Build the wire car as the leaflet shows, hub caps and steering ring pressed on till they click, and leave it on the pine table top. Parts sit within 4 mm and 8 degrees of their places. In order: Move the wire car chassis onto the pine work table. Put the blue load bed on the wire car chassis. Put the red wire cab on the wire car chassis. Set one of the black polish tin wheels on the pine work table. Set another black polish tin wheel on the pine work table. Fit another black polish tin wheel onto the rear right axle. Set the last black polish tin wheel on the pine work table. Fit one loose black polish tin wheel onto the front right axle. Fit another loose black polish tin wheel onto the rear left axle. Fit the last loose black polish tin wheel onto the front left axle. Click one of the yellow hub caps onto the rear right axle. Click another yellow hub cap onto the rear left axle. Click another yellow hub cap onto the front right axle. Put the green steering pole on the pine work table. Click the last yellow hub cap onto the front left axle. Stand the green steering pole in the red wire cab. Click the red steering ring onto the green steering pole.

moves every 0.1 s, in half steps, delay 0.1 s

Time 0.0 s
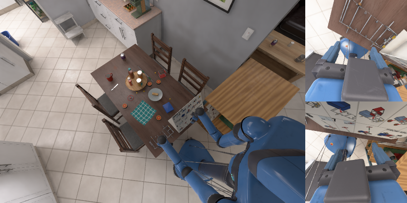C567 R582827340500600500550500586094e627791277 L498830282500600500550500586094e546784219

hold
R493494501502500501500 L498498495501500503500
R480488502507500503500 L494496489504500506500
R460476502512500507500 L487492479509500510500
R439462500516500514500 L480484467515500515500
R425450498519500517500 L477476457517500521500
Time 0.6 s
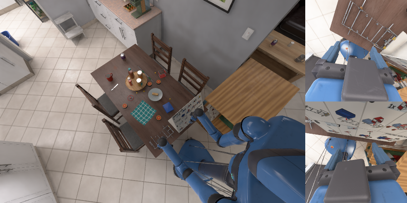C567 R574822340494599508551496586094e627791279 L495829278492599507550498586094e549787213

R421448492520500520500 L478470451516500522500
R419452486519500521500 L480466450516500524500
R417456479516498524500 L483460449515500526500
R416464472514498528500 L488454447515500526500
R415474465513498530500 L491448446513498525500
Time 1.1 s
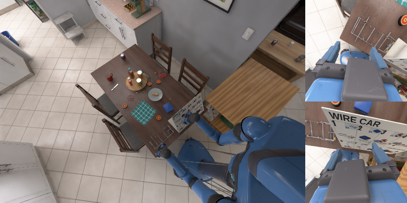C567 R551810335474593525552492585094e626791282 L490818264470593522551497586094e561791198

R418478458509498530500 L493444447511498525500
R422478453506496531500 L495444447511498525500
R439480460504496526500 L498454455508498521500
R460486472503496519500 L499466471504500515500
R479492484501498512500 L500480485503500508500
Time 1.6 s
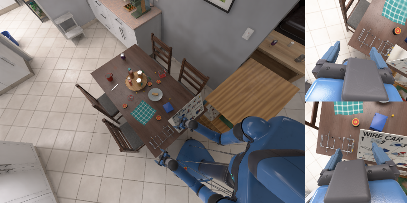C567 R534804325453584529551499586094e628791283 L489806251452583528550499586094e571791189

R492498494
hold
hold
R500500500500500500460 L500500500497500501460
R497498501500500500460 L504504502496504500460
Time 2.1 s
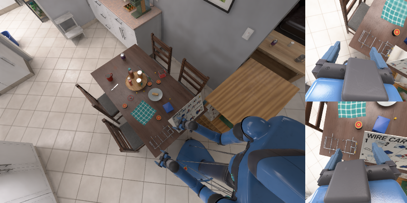C567 R532804324450582529550500586094e629791283 L489804250450582529550500586094e573791187

R497498503500500500460 L508510506494510499460
R493496506497502501500 L513520510489518500500
R489494506497504501460 L517528512486526498460
R486494507499504502460 L520530513481530498464
R486494507499502502472 L522530514481532498500
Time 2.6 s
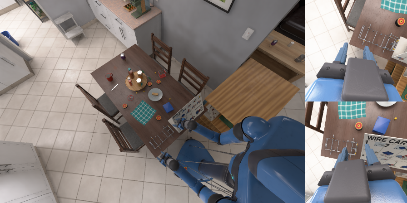C567 R530803325450582529552501585054e626791283 L492809253456585528564508577042e573791187

R486494507499502502500 L523530512482532496500
R486492507498504504500 L524530510484532497500
R486492507 L524530510483532499500
R488492508499504502500 L525530509483532499500
R488492508497504501500 L525528509484532497500
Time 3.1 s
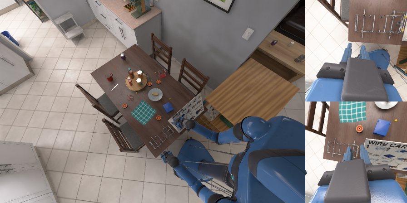C567 R526801327449581530554503584026e622791285 L499818256465590525584518552028e572791187

R486494507497504501500 L525528509485532495500
R485494509498504504500 L525526509484534497500
R486492507 L525528507484534497500
R488490508499502502500 L525528507486534496500
R488492508499504502500 L526526505486534496500
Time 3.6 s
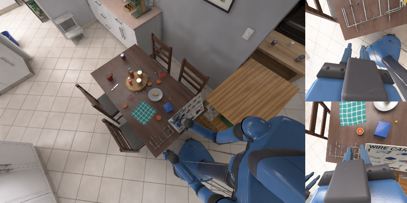C567 R522799329449580530557506582026e618791286 L506826258475595520596521519028e571791188

R488492508499504502500 L527524503486534496500
R488492508497502503500 L527526503486534496500
R488492508497502503500 L527526503486534496500
R486490507499504502500 L527524503487534494500
R488490508499504502500 L525524502489534495500
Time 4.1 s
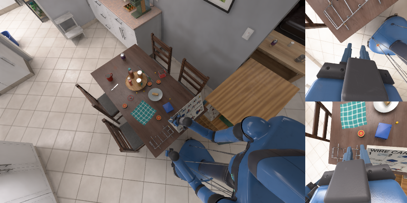C567 R518797332448580530560509580026e613791289 L514833259486598513597517481028e569791189

R488492508499502502500 L526524500489534495500
R488490508499502502500 L529522499489534495500
R488490508499504502500 L527522499490534493500
R488490508498504504500 L527522499490534493500
R488490508 L527522499490534493500
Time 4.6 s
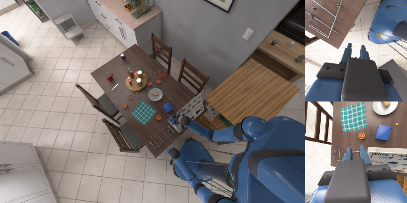C567 R515795334447579531562510578026e609790290 L520839259493600507587509452028e569791189

R489490506497502501500 L525520498490532493500
R490492507497504501500 L523518497492530494500
R493494506 L519514495493524495500
R494496504 L512508497497516497500
R497496501
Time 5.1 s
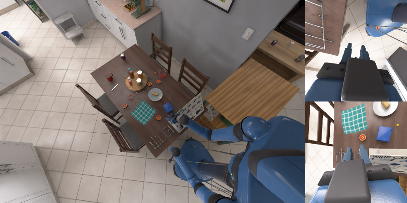C567 R512793335447579531563513577026e606790292 L526844259500600500572501430028e568791190

L503500499
hold
hold
hold
B504496498
L500500500 B512490495
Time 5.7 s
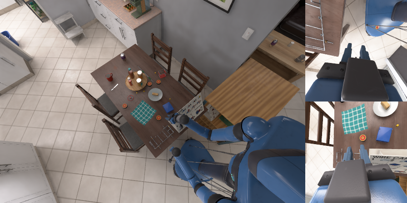C567 R512792335447579531563513577026e605790292 L527844259500600501571500429028e568791190

L498500504498500499500 B519484492
B525478488
B530474486
B533472485
B533472485
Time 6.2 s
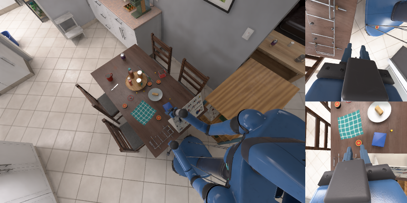C567 R511792352448579533566512574026e603790306 L523844275500600500568500427028e562791206

B530473486
B526477488
B521482491
B514488494
hold
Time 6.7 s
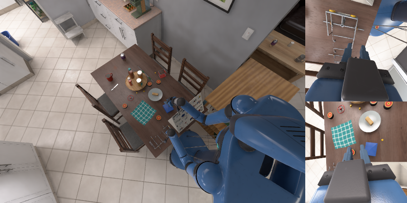C567 R511793378450579535569513571026e600790326 L519844300500600500564499423028e554791228

hold
hold
hold
hold
R499504506
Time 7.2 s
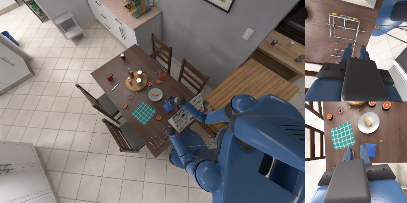C567 R511792378450579536570512571026e600790327 L519844301500600500564500423028e554791230

hold
hold
hold
L502500496
R500500500 L501500498
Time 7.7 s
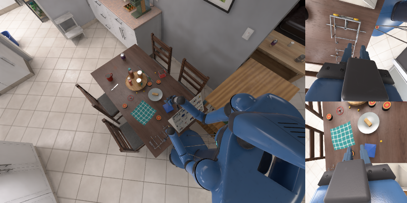C567 R511793379450579535570513571026e600790328 L519844302500600500564500423028e554791230

R499514508497502497500
R497530516494504493500 L499504502
R497552527490506487500 L499510502
R500574535486506481500 L500514500
R505588539483508479500 L501514498
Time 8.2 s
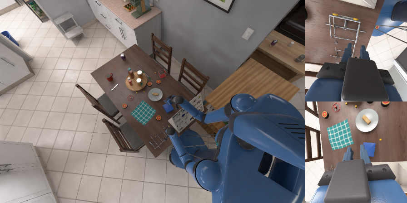C567 R511799383455583533572511568026e598789329 L519846302500600500564500423028e554791230

R508592541481510479500 L501516498
R515594540482512477500 L503516499
R523592536480512476500 L503516499
R531592533477512477500 L500516500
R537590529477512477500 L501516498
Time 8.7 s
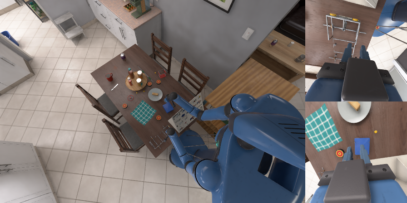C567 R514825393478595520580506559026e591786337 L519850301500600500564500423028e554791230

R541582522479512478500 L503514499
R541572516480512480500 L503514499
R535554511485510485500 L501510498
R524534506489506491500 L501506498
R513514501493504495500
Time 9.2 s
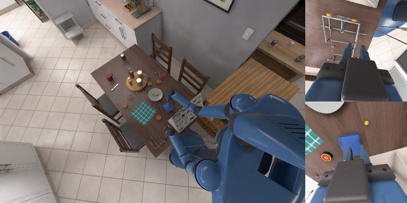C567 R524846399498600503587500549026e586782345 L519854301500600500564500423028e554791229

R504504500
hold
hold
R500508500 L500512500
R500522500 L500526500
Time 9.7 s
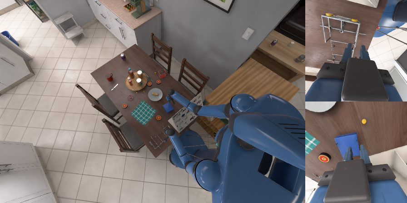C567 R526849400500600500588500548026e585782347 L519855301500600500564500423028e554791229

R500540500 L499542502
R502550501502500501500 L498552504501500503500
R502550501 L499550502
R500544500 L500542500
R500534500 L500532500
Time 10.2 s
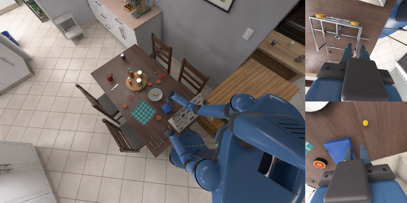C567 R526861400500600500588500548026e584781348 L519867301499600500564500423028e554791231

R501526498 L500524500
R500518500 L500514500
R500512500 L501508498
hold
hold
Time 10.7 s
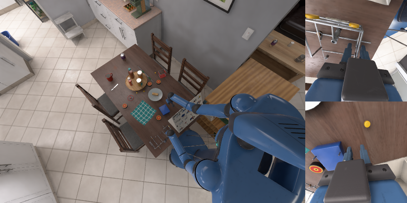C567 R526866400500600500588500548026e582779350 L519872301499600500564501423028e553791232

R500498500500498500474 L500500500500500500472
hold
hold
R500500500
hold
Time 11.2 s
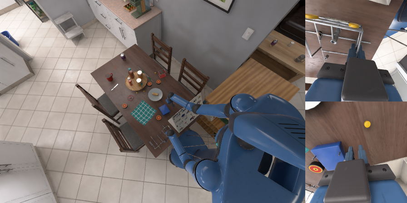C567 R526866400500600500587500549010e582779350 L519872301499600500564501423008e553791232

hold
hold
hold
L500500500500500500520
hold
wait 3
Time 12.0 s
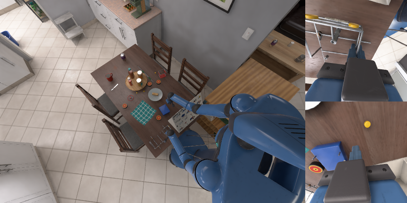C567 R526866400500600500587500549000e582779350 L519872301500600500564500423008e553791232

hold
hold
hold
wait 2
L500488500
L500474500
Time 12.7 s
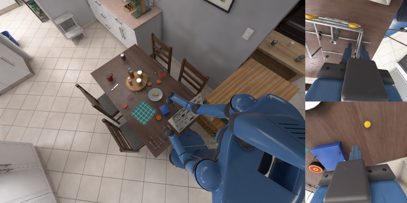C567 R526866400500600500587500549000e582779350 L519872301500600500564500423028e553791232

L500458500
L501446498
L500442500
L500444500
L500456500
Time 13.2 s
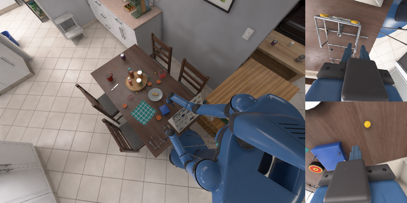C567 R526866400500600500587500549000e582779350 L519860301499600500564501423028e554791230

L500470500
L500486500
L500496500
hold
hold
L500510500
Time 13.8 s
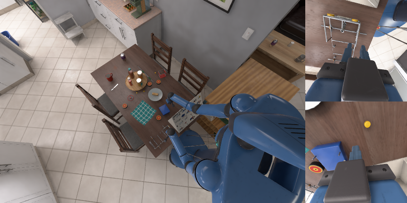C567 R526866400500600500587500549000e582779350 L519853301500600500564500423028e554791229

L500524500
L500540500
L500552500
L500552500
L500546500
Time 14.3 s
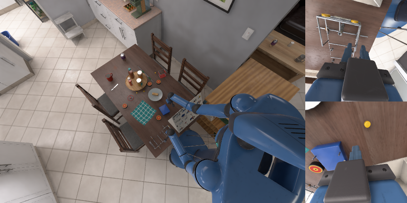C567 R526866400500600500587500549000e582779350 L519862301500600500564500423028e554791230

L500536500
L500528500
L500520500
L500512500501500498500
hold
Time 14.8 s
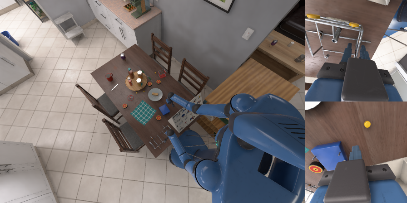C567 R526866400500600500587500549000e582779350 L519871301500600500564500423028e553791232

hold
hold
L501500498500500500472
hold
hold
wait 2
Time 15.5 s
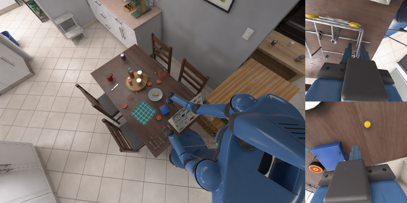C567 R526866400500600500587500549000e582779350 L519872301500600500564500423020e553791232

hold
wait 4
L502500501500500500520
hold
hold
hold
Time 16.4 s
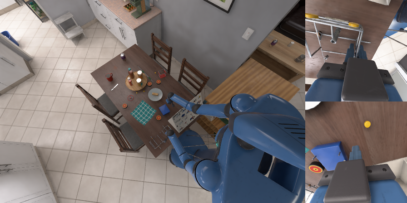C567 R526866400500600500587500549000e582779350 L519872301500600500564500423023e553791232

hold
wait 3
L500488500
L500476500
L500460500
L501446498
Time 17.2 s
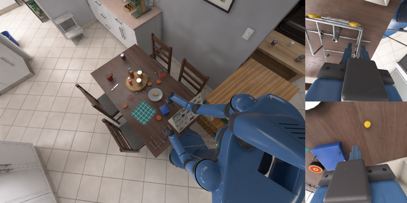C567 R526866400500600500587500549000e582779350 L519869302500600500564500423028e553791232

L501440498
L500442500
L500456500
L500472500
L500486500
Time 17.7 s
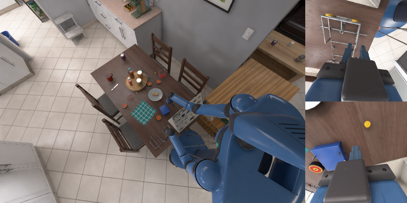C567 R526866400500600500587500549000e582779350 L519855301500600501564500423028e554791229

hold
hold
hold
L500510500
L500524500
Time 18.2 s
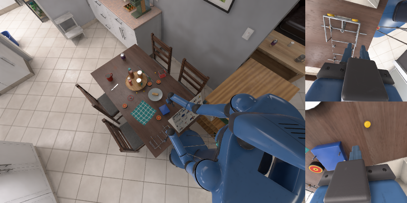C567 R526866400500600500587500549000e582779350 L519854301500600500564500423028e554791229

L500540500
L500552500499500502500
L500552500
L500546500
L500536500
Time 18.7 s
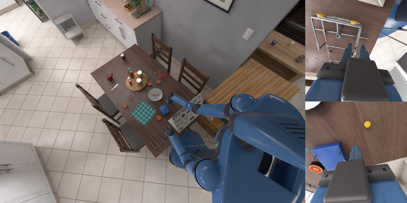C567 R526866400500600500587500549000e582779350 L519867301500600500564500423028e553791231

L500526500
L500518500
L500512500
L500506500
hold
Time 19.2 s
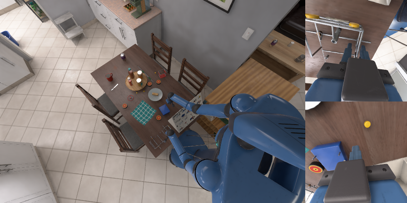C567 R526866400500600500587500549000e582779350 L519872302500600500564500423028e553791232

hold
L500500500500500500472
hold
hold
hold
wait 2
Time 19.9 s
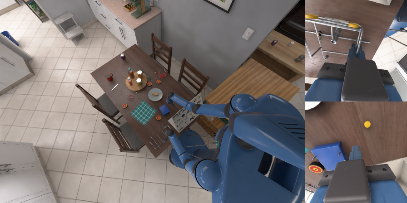C567 R526866400500600500587500549000e582779350 L519872302500600500564500423008e553791232

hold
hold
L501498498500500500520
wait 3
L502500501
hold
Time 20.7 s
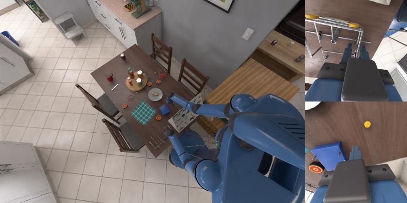C567 R526866400500600500587500549000e582779350 L519872302500600500564500423028e553791232

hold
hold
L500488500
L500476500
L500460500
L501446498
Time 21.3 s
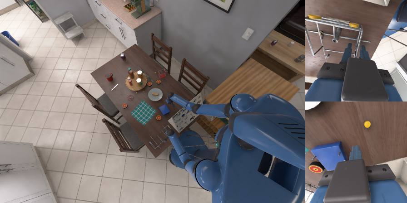C567 R526866400500600500587500549000e582779350 L519868302500600500564500423028e553791231

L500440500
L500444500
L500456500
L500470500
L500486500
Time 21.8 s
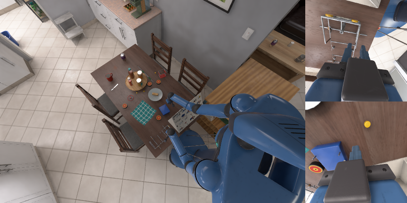C567 R526866400500600500587500549000e582779350 L519855302499600500564500423028e554791230

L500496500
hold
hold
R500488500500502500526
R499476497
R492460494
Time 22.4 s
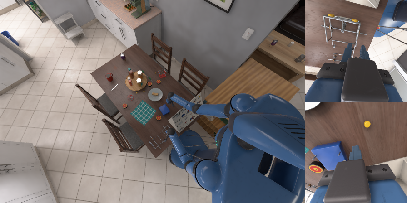C567 R526864400500600501588500548000e583780349 L519853302500600500564500423028e554791230

R480450487
R461444479
R450448474
R455460478
R470476483
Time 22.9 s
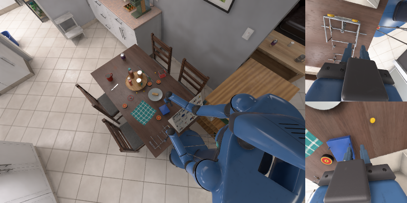C567 R518852395500600501588500548026e580780347 L519853302500600500564500423028e554791230

R487488490
hold
hold
hold
R500510500 L501512498
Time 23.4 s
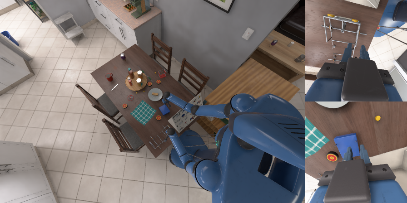C567 R514849393500600500588500548026e578779346 L519853302500600500564500423028e554791230

R498522499 L499524497
R499538497 L499538497
R501550498 L498546499
R501550498497498501500 L498544499
R500542500 L500536500
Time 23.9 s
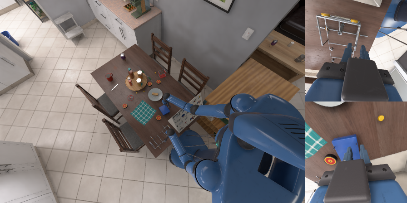C567 R514857393500600500588500548026e577778347 L519861301500600500564500423028e554791230

R500532500 L500526500
R501526498 L500518500
R500516500 L500510500
R500510500
hold
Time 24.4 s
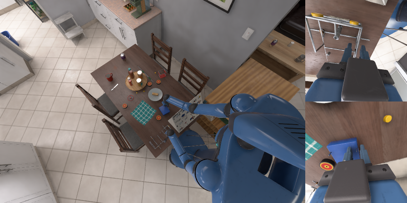C567 R514866393500600499587501549026e574775350 L519868301500600500564500423028e553791231

hold
R500500500502500501474 L501500498501500498472
hold
hold
hold
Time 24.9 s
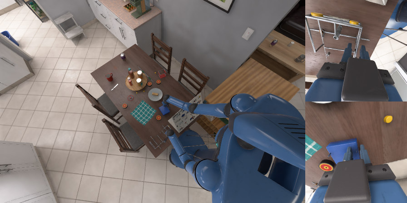C567 R514867393500600500587500549016e574775350 L519868301500600500564500423028e553791231

hold
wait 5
L500500500500500500521
hold
hold
hold
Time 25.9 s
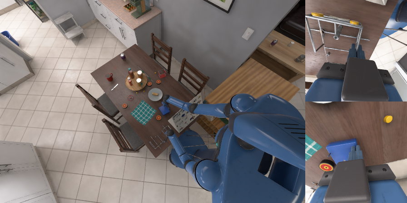C567 R514866393500600500587500549003e574775350 L519868301500600500564500423007e553791231

hold
hold
hold
hold
L502488501
L500474500
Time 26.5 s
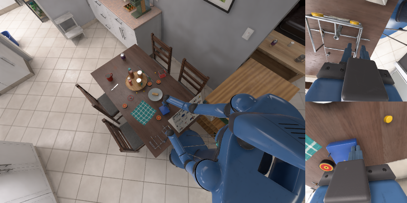C567 R514866393500600500587500549003e574775350 L519868301500600500564500423028e553791231

L500460500
L500448500
L500440500
L500442500
L500456500
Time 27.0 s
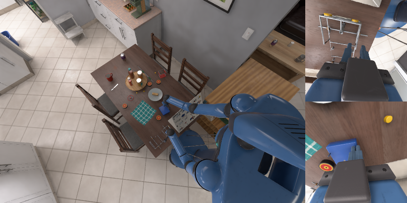C567 R514866393500600500587500549003e574775350 L519856301500600500564500423028e554791230

L501472498
L500486500
L500496500
hold
hold
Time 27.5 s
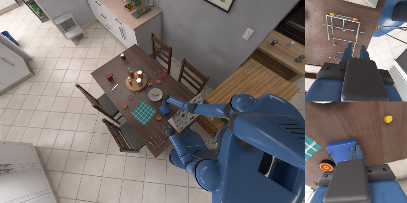C567 R514866393500600500587500549003e574775350 L519849301500600500564500423028e554791229

L500510500
L500524500
L500540500
L500552500
L500552500
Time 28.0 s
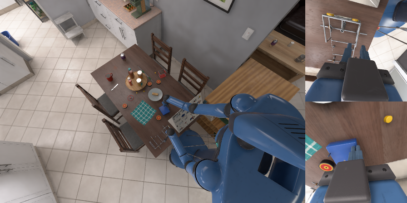C567 R514866393500600500587500549003e574775350 L519856301501600500564500423028e554791230

L500546500
L500536500
L500528500499500502500
L502518501
L502512501
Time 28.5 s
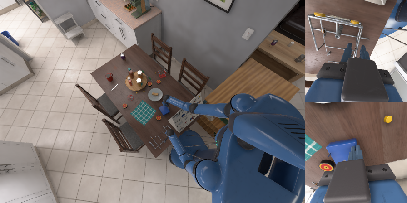C567 R514866393500600500587500549003e574775350 L519867301500600499564500423028e553791231

hold
hold
L500500500500500500472
L501500498
hold
hold
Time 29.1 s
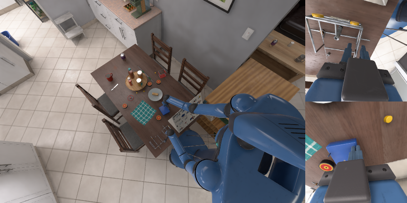C567 R514866393500600500587500549003e574775350 L519868301500600500564500423021e553791231

hold
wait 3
L500500500500500500520
hold
hold
hold
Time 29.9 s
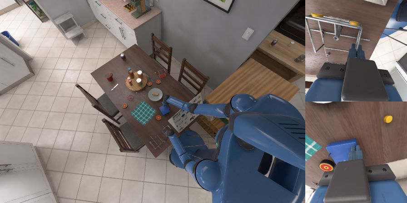C567 R514866393500600500587500549003e574775350 L519868301500600500564500423012e553791231

hold
hold
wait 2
L500488500
L500474500
L500460500
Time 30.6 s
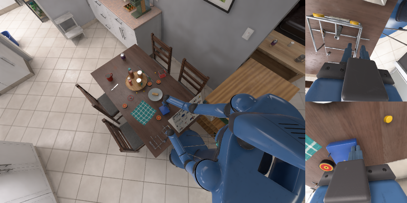C567 R514866393500600500587500549003e574775350 L519865301500600500564500423028e554791231

L500448500
L500440500
L500442500
L500456500
L500472500
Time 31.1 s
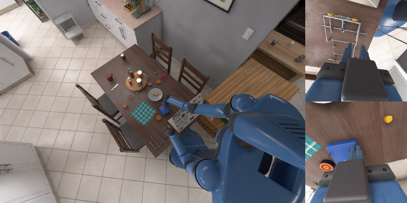C567 R514866393500600500587500549003e574775350 L519852301500600500564500423028e554791230

L500486500
hold
hold
L500510500
L500522500
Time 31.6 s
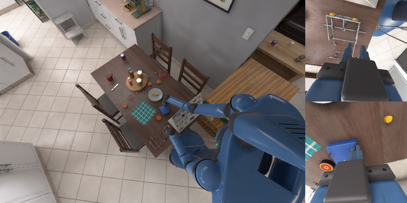C567 R514866393500600500587500549003e574775350 L519849301500600500564500423028e554791230

L501536498
L501548498
L503554499
L502554501
L500546500
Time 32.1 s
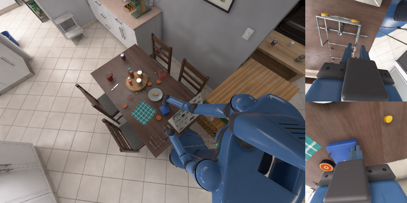C567 R514866393500600500587500549003e574775350 L519862301500600499564500423028e554791230

L500534500502498501500
L500526500
L500522500
L500516500
L500510500
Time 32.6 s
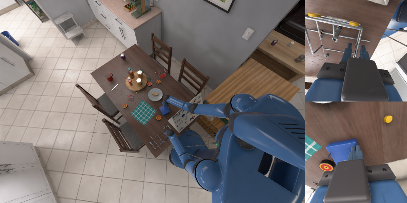C567 R514866393500600500587500549003e574775350 L519871301500600500565500424028e553791232

L500506500
hold
hold
L500498500500500500472
hold
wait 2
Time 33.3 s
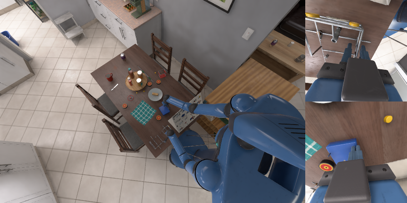C567 R514866393500600500587500549003e574775350 L519871301500600500565500424028e553791232

hold
hold
hold
hold
R500486500 L500488500
R500472500 L500472500
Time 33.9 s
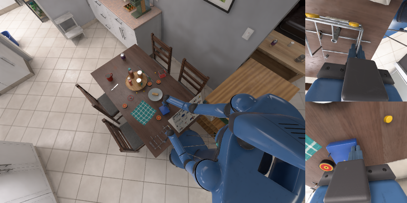C567 R514866393500600500587500549003e574775350 L519871301500600500565500424008e553791232

R500458500 L500458500
R501450498 L503450499
R503456499 L502454501
R500468500 L500466500
R500484500 L500482500
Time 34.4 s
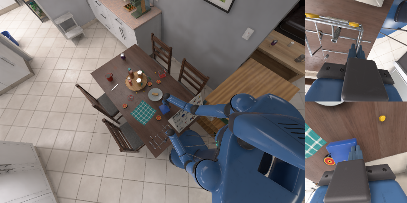C567 R514856393499600500587501549003e578778347 L519861301500600500565500424008e554791230

hold
hold
R494486504503502503500 L489488506504500502500
R485468509505502509500 L477474514508498506500
R476444516511500516500 L462456523513496510500
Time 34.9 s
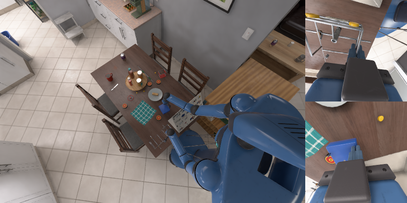C567 R513852393498600501588501548003e579779346 L518857302499600502565502424008e554791230

R469424521516502522500 L447440527517494512500
R468412519518502523500 L437428529519492512500
R470404518517502525500 L433422528520492515500
R477402514517502525500 L432420520519492517500
R483400510517502525500 L433420514517492516500
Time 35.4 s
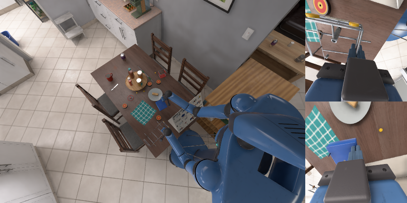C567 R506832398479597515587511548003e583782343 L504842309489598516568519429008e553791232

R488398501517502525500 L435418509517492516500
R495396498517502525500 L437416505518492519500
R502398495516502524500 L437414499517492521500
R508398492516502524500 L438412492515492520500
R511400490516502524500 L440412487515492520500
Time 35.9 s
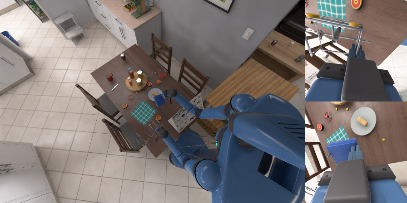C567 R503801398456584531583525549003e590786338 L484817310470590532568543441008e550791235

R515400485516502524500 L444412484515490520500
R523402482514502523500 L447410477513490521500
R527404479514502523500 L451410472513492521500
R529410478513500521500 L456414472513492521500
R529418478511500520500 L461420470511490520500
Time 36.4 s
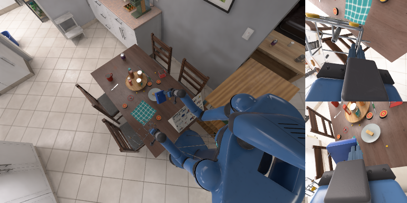C567 R508777394441568542578536552003e594788334 L470795305454580539563560452008e547791237

R523438482509502515500 L472438475508492517500
R516460488507502510500 L483460484504496511500
R507482494504500506500 L491480492502498505500
hold
hold
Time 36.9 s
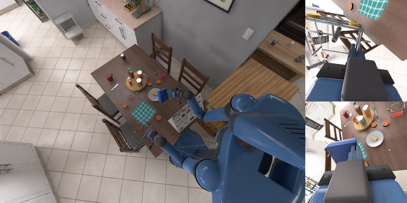C567 R514762390433557547573541554003e597788332 L463781299443571541558571459008e545791238

L502500501499500502500
hold
hold
hold
L500498500 B500500497
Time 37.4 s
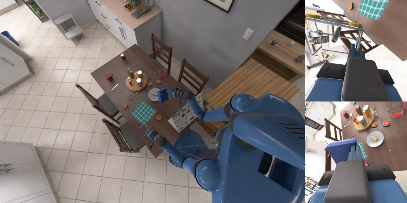C567 R514762390433557547573541554003e597789332 L463781300442571541558571459008e545791238

B500500491
R502498501 B500499484
B500499477
B500499471
B500499464
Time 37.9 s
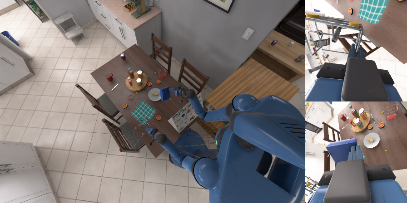C567 R521762395436557551576541550003e600788333 L466781308445571544555571456008e544791241

B501499459
B501499453
B500499447
B500499442
B500499438
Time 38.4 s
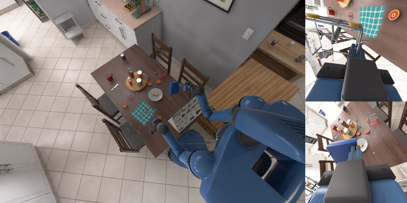C567 R546762408446557561584541536003e612788333 L476781332453571553547571447008e541791251

B500499434
B500498429
B500498427
B500498423
B500498421
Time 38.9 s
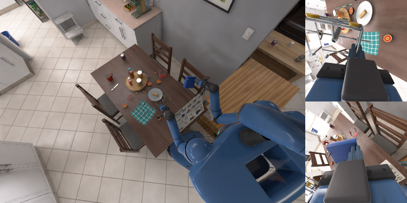C567 R586762418464557574590541512003e630788328 L499781363469571564531571436008e540791267

B501498419
B500499418
B500499417
B500498416
B501498417
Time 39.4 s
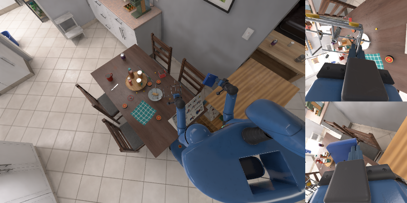C567 R635762416489557581590541483003e648788317 L535781391490571570510571430008e545791287

B500498417
B500498419
B500498421
B500498423
B500498426
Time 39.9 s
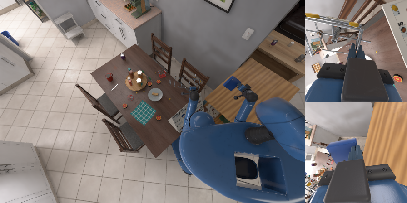C567 R681762398514557581580541457003e663788300 L578781406512571570488571430008e555791304

B501499430
B501499433
B500498438
B500498443
B500499447
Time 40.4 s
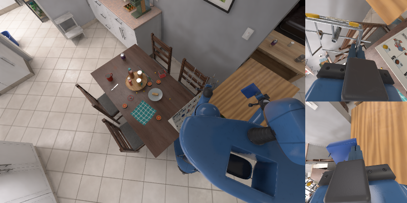C567 R716762372536557574565541436003e672788281 L618781407531571563469571436008e570791317

B500499453
B500499459
B500499465
B500500471
B500500477
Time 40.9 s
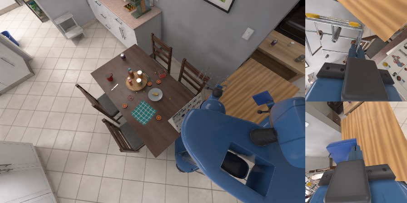C567 R731762354546557568555541427003e674788270 L640781403540571558460571442008e579791321

B500500483
B500499491
B501499495
B506497490
R500500500 B513493479
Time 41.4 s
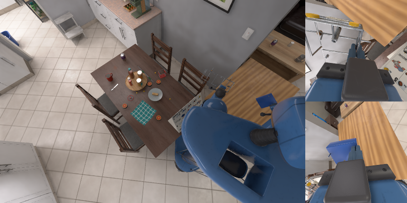C567 R734762349549557566552541425003e674788268 L645781402543571557457571444008e581791322

B521489467
B526486457
B530483451
B531482450
B529484452
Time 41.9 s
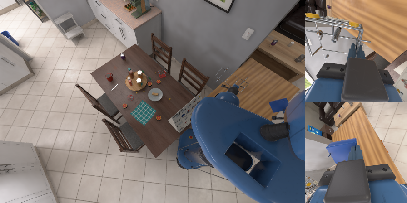C567 R760763335558557557540541418003e686789264 L680781401550571549449571450008e601791330

B524486457
B518489467
B512494480
hold
hold
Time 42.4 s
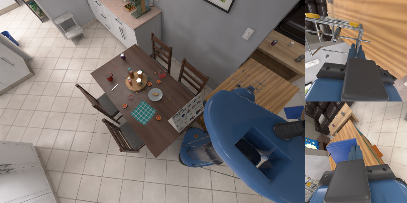C567 R779763319565557550530542414003e698788258 L707781394556571543444571457008e623791335

hold
hold
hold
hold
L510506498496496500500
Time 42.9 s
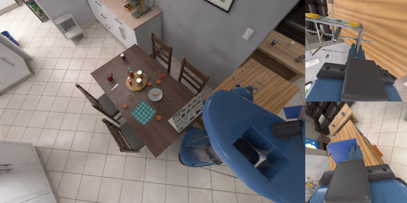C567 R777762320565557550530541414003e697788258 L706781395556571543444571457008e622791335

L515514496490494498500
L526524492484488497500
L533534488477484499500
L541540485472480499500
L546542481470478498500
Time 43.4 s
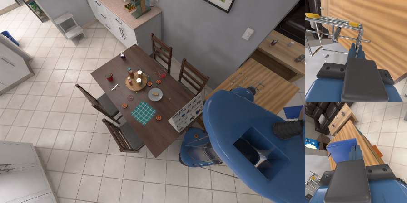C567 R777762320565557550530541414003e698788258 L713788393553576537450563440008e626790337

L545542478472478499500
L541540476474478500500
L539538476473476501500
L537538475474474504500
L536536472474474504500
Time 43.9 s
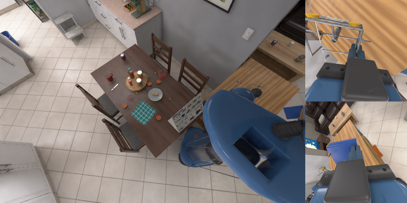C567 R777762320565557550530541414003e698788258 L725800387545585526467543416008e635788340

L535536470476474505500
L534536467478474506500
L532534466478472506500
L529532465480472506500
L526532466481470509500
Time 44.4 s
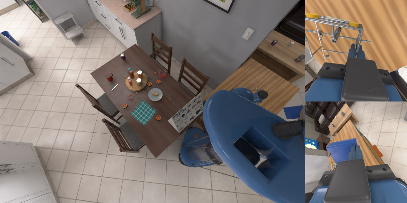C567 R777762320565557550530541414003e697788258 L735810378535592516491520403008e644785342

L525530463483470510500
L523530462483470510500
L522528459484470511500
L520526459486470511500
L516524459487468514500
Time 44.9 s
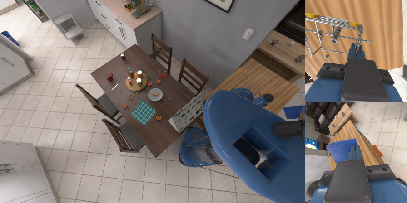C567 R777762320565557550530541414003e697788258 L742820367521598507522503402008e655781341

L514524458487468514500
L513522455490468513500
L511522455492468514500
L508520458494468515500
L504520460494472515500
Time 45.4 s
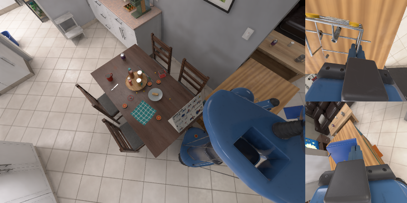C567 R777762320565557550530541414003e697788258 L746827356507600502549498413008e662777339

L503528469495478511500
L501534478499484508500
L500540489
L499542497
L498532499
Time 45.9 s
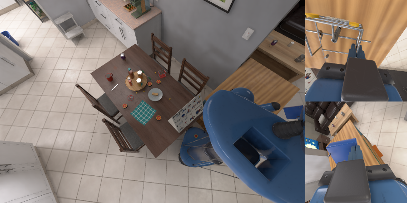C567 R777762320565557550530541414003e697788258 L747836350500600500562500421008e668773338

L498520499
L500508500
hold
hold
L498498499499500502500
hold
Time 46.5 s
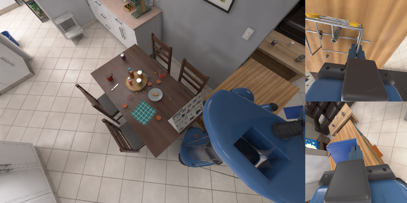C567 R777762320565557550530541414003e697788258 L746841350500600500562500421008e668773338

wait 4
L498496499
hold
hold
hold
L498502499
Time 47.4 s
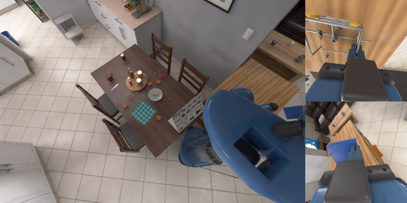C567 R777762320565557550530541414003e697788258 L746840350499600500562500421008e668773338

L497506501
L496510500
L496510500500498500500
L498508499
L498504499
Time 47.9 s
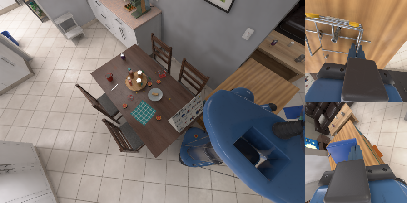C567 R777762320565557550530541414003e697788258 L746843350500600499562500422008e668773338

L500502500
hold
L500500500
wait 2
L498500499500500500522
hold
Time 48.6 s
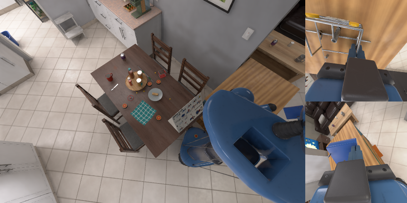C567 R777762320565557550530541414003e697788258 L746844350500600500562500422008e668773338

hold
hold
hold
hold
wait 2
R504506495502498505500 L500488500
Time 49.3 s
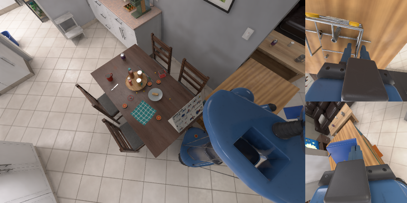C567 R777762320565557550530541414003e697788258 L746844350499600500562500422030e668773338

R511516490504496511500 L500472500
R520528480507492518500 L498452499
R525536472511490525500 L498440499497502501500
R528536462514490528500 L497444497492506499500
R526530457518488528500 L497456492486510496500
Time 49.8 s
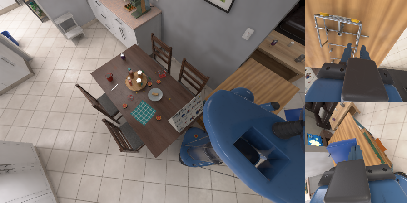C567 R782769315552563558528552419003e700788255 L745833350500600498561499421030e667774338

R522520451521488527500 L495474487479514493500
R516512448525490524500 L494488484474518491500
R508508458525488522500 L492492483470520489500
R495508472525486522500 L494488484471520487500
R476514500525486522500 L495486482472520484500
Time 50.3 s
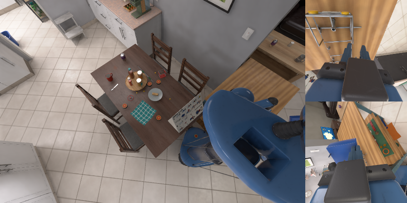C567 R787774302529558576521574436003e706787248 L744827346506597475547475415030e663776341

R459520528523484521500 L495484482473520482500
R448524545523482521500 L495478487474518480500
R441524550523480523500 L495474487474518480500
R437524549523480523500 L494474489475518478500
R439522545523482523500 L494470489476518474500
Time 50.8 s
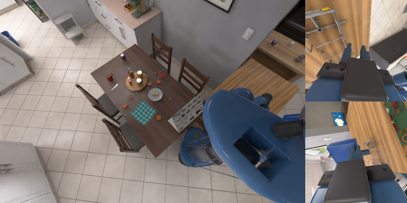C567 R774780311504543590512589457003e701789247 L743822342517585450524448418030e658779344

R439518539522484525500 L496466489478516475500
R439516534521484527500 L493464490479516473500
R441514531521486527500 L492462492480514471500
R441512529523488527500 L493460497480514471500
R443510525523488527500 L492458499481514470500
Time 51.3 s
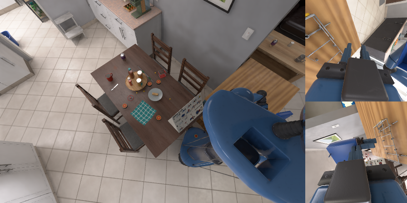C567 R756785322481519596492597479003e691791246 L741811339529566430493429430030e652781347

R445510520520488529500 L489456500481512470500
R450508515520490529500 L489456500481510468500
R451508513519492530500 L488454501484510467500
R452508510519494530500 L488452503484508467500
R454508506519494530500 L487450505484508467500
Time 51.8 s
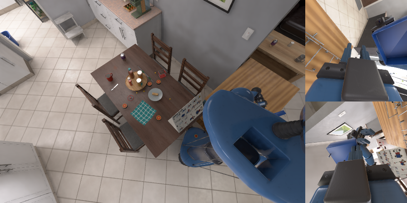C567 R743788326471496596468595494003e685791245 L738800340537545419467425443030e648783348

R457508503519494532500 L483450508485506465500
R462508501518496534500 L483452510487504466500
R466510498516498533500 L483456510489504469500
R467512494517498531500 L486462507492504474500
R473512492515498531500 L491476505492502483500
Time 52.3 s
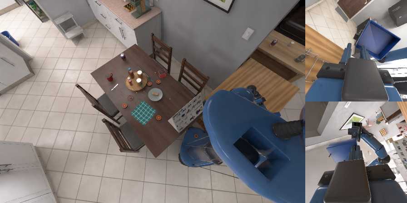C567 R731791327474469591438578509003e675791242 L734786342544521413440434454030e642785349

R477512492513500530500 L495488502
R484510493509500524500 L497496501499500497500
R489508495504500515500
R495504498
hold
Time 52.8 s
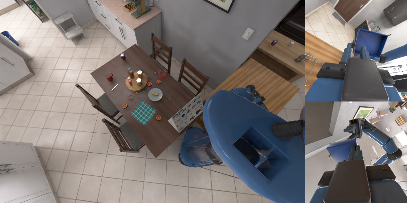C567 R727793325481458589425564514003e671791239 L733784343544518412438436455030e642785349

hold
R500500500502500501500 L504500491
L508502482501502498500
L513504471
L518504464500502496500
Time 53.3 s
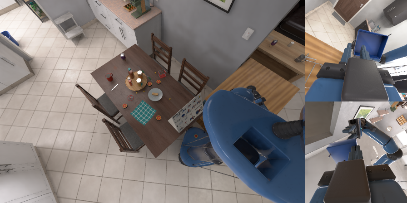C567 R727793325481458588424564514003e671791239 L734785340544518412437436456030e642785348

L518504464
L516504468
L513506471
L510504476
L507502484
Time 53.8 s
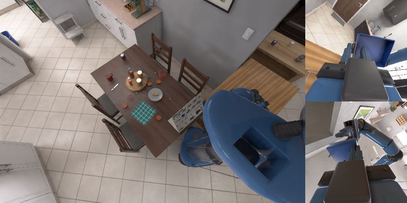C567 R727793325481458589424564514003e671791239 L739786331543517412435437456030e643785345

L505502489
L502500495
hold
L500498500500500500470
hold
hold
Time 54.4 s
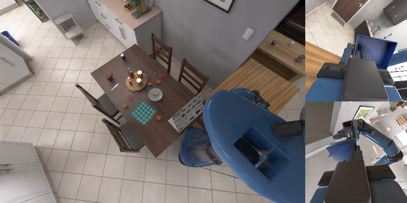C567 R727793325481458589425564514003e671791239 L740786329544517412435437456030e643785344

hold
hold
hold
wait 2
R498498499500500500525
hold
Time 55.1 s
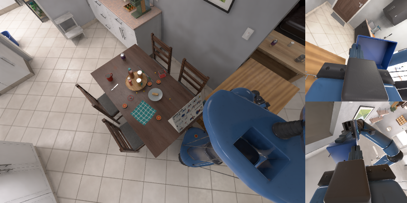C567 R727793325481458589425564514003e671791239 L740786329544517412435437456002e643785344

L500500500
hold
R500500500
hold
hold
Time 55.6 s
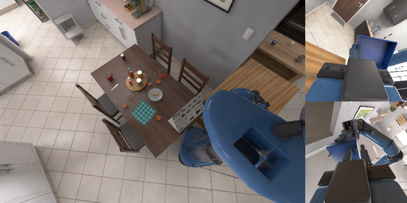C567 R727793325481458589424564514028e671791239 L740787329544517412435437456002e644785344

hold
R501504487
R505512474
R509518460
R510522452
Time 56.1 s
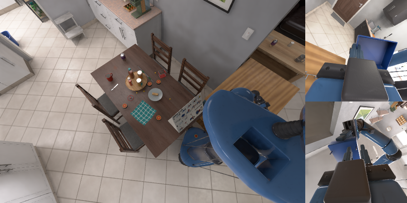C567 R728796320481458589425564514028e671791240 L740787329544517412435437456002e644785344

R508520458
R507514470
R505506485
hold
hold
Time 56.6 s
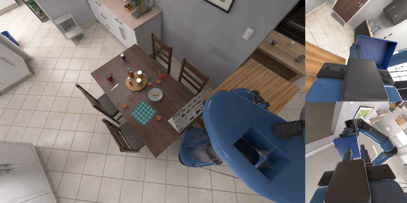C567 R730799313481458589425564514028e671791241 L740787329543517412435437456002e644785344

hold
hold
L495500498505502498500
L490502498512506497500
L483506499521508496500
L474506500528512497500
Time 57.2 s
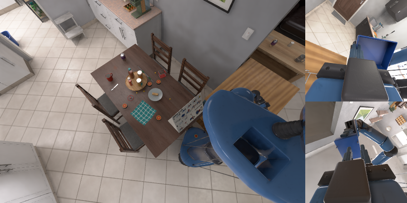C567 R730799313481458589425564514028e671791241 L738787329541522412433441454002e643785344

L469506502532512497500
L470508504535512496500
R497498503498498495500 L470510509535512496500
R493498506497496488500 L471514511536512498500
R490496513496494479500 L475526513537510501500
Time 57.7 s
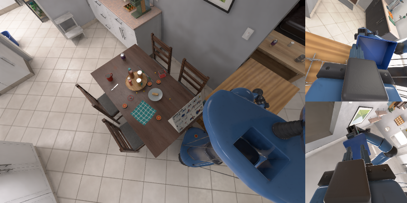C567 R730799313479459589426566513028e671791241 L730790330533548419426460446002e643786344

R486494518495492472500 L481542514536506503500
R486492518494492469500 L487558514536502503500
R484494517495492467500 L489568515538500503500
R484496517494490464500 L488570517537500505500
R484496517495490463500 L485568520537502505500
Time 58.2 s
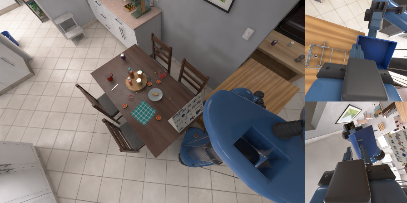C567 R725798318462472588447585504028e674791242 L726804334529574439424479438003e640787341

R488490517498490464500 L482570525541502505500
R487496514497490466500 L482560525540504504500
R488498512496492465500 L482552525535504504500
R491500511496490465500 L481550522528504506500
R491500511497490466500 L486548516518504504500
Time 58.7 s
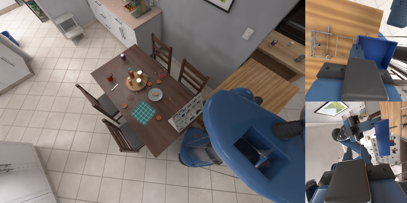C567 R722797322448491585479598498028e678791243 L721821341523592467423497437002e635789336

R493500510497490466500 L494546508510502502500
R496500509496490463500 L498538504
R496500509498490464500 L499526502
R497500507498488464500 L500512500
R499500506497488466500
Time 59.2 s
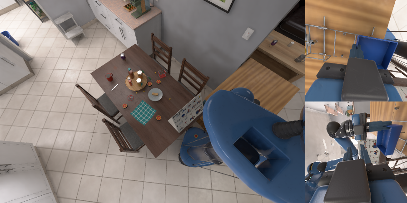C567 R721797325440511579513599495028e683791245 L720831342521594473422500438002e632789335

R501500507497490466500 L498500499
R501500507498490464500
R498506504498490464500
R496512500498490464500 L500498500
R492520499500490465500
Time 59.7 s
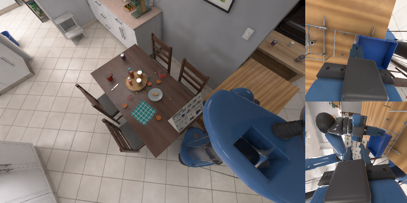C567 R720798326440533572546589497028e686791247 L720831342521594473422500438002e632789335

R488526497500490465500
R487528494498490464500
R489526491498490464500
R491524490497490466500
R493524490497488466500
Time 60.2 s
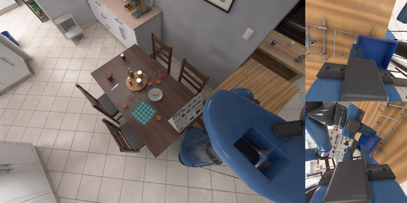C567 R717806324449555566575566503028e681791245 L720831342521594473422500438002e632789335

R496522489497486466500
R497520488497486466500
R498518484497488466500
R498516484496486465500
R501514483496484465500
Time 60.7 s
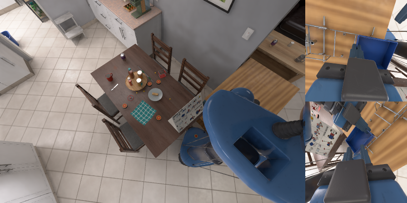C567 R717811321460570559590542511028e678791242 L720831342521594473422500438002e632789335

R503512484497484468500
R504510482497484468500
R504508480495484467500
R506506481494484469500
R506504481494486473500
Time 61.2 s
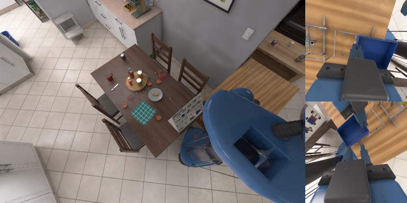C567 R718814316476582551596513525028e673791239 L720831342521594473422500438002e632789335

R505502485496490479500
R504500491497492486500
hold
hold
L500504500502500501500
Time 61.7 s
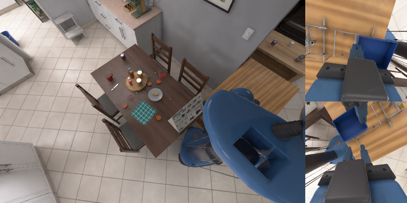C567 R719814313484587547595500532028e671791237 L720831342521594473422500438002e632789335

L498510499504500502500
L498514499504500502500
L498516499
L500518500502500501500
L499518502
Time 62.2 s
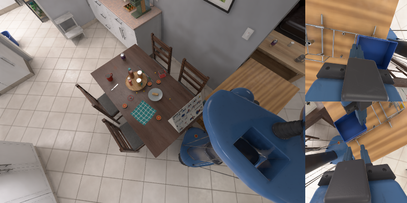C567 R719814313484587547595500532028e671791237 L720835342520595475422500438002e632790335

L500514500
L500510500
hold
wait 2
L498500499500500500521
hold
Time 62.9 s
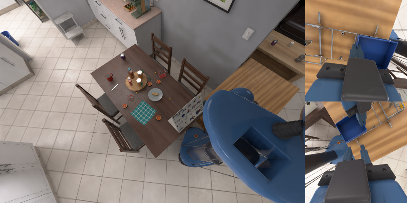C567 R719814313484587547595500532028e671791237 L720838342520595475422501438002e631790334

L500498500
hold
hold
hold
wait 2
L500488500
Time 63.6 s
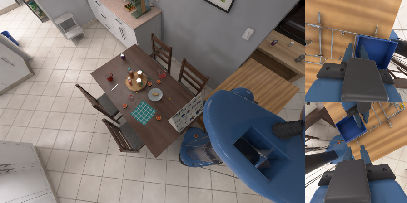C567 R719814313484587547595500532028e671791237 L720838342520595475422501438023e631790334

R497500501 L500474500
R495500502498498499500 L499456502
R495500502 L501442507500498500507
R495498502501498498500 L505444524500492500500
R494498504 L511456544501484498500
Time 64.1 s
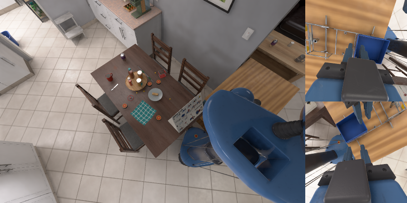C567 R718814314484587547594500533028e672791237 L720827344521595476423501437023e633789335

R494500504500498500500 L515474570501474498500
R494500504500496500500 L516490588501468498500
R494500504500496500500 L515496596502464496500
R494500504 L511496601502464496500
R492500503500498500500 L505494603502464496500
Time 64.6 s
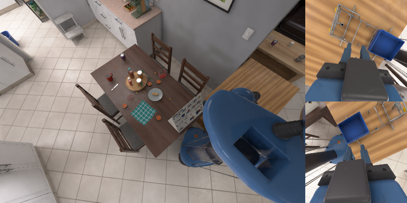C567 R716814315483587546593500536028e672791236 L724822369530594484446503416030e638787342

R493500501500496500500 L501494603502464496500
R493500501 L496494605502464496500
R494498504500498500500 L488494606503464497500
R494498504500498500500 L483492608503462497500
R494500504500498500500 L478494606502464496500
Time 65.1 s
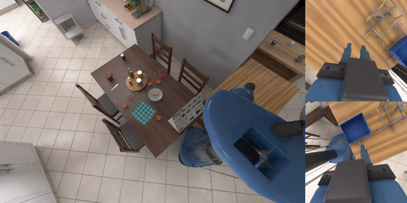C567 R714814316482587546593499538028e672791236 L721820398536593497478505403030e640785351

R492500503500498500500 L473492606502464496500
R492500503500496500500 L468490604503464497500
R493500501 L462490601504466495500
R495500502500498500500 L457492599504466495500
R494500504500498500500 L452490599503466497500
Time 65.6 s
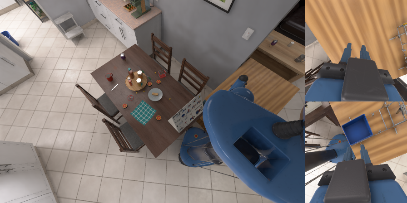C567 R713814316481587546592500540028e672791236 L713819424538592510508507401030e640783358

R492498503 L447488597503468497500
R493498501500496500500 L444488593503468497500
R495500502 L439490589502466496500
R494500504 L436488587502468495500
R492500503500498500500 L432488586504468495500
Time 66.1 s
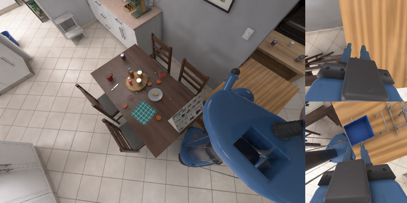C567 R711814317479587545591499542028e672791236 L696815452536590525542508410030e636779369

R493500501500496500500 L428488580503468497500
R493500501 L424486578503470497500
R492500503500498500500 L421486575503470497500
R492500503500498500500 L419486571506470496500
R495498502500498500500 L416488568504470495500
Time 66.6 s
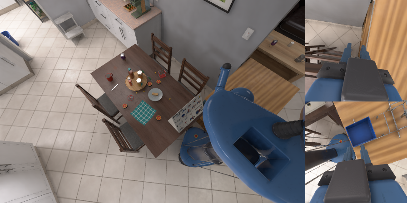C567 R709815318478587544590499545028e672791235 L674812473530588537566509426030e631776377

R495498502500496500500 L412484566503470497500
R493500501 L410484561503472497500
R493500501500498500500 L408486556506472496500
R492500503500498500500 L405486552505472498500
R492500503 L404484550503472497500
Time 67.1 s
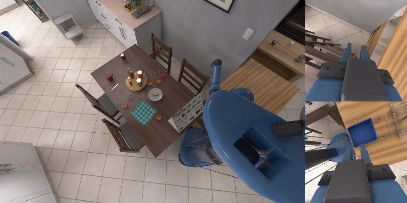C567 R707814319477587544588499547028e672791235 L652809488523585547583508445030e625773383

R495500502500498500500 L401484546504472495500
R495500502500496500500 L399486541506472496500
R493498501 L398484538505472498500
R493498501500498500500 L397482536505472498500
R493500501500496500500 L396484529505472498500
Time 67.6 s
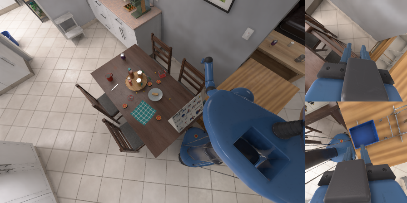C567 R705814319476587543587499549028e673791235 L624804500512583555595507469030e616769389

R492500503 L395482526505474498500
R492500503502498501500 L393484521503474497500
R495500502502498501500 L392482518506474496500
R494500499499498502500 L391482514506474496500
R493500501 L393482510505474498500
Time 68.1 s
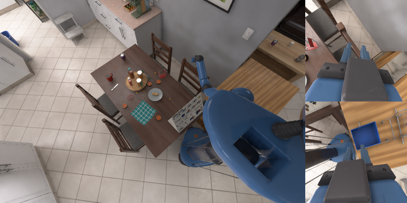C567 R704815320475587543586499551028e673791235 L594800506500580560600504494030e606766392

R493500501500496500500 L393482505505474498500
R493500501 L391484500505476498500
R493498501500498500500 L390482498507476499500
R493498501500498500500 L392480497507476499500
R495500502500498500500 L397482492505476498500
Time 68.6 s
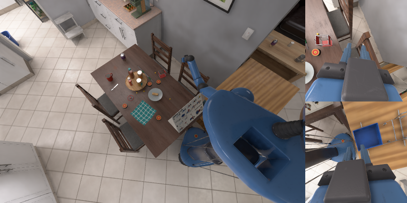C567 R702814320474587542585500553028e673791235 L564795507487577563598502517030e596762394

R495500502500498500500 L406484490505478498500
R495500502500498500500 L428488490504484500500
L455492493502490501500
L480494496
L495498498500498500500
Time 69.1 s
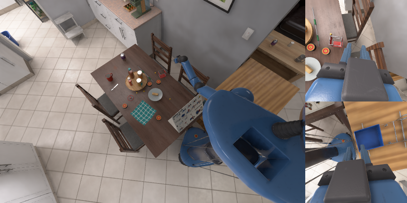C567 R700815321473587542584500554028e673791235 L545792505479575563595500532030e588758394

hold
hold
B499501500
B495505501
B488511502
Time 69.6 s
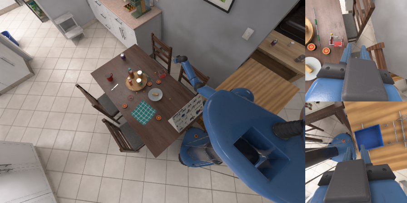C567 R700815321473587542584500554028e673791235 L544792504478575563595500533030e587758394

B482516503
B479519504
B480518504
B486513503
B494506501
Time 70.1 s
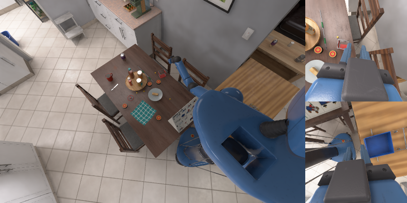C567 R685814323473587541583500555028e661791236 L527793504478575563594499534030e573758395

B497505502
B494512504
B489520507
B485526509
B483529510
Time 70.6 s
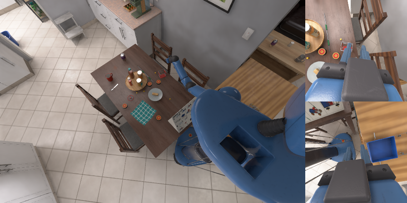C567 R678815328471586541582500557028e652791241 L516791506476574562593500536030e561758397

B483528510
B486523509
B491516506
B496507502
hold
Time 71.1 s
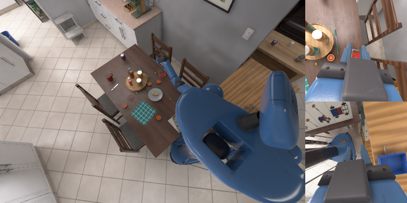C567 R662814334471587540581500559028e641791246 L495793508475575562592499538030e546758400

hold
hold
hold
hold
hold
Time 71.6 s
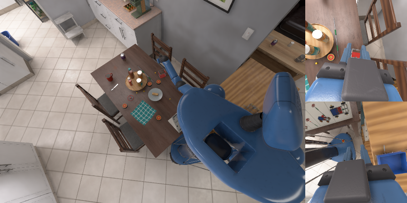C567 R663815334471587540581500559028e641791246 L496792508475575562592500538030e546758400

hold
hold
R486500503500494500500
R465500504500488500500
R447498507500482500500
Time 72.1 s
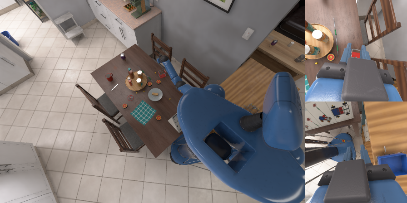C567 R661815334469587539579500562028e641791246 L497792508475575562592500538030e546758400

R438498508500478500500
R446498505500480500500
R461500500500484500500
R478500499
hold
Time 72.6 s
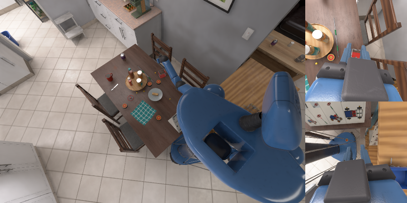C567 R647815335464587533567500574028e643791245 L496792508475575562592500538030e546758400

hold
hold
hold
R500504500 L500506500
R500514500e499516502 L500516500e500516500
R500526500e501530503 L501526498e500530500
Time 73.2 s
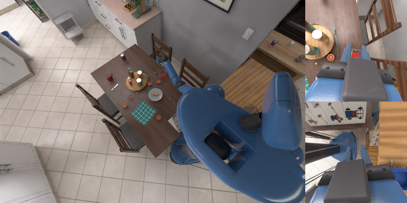C567 R647815335464587534567500574028e643791245 L496793508475575562592500538030e546758400

R500536500e499538502 L500534500e500538500
R500544500e498540499 L500542500e500540500
R500554500e497542497 L500554500e501544498
R500548500e498542499 L500548500e500542500
R501540498e500542500 L500538500e500540500
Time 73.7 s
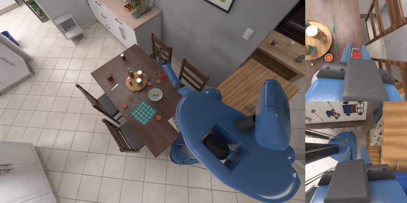C567 R647829335464587533567500574028e643803244 L496807508475575561592500538030e546771400

R501538498e499542502 L500536500e500540500
R500540500e499542502 L500540500e500542500
R500540500e499542502 L500542500e500542500
R500540500e500542500 L500542500e500542500
R500542500e500540500 L500540500e500542500
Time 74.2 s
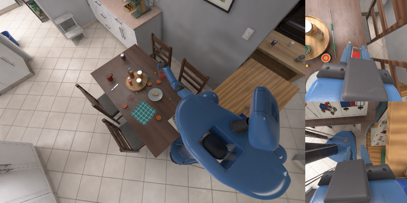C567 R647839335464587533567500574028e643812244 L496817508475575562592500538030e546780400

R500542500e500540500 L500540500e500542500
R500540500e500540500 L501540498e500542500
R500540500e500540500 L501540498e500540500
R500538500e500540500 L500538500e500540500
R500538500e500540500 L498538499e500540500
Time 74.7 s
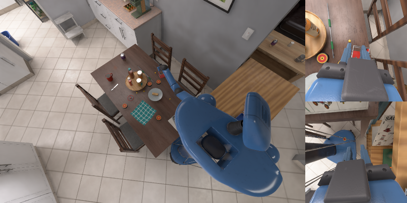C567 R647851335464587533567500574028e643826244 L496829508475575562592500538030e546794400

R500538500e499540502 L498538499e500540500
R500538500e499540502 L500538500e500540500
R500538500e500540500 L500538500e500540500
R501536498e499540502 L500534500e500540500
R501526498e500540504 L500526500e499538502
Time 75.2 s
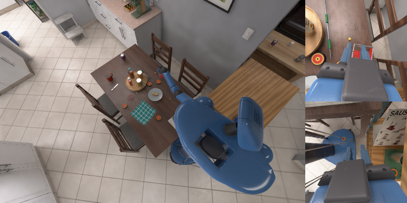C567 R647862335464587533567500574028e643837244 L496840508475575562592500538030e546805400

R500514500e502526505 L500514500e499524502
hold
hold
hold
hold
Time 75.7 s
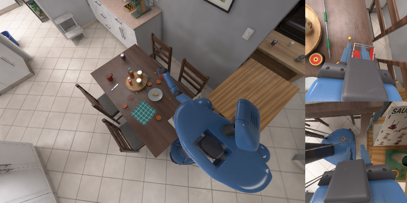C567 R647864335464587533567500574028e643840245 L496841508475575562592500538030e546808400

L499512502
L497524503
L495538507
L494546508
L494548508
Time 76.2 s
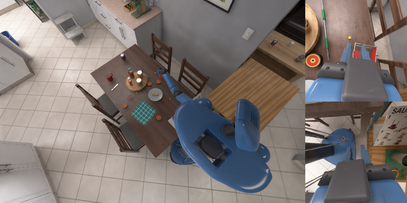C567 R647864335464587533567500574028e643840245 L496848509475575562592500538030e545807401

L495542507
L497532503
L498526499
L500518500
L499510502
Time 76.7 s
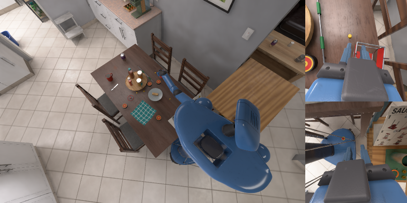C567 R647864335464587533567500574028e643840245 L494858510475575562592500538030e544804402

hold
L500502500
L500500500500500500470
hold
hold
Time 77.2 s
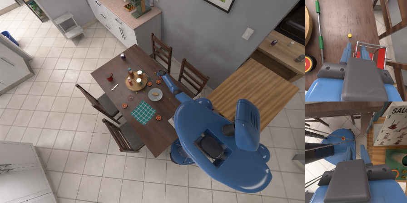C567 R647864335464587533567500574028e643840245 L494859510475575562592500538030e544804403

hold
hold
hold
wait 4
R500498500 L500498500
R500490500e500490500 L500490500e501492498
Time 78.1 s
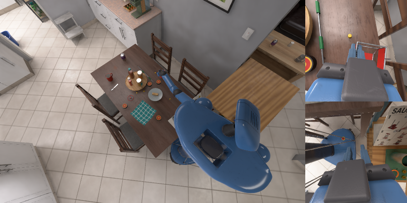C567 R647864335464587533567500574028e643840245 L494859510475575562592500538007e544803403

R500480500e500478500 L500480500e501482498
R501472498e498468499 L501470498e501470498
R501464498e500462500 L501460498e501464498
R500454500e501460503 L500452500e501462498
R500450500e502462505 L500448500e501464498
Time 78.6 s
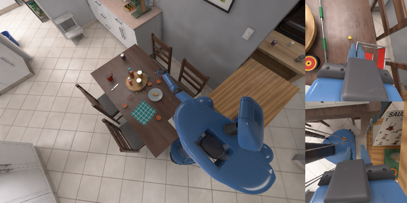C567 R647856335464587533567500574028e643834245 L494851510475575562592500538007e544798403

R500454500e501462503 L500454500e501464498
R500460500e500462500 L500460500e501464498
R500464500e500462500 L500464500e501464498
R501466498e498462499 L501464498e501464498
R501462498e498460499 L501460498e501462498
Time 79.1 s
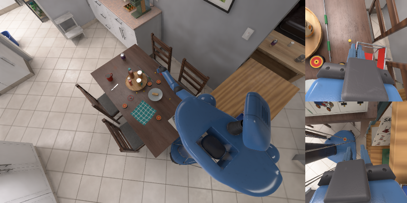C567 R647844335464587533567500574028e643822246 L494838510475575562592500538007e544785403

R500458500e500460500 L500456500e500460500
R500460500e500460500 L500458500e500460500
R498464499e498460499 L500462500e500462500
R501464498e498460499 L500464500e500462500
R501460498e500460500 L500460500e501462498
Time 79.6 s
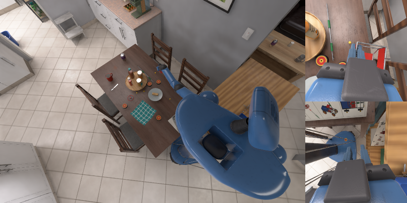C567 R647834335464587533567500574028e643813246 L495829510475575562592500538007e544777403

R500460500e500460500 L501458498e501462498
R500460500e500460500 L501458498e501462498
R500460500e500460500 L500458500e500460500
R500460500e500460500 L500460500e500460500
R500460500e500460500 L500460500e500460500
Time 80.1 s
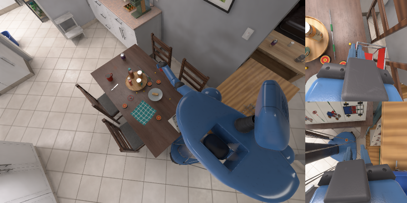C567 R647823335464587533567500574028e643802246 L495817510475575562592500538007e544766403

R501460498e500460500 L500460500e501462498
R501464498e498460499 L500462500e500462500
R500464500e500460500 L501462498e500462500
R500460500e500460500 L499458497e501462498
R500462500e500460500 L498460499e500460500
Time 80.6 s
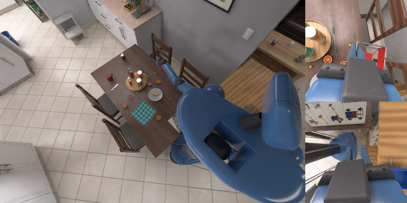C567 R647812336464587533567500574028e643791246 L495807510475575562592500538007e544755403

R501470498e497460497 L500470500e499460502
R499480497e498468495 L500480500e500468500
R500490500e499484497 L500488500e500484500
R500496500e500496500 Le500498500
hold
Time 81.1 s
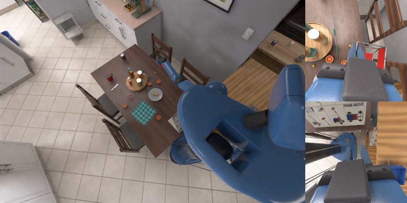C567 R647807335464587533567500574028e643783245 L494801510475575562592500538007e544746403

hold
R501498503501500503540 L517498501503502497500
R504498506502500505540 L539500502507504494500
R507498510501500507540 L568502504511506490500
R510498513502498510540 L592500503513508486500
R512498516504500511530 L606498498514510482500
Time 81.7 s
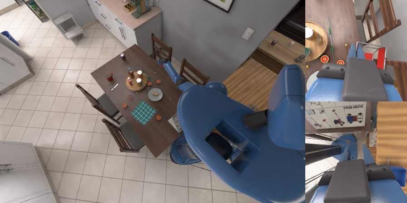C567 R648806337461585534567502574047e643783247 L502801511480573566593494536007e548752400

R512496516504500511500 L610494493517510481500
R512494516504500511500 L609490485517510481500
R512494516504500511500 L610486478514512482500
R513494515506500511500 L606482472512514481500
R515494515506500511500 L604478467512514481500
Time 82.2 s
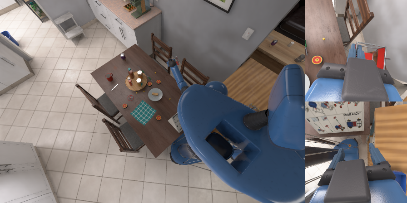C567 R651805341452580537567506574077e645783252 L532800508498564576594474524007e559766388

R517492516504502511500 L603476460512514481500
R518490514505502509500 L601474455512516481500
R519490512507500510500 L596470450512516481500
R519490512507500510500 L593466447512516483500
R520490513507502510500 L588464443509516484500
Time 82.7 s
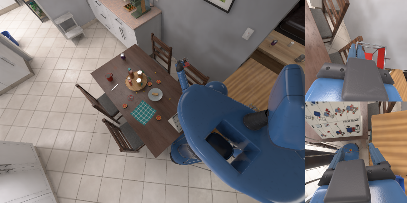C567 R656803346445572541566509574077e647783256 L560793497518554582590457508007e568776372

R520488513507502510500 L586462439509516484500
R521488511507502510500 L583462436509516484500
R522488510507502510500 L580460432509516484500
R524488510507502510500 L574456430509516484500
R522486510509502510500 L575456428507518484500
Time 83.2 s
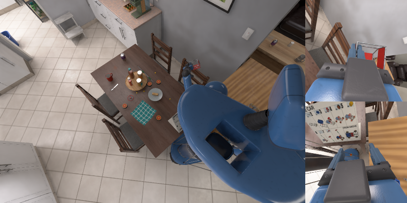C567 R662800350438563547567510574077e651783261 L586782478539541582582444489007e574782353

R525486509509502508500 L577464433505520485500
R525486509508502508500 L584476443505522485500
R525486509508502508500 L594490454502526481500
R527484508508502508500 L602502462498528480500
R527484508508502508500 L606508463495530481500
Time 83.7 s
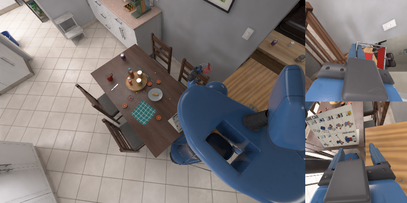C567 R668797352435555552567510573077e654783264 L607775463558532575570434473007e576783344

R525484507509502508500 L606510461495530481500
R526484505509502508500 L604510456494530478500
R529482504509502508500 L601510448493530477500
R528482501510504507500 L599508443490528478500
R530482502508504506500 L596506440490528478500
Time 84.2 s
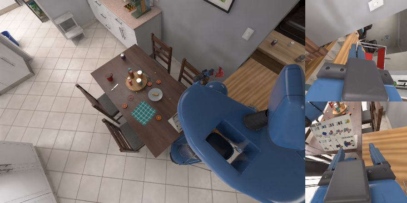C567 R676792354431545557567510573077e659782267 L636777451581521554547421461007e577783342

R530482502508502506500 L593506436491528476500
R530482502510502507500 L588506434489528475500
R529482499510504507500 L583506429486526477500
R529482498508504506500 L580506426484526478500
R529482498508504506500 L576506422481526479500
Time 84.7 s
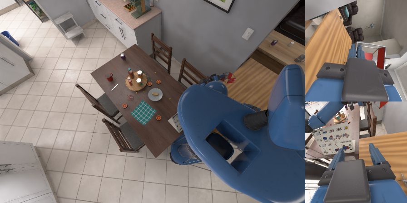C567 R684787354431535563569507572077e663781268 L661779434595506530518410461007e578783341

R531480498510504507500 L570506419481524479500
R530480496510504507500 L565506417481522479500
R530482496510504507500 L560508417478522480500
R530482496508504506500 L556512417476522481500
R530480496509504504500 L552514416475522482500
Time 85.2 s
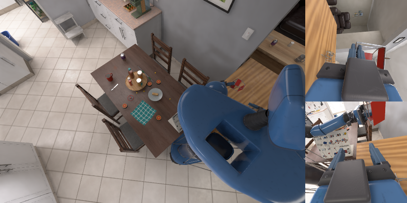C567 R693782353431525568571505570077e667780269 L680780411599489509492403477007e578783339

R529480493509502504500 L547516413472520484500
R530482491509504504500 L542518414471518485500
R530482491509504504500 L536522413470518489500
R530480491511504505500 L533524414469516491500
R527482492509504504500 L527528418468514493500
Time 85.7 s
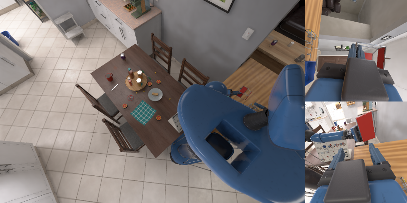C567 R701777352433516572574503568077e672779270 L693785388597475496475403506007e578783338

R526484492507504503500 L521530426471514496500
R518486493507502503500 L514524443479510497500
R511492496 L507516464486506498500
R505496498502502501500 L504508482
L501502494497502501500
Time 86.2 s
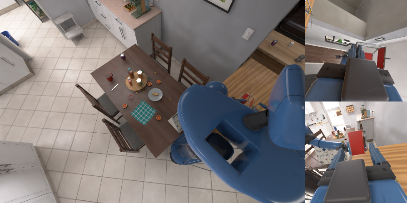C567 R708773350434509575575500566077e675778270 L699792370595469493473409532007e577783337

R497500501500500500500
hold
R500500500
hold
R497500503
R490502507
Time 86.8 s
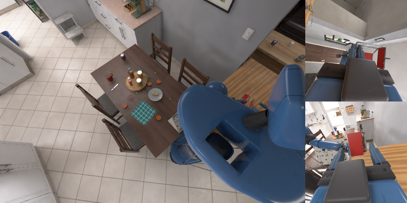C567 R708774350435508575576500566077e675778270 L699792370595470492474409532007e577783337

R483506514499500502500
R475510522500500504500
R471510527
R474506526
R477502523
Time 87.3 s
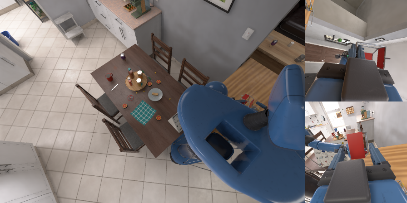C567 R703775354434507575575502566077e672778270 L699792370595470492474409532007e577783337

R482502521499500502500
R486502518
R490502513
R493500506
hold
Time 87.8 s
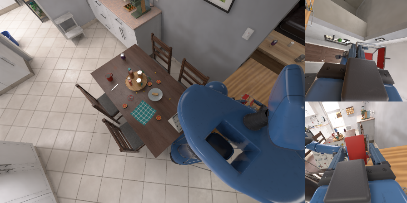C567 R698776360434507575575502566077e670779271 L699792370595470492474409532007e577783337

hold
R500500500500500500460
R500500500500500500460
R500500500500500500460
hold
R500498500500500500460
R500498500500500500460
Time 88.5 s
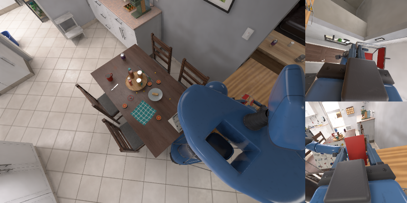C567 R698776360434507575575503566052e670779271 L699792370595470492474409532007e577783337

R498498499501500498490
R498500499501500498490
R500500500500500500490
hold
hold
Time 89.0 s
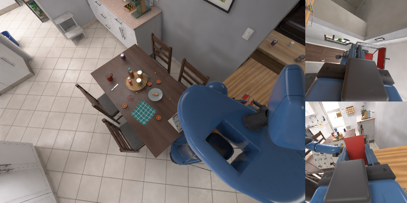C567 R697776360434507575575502566051e670779271 L699792370595470492474409532007e577783337

hold
hold
hold
L500498500500500500522
hold
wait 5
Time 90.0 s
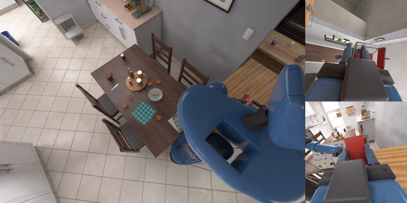C567 R698776360434507575575502566051e670779271 L699792370595470492474409532029e577783337

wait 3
L487504501
L471510502
L456514505
R498498499 L450514504
L453512503
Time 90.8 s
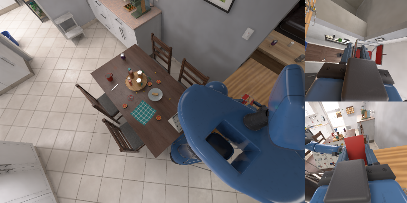C567 R698776360434507575575502566051e670779271 L693794370595470492474409532029e574783335

L466508503
L484506502
L496502500
hold
hold
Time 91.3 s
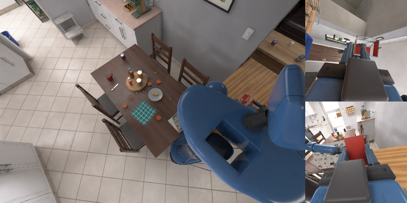C567 R697776360434507575575502566051e670779271 L686796371595470492474409532029e570783332

R500498500497500497500
R502498501491498492500
R505498504485496485500
R508500506478496480500
R513502506474498475500
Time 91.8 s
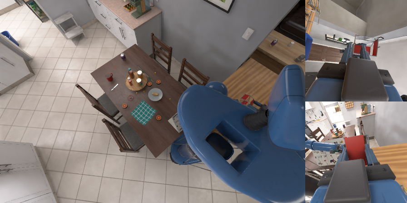C567 R698776360434516573575502567051e672778272 L686796371595470492474409532029e570783332

R518508504472500475500 L501498498
R523522501472502475500 L505496489506504501500
R529540499474504475500 L510496478513508501500
R533552495474504475500 L516494468522512501500
R534562491472504475500 L521492457528516501500
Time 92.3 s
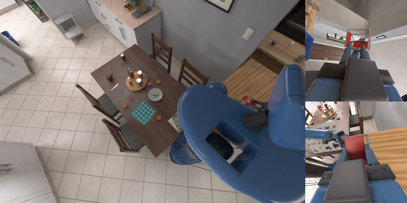C567 R705783361444552564576501565051e677775278 L687796368595471486476407527029e571783333

R536562487472504475500 L523494453531520503500
R537558486472504475500 L521498452533520504500
R539554480470504474500 L516500453533520504500
R539550476469502476500 L516502454533520506500
R538546473471500476500 L515506456533518506500
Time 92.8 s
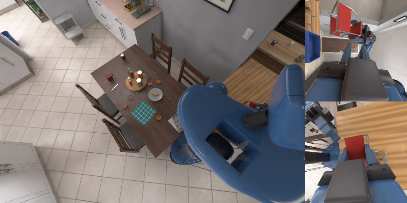C567 R714798358460577549578500563051e678774280 L693795356591480465480402504029e574783336

R539542471471500476500 L513508460533518504500
R534540471476502481500 L512510464533518504500
R527540477480502485500 L511512465533518506500
R515542487489500491500 L509516469533518506500
R504538495495500496500 L508516473533518506500
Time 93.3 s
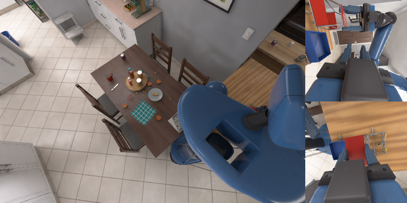C567 R724811350476593529578501562051e678773283 L697798345584499446483404476029e579783338

R501528498 L507518475534516506500
R501516498 L507518479535516504500
L506518485534516506500
L505520489534514506500
L505520493534512506500
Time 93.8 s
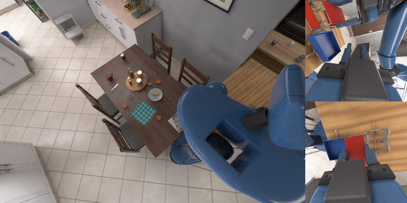C567 R725817350478594527578500562051e678774282 L699803339574522437483415449029e584783341

L505520498534512506500
L505518502536512507500
L506516507536512507500
R500500500 L506516511535510509500
L507514514535508509500
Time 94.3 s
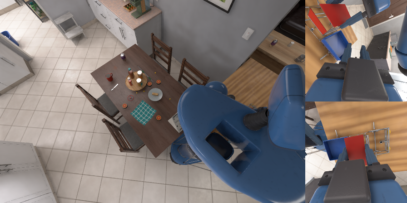C567 R725817350478594527578500562051e678774282 L700808339565548441480436426029e589782342

L506510520536508507500
L507508525536508507500
L507504529536506507500
L505502533538504508500
L506496536538502508500
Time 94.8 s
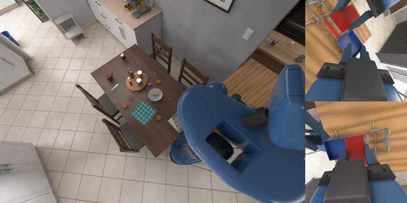C567 R725817350478594527578500562051e678774282 L702811345557570457478462410029e595781344

L507492538537500510500
L507488540535498509500
L507486538532498507500
L504488530524498504500
L503490519516500503500
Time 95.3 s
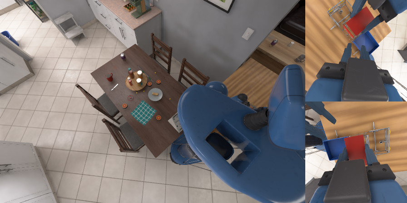C567 R725817350478594527578500562051e678774282 L704809356550585483480493402029e600780344

L500494509508500501500
hold
hold
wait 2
R498502504
R498508505498500499500
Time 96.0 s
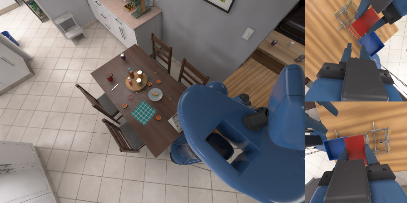C567 R725817350478594527578500562051e678774282 L705808358549586490480500402029e602779344

R499514506
R500516504
R499518502
R498518499
R498514499
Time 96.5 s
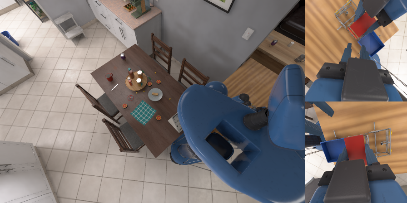C567 R724821351478594526578501562051e678773283 L705808359549586490480500402029e602779344

R500510500
R500504500
R500500500
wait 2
R500500500500498500521
hold
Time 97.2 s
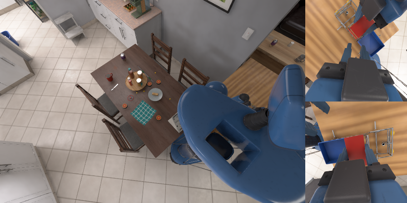C567 R724824351478594526578501562051e677774283 L705808358549586490480500402029e602779344

R500500500500500500500
hold
hold
hold
hold
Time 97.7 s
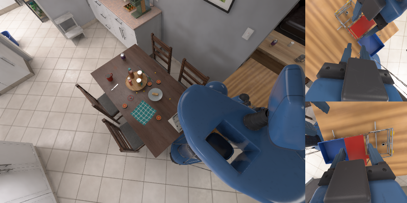C567 R724824351478594526578501563072e678773283 L704808358549586490480500402029e602779344

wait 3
R498488499 L499500517500496500540
R499476497 L498500539500492500540
R501460498 L495500566500488500540
R502450496500502500500 L491502590500484500540
R505450493498504499500 L487502604500480500540
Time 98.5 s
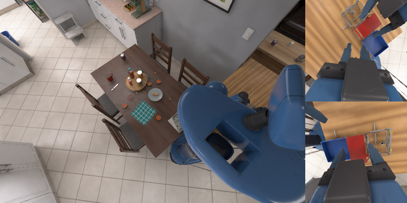C567 R725818351479594526578500563072e678773283 L704808369550586493487500401045e602779347

R510458487496508498500 L483500608502478501534
R519474476496516498500 L476500610502478501500
R529492465496524498500 L472500608500478500500
R532504457495526498500 L470500605500478500500
R533508455495528498500 L463500604502478501500
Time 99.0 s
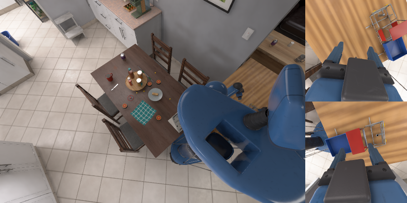C567 R730810344484595526586501550072e678774280 L698809399550587503507499400086e603777356

R531508455495530498500 L457500603502478501500
R530508452495530496500 L451500601500478500500
R530508452495530496500 L447500597500480500500
R530508452495530496500 L443500595502480501500
R527506448495530496500 L439498594502478501500
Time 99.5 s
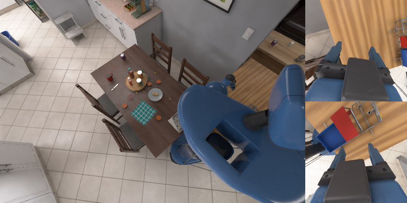C567 R739813332494597525597500524072e677776274 L684809427548587513527499404086e602775364

R525506448495530496500 L435500589500478500500
R524506450495530498500 L432498586500480500500
R522506449495530496500 L428498584502480501500
R522504449495530496500 L423500582502480501500
R519504447497530497500 L421500577500480500500
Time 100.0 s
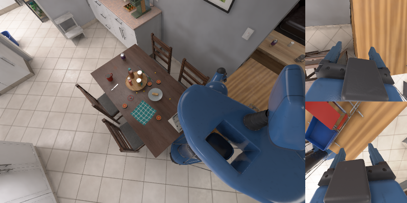C567 R745814319503598521600497498072e675778270 L668809449545587521543500410086e598774371

R518504444497530497500 L418498573500480500500
R518504444495530496500 L415498570502480501500
R515502445495530496500 L410498565502480501500
R513502445497530497500 L408498565500480500500
R513502445498530495500 L406498559500480500500
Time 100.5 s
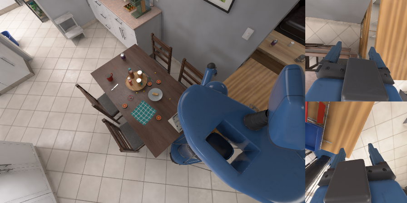C567 R750816304512598516595493470072e672779265 L644809469541586530559500420086e592772378

R511502444496530494500 L404498554501480503500
R510500443495530496500 L400498550501480503500
R507500444497530497500 L399498547500480500500
R505502443498530495500 L397500540500480500500
R503500443498530495500 L396498538500480500500
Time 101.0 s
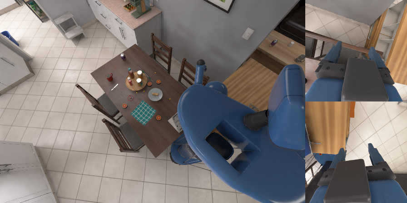C567 R753816288520598509582488444072e668781262 L617809484534587537574500432086e584770384

R502498442496530494500 L393496534500480500500
R501498444496530494500 L393496530500482500500
R501498444498530495500 L394498523501482503500
R499498443498528495500 L393498521501480503500
R497496442496528494500 L391496515500480500500
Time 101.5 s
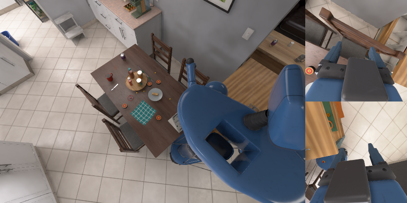C567 R754816273526596500562483423072e663782258 L588808492527587542585500447086e575767388

R494496443496530494500 L390496511500482500500
R492496444499530493500 L390498507500482500500
R490496443499530493500 L387498503500482500500
R490494443496530494500 L387496499500482500500
R487494444496530494500 L389496493499482502500
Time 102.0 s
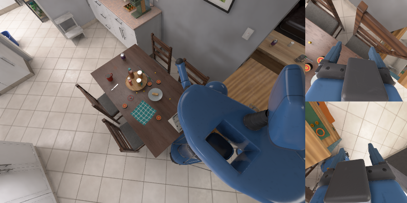C567 R752815257531595490537479410072e658783256 L557807495519587546593499462086e564765390

R487494444497530492500 L391496489501480503500
R485494445497528492500 L391496485502480501500
R482494446497528492500 L391498481500482500500
R482492446497530492500 L392496477500482500500
R479490447497530492500 L392496472500482500500
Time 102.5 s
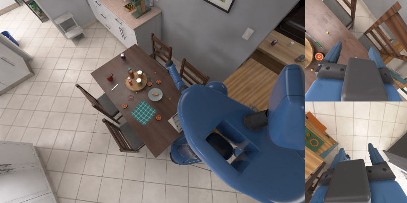C567 R749813242533592479509475404072e653783255 L527807491511586549598500479086e553763390

R478490447498530490500 L394496469499482502500
R479490449497528492500 L401496467499482502500
R478492455497524492500 L410496467500484500500
R482494466498520495500 L431496472500488500500
R488496477499514497500 L456500481500492500500
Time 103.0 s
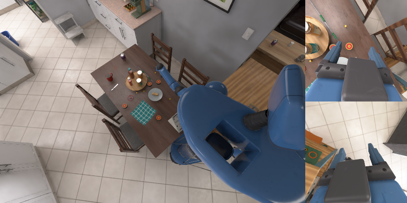C567 R742811227533589467479473406072e647783255 L497806482502586550600499497086e541760387

R496498489 L480500491
hold
L500498500499500502500
hold
L500500500
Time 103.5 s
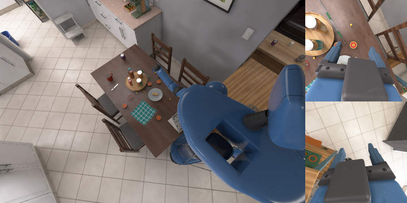C567 R741810225532588466475473407072e647783255 L493806480501587550600500499086e540759386

R498504499 L500506500
R500514500e497514501 L500514500e500514500
R500526500e500528500 L500526500e500530500
R500536500e500540500 L502536501e500540500
R500544500e497542501 L502544501e500542500
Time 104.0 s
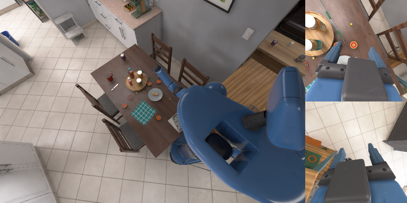C567 R741814225532588466475473407072e647786255 L493809480501587550600500499086e540762386

R500552500e496542500 L500552500e500542500
R500550500e496540500 L498550499e500542500
R500542500e498540499 L498542499e500542500
R500540500e500540500 L500538500e500542500
R501540498e500540500 L500540500e500542500
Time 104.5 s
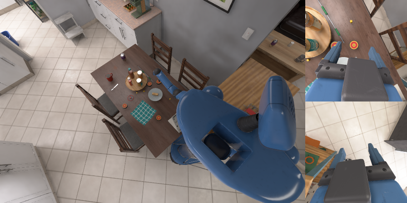C567 R741827225532588466475473407072e646798255 L493822480500587550600500499086e540774386

R500538500e500540500 L501538498e500542500
R500538500e500540500 L500538500e500542500
R500542500e500542500 L500542500e500542500
R500542500e500542500 L500542500e500542500
R500542500e500542500 L500542500e500542500
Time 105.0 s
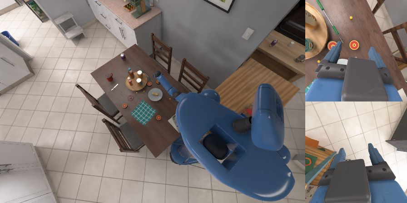C567 R741838225532588466475473407072e646809255 L493833480500587550600500499086e540785386

R500540500e500542500 L500540500e500542500
R500540500e500542500 L500538500e500542500
R500540500e500542500 L500540500e500542500
R501540498e500542500 L500540500e500542500
R501542498e500542500 L500542500e500542500
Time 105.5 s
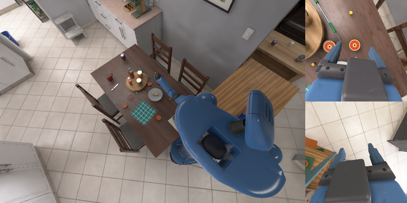C567 R741850225532588466475473407072e646821255 L493845480500587550600500499086e540797386

R500540500e500542500 L500540500e500542500
R500536500e500542500 L501536498e500542500
R500528500e503540499 L500528500e500542500
R500520500e502530501 L500520500e500530500
hold
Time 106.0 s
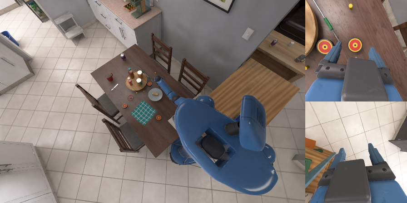C567 R741860225532588466475473407072e647834255 L493856480500587550600500499086e540810386

hold
hold
hold
hold
L501512503
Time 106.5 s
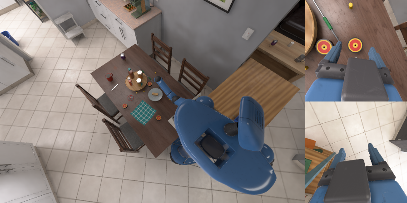C567 R741861225532588466475473407072e647834255 L493856480500587550600500499086e540810386

L500524504
L500536509
L501546512
L501546512
L500540509
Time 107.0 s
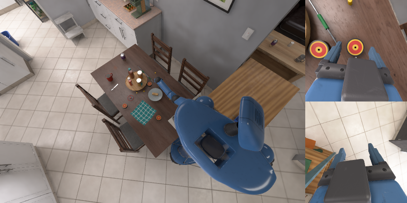C567 R741861225532588466475473407072e647834255 L493865482501587550600500499086e539808388

L500532504
L500526500
L500518500
L500512500
hold
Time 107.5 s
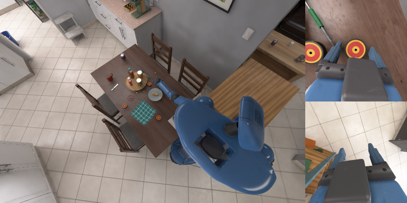C567 R741861225532588466475473407072e647834255 L493873483501587550600500499086e538806390

hold
L500500500500498500460
L500500500500498500460
L500500500500500500460
hold
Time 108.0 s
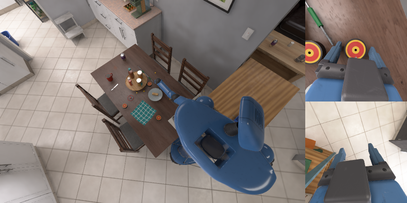C567 R741861225532588466475473407072e647834255 L493873483500587550600500500086e538806390

hold
L500498500500500500460
L500498500500500500460
L500500500500500500490
L500500500500500500490
L500498500500500500490
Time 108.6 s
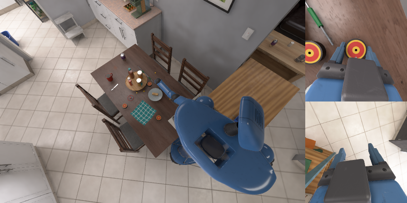C567 R741861225532588466475473407072e647834255 L493873483500587550600500500064e538806390

hold
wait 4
R500496500 L500496500
R500484500e497484501 L500484500e500484500
R500468500e497466501 L500468500e500466500
R500454500e500458500 L498452499e500458500
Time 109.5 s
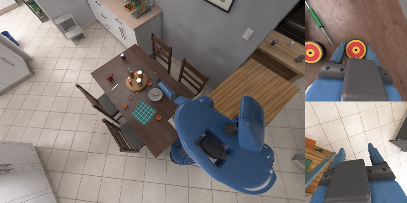C567 R741859225532588466475473407072e647833255 L493872483500587550600500500064e538805390

R500450500e502458501 L499448497e501462498
R501450498e502458501 L501450498e501460498
R500456500e500458500 L500458500e500458500
R500460500e498460499 L500460500e500458500
R500466500e496460500 L500464500e499458502
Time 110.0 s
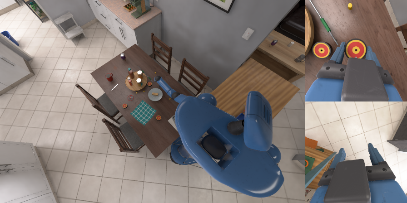C567 R741846225532588466475473407072e648821255 L493858483500587550600500500064e539794390

R500478500e493462501 L500476500e498460504
hold
R500498500
hold
hold
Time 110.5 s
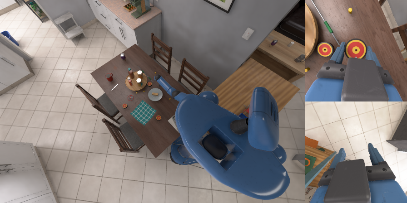C567 R741841225532588466475473407072e647814255 L493853483500587550600500500064e538786390

hold
L511488509500502500500
L524476519500506500500
L543458532500510500500
L558444543501512498500
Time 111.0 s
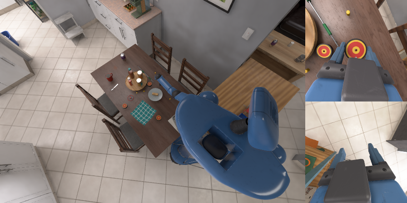C567 R741841225532588466475473407072e647814255 L496851486501587550600500498064e539786391

L569436548501514498500
L576434546501516498500
L580434542501516498500
L582432538501514498500
L583432534500514500500
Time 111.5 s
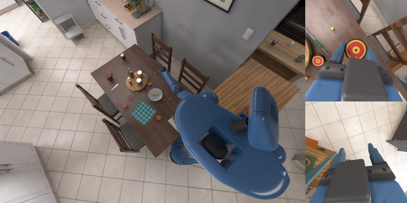C567 R741841225532588466475473407072e647814255 L517832499509586550599499483064e547784398

L584432528500514500500
L586432522500514500500
L588434519500514500500
L588434514500516500500
L587434510498516499500
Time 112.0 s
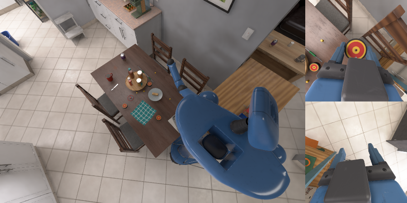C567 R741841225532588466475473407072e647814255 L538816505515586548596500472064e554782403

L589434506498514499500
L593440502500514500500
L598452499500516500500
L602464501500516500500
L606478503500516500500
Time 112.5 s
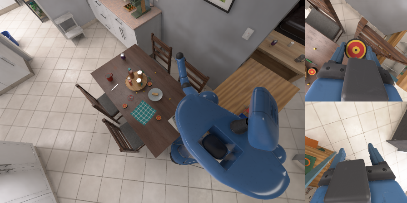C567 R741841225532588466475473407072e647814255 L564799507521587545591500458064e564779408

L611490501500518500500
L611494496500520500500
L610494493501518498500
L611494490501518498500
L611494485500518500500
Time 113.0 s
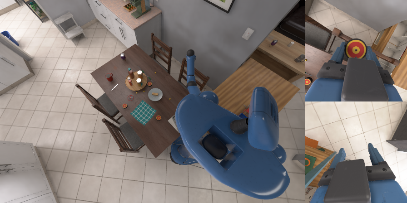C567 R741841225532588466475473407072e647814255 L597796506529587541582500442064e579778410

L609494480500518500500
L611494476500520500500
L608492473500520500500
L607492470498518499500
L605494465499518497500
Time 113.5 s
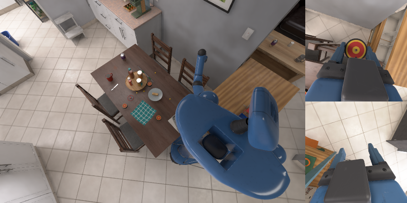C567 R741841225532588466475473407072e647814255 L624794501535587535571500430064e590777409

L605494461501518498500
L604494456500518500500
L603492454500518500500
L600492450500518500500
L598494447500518500500
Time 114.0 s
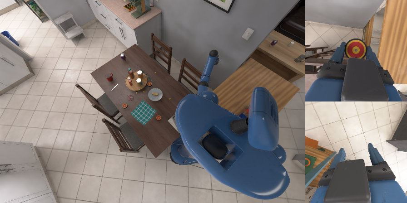C567 R741841225532588466475473407072e647814255 L654793490540587529558500419064e603776406

L596494441500518500500
L592494440501518498500
L592492435501518498500
L591494433500520500500
L588492429500520500500
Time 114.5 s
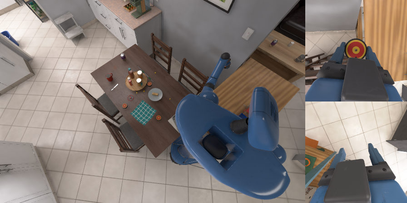C567 R741841225532588466475473407072e647814255 L680791475545587522543500410064e616775400

L582492427498518499500
L581494424498518499500
L578494421500518500500
L575494417500518500500
L573494414500518500500
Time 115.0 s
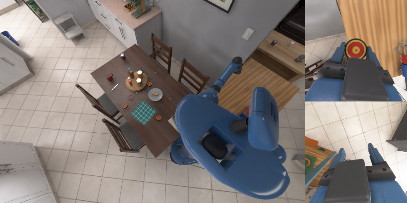C567 R741841225532588466475473407072e647814255 L704790454548587513527500404064e627774393

L569494412500518500500
L566494409500518500500
L562494407498518499500
L561492406498518499500
L557492405501518498500
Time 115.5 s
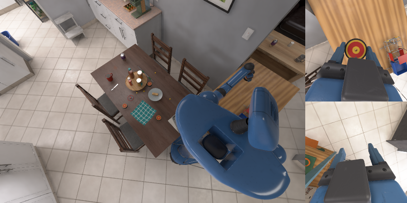C567 R741841225532588466475473407072e647814255 L723789430549587505510500400064e637773383

L552494401501518498500
L549494399500518500500
L547496398500518500500
L543506401500518500500
L540518404498518499500
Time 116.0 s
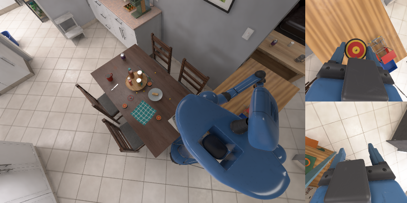C567 R741841225532588466475473407072e647814255 L738787402550587497493500400064e645772372

L536534407498516499500
L536548409498516499500
L531554409500516500500
L527556409500514500500
L522558409498514499500
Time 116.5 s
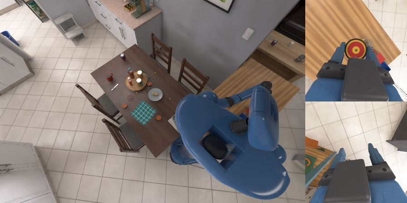C567 R741841225532588466475473407072e647814255 L748797376548587488477499403064e648774360

L518554414498514499500
L508532447501508498500
L501510483
hold
hold
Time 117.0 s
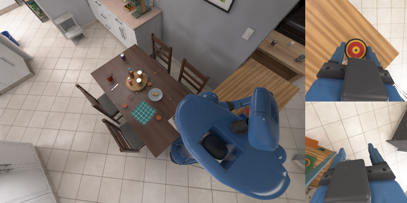C567 R741841225532588466475473407072e647814255 L752809359548586484468500405064e648777353

hold
hold
L500498500
hold
hold
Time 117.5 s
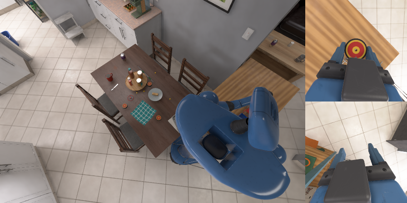C567 R741841225532588466475473407072e647814255 L752808360548586484468499405064e648776353

L503524462500508500500
L507550420500514500500
L506562402500514500500
L503560403500514500500
L496560404500514500500
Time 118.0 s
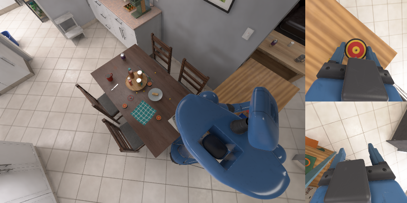C567 R741841225532588466475473407072e647814255 L754819343546587479460499408064e648778347

L490560408500514500500
L489560416500514500500
L488558427500512500500
L489558449501508498500
L492554473501504498500
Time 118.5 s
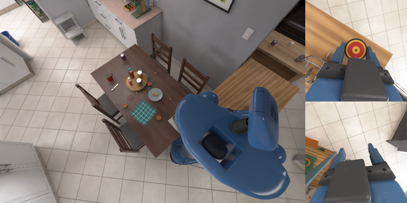C567 R741841225532588466475473407072e647814255 L751836321543587474449500414064e647781337

L497542488
L501528498
L500518500
L500510500
L500504500
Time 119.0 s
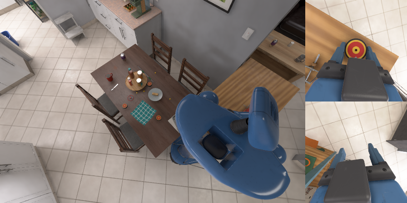C567 R741841225532588466475473407072e647814255 L751845318543587474448500415064e647780335

hold
hold
L497500501500500500521
hold
L500498500
hold
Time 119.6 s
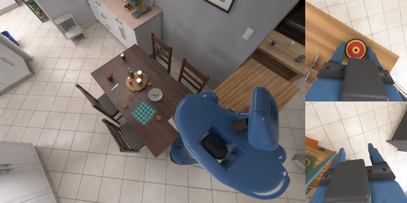C567 R741841225532588466475473407072e647814255 L751846318543587474448500415064e647780335

hold
hold
hold
hold
L497488501
L496474500
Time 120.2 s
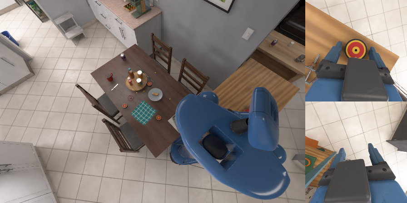C567 R741841225532588466475473407072e647814255 L751845318543587474448500415085e647780335

L494456504499500502500
L492440509
L492434527500496500500
L493436547498492499500
L494438569498488499500
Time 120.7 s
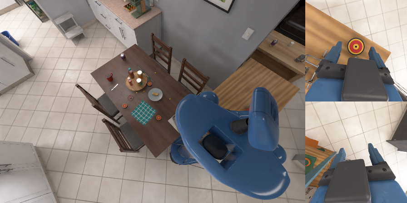C567 R741841225532588466475473407072e647814255 L749831323543587475450500414085e643784338

L493444586498486499500
L488446593499484497500
L482444595499482497500
L477446593501482498500
L471446592501484498500
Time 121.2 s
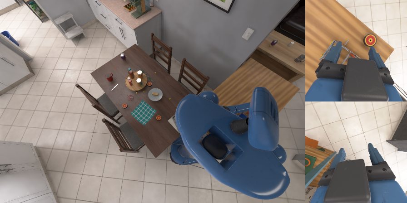C567 R741841225532588466475473407072e647814255 L745815347548585480463499407085e640787348

L463448589500484500500
L460448587501482498500
L454448585501482498500
L448450584501482498500
L442452582501482498500
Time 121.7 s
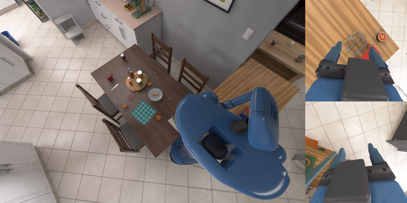C567 R741841225532588466475473407072e647814255 L734800371552584489479500402085e635789357

L440452578501482498500
L435452574501480498500
L431456572502480501500
L434466576502478501500
L441476581500476500500
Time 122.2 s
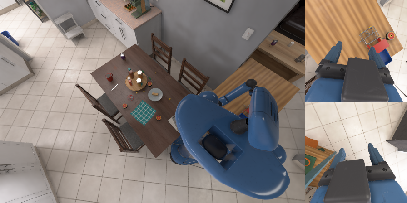C567 R741841225532588466475473407072e647814255 L716788392555584500498502400085e629791365

L449492591497472501500
L459504600497470503500
L461512603497468503500
L459514604497468501500
L454514604497468501500
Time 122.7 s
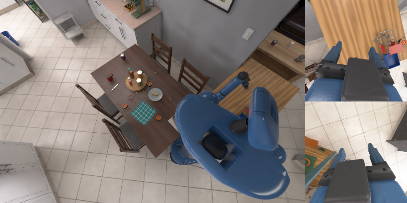C567 R741841225532588466475473407072e647814255 L704787415552584511522499402085e625791373

L450512600497468501500
L445512596499468502500
L439514595499468502500
L436514592497468501500
L432514590497468501500
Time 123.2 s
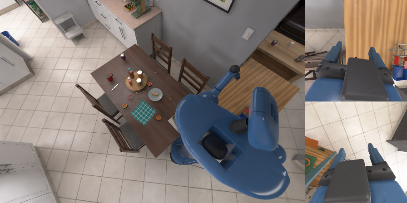C567 R741841225532588466475473407072e647814255 L689791443546585524550497414085e619790382

L429512587499468502500
L426514583500470500500
L422514579500470500500
L417514575497470501500
L414512572497470501500
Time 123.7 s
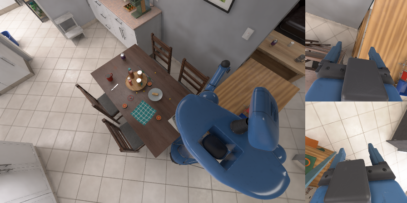C567 R741841225532588466475473407072e647814255 L669795467537586535573496432085e611788390

L413512569499470502500
L410514565500470500500
L407514562500470500500
L403514558499470502500
L402512555499472502500
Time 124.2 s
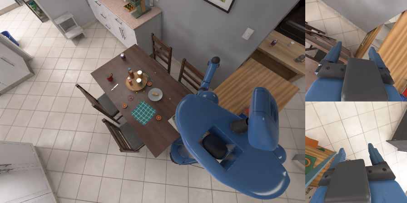C567 R741841225532588466475473407072e647814255 L644799485526587542590495456085e602787396

L400514550499472502500
L397514545500472500500
L397512540500472500500
L394512537499472502500
L393512534499472502500
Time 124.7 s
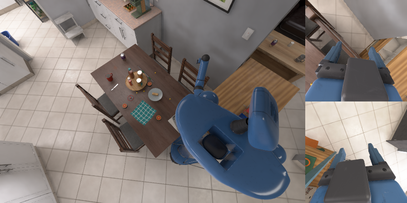C567 R741841225532588466475473407072e647814255 L613803500512588547599495484085e590785402

L393514530500472500500
L391512524502472501500
L389514519499472502500
L391514515499472502500
L390512513499472502500
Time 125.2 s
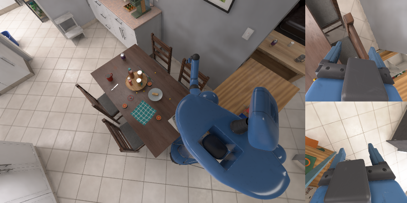C567 R741841225532588466475473407072e647814255 L583807507498588547599496511085e579784404

L388512508499474502500
L387512503502474501500
L389512499502474501500
L389512495499474502500
L388512490499474502500
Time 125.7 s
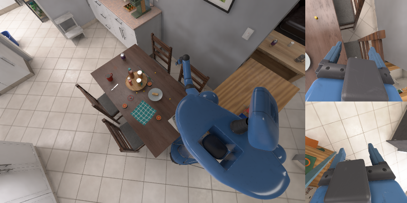C567 R741841225532588466475473407072e647814255 L555811508487588546594497533085e570783405

L388512486501474503500
L389512480501474503500
L398512479499476502500
L438508486499486502500
L480500496
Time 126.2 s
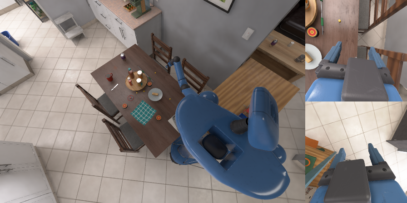C567 R741841225532588466475473407072e647814255 L523815503475588540583498556085e558782404

hold
L502498501500500500500
L495500498500498500500
L454506486500488500500
L411510474500480500500
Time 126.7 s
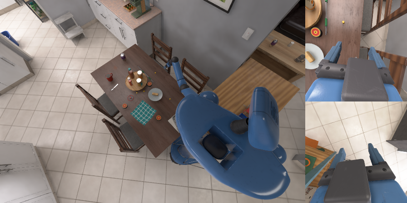C567 R741841225532588466475473407072e647814255 L522815503474588540582498557085e558782404

L394512467502476501500
L394512462501476503500
L397512457499476502500
L400510454499474502500
L402512450501474503500
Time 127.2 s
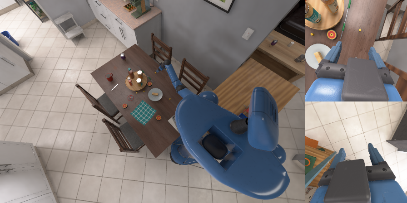C567 R741841225532588466475473407072e647814255 L495818493465587534568499573085e548781401

L403512447501476503500
L409512445499478502500
L416510448499480502500
L437506459499484502500
L462504472499490502500
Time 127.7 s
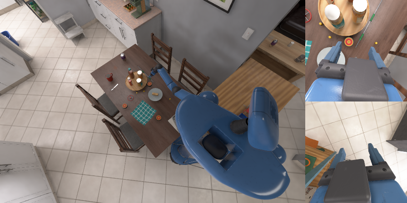C567 R741841225532588466475473407072e647814255 L470821479457587525550500586085e538779397

L482500486
L495500496500498500500
hold
hold
hold
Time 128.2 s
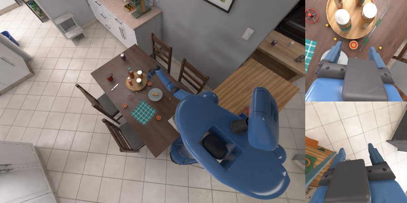C567 R741841225532588466475473407072e647814255 L464822475456587523546500589085e535779396

R500508500e497508501 L500506500e502508501
R501520498e497520501 L500520500e502522501
R500532500e498534499 L502534501e500534500
R500542500e497540501 L502544501e500542500
R500552500e496542500 L500552500e501544498
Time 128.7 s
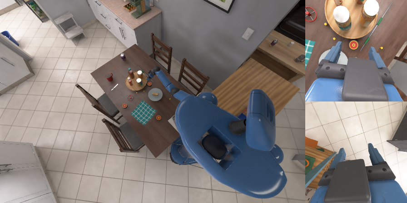C567 R741847225532588466475473407072e647818255 L465828475456587523546500589085e536783396

R500548500e496540500 L500548500e501542498
R498542499e497540501 L500540500e500540500
R500538500e498540499 L500536500e500540500
R500538500e500540500 L500538500e500542500
R500538500e500542500 L500538500e500542500
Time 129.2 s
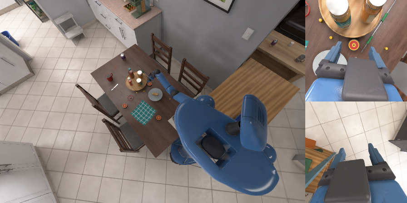C567 R741860225532588466475473407072e646832255 L464841475456587523546500589085e536797396

R501540498e500542500 L500540500e500542500
R501540498e500542500 L500540500e500542500
R500542500e498542499 L500542500e501542498
R500542500e498542499 L500542500e500542500
R500536500e500542500 L500534500e500542500
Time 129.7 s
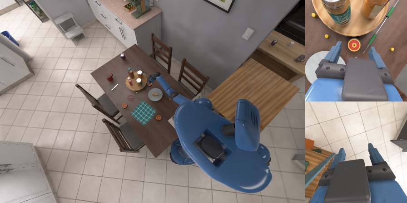C567 R741871225532588466475473407072e646841255 L465852475456587523546500589085e536806396

R500522500e503536499 L500522500e500536500
hold
hold
L498498499
hold
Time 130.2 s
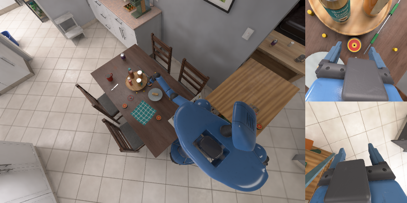C567 R741874225532588466475473407072e647848255 L465856475456587523546500589085e536813396

hold
L497510501
L496522500
L491538500
L488550503
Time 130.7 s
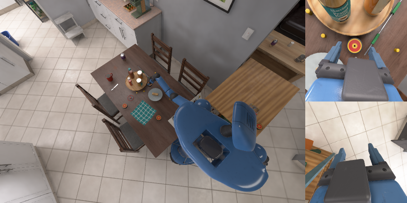C567 R741875225532588466475473407072e647848255 L464859475456587523546500589085e535812396

L488550503
L491542500502500501500
L496532500
L498526499
L499518502
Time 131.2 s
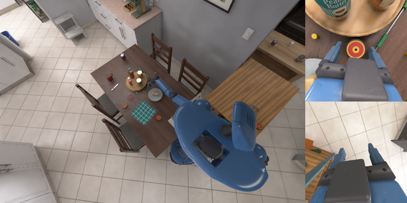C567 R741875225532588466475473407072e647848255 L461871476455586523546500589085e533809397

L500512500
L500504500
hold
L500500500500500500460
L500500500500500500460
L500498500500500500460
hold
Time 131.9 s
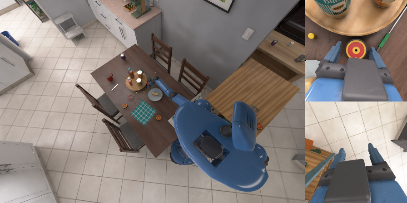C567 R741875225532588466475473407072e647848255 L461873476455586523546500589085e533808398

L500500500
L500500500500500500460
L500500500500500500490
L500500500500500500490
L500500500500500500490
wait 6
L498502499
hold
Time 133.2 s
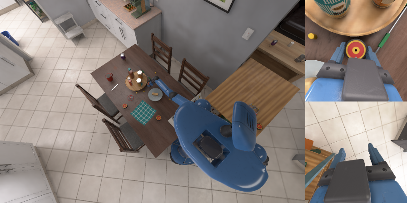C567 R741875225532588466475473407072e647848255 L461873476455586523546500589065e533808398

hold
hold
R500494500e498494499 L501496498e500494500
R500484500e498484499 L501486498e500484500
R500472500e498472499 L500472500e499470502
R500462500e498462499 L500460500e499460502
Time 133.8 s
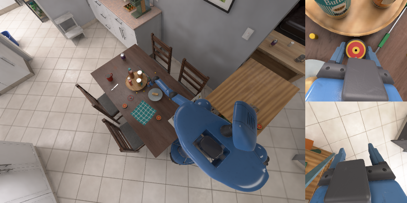C567 R741873225532588466475473407072e647846255 L461872476455586523546500589065e533807398

R500454500e500458500 L500450500e500456500
R500446500e503458499 L500444500e501460498
R500448500e503460499 L500448500e501462498
R500456500e500460500 L500456500e500460500
R500460500e500458500 L500458500e500458500
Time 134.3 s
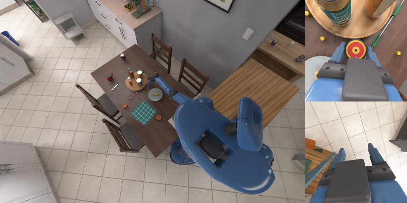C567 R741860225532588466475473407072e648835255 L461858476455586523546500589065e533796398

R501458498e500458500 L500458500e500458500
R501460498e498460499 L501460498e500458500
R500460500e497458501 L501460498e500458500
R500460500e497458501 L500460500e499456502
R500456500e500458500 L500456500e499456502
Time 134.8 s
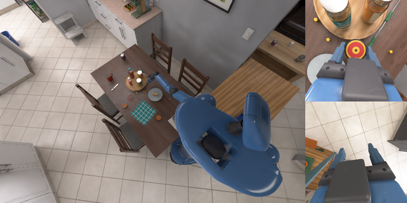C567 R741849225532588466475473407072e648823255 L461847476455586523546500589065e533784398

R500456500e498458499 L500456500e500458500
R500456500e498458499 L500456500e500458500
R500460500e497460501 L500458500e500458500
R500462500e497460501 L500458500e499458502
R500460500e497458501 L500458500e500458500
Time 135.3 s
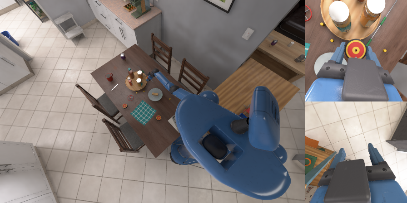C567 R741836225532588466475473407072e648809255 L461834476455586523546500589065e533770398

R500460500e497458501 L500460500e500456500
R500466500e496458500 L500466500e499454502
R500478500e496468500 L500478500e499462502
R501490498e497484501 L501488498e499482502
Re498498499 Le500498500
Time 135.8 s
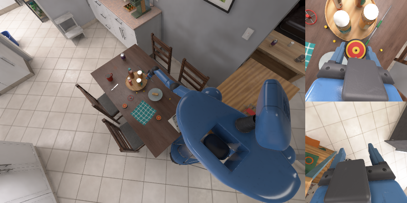C567 R741828225532588466475473407072e647801255 L461826476455586523546500589065e533761398

R500498500 L500498500
hold
hold
L514496508500502500500
L531494520501506503500
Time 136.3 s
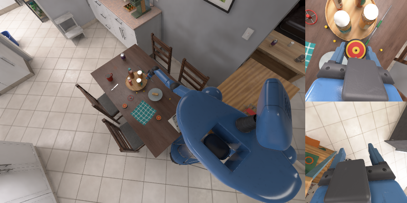C567 R741827225532588466475473407072e647800255 L461826476455586523546500589065e533761398

L555492533502510505500
L575490544502514505500
L588488547504516506500
L596486544504518506500
L599486539504518506500
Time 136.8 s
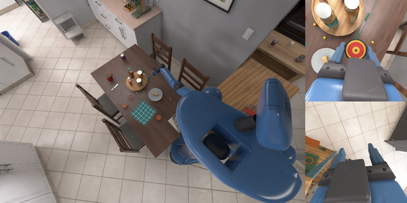C567 R741827225532588466475473407072e647800255 L483823488455583532558500582065e545769398

L600484535506518507500
L603482530506518507500
L603482523506516507500
L604480517507516505500
L604480513505518504500
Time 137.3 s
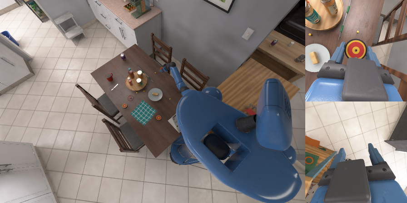C567 R741827225532588466475473407072e647800255 L511818496456578543570500571065e560778393

L606478507505518504500
L605476500507516505500
L604476493507516505500
L604476487507518505500
L602474481507518503500
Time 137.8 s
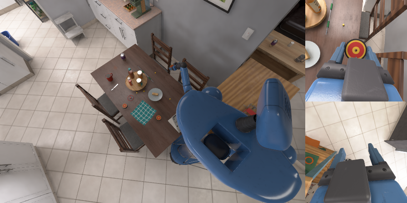C567 R741827225532588466475473407072e647800255 L538812496460574554580500560065e569784387

L600472476507516503500
L599472469507516503500
L597470464507518503500
L593468458506518501500
L588468453506516501500
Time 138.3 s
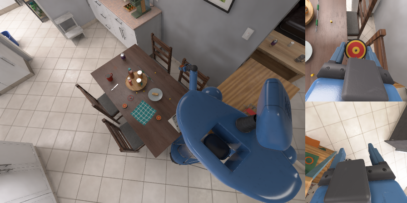C567 R741827225532588466475473407072e647800255 L565804487467569565589499546065e578791376

L586466448508516501500
L584466443508518501500
L581468439506518501500
L578472440506518501500
L583486451503518499500
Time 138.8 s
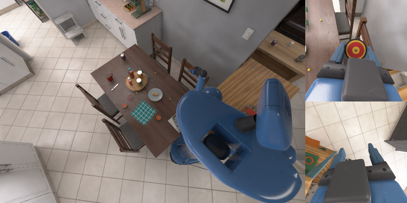C567 R741827225532588466475473407072e647800255 L591795470479563575596498529065e583797360

L590502463499520497500
L597520473495522498500
L602532477492522499500
L604534476492522499500
L602532471492522499500
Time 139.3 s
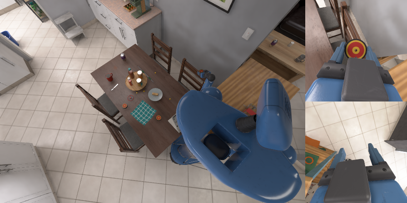C567 R741827225532588466475473407072e647800255 L615799463493566575599497512065e586797356

L599532463491522500500
L599532458491522500500
L596534455491522500500
L592534451489522500500
L589534445491522500500
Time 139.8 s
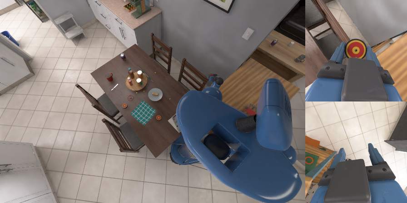C567 R741827225532588466475473407072e647800255 L645809450509573568599498490065e592797355

L587532440491522500500
L584532434491520500500
L581532431490520502500
L577532429492522503500
L574532425492522503500
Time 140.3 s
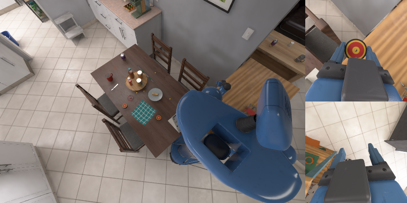C567 R741827225532588466475473407072e647800255 L666817434519578560596498472065e595797352

L569532421492522503500
L565532417492520503500
L559532415492520503500
L556532411492522503500
L553532410491522505500
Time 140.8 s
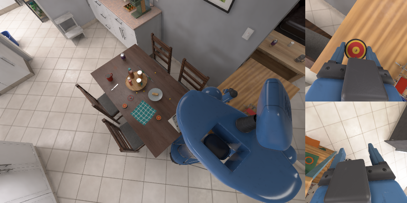C567 R741827225532588466475473407072e647800255 L684827412527582550589499454065e599796348

L549532408493520506500
L540534413494518504500
L530538426494516504500
L518542449495510502500
L508544473497506501500
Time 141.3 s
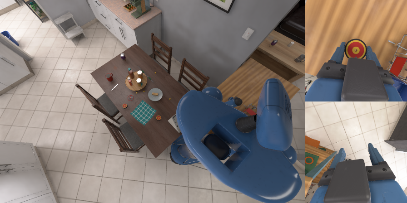C567 R741827225532588466475473407072e647800255 L696837389531586540580500440065e601796344

L502538490
L501528498
L500518500
L498510499
L498504499
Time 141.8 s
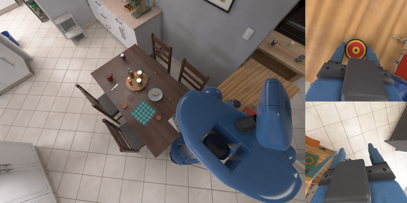C567 R741827225532588466475473407072e647800255 L697845387531587539579500438065e601796344

hold
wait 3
L500498500500500500521
hold
L500500500
hold
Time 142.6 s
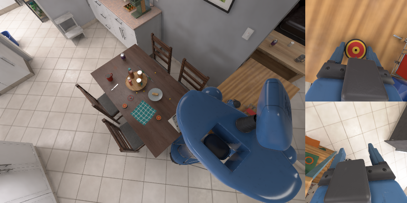C567 R741827225532588466475473407072e647800255 L697845387531587539579500438082e601796343

hold
hold
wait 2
R508500512501498498514 L499488497
R520500529501494498500 L497474497
R535498550501490498500 L496456494
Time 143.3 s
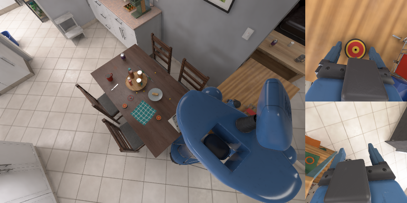C567 R743827227533588466476474407072e647800255 L696843387531587539579500438086e601796343

R544498569501488498500 L495444496498500499500
R547498582503486497500 L495448507497494497500
R547500588503484497500 L497460521494486493500
R542498593503484497500 L498476539491476492500
R537496595503484497500 L498490554488470488500
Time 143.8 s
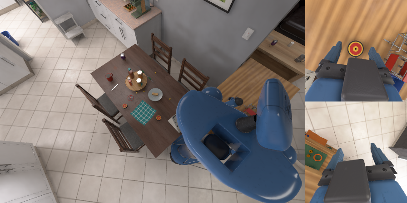C567 R754827247539588472487475404086e655800256 L695831389532587539583494444086e601796344

R532496597503484497500 L497496562489468486500
R527496597505484498500 L496494564489468486500
R520494598504484500500 L492494562487468485500
R516494599503484499500 L491496561488468484500
R511494601503486497500 L491494561489468484500
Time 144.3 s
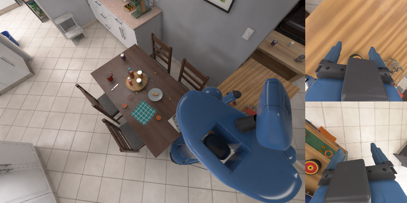C567 R762826274544588481501478403086e663798261 L694830406531587538594478474086e605795350

R506494601505486498500 L488494562489468486500
R502492601504486500500 L485494563489468486500
R497492601504484500500 L485492565489468484500
R491492601504484500500 L481492564489468484500
R487492599503486499500 L478490565489468484500
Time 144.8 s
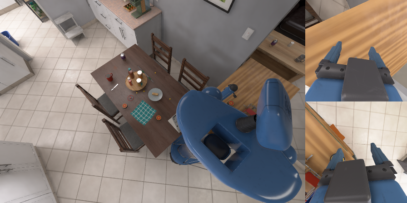C567 R762824303547588490515481403086e669796268 L690828424532587538593463506086e606793357

R482492597503486497500 L476492564489468484500
R477492597505486498500 L476492564491468485500
R473490597504486500500 L474490565492468483500
R469488596504486502500 L470490563490468483500
R464490593504488502500 L468490563489468484500
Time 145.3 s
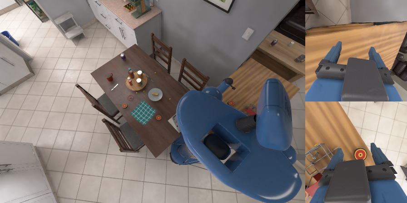C567 R756822330549587498527483405086e671794277 L683826442534585540579452537086e606791364

R460490592504488500500 L467488564489468484500
R456490590504486500500 L464488563492468483500
R453488588504486500500 L460488561492468483500
R447486586503488499500 L458488560492468483500
R444488583502488501500 L458486560492468483500
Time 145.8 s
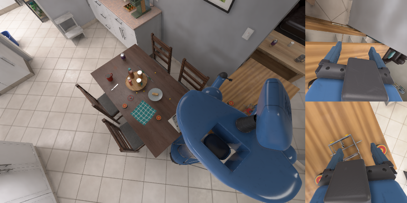C567 R742819357548587507539486409086e670790289 L672823461534584543552445565086e604788373

R442488582504486502500 L456486561490470483500
R437490579504486502500 L452486560491470481500
R434488576504488500500 L448488558493468482500
R432486571504488500500 L448486558492468483500
R428486569504488502500 L447484557493468482500
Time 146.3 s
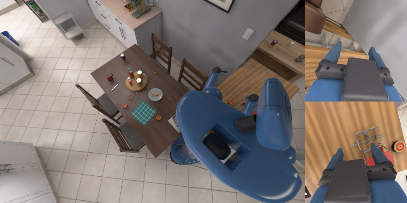C567 R727816376547587515548489413086e667787297 L660820476535582546524445580086e601786379

R426488568504488502500 L444486554493468482500
R424486565504488502500 L439484554493468482500
R421486561502488501500 L439482554493468482500
R418486558502488501500 L436484551493468482500
R415486554504488502500 L434484550495470482500
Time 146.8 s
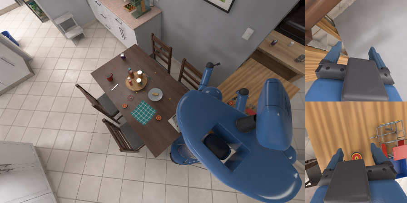C567 R703812396544587523559491420086e659782308 L642815492535578551485451586086e595782388

R415486550504488502500 L433484547495470481500
R414486547504488502500 L432482546494468480500
R411484544504488502500 L428480545494468480500
R410484541501488503500 L426482544495470481500
R408484536501488503500 L425482541495470481500
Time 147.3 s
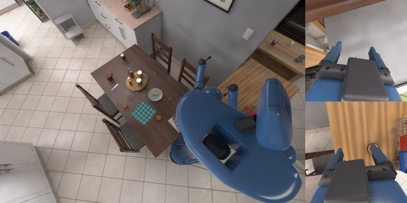C567 R681809408540587529567494426086e652779313 L625811504534575556455461580086e589780393

R407484533504488502500 L421480540495468481500
R406484531504488502500 L419482536496468479500
R406484526503490503500 L419480535496470479500
R403484523501490503500 L418480532496470479500
R424488515502490501500 L423482527497472481500
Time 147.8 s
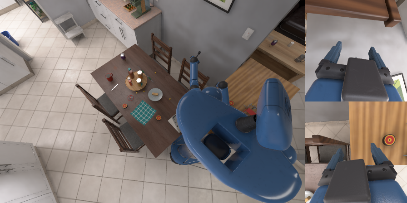C567 R655805416535587535574497433086e642775318 L603806514531571563427476564086e581776398

R463494505 L452488516499482488500
L484494506
R503500499
hold
hold
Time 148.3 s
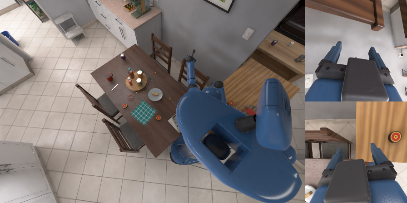C567 R647804417534587537577497436086e638773319 L594804517529570565419482555086e576775400

hold
R497498501
R498498499
hold
hold
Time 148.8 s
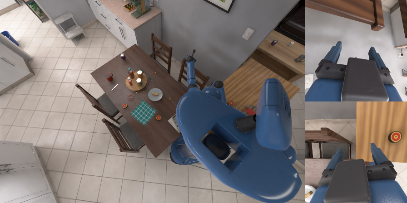C567 R647803417534587537577497436086e638773319 L594804517529570565419482555086e577775400

hold
hold
L486496503499496497500
L476494505499492493500
L483494504
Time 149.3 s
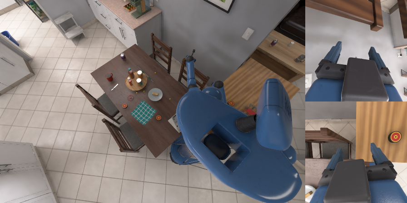C567 R647803417534587537577497436086e638773319 L592804518529569566417484553086e576775400

hold
L498498499
hold
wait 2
L496498500500498500500
L492498503501496498500
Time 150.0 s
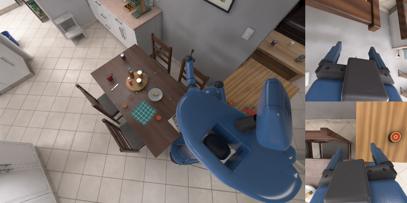C567 R647803417534587537577497436086e638773319 L591803518529569566416485553086e575775400

hold
L498498499
hold
hold
R500498500 L500498500
R500488500e499490502 L500490500e499490502
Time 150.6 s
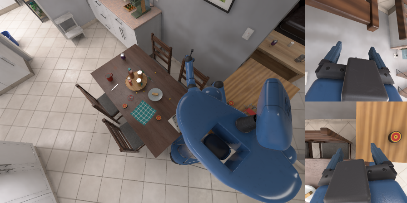C567 R647803417534587537577497436086e638773319 L590803518528569567415485551086e575775400

R498472499e500474500 L500474500e500474500
R498462499e500462500 L500460500e500460500
R499462497e500460500 L501460498e500460500
R501472498e500472500 L501472498e500470500
L501488498
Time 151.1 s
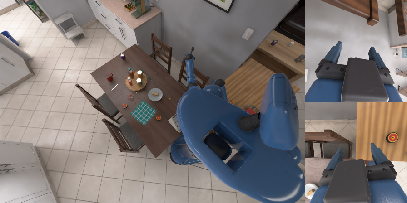C567 R647796417534587537577497436086e638766319 L590796518528569567415485551086e575767400

hold
hold
hold
hold
B499500502
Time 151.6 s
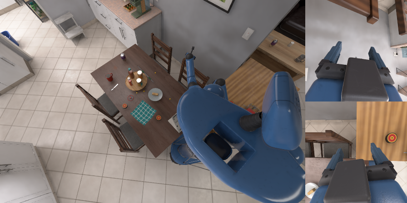C567 R647795418534587536577497436086e638765319 L590795518528569567415485551086e575766400

B493496511
L498498499 B484488527
B475481544
B469476555
B466473561
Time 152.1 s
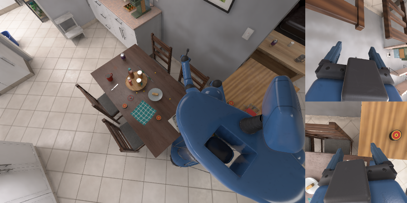C567 R632796414530587539583497444086e631764312 L565796508521569569411485542086e558766384

B466473561
B469476555
B477481543
B486488527
B495496512
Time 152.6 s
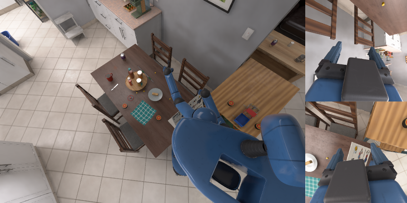C567 R603794396523586545592497460086e623765301 L520793476509568573404485525086e539766360

B499501508
B498503516
B494504526
B491505536
B489506545
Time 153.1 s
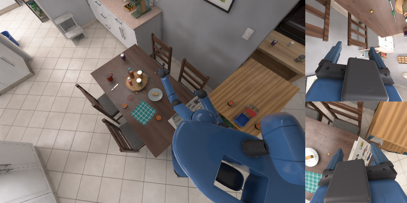C567 R594795397519587546594497466086e619765300 L505795471503569572403485519086e532766354

B488506553
B487507561
B487508567
B486509572
B484509575
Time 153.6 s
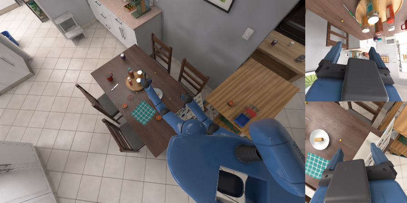C567 R557795388509587549599497487086e601765300 L454794442488569572401485497086e505766334

B483509578
B483509580
B483509579
B483509577
B485508573
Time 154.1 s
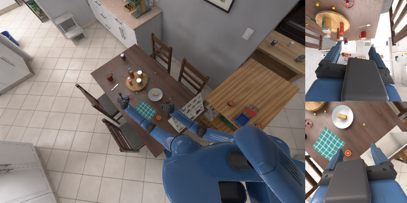C567 R509795365494587550599497517086e578764295 L395794387468569565406485469086e476766299

B486507569
B487507563
B488507556
B490506548
B492505539
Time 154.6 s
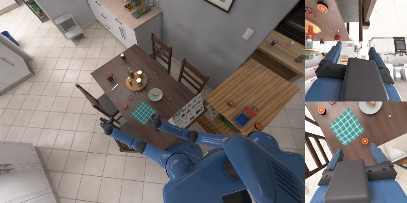C567 R476795336482587547591497541086e561764285 L361794328452569555417485446086e461766263

B494504530
B496503520
B498501509
hold
hold
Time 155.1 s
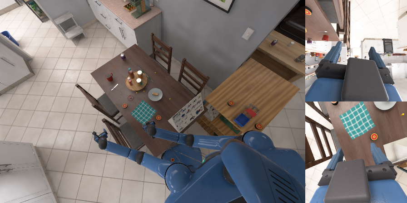C567 R465795322477587545587497550086e555764280 L351794302447569550423486438086e457766248

hold
hold
hold
R504506506500502500500 L505498513501502498500
R511516520500504500500 L514496532503504499500
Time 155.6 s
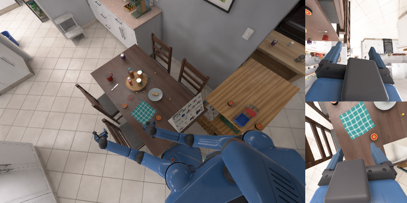C567 R466795322477587545587497550086e555765280 L351794303447569550423485438086e457766249

R521532537500508500500 L525496557504506500500
R529542550499510502500 L536494577505508498500
R535548555499512502500 L545492587504510495500
R539550556499512502500 L548492591506512496500
R539550554501512503500 L550494590506512496500
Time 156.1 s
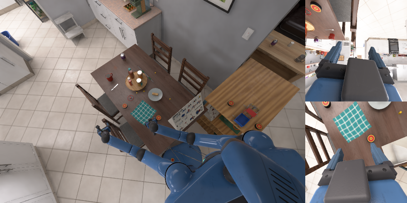C567 R473805334481587546591498542086e560768285 L360793322453568556418490444086e460765256

R541550551502512501500 L552492586507510494500
R542550549500512500500 L555492583507510494500
R545550548499512502500 L558494582506512496500
R546550544499512502500 L559494580504512495500
R544544539499512502500 L556492572504510495500
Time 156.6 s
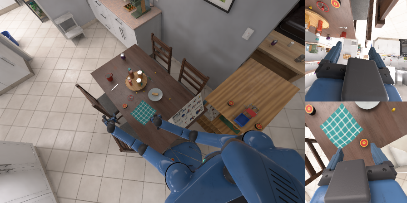C567 R483818347485587548595499532086e566772288 L373792343461566564413496451086e463764263

R533532530499510502500 L543494552504508495500
R522520519 L529496533
R510510507500502500500 L513498515
hold
hold
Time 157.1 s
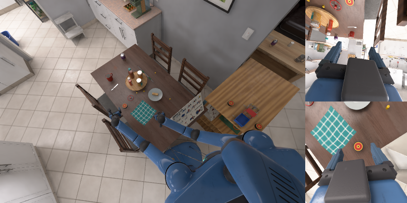C567 R491826354487587548597500525086e570774290 L383791356467566567410500456086e465764268

R500498500
L500498500
hold
R502500501 L502498501
R502500501 L502498501
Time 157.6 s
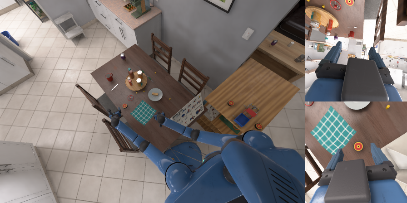C567 R491826354487587548597500525086e570774290 L383790356467566568410500456086e465763268

hold
L500498500
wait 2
R502502501 L500502500
R502512501e500514500 L501512498e498514499
R500528500e500530500 L501526498e498530499
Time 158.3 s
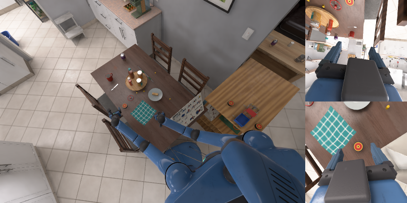C567 R491827354487587548597500525086e570774290 L383791357467566568410500456086e465763268

R500540500e500540500 L500542500e500540500
R498548499e500540500 L499550502e501542498
R500548500e500540500 L500548500e501542498
R500542500e500540500 L501542498500502500500e501542498
R503540499e500540500 L501540498e500540500
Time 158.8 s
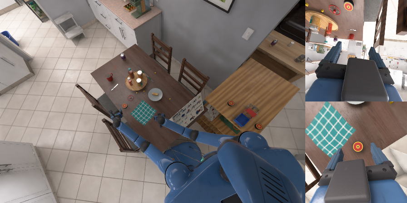C567 R491838354487587548597500525086e570784290 L383802356467566568410500456086e465774268

R501540498e500540500 L501540498e500540500
R500538500e500540500 L500536500e500540500
R500538500e500540500 L500536500e500540500
R500538500e500540500 L500538500e500540500
R500540500e500542500 L500540500e500542500
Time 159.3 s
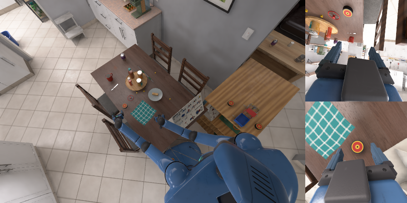C567 R491850354487587548597500525086e570797290 L383814356467566568410500457086e465787268

R500534500e500542500 L500532500e500542500
R501520498e501534498 L502520501e500534500
hold
R500500500
L501498498
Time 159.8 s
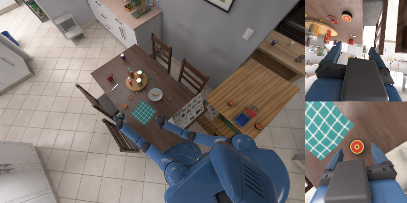C567 R491856354487587548597500525086e570804290 L383820357467566568410500457086e465794268

hold
hold
R499510502
R500522504
R499536508 L500500500
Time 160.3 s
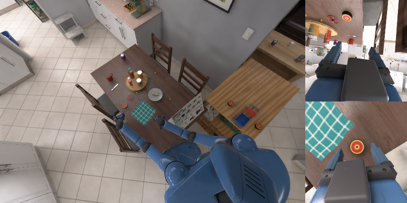C567 R491858355487587548597500525086e569803291 L383820356467566568410500457086e465793268

R497548512
R496548509
R498540505
R498532504
R499526502502500501500
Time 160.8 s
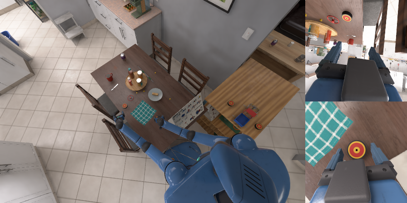C567 R490870357488587548597500525086e566800293 L383820356467566568410500457086e465793268

R500518500
R500512500
hold
hold
hold
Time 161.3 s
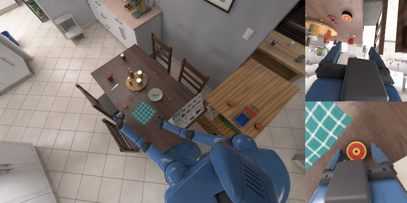C567 R490873357487586549597500525086e565799293 L383820356467566568410500457086e465793268

R501500498500500500460
R500500500500500500460
R500500500500500500460
hold
R500498500500500500460
R500498500500500500460
R500498500500500500490
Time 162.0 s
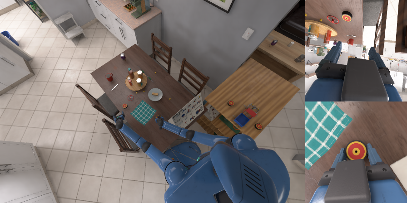C567 R490873357487586549597500525064e565799293 L383820356467566568410500457086e465793268

R501500498500500500490
R501500498500500500490
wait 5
R500488500
R500474500
R498454504
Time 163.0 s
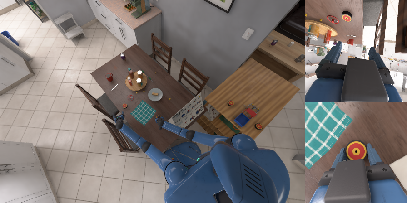C567 R490872357487586549597500525064e566800293 L383820356467566568410500457086e465793268

R494438508503500503500
R481424518505500509500
R470416528507502514500
R460410537510502517500
R458408541513502521500
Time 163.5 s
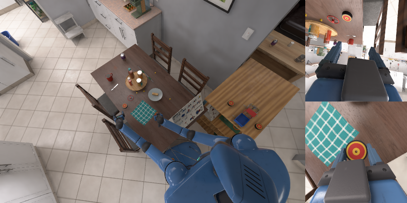C567 R483850363479582553597508524064e566800294 L383820356467566568410500457086e465793268

R460406541515502522500
R462402542514502523500
R467400540512504523500
R472398538513504521500
R475396537513502521500
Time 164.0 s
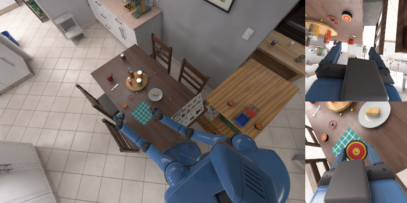C567 R474823374465569563594525524064e562795298 L383820356467566568410500457086e465793268

R476396535515502522500
R482396531515502522500
R486392531515502522500
R489392530513502521500
R492392527513502521500
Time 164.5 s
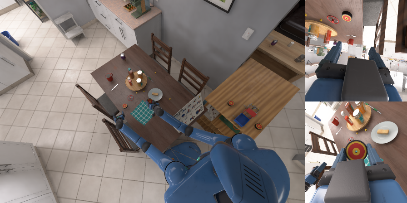C567 R468794384454553571587541526064e560790302 L383820356467566568410500457086e465793268

R496390524515502522500
R499390523515504522500
R502390520515504522500
R507390518515502522500
R511388516515502520500
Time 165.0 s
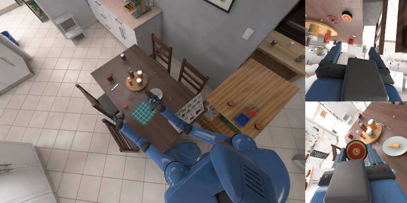C567 R468763390447532578578554530064e557785306 L383820356467566568410500457086e465793268

R514390513514502519500
R515392511514502519500
R516404509514502519500
R515426506511502516500
R512452503507502510500
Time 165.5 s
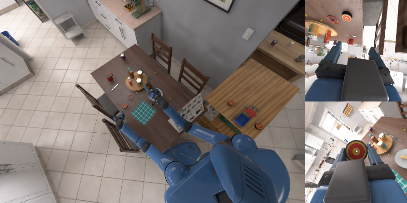C567 R472738393445515582569563536064e555781309 L383820356467566568410500457086e465793268

R506476501
R501492498502500501500
hold
R500500500
B500500499
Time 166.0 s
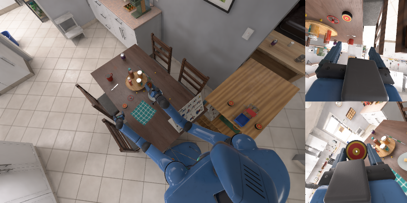C567 R473734393445511583568564537064e555780310 L383820356467566568410500457086e465793268

B500499491
B500498477
B501496461
B501495448
B500494439
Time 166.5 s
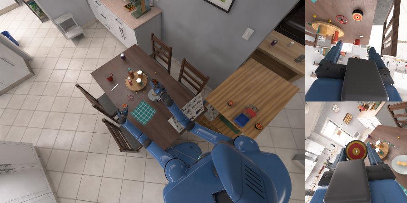C567 R488734401452511587571563531064e561779311 L396820373474566571406500465086e469793276

B500493434
B501493433
B500494438
B500495446
B500496459
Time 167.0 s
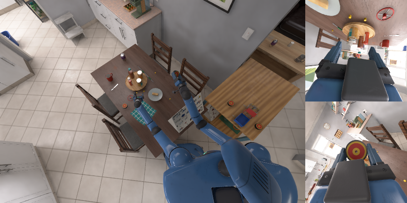C567 R540734420476511596576564511064e589780313 L444820416492566575400500490086e490793305

B500498474
B501500488
B505503490
B511507481
B517511468
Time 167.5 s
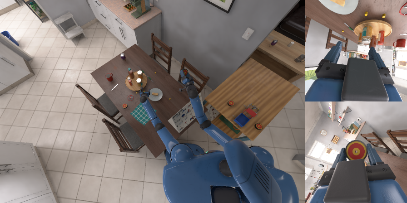C567 R552733422483511598577564507064e594780313 L455820425497566575400500497086e495793311

B522514459
B526516454
B527517452
B524516455
B519513463
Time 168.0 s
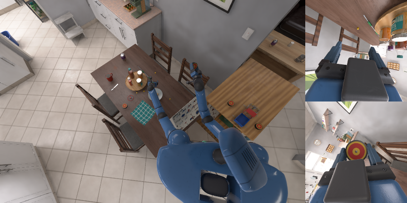C567 R577734439499512599577564493064e600780323 L482821457510566575401500513086e501793336

B514509473
B507505485
hold
hold
hold
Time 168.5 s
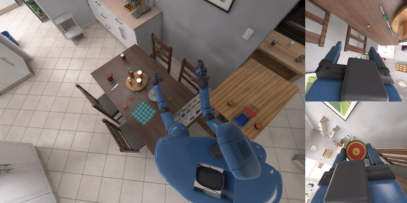C567 R588734443506511599576564488064e603780327 L495820468515566574402500520086e506793348

hold
hold
hold
hold
hold
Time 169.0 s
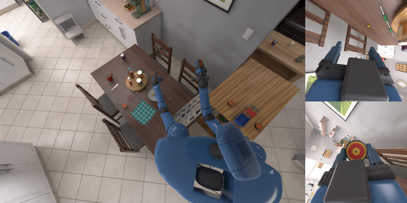C567 R588734444506511599576564488064e603780327 L494820468515566574402500520086e506793348

L497498497
L485502495500496500500
L466506492500494500500
L440510487500488500500
L417512479500484500500
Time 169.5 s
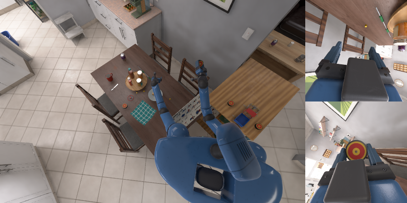C567 R588734443506511599576564488064e603780327 L489821467512566574401500516086e505794348

L405514472500482500500
L403516468500480500500
L402516466500480500500
L402516464500480500500
L404518460500478500500
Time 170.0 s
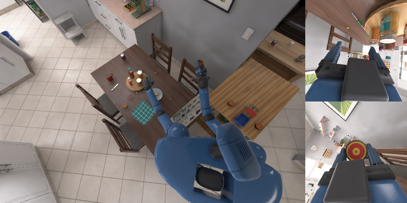C567 R588734443506511599576564488064e603780327 L460826457498566575400500497086e496796342

L406518456500478500500
L407516453500480500500
L409514449500480500500
L410516445500480500500
L411516444499480502500
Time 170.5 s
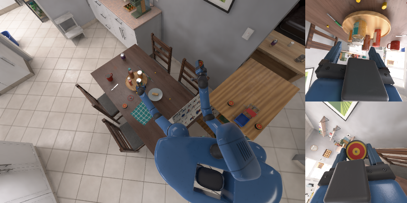C567 R588734443506511599576564488064e603780327 L435831444483566573403501477086e489798335

L414516443499480502500
L415516439500480500500
L417516435500478500500
L420514432500478500500
L424514430500480500500
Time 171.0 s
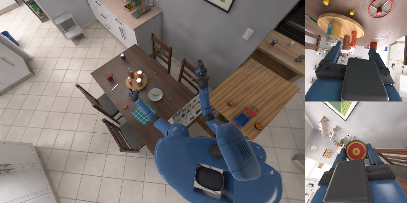C567 R588734443506511599576564488064e603780327 L414835429470566569408500460086e485800329

L425516428499480502500
L425516426499480502500
L429514423500480500500
L435514424500480500500
L442514429500482500500
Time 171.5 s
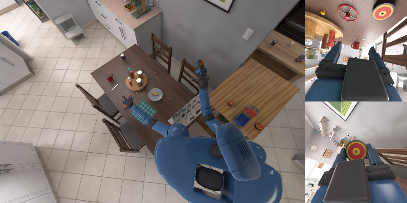C567 R588734443506511599576564488064e603780327 L394839408458566562417500444086e480802321

L458510447500486500500
L474506465500490500500
L486502481
hold
hold
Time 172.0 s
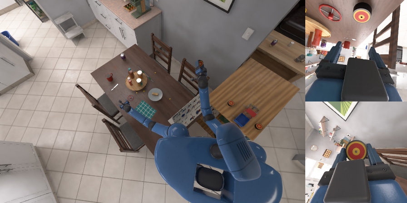C567 R588734443506511599576564488064e603780327 L385842397452566558423500436086e478803317

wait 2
L500500500
R500510500e500510500 L500510500e502512501
R500526500e500526500 L500526500e503528499
R500540500e501540498 L502542501e503540499
R500548500e501546498 L500548500e503542499
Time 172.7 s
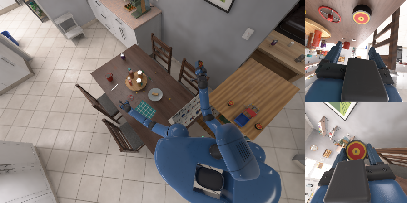C567 R588738443506511599576564488064e603785327 L385846397452566558423500436086e478808317

R500550500e502546496 L500548500e501542498
R501542498e501542498 L500542500e500542500
R501528498e498534504 L500528500e502542501
hold
L501500498
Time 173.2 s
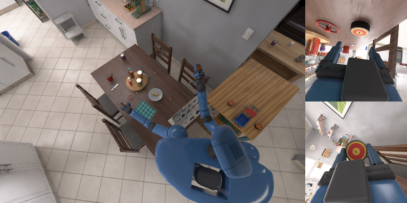C567 R588749443506511599576564488064e603794327 L385856397452566558423500436086e478817317

R501498498
L501502498
hold
L499502502
L497508501
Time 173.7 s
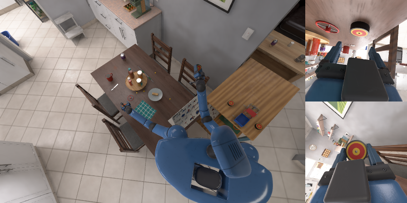C567 R588749443506511599576564488064e603794327 L385857397452566558423500436086e478818317

L495518502
L489532504501500503500
L489542506
L490544507
R500500500 L491536505500498500500
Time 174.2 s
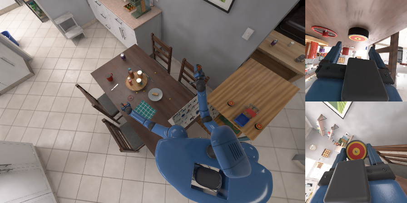C567 R588749443506511599576564488064e603794327 L383864398452565558423500436086e476816318

L495530502
L499522502
L500516500
L500512500
hold
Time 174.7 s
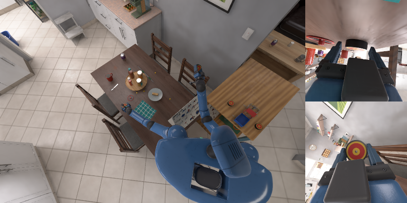C567 R588749443506511599576564488064e603794327 L382871399451565558423500436086e473812320

hold
hold
L500498500500500500460
L500498500500500500460
L500500500500500500460
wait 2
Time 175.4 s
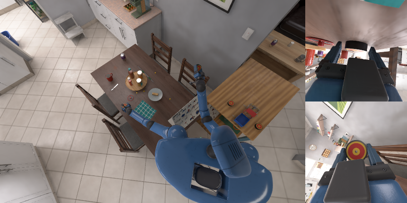C567 R588749443506511599576564488064e603794327 L382872400451565558423500436086e473812321

L500498500500500500460
L500498500500500500490
L500498500500500500490
L501498498500500500490
hold
hold
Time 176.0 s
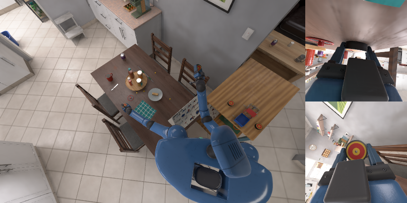C567 R588749443506511599576564488064e603794327 L382872400451565558423500436065e473812321

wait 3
R501496498 L500496500
R501486498e500488500 L500486500e500488500
R500472500e500474500 L500474500e500472500
R500460500e500462500 L500460500e500462500
R501452498e499456502 L501450498e503462499
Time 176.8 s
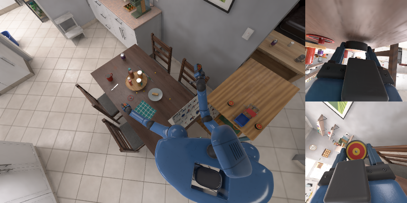C567 R588746443506511599576564488064e603792328 L382869400451565558423500436065e473809321

R501448498e498454504 L501448498e503462497
R501454498e499458502 L501456498e501462498
R500460500e500462500 L500460500e500460500
R500462500e500462500 L500460500e500460500
R500460500e500460500 L500458500e500460500
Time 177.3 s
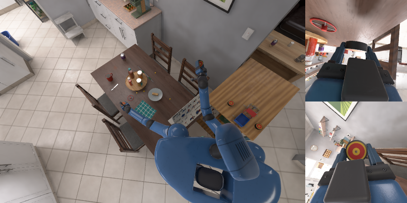C567 R588733443506511599576564488064e603779328 L382856399451565558423500436065e474799320

R501460498e500460500 L500460500e500460500
R501460498e500462500 L501462498e500460500
R501460498e500460500 L501460498e500460500
R500460500e500460500 L500458500e500458500
R500460500e500460500 L500460500e500458500
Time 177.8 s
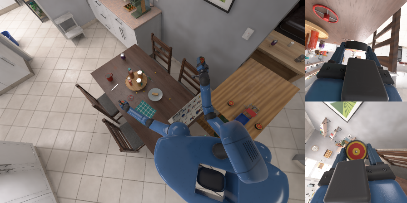C567 R588721443506511599576564488064e603766328 L382844399451565558423500436065e474785320

R500462500e501462498 L500462500e499458502
R501472498e502468495 L500472500e497456503
R501488498e502484496 L500486500e497472503
hold
hold
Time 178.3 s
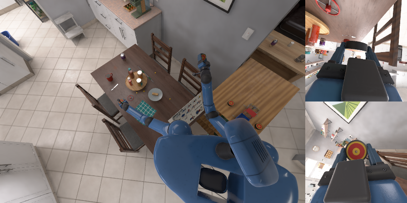C567 R588714443506511599576564488064e603760327 L382837399451565558423500436065e473777321

R500496500
hold
hold
L510494507502502501500
L522492519501506503500
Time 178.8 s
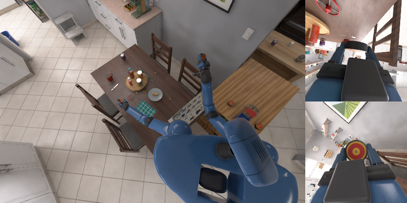C567 R588714443506511599576564488064e603760327 L382837400451566558423500436065e473777321

L546488535503510503500
L567482551505514504500
L583480560504516506500
L589476561506518507500
L596474555507520505500
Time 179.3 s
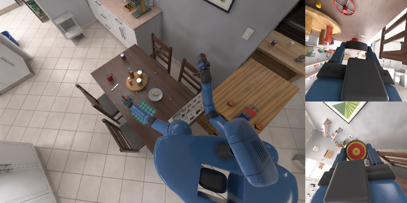C567 R588714443506511599576563488064e603760327 L396834411455562564417498444065e482783321

L598472551507520505500
L600470546507518505500
L602470540507518505500
L603468534507520505500
L605468529507520505500
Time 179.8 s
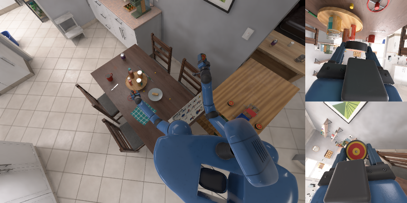C567 R588714443506511599576564488064e603760327 L423826424464556575409496459065e495790319

L606466522507518503500
L606464516507518503500
L606464512507520505500
L609464506507520505500
L607462499507518503500
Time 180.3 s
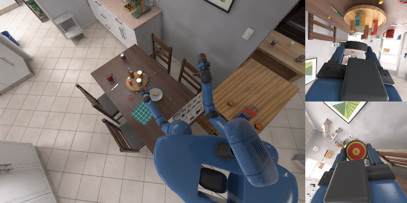C567 R588714443506511599576564488064e603760327 L455816431477550584403493477065e509797311

L605460494507518503500
L605458489507518503500
L603456484507518503500
L602456477508520501500
L602456471508520501500
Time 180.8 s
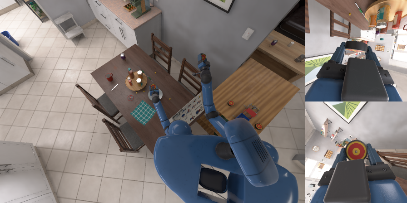C567 R588714443506511599576564488064e603760327 L482806428488544589401491491065e516799304

L600454465507518503500
L596452461507518503500
L593452458508520501500
L591452452508520501500
L587450446508518501500
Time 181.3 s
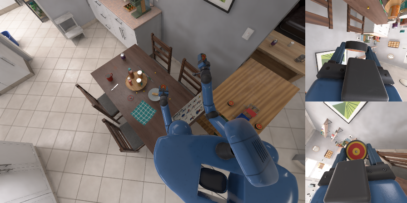C567 R588714443506511599576564488064e603760327 L511792417505537593401488510065e523802289

L584448443508518501500
L578450442508518501500
L570452441508516501500
L555460450506514501500
L537472466504510500500
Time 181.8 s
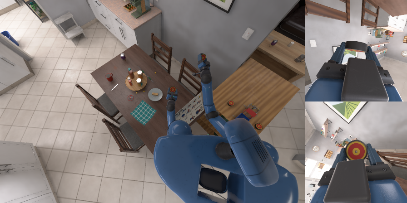C567 R588714443506511599576564488064e603760327 L531780403518531594404485523065e524802279

L519486482
L505496493500502500500
L500500500
hold
hold
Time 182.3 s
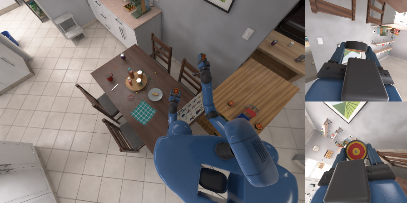C567 R588714443506511599576564488064e603760327 L536776398522529593405485527065e524801275

hold
B501500499
B503498494
B508494487
B513490479
B518487471
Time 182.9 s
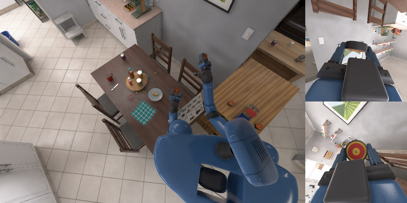C567 R592714443508511599576563487064e606760328 L540776399524529593405485529065e526801278

B521483463
B525480457
B528478452
B531476448
B532474444
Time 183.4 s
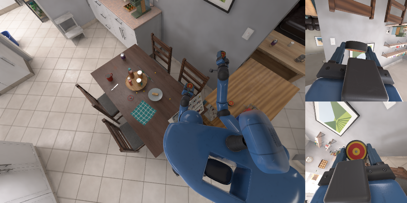C567 R639714447524511596573563474064e637760331 L580776413539529587412485544065e549801296

B533473442
B534473441
B534473442
B533474443
B531475446
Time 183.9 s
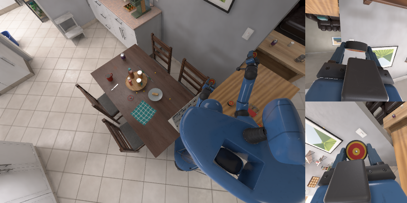C567 R696714441543511590566564460064e666760328 L631776419555529578422485561065e573801310

B529477450
B526479455
B522482461
B519486468
B515489475
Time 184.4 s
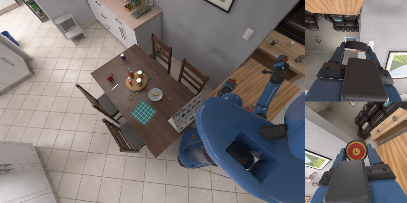C567 R748715424559512580557564448064e699760318 L680776414569529566436485575065e604801319

B510493483
B505496491
hold
hold
hold
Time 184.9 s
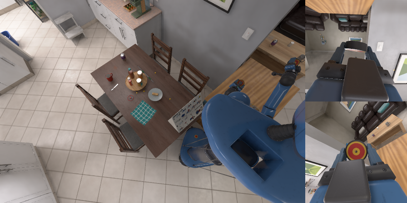C567 R759714418563511577555564446064e704760316 L691776412572529562439485578065e609801320

hold
hold
L503502499
L500516500497500501500
L496534500494500504500
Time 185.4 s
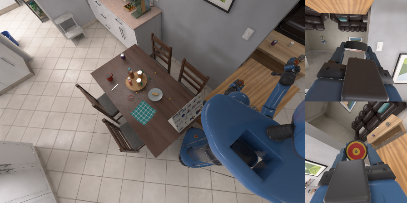C567 R759714419563511577555564446064e704760316 L691777412572529562439485578065e608801320

L493560501488498508500
L491584500484498511500
L490600498482498512500
L488604493482498512500
L483604488481498514500
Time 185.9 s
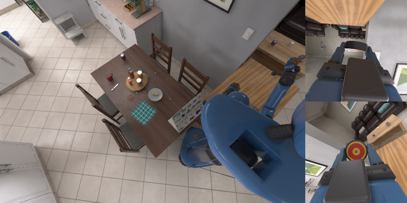C567 R759714419563511577555564446064e703760316 L689795412569542559439490579065e606801317

L479604484481498514500
L477602479482498512500
L475600476482498512500
L477594477484500511500
L480586480485500509500
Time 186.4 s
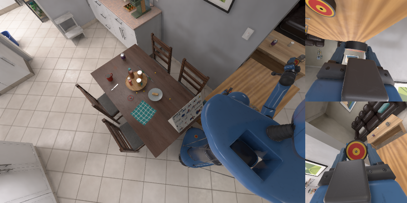C567 R759714419563511577555564446064e703760316 L683824408562559551438497579065e603800311

L487572485491498505500
L492556492497498503500
L497542497
L498528499
L498516499
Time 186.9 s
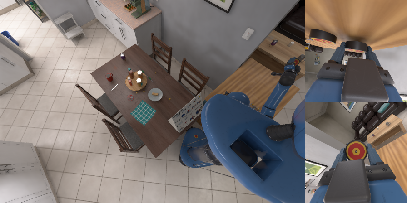C567 R759714419563511577555564446064e703760316 L680842405559565547438500578065e602799310

L500508500
hold
hold
L500500500500500500521
hold
hold
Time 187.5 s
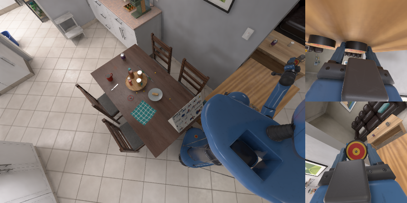C567 R759714419563511577555564446064e703760316 L680845405559565547438500578065e602799310

hold
hold
hold
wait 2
R507514494498500504500 L499490497
R514532489497500507500 L495478496
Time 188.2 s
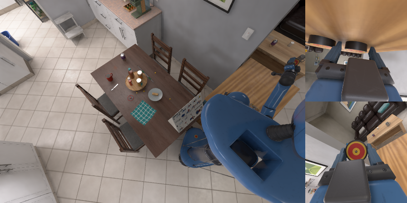C567 R759715418563513577554564445064e704760315 L680844405559565547438500578086e602799310

R525556478494502513500 L493462495
R534576467493502516500 L493448495499502502460
R537590460493502521500 L502452495498506504460
R536594457492502523500 L515464496499512506460
R534594456490502522500 L533480499500518511500
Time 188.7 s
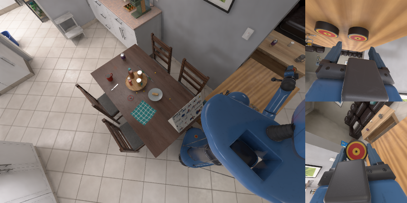C567 R767734410561526575544568441064e707767309 L680834403559567545440499580077e602799309

R532596453490502522500 L549494502500524515460
R526594450491502525500 L558502502501526518473
R523594447491504525500 L559500500501528518500
R521592442493504525500 L558496497501528518500
R517590437493504525500 L559492495501528518500
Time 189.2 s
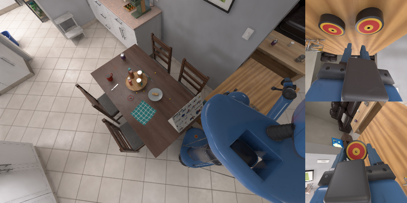C567 R775760397555545571527571435064e710777298 L694832403558575532462491592029e609801322

R511588435493502525500 L559488491501528518500
R507588435493502525500 L559484491501528518500
R501586433492504527500 L558482488501528518500
R497584431494504528500 L558478486501528518500
R493582427494504528500 L557472484501528518500
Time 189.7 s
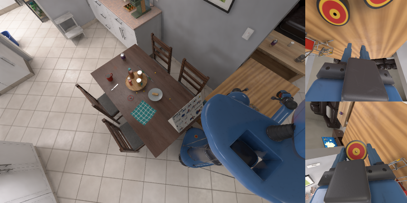C567 R777787377542563566505571429064e710787282 L712828401549585517492485599029e626800339

R487580425496504529500 L555468478501528518500
R481578424496502529500 L554464476503528519500
R475576423495502531500 L553460473504528517500
R468570423497504531500 L552454470502528516500
R464566423499504532500 L552452466501528518500
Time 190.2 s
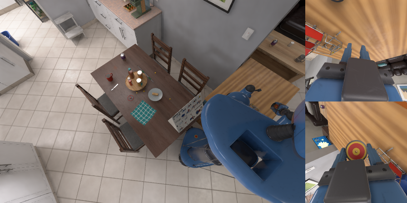C567 R772806358526574562485567427064e706794270 L726819395539592508518484597029e641796347

R458562421499504532500 L549452463503528519500
R452560420499504532500 L548458460503528519500
R444552423501502533500 L549478458501528518500
R438546423502502536500 L552504457502528516500
R433540425502504536500 L550530456502528516500
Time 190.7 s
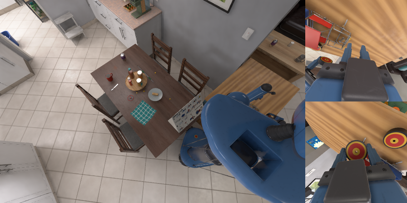C567 R759822336504578562463559428064e696799255 L740810384523597501546488588029e659786351

R426534429504504537500 L549544454502528516500
R421526431506502536500 L543548451502528516500
R418520433506502536500 L538548449502528516500
R419510441507502534500 L529546449503526514500
R424504449509502530500 L521540452503526512500
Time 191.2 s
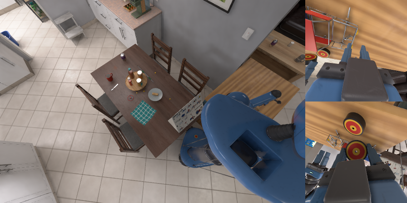C567 R738830317481573566442546432064e681802243 L752823371507600499569496572029e672778348

R440500463507502523500 L513528464502520510500
R459498478506502516500 L509518475499512506500
R480498491502500510500 L505510489
L502502496500502500500
hold
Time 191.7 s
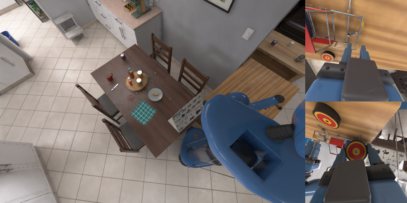C567 R726830309470565570434539435064e670801238 L755829364500600499578501563029e678773344

hold
hold
hold
R498500499 L499500502
hold
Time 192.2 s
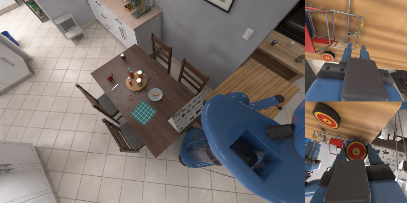C567 R726830309470565570435539435064e670801239 L755828364500600500578500562029e678774344

hold
hold
L500510500
L502522501
L503536503
L505548504
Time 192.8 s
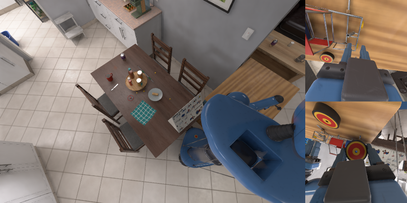C567 R726830309470565570435539435064e670801238 L755831364500600500578500562029e678773344

L503548503
L502542501
L500534500
L500526500
L500516500
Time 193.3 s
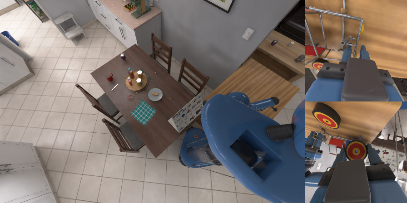C567 R726830309470565569435539435064e670801238 L756843365500600499578501562029e680771345

L500510500
hold
hold
L500500500500498500471
hold
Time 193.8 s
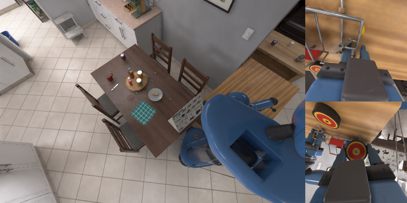C567 R726830309470565569435539435064e670801238 L756846365500600500578500562029e680771345

hold
hold
hold
hold
hold
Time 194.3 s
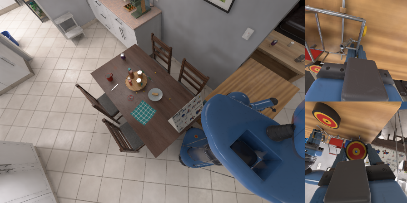C567 R726830309470565570435539435064e670801238 L756846365500600500578500563013e680770345

hold
hold
L498500499
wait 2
R496508505 L496498498498502499500
R491516511 L496496498495502498500
R486522516 L496490498492500494500
R484526517 L496484500488500493500
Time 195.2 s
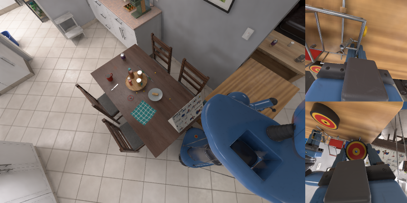C567 R725832311470565569435539435064e669801238 L756845365502600498578499563013e678773345

R488520512 L496482500484500491500
R492510508 L496482500485500489500
L496484498485500489500
L496486500486500492500
L499488502490500493500
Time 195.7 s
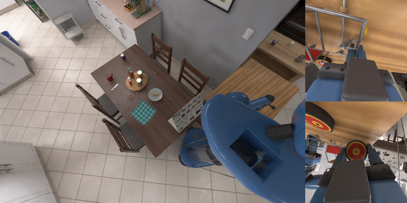C567 R723836313470566569435539435064e669801237 L755842365512598487578499563013e672778347

L499492502493500495500
L500494500496500498500
hold
hold
L498498499
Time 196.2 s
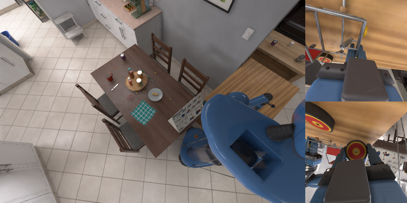C567 R723836313470565569435539435064e669801237 L755840365515597482578499563013e671779348

R500500500
R498502504
R495504507502502501500
R492504509
R491506511503502499500
R492504509
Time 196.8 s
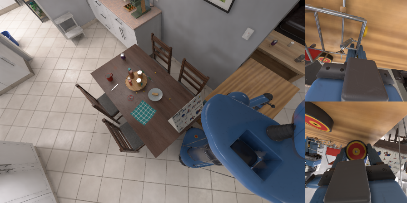C567 R722837315471565570434539436064e668801236 L755840365515597482578500563013e671779348

R492502508500502500500
R492500508
R492500508
R492502509
R490504513
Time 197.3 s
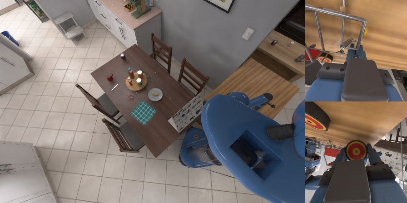C567 R720838318472565571433540437064e667801235 L755840365515597482578500563013e671779348

R486504518
R485504520
R486504518
R490502513
R493500506
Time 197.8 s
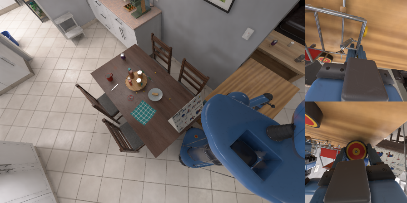C567 R716839322472565571433540437064e668800234 L755840365515597482578500563013e671779348

R497500501
hold
hold
R500498500500500500520
hold
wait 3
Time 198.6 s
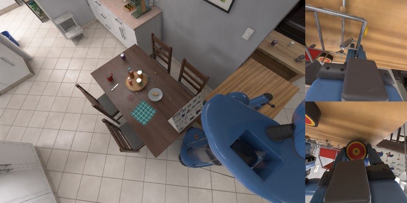C567 R716840323472565571433540437064e668800234 L755840365515597482578500563013e670779348

hold
hold
hold
hold
hold
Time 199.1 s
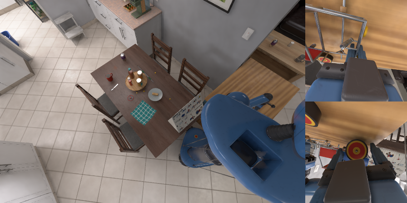C567 R716839323472565571433540437084e668800234 L755840365515597482578500563013e670779348

hold
hold
R504496491
R512492481
R523486468
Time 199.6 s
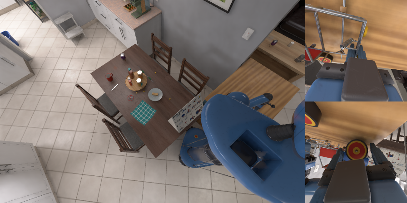C567 R716839322472565571433540437084e668800234 L755840365515597482578500563013e670779348

R529482458501498498503
R528484460499494493500
R524490469495492487500
R518498484489488480500
R513504495487484475503
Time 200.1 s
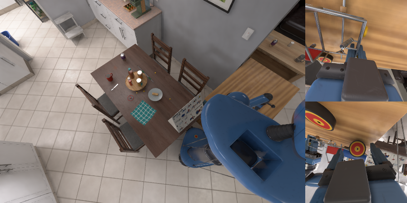C567 R723836313473567569438542434084e668801236 L755840365515597482578499563013e670779348

R513504499486482472500
R516502498486482472500
R515500500488482473500
R515498500488482473500
R517494501488482473500
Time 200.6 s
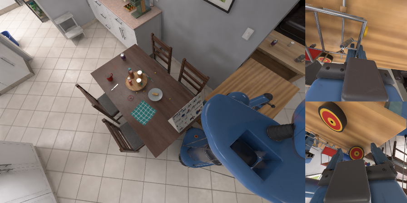C567 R728836312481581556461547420087e671801237 L755840365515597482578499563013e670779348

R519492502487482470500
R519490502487482470500
R519490502488482473500
R521492503488482473500
R523494503489482471500
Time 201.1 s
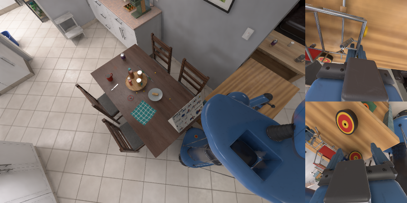C567 R733835313496590544489543411087e675801238 L755840365515597482578499563013e670779348

R523496503489482471500
R522500505486482472500
R522498505486482472500
R522496505489482471500
R521494507489482471500
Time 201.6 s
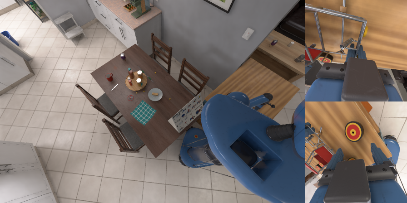C567 R739834314514593534515532406087e677802239 L755840365515597482578499563013e670779348

R520492509488482473500
R520488509486482472500
R520486509486482472500
R518486510487482475500
R516486509488484477500
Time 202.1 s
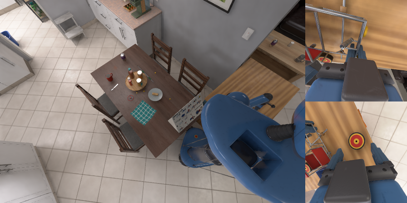C567 R745831316533590527538513408087e678802240 L755840365515597482578499563013e670779348

R512488507491488481500
R507490505495492487500
hold
R500498500
hold
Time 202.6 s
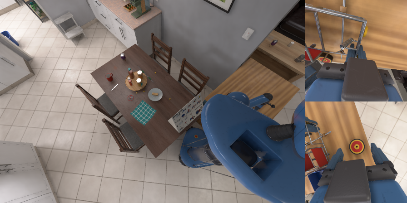C567 R748829318544586524548500412087e679802241 L755840365515597482578499563013e670779348

hold
R501510503
R505522504
R507536505
R508546506
R508546506
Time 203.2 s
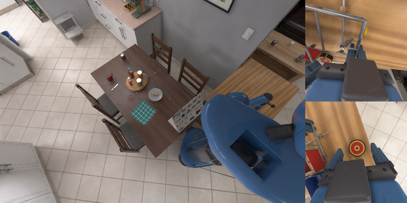C567 R749835319544587524548500412087e679802241 L755840365515597482578499563013e670779348

R507542505
R504534502
R502526501498500499500
R500516500
R500510500
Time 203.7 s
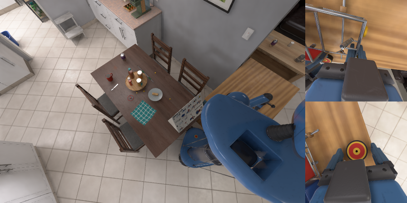C567 R751845320544587524548500412087e679802241 L755840365515597482578499563013e670779348

hold
hold
R500498500500500500460
R500498500500500500460
R500500500500500500460
hold
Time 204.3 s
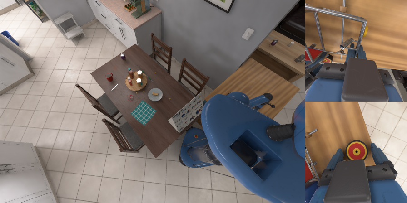C567 R751846320544587524548500412082e679802241 L755840365516597482578499563013e670779348

R500498500500500500460
R498498499500500500490
R498498499500500500490
R500500500500500500490
R500500500
hold
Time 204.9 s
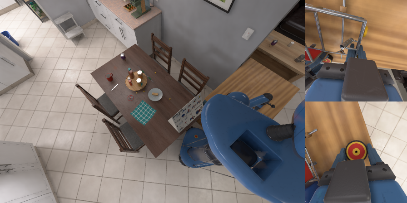C567 R751846320544587524548500412065e679802241 L755840365516597482578499563013e670779348

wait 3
R498488499
R498474499
R500460500502502501500
R501452503503504503500
R499462506506506511500
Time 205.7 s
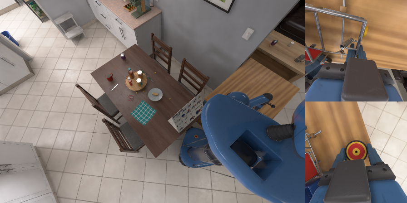C567 R751841320544587524547500412065e679802241 L755840365516597482578499563013e670779348

R500476511508510517500
R501490513513516521500
R499498517513518525500
R498500519514518528500
R500498520514516528500
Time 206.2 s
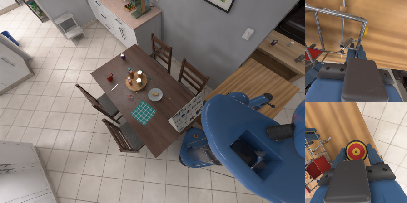C567 R751835323532591527536515408065e683802247 L755840365516597482578499563013e670779348

R501500518514516528500
R504500517514518528500
R504504517514518528500
R503508519514518528500
R504508517512518527500
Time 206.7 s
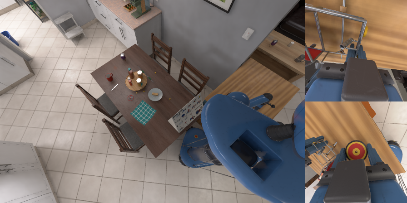C567 R751836329510592537510536407065e691801253 L755840365516597482578499563013e670779348

R504506515512516527500
R506504516514516528500
R509502515514518528500
R509500515512518527500
R510498513512518527500
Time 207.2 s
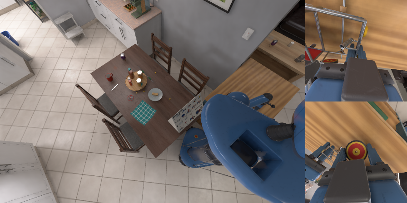C567 R753838333494588546487545412065e696800255 L755840365516597482578499563013e670779348

R510494511512518527500
R512490512512518527500
R513490510511518529500
R516486509511518529500
R516484507512518527500
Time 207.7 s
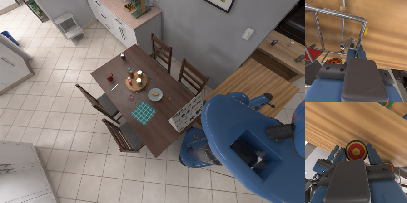C567 R757836337479578559457547423065e703797258 L755840365516597482578499563013e670779348

R518484508512516527500
R516486507512514527500
R513490510512514523500
R503506514508510517500
R492518518504506511500
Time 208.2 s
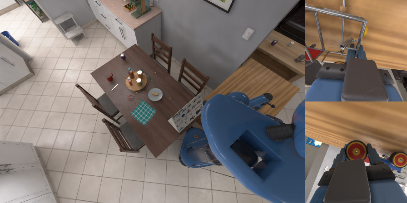C567 R761833339471566570437542435065e708796258 L755840365515597482578499563013e670779348

R490520518
R490516513
hold
R497502501
hold
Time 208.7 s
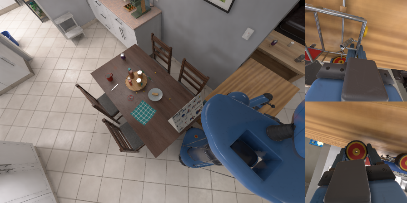C567 R759837343470563572433540437065e708796259 L755840365516597482578499563013e670779348

hold
R497500503
R493502506
R492504508
R492504508
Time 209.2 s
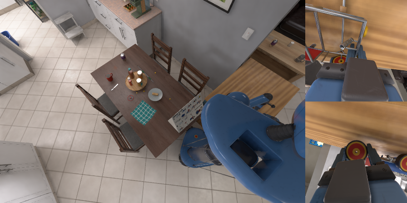C567 R758838344470563571433540437065e708796260 L755840365516597482578499563013e670779348

R492502508
R492502508
R492502509
R490502513
R486504518
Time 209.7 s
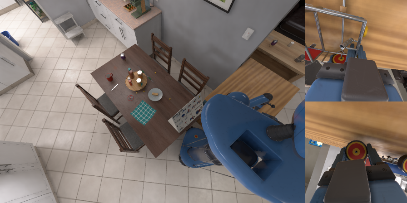C567 R756839346470563571433540437065e707796260 L755840365516597482578499563013e670779348

R482504521
R483504519
R489502515502502501500
hold
R497500501500500500500
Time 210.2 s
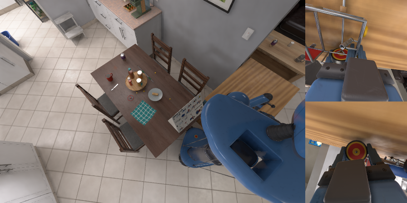C567 R753840351471563572433540438065e706796261 L755840365516597482578499563013e670779348

hold
hold
R498498499500500500519
hold
hold
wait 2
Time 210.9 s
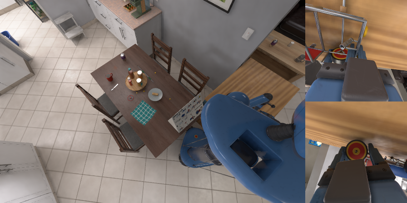C567 R752840351471563572433540438084e706796261 L755840365516597482578499563013e670779348

hold
hold
hold
R507496490
R514490478
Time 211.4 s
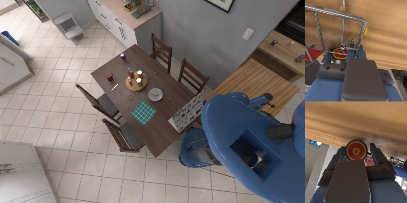C567 R752840351470563572433540438084e706796261 L755840365516597482578499563013e670779348

R522484464
R528482456
R526484461 L501500498499500502500
R518486473 L501502498500500504500
R508492486 L501502498
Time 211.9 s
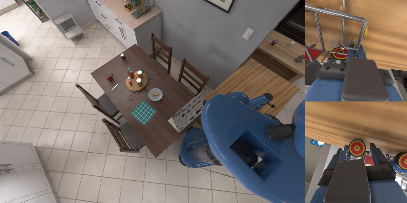C567 R759836341471563572433540438084e707796259 L755841365515597482578500563013e671779348

R502498495 L498502499
hold
hold
hold
L498498499499500502516
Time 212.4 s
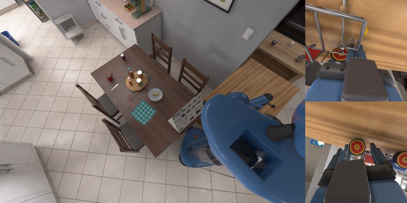C567 R760835340471563572433540438084e708796258 L755841365514597482578500563013e672778348

hold
hold
hold
R500498500
hold
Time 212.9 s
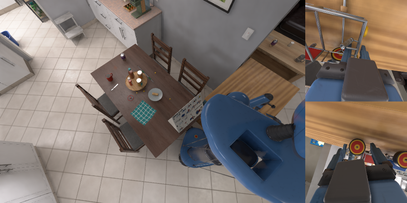C567 R760835340471563572433540438084e708796258 L755841365514597482578501563029e672778348

hold
hold
R498494505496500498460 L497490501
R497484512493500497460 L496476505
R497472521486498496460 L494458508
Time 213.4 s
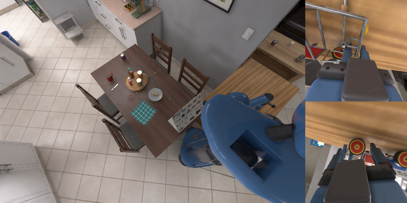C567 R760834341471564571433539437084e708796259 L755840365513597482578501563029e672778348

R496462529482498496500 L491446511502502501540
R496454533479500493500 L485446513503506499540
R496452533479504493460 L478454516505510498540
R496448533480506491465 L469468521511518496540
R494444533482508490500 L461480524515526496540
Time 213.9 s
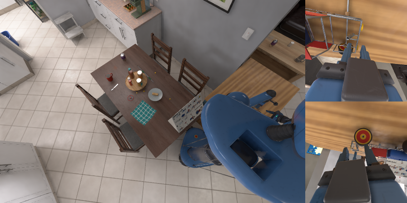C567 R759823349476577558434531431044e711793266 L751827369514598485581497558037e669780349

R493442532482510490500 L453488523515528496540
R493442530484512491500 L448490523517530496527
R492444529487514490500 L447490522519530497500
R492450529489514491500 L445488522519530497500
R493466530487514494500 L441488520518530499500
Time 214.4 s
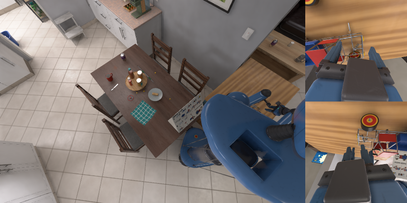C567 R757807359491588547429527435029e713788277 L735823376516599498594486529085e656789346

R493488532484512497500 L440492517520530500500
R493516536481510498500 L442504514522528501500
R492536538480508502500 L442516512523526501500
R490542537478506501500 L444524513525524502500
R487542534478506499500 L445526511527522503500
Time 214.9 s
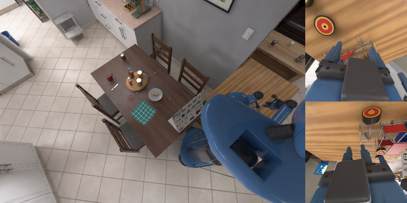C567 R755811368495595531423516438029e713782289 L719825380517597515599483500085e642797340

R485542530478504499500 L443522510529522504500
R482540527477504499500 L441516509529522504500
R479536523477504497500 L442512507526522505500
R476534520478502495500 L444508508525522507500
R476530516479502493500 L446502509525520509500
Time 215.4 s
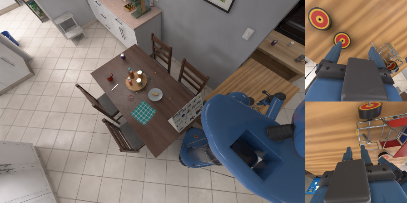C567 R750822375497599511421505439029e713775298 L705829382518592534597489478085e627801333

R477524512481502494500 L450498509525518509500
R482518507486500496500 L463498505519514506500
R488510503491500496500 L477498503511510505500
R495504502 L488498501505504502500
hold
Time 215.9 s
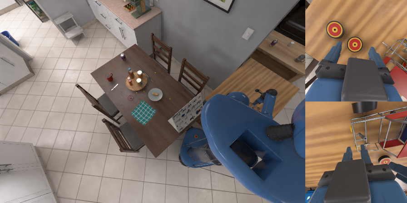C567 R745827377502600497421500439029e710769306 L695829384518587546593500464085e614802328

hold
hold
R500510500 L503510503
R500524500 L504524506
R502540501 L506538511
R502548501500498500500 L507550514
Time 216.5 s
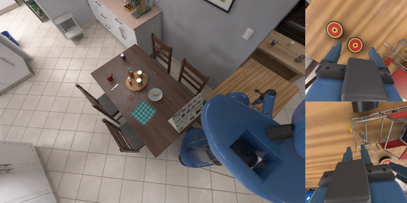C567 R745830377502600497421500439029e710768307 L695831384518587547593500464085e613802327

R502548501 L508548512
R502542501 L505540509
R502532501 L500532504
R500526500 L499524502
R500518500 L500514500
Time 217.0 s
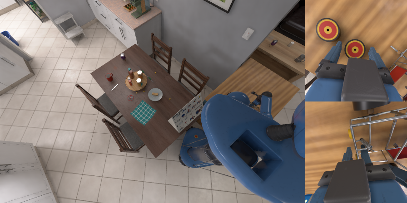C567 R746842378502600497421500438029e711764309 L696844387518587547593500464085e613802327

R500510500
R501504498
hold
hold
R498500499500500500471 L498500499500502500460
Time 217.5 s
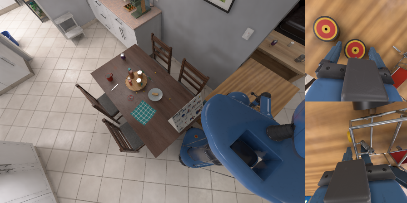C567 R746845378502600497421500438029e712764309 L697845387518587547593500464085e613802327

L500500500500502500460
L500500500500500500460
hold
L500500500500500500460
L500500500500500500460
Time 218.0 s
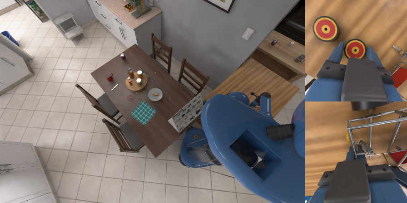C567 R746845378502600497421500438013e712764309 L697845387518587547593500463066e613802327

L500500500500500500490
L500500500500500500490
L500500500500500500490
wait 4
R500496500501500503500 L500488500
R501492498504500506500 L498474499
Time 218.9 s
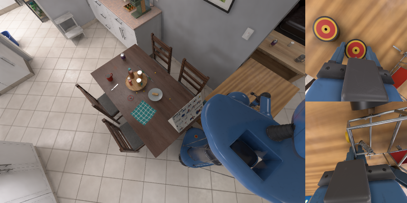C567 R746845378502600498421501439013e711765309 L697844387518587546593500463064e613802327

R501486498509498508500 L499460497498498499500
R500482496514500513500 L496456494495496498500
R500480496516500514500 L493470490486492496500
R502478496516500514500 L488490488478490495500
R502480496512500512500 L483504484472486494500
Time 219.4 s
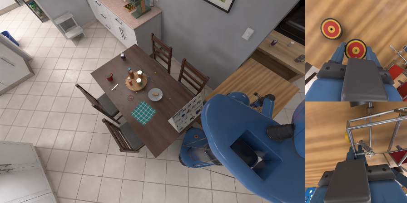C567 R746841377493599510421501439013e712771303 L695836386519590541594495468064e614802328

R502484496509498508500 L483512479468484493500
R501490498506498507500 L486514477467484490500
L485510474467486490500
R498498499501500503500 L486504472466486492500
L490500474465486491500
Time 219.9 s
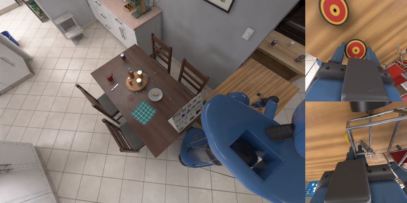C567 R746838377488598517421500438013e713775298 L691839380522596515597480485064e614802328

L490498474465486489500
L490494474465486489500
L491488472465486489500
L492482473465488489500
L492478473465488489500
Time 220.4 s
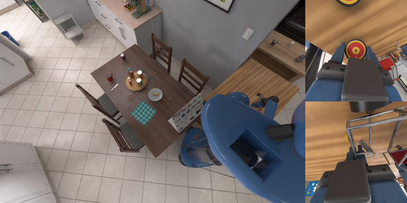C567 R746838377487598517421500438012e713775298 L689837372533593484594468509064e613802327

L492476474466490487500
L492476474467490486500
L493478477467490486500
L494490480467492486500
L495500482467492486500
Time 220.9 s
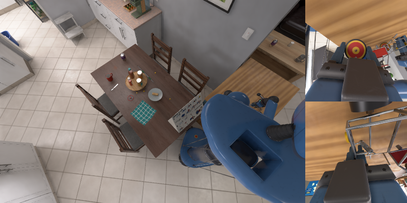C567 R746838377487598517421501438012e713775298 L687832365548578460588461529064e612802325

L497506486468488484500
L499506488469488482500
L499506488470488483500
L500508489474488484500
L506516485481490488500
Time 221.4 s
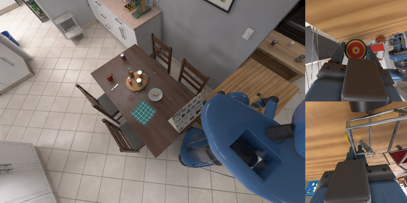C567 R746838377487598517421500438012e713775298 L686833362562558447578460548064e611802323

L511522481488492493500
L512520481495496496500
L511516485
L506508492
L502502496
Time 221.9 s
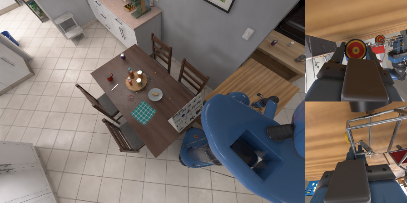C567 R746838377487598517421500438012e713775298 L689838358568550446573459554064e610801320

hold
hold
R500496500499500502500 L502500496
L503500493498502499500
L504500491
R499498497 L507500490
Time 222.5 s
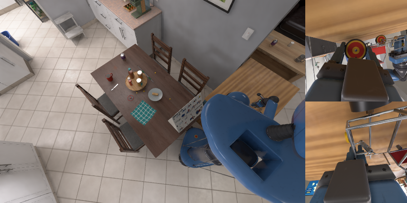C567 R746838377487598517421500439012e713775298 L690838357567550445574459554064e610801320

L507500490
L506500492
L507500490
L508500486
L512500481
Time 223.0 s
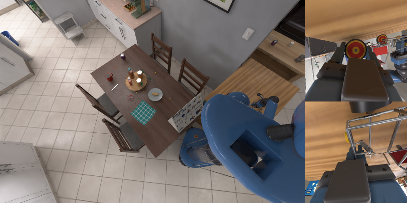C567 R746838377487598517421500439012e713775298 L692839355567550445574459554064e609801320

L516500479
L513500480
L509500484
L506500492
R500498500497500501500
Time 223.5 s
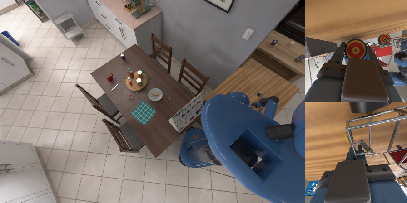C567 R746838377487598517421500438012e713775298 L695839350567550446574459554064e607801319

hold
hold
hold
R499496497 L494498504
L490498509
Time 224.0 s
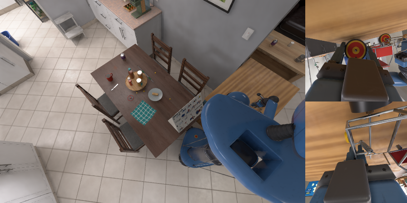C567 R746839377487598517421500438012e713775298 L696839350567550445574459554064e607801319

L486498518
L481498524
L480498526
L481498524
L485498520
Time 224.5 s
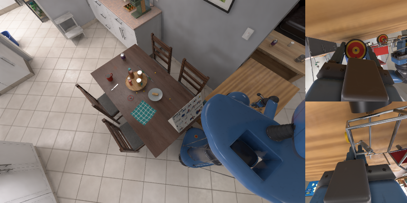C567 R746838377487598516421500438012e713775298 L691839355568550445574459554064e609801320

L490498513
hold
hold
hold
L502500495500498500500
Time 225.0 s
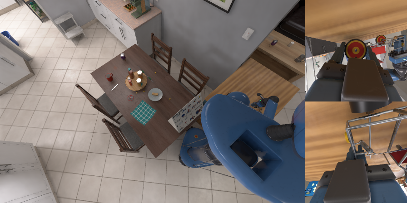C567 R746838377487598516421500438012e713775298 L689838358567550445574459554064e610801321

L506500492500496500500
L507500488
L508498486500496500500
L507498488
L507500490
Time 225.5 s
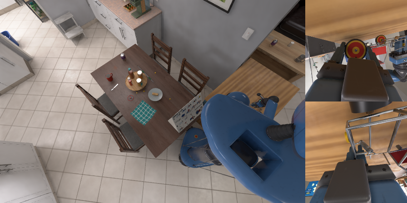C567 R746838377487598516421500438012e713775298 L691839355569550447572460556064e608801319

L508500491
L510500487
L514500482
L517502477
L516500479
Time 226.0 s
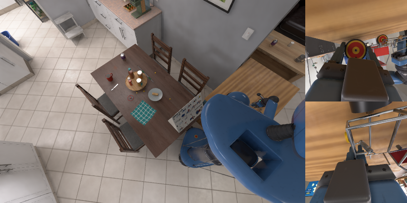C567 R746838377487598516421500438012e713775298 L694839351569550447572460556064e607801318

L511500485
L506500492
hold
hold
hold
L498498499501500498520
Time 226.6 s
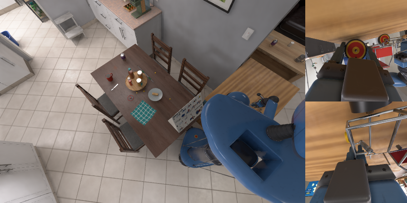C567 R746838377487598516421500438012e713775298 L697839349569550447572460556064e606801318

hold
hold
L500500500
hold
hold
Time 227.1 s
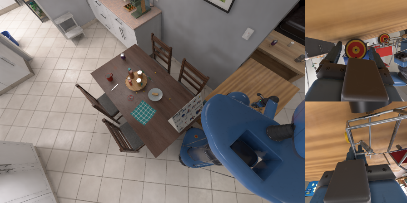C567 R746838377487598516421500438012e713775298 L696839349569549448572459556084e606801317

hold
hold
hold
hold
hold
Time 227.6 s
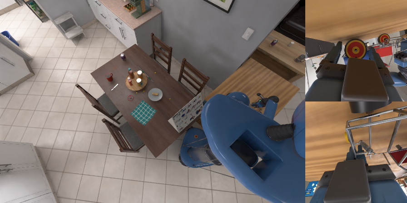C567 R746838377487598516421500438012e713775298 L697839349569550448572459556084e606801318

hold
L492496508
L481494518
L471492531
L464490541501502503500
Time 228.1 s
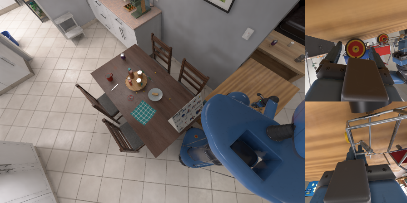C567 R746838377487598516421500438012e713775298 L694838351569549448572459556084e606801317

L465490539506504507500
L472492534512508512500
L480494526518510519500
L486492522525510524500
L490490522526510525500
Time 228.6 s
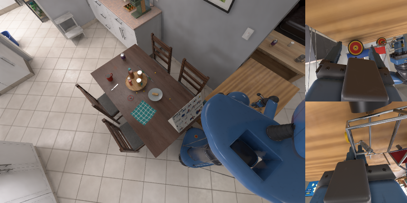C567 R746838377487598516421500438012e713775298 L686836361560562450579462548084e610801321

L491488525527508523500
L490490528529506524500
L491496531529504524500
L493506536530502522500
L492514538530500522500
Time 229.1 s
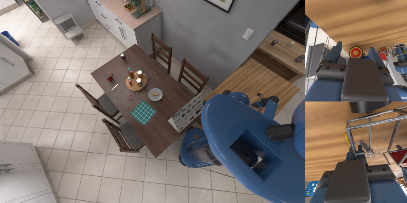C567 R746838377487598516421500438012e713775298 L683835370539587469590471532084e613802326

L491518540530500522500
L492516542531502520500
L494512543532502521500
L493506545532502521500
L492500544531502518500
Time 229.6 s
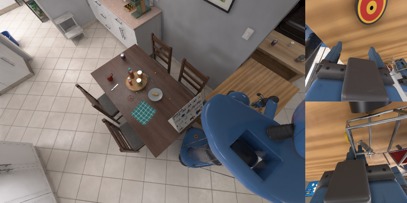C567 R746838377487598516421500438012e713775298 L681839382519598496595482524084e615802329

L493496545532502516500
L496490544534502517500
L496486544533504519500
L497480542534504517500
L498474540534502517500
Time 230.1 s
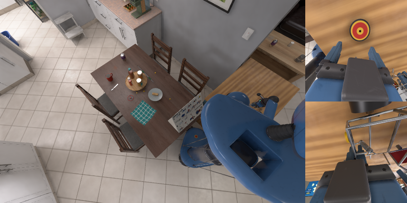C567 R746838377487598516421500438012e713775298 L680837393505597524598491518084e617802330

L498470539532502516500
L500468535529504513500
L500474524522502510500
L500482515515500506500
L501492507507500503500
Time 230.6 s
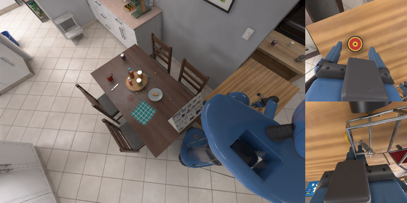C567 R746838377487598516421500438012e713775298 L680829402494588547599499515084e620801332

hold
hold
hold
L497510501
L498522505
L496536509
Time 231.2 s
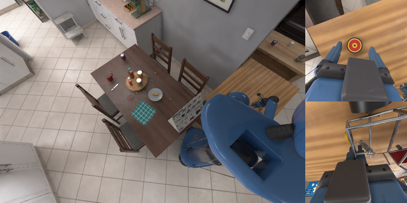C567 R746838377487598516421500438012e713775298 L680830402493587549599500515084e620801332

L495546511502502501500
L496546509
L498538505
L498530504
L499526502
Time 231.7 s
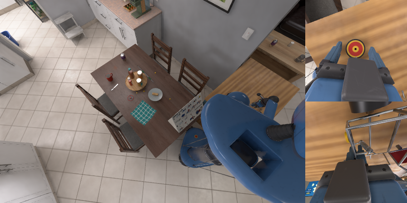C567 R746838377487598516421500438012e713775298 L679841405493586550599500514084e618802331

L500518500
L500510500
hold
L500500500
L500500500500500500460
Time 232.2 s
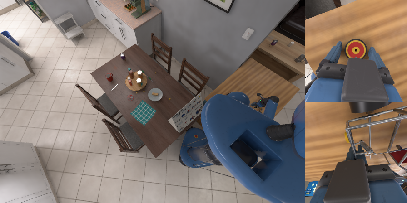C567 R746838377487598516421500438012e713775298 L679845406493586550599500514084e618802331

L500500500500500500460
L500498500500500500460
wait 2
L499500497500500500460
L499500497500500500490
L498500499500500500490
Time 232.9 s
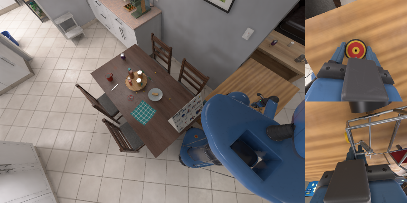C567 R746838377487598516421500438012e713775298 L679845405493586550599500514064e618802331

L500500500500500500490
hold
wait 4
L500488500
L500476500
L501462498499498497500
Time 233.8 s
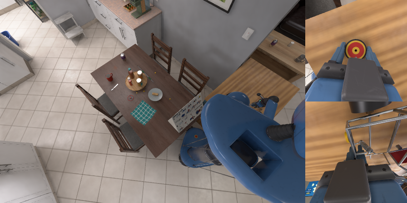C567 R746838377487598516421500438012e713775298 L679844405493586550599500514064e618802331

L504456495495498496500
L515466491488498493500
L525486487481498489500
L534504482473498486500
L538512477468500484500
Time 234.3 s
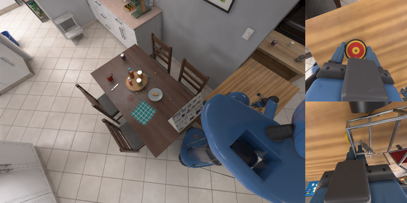C567 R746838377487598516421500438012e713775298 L684837403499592540599495516064e623801334

L539512476469500482500
L542506475469500482500
L542500475469500482500
L539494476469500480500
L539488476469500480500
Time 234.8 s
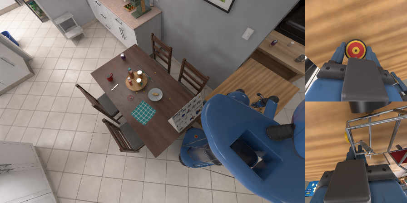C567 R746838377487598516421500438012e713775298 L694839397513598514597485519064e627800339

L538486477469502482500
L539490480469502480500
L537494481469502480500
L537500481469502480500
L536506483469500480500
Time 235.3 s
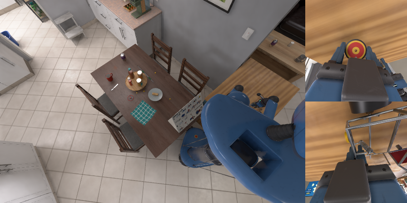C567 R746838377487598516421500438012e713775298 L705836391531594485593473524064e631798345

L536506487470496478500
L533502490470496478500
L531496494472494479500
L529492498472492479500
L529490499472492479500
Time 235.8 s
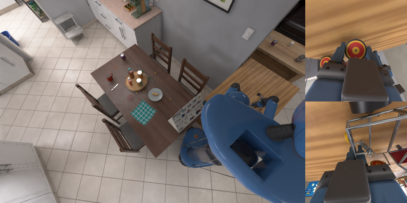C567 R746838377487598516421500438012e713775298 L714837388549578461586463535064e634797350

L527486503472490479500
L524486504474490480500
L523490503477490483500
L521502496483492488500
L523514488491494492500
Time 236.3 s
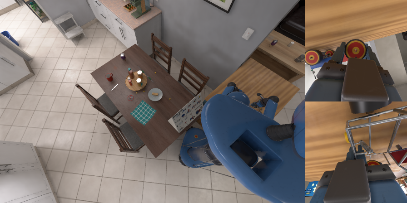C567 R746838377487598516421500438012e713775298 L722834389566556449575460552064e635795355

L518516484
L511514485
L504508491500500500500
hold
hold
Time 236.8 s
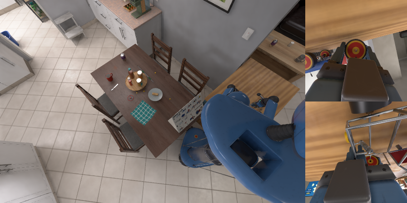C567 R746838377487598516421500438012e713775298 L726838386569551449572459556064e636795355

L502500496498500499500
L505502493
L506502492498500499500
L507500490
L507500490
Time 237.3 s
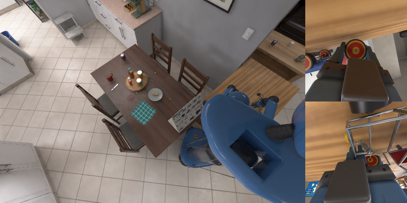C567 R746838377487598516421500438012e713775298 L727839384569550448572460557064e636795355

L507500490
L507500490
L510500487
L514500482
L516500479
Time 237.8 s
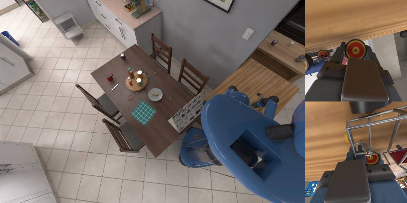C567 R746838377487598516421500438013e713775298 L730839382569550448572460557064e637795354

L513500480
L511500485501500498500
L506498492
hold
hold
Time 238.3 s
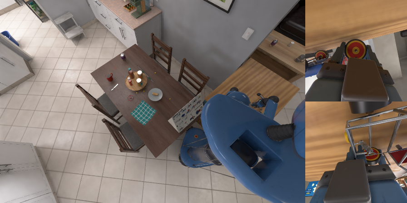C567 R746838377487598516421500438013e713775298 L733839378570550448572459557064e637795352

hold
L500500500500500500520
hold
hold
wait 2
L498498499
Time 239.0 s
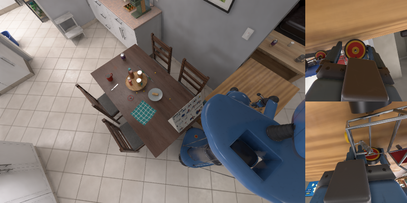C567 R746838377487598516421500438013e713775298 L733839378570550448572459557084e637795352

hold
hold
hold
L492496508
L483494519
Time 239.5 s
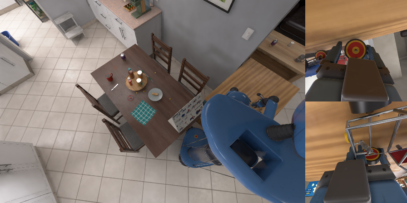C567 R746838377487598516421500438013e713775298 L733839378569550448572459557084e637795352

L470492533
R498498499 L463490540
R497500501497500501500 L467490536
R497502501496500498500 L476492525
R498502499496500498500 L485496513
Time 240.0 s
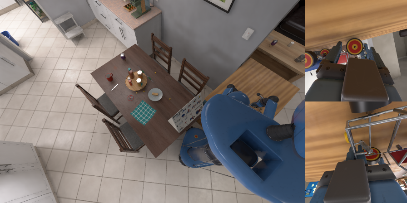C567 R746839377488598515421500438013e713774299 L725837387570550448571459557084e635795355

R498504499496500498500
R500502500496500500500
R500500500497500501500
R498500499497500501500
hold
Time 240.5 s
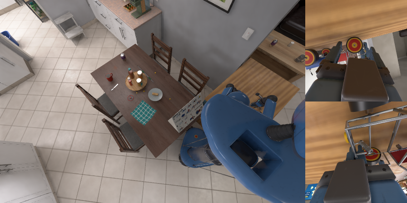C567 R746840377489599513421500438013e713773301 L723837388570550448572459557084e635795355

hold
R498500499498500499516
hold
hold
hold
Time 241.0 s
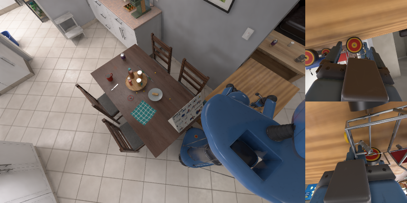C567 R746840377490599513421500438012e713773301 L723837388570550448572459557084e635795355

R501500498500500500500
hold
hold
hold
R501488498 L502500510504500502500
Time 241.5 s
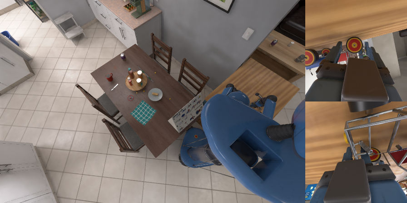C567 R746840377490599513421500438029e713773300 L723837388570550448572459557084e635795355

R502474496 L507500525510500502500
R504456495 L511496544518500504500
R510444491 L514496558526500505500
R527444488499504497500 L514494567530500507500
R545452482499508493500 L514490574532500507500
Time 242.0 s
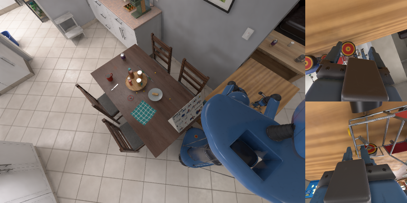C567 R748830376491599513421500439029e713774299 L726836399568560457573453549084e638792360

R571466478499512488500 L515486576532500507500
R593478473499514487500 L512484577532500507500
R602486466498516484500 L510482577532502507500
R603488460498518484500 L508478576531502509500
R602484457498516484500 L506474577531500509500
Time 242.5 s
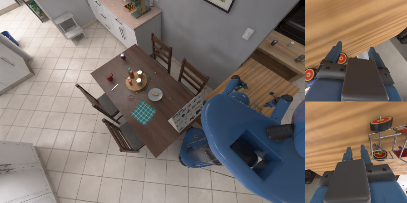C567 R771823368504599512414510449029e720772298 L729832420562574476577446533084e644786369

R601484453496516483500 L505468579532500507500
R599484449496516483500 L503466578531500509500
R596480446497516481500 L503464578531500509500
R594480441495514482500 L501460577531502509500
R590480439495514482500 L499456576530502511500
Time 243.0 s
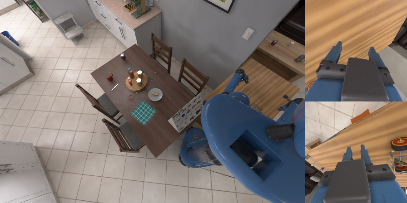C567 R798818355521597507410522462029e729768294 L730823442556583499582445517084e650778377

R589478436495514482500 L498450575530500511500
R587478431494514484500 L496448575530500511500
R584476428494514484500 L494444574531500509500
R580474426494514484500 L494442574530502511500
R575476424493514486500 L493446571529502513500
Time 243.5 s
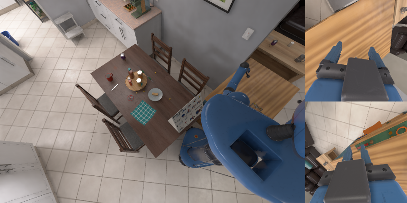C567 R825811334537593497410535474029e739763288 L729808465546585524588453499084e655767386

R574474421493514486500 L491448570529500513500
R573472418491514485500 L490458568529500513500
R569472417491512485500 L491464566529502513500
R564470414491512485500 L491468566529504513500
R562468414491512485500 L491468561529504515500
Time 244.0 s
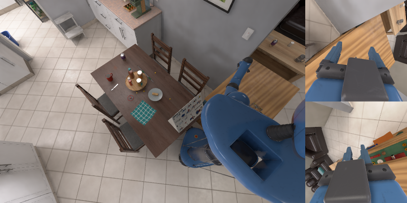C567 R843805314547587487412544481029e746760282 L727798482537582544593465487084e658760390

R559468410490512487500 L490466559529504515500
R555470409490512487500 L491464555529506515500
R550470411489512486500 L491464551526506516500
R545470417490510489500 L492466544524506515500
R533476436492508492500 L494474533519504511500
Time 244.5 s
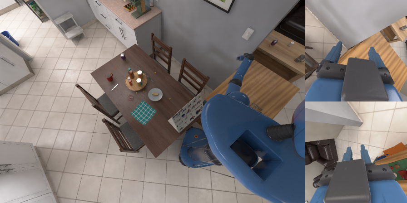C567 R860796288555579472417554486029e753755273 L724787498528572564596485474084e661749395

R518484458496504494500 L496482520512502507500
R509492480497502497500 L498492510
L498496504
R499498502 L498500499500500500500
hold
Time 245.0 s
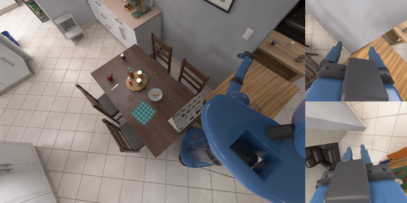C567 R863794282557576469418556487029e755754271 L723785501526569567596490473084e662747396

hold
hold
B499501503
L500498500 B495505514
B489511528
B484516542
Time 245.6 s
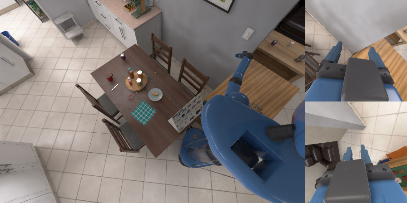C567 R861795289557577471418555485029e753754274 L716785503524569568597491476084e659747397

B480520553
B476523563
B474525568
B473525571
B473524570
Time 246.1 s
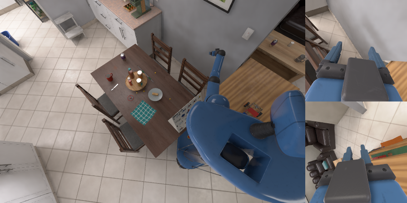C567 R833794342563576484424556467029e735754300 L643785518508569572599490498084e616747401

B475523566
B478521560
B482518550
B486513537
B492508523
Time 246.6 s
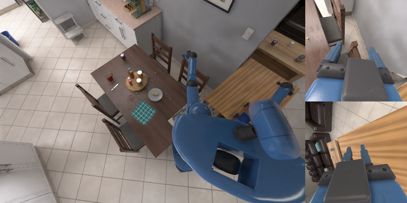C567 R793793387565576499434556450029e704754327 L567785514492569572597490521084e564747393

B497503510
B500501505
B501500509
B501500516
B500501523
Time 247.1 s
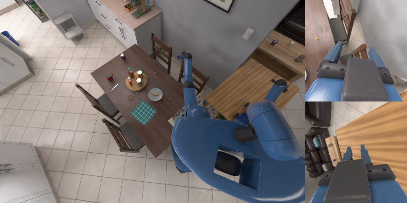C567 R790795394564577502435555447029e702755330 L560785513489569572596490525084e559747391

B500502530
B501502536
B501501541
B501501547
B501501553
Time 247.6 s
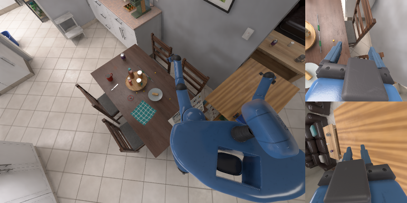C567 R770794419564576511443556439029e693754343 L525785507479569569592490537084e544747387

B501502557
B501502562
B501502567
B501502572
B501503575
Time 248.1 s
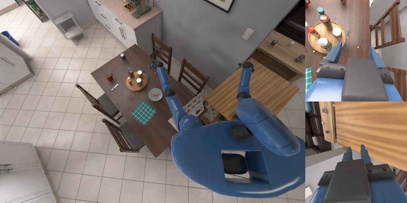C567 R729794458559576525459556428029e673754364 L471785485464569562581490558084e518747373

B502502577
B502502578
B501502581
B501503582
B502503583
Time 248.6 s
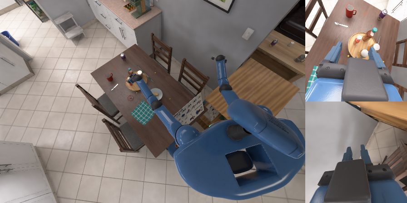C567 R666794491549576542483556419029e641754384 L411785440447569549560490579084e490747348

B502503583
B501503584
B501503583
B502502581
B502502579
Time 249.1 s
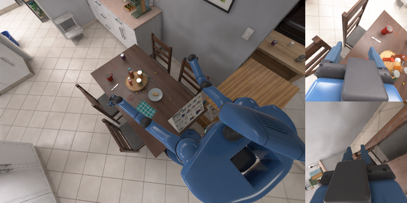C567 R591794503534576555509556417029e601754394 L365785374434569530532490594084e469747312

B501502576
B501502573
B501502570
B501502567
B501502563
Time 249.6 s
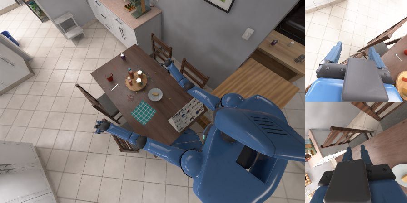C567 R519794492515576563534556424029e557754391 L343785301428569508502490599084e461747269

B501502557
B501502552
B501502547
B501501541
B501501535
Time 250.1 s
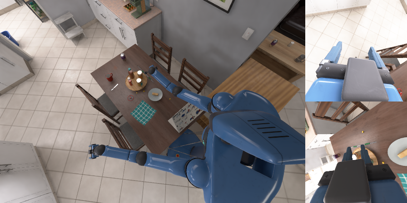C567 R480794476504576565547556431029e537754384 L341785256428569495484490598084e462747248

B501501529
B500501523
B500500516
B500500509
hold
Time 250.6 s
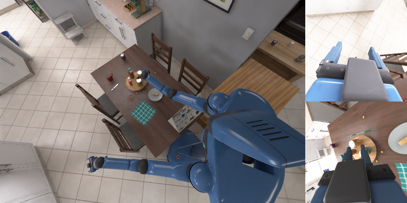C567 R461794465498576565553556436029e526754378 L343785234429569489475490596084e465747235

hold
hold
hold
hold
R510512493498502499507
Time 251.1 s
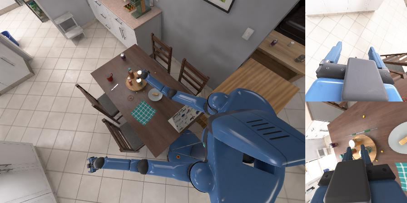C567 R461794465498576565553556436029e525754378 L343785234429569488475490596084e465747234

R521528487495506498500
R537550481489510495500
R551566474486512492500
R560578467484514491500
R564578465484516491500
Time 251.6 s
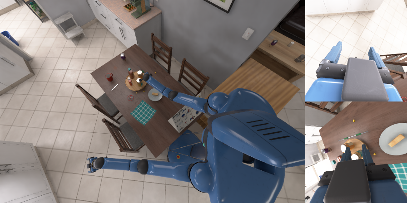C567 R470807460506582558550547428036e528760376 L343785234429569488475490596084e465747234

R566578459484516491500
R566574455484516491500
R568574454485516489500
R569570452485516489500
R570568450483516488500
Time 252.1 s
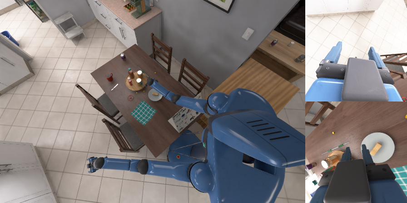C567 R488828448522588543542532415036e536771372 L343785234429569488475490596084e465747234

R571564448483516488500
R571560444485518489500
R571558442485518489500
R572556440484518486500
R573552438484516486500
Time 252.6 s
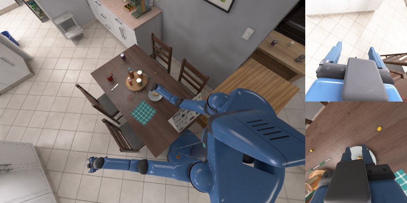C567 R510846432538589523528513405036e547783365 L343785234429569488475490596084e465747234

R571546437486516487500
R565540441488516488500
R550528456491512492500
R533518471492506492500
R515508485495504496500
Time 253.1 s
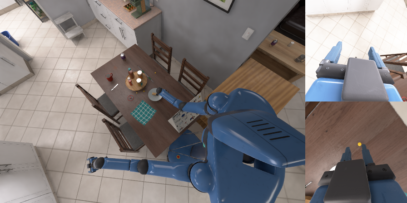C567 R525856419548587510518501402036e554789360 L343785234429569488475490596084e465747234

hold
R500500500500500500500
hold
R502500501
R504508502
R506520501
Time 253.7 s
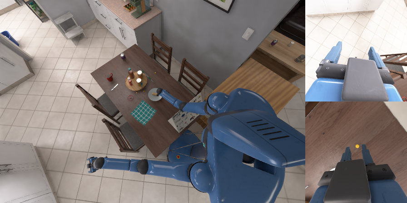C567 R526856418549587508517500401036e554789359 L343785234429569488475490596084e465747234

R511536500
R514546502
R513546501
R508542501
R506534501
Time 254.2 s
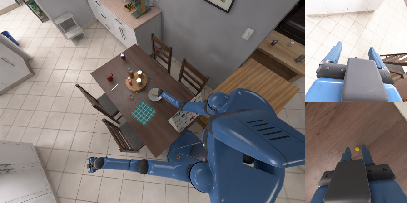C567 R529866418550586508517500401036e554789361 L343785234429569488475490596084e465747234

R504526502
R502516501
R500510500
R500506500
hold
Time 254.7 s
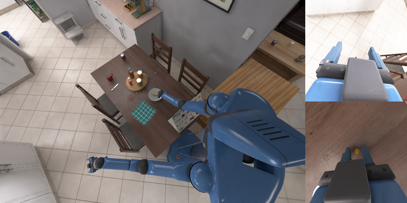C567 R529873418549587508517500401036e552787363 L343785234429569488475490596084e465747234

hold
R500498500500500500464
hold
hold
hold
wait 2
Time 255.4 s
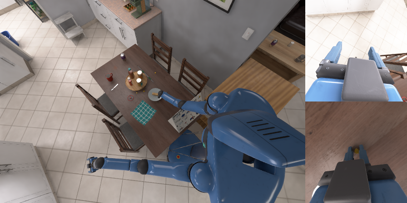C567 R529873418549587508517500401015e552787363 L343785234429569488475490596084e465747234

hold
hold
R500490500
R500476500
R496458500499498502500
R489444500500496504500
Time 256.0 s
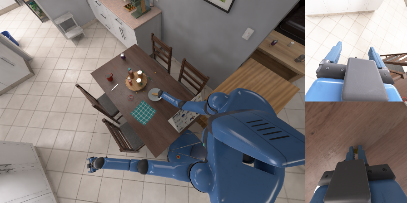C567 R529871418549587508517500401014e553788362 L343785234429569488475490596084e465747234

R467438501500492509500
R446438503500488515500
R427438503499484522500
R417438501500482526500
R417436496499480528500
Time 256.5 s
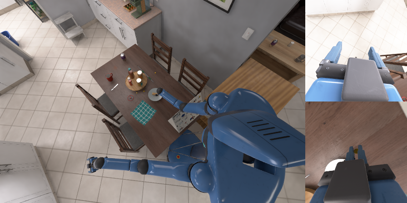C567 R518854419537592513526503403014e555790358 L343785234429569488475490596084e465747234

R420434493499476528500
R424432489501476527500
R428428486501476527500
R432426481502476525500
R435426478502476525500
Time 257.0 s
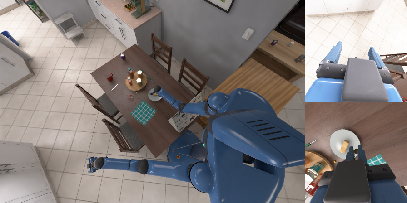C567 R496836416509598518545512411014e552790356 L343785234429569488475490596084e465747234

R440428474503474523500
R445432471505474524500
R447438466507476525500
R451444461508476526500
R456448457508476526500
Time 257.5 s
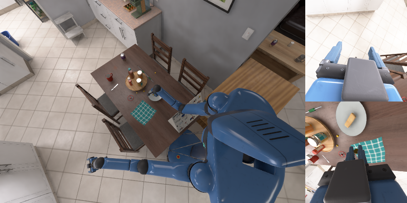C567 R479816408482596521560528425014e551790354 L343785234429569488475490596084e465747234

R459452454509478524500
R462450453511478525500
R466448448510478526500
R469444445510478526500
R474442445510478526500
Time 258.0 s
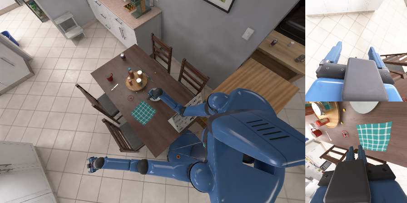C567 R468802395455586523565549443014e554793348 L343785234429569488475490596084e465747234

R477440442510478526500
R481438439510478526500
R486434437512478527500
R491434437510480526500
R495436437508480526500
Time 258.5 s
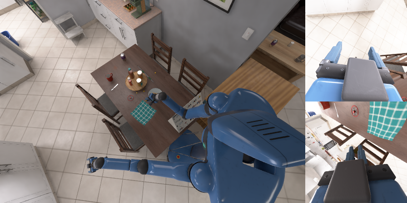C567 R462785379431569519560570462014e559796342 L343785234429569488475490596084e465747234

R501440444509482524500
R502452455507486518500
R502470470503490512500
R499486487
hold
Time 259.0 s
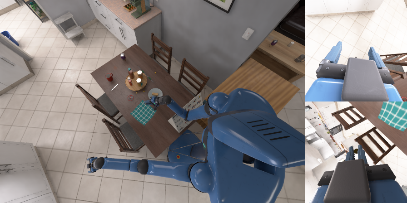C567 R462771365416553512550583476014e563798338 L343785234429569488475490596084e465747234

hold
R502500501
hold
B500500497
B500501491
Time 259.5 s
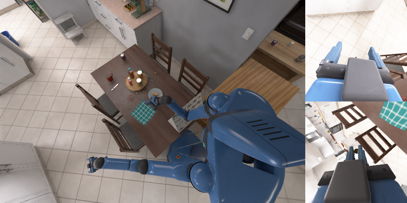C567 R462771365416553512550583476014e562798338 L343785234429569488475490596084e465747234

B499501483
B499501477
B499502471
B499503464
B498503457
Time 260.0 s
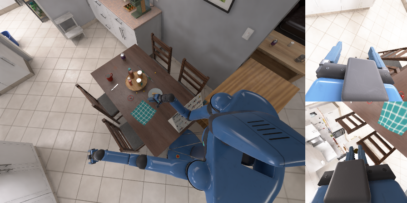C567 R471771374417553519547583472014e567798339 L341785254428569495483490598084e463747242

B498503452
B498504447
B498504442
B498504437
B498504433
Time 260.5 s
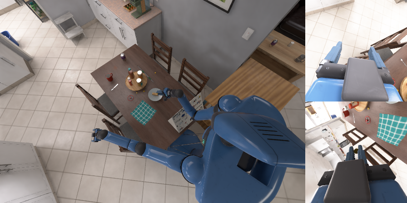C567 R497771395424553537540583462014e584798339 L344785307429569511506490599084e460747270

B498505428
R500498500502500501500 B498505426
B497506422
B497506420
B497506418
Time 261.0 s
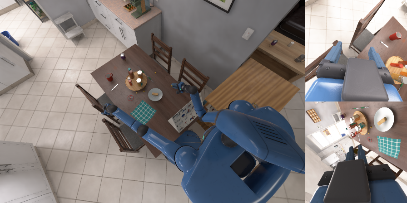C567 R532771411436553556529584453014e600798335 L361785365434569529531490595084e463747296

B497505418
B497506417
R503500499 B498506417
B498506418
B497505418
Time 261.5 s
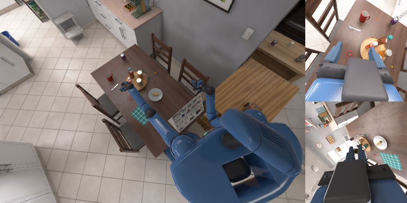C567 R584771418459553574511584446014e623798321 L407785434448569550562490578084e481747337

B497505420
B497505422
B498506425
B498505428
B498505432
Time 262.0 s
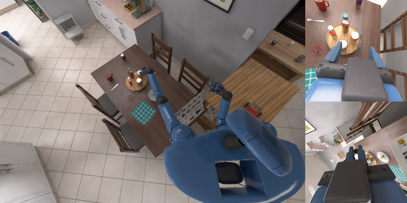C567 R623771410480553583496584446014e634798308 L458785472463569562580490559084e500747357

B497504436
B498504441
B498504446
B498504451
B498503456
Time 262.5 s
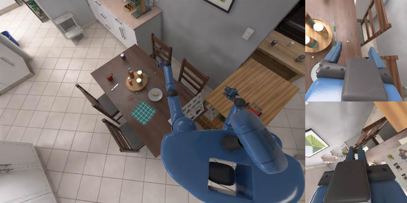C567 R654771396499553585484584448014e641798293 L507785494478569569592490539084e523747373

B499502463
B499502469
B499502475
B500501482
B500500489
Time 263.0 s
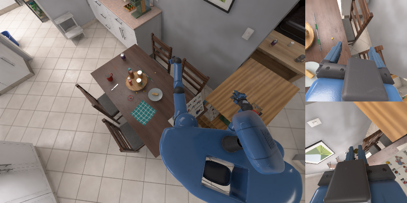C567 R669771385510553584477584450014e644798284 L535785501487569571596490527084e538747379

hold
hold
hold
L484504497497500501460
L464510493495502502460
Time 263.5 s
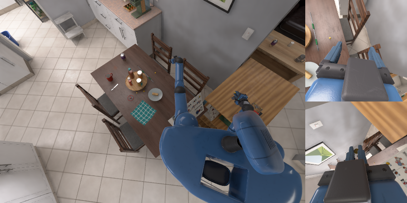C567 R671771384511553584477584451014e645798283 L537785501487570571596491526084e539747380

L438516486493504501460
L417522481492504503460
L402526475489506504500
L397528470490508502500
L398526468490508502500
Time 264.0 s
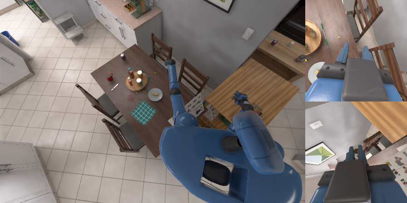C567 R671771384511553584477584451014e645798283 L517791496489574566597495523044e531750378

L400526463490508502500
L404522460491510500500
L404522456491510500500
L405520454493512501500
L406520450496512500500
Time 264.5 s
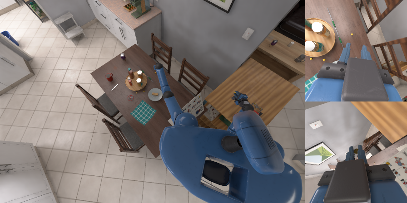C567 R671771384511553584477584451014e645798283 L490798485494580560599498514035e516755373

L409518445496514498500
L411516444498514499500
L413514440500514500500
L414512436502516501500
L418510433502518501500
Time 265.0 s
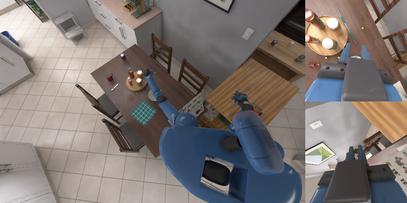C567 R670771384511553584477584451014e645798283 L465802469502581559600497500035e501761365

L421508431504518502500
L426506430506516501500
L433504434508516501500
L450500450505512502500
L471500467504508502500
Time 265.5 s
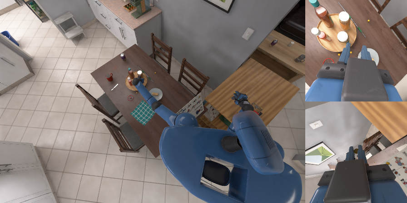C567 R670771384511553584477584451014e645798283 L444804450511577563599500483035e488766352

L487500485
hold
hold
hold
hold
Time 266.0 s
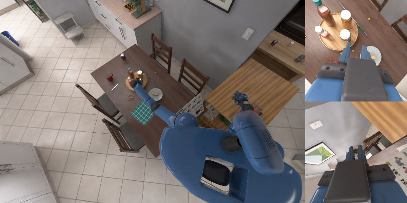C567 R671771384511553584477584451014e645798283 L442804448512577563598500482035e487767350

hold
hold
L502498501
hold
hold
hold
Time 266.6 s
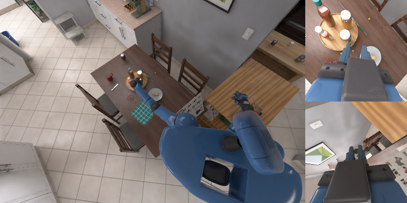C567 R671771384511553584477584451014e645798283 L443804448512577563598500482035e488767351

L501500498
R500504500 L501506498
R500514500e500516500 L500514500e500514500
R500526500e501530503 L500524500e498528499
R500536500e501538503 L500536500e500538500
R500542500e499540497 L500544500e500540500
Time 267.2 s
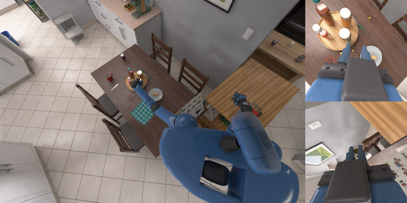C567 R670775384511553584477584451014e645801283 L443809448512577563598500482035e488770351

R500552500e497544492 L500552500e500540500
R501546498e498542495 L500546500e500540500
R501538498e500540500 L500538500e500540500
R500538500e500540500 L500536500e500540500
R500540500e500540500 L500540500e500540500
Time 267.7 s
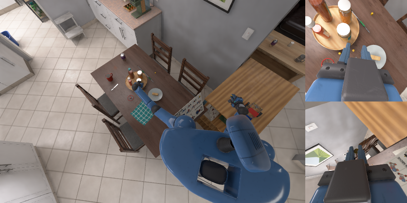C567 R671787384511553584477584451014e644812282 L443821448512577563598500482035e488781350

R500542500e499540497 L500540500e500540500
R500540500e500540500 L500538500e500540500
R501538498e500540500 L501538498e500540500
R501536498e500540500 L501538498e500540500
R500536500e501540503 L498536499e498540499
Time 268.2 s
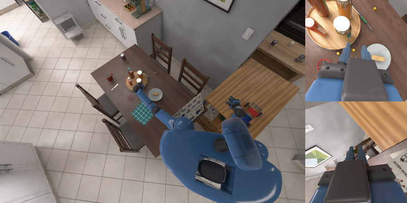C567 R671799384511553584477584451014e644823281 L443832448512577563598500482035e488792350

R500540500e500542500 L498540499e498540499
R500540500e500540500 L500540500e500540500
R500538500e500540500 L500538500e500540500
R500538500e500540500 L500538500e500540500
R498540499e500540500 L500540500e500540500
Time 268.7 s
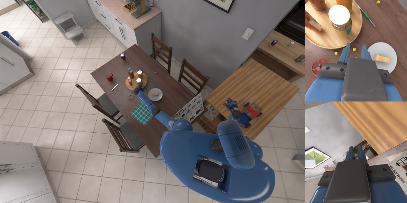C567 R671811384511553584477584451014e644837282 L442845448512577563598500482035e488805350

R498540499e500540500 L500538500e500540500
R501538498e500540500 L500538500e500540500
R501538498e502540501 L500538500e500540500
R500532500e502538505 L501532498e500540500
R500522500e504532511 L501522498e500534500
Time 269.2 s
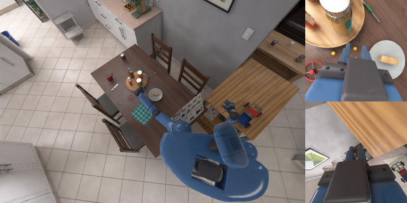C567 R670821384511553584477584451014e644846282 L443854448512577563598500482035e488814351

R500512500e504518506 L500512500e500520500
hold
hold
hold
hold
L502510501
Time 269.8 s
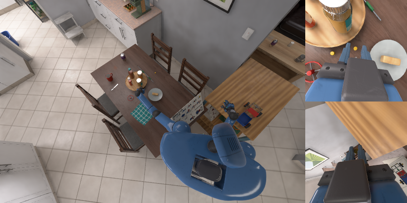C567 R670823384511553584477584451014e645850283 L443856448512577563598500482035e488819351

L503522503
L506536507
L508544508
L506544507
L503538503
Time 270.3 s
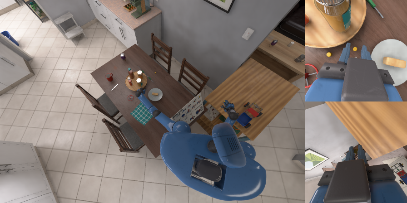C567 R670823384511553584477584451014e645850283 L444864449512577563598500482035e488819351

L501530503
L502526501
L500518500
L500512500
hold
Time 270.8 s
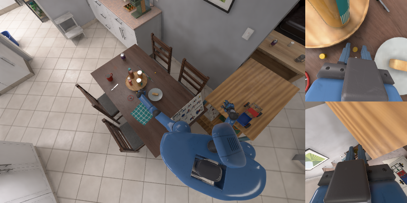C567 R670823384511553584477584451014e645850283 L444872450512577563598500482035e488818352

hold
L500500500501502498464
hold
L500498500500500500500
L500498500
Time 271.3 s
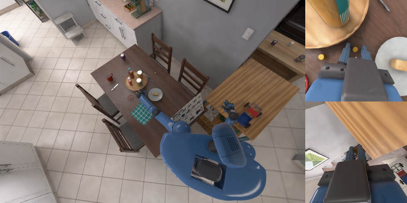C567 R670823384511553584477584451014e645850283 L444873450513576563598499481035e487817352

hold
hold
hold
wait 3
R501496498 L500498500
R501490498e500490500 L500490500e501492498
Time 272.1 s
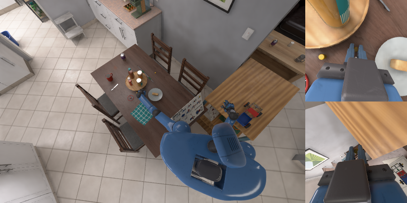C567 R670823384511553584477584451014e645850283 L444872450513577563598500481015e488817352

R500480500e500480500 L500480500e501482498
R500470500e498468499 L501470498e501470498
R500462500e500462500 L501462498e501462498
R500454500e501458503 L500454500e501460498
R500450500e503458508 L500450500e501462498
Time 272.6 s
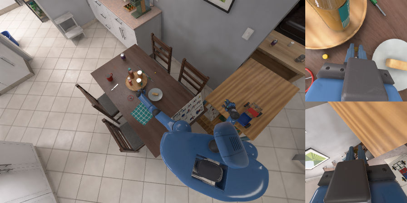C567 R670816384511553584477584451014e645844283 L444866450512576563598500481015e488811352

R500454500e502460505 L500454500e501464498
R500460500e500462500 L500460500e501464498
R501464498e499462497 L500464500e500462500
R501462498e499460497 L500462500e501462498
R500460500e500460500 L500458500e501462498
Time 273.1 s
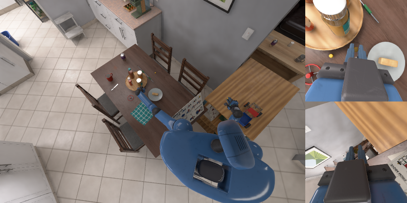C567 R670804384511553584477584451014e645833284 L444854451512577563598500481015e488801352

R500460500e500460500 L501460498e501462498
R500462500e499460497 L500462500e500460500
R500460500e501460498 L500460500e500460500
R500462500e499460497 L500460500e500460500
R501460498e500460500 L498460499e500460500
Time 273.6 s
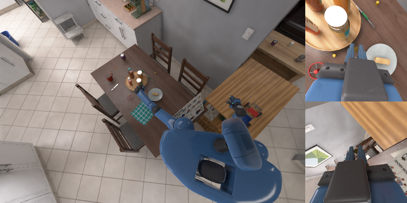C567 R671793384511553584477584451014e645822284 L444843451512576563598500481015e488790352

R501462498e500462500 L500460500e500462500
R500460500e500462500 L500460500e501464498
R500462500e498462499 L500462500e501462498
R500462500e499462497 L500462500e500462500
R500460500e500460500 L500460500e501462498
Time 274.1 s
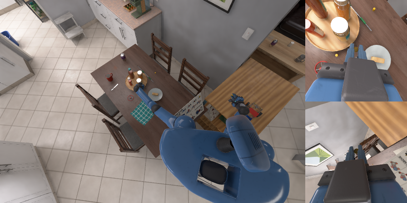C567 R671783384511553584477584451014e645811284 L444832451512577563598500481015e488779352

R500460500e500460500 L501460498e501462498
R501460498e500460500 L501460498e501462498
R501462498e499462497 L500462500e500460500
R500464500e499462497 L500464500e500460500
R500468500e496462494 L500468500e500460500
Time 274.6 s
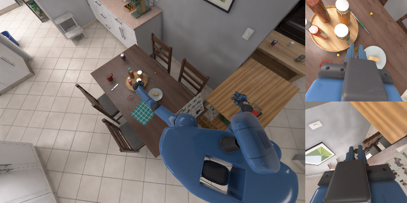C567 R671772384511553584477584451014e645800284 L444821450512577563598500481015e488768352

R498476499e496468489 L500476500e500464500
R500486500e498482495 L500486500e500478500
hold
R500498500
hold
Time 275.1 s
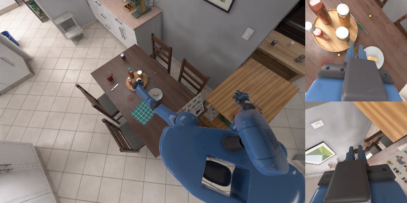C567 R671767384511553584477584451014e645794283 L444816450513576563598500481015e488761352

hold
hold
L514496504502498496500
L535494511501496492500
L563494517500494485500
L584494522499492478500
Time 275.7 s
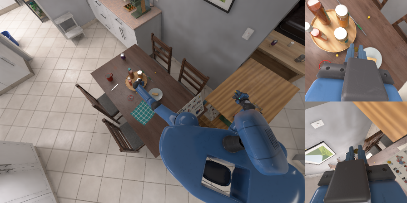C567 R670767384511553584477584451014e645794283 L449816452514576564598495483015e491764352

L597492523498490475500
L605488520499490473500
L607488514497490472500
L607488510497492472500
L608488503496492474500
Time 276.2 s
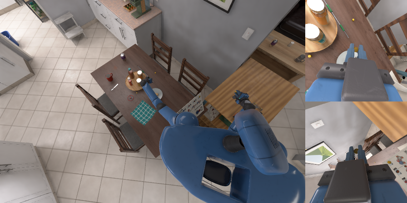C567 R671767384511553584477584451014e645794283 L474814457525573564596474492015e501771351

L606486496494492473500
L606484492492494473500
L606484487492494473500
L606484483490494474500
L604484478490494474500
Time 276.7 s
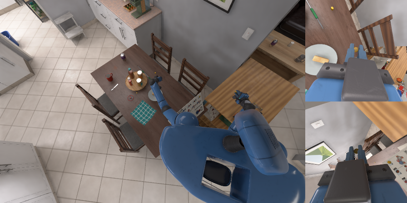C567 R670767384511553584477584451014e645794283 L506810456539568562586448503015e515781346

L602484471489494475500
L600484465487496475500
L598480460487496475500
L595480457484496476500
L593480451484496478500
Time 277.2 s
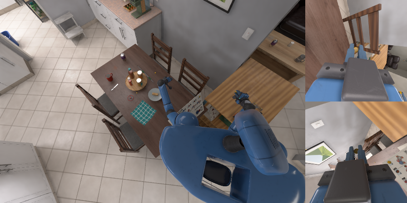C567 R671767384511553584477584451014e645794283 L532805448550565557572432513015e523786339

L590480448484496478500
L588480443484498478500
L586478439481498479500
L582478433481498479500
L579478430480498480500
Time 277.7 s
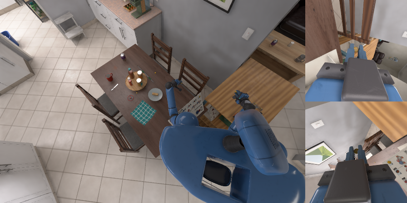C567 R671767384511553584477584451014e645794283 L557800433561562549556422528015e530791330

L574476425478498481500
L570476424478498481500
L564478423479500482500
L556478426480500485500
L540482443485500489500
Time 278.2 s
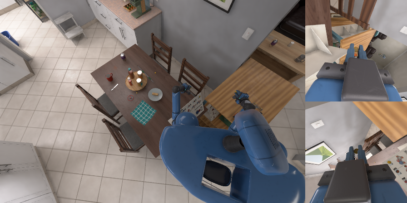C567 R671767384511553584477584451014e645794283 L577794413571559539542421545015e535795319

L525490463490500493500
L512496481
hold
hold
hold
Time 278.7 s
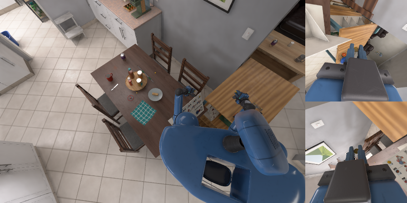C567 R671767384511553584477584451014e645794283 L584791404574558534537423552015e536796314

B500500499
L500498500 B503498494
B508493486
B514488477
B519484468
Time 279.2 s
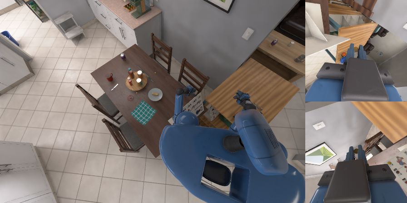C567 R674766382513552584476584451014e647794283 L587791405575558533538422551015e538796316

B524480460
B527477454
B530474448
B532472444
B533471442
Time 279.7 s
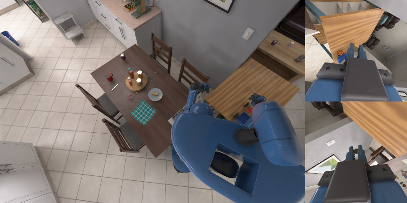C567 R709767374526553581468584455014e665794279 L627791410579558520546423544015e564796330

B533471442
B533472443
B531473446
B528475450
B525479457
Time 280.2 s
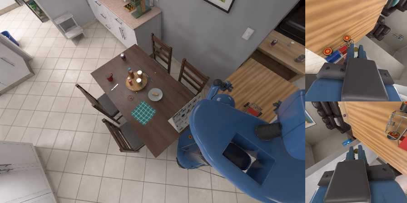C567 R753767353543553573459584463014e690794270 L681791405581558503554423533015e601796341

B521483464
B515487473
B510491482
B505497492
hold
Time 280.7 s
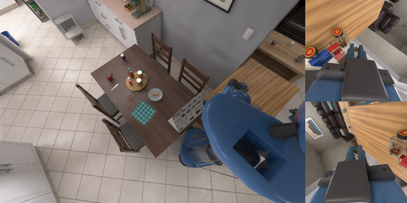C567 R776767336551553568455584469014e702794262 L710791397581559493558423526015e623796343

hold
hold
hold
hold
hold
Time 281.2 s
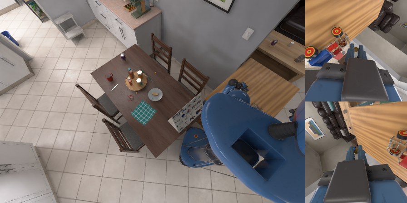C567 R775767336552553567455584469014e702794262 L710791397581558493558423526015e624796344

hold
hold
R494514499498498504500 L493508495497500501500
R491536496494494508500 L492520488492500503500
R487564490491488516500 L489536475487500505500
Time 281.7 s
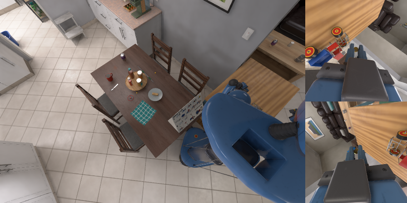C567 R775768336551554567454583468014e702794261 L710792397581558492558423527015e623796343

R480588485489484521500 L486548468484500506500
R474598480489482526500 L482552462482500507500
R466602478490482528500 L478554460479502508500
R458598475492482529500 L475556456479502508500
R453594473493482530500 L475554456479500508500
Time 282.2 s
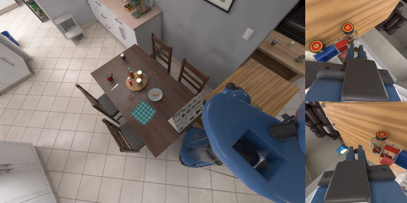C567 R768794331525569567444567452014e696796254 L705806387577561481563433539015e618798334

R447590470497480531500 L475552456481500509500
R443584471499482532500 L474550454481500509500
R441576470502484531500 L473548451478500510500
R437570470506484531500 L471548450478500510500
R432562470508484532500 L471546450479500508500
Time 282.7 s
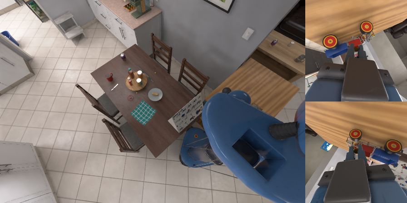C567 R752817323493572568435549441014e687798248 L698820374571563469568448551015e612798326

R432554470511486531500 L472542449479500508500
R432548470515488531500 L470540448481500509500
R433542473517490531500 L471540450482498507500
R438536477516492529500 L478540460484498506500
R445532480515494522500 L485538469489500504500
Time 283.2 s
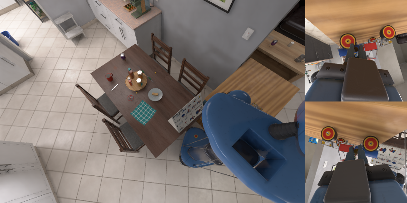C567 R736830316467559574430538439014e680798244 L691831361568561459571462560015e607797319

R460536487511496516500 L494534484495500502500
R477538497507498510500 L499532493
R489534500 L501524498
R497522501 L500516500
R500510500 L500508500
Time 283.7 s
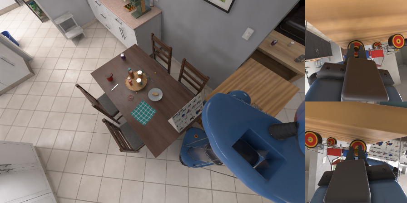C567 R726840313457547577428534440014e676798243 L689841357567560456571467562015e606797317

hold
hold
R500500500
hold
R497500503502502501500 L505500498498502499500
R492500508502504501500 L512498499498506499500
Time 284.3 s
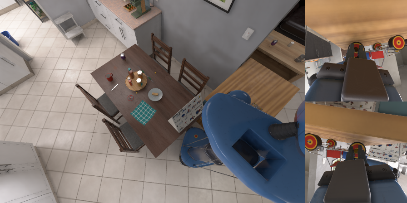C567 R726841313458547577428534440014e677798243 L689841357567560456571467562015e606797317

R489500510502504501500 L514498497498508499500
R489500510500506500500 L515498496498506499500
R492500509 L511498494498504499500
R494500508 L508500492
R494498508502500501500 L506500492
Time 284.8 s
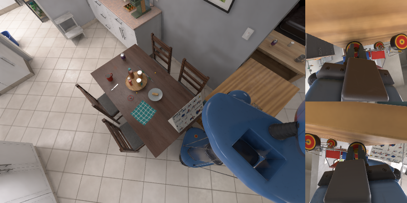C567 R724841316461546579425534443014e673797242 L693841356564559451574467559015e608797320

R492498508 L506500492
R495500507 L506500492
R498500505
L502500496
R499502502
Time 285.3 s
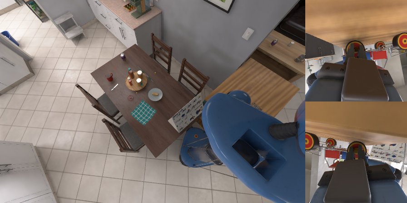C567 R722841317460546580425534443014e673797241 L694841354565559451574467559015e607797320

hold
hold
hold
R498502504 L503500497
R496502505 L504500495
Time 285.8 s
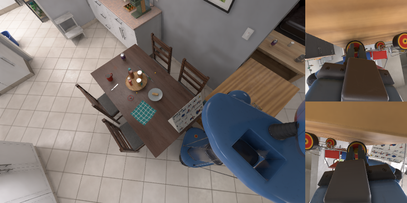C567 R722841317460545580425534443014e673797241 L694841354565559451574467559015e607797320

R492502508 L506500492
R490502513 L509500489
R490502513 L510500487
L511500485
R488502512
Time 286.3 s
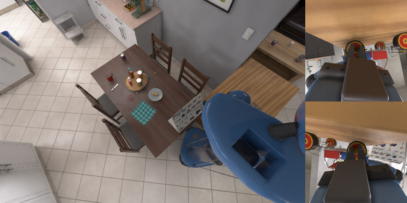C567 R722841318461546580425534444014e673797241 L694841354564560452574467559015e607797320

hold
hold
R490502507 L507500488
R494502504 L507500490
R497502501 L504502495
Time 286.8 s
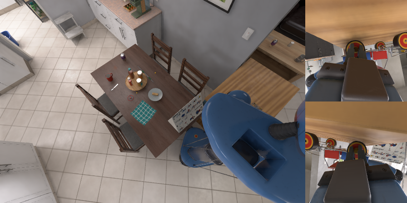C567 R722841317461546580425534444014e673797241 L694841353564560452574467559015e607797320

R501502498 L500500500
R501502498 L498500504
L495500507
hold
hold
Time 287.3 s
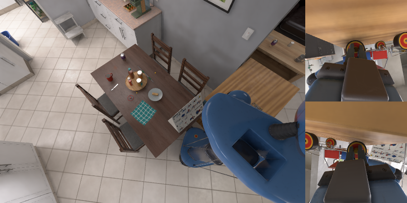C567 R722841317460545580425534443014e673797241 L694841353565558451574467559015e607797320

R502502496498500499517 L498500505500500500517
hold
hold
hold
hold
L499500502
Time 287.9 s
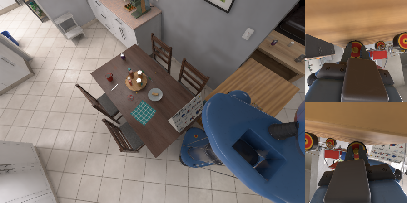C567 R722841317460546580425534443026e673797241 L694841354565558451574467559032e607797320

hold
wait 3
R502500501
hold
hold
hold
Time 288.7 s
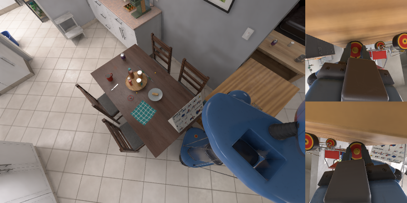C567 R723841317460546580425534443031e673797241 L694841354565558451574467559032e607797320

R506494492 L490492509
R510488482 L480482520
R516484472 L472476529
R519482467 L471476531
R518484473 L480484520
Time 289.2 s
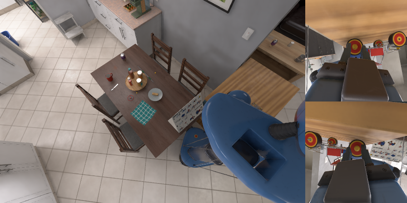C567 R725839312461546580425534443031e673797242 L689837359565558451574467559032e608797320

R513488480 L492492509
R507494488
R502498496
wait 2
R500498500 L500498500
R500490500e502490501 L500488500e498490499
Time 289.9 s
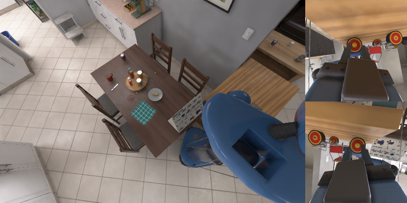C567 R728837309461546580425534443031e674798243 L687836361565558451574467559032e609797321

R500476500e502476501 L500476500e498474499
R500468500e500466500 L500468500e498466499
R500470500e500470500 L500472500e498470499
R500484500e500484500 L500484500e498482499
hold
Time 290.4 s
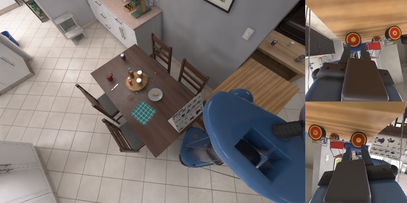C567 R728830309461546580425534443031e674792243 L687829361565558451574467559032e609791321

hold
hold
hold
R502498501497498497500 L501498503504500502500
R508498501493498490500 L502496510510502502500
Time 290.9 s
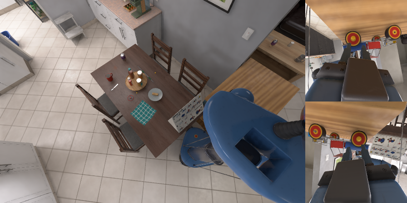C567 R728830309461546579425534443031e675791243 L687829361565559451574467559032e609791321

R518496504489496484500 L507494518518504504500
R524496506484494478500 L511492525524504506500
R530494507481494474500 L513488530527504508500
R533490506482494472500 L512484532529504508500
R534484506484496471500 L513480534530504507500
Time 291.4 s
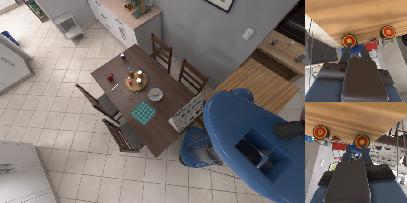C567 R733829310466561571434538436031e677791243 L690827366560569460577461550032e610791323

R535480509484496471500 L513476534530504507500
R535476509485496469500 L514474532530502507500
R538474508485498469500 L516470533531502505500
R540470509486500468500 L517466536531502503500
R539464511488500468500 L517464536531500503500
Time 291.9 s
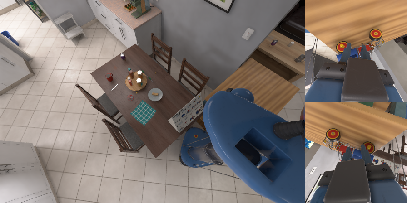C567 R744823313486580559450545427031e682791245 L694819377554582483582453533032e613791328

R539458511488500468500 L516460533530500502500
R539454511490502467500 L516454533530500502500
R539448511493502466500 L516452533530498500500
R537444510493502466500 L517448531531498498500
R535438511493504466500 L515444531531498498500
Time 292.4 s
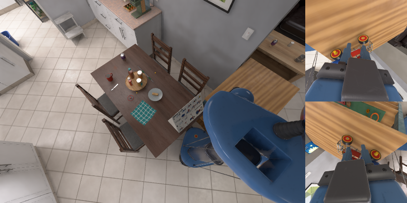C567 R755810316513585551464552422031e685791247 L698808386553585508582447519032e616791331

R533434510495506467500 L516440529531496498500
R531430509497506466500 L515436526529496498500
R527428508497506466500 L513432525530496496500
R524426506498506469500 L510432522528496495500
R519426506499506471500 L508436517526494496500
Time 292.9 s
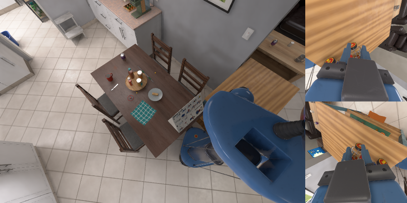C567 R763793318539579546477557422031e687791249 L702792393554578531581442507032e619791333

R514444504501506478500 L505450513519496495500
R508464501502504486500 L503468508512498497500
R504482500501502492500 L502484505507498499500
R502494501
hold
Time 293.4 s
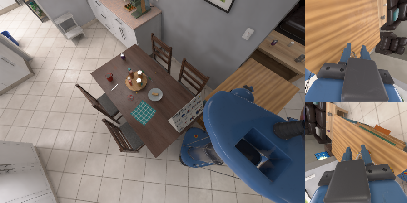C567 R766780319555571545484561423031e689791251 L703780396555571545579439500032e622791334

hold
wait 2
B499500501
B494500504
B486499509
B479499515
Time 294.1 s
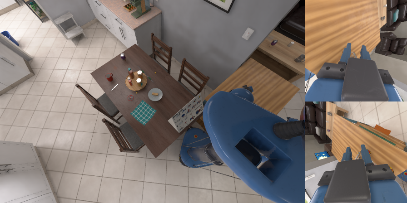C567 R765781319554571545485561422031e688791251 L702781396554571545579439501032e621791334

L492494492 B473499520
B466498524
B459497528
B454497532
B449497536
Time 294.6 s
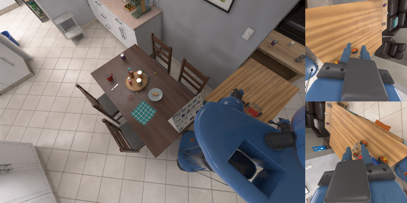C567 R744781318550571551493561421031e675791242 L673781388549571551579439509032e599791317

B445496539
B440496543
B437495545
B434495547
B432495548
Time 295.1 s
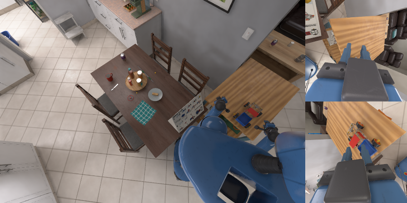C567 R715780313542571557504561421031e660791230 L635781372541571557577439520032e575791294

B430495550
B429494550
B428494550
B429494550
B432495549
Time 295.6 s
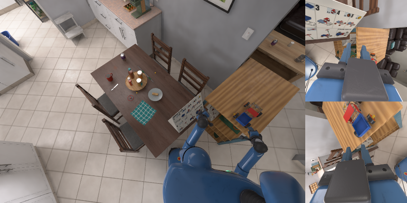C567 R679780300530571564519561423031e641791208 L589780342530571564571439534032e545791255

B433495548
B436495546
B440495543
B443496540
B447497537
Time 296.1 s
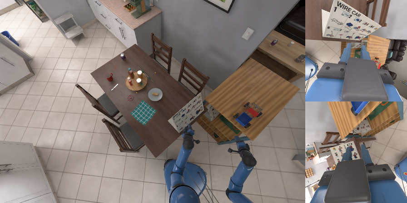C567 R649780282518570569533561428031e628791184 L553780307518571569564439546032e525791213

B453497533
B459497529
B465498525
L502502505 B471499521
B478499516
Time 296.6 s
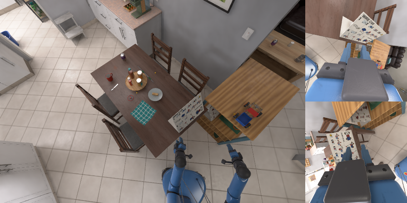C567 R632780267510570570541562432031e621791167 L533780281510570570558439553032e515791183

B484499512
B491500506
hold
B500502499
B500504499
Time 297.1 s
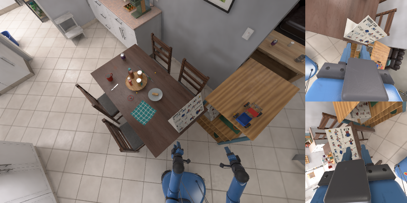C567 R628780263508570570542562434031e619791161 L528780275508571570557439555032e513791174

B498507498
B497509497
B497511496
B497513495
B496515495
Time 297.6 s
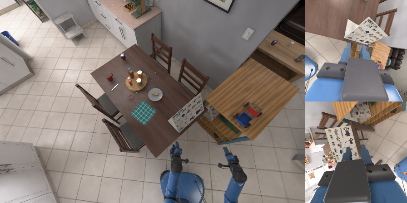C567 R624780262509570570542562433031e615791161 L525780275509571570558439554032e510791174

B495517494
B495519493
B495522492
B494524492
B493526491
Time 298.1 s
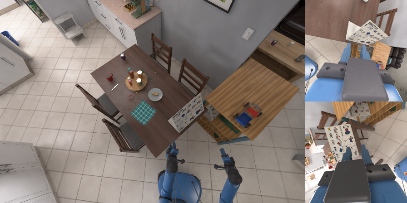C567 R617780259511571570540562432031e606791158 L518780275510571570559439553032e500791174

B493528491
B493530490
B492531489
B491533488
B491535488
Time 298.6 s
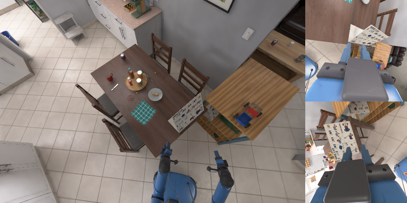C567 R605780255513571570537561430031e590791154 L507780274513571570561439551032e485791174

B491537487
B491538487
B490540486
B489542486
B489544485
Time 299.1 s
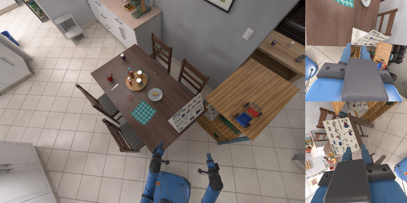C567 R587780250517571569533561428031e565791150 L491780274517571569564439547032e462791176

B489544484
B489546484
B488547484
B488548483
B488549483
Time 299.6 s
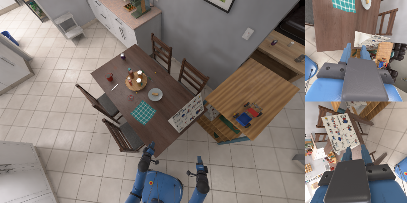C567 R570780245521571568529561427031e545791147 L475780275521571568566439543032e443791178

B488551483
B487552482
B487553482
B487552482
B487553481
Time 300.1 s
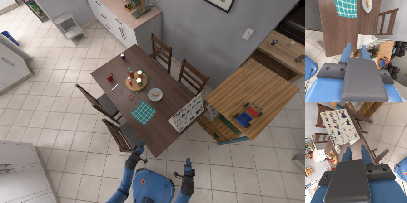C567 R548780242526571566524561425031e517791145 L455780278525571566569439539032e417791183

B486554481
B486555481
B487555481
B487556481
B486556481
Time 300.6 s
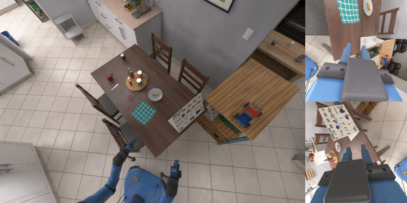C567 R525780239530570564519562423031e487791145 L435780282530571564572439534032e390791191

B486555481
B486555481
B486556481
B487556481
B487555481
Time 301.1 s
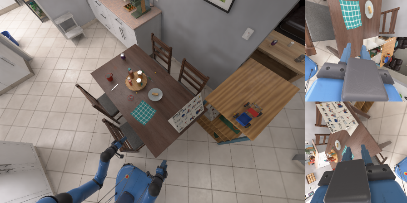C567 R501780238535571562513562422031e456791147 L414780288535571562574439528032e363791200

B486555481
B486555481
B487554481
B487553481
B487552482
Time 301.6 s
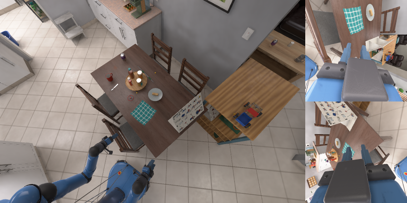C567 R477780239540571559507561421031e426791152 L394780295539571559576439523032e337791211

B487552482
B488551482
B488550483
B488549483
B488548483
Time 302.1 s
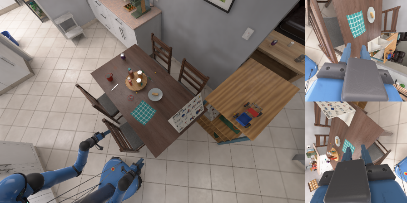C567 R455780242543571556502561421031e398791158 L377780303543571556577439518032e313791223

B488547484
B488545485
B489544485
B490543485
B490542485
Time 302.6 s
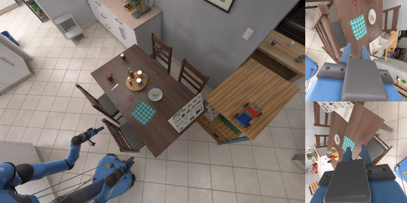C567 R436780245547570553497562421031e373791165 L361780311547571553578439513032e293791236

B490539486
B490538487
B491536488
B491535488
B492533489
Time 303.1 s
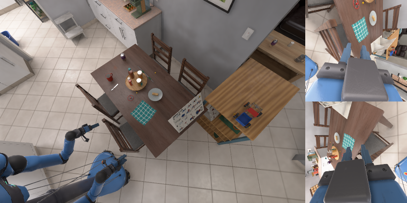C567 R420780249550571551493561421031e353791173 L349780319549571551579439509032e276791247

B492531489
B493529490
B493527491
B493525491
B494523492
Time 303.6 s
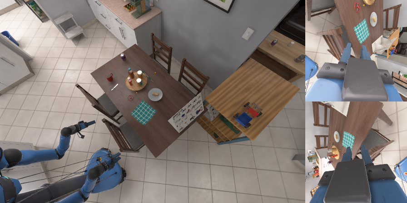C567 R408780253551571549490561422031e337791179 L339780325551571549579439506032e264791257

B495521493
B495518493
B495516494
B496515495
B497513496
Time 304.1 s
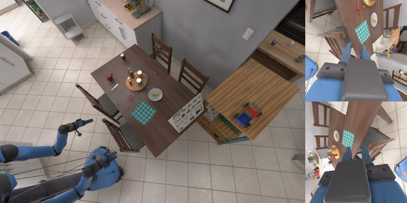C567 R400780255553571547488561422031e327791184 L333780329552571548579439504032e256791263

B498510497
B498507497
B498505498
B499504499
hold
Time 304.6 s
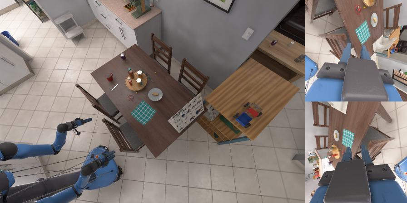C567 R397780256553571547487561422031e322791186 L331780331553571547579439503032e252791266

B500501499
B500503499
B499506498
B499508498
B499510497
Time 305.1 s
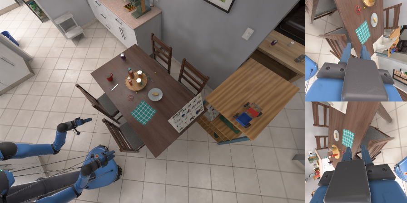C567 R396781257553571547486561422031e321791187 L330780332553571547579439502032e251791267

B499513496
B498515495
B498517495
B498519494
B498522493
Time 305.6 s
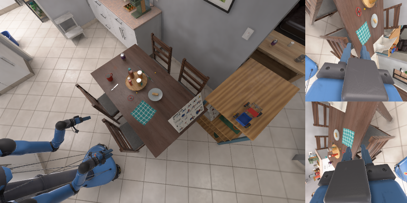C567 R391780260554571546485561423031e315791191 L326780337554571546579439501032e246791273

B497524493
B497525492
B497527491
B497530491
B496532490
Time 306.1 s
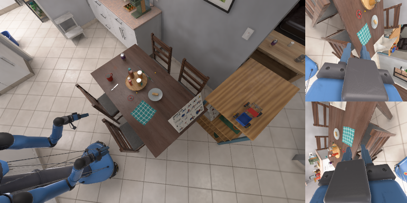C567 R382780266556571544483561423031e305791199 L320780344555571544579439499032e238791282

B496534489
B496535489
B496537489
B496539488
B496541487
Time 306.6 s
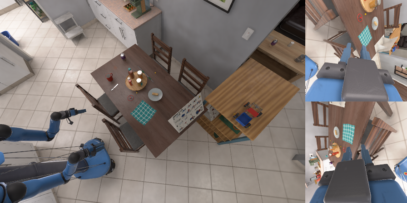C567 R370780274557571542480561424031e290791210 L311780355557571542579439495032e228791296

B496543486
B495544486
B495546486
B495547486
B495549485
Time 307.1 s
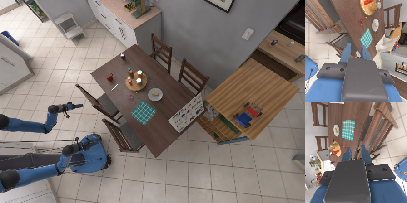C567 R356780285559571539476562425031e273791225 L301780369559571539579439491032e215791315

B495550484
B495551484
B495552484
B494553483
B494554483
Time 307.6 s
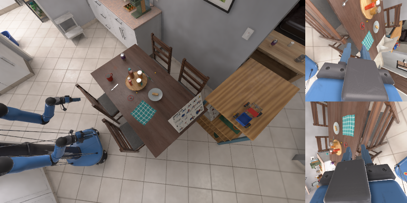C567 R340780299562571535471561427031e254791244 L291780386562571535578439486032e201791337

B494555483
B495557482
B495557482
B494558482
B494558482
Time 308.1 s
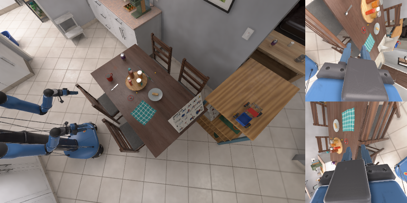C567 R323780316564571531466561429031e234791266 L281780406564571531577439481032e188791362

B494559481
B494559481
B494560481
B494560482
B494560481
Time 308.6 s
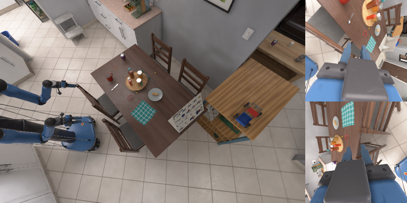C567 R307780334566570526461562431031e215791291 L271780427566571526575439475032e176791390

B494560481
B494560481
B494561481
B494560481
B494560481
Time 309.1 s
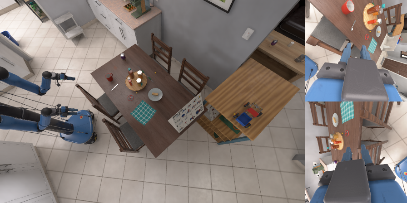C567 R292780354568571521456562434031e197791318 L263780449568571521573439470032e165791420

B494560482
B494559482
B494558482
B494558482
B494558482
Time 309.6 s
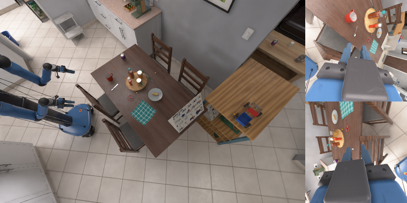C567 R278780377569571516451561438031e179791351 L256780474569571516571439464032e156791455

B494557482
B494556482
B495555483
B495554483
B494553483
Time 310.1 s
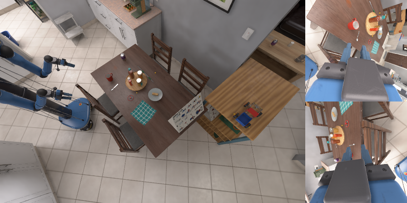C567 R268780395570570511448561441031e169791373 L252780493570571512568439460032e151791478

B494551484
B495550485
B495549485
B495548485
B495546485
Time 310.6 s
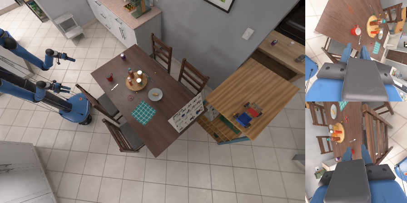C567 R259780414571571507444561444031e159791398 L250780513570571507566439456032e148791504

B496544486
B496543486
B496542487
B495540488
B496538488
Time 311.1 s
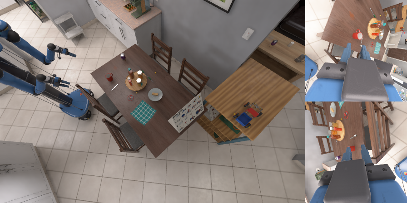C567 R253780430571571503441561447031e151791420 L248780530571571504563439453032e146791527

B496536488
B496535489
B496533490
B497531491
B497528491
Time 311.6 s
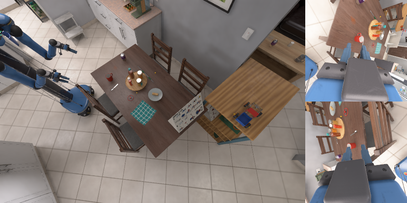C567 R248780445571571500439561450031e145791442 L248780545571571500561439450032e146791548

B497526492
B497524492
B498522493
B498520494
B498518495
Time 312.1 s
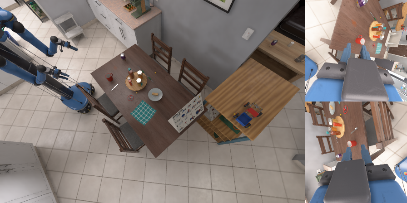C567 R245780454571571498438561452031e143791452 L248780553571571498560439448032e146791558

B498516495
B498513495
B499511496
B499509497
B499507498
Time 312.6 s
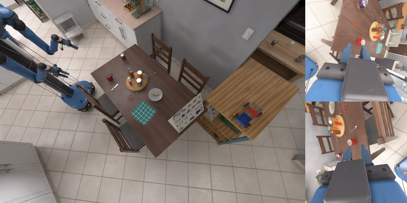C567 R244780459571571497437561453031e141791459 L248780559571571497559439447032e146791566

hold
B500502500
B501504499
B505512497
B509522496
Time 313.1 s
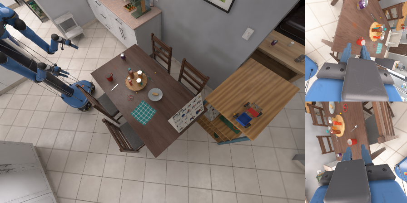C567 R243780460571570497437562453031e141791462 L248780560571571497559439447032e146791568

B513533494
B517542492
B520549491
B522554490
B524557489
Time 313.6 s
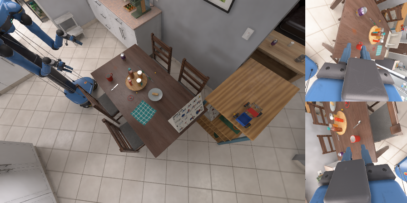C567 R252780478571571495435561455031e148791480 L260780578571571495557439445032e156791586

B525559489
B524559489
B523558489
B522555489
B520549490
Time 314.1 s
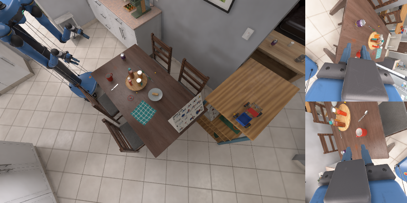C567 R266780504570571492433561458031e162791510 L278780603570571492555439443032e174791616

B517541492
B514533494
B510523496
B505512498
hold
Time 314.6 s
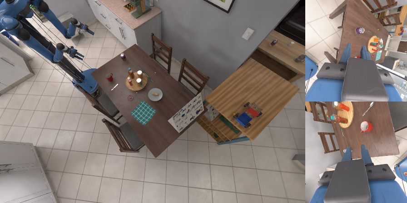C567 R274780519570571490432561459031e172791529 L289781618570571490554439442032e187791634

hold
hold
hold
hold
hold
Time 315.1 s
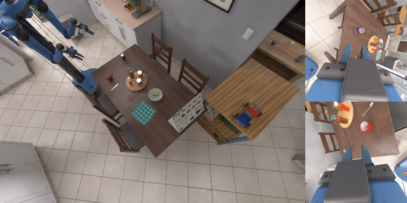C567 R274780518570571490432562460031e172791530 L288780617570571490553439441032e187791635

hold
hold
hold
hold
B501501500
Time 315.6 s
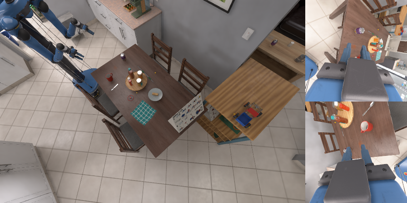C567 R274780518570571490432561459031e172791530 L288780617570571490553439442032e187791635

B503503501
B506506502
B510510503
B514514503
B518517504
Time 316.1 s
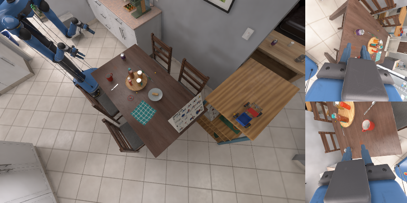C567 R278780522570570490433562459031e175791532 L291780620570570491554439442032e190791638

B521519505
B524522506
B526526507
B529528508
B531530508
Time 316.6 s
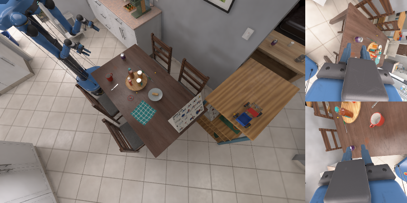C567 R294780535570571492434562458031e190791542 L305780634570571492555439443032e203791648

B533533509
B535534509
B537535510
B538537510
B538538510
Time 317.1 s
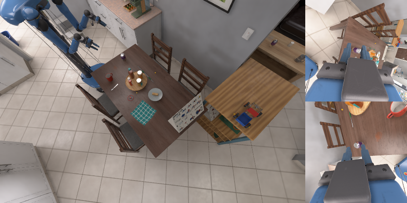C567 R320780558571571495435561455031e217791563 L327780658571571495557439445032e226791669

B539538510
B540538510
B539538510
B538537510
B538537510
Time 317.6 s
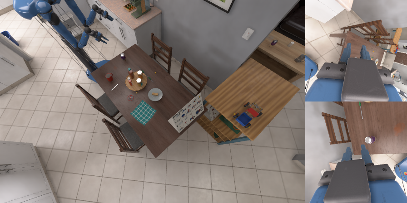C567 R343780581571571497437561453031e238791579 L347780680571571497559439447032e243791686

B537535510
B535534509
B533532509
B531530508
B528527507
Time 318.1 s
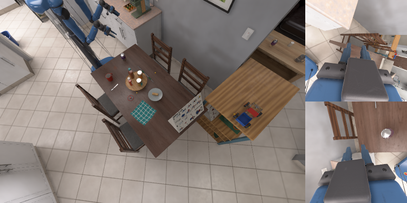C567 R365780604571571500439561450031e260791599 L365780703571571500561439450032e261791706

B526525507
B523523506
B520520505
B517516505
B514513504
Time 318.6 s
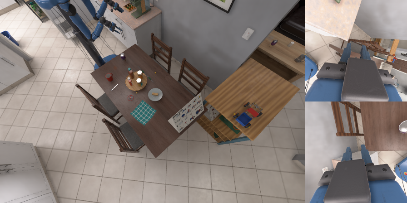C567 R379780619571571501440561449031e275791613 L377781719571571502562439451032e274791720

B510509502
B506506501
hold
B503499501
B508496502
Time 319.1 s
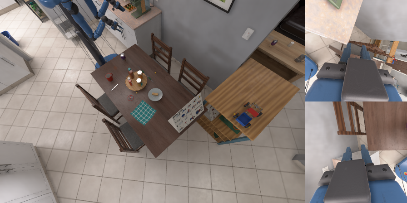C567 R383780624571571502440561449031e280791618 L381781724571571502563439451032e278791724

B514494503
B519492504
B525490505
B529488506
B532487507
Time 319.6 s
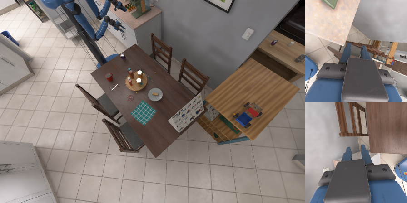C567 R396780622571571503441561448031e293791614 L391780721571571503563439453032e289791720

B534486507
B536485507
B536485508
B536485508
B534486507
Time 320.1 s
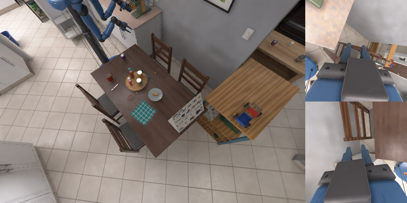C567 R417780618571571505443561446031e315791608 L410780718571571505565439454032e307791714

B532487507
B527489506
B523490505
B518492504
B513495503
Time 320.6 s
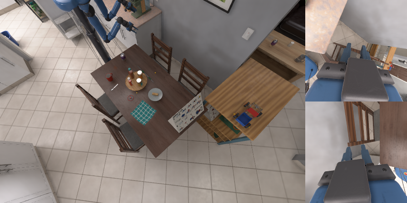C567 R433781616570571507444561445031e331791603 L423781716570571507566439456032e321791710

B507497501
hold
hold
hold
hold
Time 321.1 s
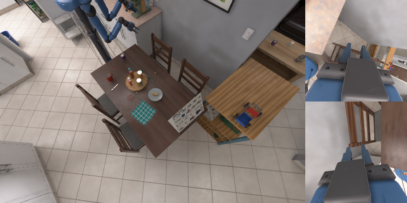C567 R434780616571571507444561445031e332791603 L425780715570571507566439456032e322791709

hold
hold
R513506490498500499504 L504494495505502498500
R527510479494502499500 L506484492509504495500
R547516462489504500500 L511472485517508492500
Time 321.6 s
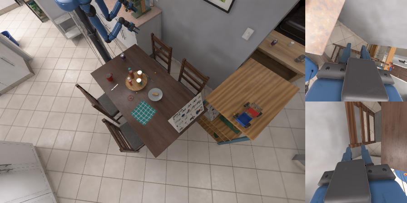C567 R436781615571570506444561444031e333791603 L425780715571570508565439454032e322791709

R565522446486506498500 L515462480522512490500
R572528435483506499500 L518456475525512487500
R573530427480506500500 L518454473528512486500
R571528422478506499500 L515450471528512486500
R566526420478504499500 L511448470528512486500
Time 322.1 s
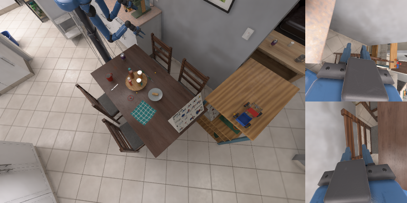C567 R454788598571570491441552438035e343789602 L429768709579559515552446434032e326790707

R560526417480504502500 L509446469529512484500
R556526413479504504500 L506444467529512484500
R554526408479504504500 L504442467529510484500
R550526406479504504500 L503440464529510484500
R543524403479502504500 L499440462529510484500
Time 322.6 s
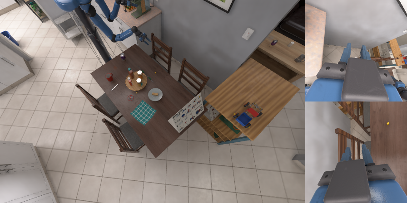C567 R471796575569569476438538431035e355785598 L431753700589542520538460416032e330789704

R536524402478502506500 L497442466527510483500
R532524398477502507500 L503450477525512483500
R527522398479500508500 L512462492524514484500
R521522398479500508500 L523476512521520487500
R516520398478500510500 L531486529517524486500
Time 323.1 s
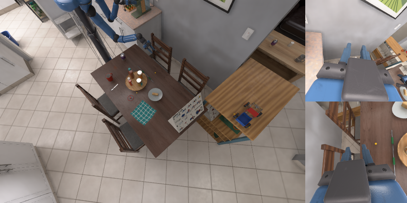C567 R481803544563566460435517426035e368778589 L434740694596523515520480404032e331789702

R511520400480500511500 L527488542514522482500
R506516407481500509500 L521486546512520481500
R501512428486500507500 L512488538509514484500
R499506454491500505500 L506490527505508489500
R499502478495498502500 L501494513
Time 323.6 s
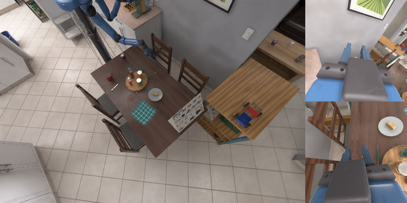C567 R483808524559565451435502424035e374773582 L439737704600509502503488401032e327790707

R499500493497500501500
hold
hold
hold
hold
L497498501501500498500
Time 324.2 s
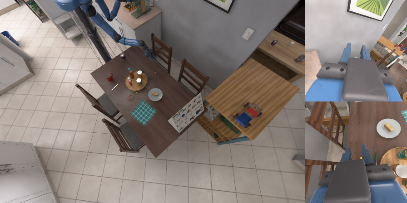C567 R483808522558564450435500424035e374772581 L439736705600508501502489401032e326790708

hold
hold
L500500500
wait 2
R500502500 L500502500
R500510500e500510500 L500510500e500510500
R500520500e500524500 L497522501e502524501
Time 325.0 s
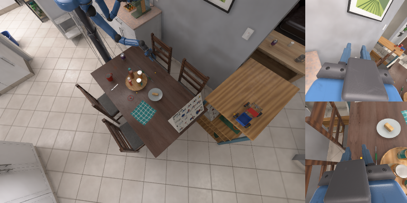C567 R483808522558564450435500424035e374773581 L439737705600507501502489401032e325791708

R500532500e500536500 L499534502e502536501
R500542500e500540500 L500542500e500540500
R500550500e498542499 L500550500e493542501
R500552500e498542499 L500552500e491542500
R498544499e500542500 L500544500e497542501
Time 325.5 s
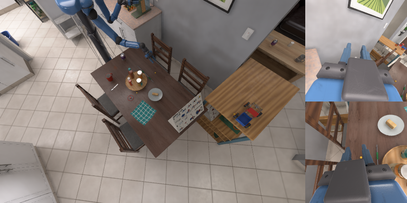C567 R483818522558564450435500424035e374781581 L439747705600507501502489401032e325800708

R498540499e500542500 L498540499e500542500
R499540502e500542500 L498540499e502542501
R499540502e500542500 L500542500e502542501
R500540500e500542500 L500540500e502542501
R500540500e500540500 L500540500e502542501
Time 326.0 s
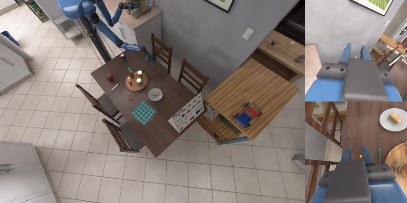C567 R483830522558564450435500424035e374793581 L439759705600507501502489401032e324811708

R500540500e500540500 L500540500e500540500
R500540500e500540500 L500540500e500540500
R500540500e500540500 L500540500e502540501
R500540500e500540500 L500540500e500540500
R500538500e500540500 L500538500e500540500
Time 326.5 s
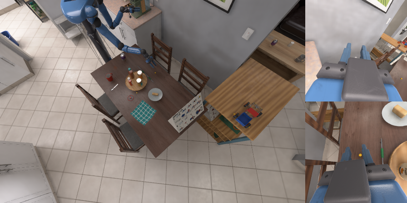C567 R483843522558564450435500424035e374806581 L439771705600507501502489401032e324825708

R500538500e500540500 L497538501e500540500
R500536500e500542500 L497538501e502540501
R498534499e500542500 L500534500e506540501
R498526499e500540500 L500526500e513538499
R500516500e500524500 L500516500e509524500
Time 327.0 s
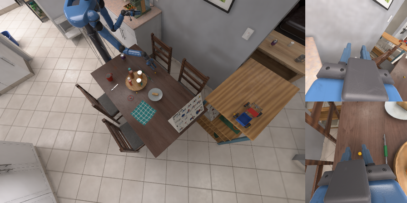C567 R483852522558564450435500424035e374815581 L439781705600507501502489401032e325834708

hold
hold
hold
hold
L500500500
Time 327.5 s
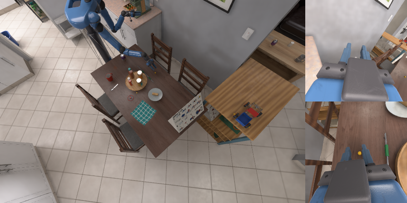C567 R483854522558564450435500424035e374818581 L439783705600507501502489401032e326837708

R500504500500498500500
R498514499500494500500
R497526497500488500500
R498542495500482500500
R501550494500480500500
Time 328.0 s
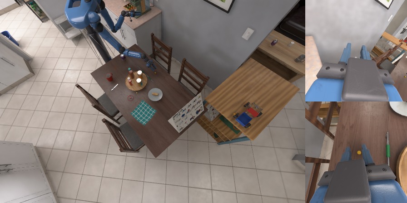C567 R483859522561564454440500420035e373819580 L439783705600507501502489401032e326837708

R501552494500482500500
R502542495500488500500
R502532496
R500524500
R499518502
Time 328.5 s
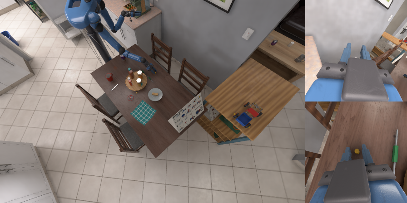C567 R483871520566564461449500414035e373818577 L439783705600507501502489401032e326837708

R502510501
hold
R500500500
R500498500500498500464
hold
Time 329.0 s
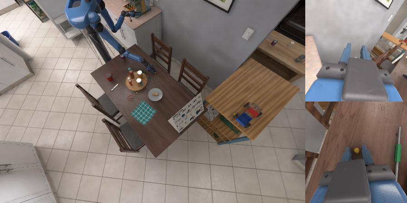C567 R483873520566564461449500414035e374817577 L439783705600507501502489401032e326837708

hold
hold
hold
hold
hold
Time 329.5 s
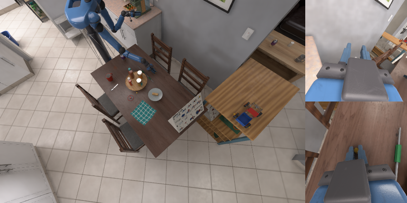C567 R483872520566565462450500413015e374817577 L439783705600507501502489401032e326837708

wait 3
R498488499
R500474500501502498500
R501454503501500498500
R505438509499498497500
R515424522497496497500
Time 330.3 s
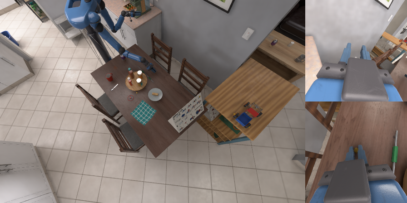C567 R484867520566564461450500414015e373818577 L439783705600507501502489401032e326837708

R523416536495492496500
R528410545494490493500
R527410553492488492500
R524408559492486492500
R519408561493486490500
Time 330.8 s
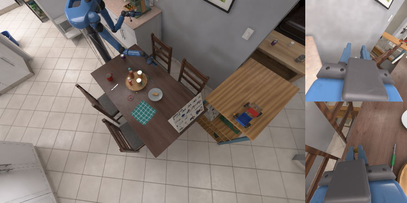C567 R489844531572559464456498410015e373820581 L439783705600507501502489401032e326837708

R514410563493486490500
R509412565493486490500
R504412565493486490500
R499412567493486490500
R494414569493486490500
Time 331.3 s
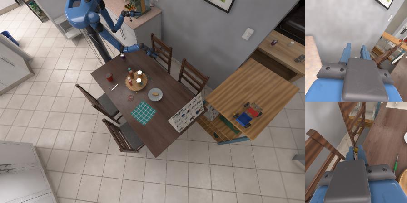C567 R492819548582550471468496405015e374820586 L439783705600507501502489401032e326837708

R487414569493486490500
R480416570493486490500
R476418570493486490500
R472420569493484490500
R468420569491484490500
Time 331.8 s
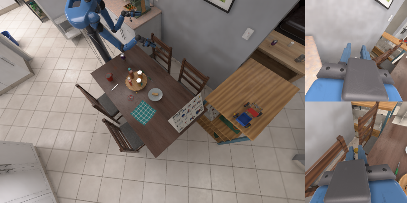C567 R488795568589540479481492402015e374821592 L439783705600507501502489401032e326837708

R461422570492486488500
R454426570494486489500
R449430567493484490500
R445432565493484490500
R442438562494486489500
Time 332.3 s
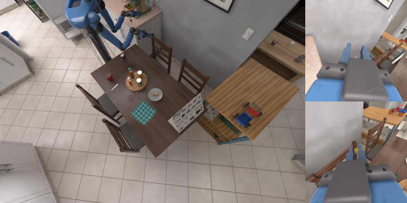C567 R476774587595530490494486401015e374822597 L439783705600507501502489401032e326837708

R443446556493486490500
R456460542494490493500
R471474527496494494500
R486488511
hold
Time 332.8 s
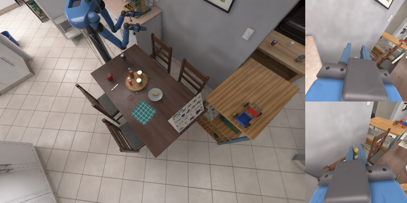C567 R463762600598522498503481402015e373822601 L439783705600507501502489401032e326837708

hold
hold
B500500494
B500500483
B500499470
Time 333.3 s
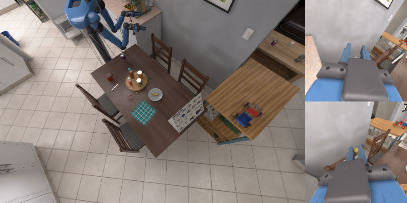C567 R462761599598521498502480402015e373822601 L440783704600507500501489401032e326837708

B500499459
B500499449
B501499440
B501498433
B500498428
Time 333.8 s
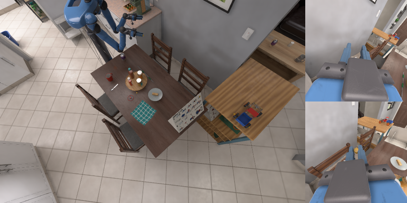C567 R451761571596521481486481403015e363822588 L446783679598507483484489402032e335837702

B500498425
B501498424
B501498425
B500499428
B500499434
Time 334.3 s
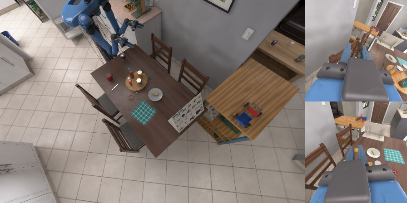C567 R419761527586522453457481412015e338822568 L447783631589507454455489411032e349837685

B500499442
B500499451
B500499461
B501499472
B501500484
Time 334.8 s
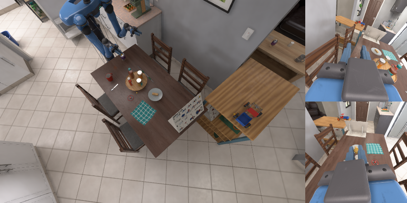C567 R394761507576521438441481421015e325822563 L441783604579507439440489421032e354837676

B502498491
B508490483
B515481469
B520476460
B518478463
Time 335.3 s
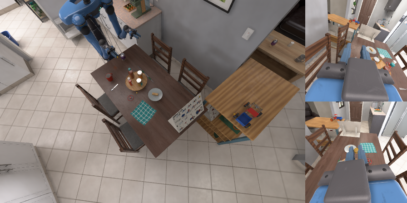C567 R383760496570521432435480427015e318822556 L438782589574506433433488426032e356837666

B512486477
hold
hold
hold
hold
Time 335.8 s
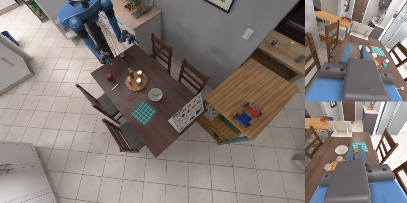C567 R372761480566521428430481431015e312822546 L433783568569507428428489431032e358837654

hold
hold
hold
hold
hold
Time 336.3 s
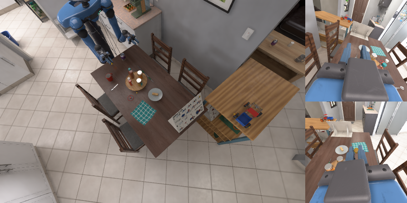C567 R372762479566522428430481431015e312822546 L433783568569507428428489431032e358837654

hold
L503512488504500502497
L509526475507502505497
L516546463509502508500
L522564455515502511500
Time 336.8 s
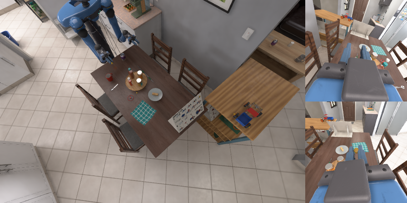C567 R372761480565522428430481431015e312822546 L434787566568511427428489431031e359836652

L522574449519504512500
L521578446520504513500
L518584444520504515500
L514586447520504515500
L511586450522504514500
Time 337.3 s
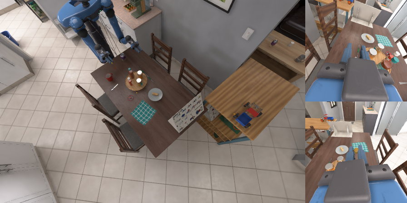C567 R372761480565522428430481431015e312822546 L441809551563532429427492432029e364834645

L509586454522504514500
L507588455521504516500
L501592457523504517500
L498594460526506516500
L494592464526506516500
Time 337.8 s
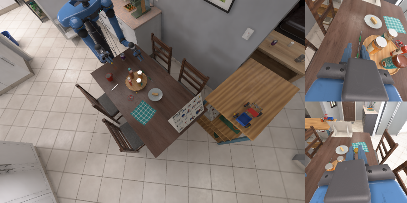C567 R372761480565521428430481431015e312822546 L443831539555553435426495433029e368832637

L489588469524504515500
L489582475522504514500
L489564484519504512500
L491542490512502507500
L495518496505502502500
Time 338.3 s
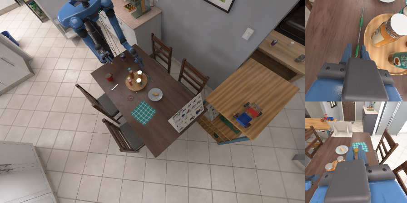C567 R372761480565522428430481431015e312822546 L440854531544572447423499436029e372827629

hold
hold
hold
L500500500
hold
L501500498
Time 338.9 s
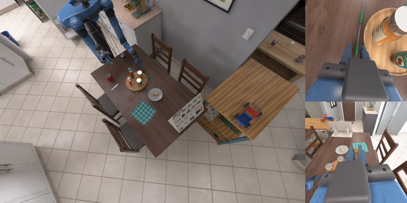C567 R372761480566521428430481431015e312822546 L440856531543574448423500437029e372827628

hold
hold
hold
L499508497
L499520493
L498534490
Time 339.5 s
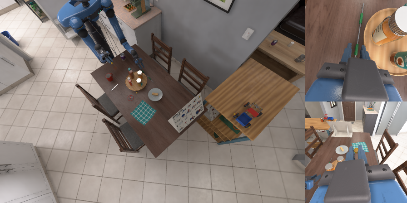C567 R372761480565521428430481431015e312822546 L440858530543574448423500437029e373826627

L497544488
L499542488
L499536493
L500530496502500501500
L501524498
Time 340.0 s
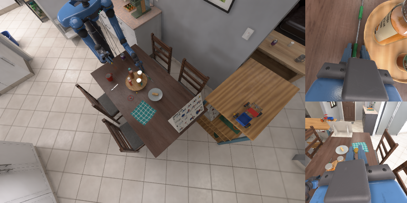C567 R372761480565522428430481431015e312822546 L440868527543574448423500437029e373826626

L500516500
L500510500
L500504500
hold
L500500500499500502471
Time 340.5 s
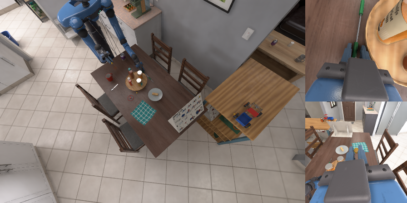C567 R372761480566521428430481431015e312822546 L440872527542575449423500437029e373825625

hold
hold
hold
hold
hold
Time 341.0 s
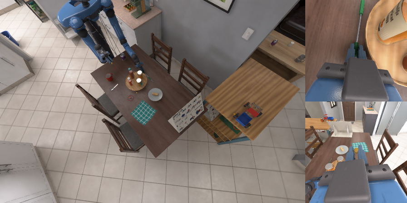C567 R372761480566521428430481431015e312822546 L440872527542575448423499437013e373825625

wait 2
R500496500 L499496502
R500488500e500490500 L499488502e499490502
R500478500e499478502 L500476500e500476500
R499466502e497466501 L501464498e500464500
R497458501e501460498 L500456500e500460500
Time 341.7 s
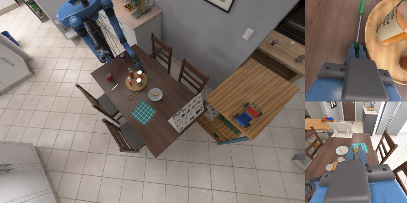C567 R372758480565521428430481431015e312819546 L440869527542575449423500437013e373823625

R497448501e505454493 L499448502e499460502
R499450502e505454493 L499448502e499460502
R500456500e503458499 L500456500e500460500
R500458500e500460500 L500460500e500460500
R500458500e500460500 L500458500e500460500
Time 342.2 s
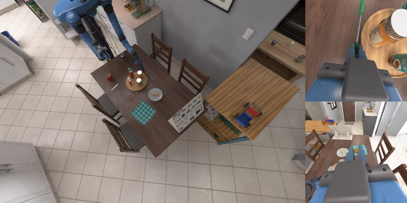C567 R372745480565522428430481431015e313807545 L440856527542575449423500437013e373812625

R499458502e500460500 L500456500e500460500
R499460502e499460502 L500460500e499460502
R499460502e499460502 L500460500e499460502
R500458500e500460500 L500458500e499460502
R500458500e500460500 L500458500e499460502
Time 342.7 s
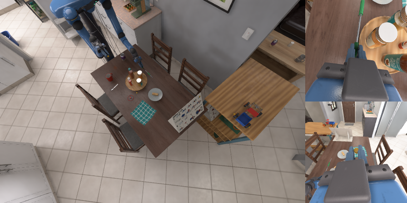C567 R372734480565522428430481431015e313796545 L440845527542575448423500437013e373801625

R500460500e500460500 L499460502e499460502
R499462502e497462501 L499460502e499460502
R499460502e497462501 L500460500e499460502
R499458502e500460500 L500458500e500460500
R500458500e500460500 L500458500e499460502
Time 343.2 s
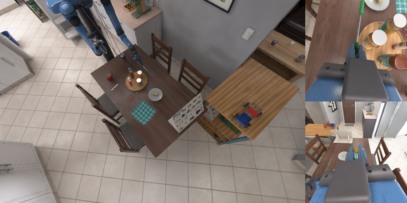C567 R372723480566521428430481431015e313785545 L440834527542575449423500437013e373789625

R498462499e497462501 L500462500e499460502
R498470499e493466506 L498470499e499460502
R499480502e492476508 L498478499e499470502
hold
hold
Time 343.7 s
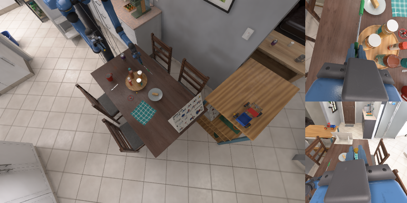C567 R372715480566522428430481431015e312776546 L440826527542575448423500437013e373779625

hold
hold
hold
R500512504504500502500 L503486514499500497500
R501532512507500503500 L507472529499498497500
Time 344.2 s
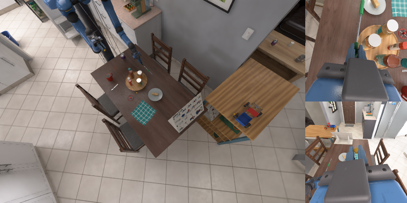C567 R372716480565523428430481431015e312776547 L440825528542575448423500437013e373779626

R502556520513498506500 L511456549498494499500
R503576528516498507500 L511444564498492499500
R503588534520498509500 L508436576497492497500
R500592539522498510500 L504432580497492497500
R495592541522498510500 L498432584498492499500
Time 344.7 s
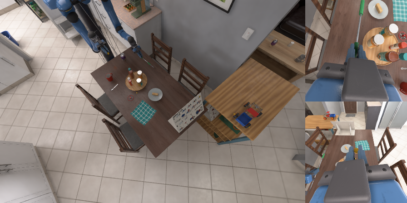C567 R373737488564538434433488427015e305783557 L442810545547573450427500432013e369785638

R492592542521500511500 L494434585498494499500
R490592544523500512500 L486436586499494497500
R486592546523500512500 L482438586499494497500
R483588549521500511500 L477440584499494497500
R480584550521500511500 L472442584498494499500
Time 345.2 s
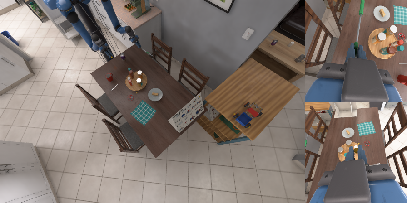C567 R370760499560556443433495426015e297787566 L439794567550571451430500428013e363789648

R477580549519500512500 L469444580498496499500
R475574546517500512500 L470450574499496497500
R480556535514500508500 L476464555
R488534523510500507500 L484476537
R495518511 L493488516500498500500
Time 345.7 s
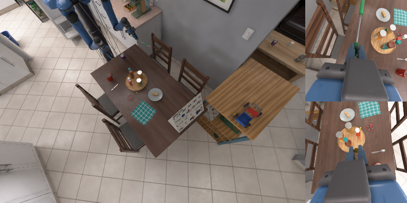C567 R364780511553570452433500425015e286791577 L431781586553570452433500426013e356791657

hold
hold
hold
hold
B498498501
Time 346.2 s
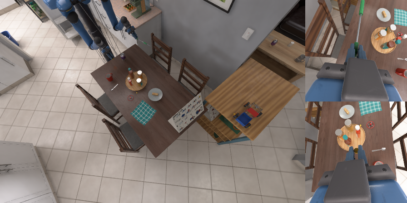C567 R364781511553571453433500425015e285791577 L431781586553570453433500425013e356791657

B494495502
B489492504
B484490505
R493496501 B479487507
B475484508
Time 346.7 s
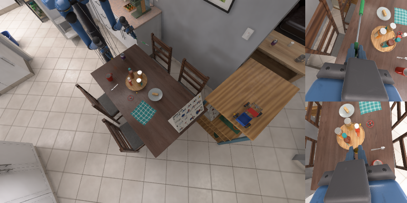C567 R360781513553571454434500424015e281791578 L425781589554570453434500425013e351791659

B471481509
B467479511
B464477513
B462475513
B459473514
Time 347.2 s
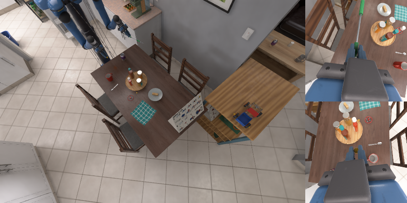C567 R344781519555571456438500422015e264791580 L406781597556570456438500422013e330791664

B456471515
B454470516
B452469516
B451468516
B450467517
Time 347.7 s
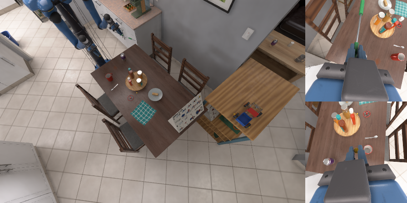C567 R321780526558571459442500418015e238791582 L378781608558570459442500418013e300791669

B450467517
B451467517
B451468516
B452469516
B454470516
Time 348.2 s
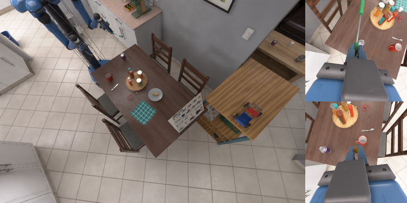C567 R295780532560571463448500415015e209791582 L347781617561570463448500415013e265791673

B455470516
L500500500 B458472514
B461474513
B463476512
B466479511
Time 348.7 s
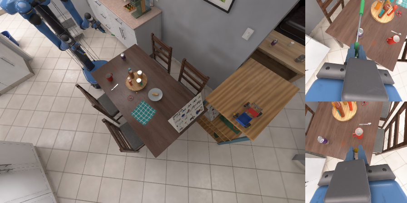C567 R273780535562571466453500412015e184791581 L320781624563570466453500412013e234791675

B471481510
B475483509
B478486508
B482489506
B487492504
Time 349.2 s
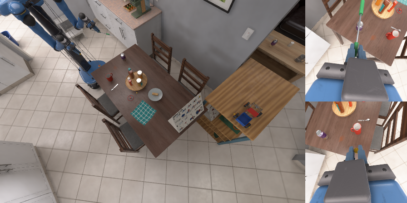C567 R259780537564571469456500410015e167791580 L303781627564570469456500410013e214791676

B492495503
hold
B500498501
B500497501
B500494502
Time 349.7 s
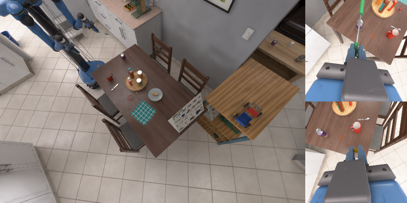C567 R257780537564571469457500410015e163791579 L300781628564570469456500410013e209791675

B500492504
B499489505
B498487506
B499484508
B500482509
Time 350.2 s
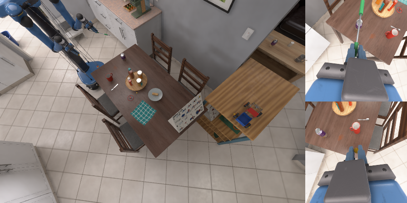C567 R256780534564571470458500409015e162791575 L298781625565570470458500409013e206791672

B499480510
B499477511
B499474512
B499472513
B498471514
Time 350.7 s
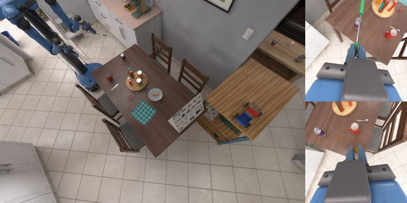C567 R255780527565571473462500408015e159791564 L293781620566570473462500408013e199791663

B498469515
B498466517
B498464518
B498462518
B499460519
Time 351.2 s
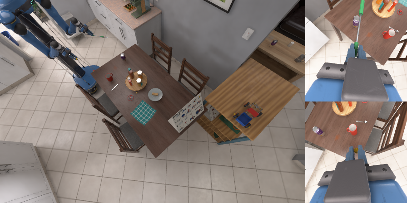C567 R253780517567571477468500405015e155791549 L285781612567570477468500405013e189791650

B499458520
B498456521
B498454522
B498453523
B498452524
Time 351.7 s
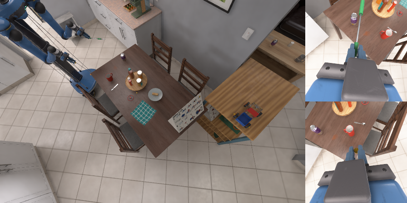C567 R251780502569571483476500403015e151791523 L275781600569570483476500403013e176791627

B498450524
B498448525
B498447526
B498446526
B498445526
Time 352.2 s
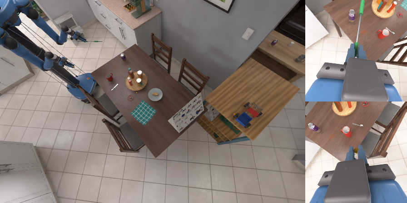C567 R251780488570571489485500401015e150791503 L266781587570570489485500401013e166791608

B497443527
B497442528
B498442529
B498441529
B498440529
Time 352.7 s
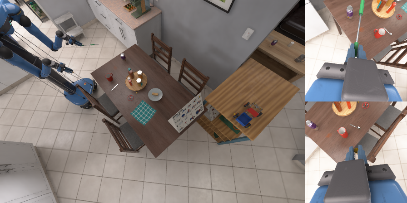C567 R253780470571571497496500400015e150791474 L257781570571570497496500400013e155791581

B498439529
B498439529
B498439530
B498438530
B497438530
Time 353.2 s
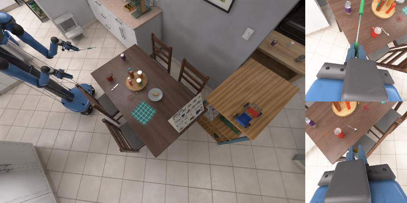C567 R257780451571571505507500400015e154791444 L249781551571570505507500400013e147791551

B497438530
B498438530
B498438530
B498438530
B498438530
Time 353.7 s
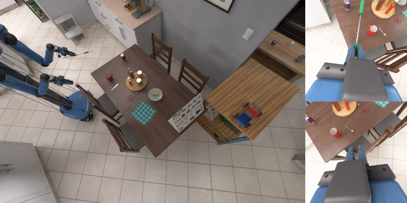C567 R263780431569571514520500402015e164791408 L243781530570570514520500402013e142791513

B498439529
B498440529
B498440529
B498441529
B497441528
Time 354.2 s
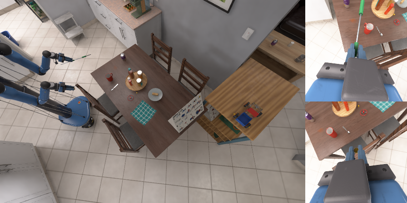C567 R271780414567571522531500405015e175791380 L241781510568570522531500405013e142791481

B497443528
B498444527
B498444527
B498445526
B498447526
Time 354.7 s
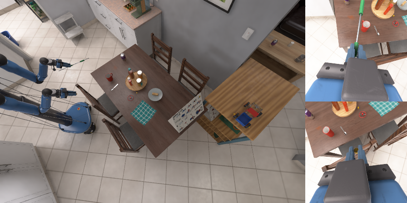C567 R281780399565571529540500409015e188791355 L240781491565570529540500409013e144791453

B498448525
B498450524
B498452523
B498453523
B498454522
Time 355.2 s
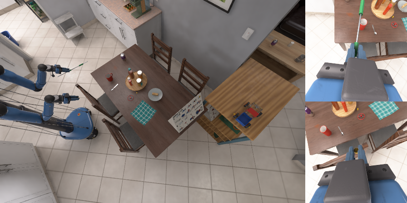C567 R289780388562571534548500412015e199791338 L241781476562570534548500412013e148791432

B498456521
B498458521
B498460520
B498462518
B498464517
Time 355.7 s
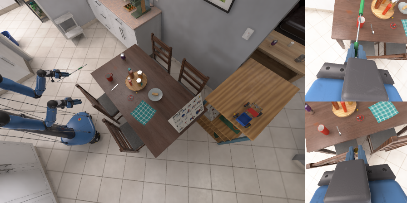C567 R298780378559571539555500416015e213791321 L243781462559570539555500416013e154791411

B499466517
B499468516
B499470514
B498472513
B498475512
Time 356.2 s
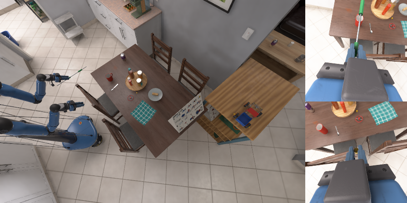C567 R305781372557571542560500420015e224791309 L245781452557570543560500420013e160791394

B499477511
B499479510
B499482509
B499485508
B499487507
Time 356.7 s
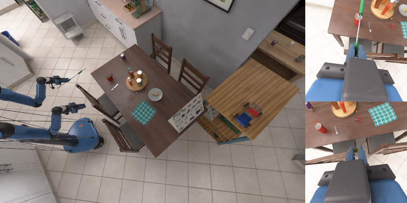C567 R310781367555571544563500422015e232791301 L247781445555570545563500422013e164791384

B499489505
B500491504
B500494503
B500496502
hold
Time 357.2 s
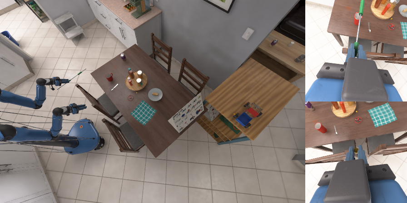C567 R312781365554571545564500423015e236791298 L248781442555570546564500423013e167791379

B500499500
B499497501
B499494502
B499492503
B499490503
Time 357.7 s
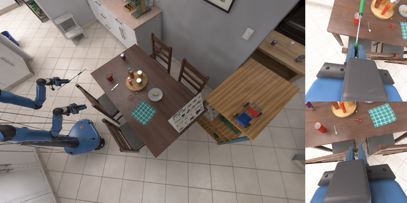C567 R313780365554571545565500424015e237791296 L248781441554570546564500424013e167791377

B498487504
B498485505
B498484506
B498482507
B497479508
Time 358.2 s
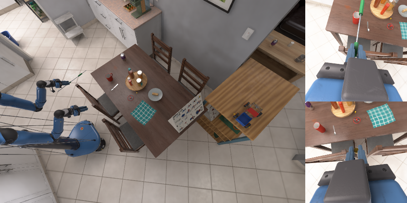C567 R316780361553571547566500425015e241791291 L250781436553570547566500425013e170791371

B497477508
B497475508
B497473509
B497471511
B496469511
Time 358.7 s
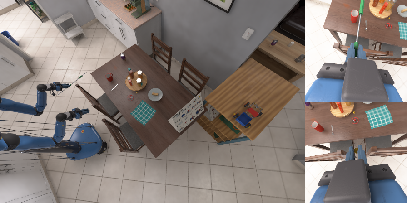C567 R322780354552571548568500427015e249791282 L254781427552570549568500427013e176791360

B496467511
B496465512
B496464513
B495462514
B495460514
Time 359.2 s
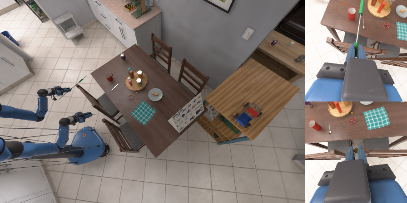C567 R331780344549571551572500430015e261791270 L259781414550570551572500430013e184791344

B495458514
B496457515
B495455516
B495454516
B495453516
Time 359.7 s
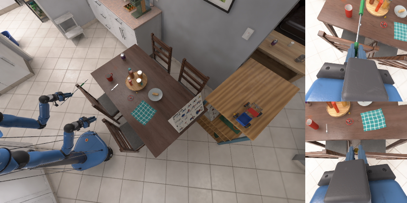C567 R344780332546571554576500435015e280791252 L268781397546570554576500435013e199791321

B495451517
B494450518
B494449518
B494448518
B494447519
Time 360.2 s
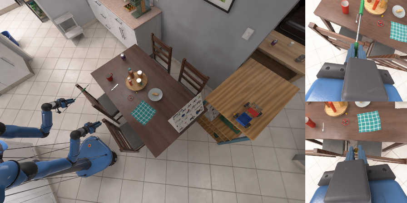C567 R357780322543571556580500440015e296791240 L277781382543570557580500440013e211791304

B494445520
B494444520
B494444519
B493444519
B493443520
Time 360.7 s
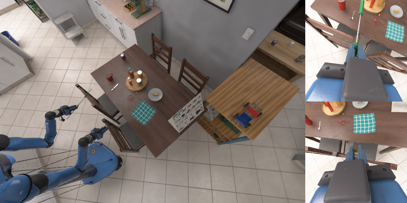C567 R376781309538571560585500447015e324791220 L291781362538570560585500447013e233791277

B494442521
B494441521
B493440521
B493440521
B494440521
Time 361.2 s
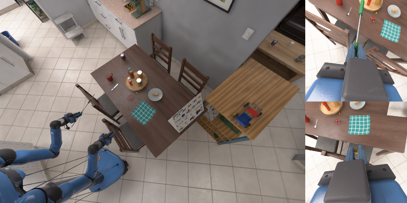C567 R395780298533571563589500454015e350791205 L306781344533570563589500454013e255791254

B494440521
B493440521
B493440521
B493440521
B494440521
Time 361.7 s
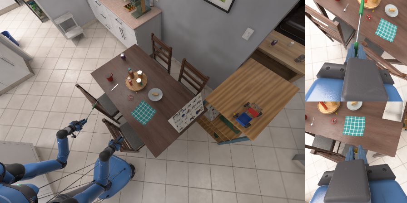C567 R413780289528571565592500460015e372791195 L321781328528570565592500460013e274791237

B494440521
B494440521
B493441521
B493441521
B493442521
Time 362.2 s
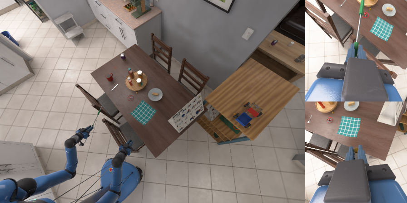C567 R434781281523571567595500468015e401791184 L339781313523570567595500468013e300791218

B494442520
B494443520
B494444520
B494445519
B494446519
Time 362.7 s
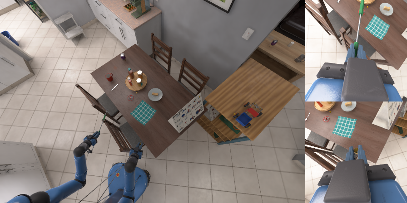C567 R456781274517571569597500476015e434791174 L359781298517570569597500476013e331791199

B494446519
B494447518
B494449518
B494450518
B494451517
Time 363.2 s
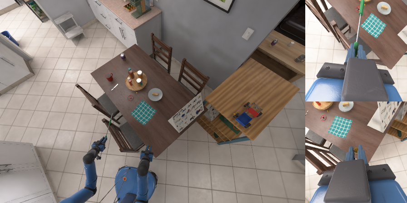C567 R473780270513571570598500482015e455791169 L374781287512570570598500482013e350791188

B495453516
B495454516
B495455516
B495457515
B495459515
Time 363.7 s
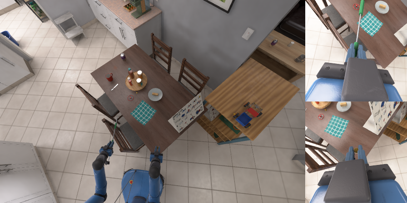C567 R492780267508571570599500489015e484791165 L392781278508570571599500489013e377791176

B495460514
B495462513
B496464513
B496465513
B496467512
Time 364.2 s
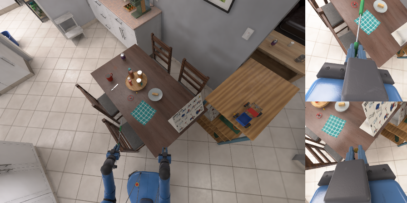C567 R505780266504571571600500494015e503791163 L405781271504570571600500494013e396791169

B496469511
B497471510
B497473509
B497474509
B497477508
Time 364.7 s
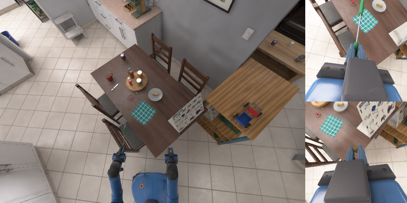C567 R515780265502571571600500498015e515791163 L415781267502570571600500498013e408791165

B497479507
B498481506
B498483506
B498486506
B498487505
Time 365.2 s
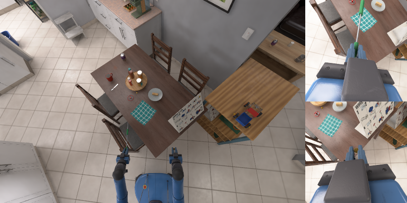C567 R523781265500571571600500500015e525791163 L422781265500570571600500500013e418791162

B499489503
B499492503
B499495502
B500496501
hold
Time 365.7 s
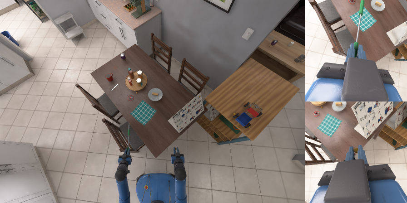C567 R526781265499571571600500501015e530791163 L426781264499570571600500501013e423791161

B503494500
B510484500
B518472500
B524462500
B528455500
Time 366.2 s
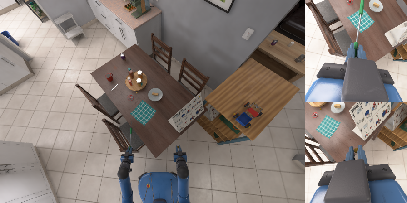C567 R533780270500570571600499501015e537791167 L432780268500570571600499501013e430791165

B531451500
B531450500
B529453500
B525460500
B520469500
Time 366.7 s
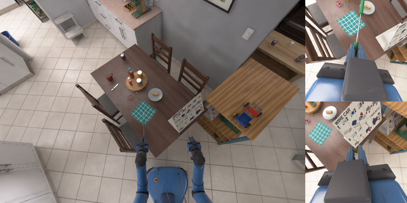C567 R561781288499571571600500502015e563791184 L461781286499570571600500501013e456791181

B513479500
B506490500
hold
hold
hold
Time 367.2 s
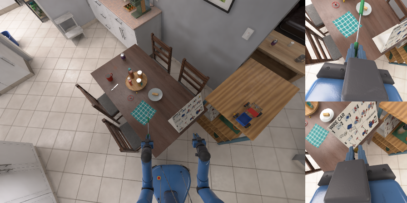C567 R568781293499571571600500502015e573791190 L468781291499570571600500501013e466791188

hold
hold
hold
hold
hold
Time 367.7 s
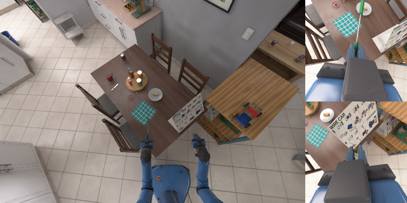C567 R568781293499571571600500501015e573791190 L468781291499570571600500501013e466791188

hold
B501498499
B504493496
B509484492
B515474487
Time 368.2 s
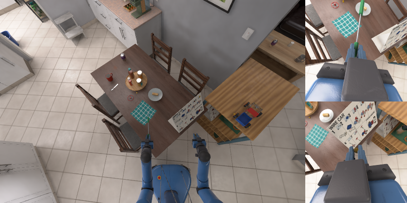C567 R570780293500570571600499501015e574791190 L470781292500570571600500501013e467791189

B519466483
B523459479
B526453476
B529448474
B530445472
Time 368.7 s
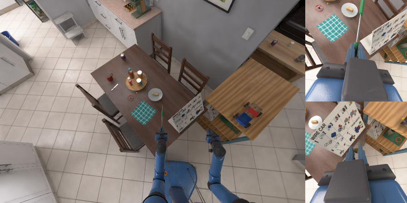C567 R603780301505571571600500493015e596791198 L503781308505570571600500493013e489791203

B531442471
B532442471
B532442471
B530444471
B528448473
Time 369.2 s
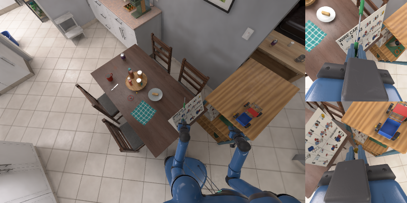C567 R655781308513571569598500481015e638791207 L557781327513570570598500481013e533791226

B526454476
B523460480
B518467483
B514475487
B510483491
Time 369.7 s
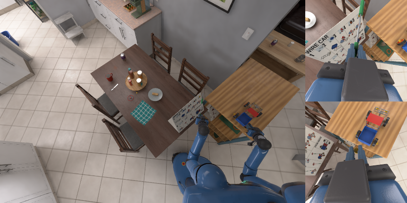C567 R687781309518571568597500474015e662791209 L590781335518570569596500474013e559791237

hold
B504503497
B511513492
B520521486
B525527483
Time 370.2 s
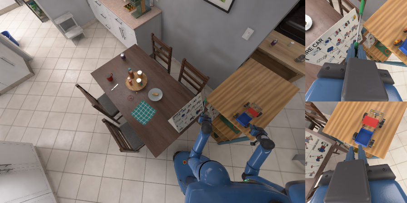C567 R689780310520570568596500471015e663791212 L592780338520570569596500471013e560791241

B526527483
B523523485
B515515489
hold
hold
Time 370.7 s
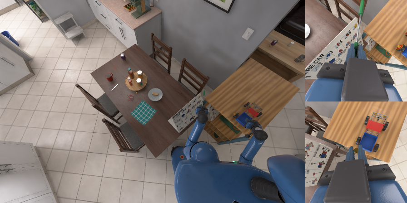C567 R686781323524571566594499466015e655791224 L591782357524571566594500466013e554791259

hold
hold
hold
hold
hold
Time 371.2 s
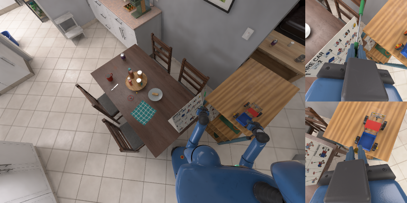C567 R686781321524571567594500466015e655791223 L592781354524570567594500466013e554791258

hold
hold
hold
B501501500
B505506497
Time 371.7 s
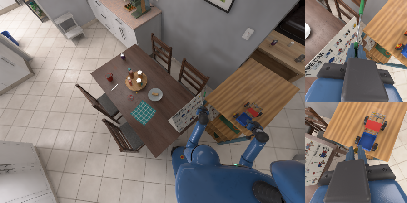C567 R687780320524571567594500466015e655791223 L592780354524570567594500466013e554791258

B512514492
B519522488
B526528484
B530533481
B533537479
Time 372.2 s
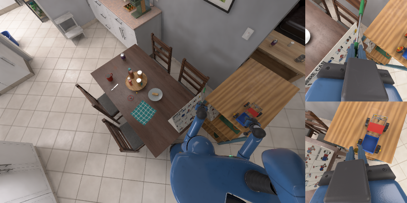C567 R684780329527570566593500462015e650791231 L591780366527570566593500462013e550791270

B534538478
B534537478
B532535479
B528531482
B523525485
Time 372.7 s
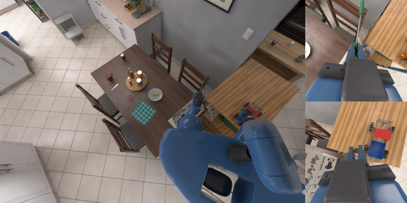C567 R681781346532571563589500455015e639791251 L591781391532570563589500455013e543791298

B516518489
B509511494
hold
hold
hold
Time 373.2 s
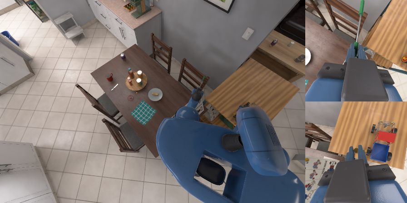C567 R680780352534571562588500453015e635791260 L592781399534570563588500453013e540791310

hold
hold
hold
hold
hold
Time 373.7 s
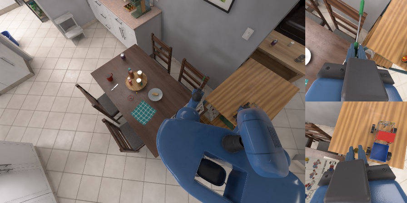C567 R680781352534571562588500453015e635791260 L592781399534570563588500453013e540791310

hold
L514506504
L529516515500502500500
L550530526498502499500
L568540534498502499500
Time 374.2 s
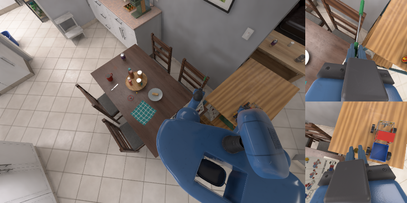C567 R680780351534571562588500453015e635791260 L598785402534571562588500452013e542790312

L582548532498504499500
L588550528498506499500
L591550522500506500500
L591550516500506500500
L592552510500508500500
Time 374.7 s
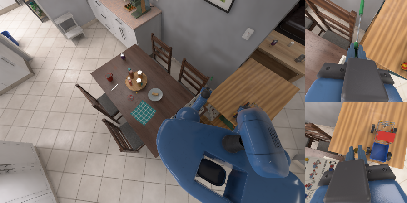C567 R680780351534571562588500453015e635791260 L619797409536572559586500449013e550789319

L592554503498508499500
L593554497498508499500
L594552489499508502500
L593552482499510502500
L592552475500512500500
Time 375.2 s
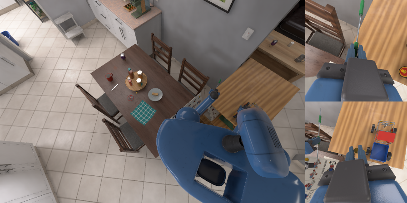C567 R680780352534571562588500453015e635791260 L645812409539573556582500443013e561784324

L589550467500512500500
L588550460500512500500
L584550452500512500500
L580550448500512500500
L572548446500512500500
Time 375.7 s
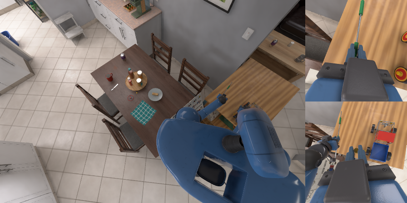C567 R680780351534571562588500453015e635791260 L671829398545574551574501433013e577777327

L559548450500512500500
L538550464498510499500
L520548480
L508538492
L501528498
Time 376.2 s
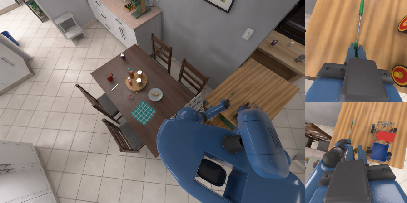C567 R680780351534571562588500453015e635791260 L681842390548574547570500428013e586771327

L498518499
L498510499
hold
hold
hold
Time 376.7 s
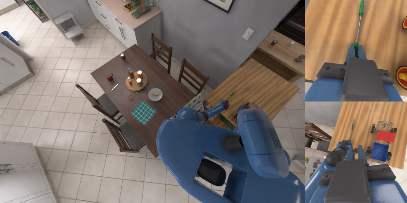C567 R680780351534571562588500453015e635791260 L681844390548574547570500428013e587770328

hold
hold
hold
L498498499
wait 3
L500498500500500500521
hold
hold
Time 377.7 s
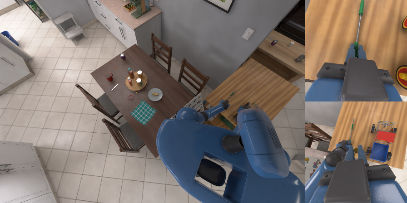C567 R680780351534571562588500453015e635791260 L680844390548574547570500428013e586771328

hold
hold
hold
hold
hold
R500498500 L498490499
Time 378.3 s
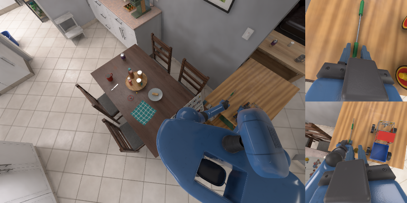C567 R680780351534571562588500453015e635791260 L680844390548574547570500428034e586771328

R501496503 L496474498
R502492505503500499500 L493456497
R502488505 L487444501499500502503
R502486505503500499500 L475444517497496501500
R501488507503500499500 L462452538496490498500
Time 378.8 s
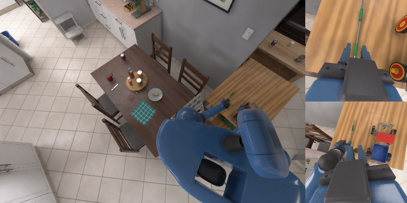C567 R681779352534570563588500453015e635791261 L678834390547575547570500429034e581775326

R503488508503500499500 L446464559494486499500
R503488508503500497500 L433470573494482499500
R503488508 L426474575492480499500
R503486508503500499500 L422472573493482497500
R504486506503500499500 L418470569493482497500
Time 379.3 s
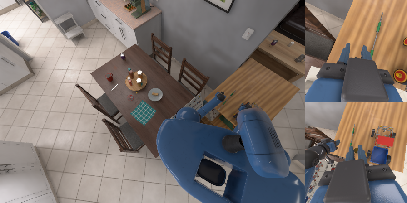C567 R682775355535567565588500453015e636790263 L661824407541577548580495440037e574778330

R504488506503500499500 L414472563493482497500
R502486505503500499500 L413472558493484497500
R501486507503500499500 L412470556493484497500
R503486508503500497500 L408468549493484497500
R504488506 L406468544493486495500
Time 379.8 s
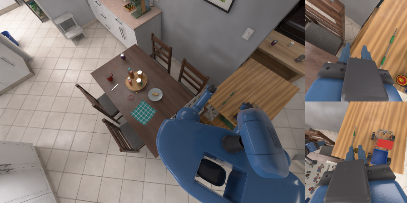C567 R683771357536565567588500453015e638790266 L634816425536580549589487456037e563780335

R502488505503500499500 L404468539493486495500
R502486505503500499500 L402466534493486495500
R504486506503500499500 L402466529493488495500
R504486506503500499500 L401466527495488496500
R504486506503500499500 L402470529497488497500
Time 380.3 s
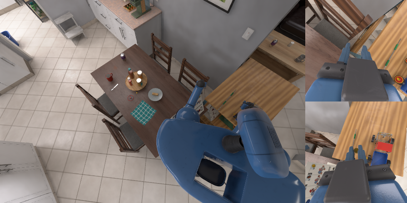C567 R684768358536563568588500453015e639789268 L610807433535580548592480466037e555782336

R502486505503500497500 L404478534499492497500
R501486507503500497500 L407486547500494500500
R501486507503500499500 L410492557502494501500
R504488506503500499500 L409498558504494502500
R504488506503500499500 L405500557504494502500
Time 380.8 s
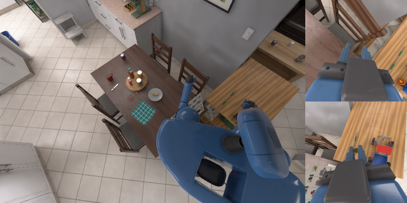C567 R684765360537561570588500453015e640789271 L584803445532580551594479473037e546781341

R504486506504500500500 L403498552504494502500
R502486505 L400494548505494502500
R502486505503500499500 L398496543505494502500
R502486505503500497500 L397496540505494502500
R502486505 L397496536505494502500
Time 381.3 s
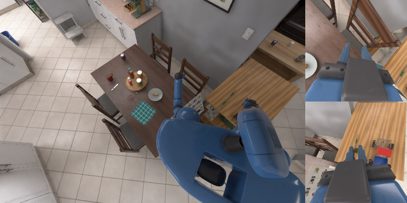C567 R685761362538558572588501453015e641788273 L553802459528578556596482477037e536778349

R502486505503500499500 L395494530505494502500
R502486505503500499500 L392494527505494502500
R502486505503500499500 L392494523505494502500
R502486505503500499500 L390492517505492502500
R502486505503500497500 L392492512505492502500
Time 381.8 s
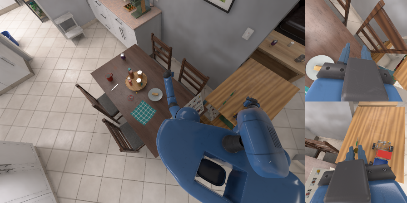C567 R686757364538556573588501453015e642787275 L527801466524576561597484481037e527775353

R503486503 L391492509505492502500
R503486503503500499500 L391494505505492502500
R504486506504500500500 L389492499507492505500
R504484506 L391490496507494505500
R503484503503500499500 L390492491505492504500
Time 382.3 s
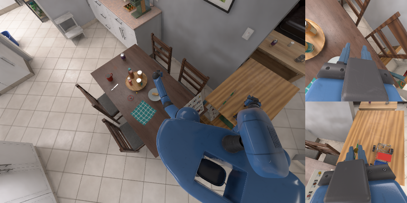C567 R687754365539553575588502453015e643786277 L496799467517573566598488487037e516771355

R501486503503500497500 L390490487505492502500
R503486503 L390492482505492504500
R502486505503500499500 L391490479507492505500
R502486505503500499500 L393490475507492505500
R502486505503500499500 L395490471505492504500
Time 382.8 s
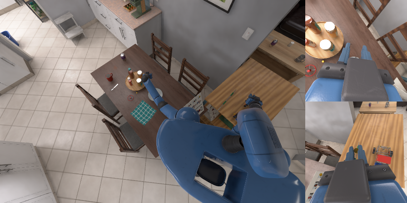C567 R687750367540551576588501453015e644785280 L466797462510570571599492494037e503767354

R503486503503500499500 L396490468505490504500
R503486503503500499500 L399490462505490504500
R503486503503500497500 L398488460506490507500
R501486503 L399488456506492507500
R501484503503500499500 L405490454504492506500
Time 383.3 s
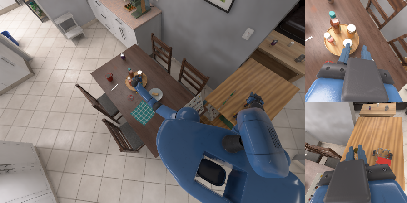C567 R688746368540549578588501453015e645784282 L437794452501566575600497502037e492764350

R503486503503500499500 L413490455504492506500
R501490503503500499500 L436494466503492503500
R501494503 L460496476501494503500
L481496489
hold
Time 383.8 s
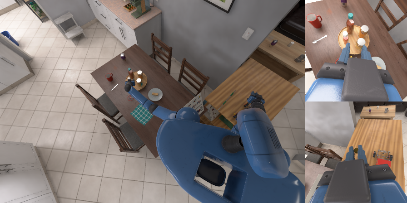C567 R688743369541547578588501453015e646783284 L419792443494564576600500508037e483761346

hold
hold
hold
R499504497 L501504498
R501514498e500514500 L501514498e500514500
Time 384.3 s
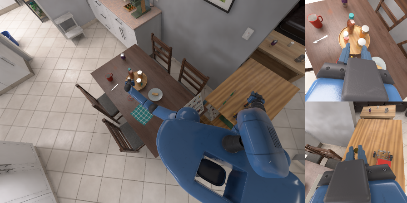C567 R688744369541547578588501453015e646783284 L419792443493564576600500508037e483761346

R500524500e501526503 L500524500e500526500
R500532500e500534504 L500532500e500536500
R500538500e500538500 L499538502e500538500
R500548500e496544494 L500548500e500542500
R500552500e495546491 L500550500e501542498
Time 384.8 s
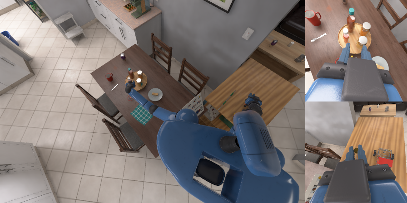C567 R688754369541547578588501453015e646793283 L419803443494564576600500508037e483770346

R500546500e497544497 L501546498e501542498
R500538500e500540500 L500540500e500540500
R500538500e500540500 L500538500e500540500
R500538500e501540503 L500536500e500540500
R500538500e499540502 L500538500e500542500
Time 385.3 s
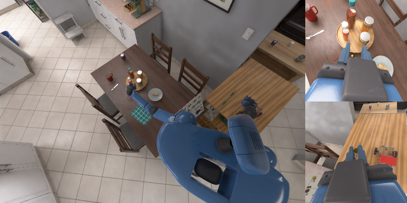C567 R688766369541547578588501453015e645805282 L419815443494564576600500508037e484781346

R501540498e500542500 L500542500e500542500
R501542498e499542497 L500544500e500542500
R500540500e500540500 L501540498e500542500
R500538500e501538503 L500536500e500540500
R500540500e500540500 L500538500e500540500
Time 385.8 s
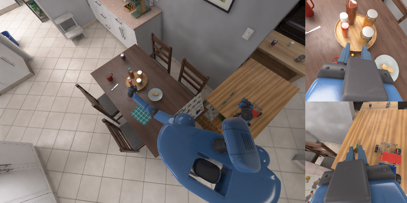C567 R688776369541547578588501453015e645814282 L419825443494564576600500508037e484791346

R500542500e498542499 L500540500e500540500
R500538500e499540502 L500538500e500542500
R501536498e501540503 L500538500e500542500
R501540498e500542500 L500540500e500542500
R500544500e498542499 L501542498e500542500
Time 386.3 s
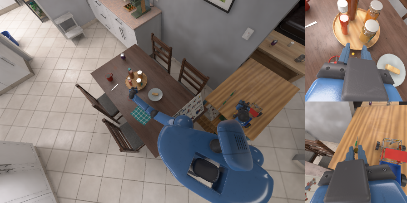C567 R688788368541547578588501453015e645828282 L419837443494564576600500508037e484804346

R500542500e498542499 L501542498e500542500
R500538500e499540502 L500538500e500540500
R500538500e499540502 L500538500e500540500
R500538500e499540502 L500538500e500540500
R500534500e502538505 L500534500e500540500
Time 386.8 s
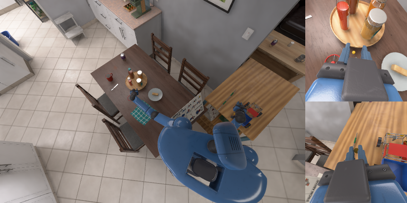C567 R688799369541547578588501453015e645837282 L419847443494564576600500508037e484813346

R500526500e504534511 L498524499e498538499
R501516498e503522508 L498514499e498524499
L500506500
hold
hold
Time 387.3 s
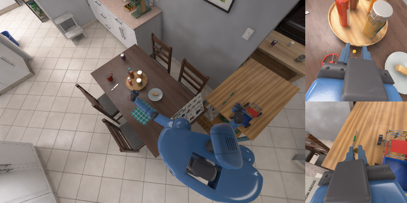C567 R688803369541547578588501453015e646843284 L419852443493564576600500508037e483821346

hold
hold
L500512500500498500500
L501524503500496500500
L501542507500492500500
L501556507500490500500
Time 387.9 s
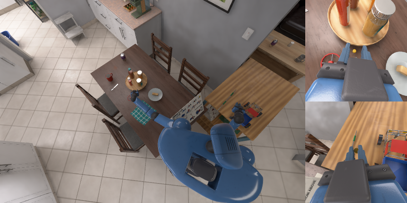C567 R688803368541547578588501453015e646844284 L419855443492564576600500510037e484821346

L501558507500492500500
L501552507500494500500
L502540505500496500500
L501530503
L499520502
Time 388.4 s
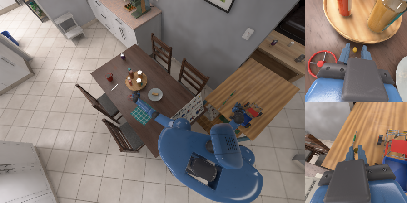C567 R688804369541547578588501453015e646844284 L420870445488564575599500516037e485821347

L499512502
hold
hold
L500500500500500500463
hold
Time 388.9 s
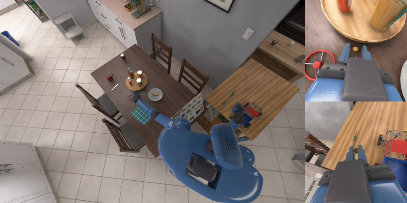C567 R688804369541547578588501453015e646844284 L420872446488564575599500516037e485820348

hold
hold
hold
hold
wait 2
R500498500 L501496498
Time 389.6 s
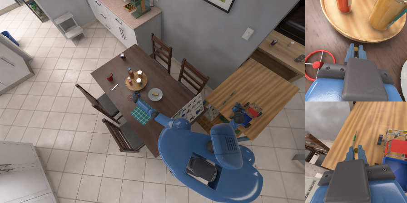C567 R688804368541547578588501453015e646844284 L420872446488564575599500516014e485820348

R500490500e498490499 L501488498e501492498
R500478500e498478499 L498478499e500478500
R498468499e498468499 L498468499e499466502
R498460499e499462502 L500460500e500462500
R501452498e502456505 L500450500e503462499
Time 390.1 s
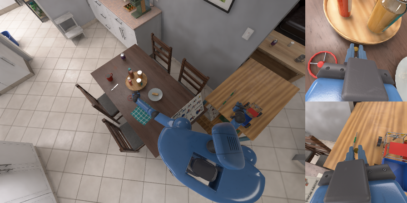C567 R688798369541547578588501453015e646839284 L420866446488564575599500516014e485816348

R501450498e503456508 L500450500e503462499
R500456500e502458505 L501456498e501462498
R500458500e499460502 L500460500e501462498
R500462500e499462497 L500462500e500460500
R500462500e499460497 L500460500e500460500
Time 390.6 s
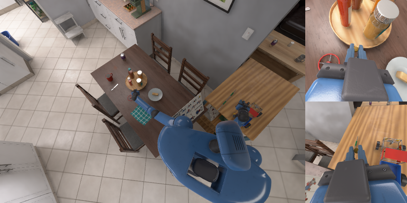C567 R688785369541547578588501453015e647828285 L420854446487564575599500516014e485806348

R500460500e500460500 L500458500e500460500
R500460500e500460500 L500460500e500462500
R500462500e499462497 L500462500e500462500
R500462500e498462499 L500460500e501462498
R501462498e499462497 L500462500e500462500
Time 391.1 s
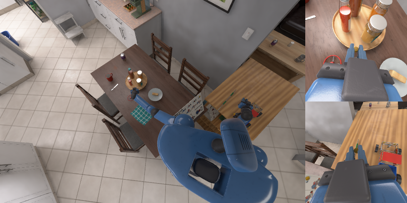C567 R688775369541547578588501453015e647817285 L420843446487564575599500516014e485795348

R501460498e500460500 L501462498e500462500
R500460500e498460499 L500460500e501460498
R500460500e498460499 L500460500e500460500
R500460500e498460499 L500460500e500460500
R500460500e499460497 L500460500e500460500
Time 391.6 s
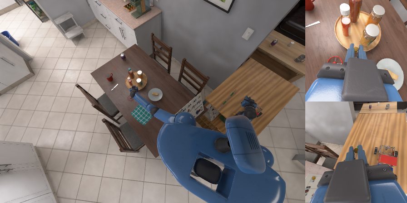C567 R688764369541547578588501453015e647806285 L420832446487564575599500516014e485784348

R500460500e498460499 L500458500e500460500
R501460498e498460499 L500458500e501462498
R501464498e497462497 L501464498e500460500
R500474500e494466489 L501474498e499458502
R500486500e495480491 L500486500e499472502
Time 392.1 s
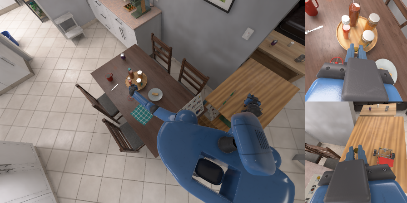C567 R688753369541547578588501453015e647795285 L420822446488564575599500516014e485773348

hold
R500498500
L500498500
hold
hold
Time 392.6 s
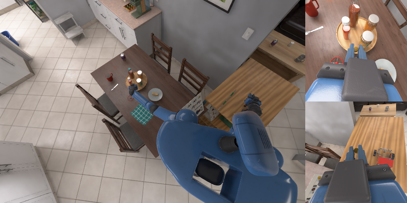C567 R688752369541547578588501453015e646792284 L420821446488564575599500516014e485769348

R500504500500500504500 L514494508502500496500
R498510504501500507500 L532490521503500493500
R497518507501500513500 L556486536505502489500
R498526510501500518500 L578482547505504485500
R498530510502500520500 L593478552504504480500
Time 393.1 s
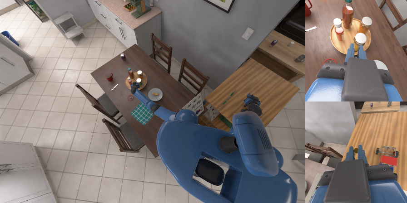C567 R687755370537549579588508453015e646793283 L429819451492563577599493515014e488771349

R496532509503500523500 L599476552504504480500
R494530508503502523500 L602476547504506480500
R495528507501502522500 L602476542505506478500
R495528507501500522500 L606476538503506477500
R495530507500500524500 L607476534501506478500
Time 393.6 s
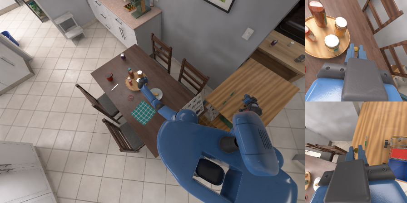C567 R686765373526555579583530453015e647793281 L459812466509560580595471510014e499775353

R495528507500502524500 L609476530500506480500
R496528505501502522500 L609476526500506480500
R495528502499502522500 L611474520499508478500
R493526501499502522500 L612476514497508477500
R492524503501504522500 L612476510496506479500
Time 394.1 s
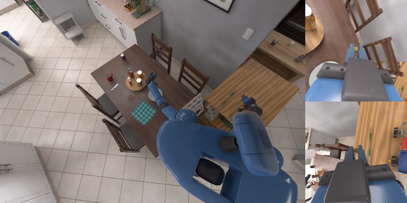C567 R685773374514560579574547451015e647794279 L490806473526557578588453505014e509778355

R494524504501504522500 L611476507496506479500
R495524502499504522500 L613476501496508479500
R496522500499504523500 L613476497494508480500
R494522499500504524500 L611474492493508482500
R494522499501502522500 L611476485493508482500
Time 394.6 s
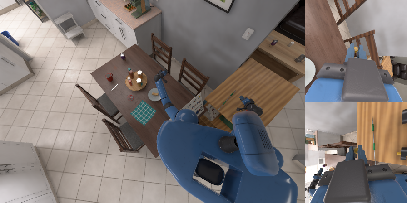C567 R683780375504562578559561448015e647794277 L520799473541555573578438503014e519781355

R494522499499504522500 L611476481492508479500
R494522499499504522500 L611476476489510480500
R494520499499504522500 L609476471488510482500
R494520499499504523500 L606476468488508482500
R494518499499506522500 L604476462488508482500
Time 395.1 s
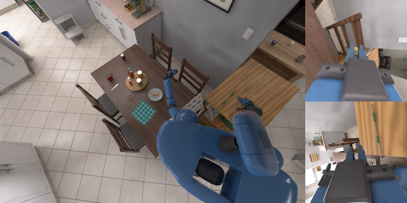C567 R681785375495563578545571446015e647795276 L548793467555553565567426504014e526784353

R495518498499506522500 L604476456488510484500
R493518497499504522500 L602476451488510484500
R493516497499504522500 L599478449486510483500
R495516498499506523500 L597478444485510485500
R495516498499506523500 L594476439484510486500
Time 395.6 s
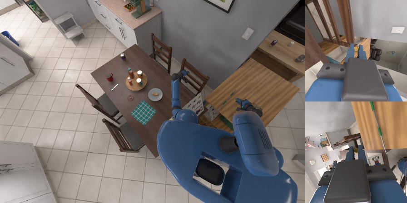C567 R680791374485561578524579443015e647796273 L579786453569551552554417510014e536787349

R495516498497504521500 L592478433484510486500
R495516496497504521500 L590478430481510488500
R493514495499506522500 L585478426481510488500
R493514497499506523500 L580478422481510489500
R495512498497506521500 L573478423482510490500
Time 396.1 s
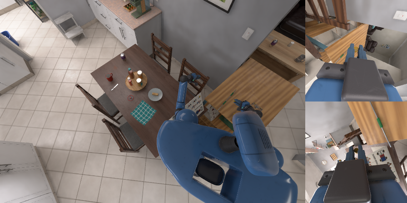C567 R678795373477559578506580441015e647796272 L601781435578550538546414519014e542789344

R497510497498504519500 L565482426484510491500
R497508497498504514500 L547488442487508494500
R496504498499502508500 L529490463491506496500
R498502499500502504500 L514494482
hold
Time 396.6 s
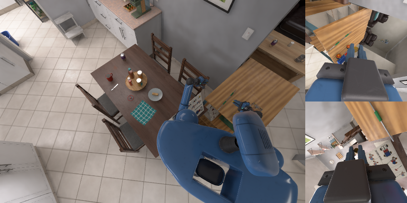C567 R677797373472557577493579440015e647796271 L615777420583549527543414527014e546791340

hold
hold
hold
B503498497
B507496492
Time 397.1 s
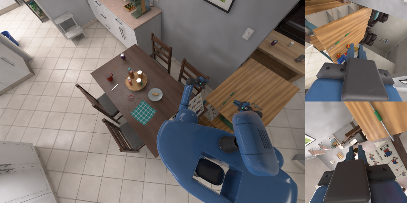C567 R677797373472556578493580440015e647796271 L615777420583549527543414527014e547791340

R502500501 B512492486
B517489480
B521486474
B524483470
B528481466
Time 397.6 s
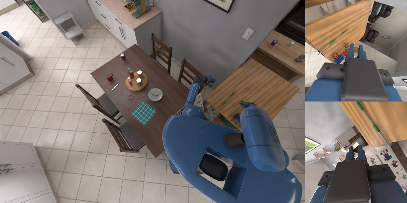C567 R695797370478556580488579440015e655796270 L636777421585549521545414523014e559791345

B530479463
B531478461
B533477459
B534477458
B533477459
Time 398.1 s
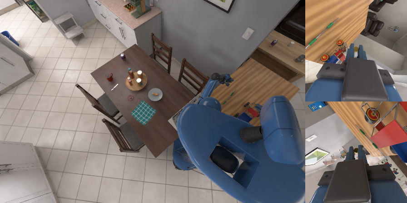C567 R729797359490556582480580443015e675796267 L678777419587549508548414516014e591791355

B531478461
B529479463
B527481466
B525483470
L496498498 B521486475
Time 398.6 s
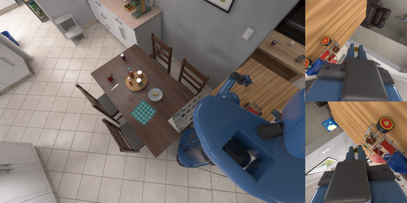C567 R762797343502556583471580447015e697796259 L721777410587549495550414509014e628791360

B516489480
B512492485
B507495491
hold
hold
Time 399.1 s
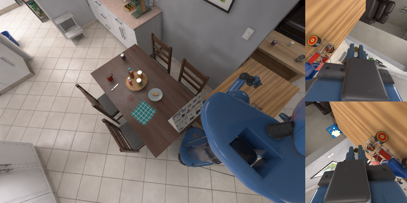C567 R772797337506556582468579448015e703796256 L735778406586550490550414507014e639791360

hold
hold
hold
hold
hold
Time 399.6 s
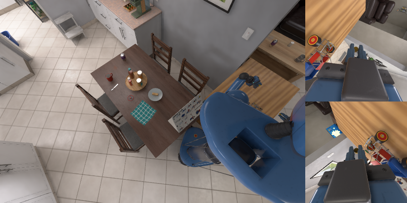C567 R772797337506556582469579448015e702796256 L734778406586549490550414507014e639791360

hold
hold
R497510501501502503500 L499514497497500501500
R496524505499502506500 L501534492492498503500
R494542508500504511500 L502558486485496504500
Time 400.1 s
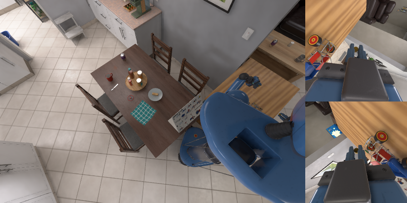C567 R771799337506556582467579448015e702796256 L734780405586550490551414508014e639791360

R494554508500506515500 L500578480482494507500
R490564509501506518500 L496592474479494508500
R488566508501506518500 L495596472479494508500
R485568504499508517500 L491596470479494508500
R483568504499508517500 L486594468480492511500
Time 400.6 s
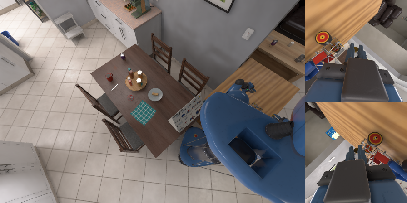C567 R769815340502557582453573451015e699797255 L734803399583553485555421526014e633795353

R481568503500508515500 L483594464480492511500
R482564501498508514500 L481592463481492509500
R485560500497506512500 L480588465483494510500
R488552501499504508500 L481582470485494509500
R493544501 L487570479490496507500
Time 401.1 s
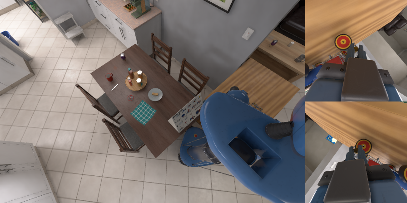C567 R765833340499558581440565453015e695798254 L729828389579557480560433544014e627798345

R496534500499502502500 L495556487496498505500
R497524501 L499540493
R499516502 L500524496
R500506500 L499510497
hold
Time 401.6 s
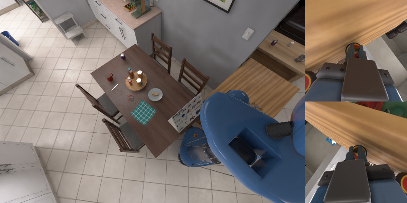C567 R764840341499558581439564453015e695798254 L728840387578559479561436547014e625799343

hold
hold
R497500503 L503500497498500499500
R492500508 L507500494
R491500511 L508500492
R491500511 L508500491499500497500
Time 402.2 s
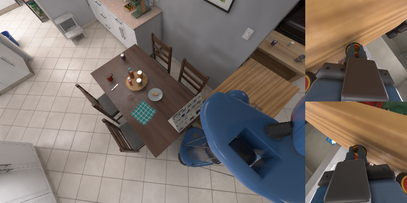C567 R763840342499558581439564453015e694798254 L729841386578559479561436547014e626798343

R492500509 L507500490
R492500508 L506500492
R492500508 L505498493
R492500508 L505498493
R495500507 L504500495
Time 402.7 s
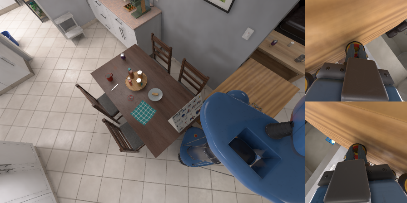C567 R760841344499558581439564453015e693799254 L731841383579558479560436548014e626799342

L503500497
R499500502
L501500498
hold
hold
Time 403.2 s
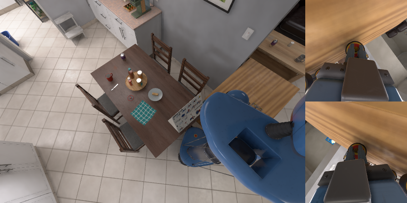C567 R760841345499558581439564454015e693799254 L731841383579558479560436548014e626799342

R499498502 L502500496
R496498505 L505500493
R495500507 L508500492
R492500509 L509500489
R490500513 L508500486
R487500514 L508500486
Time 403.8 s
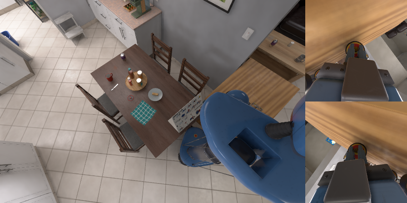C567 R760840345501559581439564454015e693799254 L732840383579558480560436548014e626799342

L509500489498504499500
hold
hold
hold
R492500508 L504500491
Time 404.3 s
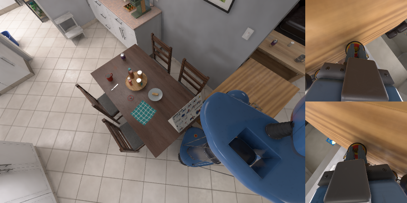C567 R760840345501559581439564454015e693799254 L732840383579559480560436547014e626799342

R496500505 L502500495
R500500500 L500500500
R502500496 L497500503
R504500495
L498500505
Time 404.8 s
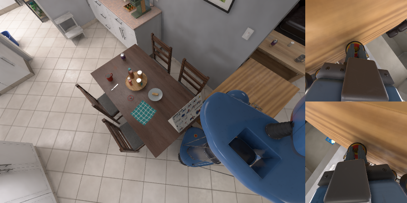C567 R760840345499558581439564453015e693799254 L731840382579558478560436547014e626799342

hold
hold
R504500495498500499517 L496500505500498500517
hold
hold
hold
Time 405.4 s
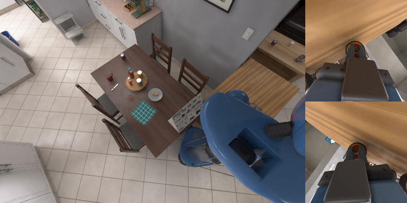C567 R760841345499559581439564453030e694798254 L731840383579557478560436547014e626799342

hold
hold
hold
hold
R501494492
R505488483 L499498502
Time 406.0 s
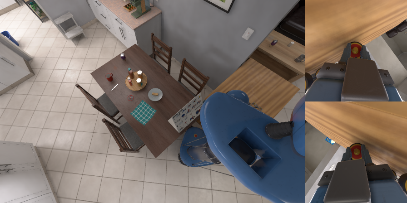C567 R760841345499559581439564453032e694798254 L731841383579558478560436548031e626799342

R506480472501500498500 L497496503
R503470464499498497468 L494496504
R483460464496490494500 L494496504
R461452470496484489500 L495496502
R440448474496480485500 L495496502
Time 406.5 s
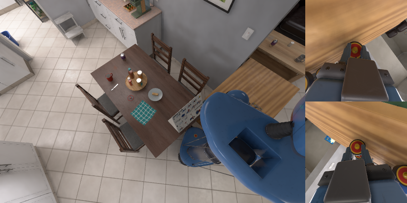C567 R759832336498560580444565449029e689800250 L730840384579558478560436548031e625799342

R423444477493474482500 L494496504
R415442474491474481500 L494494504
R417444470491476481500 L494494504
R421450476494476480500 L494494504502500501500
R425456487495476481500 L496496505
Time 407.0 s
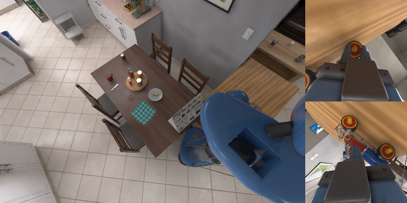C567 R738817328492566574469569435000e676800243 L728839385579558478560436547031e625799342

R433472512500476480500 L496496505
R439488539505476478500 L493496506
R443500556508476477500 L493496506
R448504560510478478500 L496496505
R458508551509484484500 L496494505
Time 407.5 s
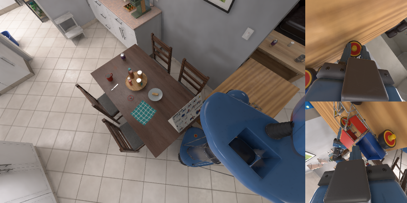C567 R722813334490567574496574433000e673800239 L727838386579558479560436547031e624799342

R471512535507488490500 L494494504
R491514520505492493500 L494496504499500502500
R504512511 L495496502
R508506508 L496494505
R508502508 L496496505
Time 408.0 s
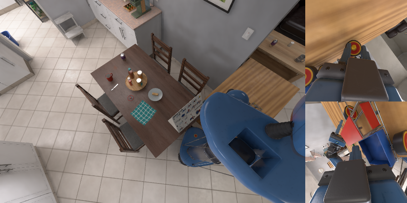C567 R716816343489564576509577437000e674800239 L725836387578559479561436547031e624799342

R508500506 L496496505
R508500506 L494496504
R505500504
R504502502 L497498501
hold
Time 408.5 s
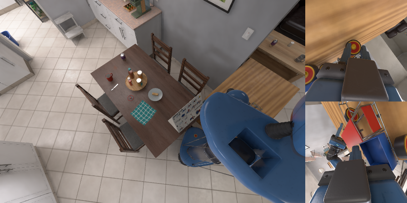C567 R718816345489564576509577437000e675800241 L724835388578558479561436547031e624799342

hold
hold
hold
hold
hold
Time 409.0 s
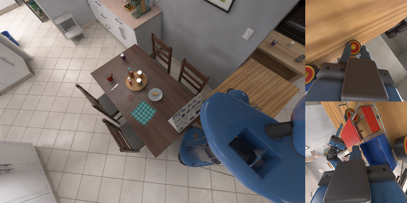C567 R718816345489564576509577437000e675800241 L724835388578559479561436547031e624799342

R496498498 L494496513506502501504
R493498495 L485492530512502503500
R490496493 L470486553519502506500
R487492490 L459484569526502509500
R487484490 L449480580531502514500
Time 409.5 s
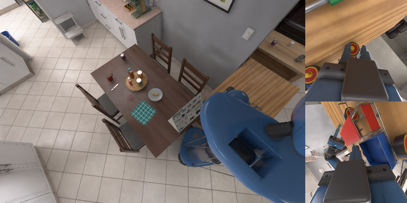C567 R717816344489564576509577437000e675800240 L720834395576562483563434541031e624799344

R489478491 L443478584532502516500
R492472494 L436476586531502518500
R499470497498500499530 L431478583529500519500
R511476505495500496500 L428476580527500518500
R521482511493500495500 L424474578526500520500
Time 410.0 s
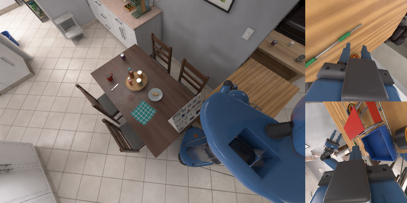C567 R715809342490565576510576436000e675800240 L702827420565576503574436519035e624797351

R536486518492498492500 L420474572523498521500
R548490521489498491500 L418472569521496522500
R552490521489498491500 L413472564520496524500
R552488521489498491500 L411470559518496523500
R550486520489500491500 L407468553516494522500
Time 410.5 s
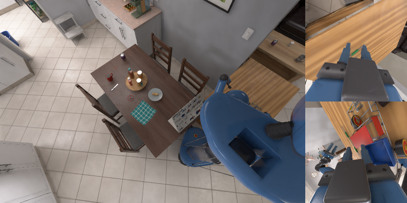C567 R725806347493571570516570431030e683800250 L681820437550584520585448509035e623796355

R549482517489500491500 L405468548516492524500
R548480515487500490500 L403466543513492525500
R548480515489500491500 L403464538511492525500
R551484514488500493500 L400464535509492524500
R552488512488502493500 L398464528509490524500
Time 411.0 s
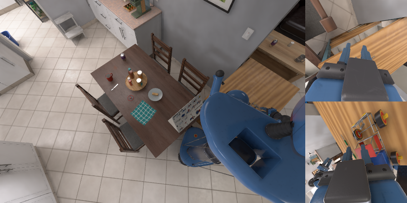C567 R739801352499578562522561424030e695797264 L655811450529590534594466509035e620795361

R553494514488502493500 L397462520507490523500
R555500513486500492500 L398462519505490524500
R556500511486500492500 L404470524506488522500
R554500511486502492500 L410480535508488517500
R555498509486502492500 L419492554508490512500
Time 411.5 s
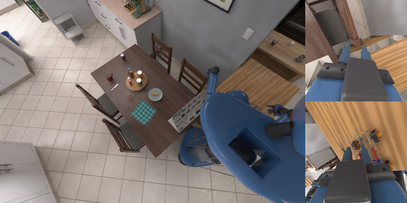C567 R754800355505585552526549417030e705791274 L627802456506591541598486517035e617793366

R556494507485500494500 L428504569509492508500
R556492507485500494500 L431512579513494506500
R557490505485500494500 L429516578513494506500
R556488501485500494500 L424514574513494506500
R555486500484500493500 L421512570513492506500
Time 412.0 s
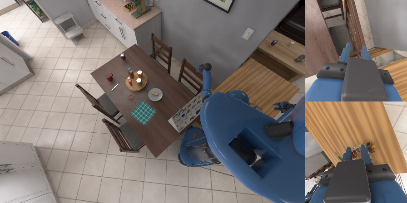C567 R771798358512592538528534410030e717781285 L604803477495586550597492524035e610788376

R554482497484500493500 L416514566513492506500
R552478496483500495500 L413514560513494506500
R551476494485500495500 L409512554514494508500
R550474491485498495500 L406512550514492508500
R549472489483498495500 L404512545512492507500
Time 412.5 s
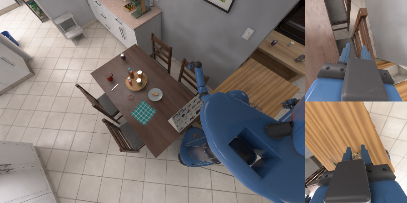C567 R784794357516595525530520407030e724773291 L582807492487580558596495529035e603783382

R547470488483500495500 L403510538512492507500
R544470489484500497500 L403510532511492509500
R538470488484498497500 L410508526509494508500
R529476489488498497500 L432506516508496506500
R518484493492500499500 L455504509507496505500
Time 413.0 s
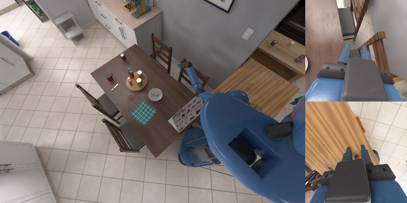C567 R797786354519598510532503405030e733760297 L556810502477573564594499535035e594777388

R509490495 L479502504
hold
hold
hold
R500500500
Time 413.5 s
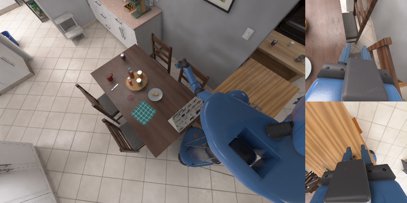C567 R799784353520598506532500405030e734757298 L550811503474571566593500536035e592775389

hold
B498501502
B493504509
B486509519
B478513529
B471517537
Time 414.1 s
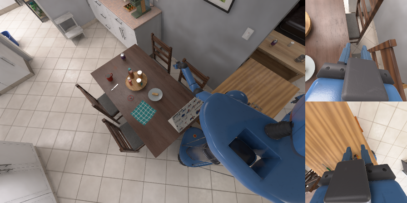C567 R792785359519598507536500407030e726757303 L537810499471570565592501540035e579775386

B465520544
R492494499501500498500 B461522550
B458522553
B457523555
B457524555
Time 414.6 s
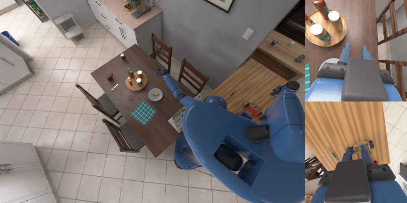C567 R754784381518598510550500414030e702757314 L480811477461571559584500554035e544775374

B459523553
B462521550
B466519545
B471516537
B478513529
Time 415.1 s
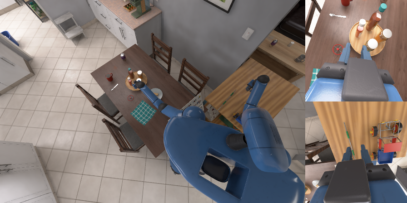C567 R703784399516598514567500426030e664757323 L414811436450571550571500571035e497775347

B486509520
B493504510
hold
R507504503
hold
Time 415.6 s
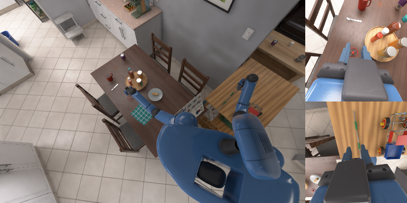C567 R690784402515598515571500429030e658757323 L401811424448571548567500574035e489775341

hold
hold
hold
hold
hold
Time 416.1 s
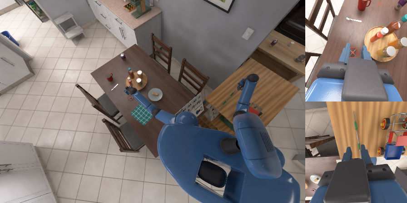C567 R691784402515598515571500429030e658757324 L401811424448571547567500574035e490775341

hold
hold
R498502499 L498504499
R498512499e500514500 L498512499e500514500
R498524499e500526500 L498524499e500528500
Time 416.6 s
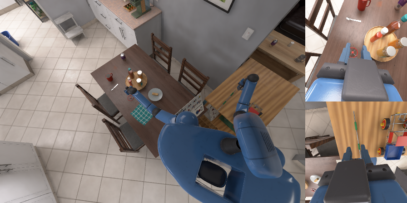C567 R691784402515598515571500429030e658757323 L401811424447571547567500574035e490775341

R500534500e500536500 L500536500e500538500
R502544501e500542500 L502544501e500542500
R502554501e499548497 L502552501e501544498
R501550498e499546497 L501550498e501544498
R499542497e500542500 L501542498e500542500
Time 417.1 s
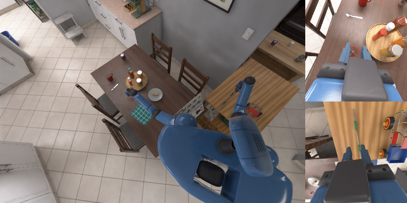C567 R691795402515598515571500429030e658767323 L401822424447571547567500574035e490785341

R499538497e500540500 L499540497e500540500
R500540500e500540500 L500540500e500540500
R500542500e500540500 L500540500e500540500
R500538500e500540500 L500538500e500540500
R500538500e500540500 L500538500e500540500
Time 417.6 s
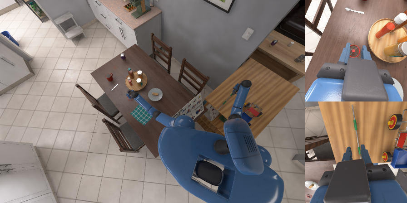C567 R691808402515598515571500429030e658781323 L401835424447571547567500574035e490799341

R500538500e500540500 L500538500e500540500
R501538498e500540500 L500538500e500540500
R501536498e500540500 L500536500e500540500
R500540500e500542500 L500540500e500542500
R500542500e500542500 L500542500e500542500
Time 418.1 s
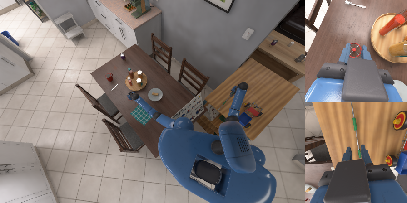C567 R691818402515598515571500429030e658790323 L401844424447571547567500574035e490808341

R500542500e500542500 L501542498e500542500
R500536500e500540500 L501536498e500540500
R500528500e501536503 L501528498e500540500
R500514500e501522503 L500514500e499526502
hold
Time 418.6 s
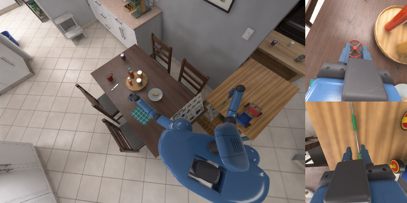C567 R691828402515598515571500429030e658801323 L401855424448571547567500574035e490819341

hold
hold
R501502498
hold
R500504500 L497506501
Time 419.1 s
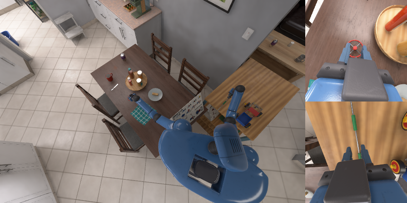C567 R691829402515598515571500429030e658802324 L401855424447571547567500574035e490820341

R500514500 L497514503
R503528499 L495526507
R507544499500502500500 L491542511
R506552501 L490548513
R504550502 L492544509
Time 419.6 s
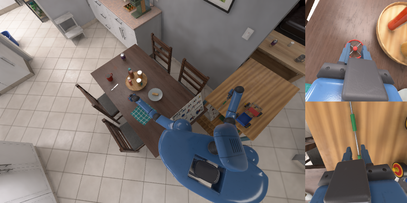C567 R692835402515598515570500429030e658804322 L400861426448571547567500574035e488818342

R504544500 L496538505
R503534499 L497526503
R500524500 L497518501
R500516500 L498510499
R500510500
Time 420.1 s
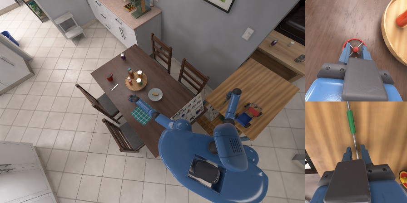C567 R693846402515598515570500429030e657807320 L398871428448571547567500574035e486815345

hold
hold
R501500498500500500470 L500500500500500500464
hold
hold
hold
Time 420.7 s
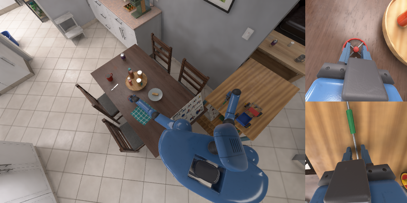C567 R693847402515598515570500429030e657807320 L398871428447571547567500574029e486814345

hold
hold
hold
hold
hold
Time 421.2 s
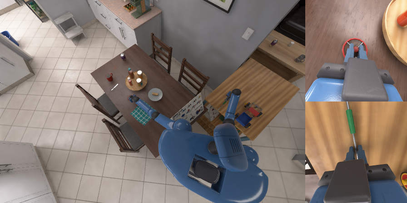C567 R693847402515598515570500429007e657807320 L398871428447571547567500574017e486814345

hold
hold
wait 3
R497500501
L501500498
hold
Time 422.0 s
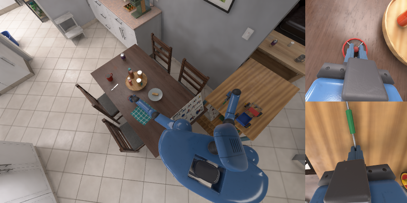C567 R693847402515598515570500429005e657807320 L398871427447571547567500574017e486814345

hold
hold
R500496500 L500496500
R500486500e500486500 L500486500e498486499
R500474500e500474500 L498476499e498474499
R501464498e500464500 L498464499e498464499
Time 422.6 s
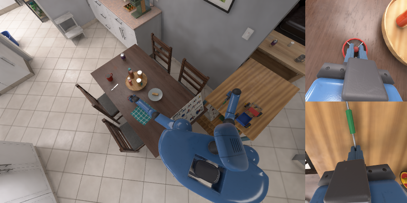C567 R692844402515598515570500429005e657804320 L398868427447571547567500574017e486812345

R501458498e502460501 L501458498e500462500
R500448500e501454503 L500448500e501460498
R500448500e501456503 L500448500e501462498
R500454500e502458501 L500454500e501462498
R500460500e500460500 L501462498e500460500
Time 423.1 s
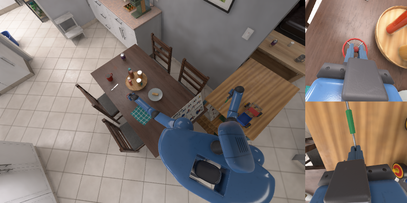C567 R693831402515598515570500429005e657793321 L398856427447571547567500574017e486801345

R500458500e500458500 L500460500e500458500
R501456498e500458500 L500458500e500458500
R501456498e500458500 L500456500e500460500
R500460500e500460500 L501460498e500460500
R500460500e500458500 L501460498e500460500
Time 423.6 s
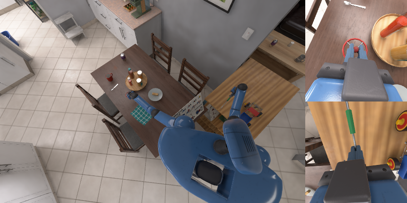C567 R693821402515598515570500429005e657784320 L398845427447571547567500574017e486792345

R500456500e500458500 L500458500e500458500
R500458500e500458500 L500458500e498458499
R499460497e500460500 L500460500e498458499
R499460497e500460500 L500460500e498458499
R500458500e500458500 L498456499e498460499
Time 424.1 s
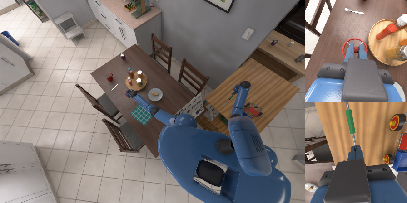C567 R693810402515598515570500429005e657772320 L398834427447571547567500574017e486781345

R500460500e502458501 L499458497e500460500
R500458500e500458500 L501460498e500460500
R501458498e500458500 L500460500e500458500
R501456498e500458500 L500458500e500458500
R501460498e500458500 L500460500e500458500
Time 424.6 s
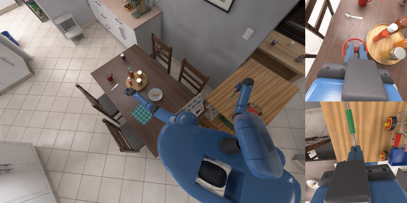C567 R693799402515598515570500429005e657761320 L398823427447571547567500574017e486769345

R500470500e498460499 L500470500e497456501
R498482499e498474499 L500482500e497470501
R498492499 L500490500e500488500
hold
hold
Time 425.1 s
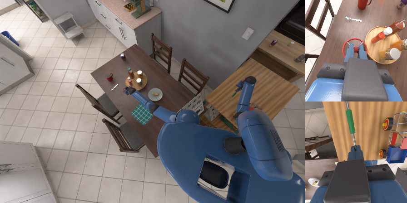C567 R692793402515598515570500429005e657753320 L398817427447571547567500574017e486760345

hold
B503497494
B509492481
B516485467
B522479457
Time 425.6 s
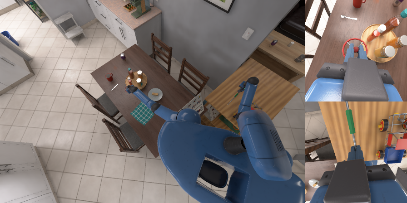C567 R700792398516598514567499426005e661753319 L407818435450571550570499571017e490760348

B526475449
B528473444
B527473444
B525475448
B521480455
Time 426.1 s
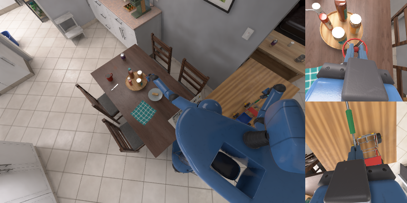C567 R747794377518598510551500414005e690753307 L468817471460571558583501556017e528760368

B516485466
B510491479
L494504499501502498500
hold
L491504500
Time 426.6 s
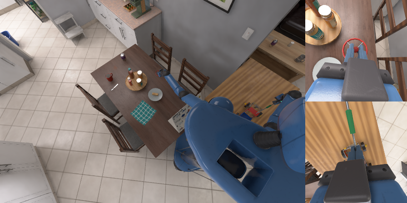C567 R765794364518598509544500410005e704753297 L495817482466570562588500548017e550761376

hold
hold
hold
hold
hold
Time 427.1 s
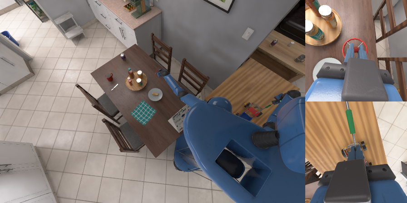C567 R764793364519598509544500410005e704753298 L494817482466570562588500548017e550761376

hold
hold
R498496505502496501500 L515502500499502497500
R500496511505490502500 L539502500498506495500
R502494520512484503500 L570504500497510492500
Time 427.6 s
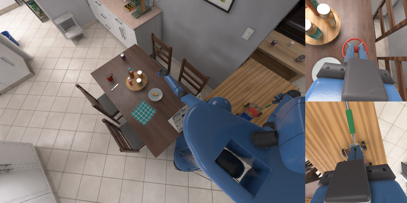C567 R763793365518598511547502412005e704753298 L497818483469572562589498546017e551762375

R501492529517480505500 L592508499494514489500
R498486534519476506500 L606510496494518489500
R496482535522474505500 L611508490495518487500
R496478535523474503500 L612506484493520486500
R496478533523474501500 L611504481492522488500
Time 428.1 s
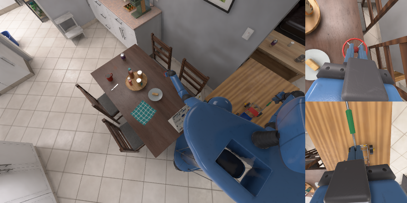C567 R763790373509595530563518424005e706752297 L523820481485577562594491534017e559769371

R498474534523476501500 L609502476492522488500
R498472534524476500500 L609498469493522486500
R499468532527478499500 L608496462492522488500
R500466530527478499500 L607496460494524489500
R501464529527478499500 L605492454494526489500
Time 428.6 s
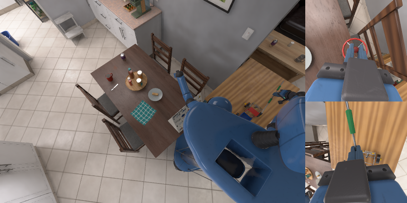C567 R763783383500585552578533447005e709750295 L553820473506582557597483515017e568777363

R501460529528480497500 L601490448491526490500
R502456525528482495500 L597490444491526490500
R503454523528484495500 L596488441493526490500
R505452524529484493500 L592486433493528490500
R506448522529484493500 L588484429493528490500
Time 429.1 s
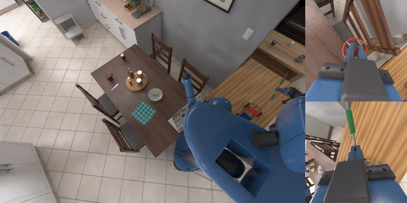C567 R763771391491569572587540472005e712749294 L581817458526584548596474492017e575783353

R508446517530486491500 L585482426492528492500
R511444516530488491500 L580482422492530492500
R511442514530490491500 L575480417494530493500
R513440510531492489500 L572478416494530493500
R515442506531494489500 L575480424493528490500
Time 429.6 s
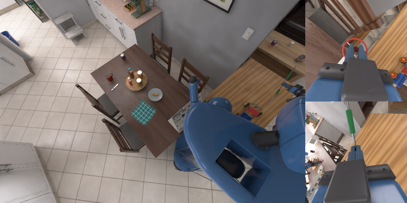C567 R766756395487547587592538494005e716747292 L603812437543584534589467469017e580787342

R510446502531492489500 L579486439494528489500
R497468492527488488500 L590494463496524485500
R484494482523484488500 L601498488496520479500
R467520470518478488500 L610500498495518476500
R453538462514472489500 L612500499494516473500
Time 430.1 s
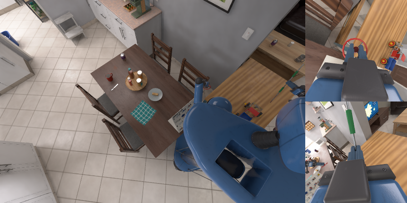C567 R764749392478525594595525516005e716751287 L631810426562577517573452451017e584788340

R447542457516472489500 L612500494492514473500
R446538454516472488500 L611498490492512474500
R447534453519474486500 L611496485491510476500
R447528451521476487500 L611494481489510475500
R450526450523476488500 L609494476487508475500
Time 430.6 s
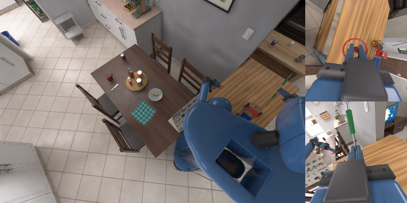C567 R751758381460514590591511539005e712760281 L659810423578563504555435448017e589786345

R452524451525478489500 L609492471484506476500
R452520451525480489500 L606492468482506477500
R453516449525482489500 L603492464481506479500
R455512448527482488500 L603492460480504480500
R458512447529484489500 L603492455478502480500
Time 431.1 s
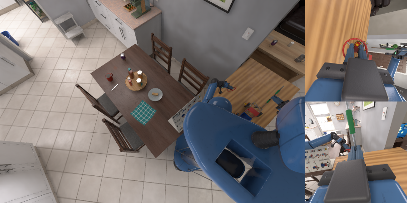C567 R738764367444500583583490555005e706769274 L689808414589544490536417457017e598783349

R458510447531486489500 L600492452478502481500
R460510447530488491500 L597494448474502484500
R468510453527490492500 L594496445473500486500
R475514463523492493500 L590498443473498488500
R487522479516494494500 L587500442472498490500
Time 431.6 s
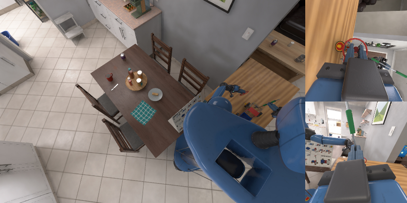C567 R729767354435483574574467558005e700776267 L716807400594526480521405477017e609779351

R499526493 L579502445475498493500
R504522502503500499500 L558504458479498497500
R503516503 L536502472486498498500
R501508503 L516500488
L503500497498498499500
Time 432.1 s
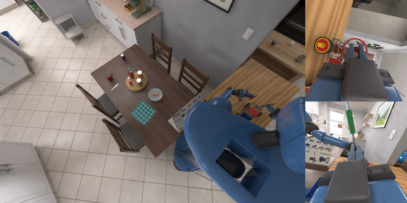C567 R729773352433480572573462557005e700776267 L732808388596517477517402496017e618776350

hold
R498498499
hold
L500498500
R501498498
R501498498
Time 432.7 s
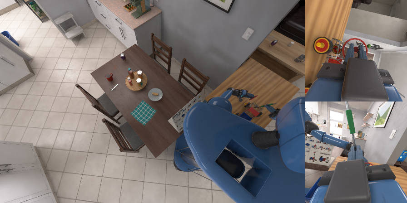C567 R728773352433481572573462557005e700776267 L732807388596517478517401496017e619776350

hold
hold
R504504502498500499500
R507508505497500497500
R505506504
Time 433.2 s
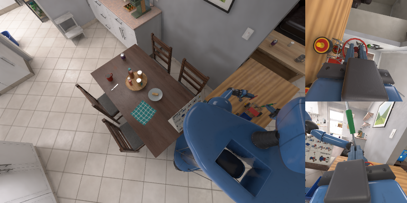C567 R729774352433482572572462557005e701775267 L732807388596517478517401496017e619776350

R500502500498502499500
R498500499
hold
hold
hold
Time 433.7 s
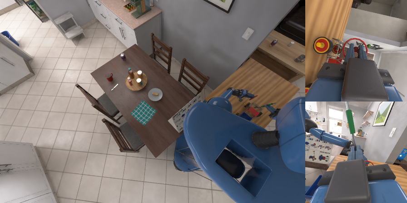C567 R729775353434483573573462557005e701775267 L732807388596517478517401496017e619776350

R500500500502498501500
R500502500
R500504500
R500504500
R502504501
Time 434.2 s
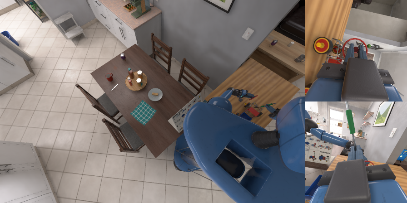C567 R730775353433482572572462558005e702775268 L732807388596517478517401496017e619776350

R502506501
R501508503
R503512503500500500500
R507520505
R508528508
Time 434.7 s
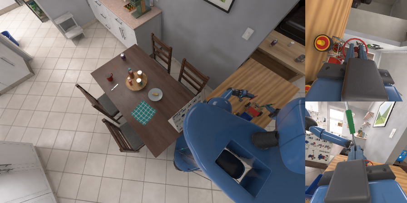C567 R730777353433482572572460557005e703774269 L732807388596517478517401496017e619776350

R509524508
R508520506
R504516502
R502512501
hold
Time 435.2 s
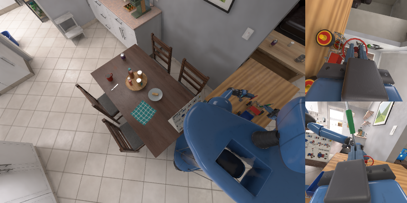C567 R732783355433482572572461557005e707770271 L732807388596517478517401496017e619776350

hold
hold
hold
hold
R498494499
R496490498
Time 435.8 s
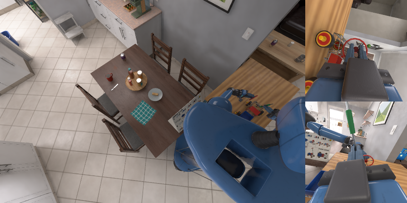C567 R732784355433482572572461557005e708769272 L732808388596517478517401496017e619776350

R493484495
R492476494
R491472492
R491472492502500501500
R490472493
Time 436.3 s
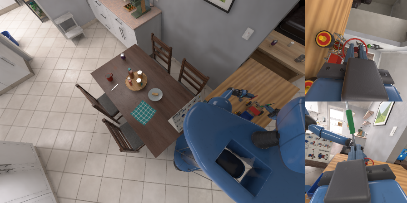C567 R731779354433483572572461558005e704773269 L732807388596517478517401496017e619776350

R492474494
R493480495
R495488496
R497494497
hold
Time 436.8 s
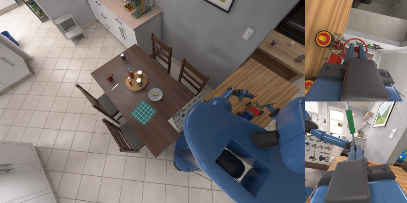C567 R729774352433482572572461557005e701775267 L732807388596517478517401496017e619776350

hold
hold
R501500503
R505500504
R508500506
R511502509501500503500
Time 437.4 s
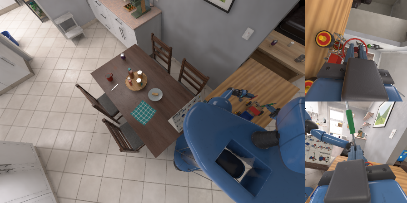C567 R730773353433482572572461557005e702774268 L732807388596517478517401496017e619776350

R513502510
R513502510
R513502510499500502500
R513502510
R510502507502500501500
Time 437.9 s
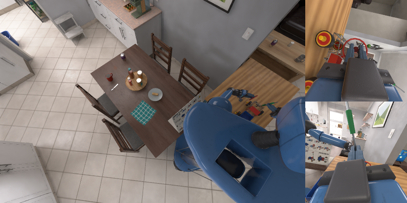C567 R733774355433480572573463557005e706771271 L732807388596517478517401496017e619776350

R505502504
hold
R500498500
hold
hold
R502500501499498502500
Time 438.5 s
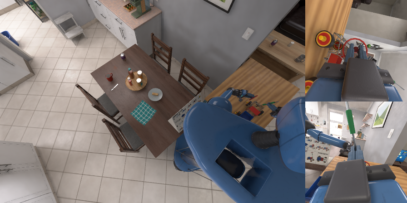C567 R734775357433479572573462557005e708769272 L732807388596517478517401496017e619776350

R502502501
R502504501
R502506501
R502506501
R500506500
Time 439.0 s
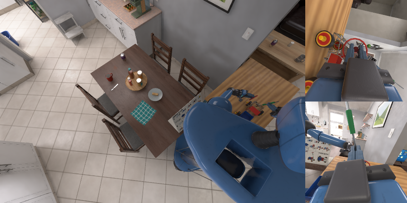C567 R735776357433479571573463558005e710767273 L732807388596517478517401496017e619776350

R502506501
R503508503
R505514504
R507520505
R508522506
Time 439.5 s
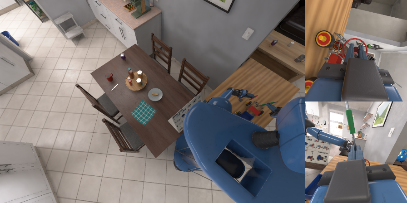C567 R736779358433479571573463558005e714762276 L732807388596517478517401496017e619776350

R507522505
R503516503
R499506502500500500500e536442522
Re522460514
hold
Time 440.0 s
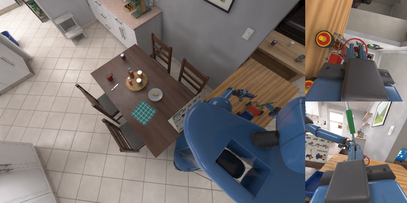C567 R738784359433479571573463557005e722750281 L732808388596517478517401496017e619776350

hold
hold
hold
R498500499e493514495
R498502499e484526491
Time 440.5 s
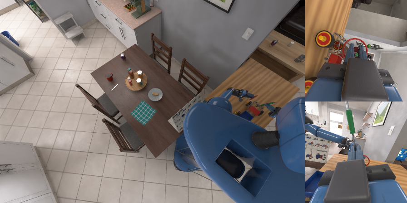C567 R738783359433479571573463558005e722749282 L732807388596517478517401496017e619776350

Re485526489
hold
hold
R498500499499500502500
hold
hold
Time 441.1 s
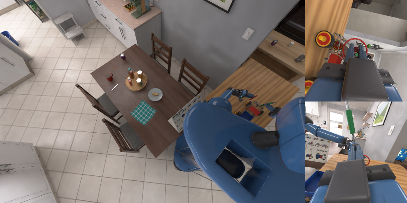C567 R737784359433479571573463558005e720753280 L732807388596517478517401496017e619776350

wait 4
Re504494502
Re508484506
hold
hold
hold
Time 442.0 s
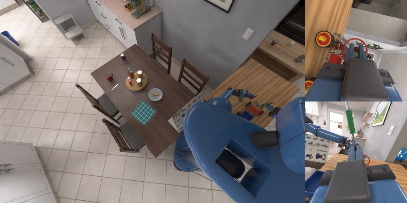C567 R737784359433479571573463558005e721751281 L732808388596517478517401496017e619776350

hold
Re488518493
R495498496
R492498494501500503500
R491498492
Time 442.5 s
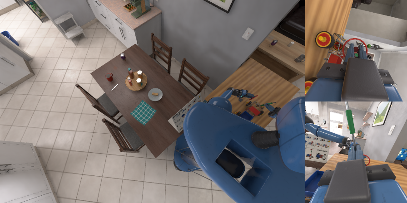C567 R737784358433479571573463558005e718756279 L732808388596517478517401496017e619776350

R489498491
R487500490
R488500493
R488498493
R492498494
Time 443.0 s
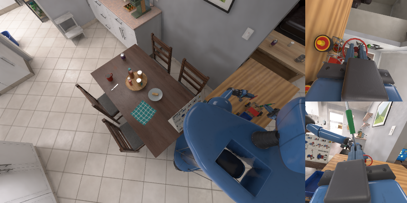C567 R734784356433479572573464557005e712765275 L732807388596517478517401496017e619776350

R495498496
hold
R498500499
hold
hold
hold
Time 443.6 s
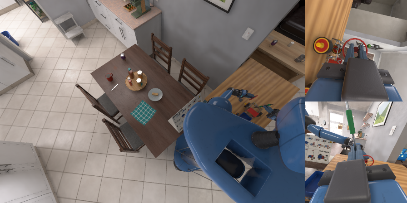C567 R733784355433479571573464558005e710767273 L732807388596517478517401496017e619776350

hold
hold
R498496499
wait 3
L506486496504504500500
L513470490509508500500
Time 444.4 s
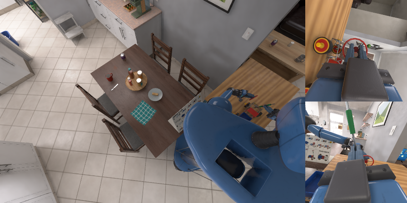C567 R733784355433479572573464558005e710767273 L732807388596517478517401496017e619776350

L523450482517512501500
L531432474524516500500
L533420471529518499500
L533416471530518500500
L530414472532516501500
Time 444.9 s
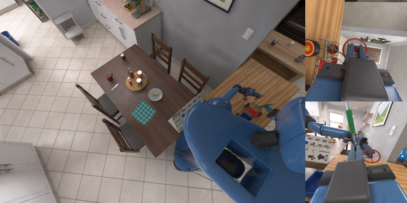C567 R733784355433479571573464558005e710767273 L739793383593522470515404476017e623773350

L525410472534514502500
L523408473534510502500
L521406477534508502500
L516404479534504502500
L512402481534502502500
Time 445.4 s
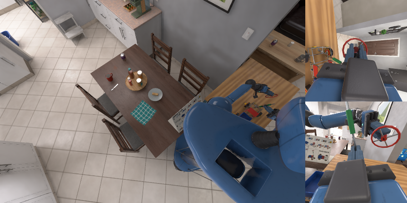C567 R733784355433479571573464558005e710767273 L746768376588534468513417445017e631768350

L507400484534498502500
L504396486533494499500
L498396490529490498500
L492402488528488497500
L488420484528488497500
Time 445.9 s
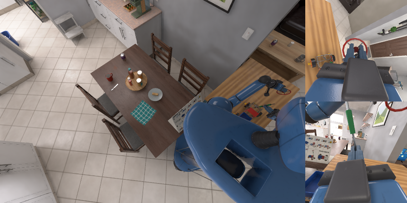C567 R733784355433479571573464558005e710767273 L748740372589543484516438423017e639762349

L483444475529490498500
L477478462530496500500
L473504451533498504500
L469516447535500504500
L464520447537500505500
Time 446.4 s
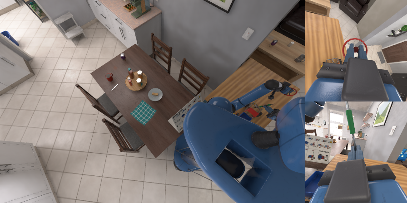C567 R733784355433479571573464558005e710767273 L743729364590544503522463410017e642763341

L457518448537500505500
L450516450534498506500
L444514454534498506500
L440512458535498504500
L445512465531498505500
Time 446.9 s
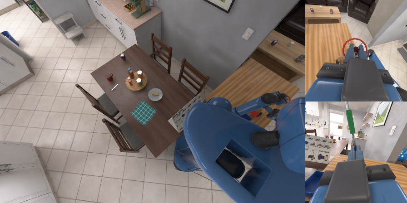C567 R733784355433479571573464558005e710767273 L730734350587545519523496403017e635773328

L454516475523498503500
L476524490514498502500
L496530500
R499500502 L503524503502500501500
L505516504
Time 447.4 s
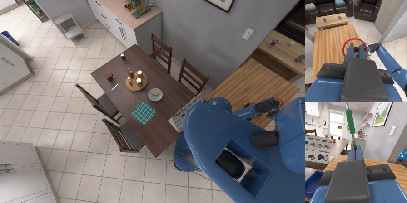C567 R733784355433479571573464558005e710767273 L721739344586543529525515404017e625780321

L504508502
L500502500
hold
hold
hold
hold
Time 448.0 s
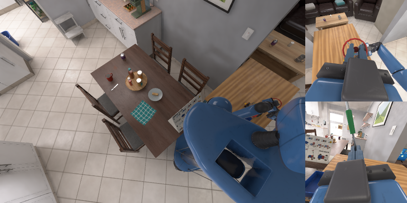C567 R733784355433479572573464558005e710767273 L722742345586543529525516404017e624780321

hold
L501498498
hold
L500500500
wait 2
L500502500502498501500
L503506499
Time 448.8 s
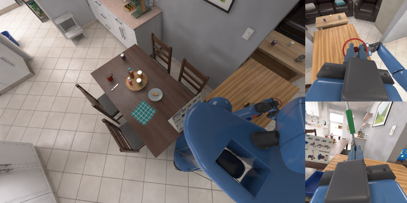C567 R733784355433479572573464558005e710767273 L722742345585543529525516404017e624780321

L504508500
L504508502501500503500
L504508502
L502508501
L501508503
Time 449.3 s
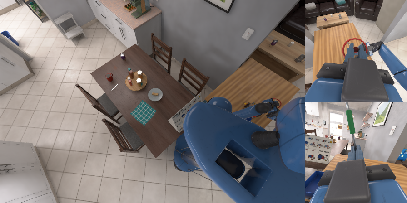C567 R733784355433479572573464558005e710767273 L723744345585544530525517405017e624780321

hold
L500502500
hold
hold
hold
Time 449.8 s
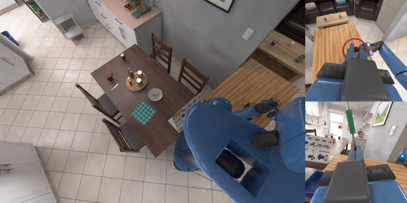C567 R733784355433479572573464558005e710767273 L724745345585544530525517405017e623781321

L498502499
R498498499 L499504502
R498496499 L501506503
R496492498 L501508503
R497490497 L501512503
R497488497 L503516503
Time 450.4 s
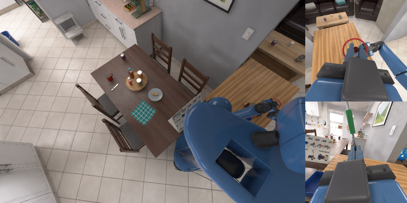C567 R733784355434479572574464558005e709768273 L724746346585543530525517405017e622781321

L505520504
L505522504
hold
R496486498
hold
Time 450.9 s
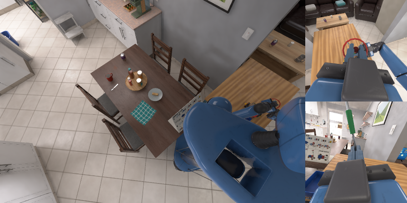C567 R733784355434480572574465557005e708769272 L724746346586542530525517405017e621782321

hold
R496488498 L504514502
R496492498 L502510501
R498494499 L501504498
R500498500 L501498498
R499502502
R499504502
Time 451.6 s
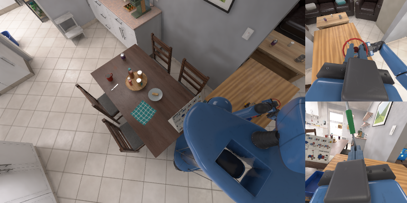C567 R733784355434479572573464558005e709768273 L724746345585544530525517405017e622781321

L498496499
hold
L496494498499500497500
hold
hold
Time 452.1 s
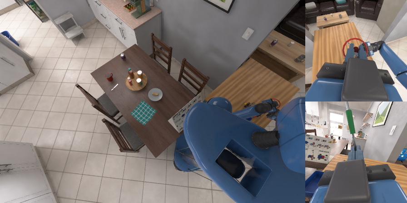C567 R733784356433479571573464558005e710767273 L724747346584544531525517405017e622781321

R500502500500500500531 L498494499499500497521
hold
hold
hold
hold
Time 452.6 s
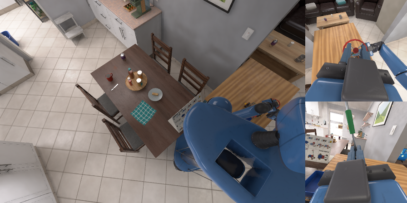C567 R733785356433479571573464558015e710767274 L724746346585543531526517405037e622781321

hold
hold
hold
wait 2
R506500492 L493494497
R512500481500500500464 L485486494
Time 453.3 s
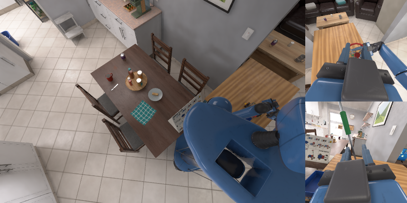C567 R733785356433479571573464558036e710767274 L724746346585543530526517405038e622781321

R515504471497500497500 L476480496501498503500
R509510465492498494500 L467478505500496504500
R492518464484496493500 L460484531498492505500
R473522466474496489500 L455496557497488507500
R460524467469498486500 L451506577496484509500
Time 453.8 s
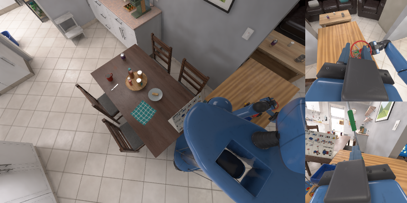C567 R734788347431489572571466562000e709770269 L715742349582546534529517406038e623781322

R454520467467500486500 L447510586496482509500
R450514465469504486500 L442512584495482511500
R451508463469510486500 L439514580495480511500
R451502461470514489500 L438520576496480509500
R455500463470516489500 L439530569496482509500
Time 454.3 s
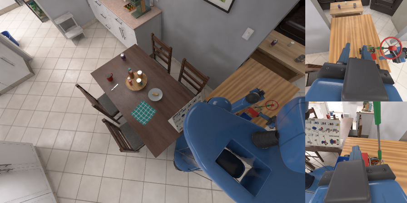C567 R722792337436521574570477568000e691783257 L700745372571555545544516411038e621781330

R465510480470514489500 L440546561496484509500
R476528500471512492500 L443556556496484509500
R489550521468510493500 L442562553494484508500
R500566535466508494500 L441566550495484507500
R505568537467506494500 L437566544495484507500
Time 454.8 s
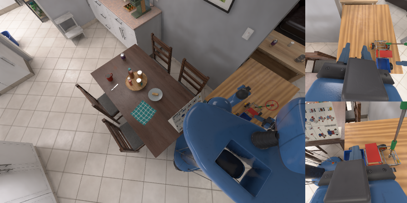C567 R715801336448548571577491563000e679788252 L683759388559562552555516418038e609785332

R505564533470506493500 L435564539493484506500
R505550524479504493500 L434560532493484506500
R505536513487502494500 L436556527495486507500
R504522506 L450542520496490505500
R503512503 L469526511497492503500
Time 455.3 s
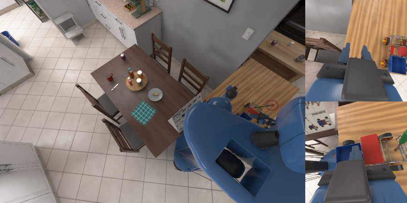C567 R716815343453564561579500561000e681786258 L665777398547569555565514426038e593790326

L485512504
hold
hold
hold
R502498501
hold
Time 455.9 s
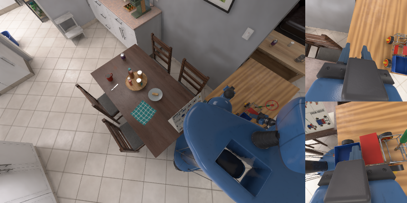C567 R716816344453564561579499561000e681786258 L663779398546569555567514427038e591790325

R505500504 L500500500
R507502505
R508500506
R507500505499498502500
R507500505
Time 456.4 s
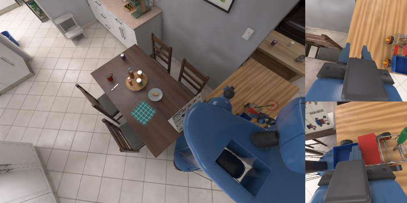C567 R718816345453564561579499561000e683786260 L663779398546569555567514427038e591790325

R507500505
R505500504
R504502502
hold
R502502501
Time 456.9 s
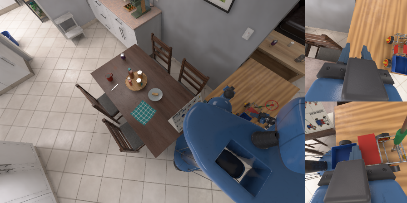C567 R719816346452564560578500562000e685785261 L663778398546569556567514427038e591790325

hold
hold
R501502503
hold
R502502501
hold
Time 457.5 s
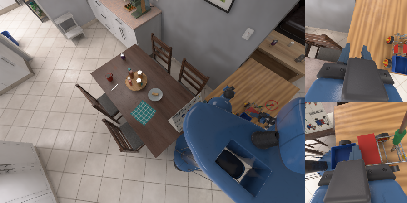C567 R720816346452564560578500562000e685784261 L663778398546569555567514427038e591790325

hold
R496502498
R490498493
R483488488498500499500
R482476486498500499540
R484468482499502497540
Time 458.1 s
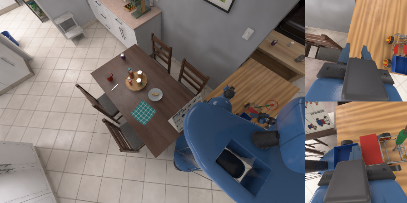C567 R717814344453565560579500562000e683785260 L663779398546569555567514427038e591790325

R488468477499506493540
R495480467496510485540
R500494456494512478540
R502498451494514473526
R504494447493516471500
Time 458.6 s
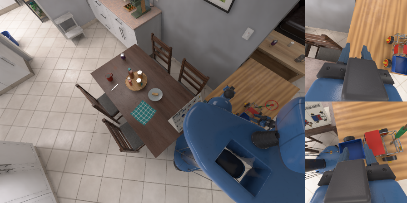C567 R716809335467572561583491555055e676788254 L663779398546569555567514427038e591790325

R504490447494516473500
R502488451495516476500
R502488461495512481500
R500490474497508488500
R501496487
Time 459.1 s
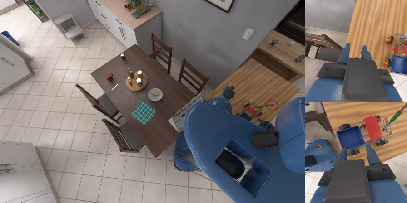C567 R717806323493580560586474545059e663791244 L663778398546569555567514427038e591790325

hold
R502500501500500500500
hold
hold
hold
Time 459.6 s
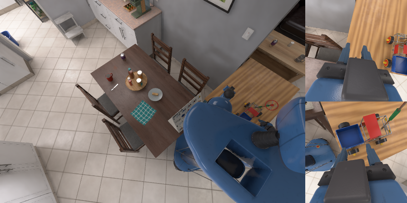C567 R717806322494580560586473544059e662791243 L663779398546569555567514427038e591790325

hold
hold
hold
hold
hold
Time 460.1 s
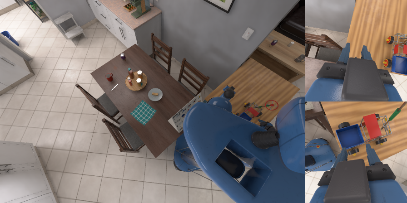C567 R717806322494580560586473544059e662791243 L663779398546569555567514427038e591790325

hold
hold
hold
hold
hold
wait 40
done
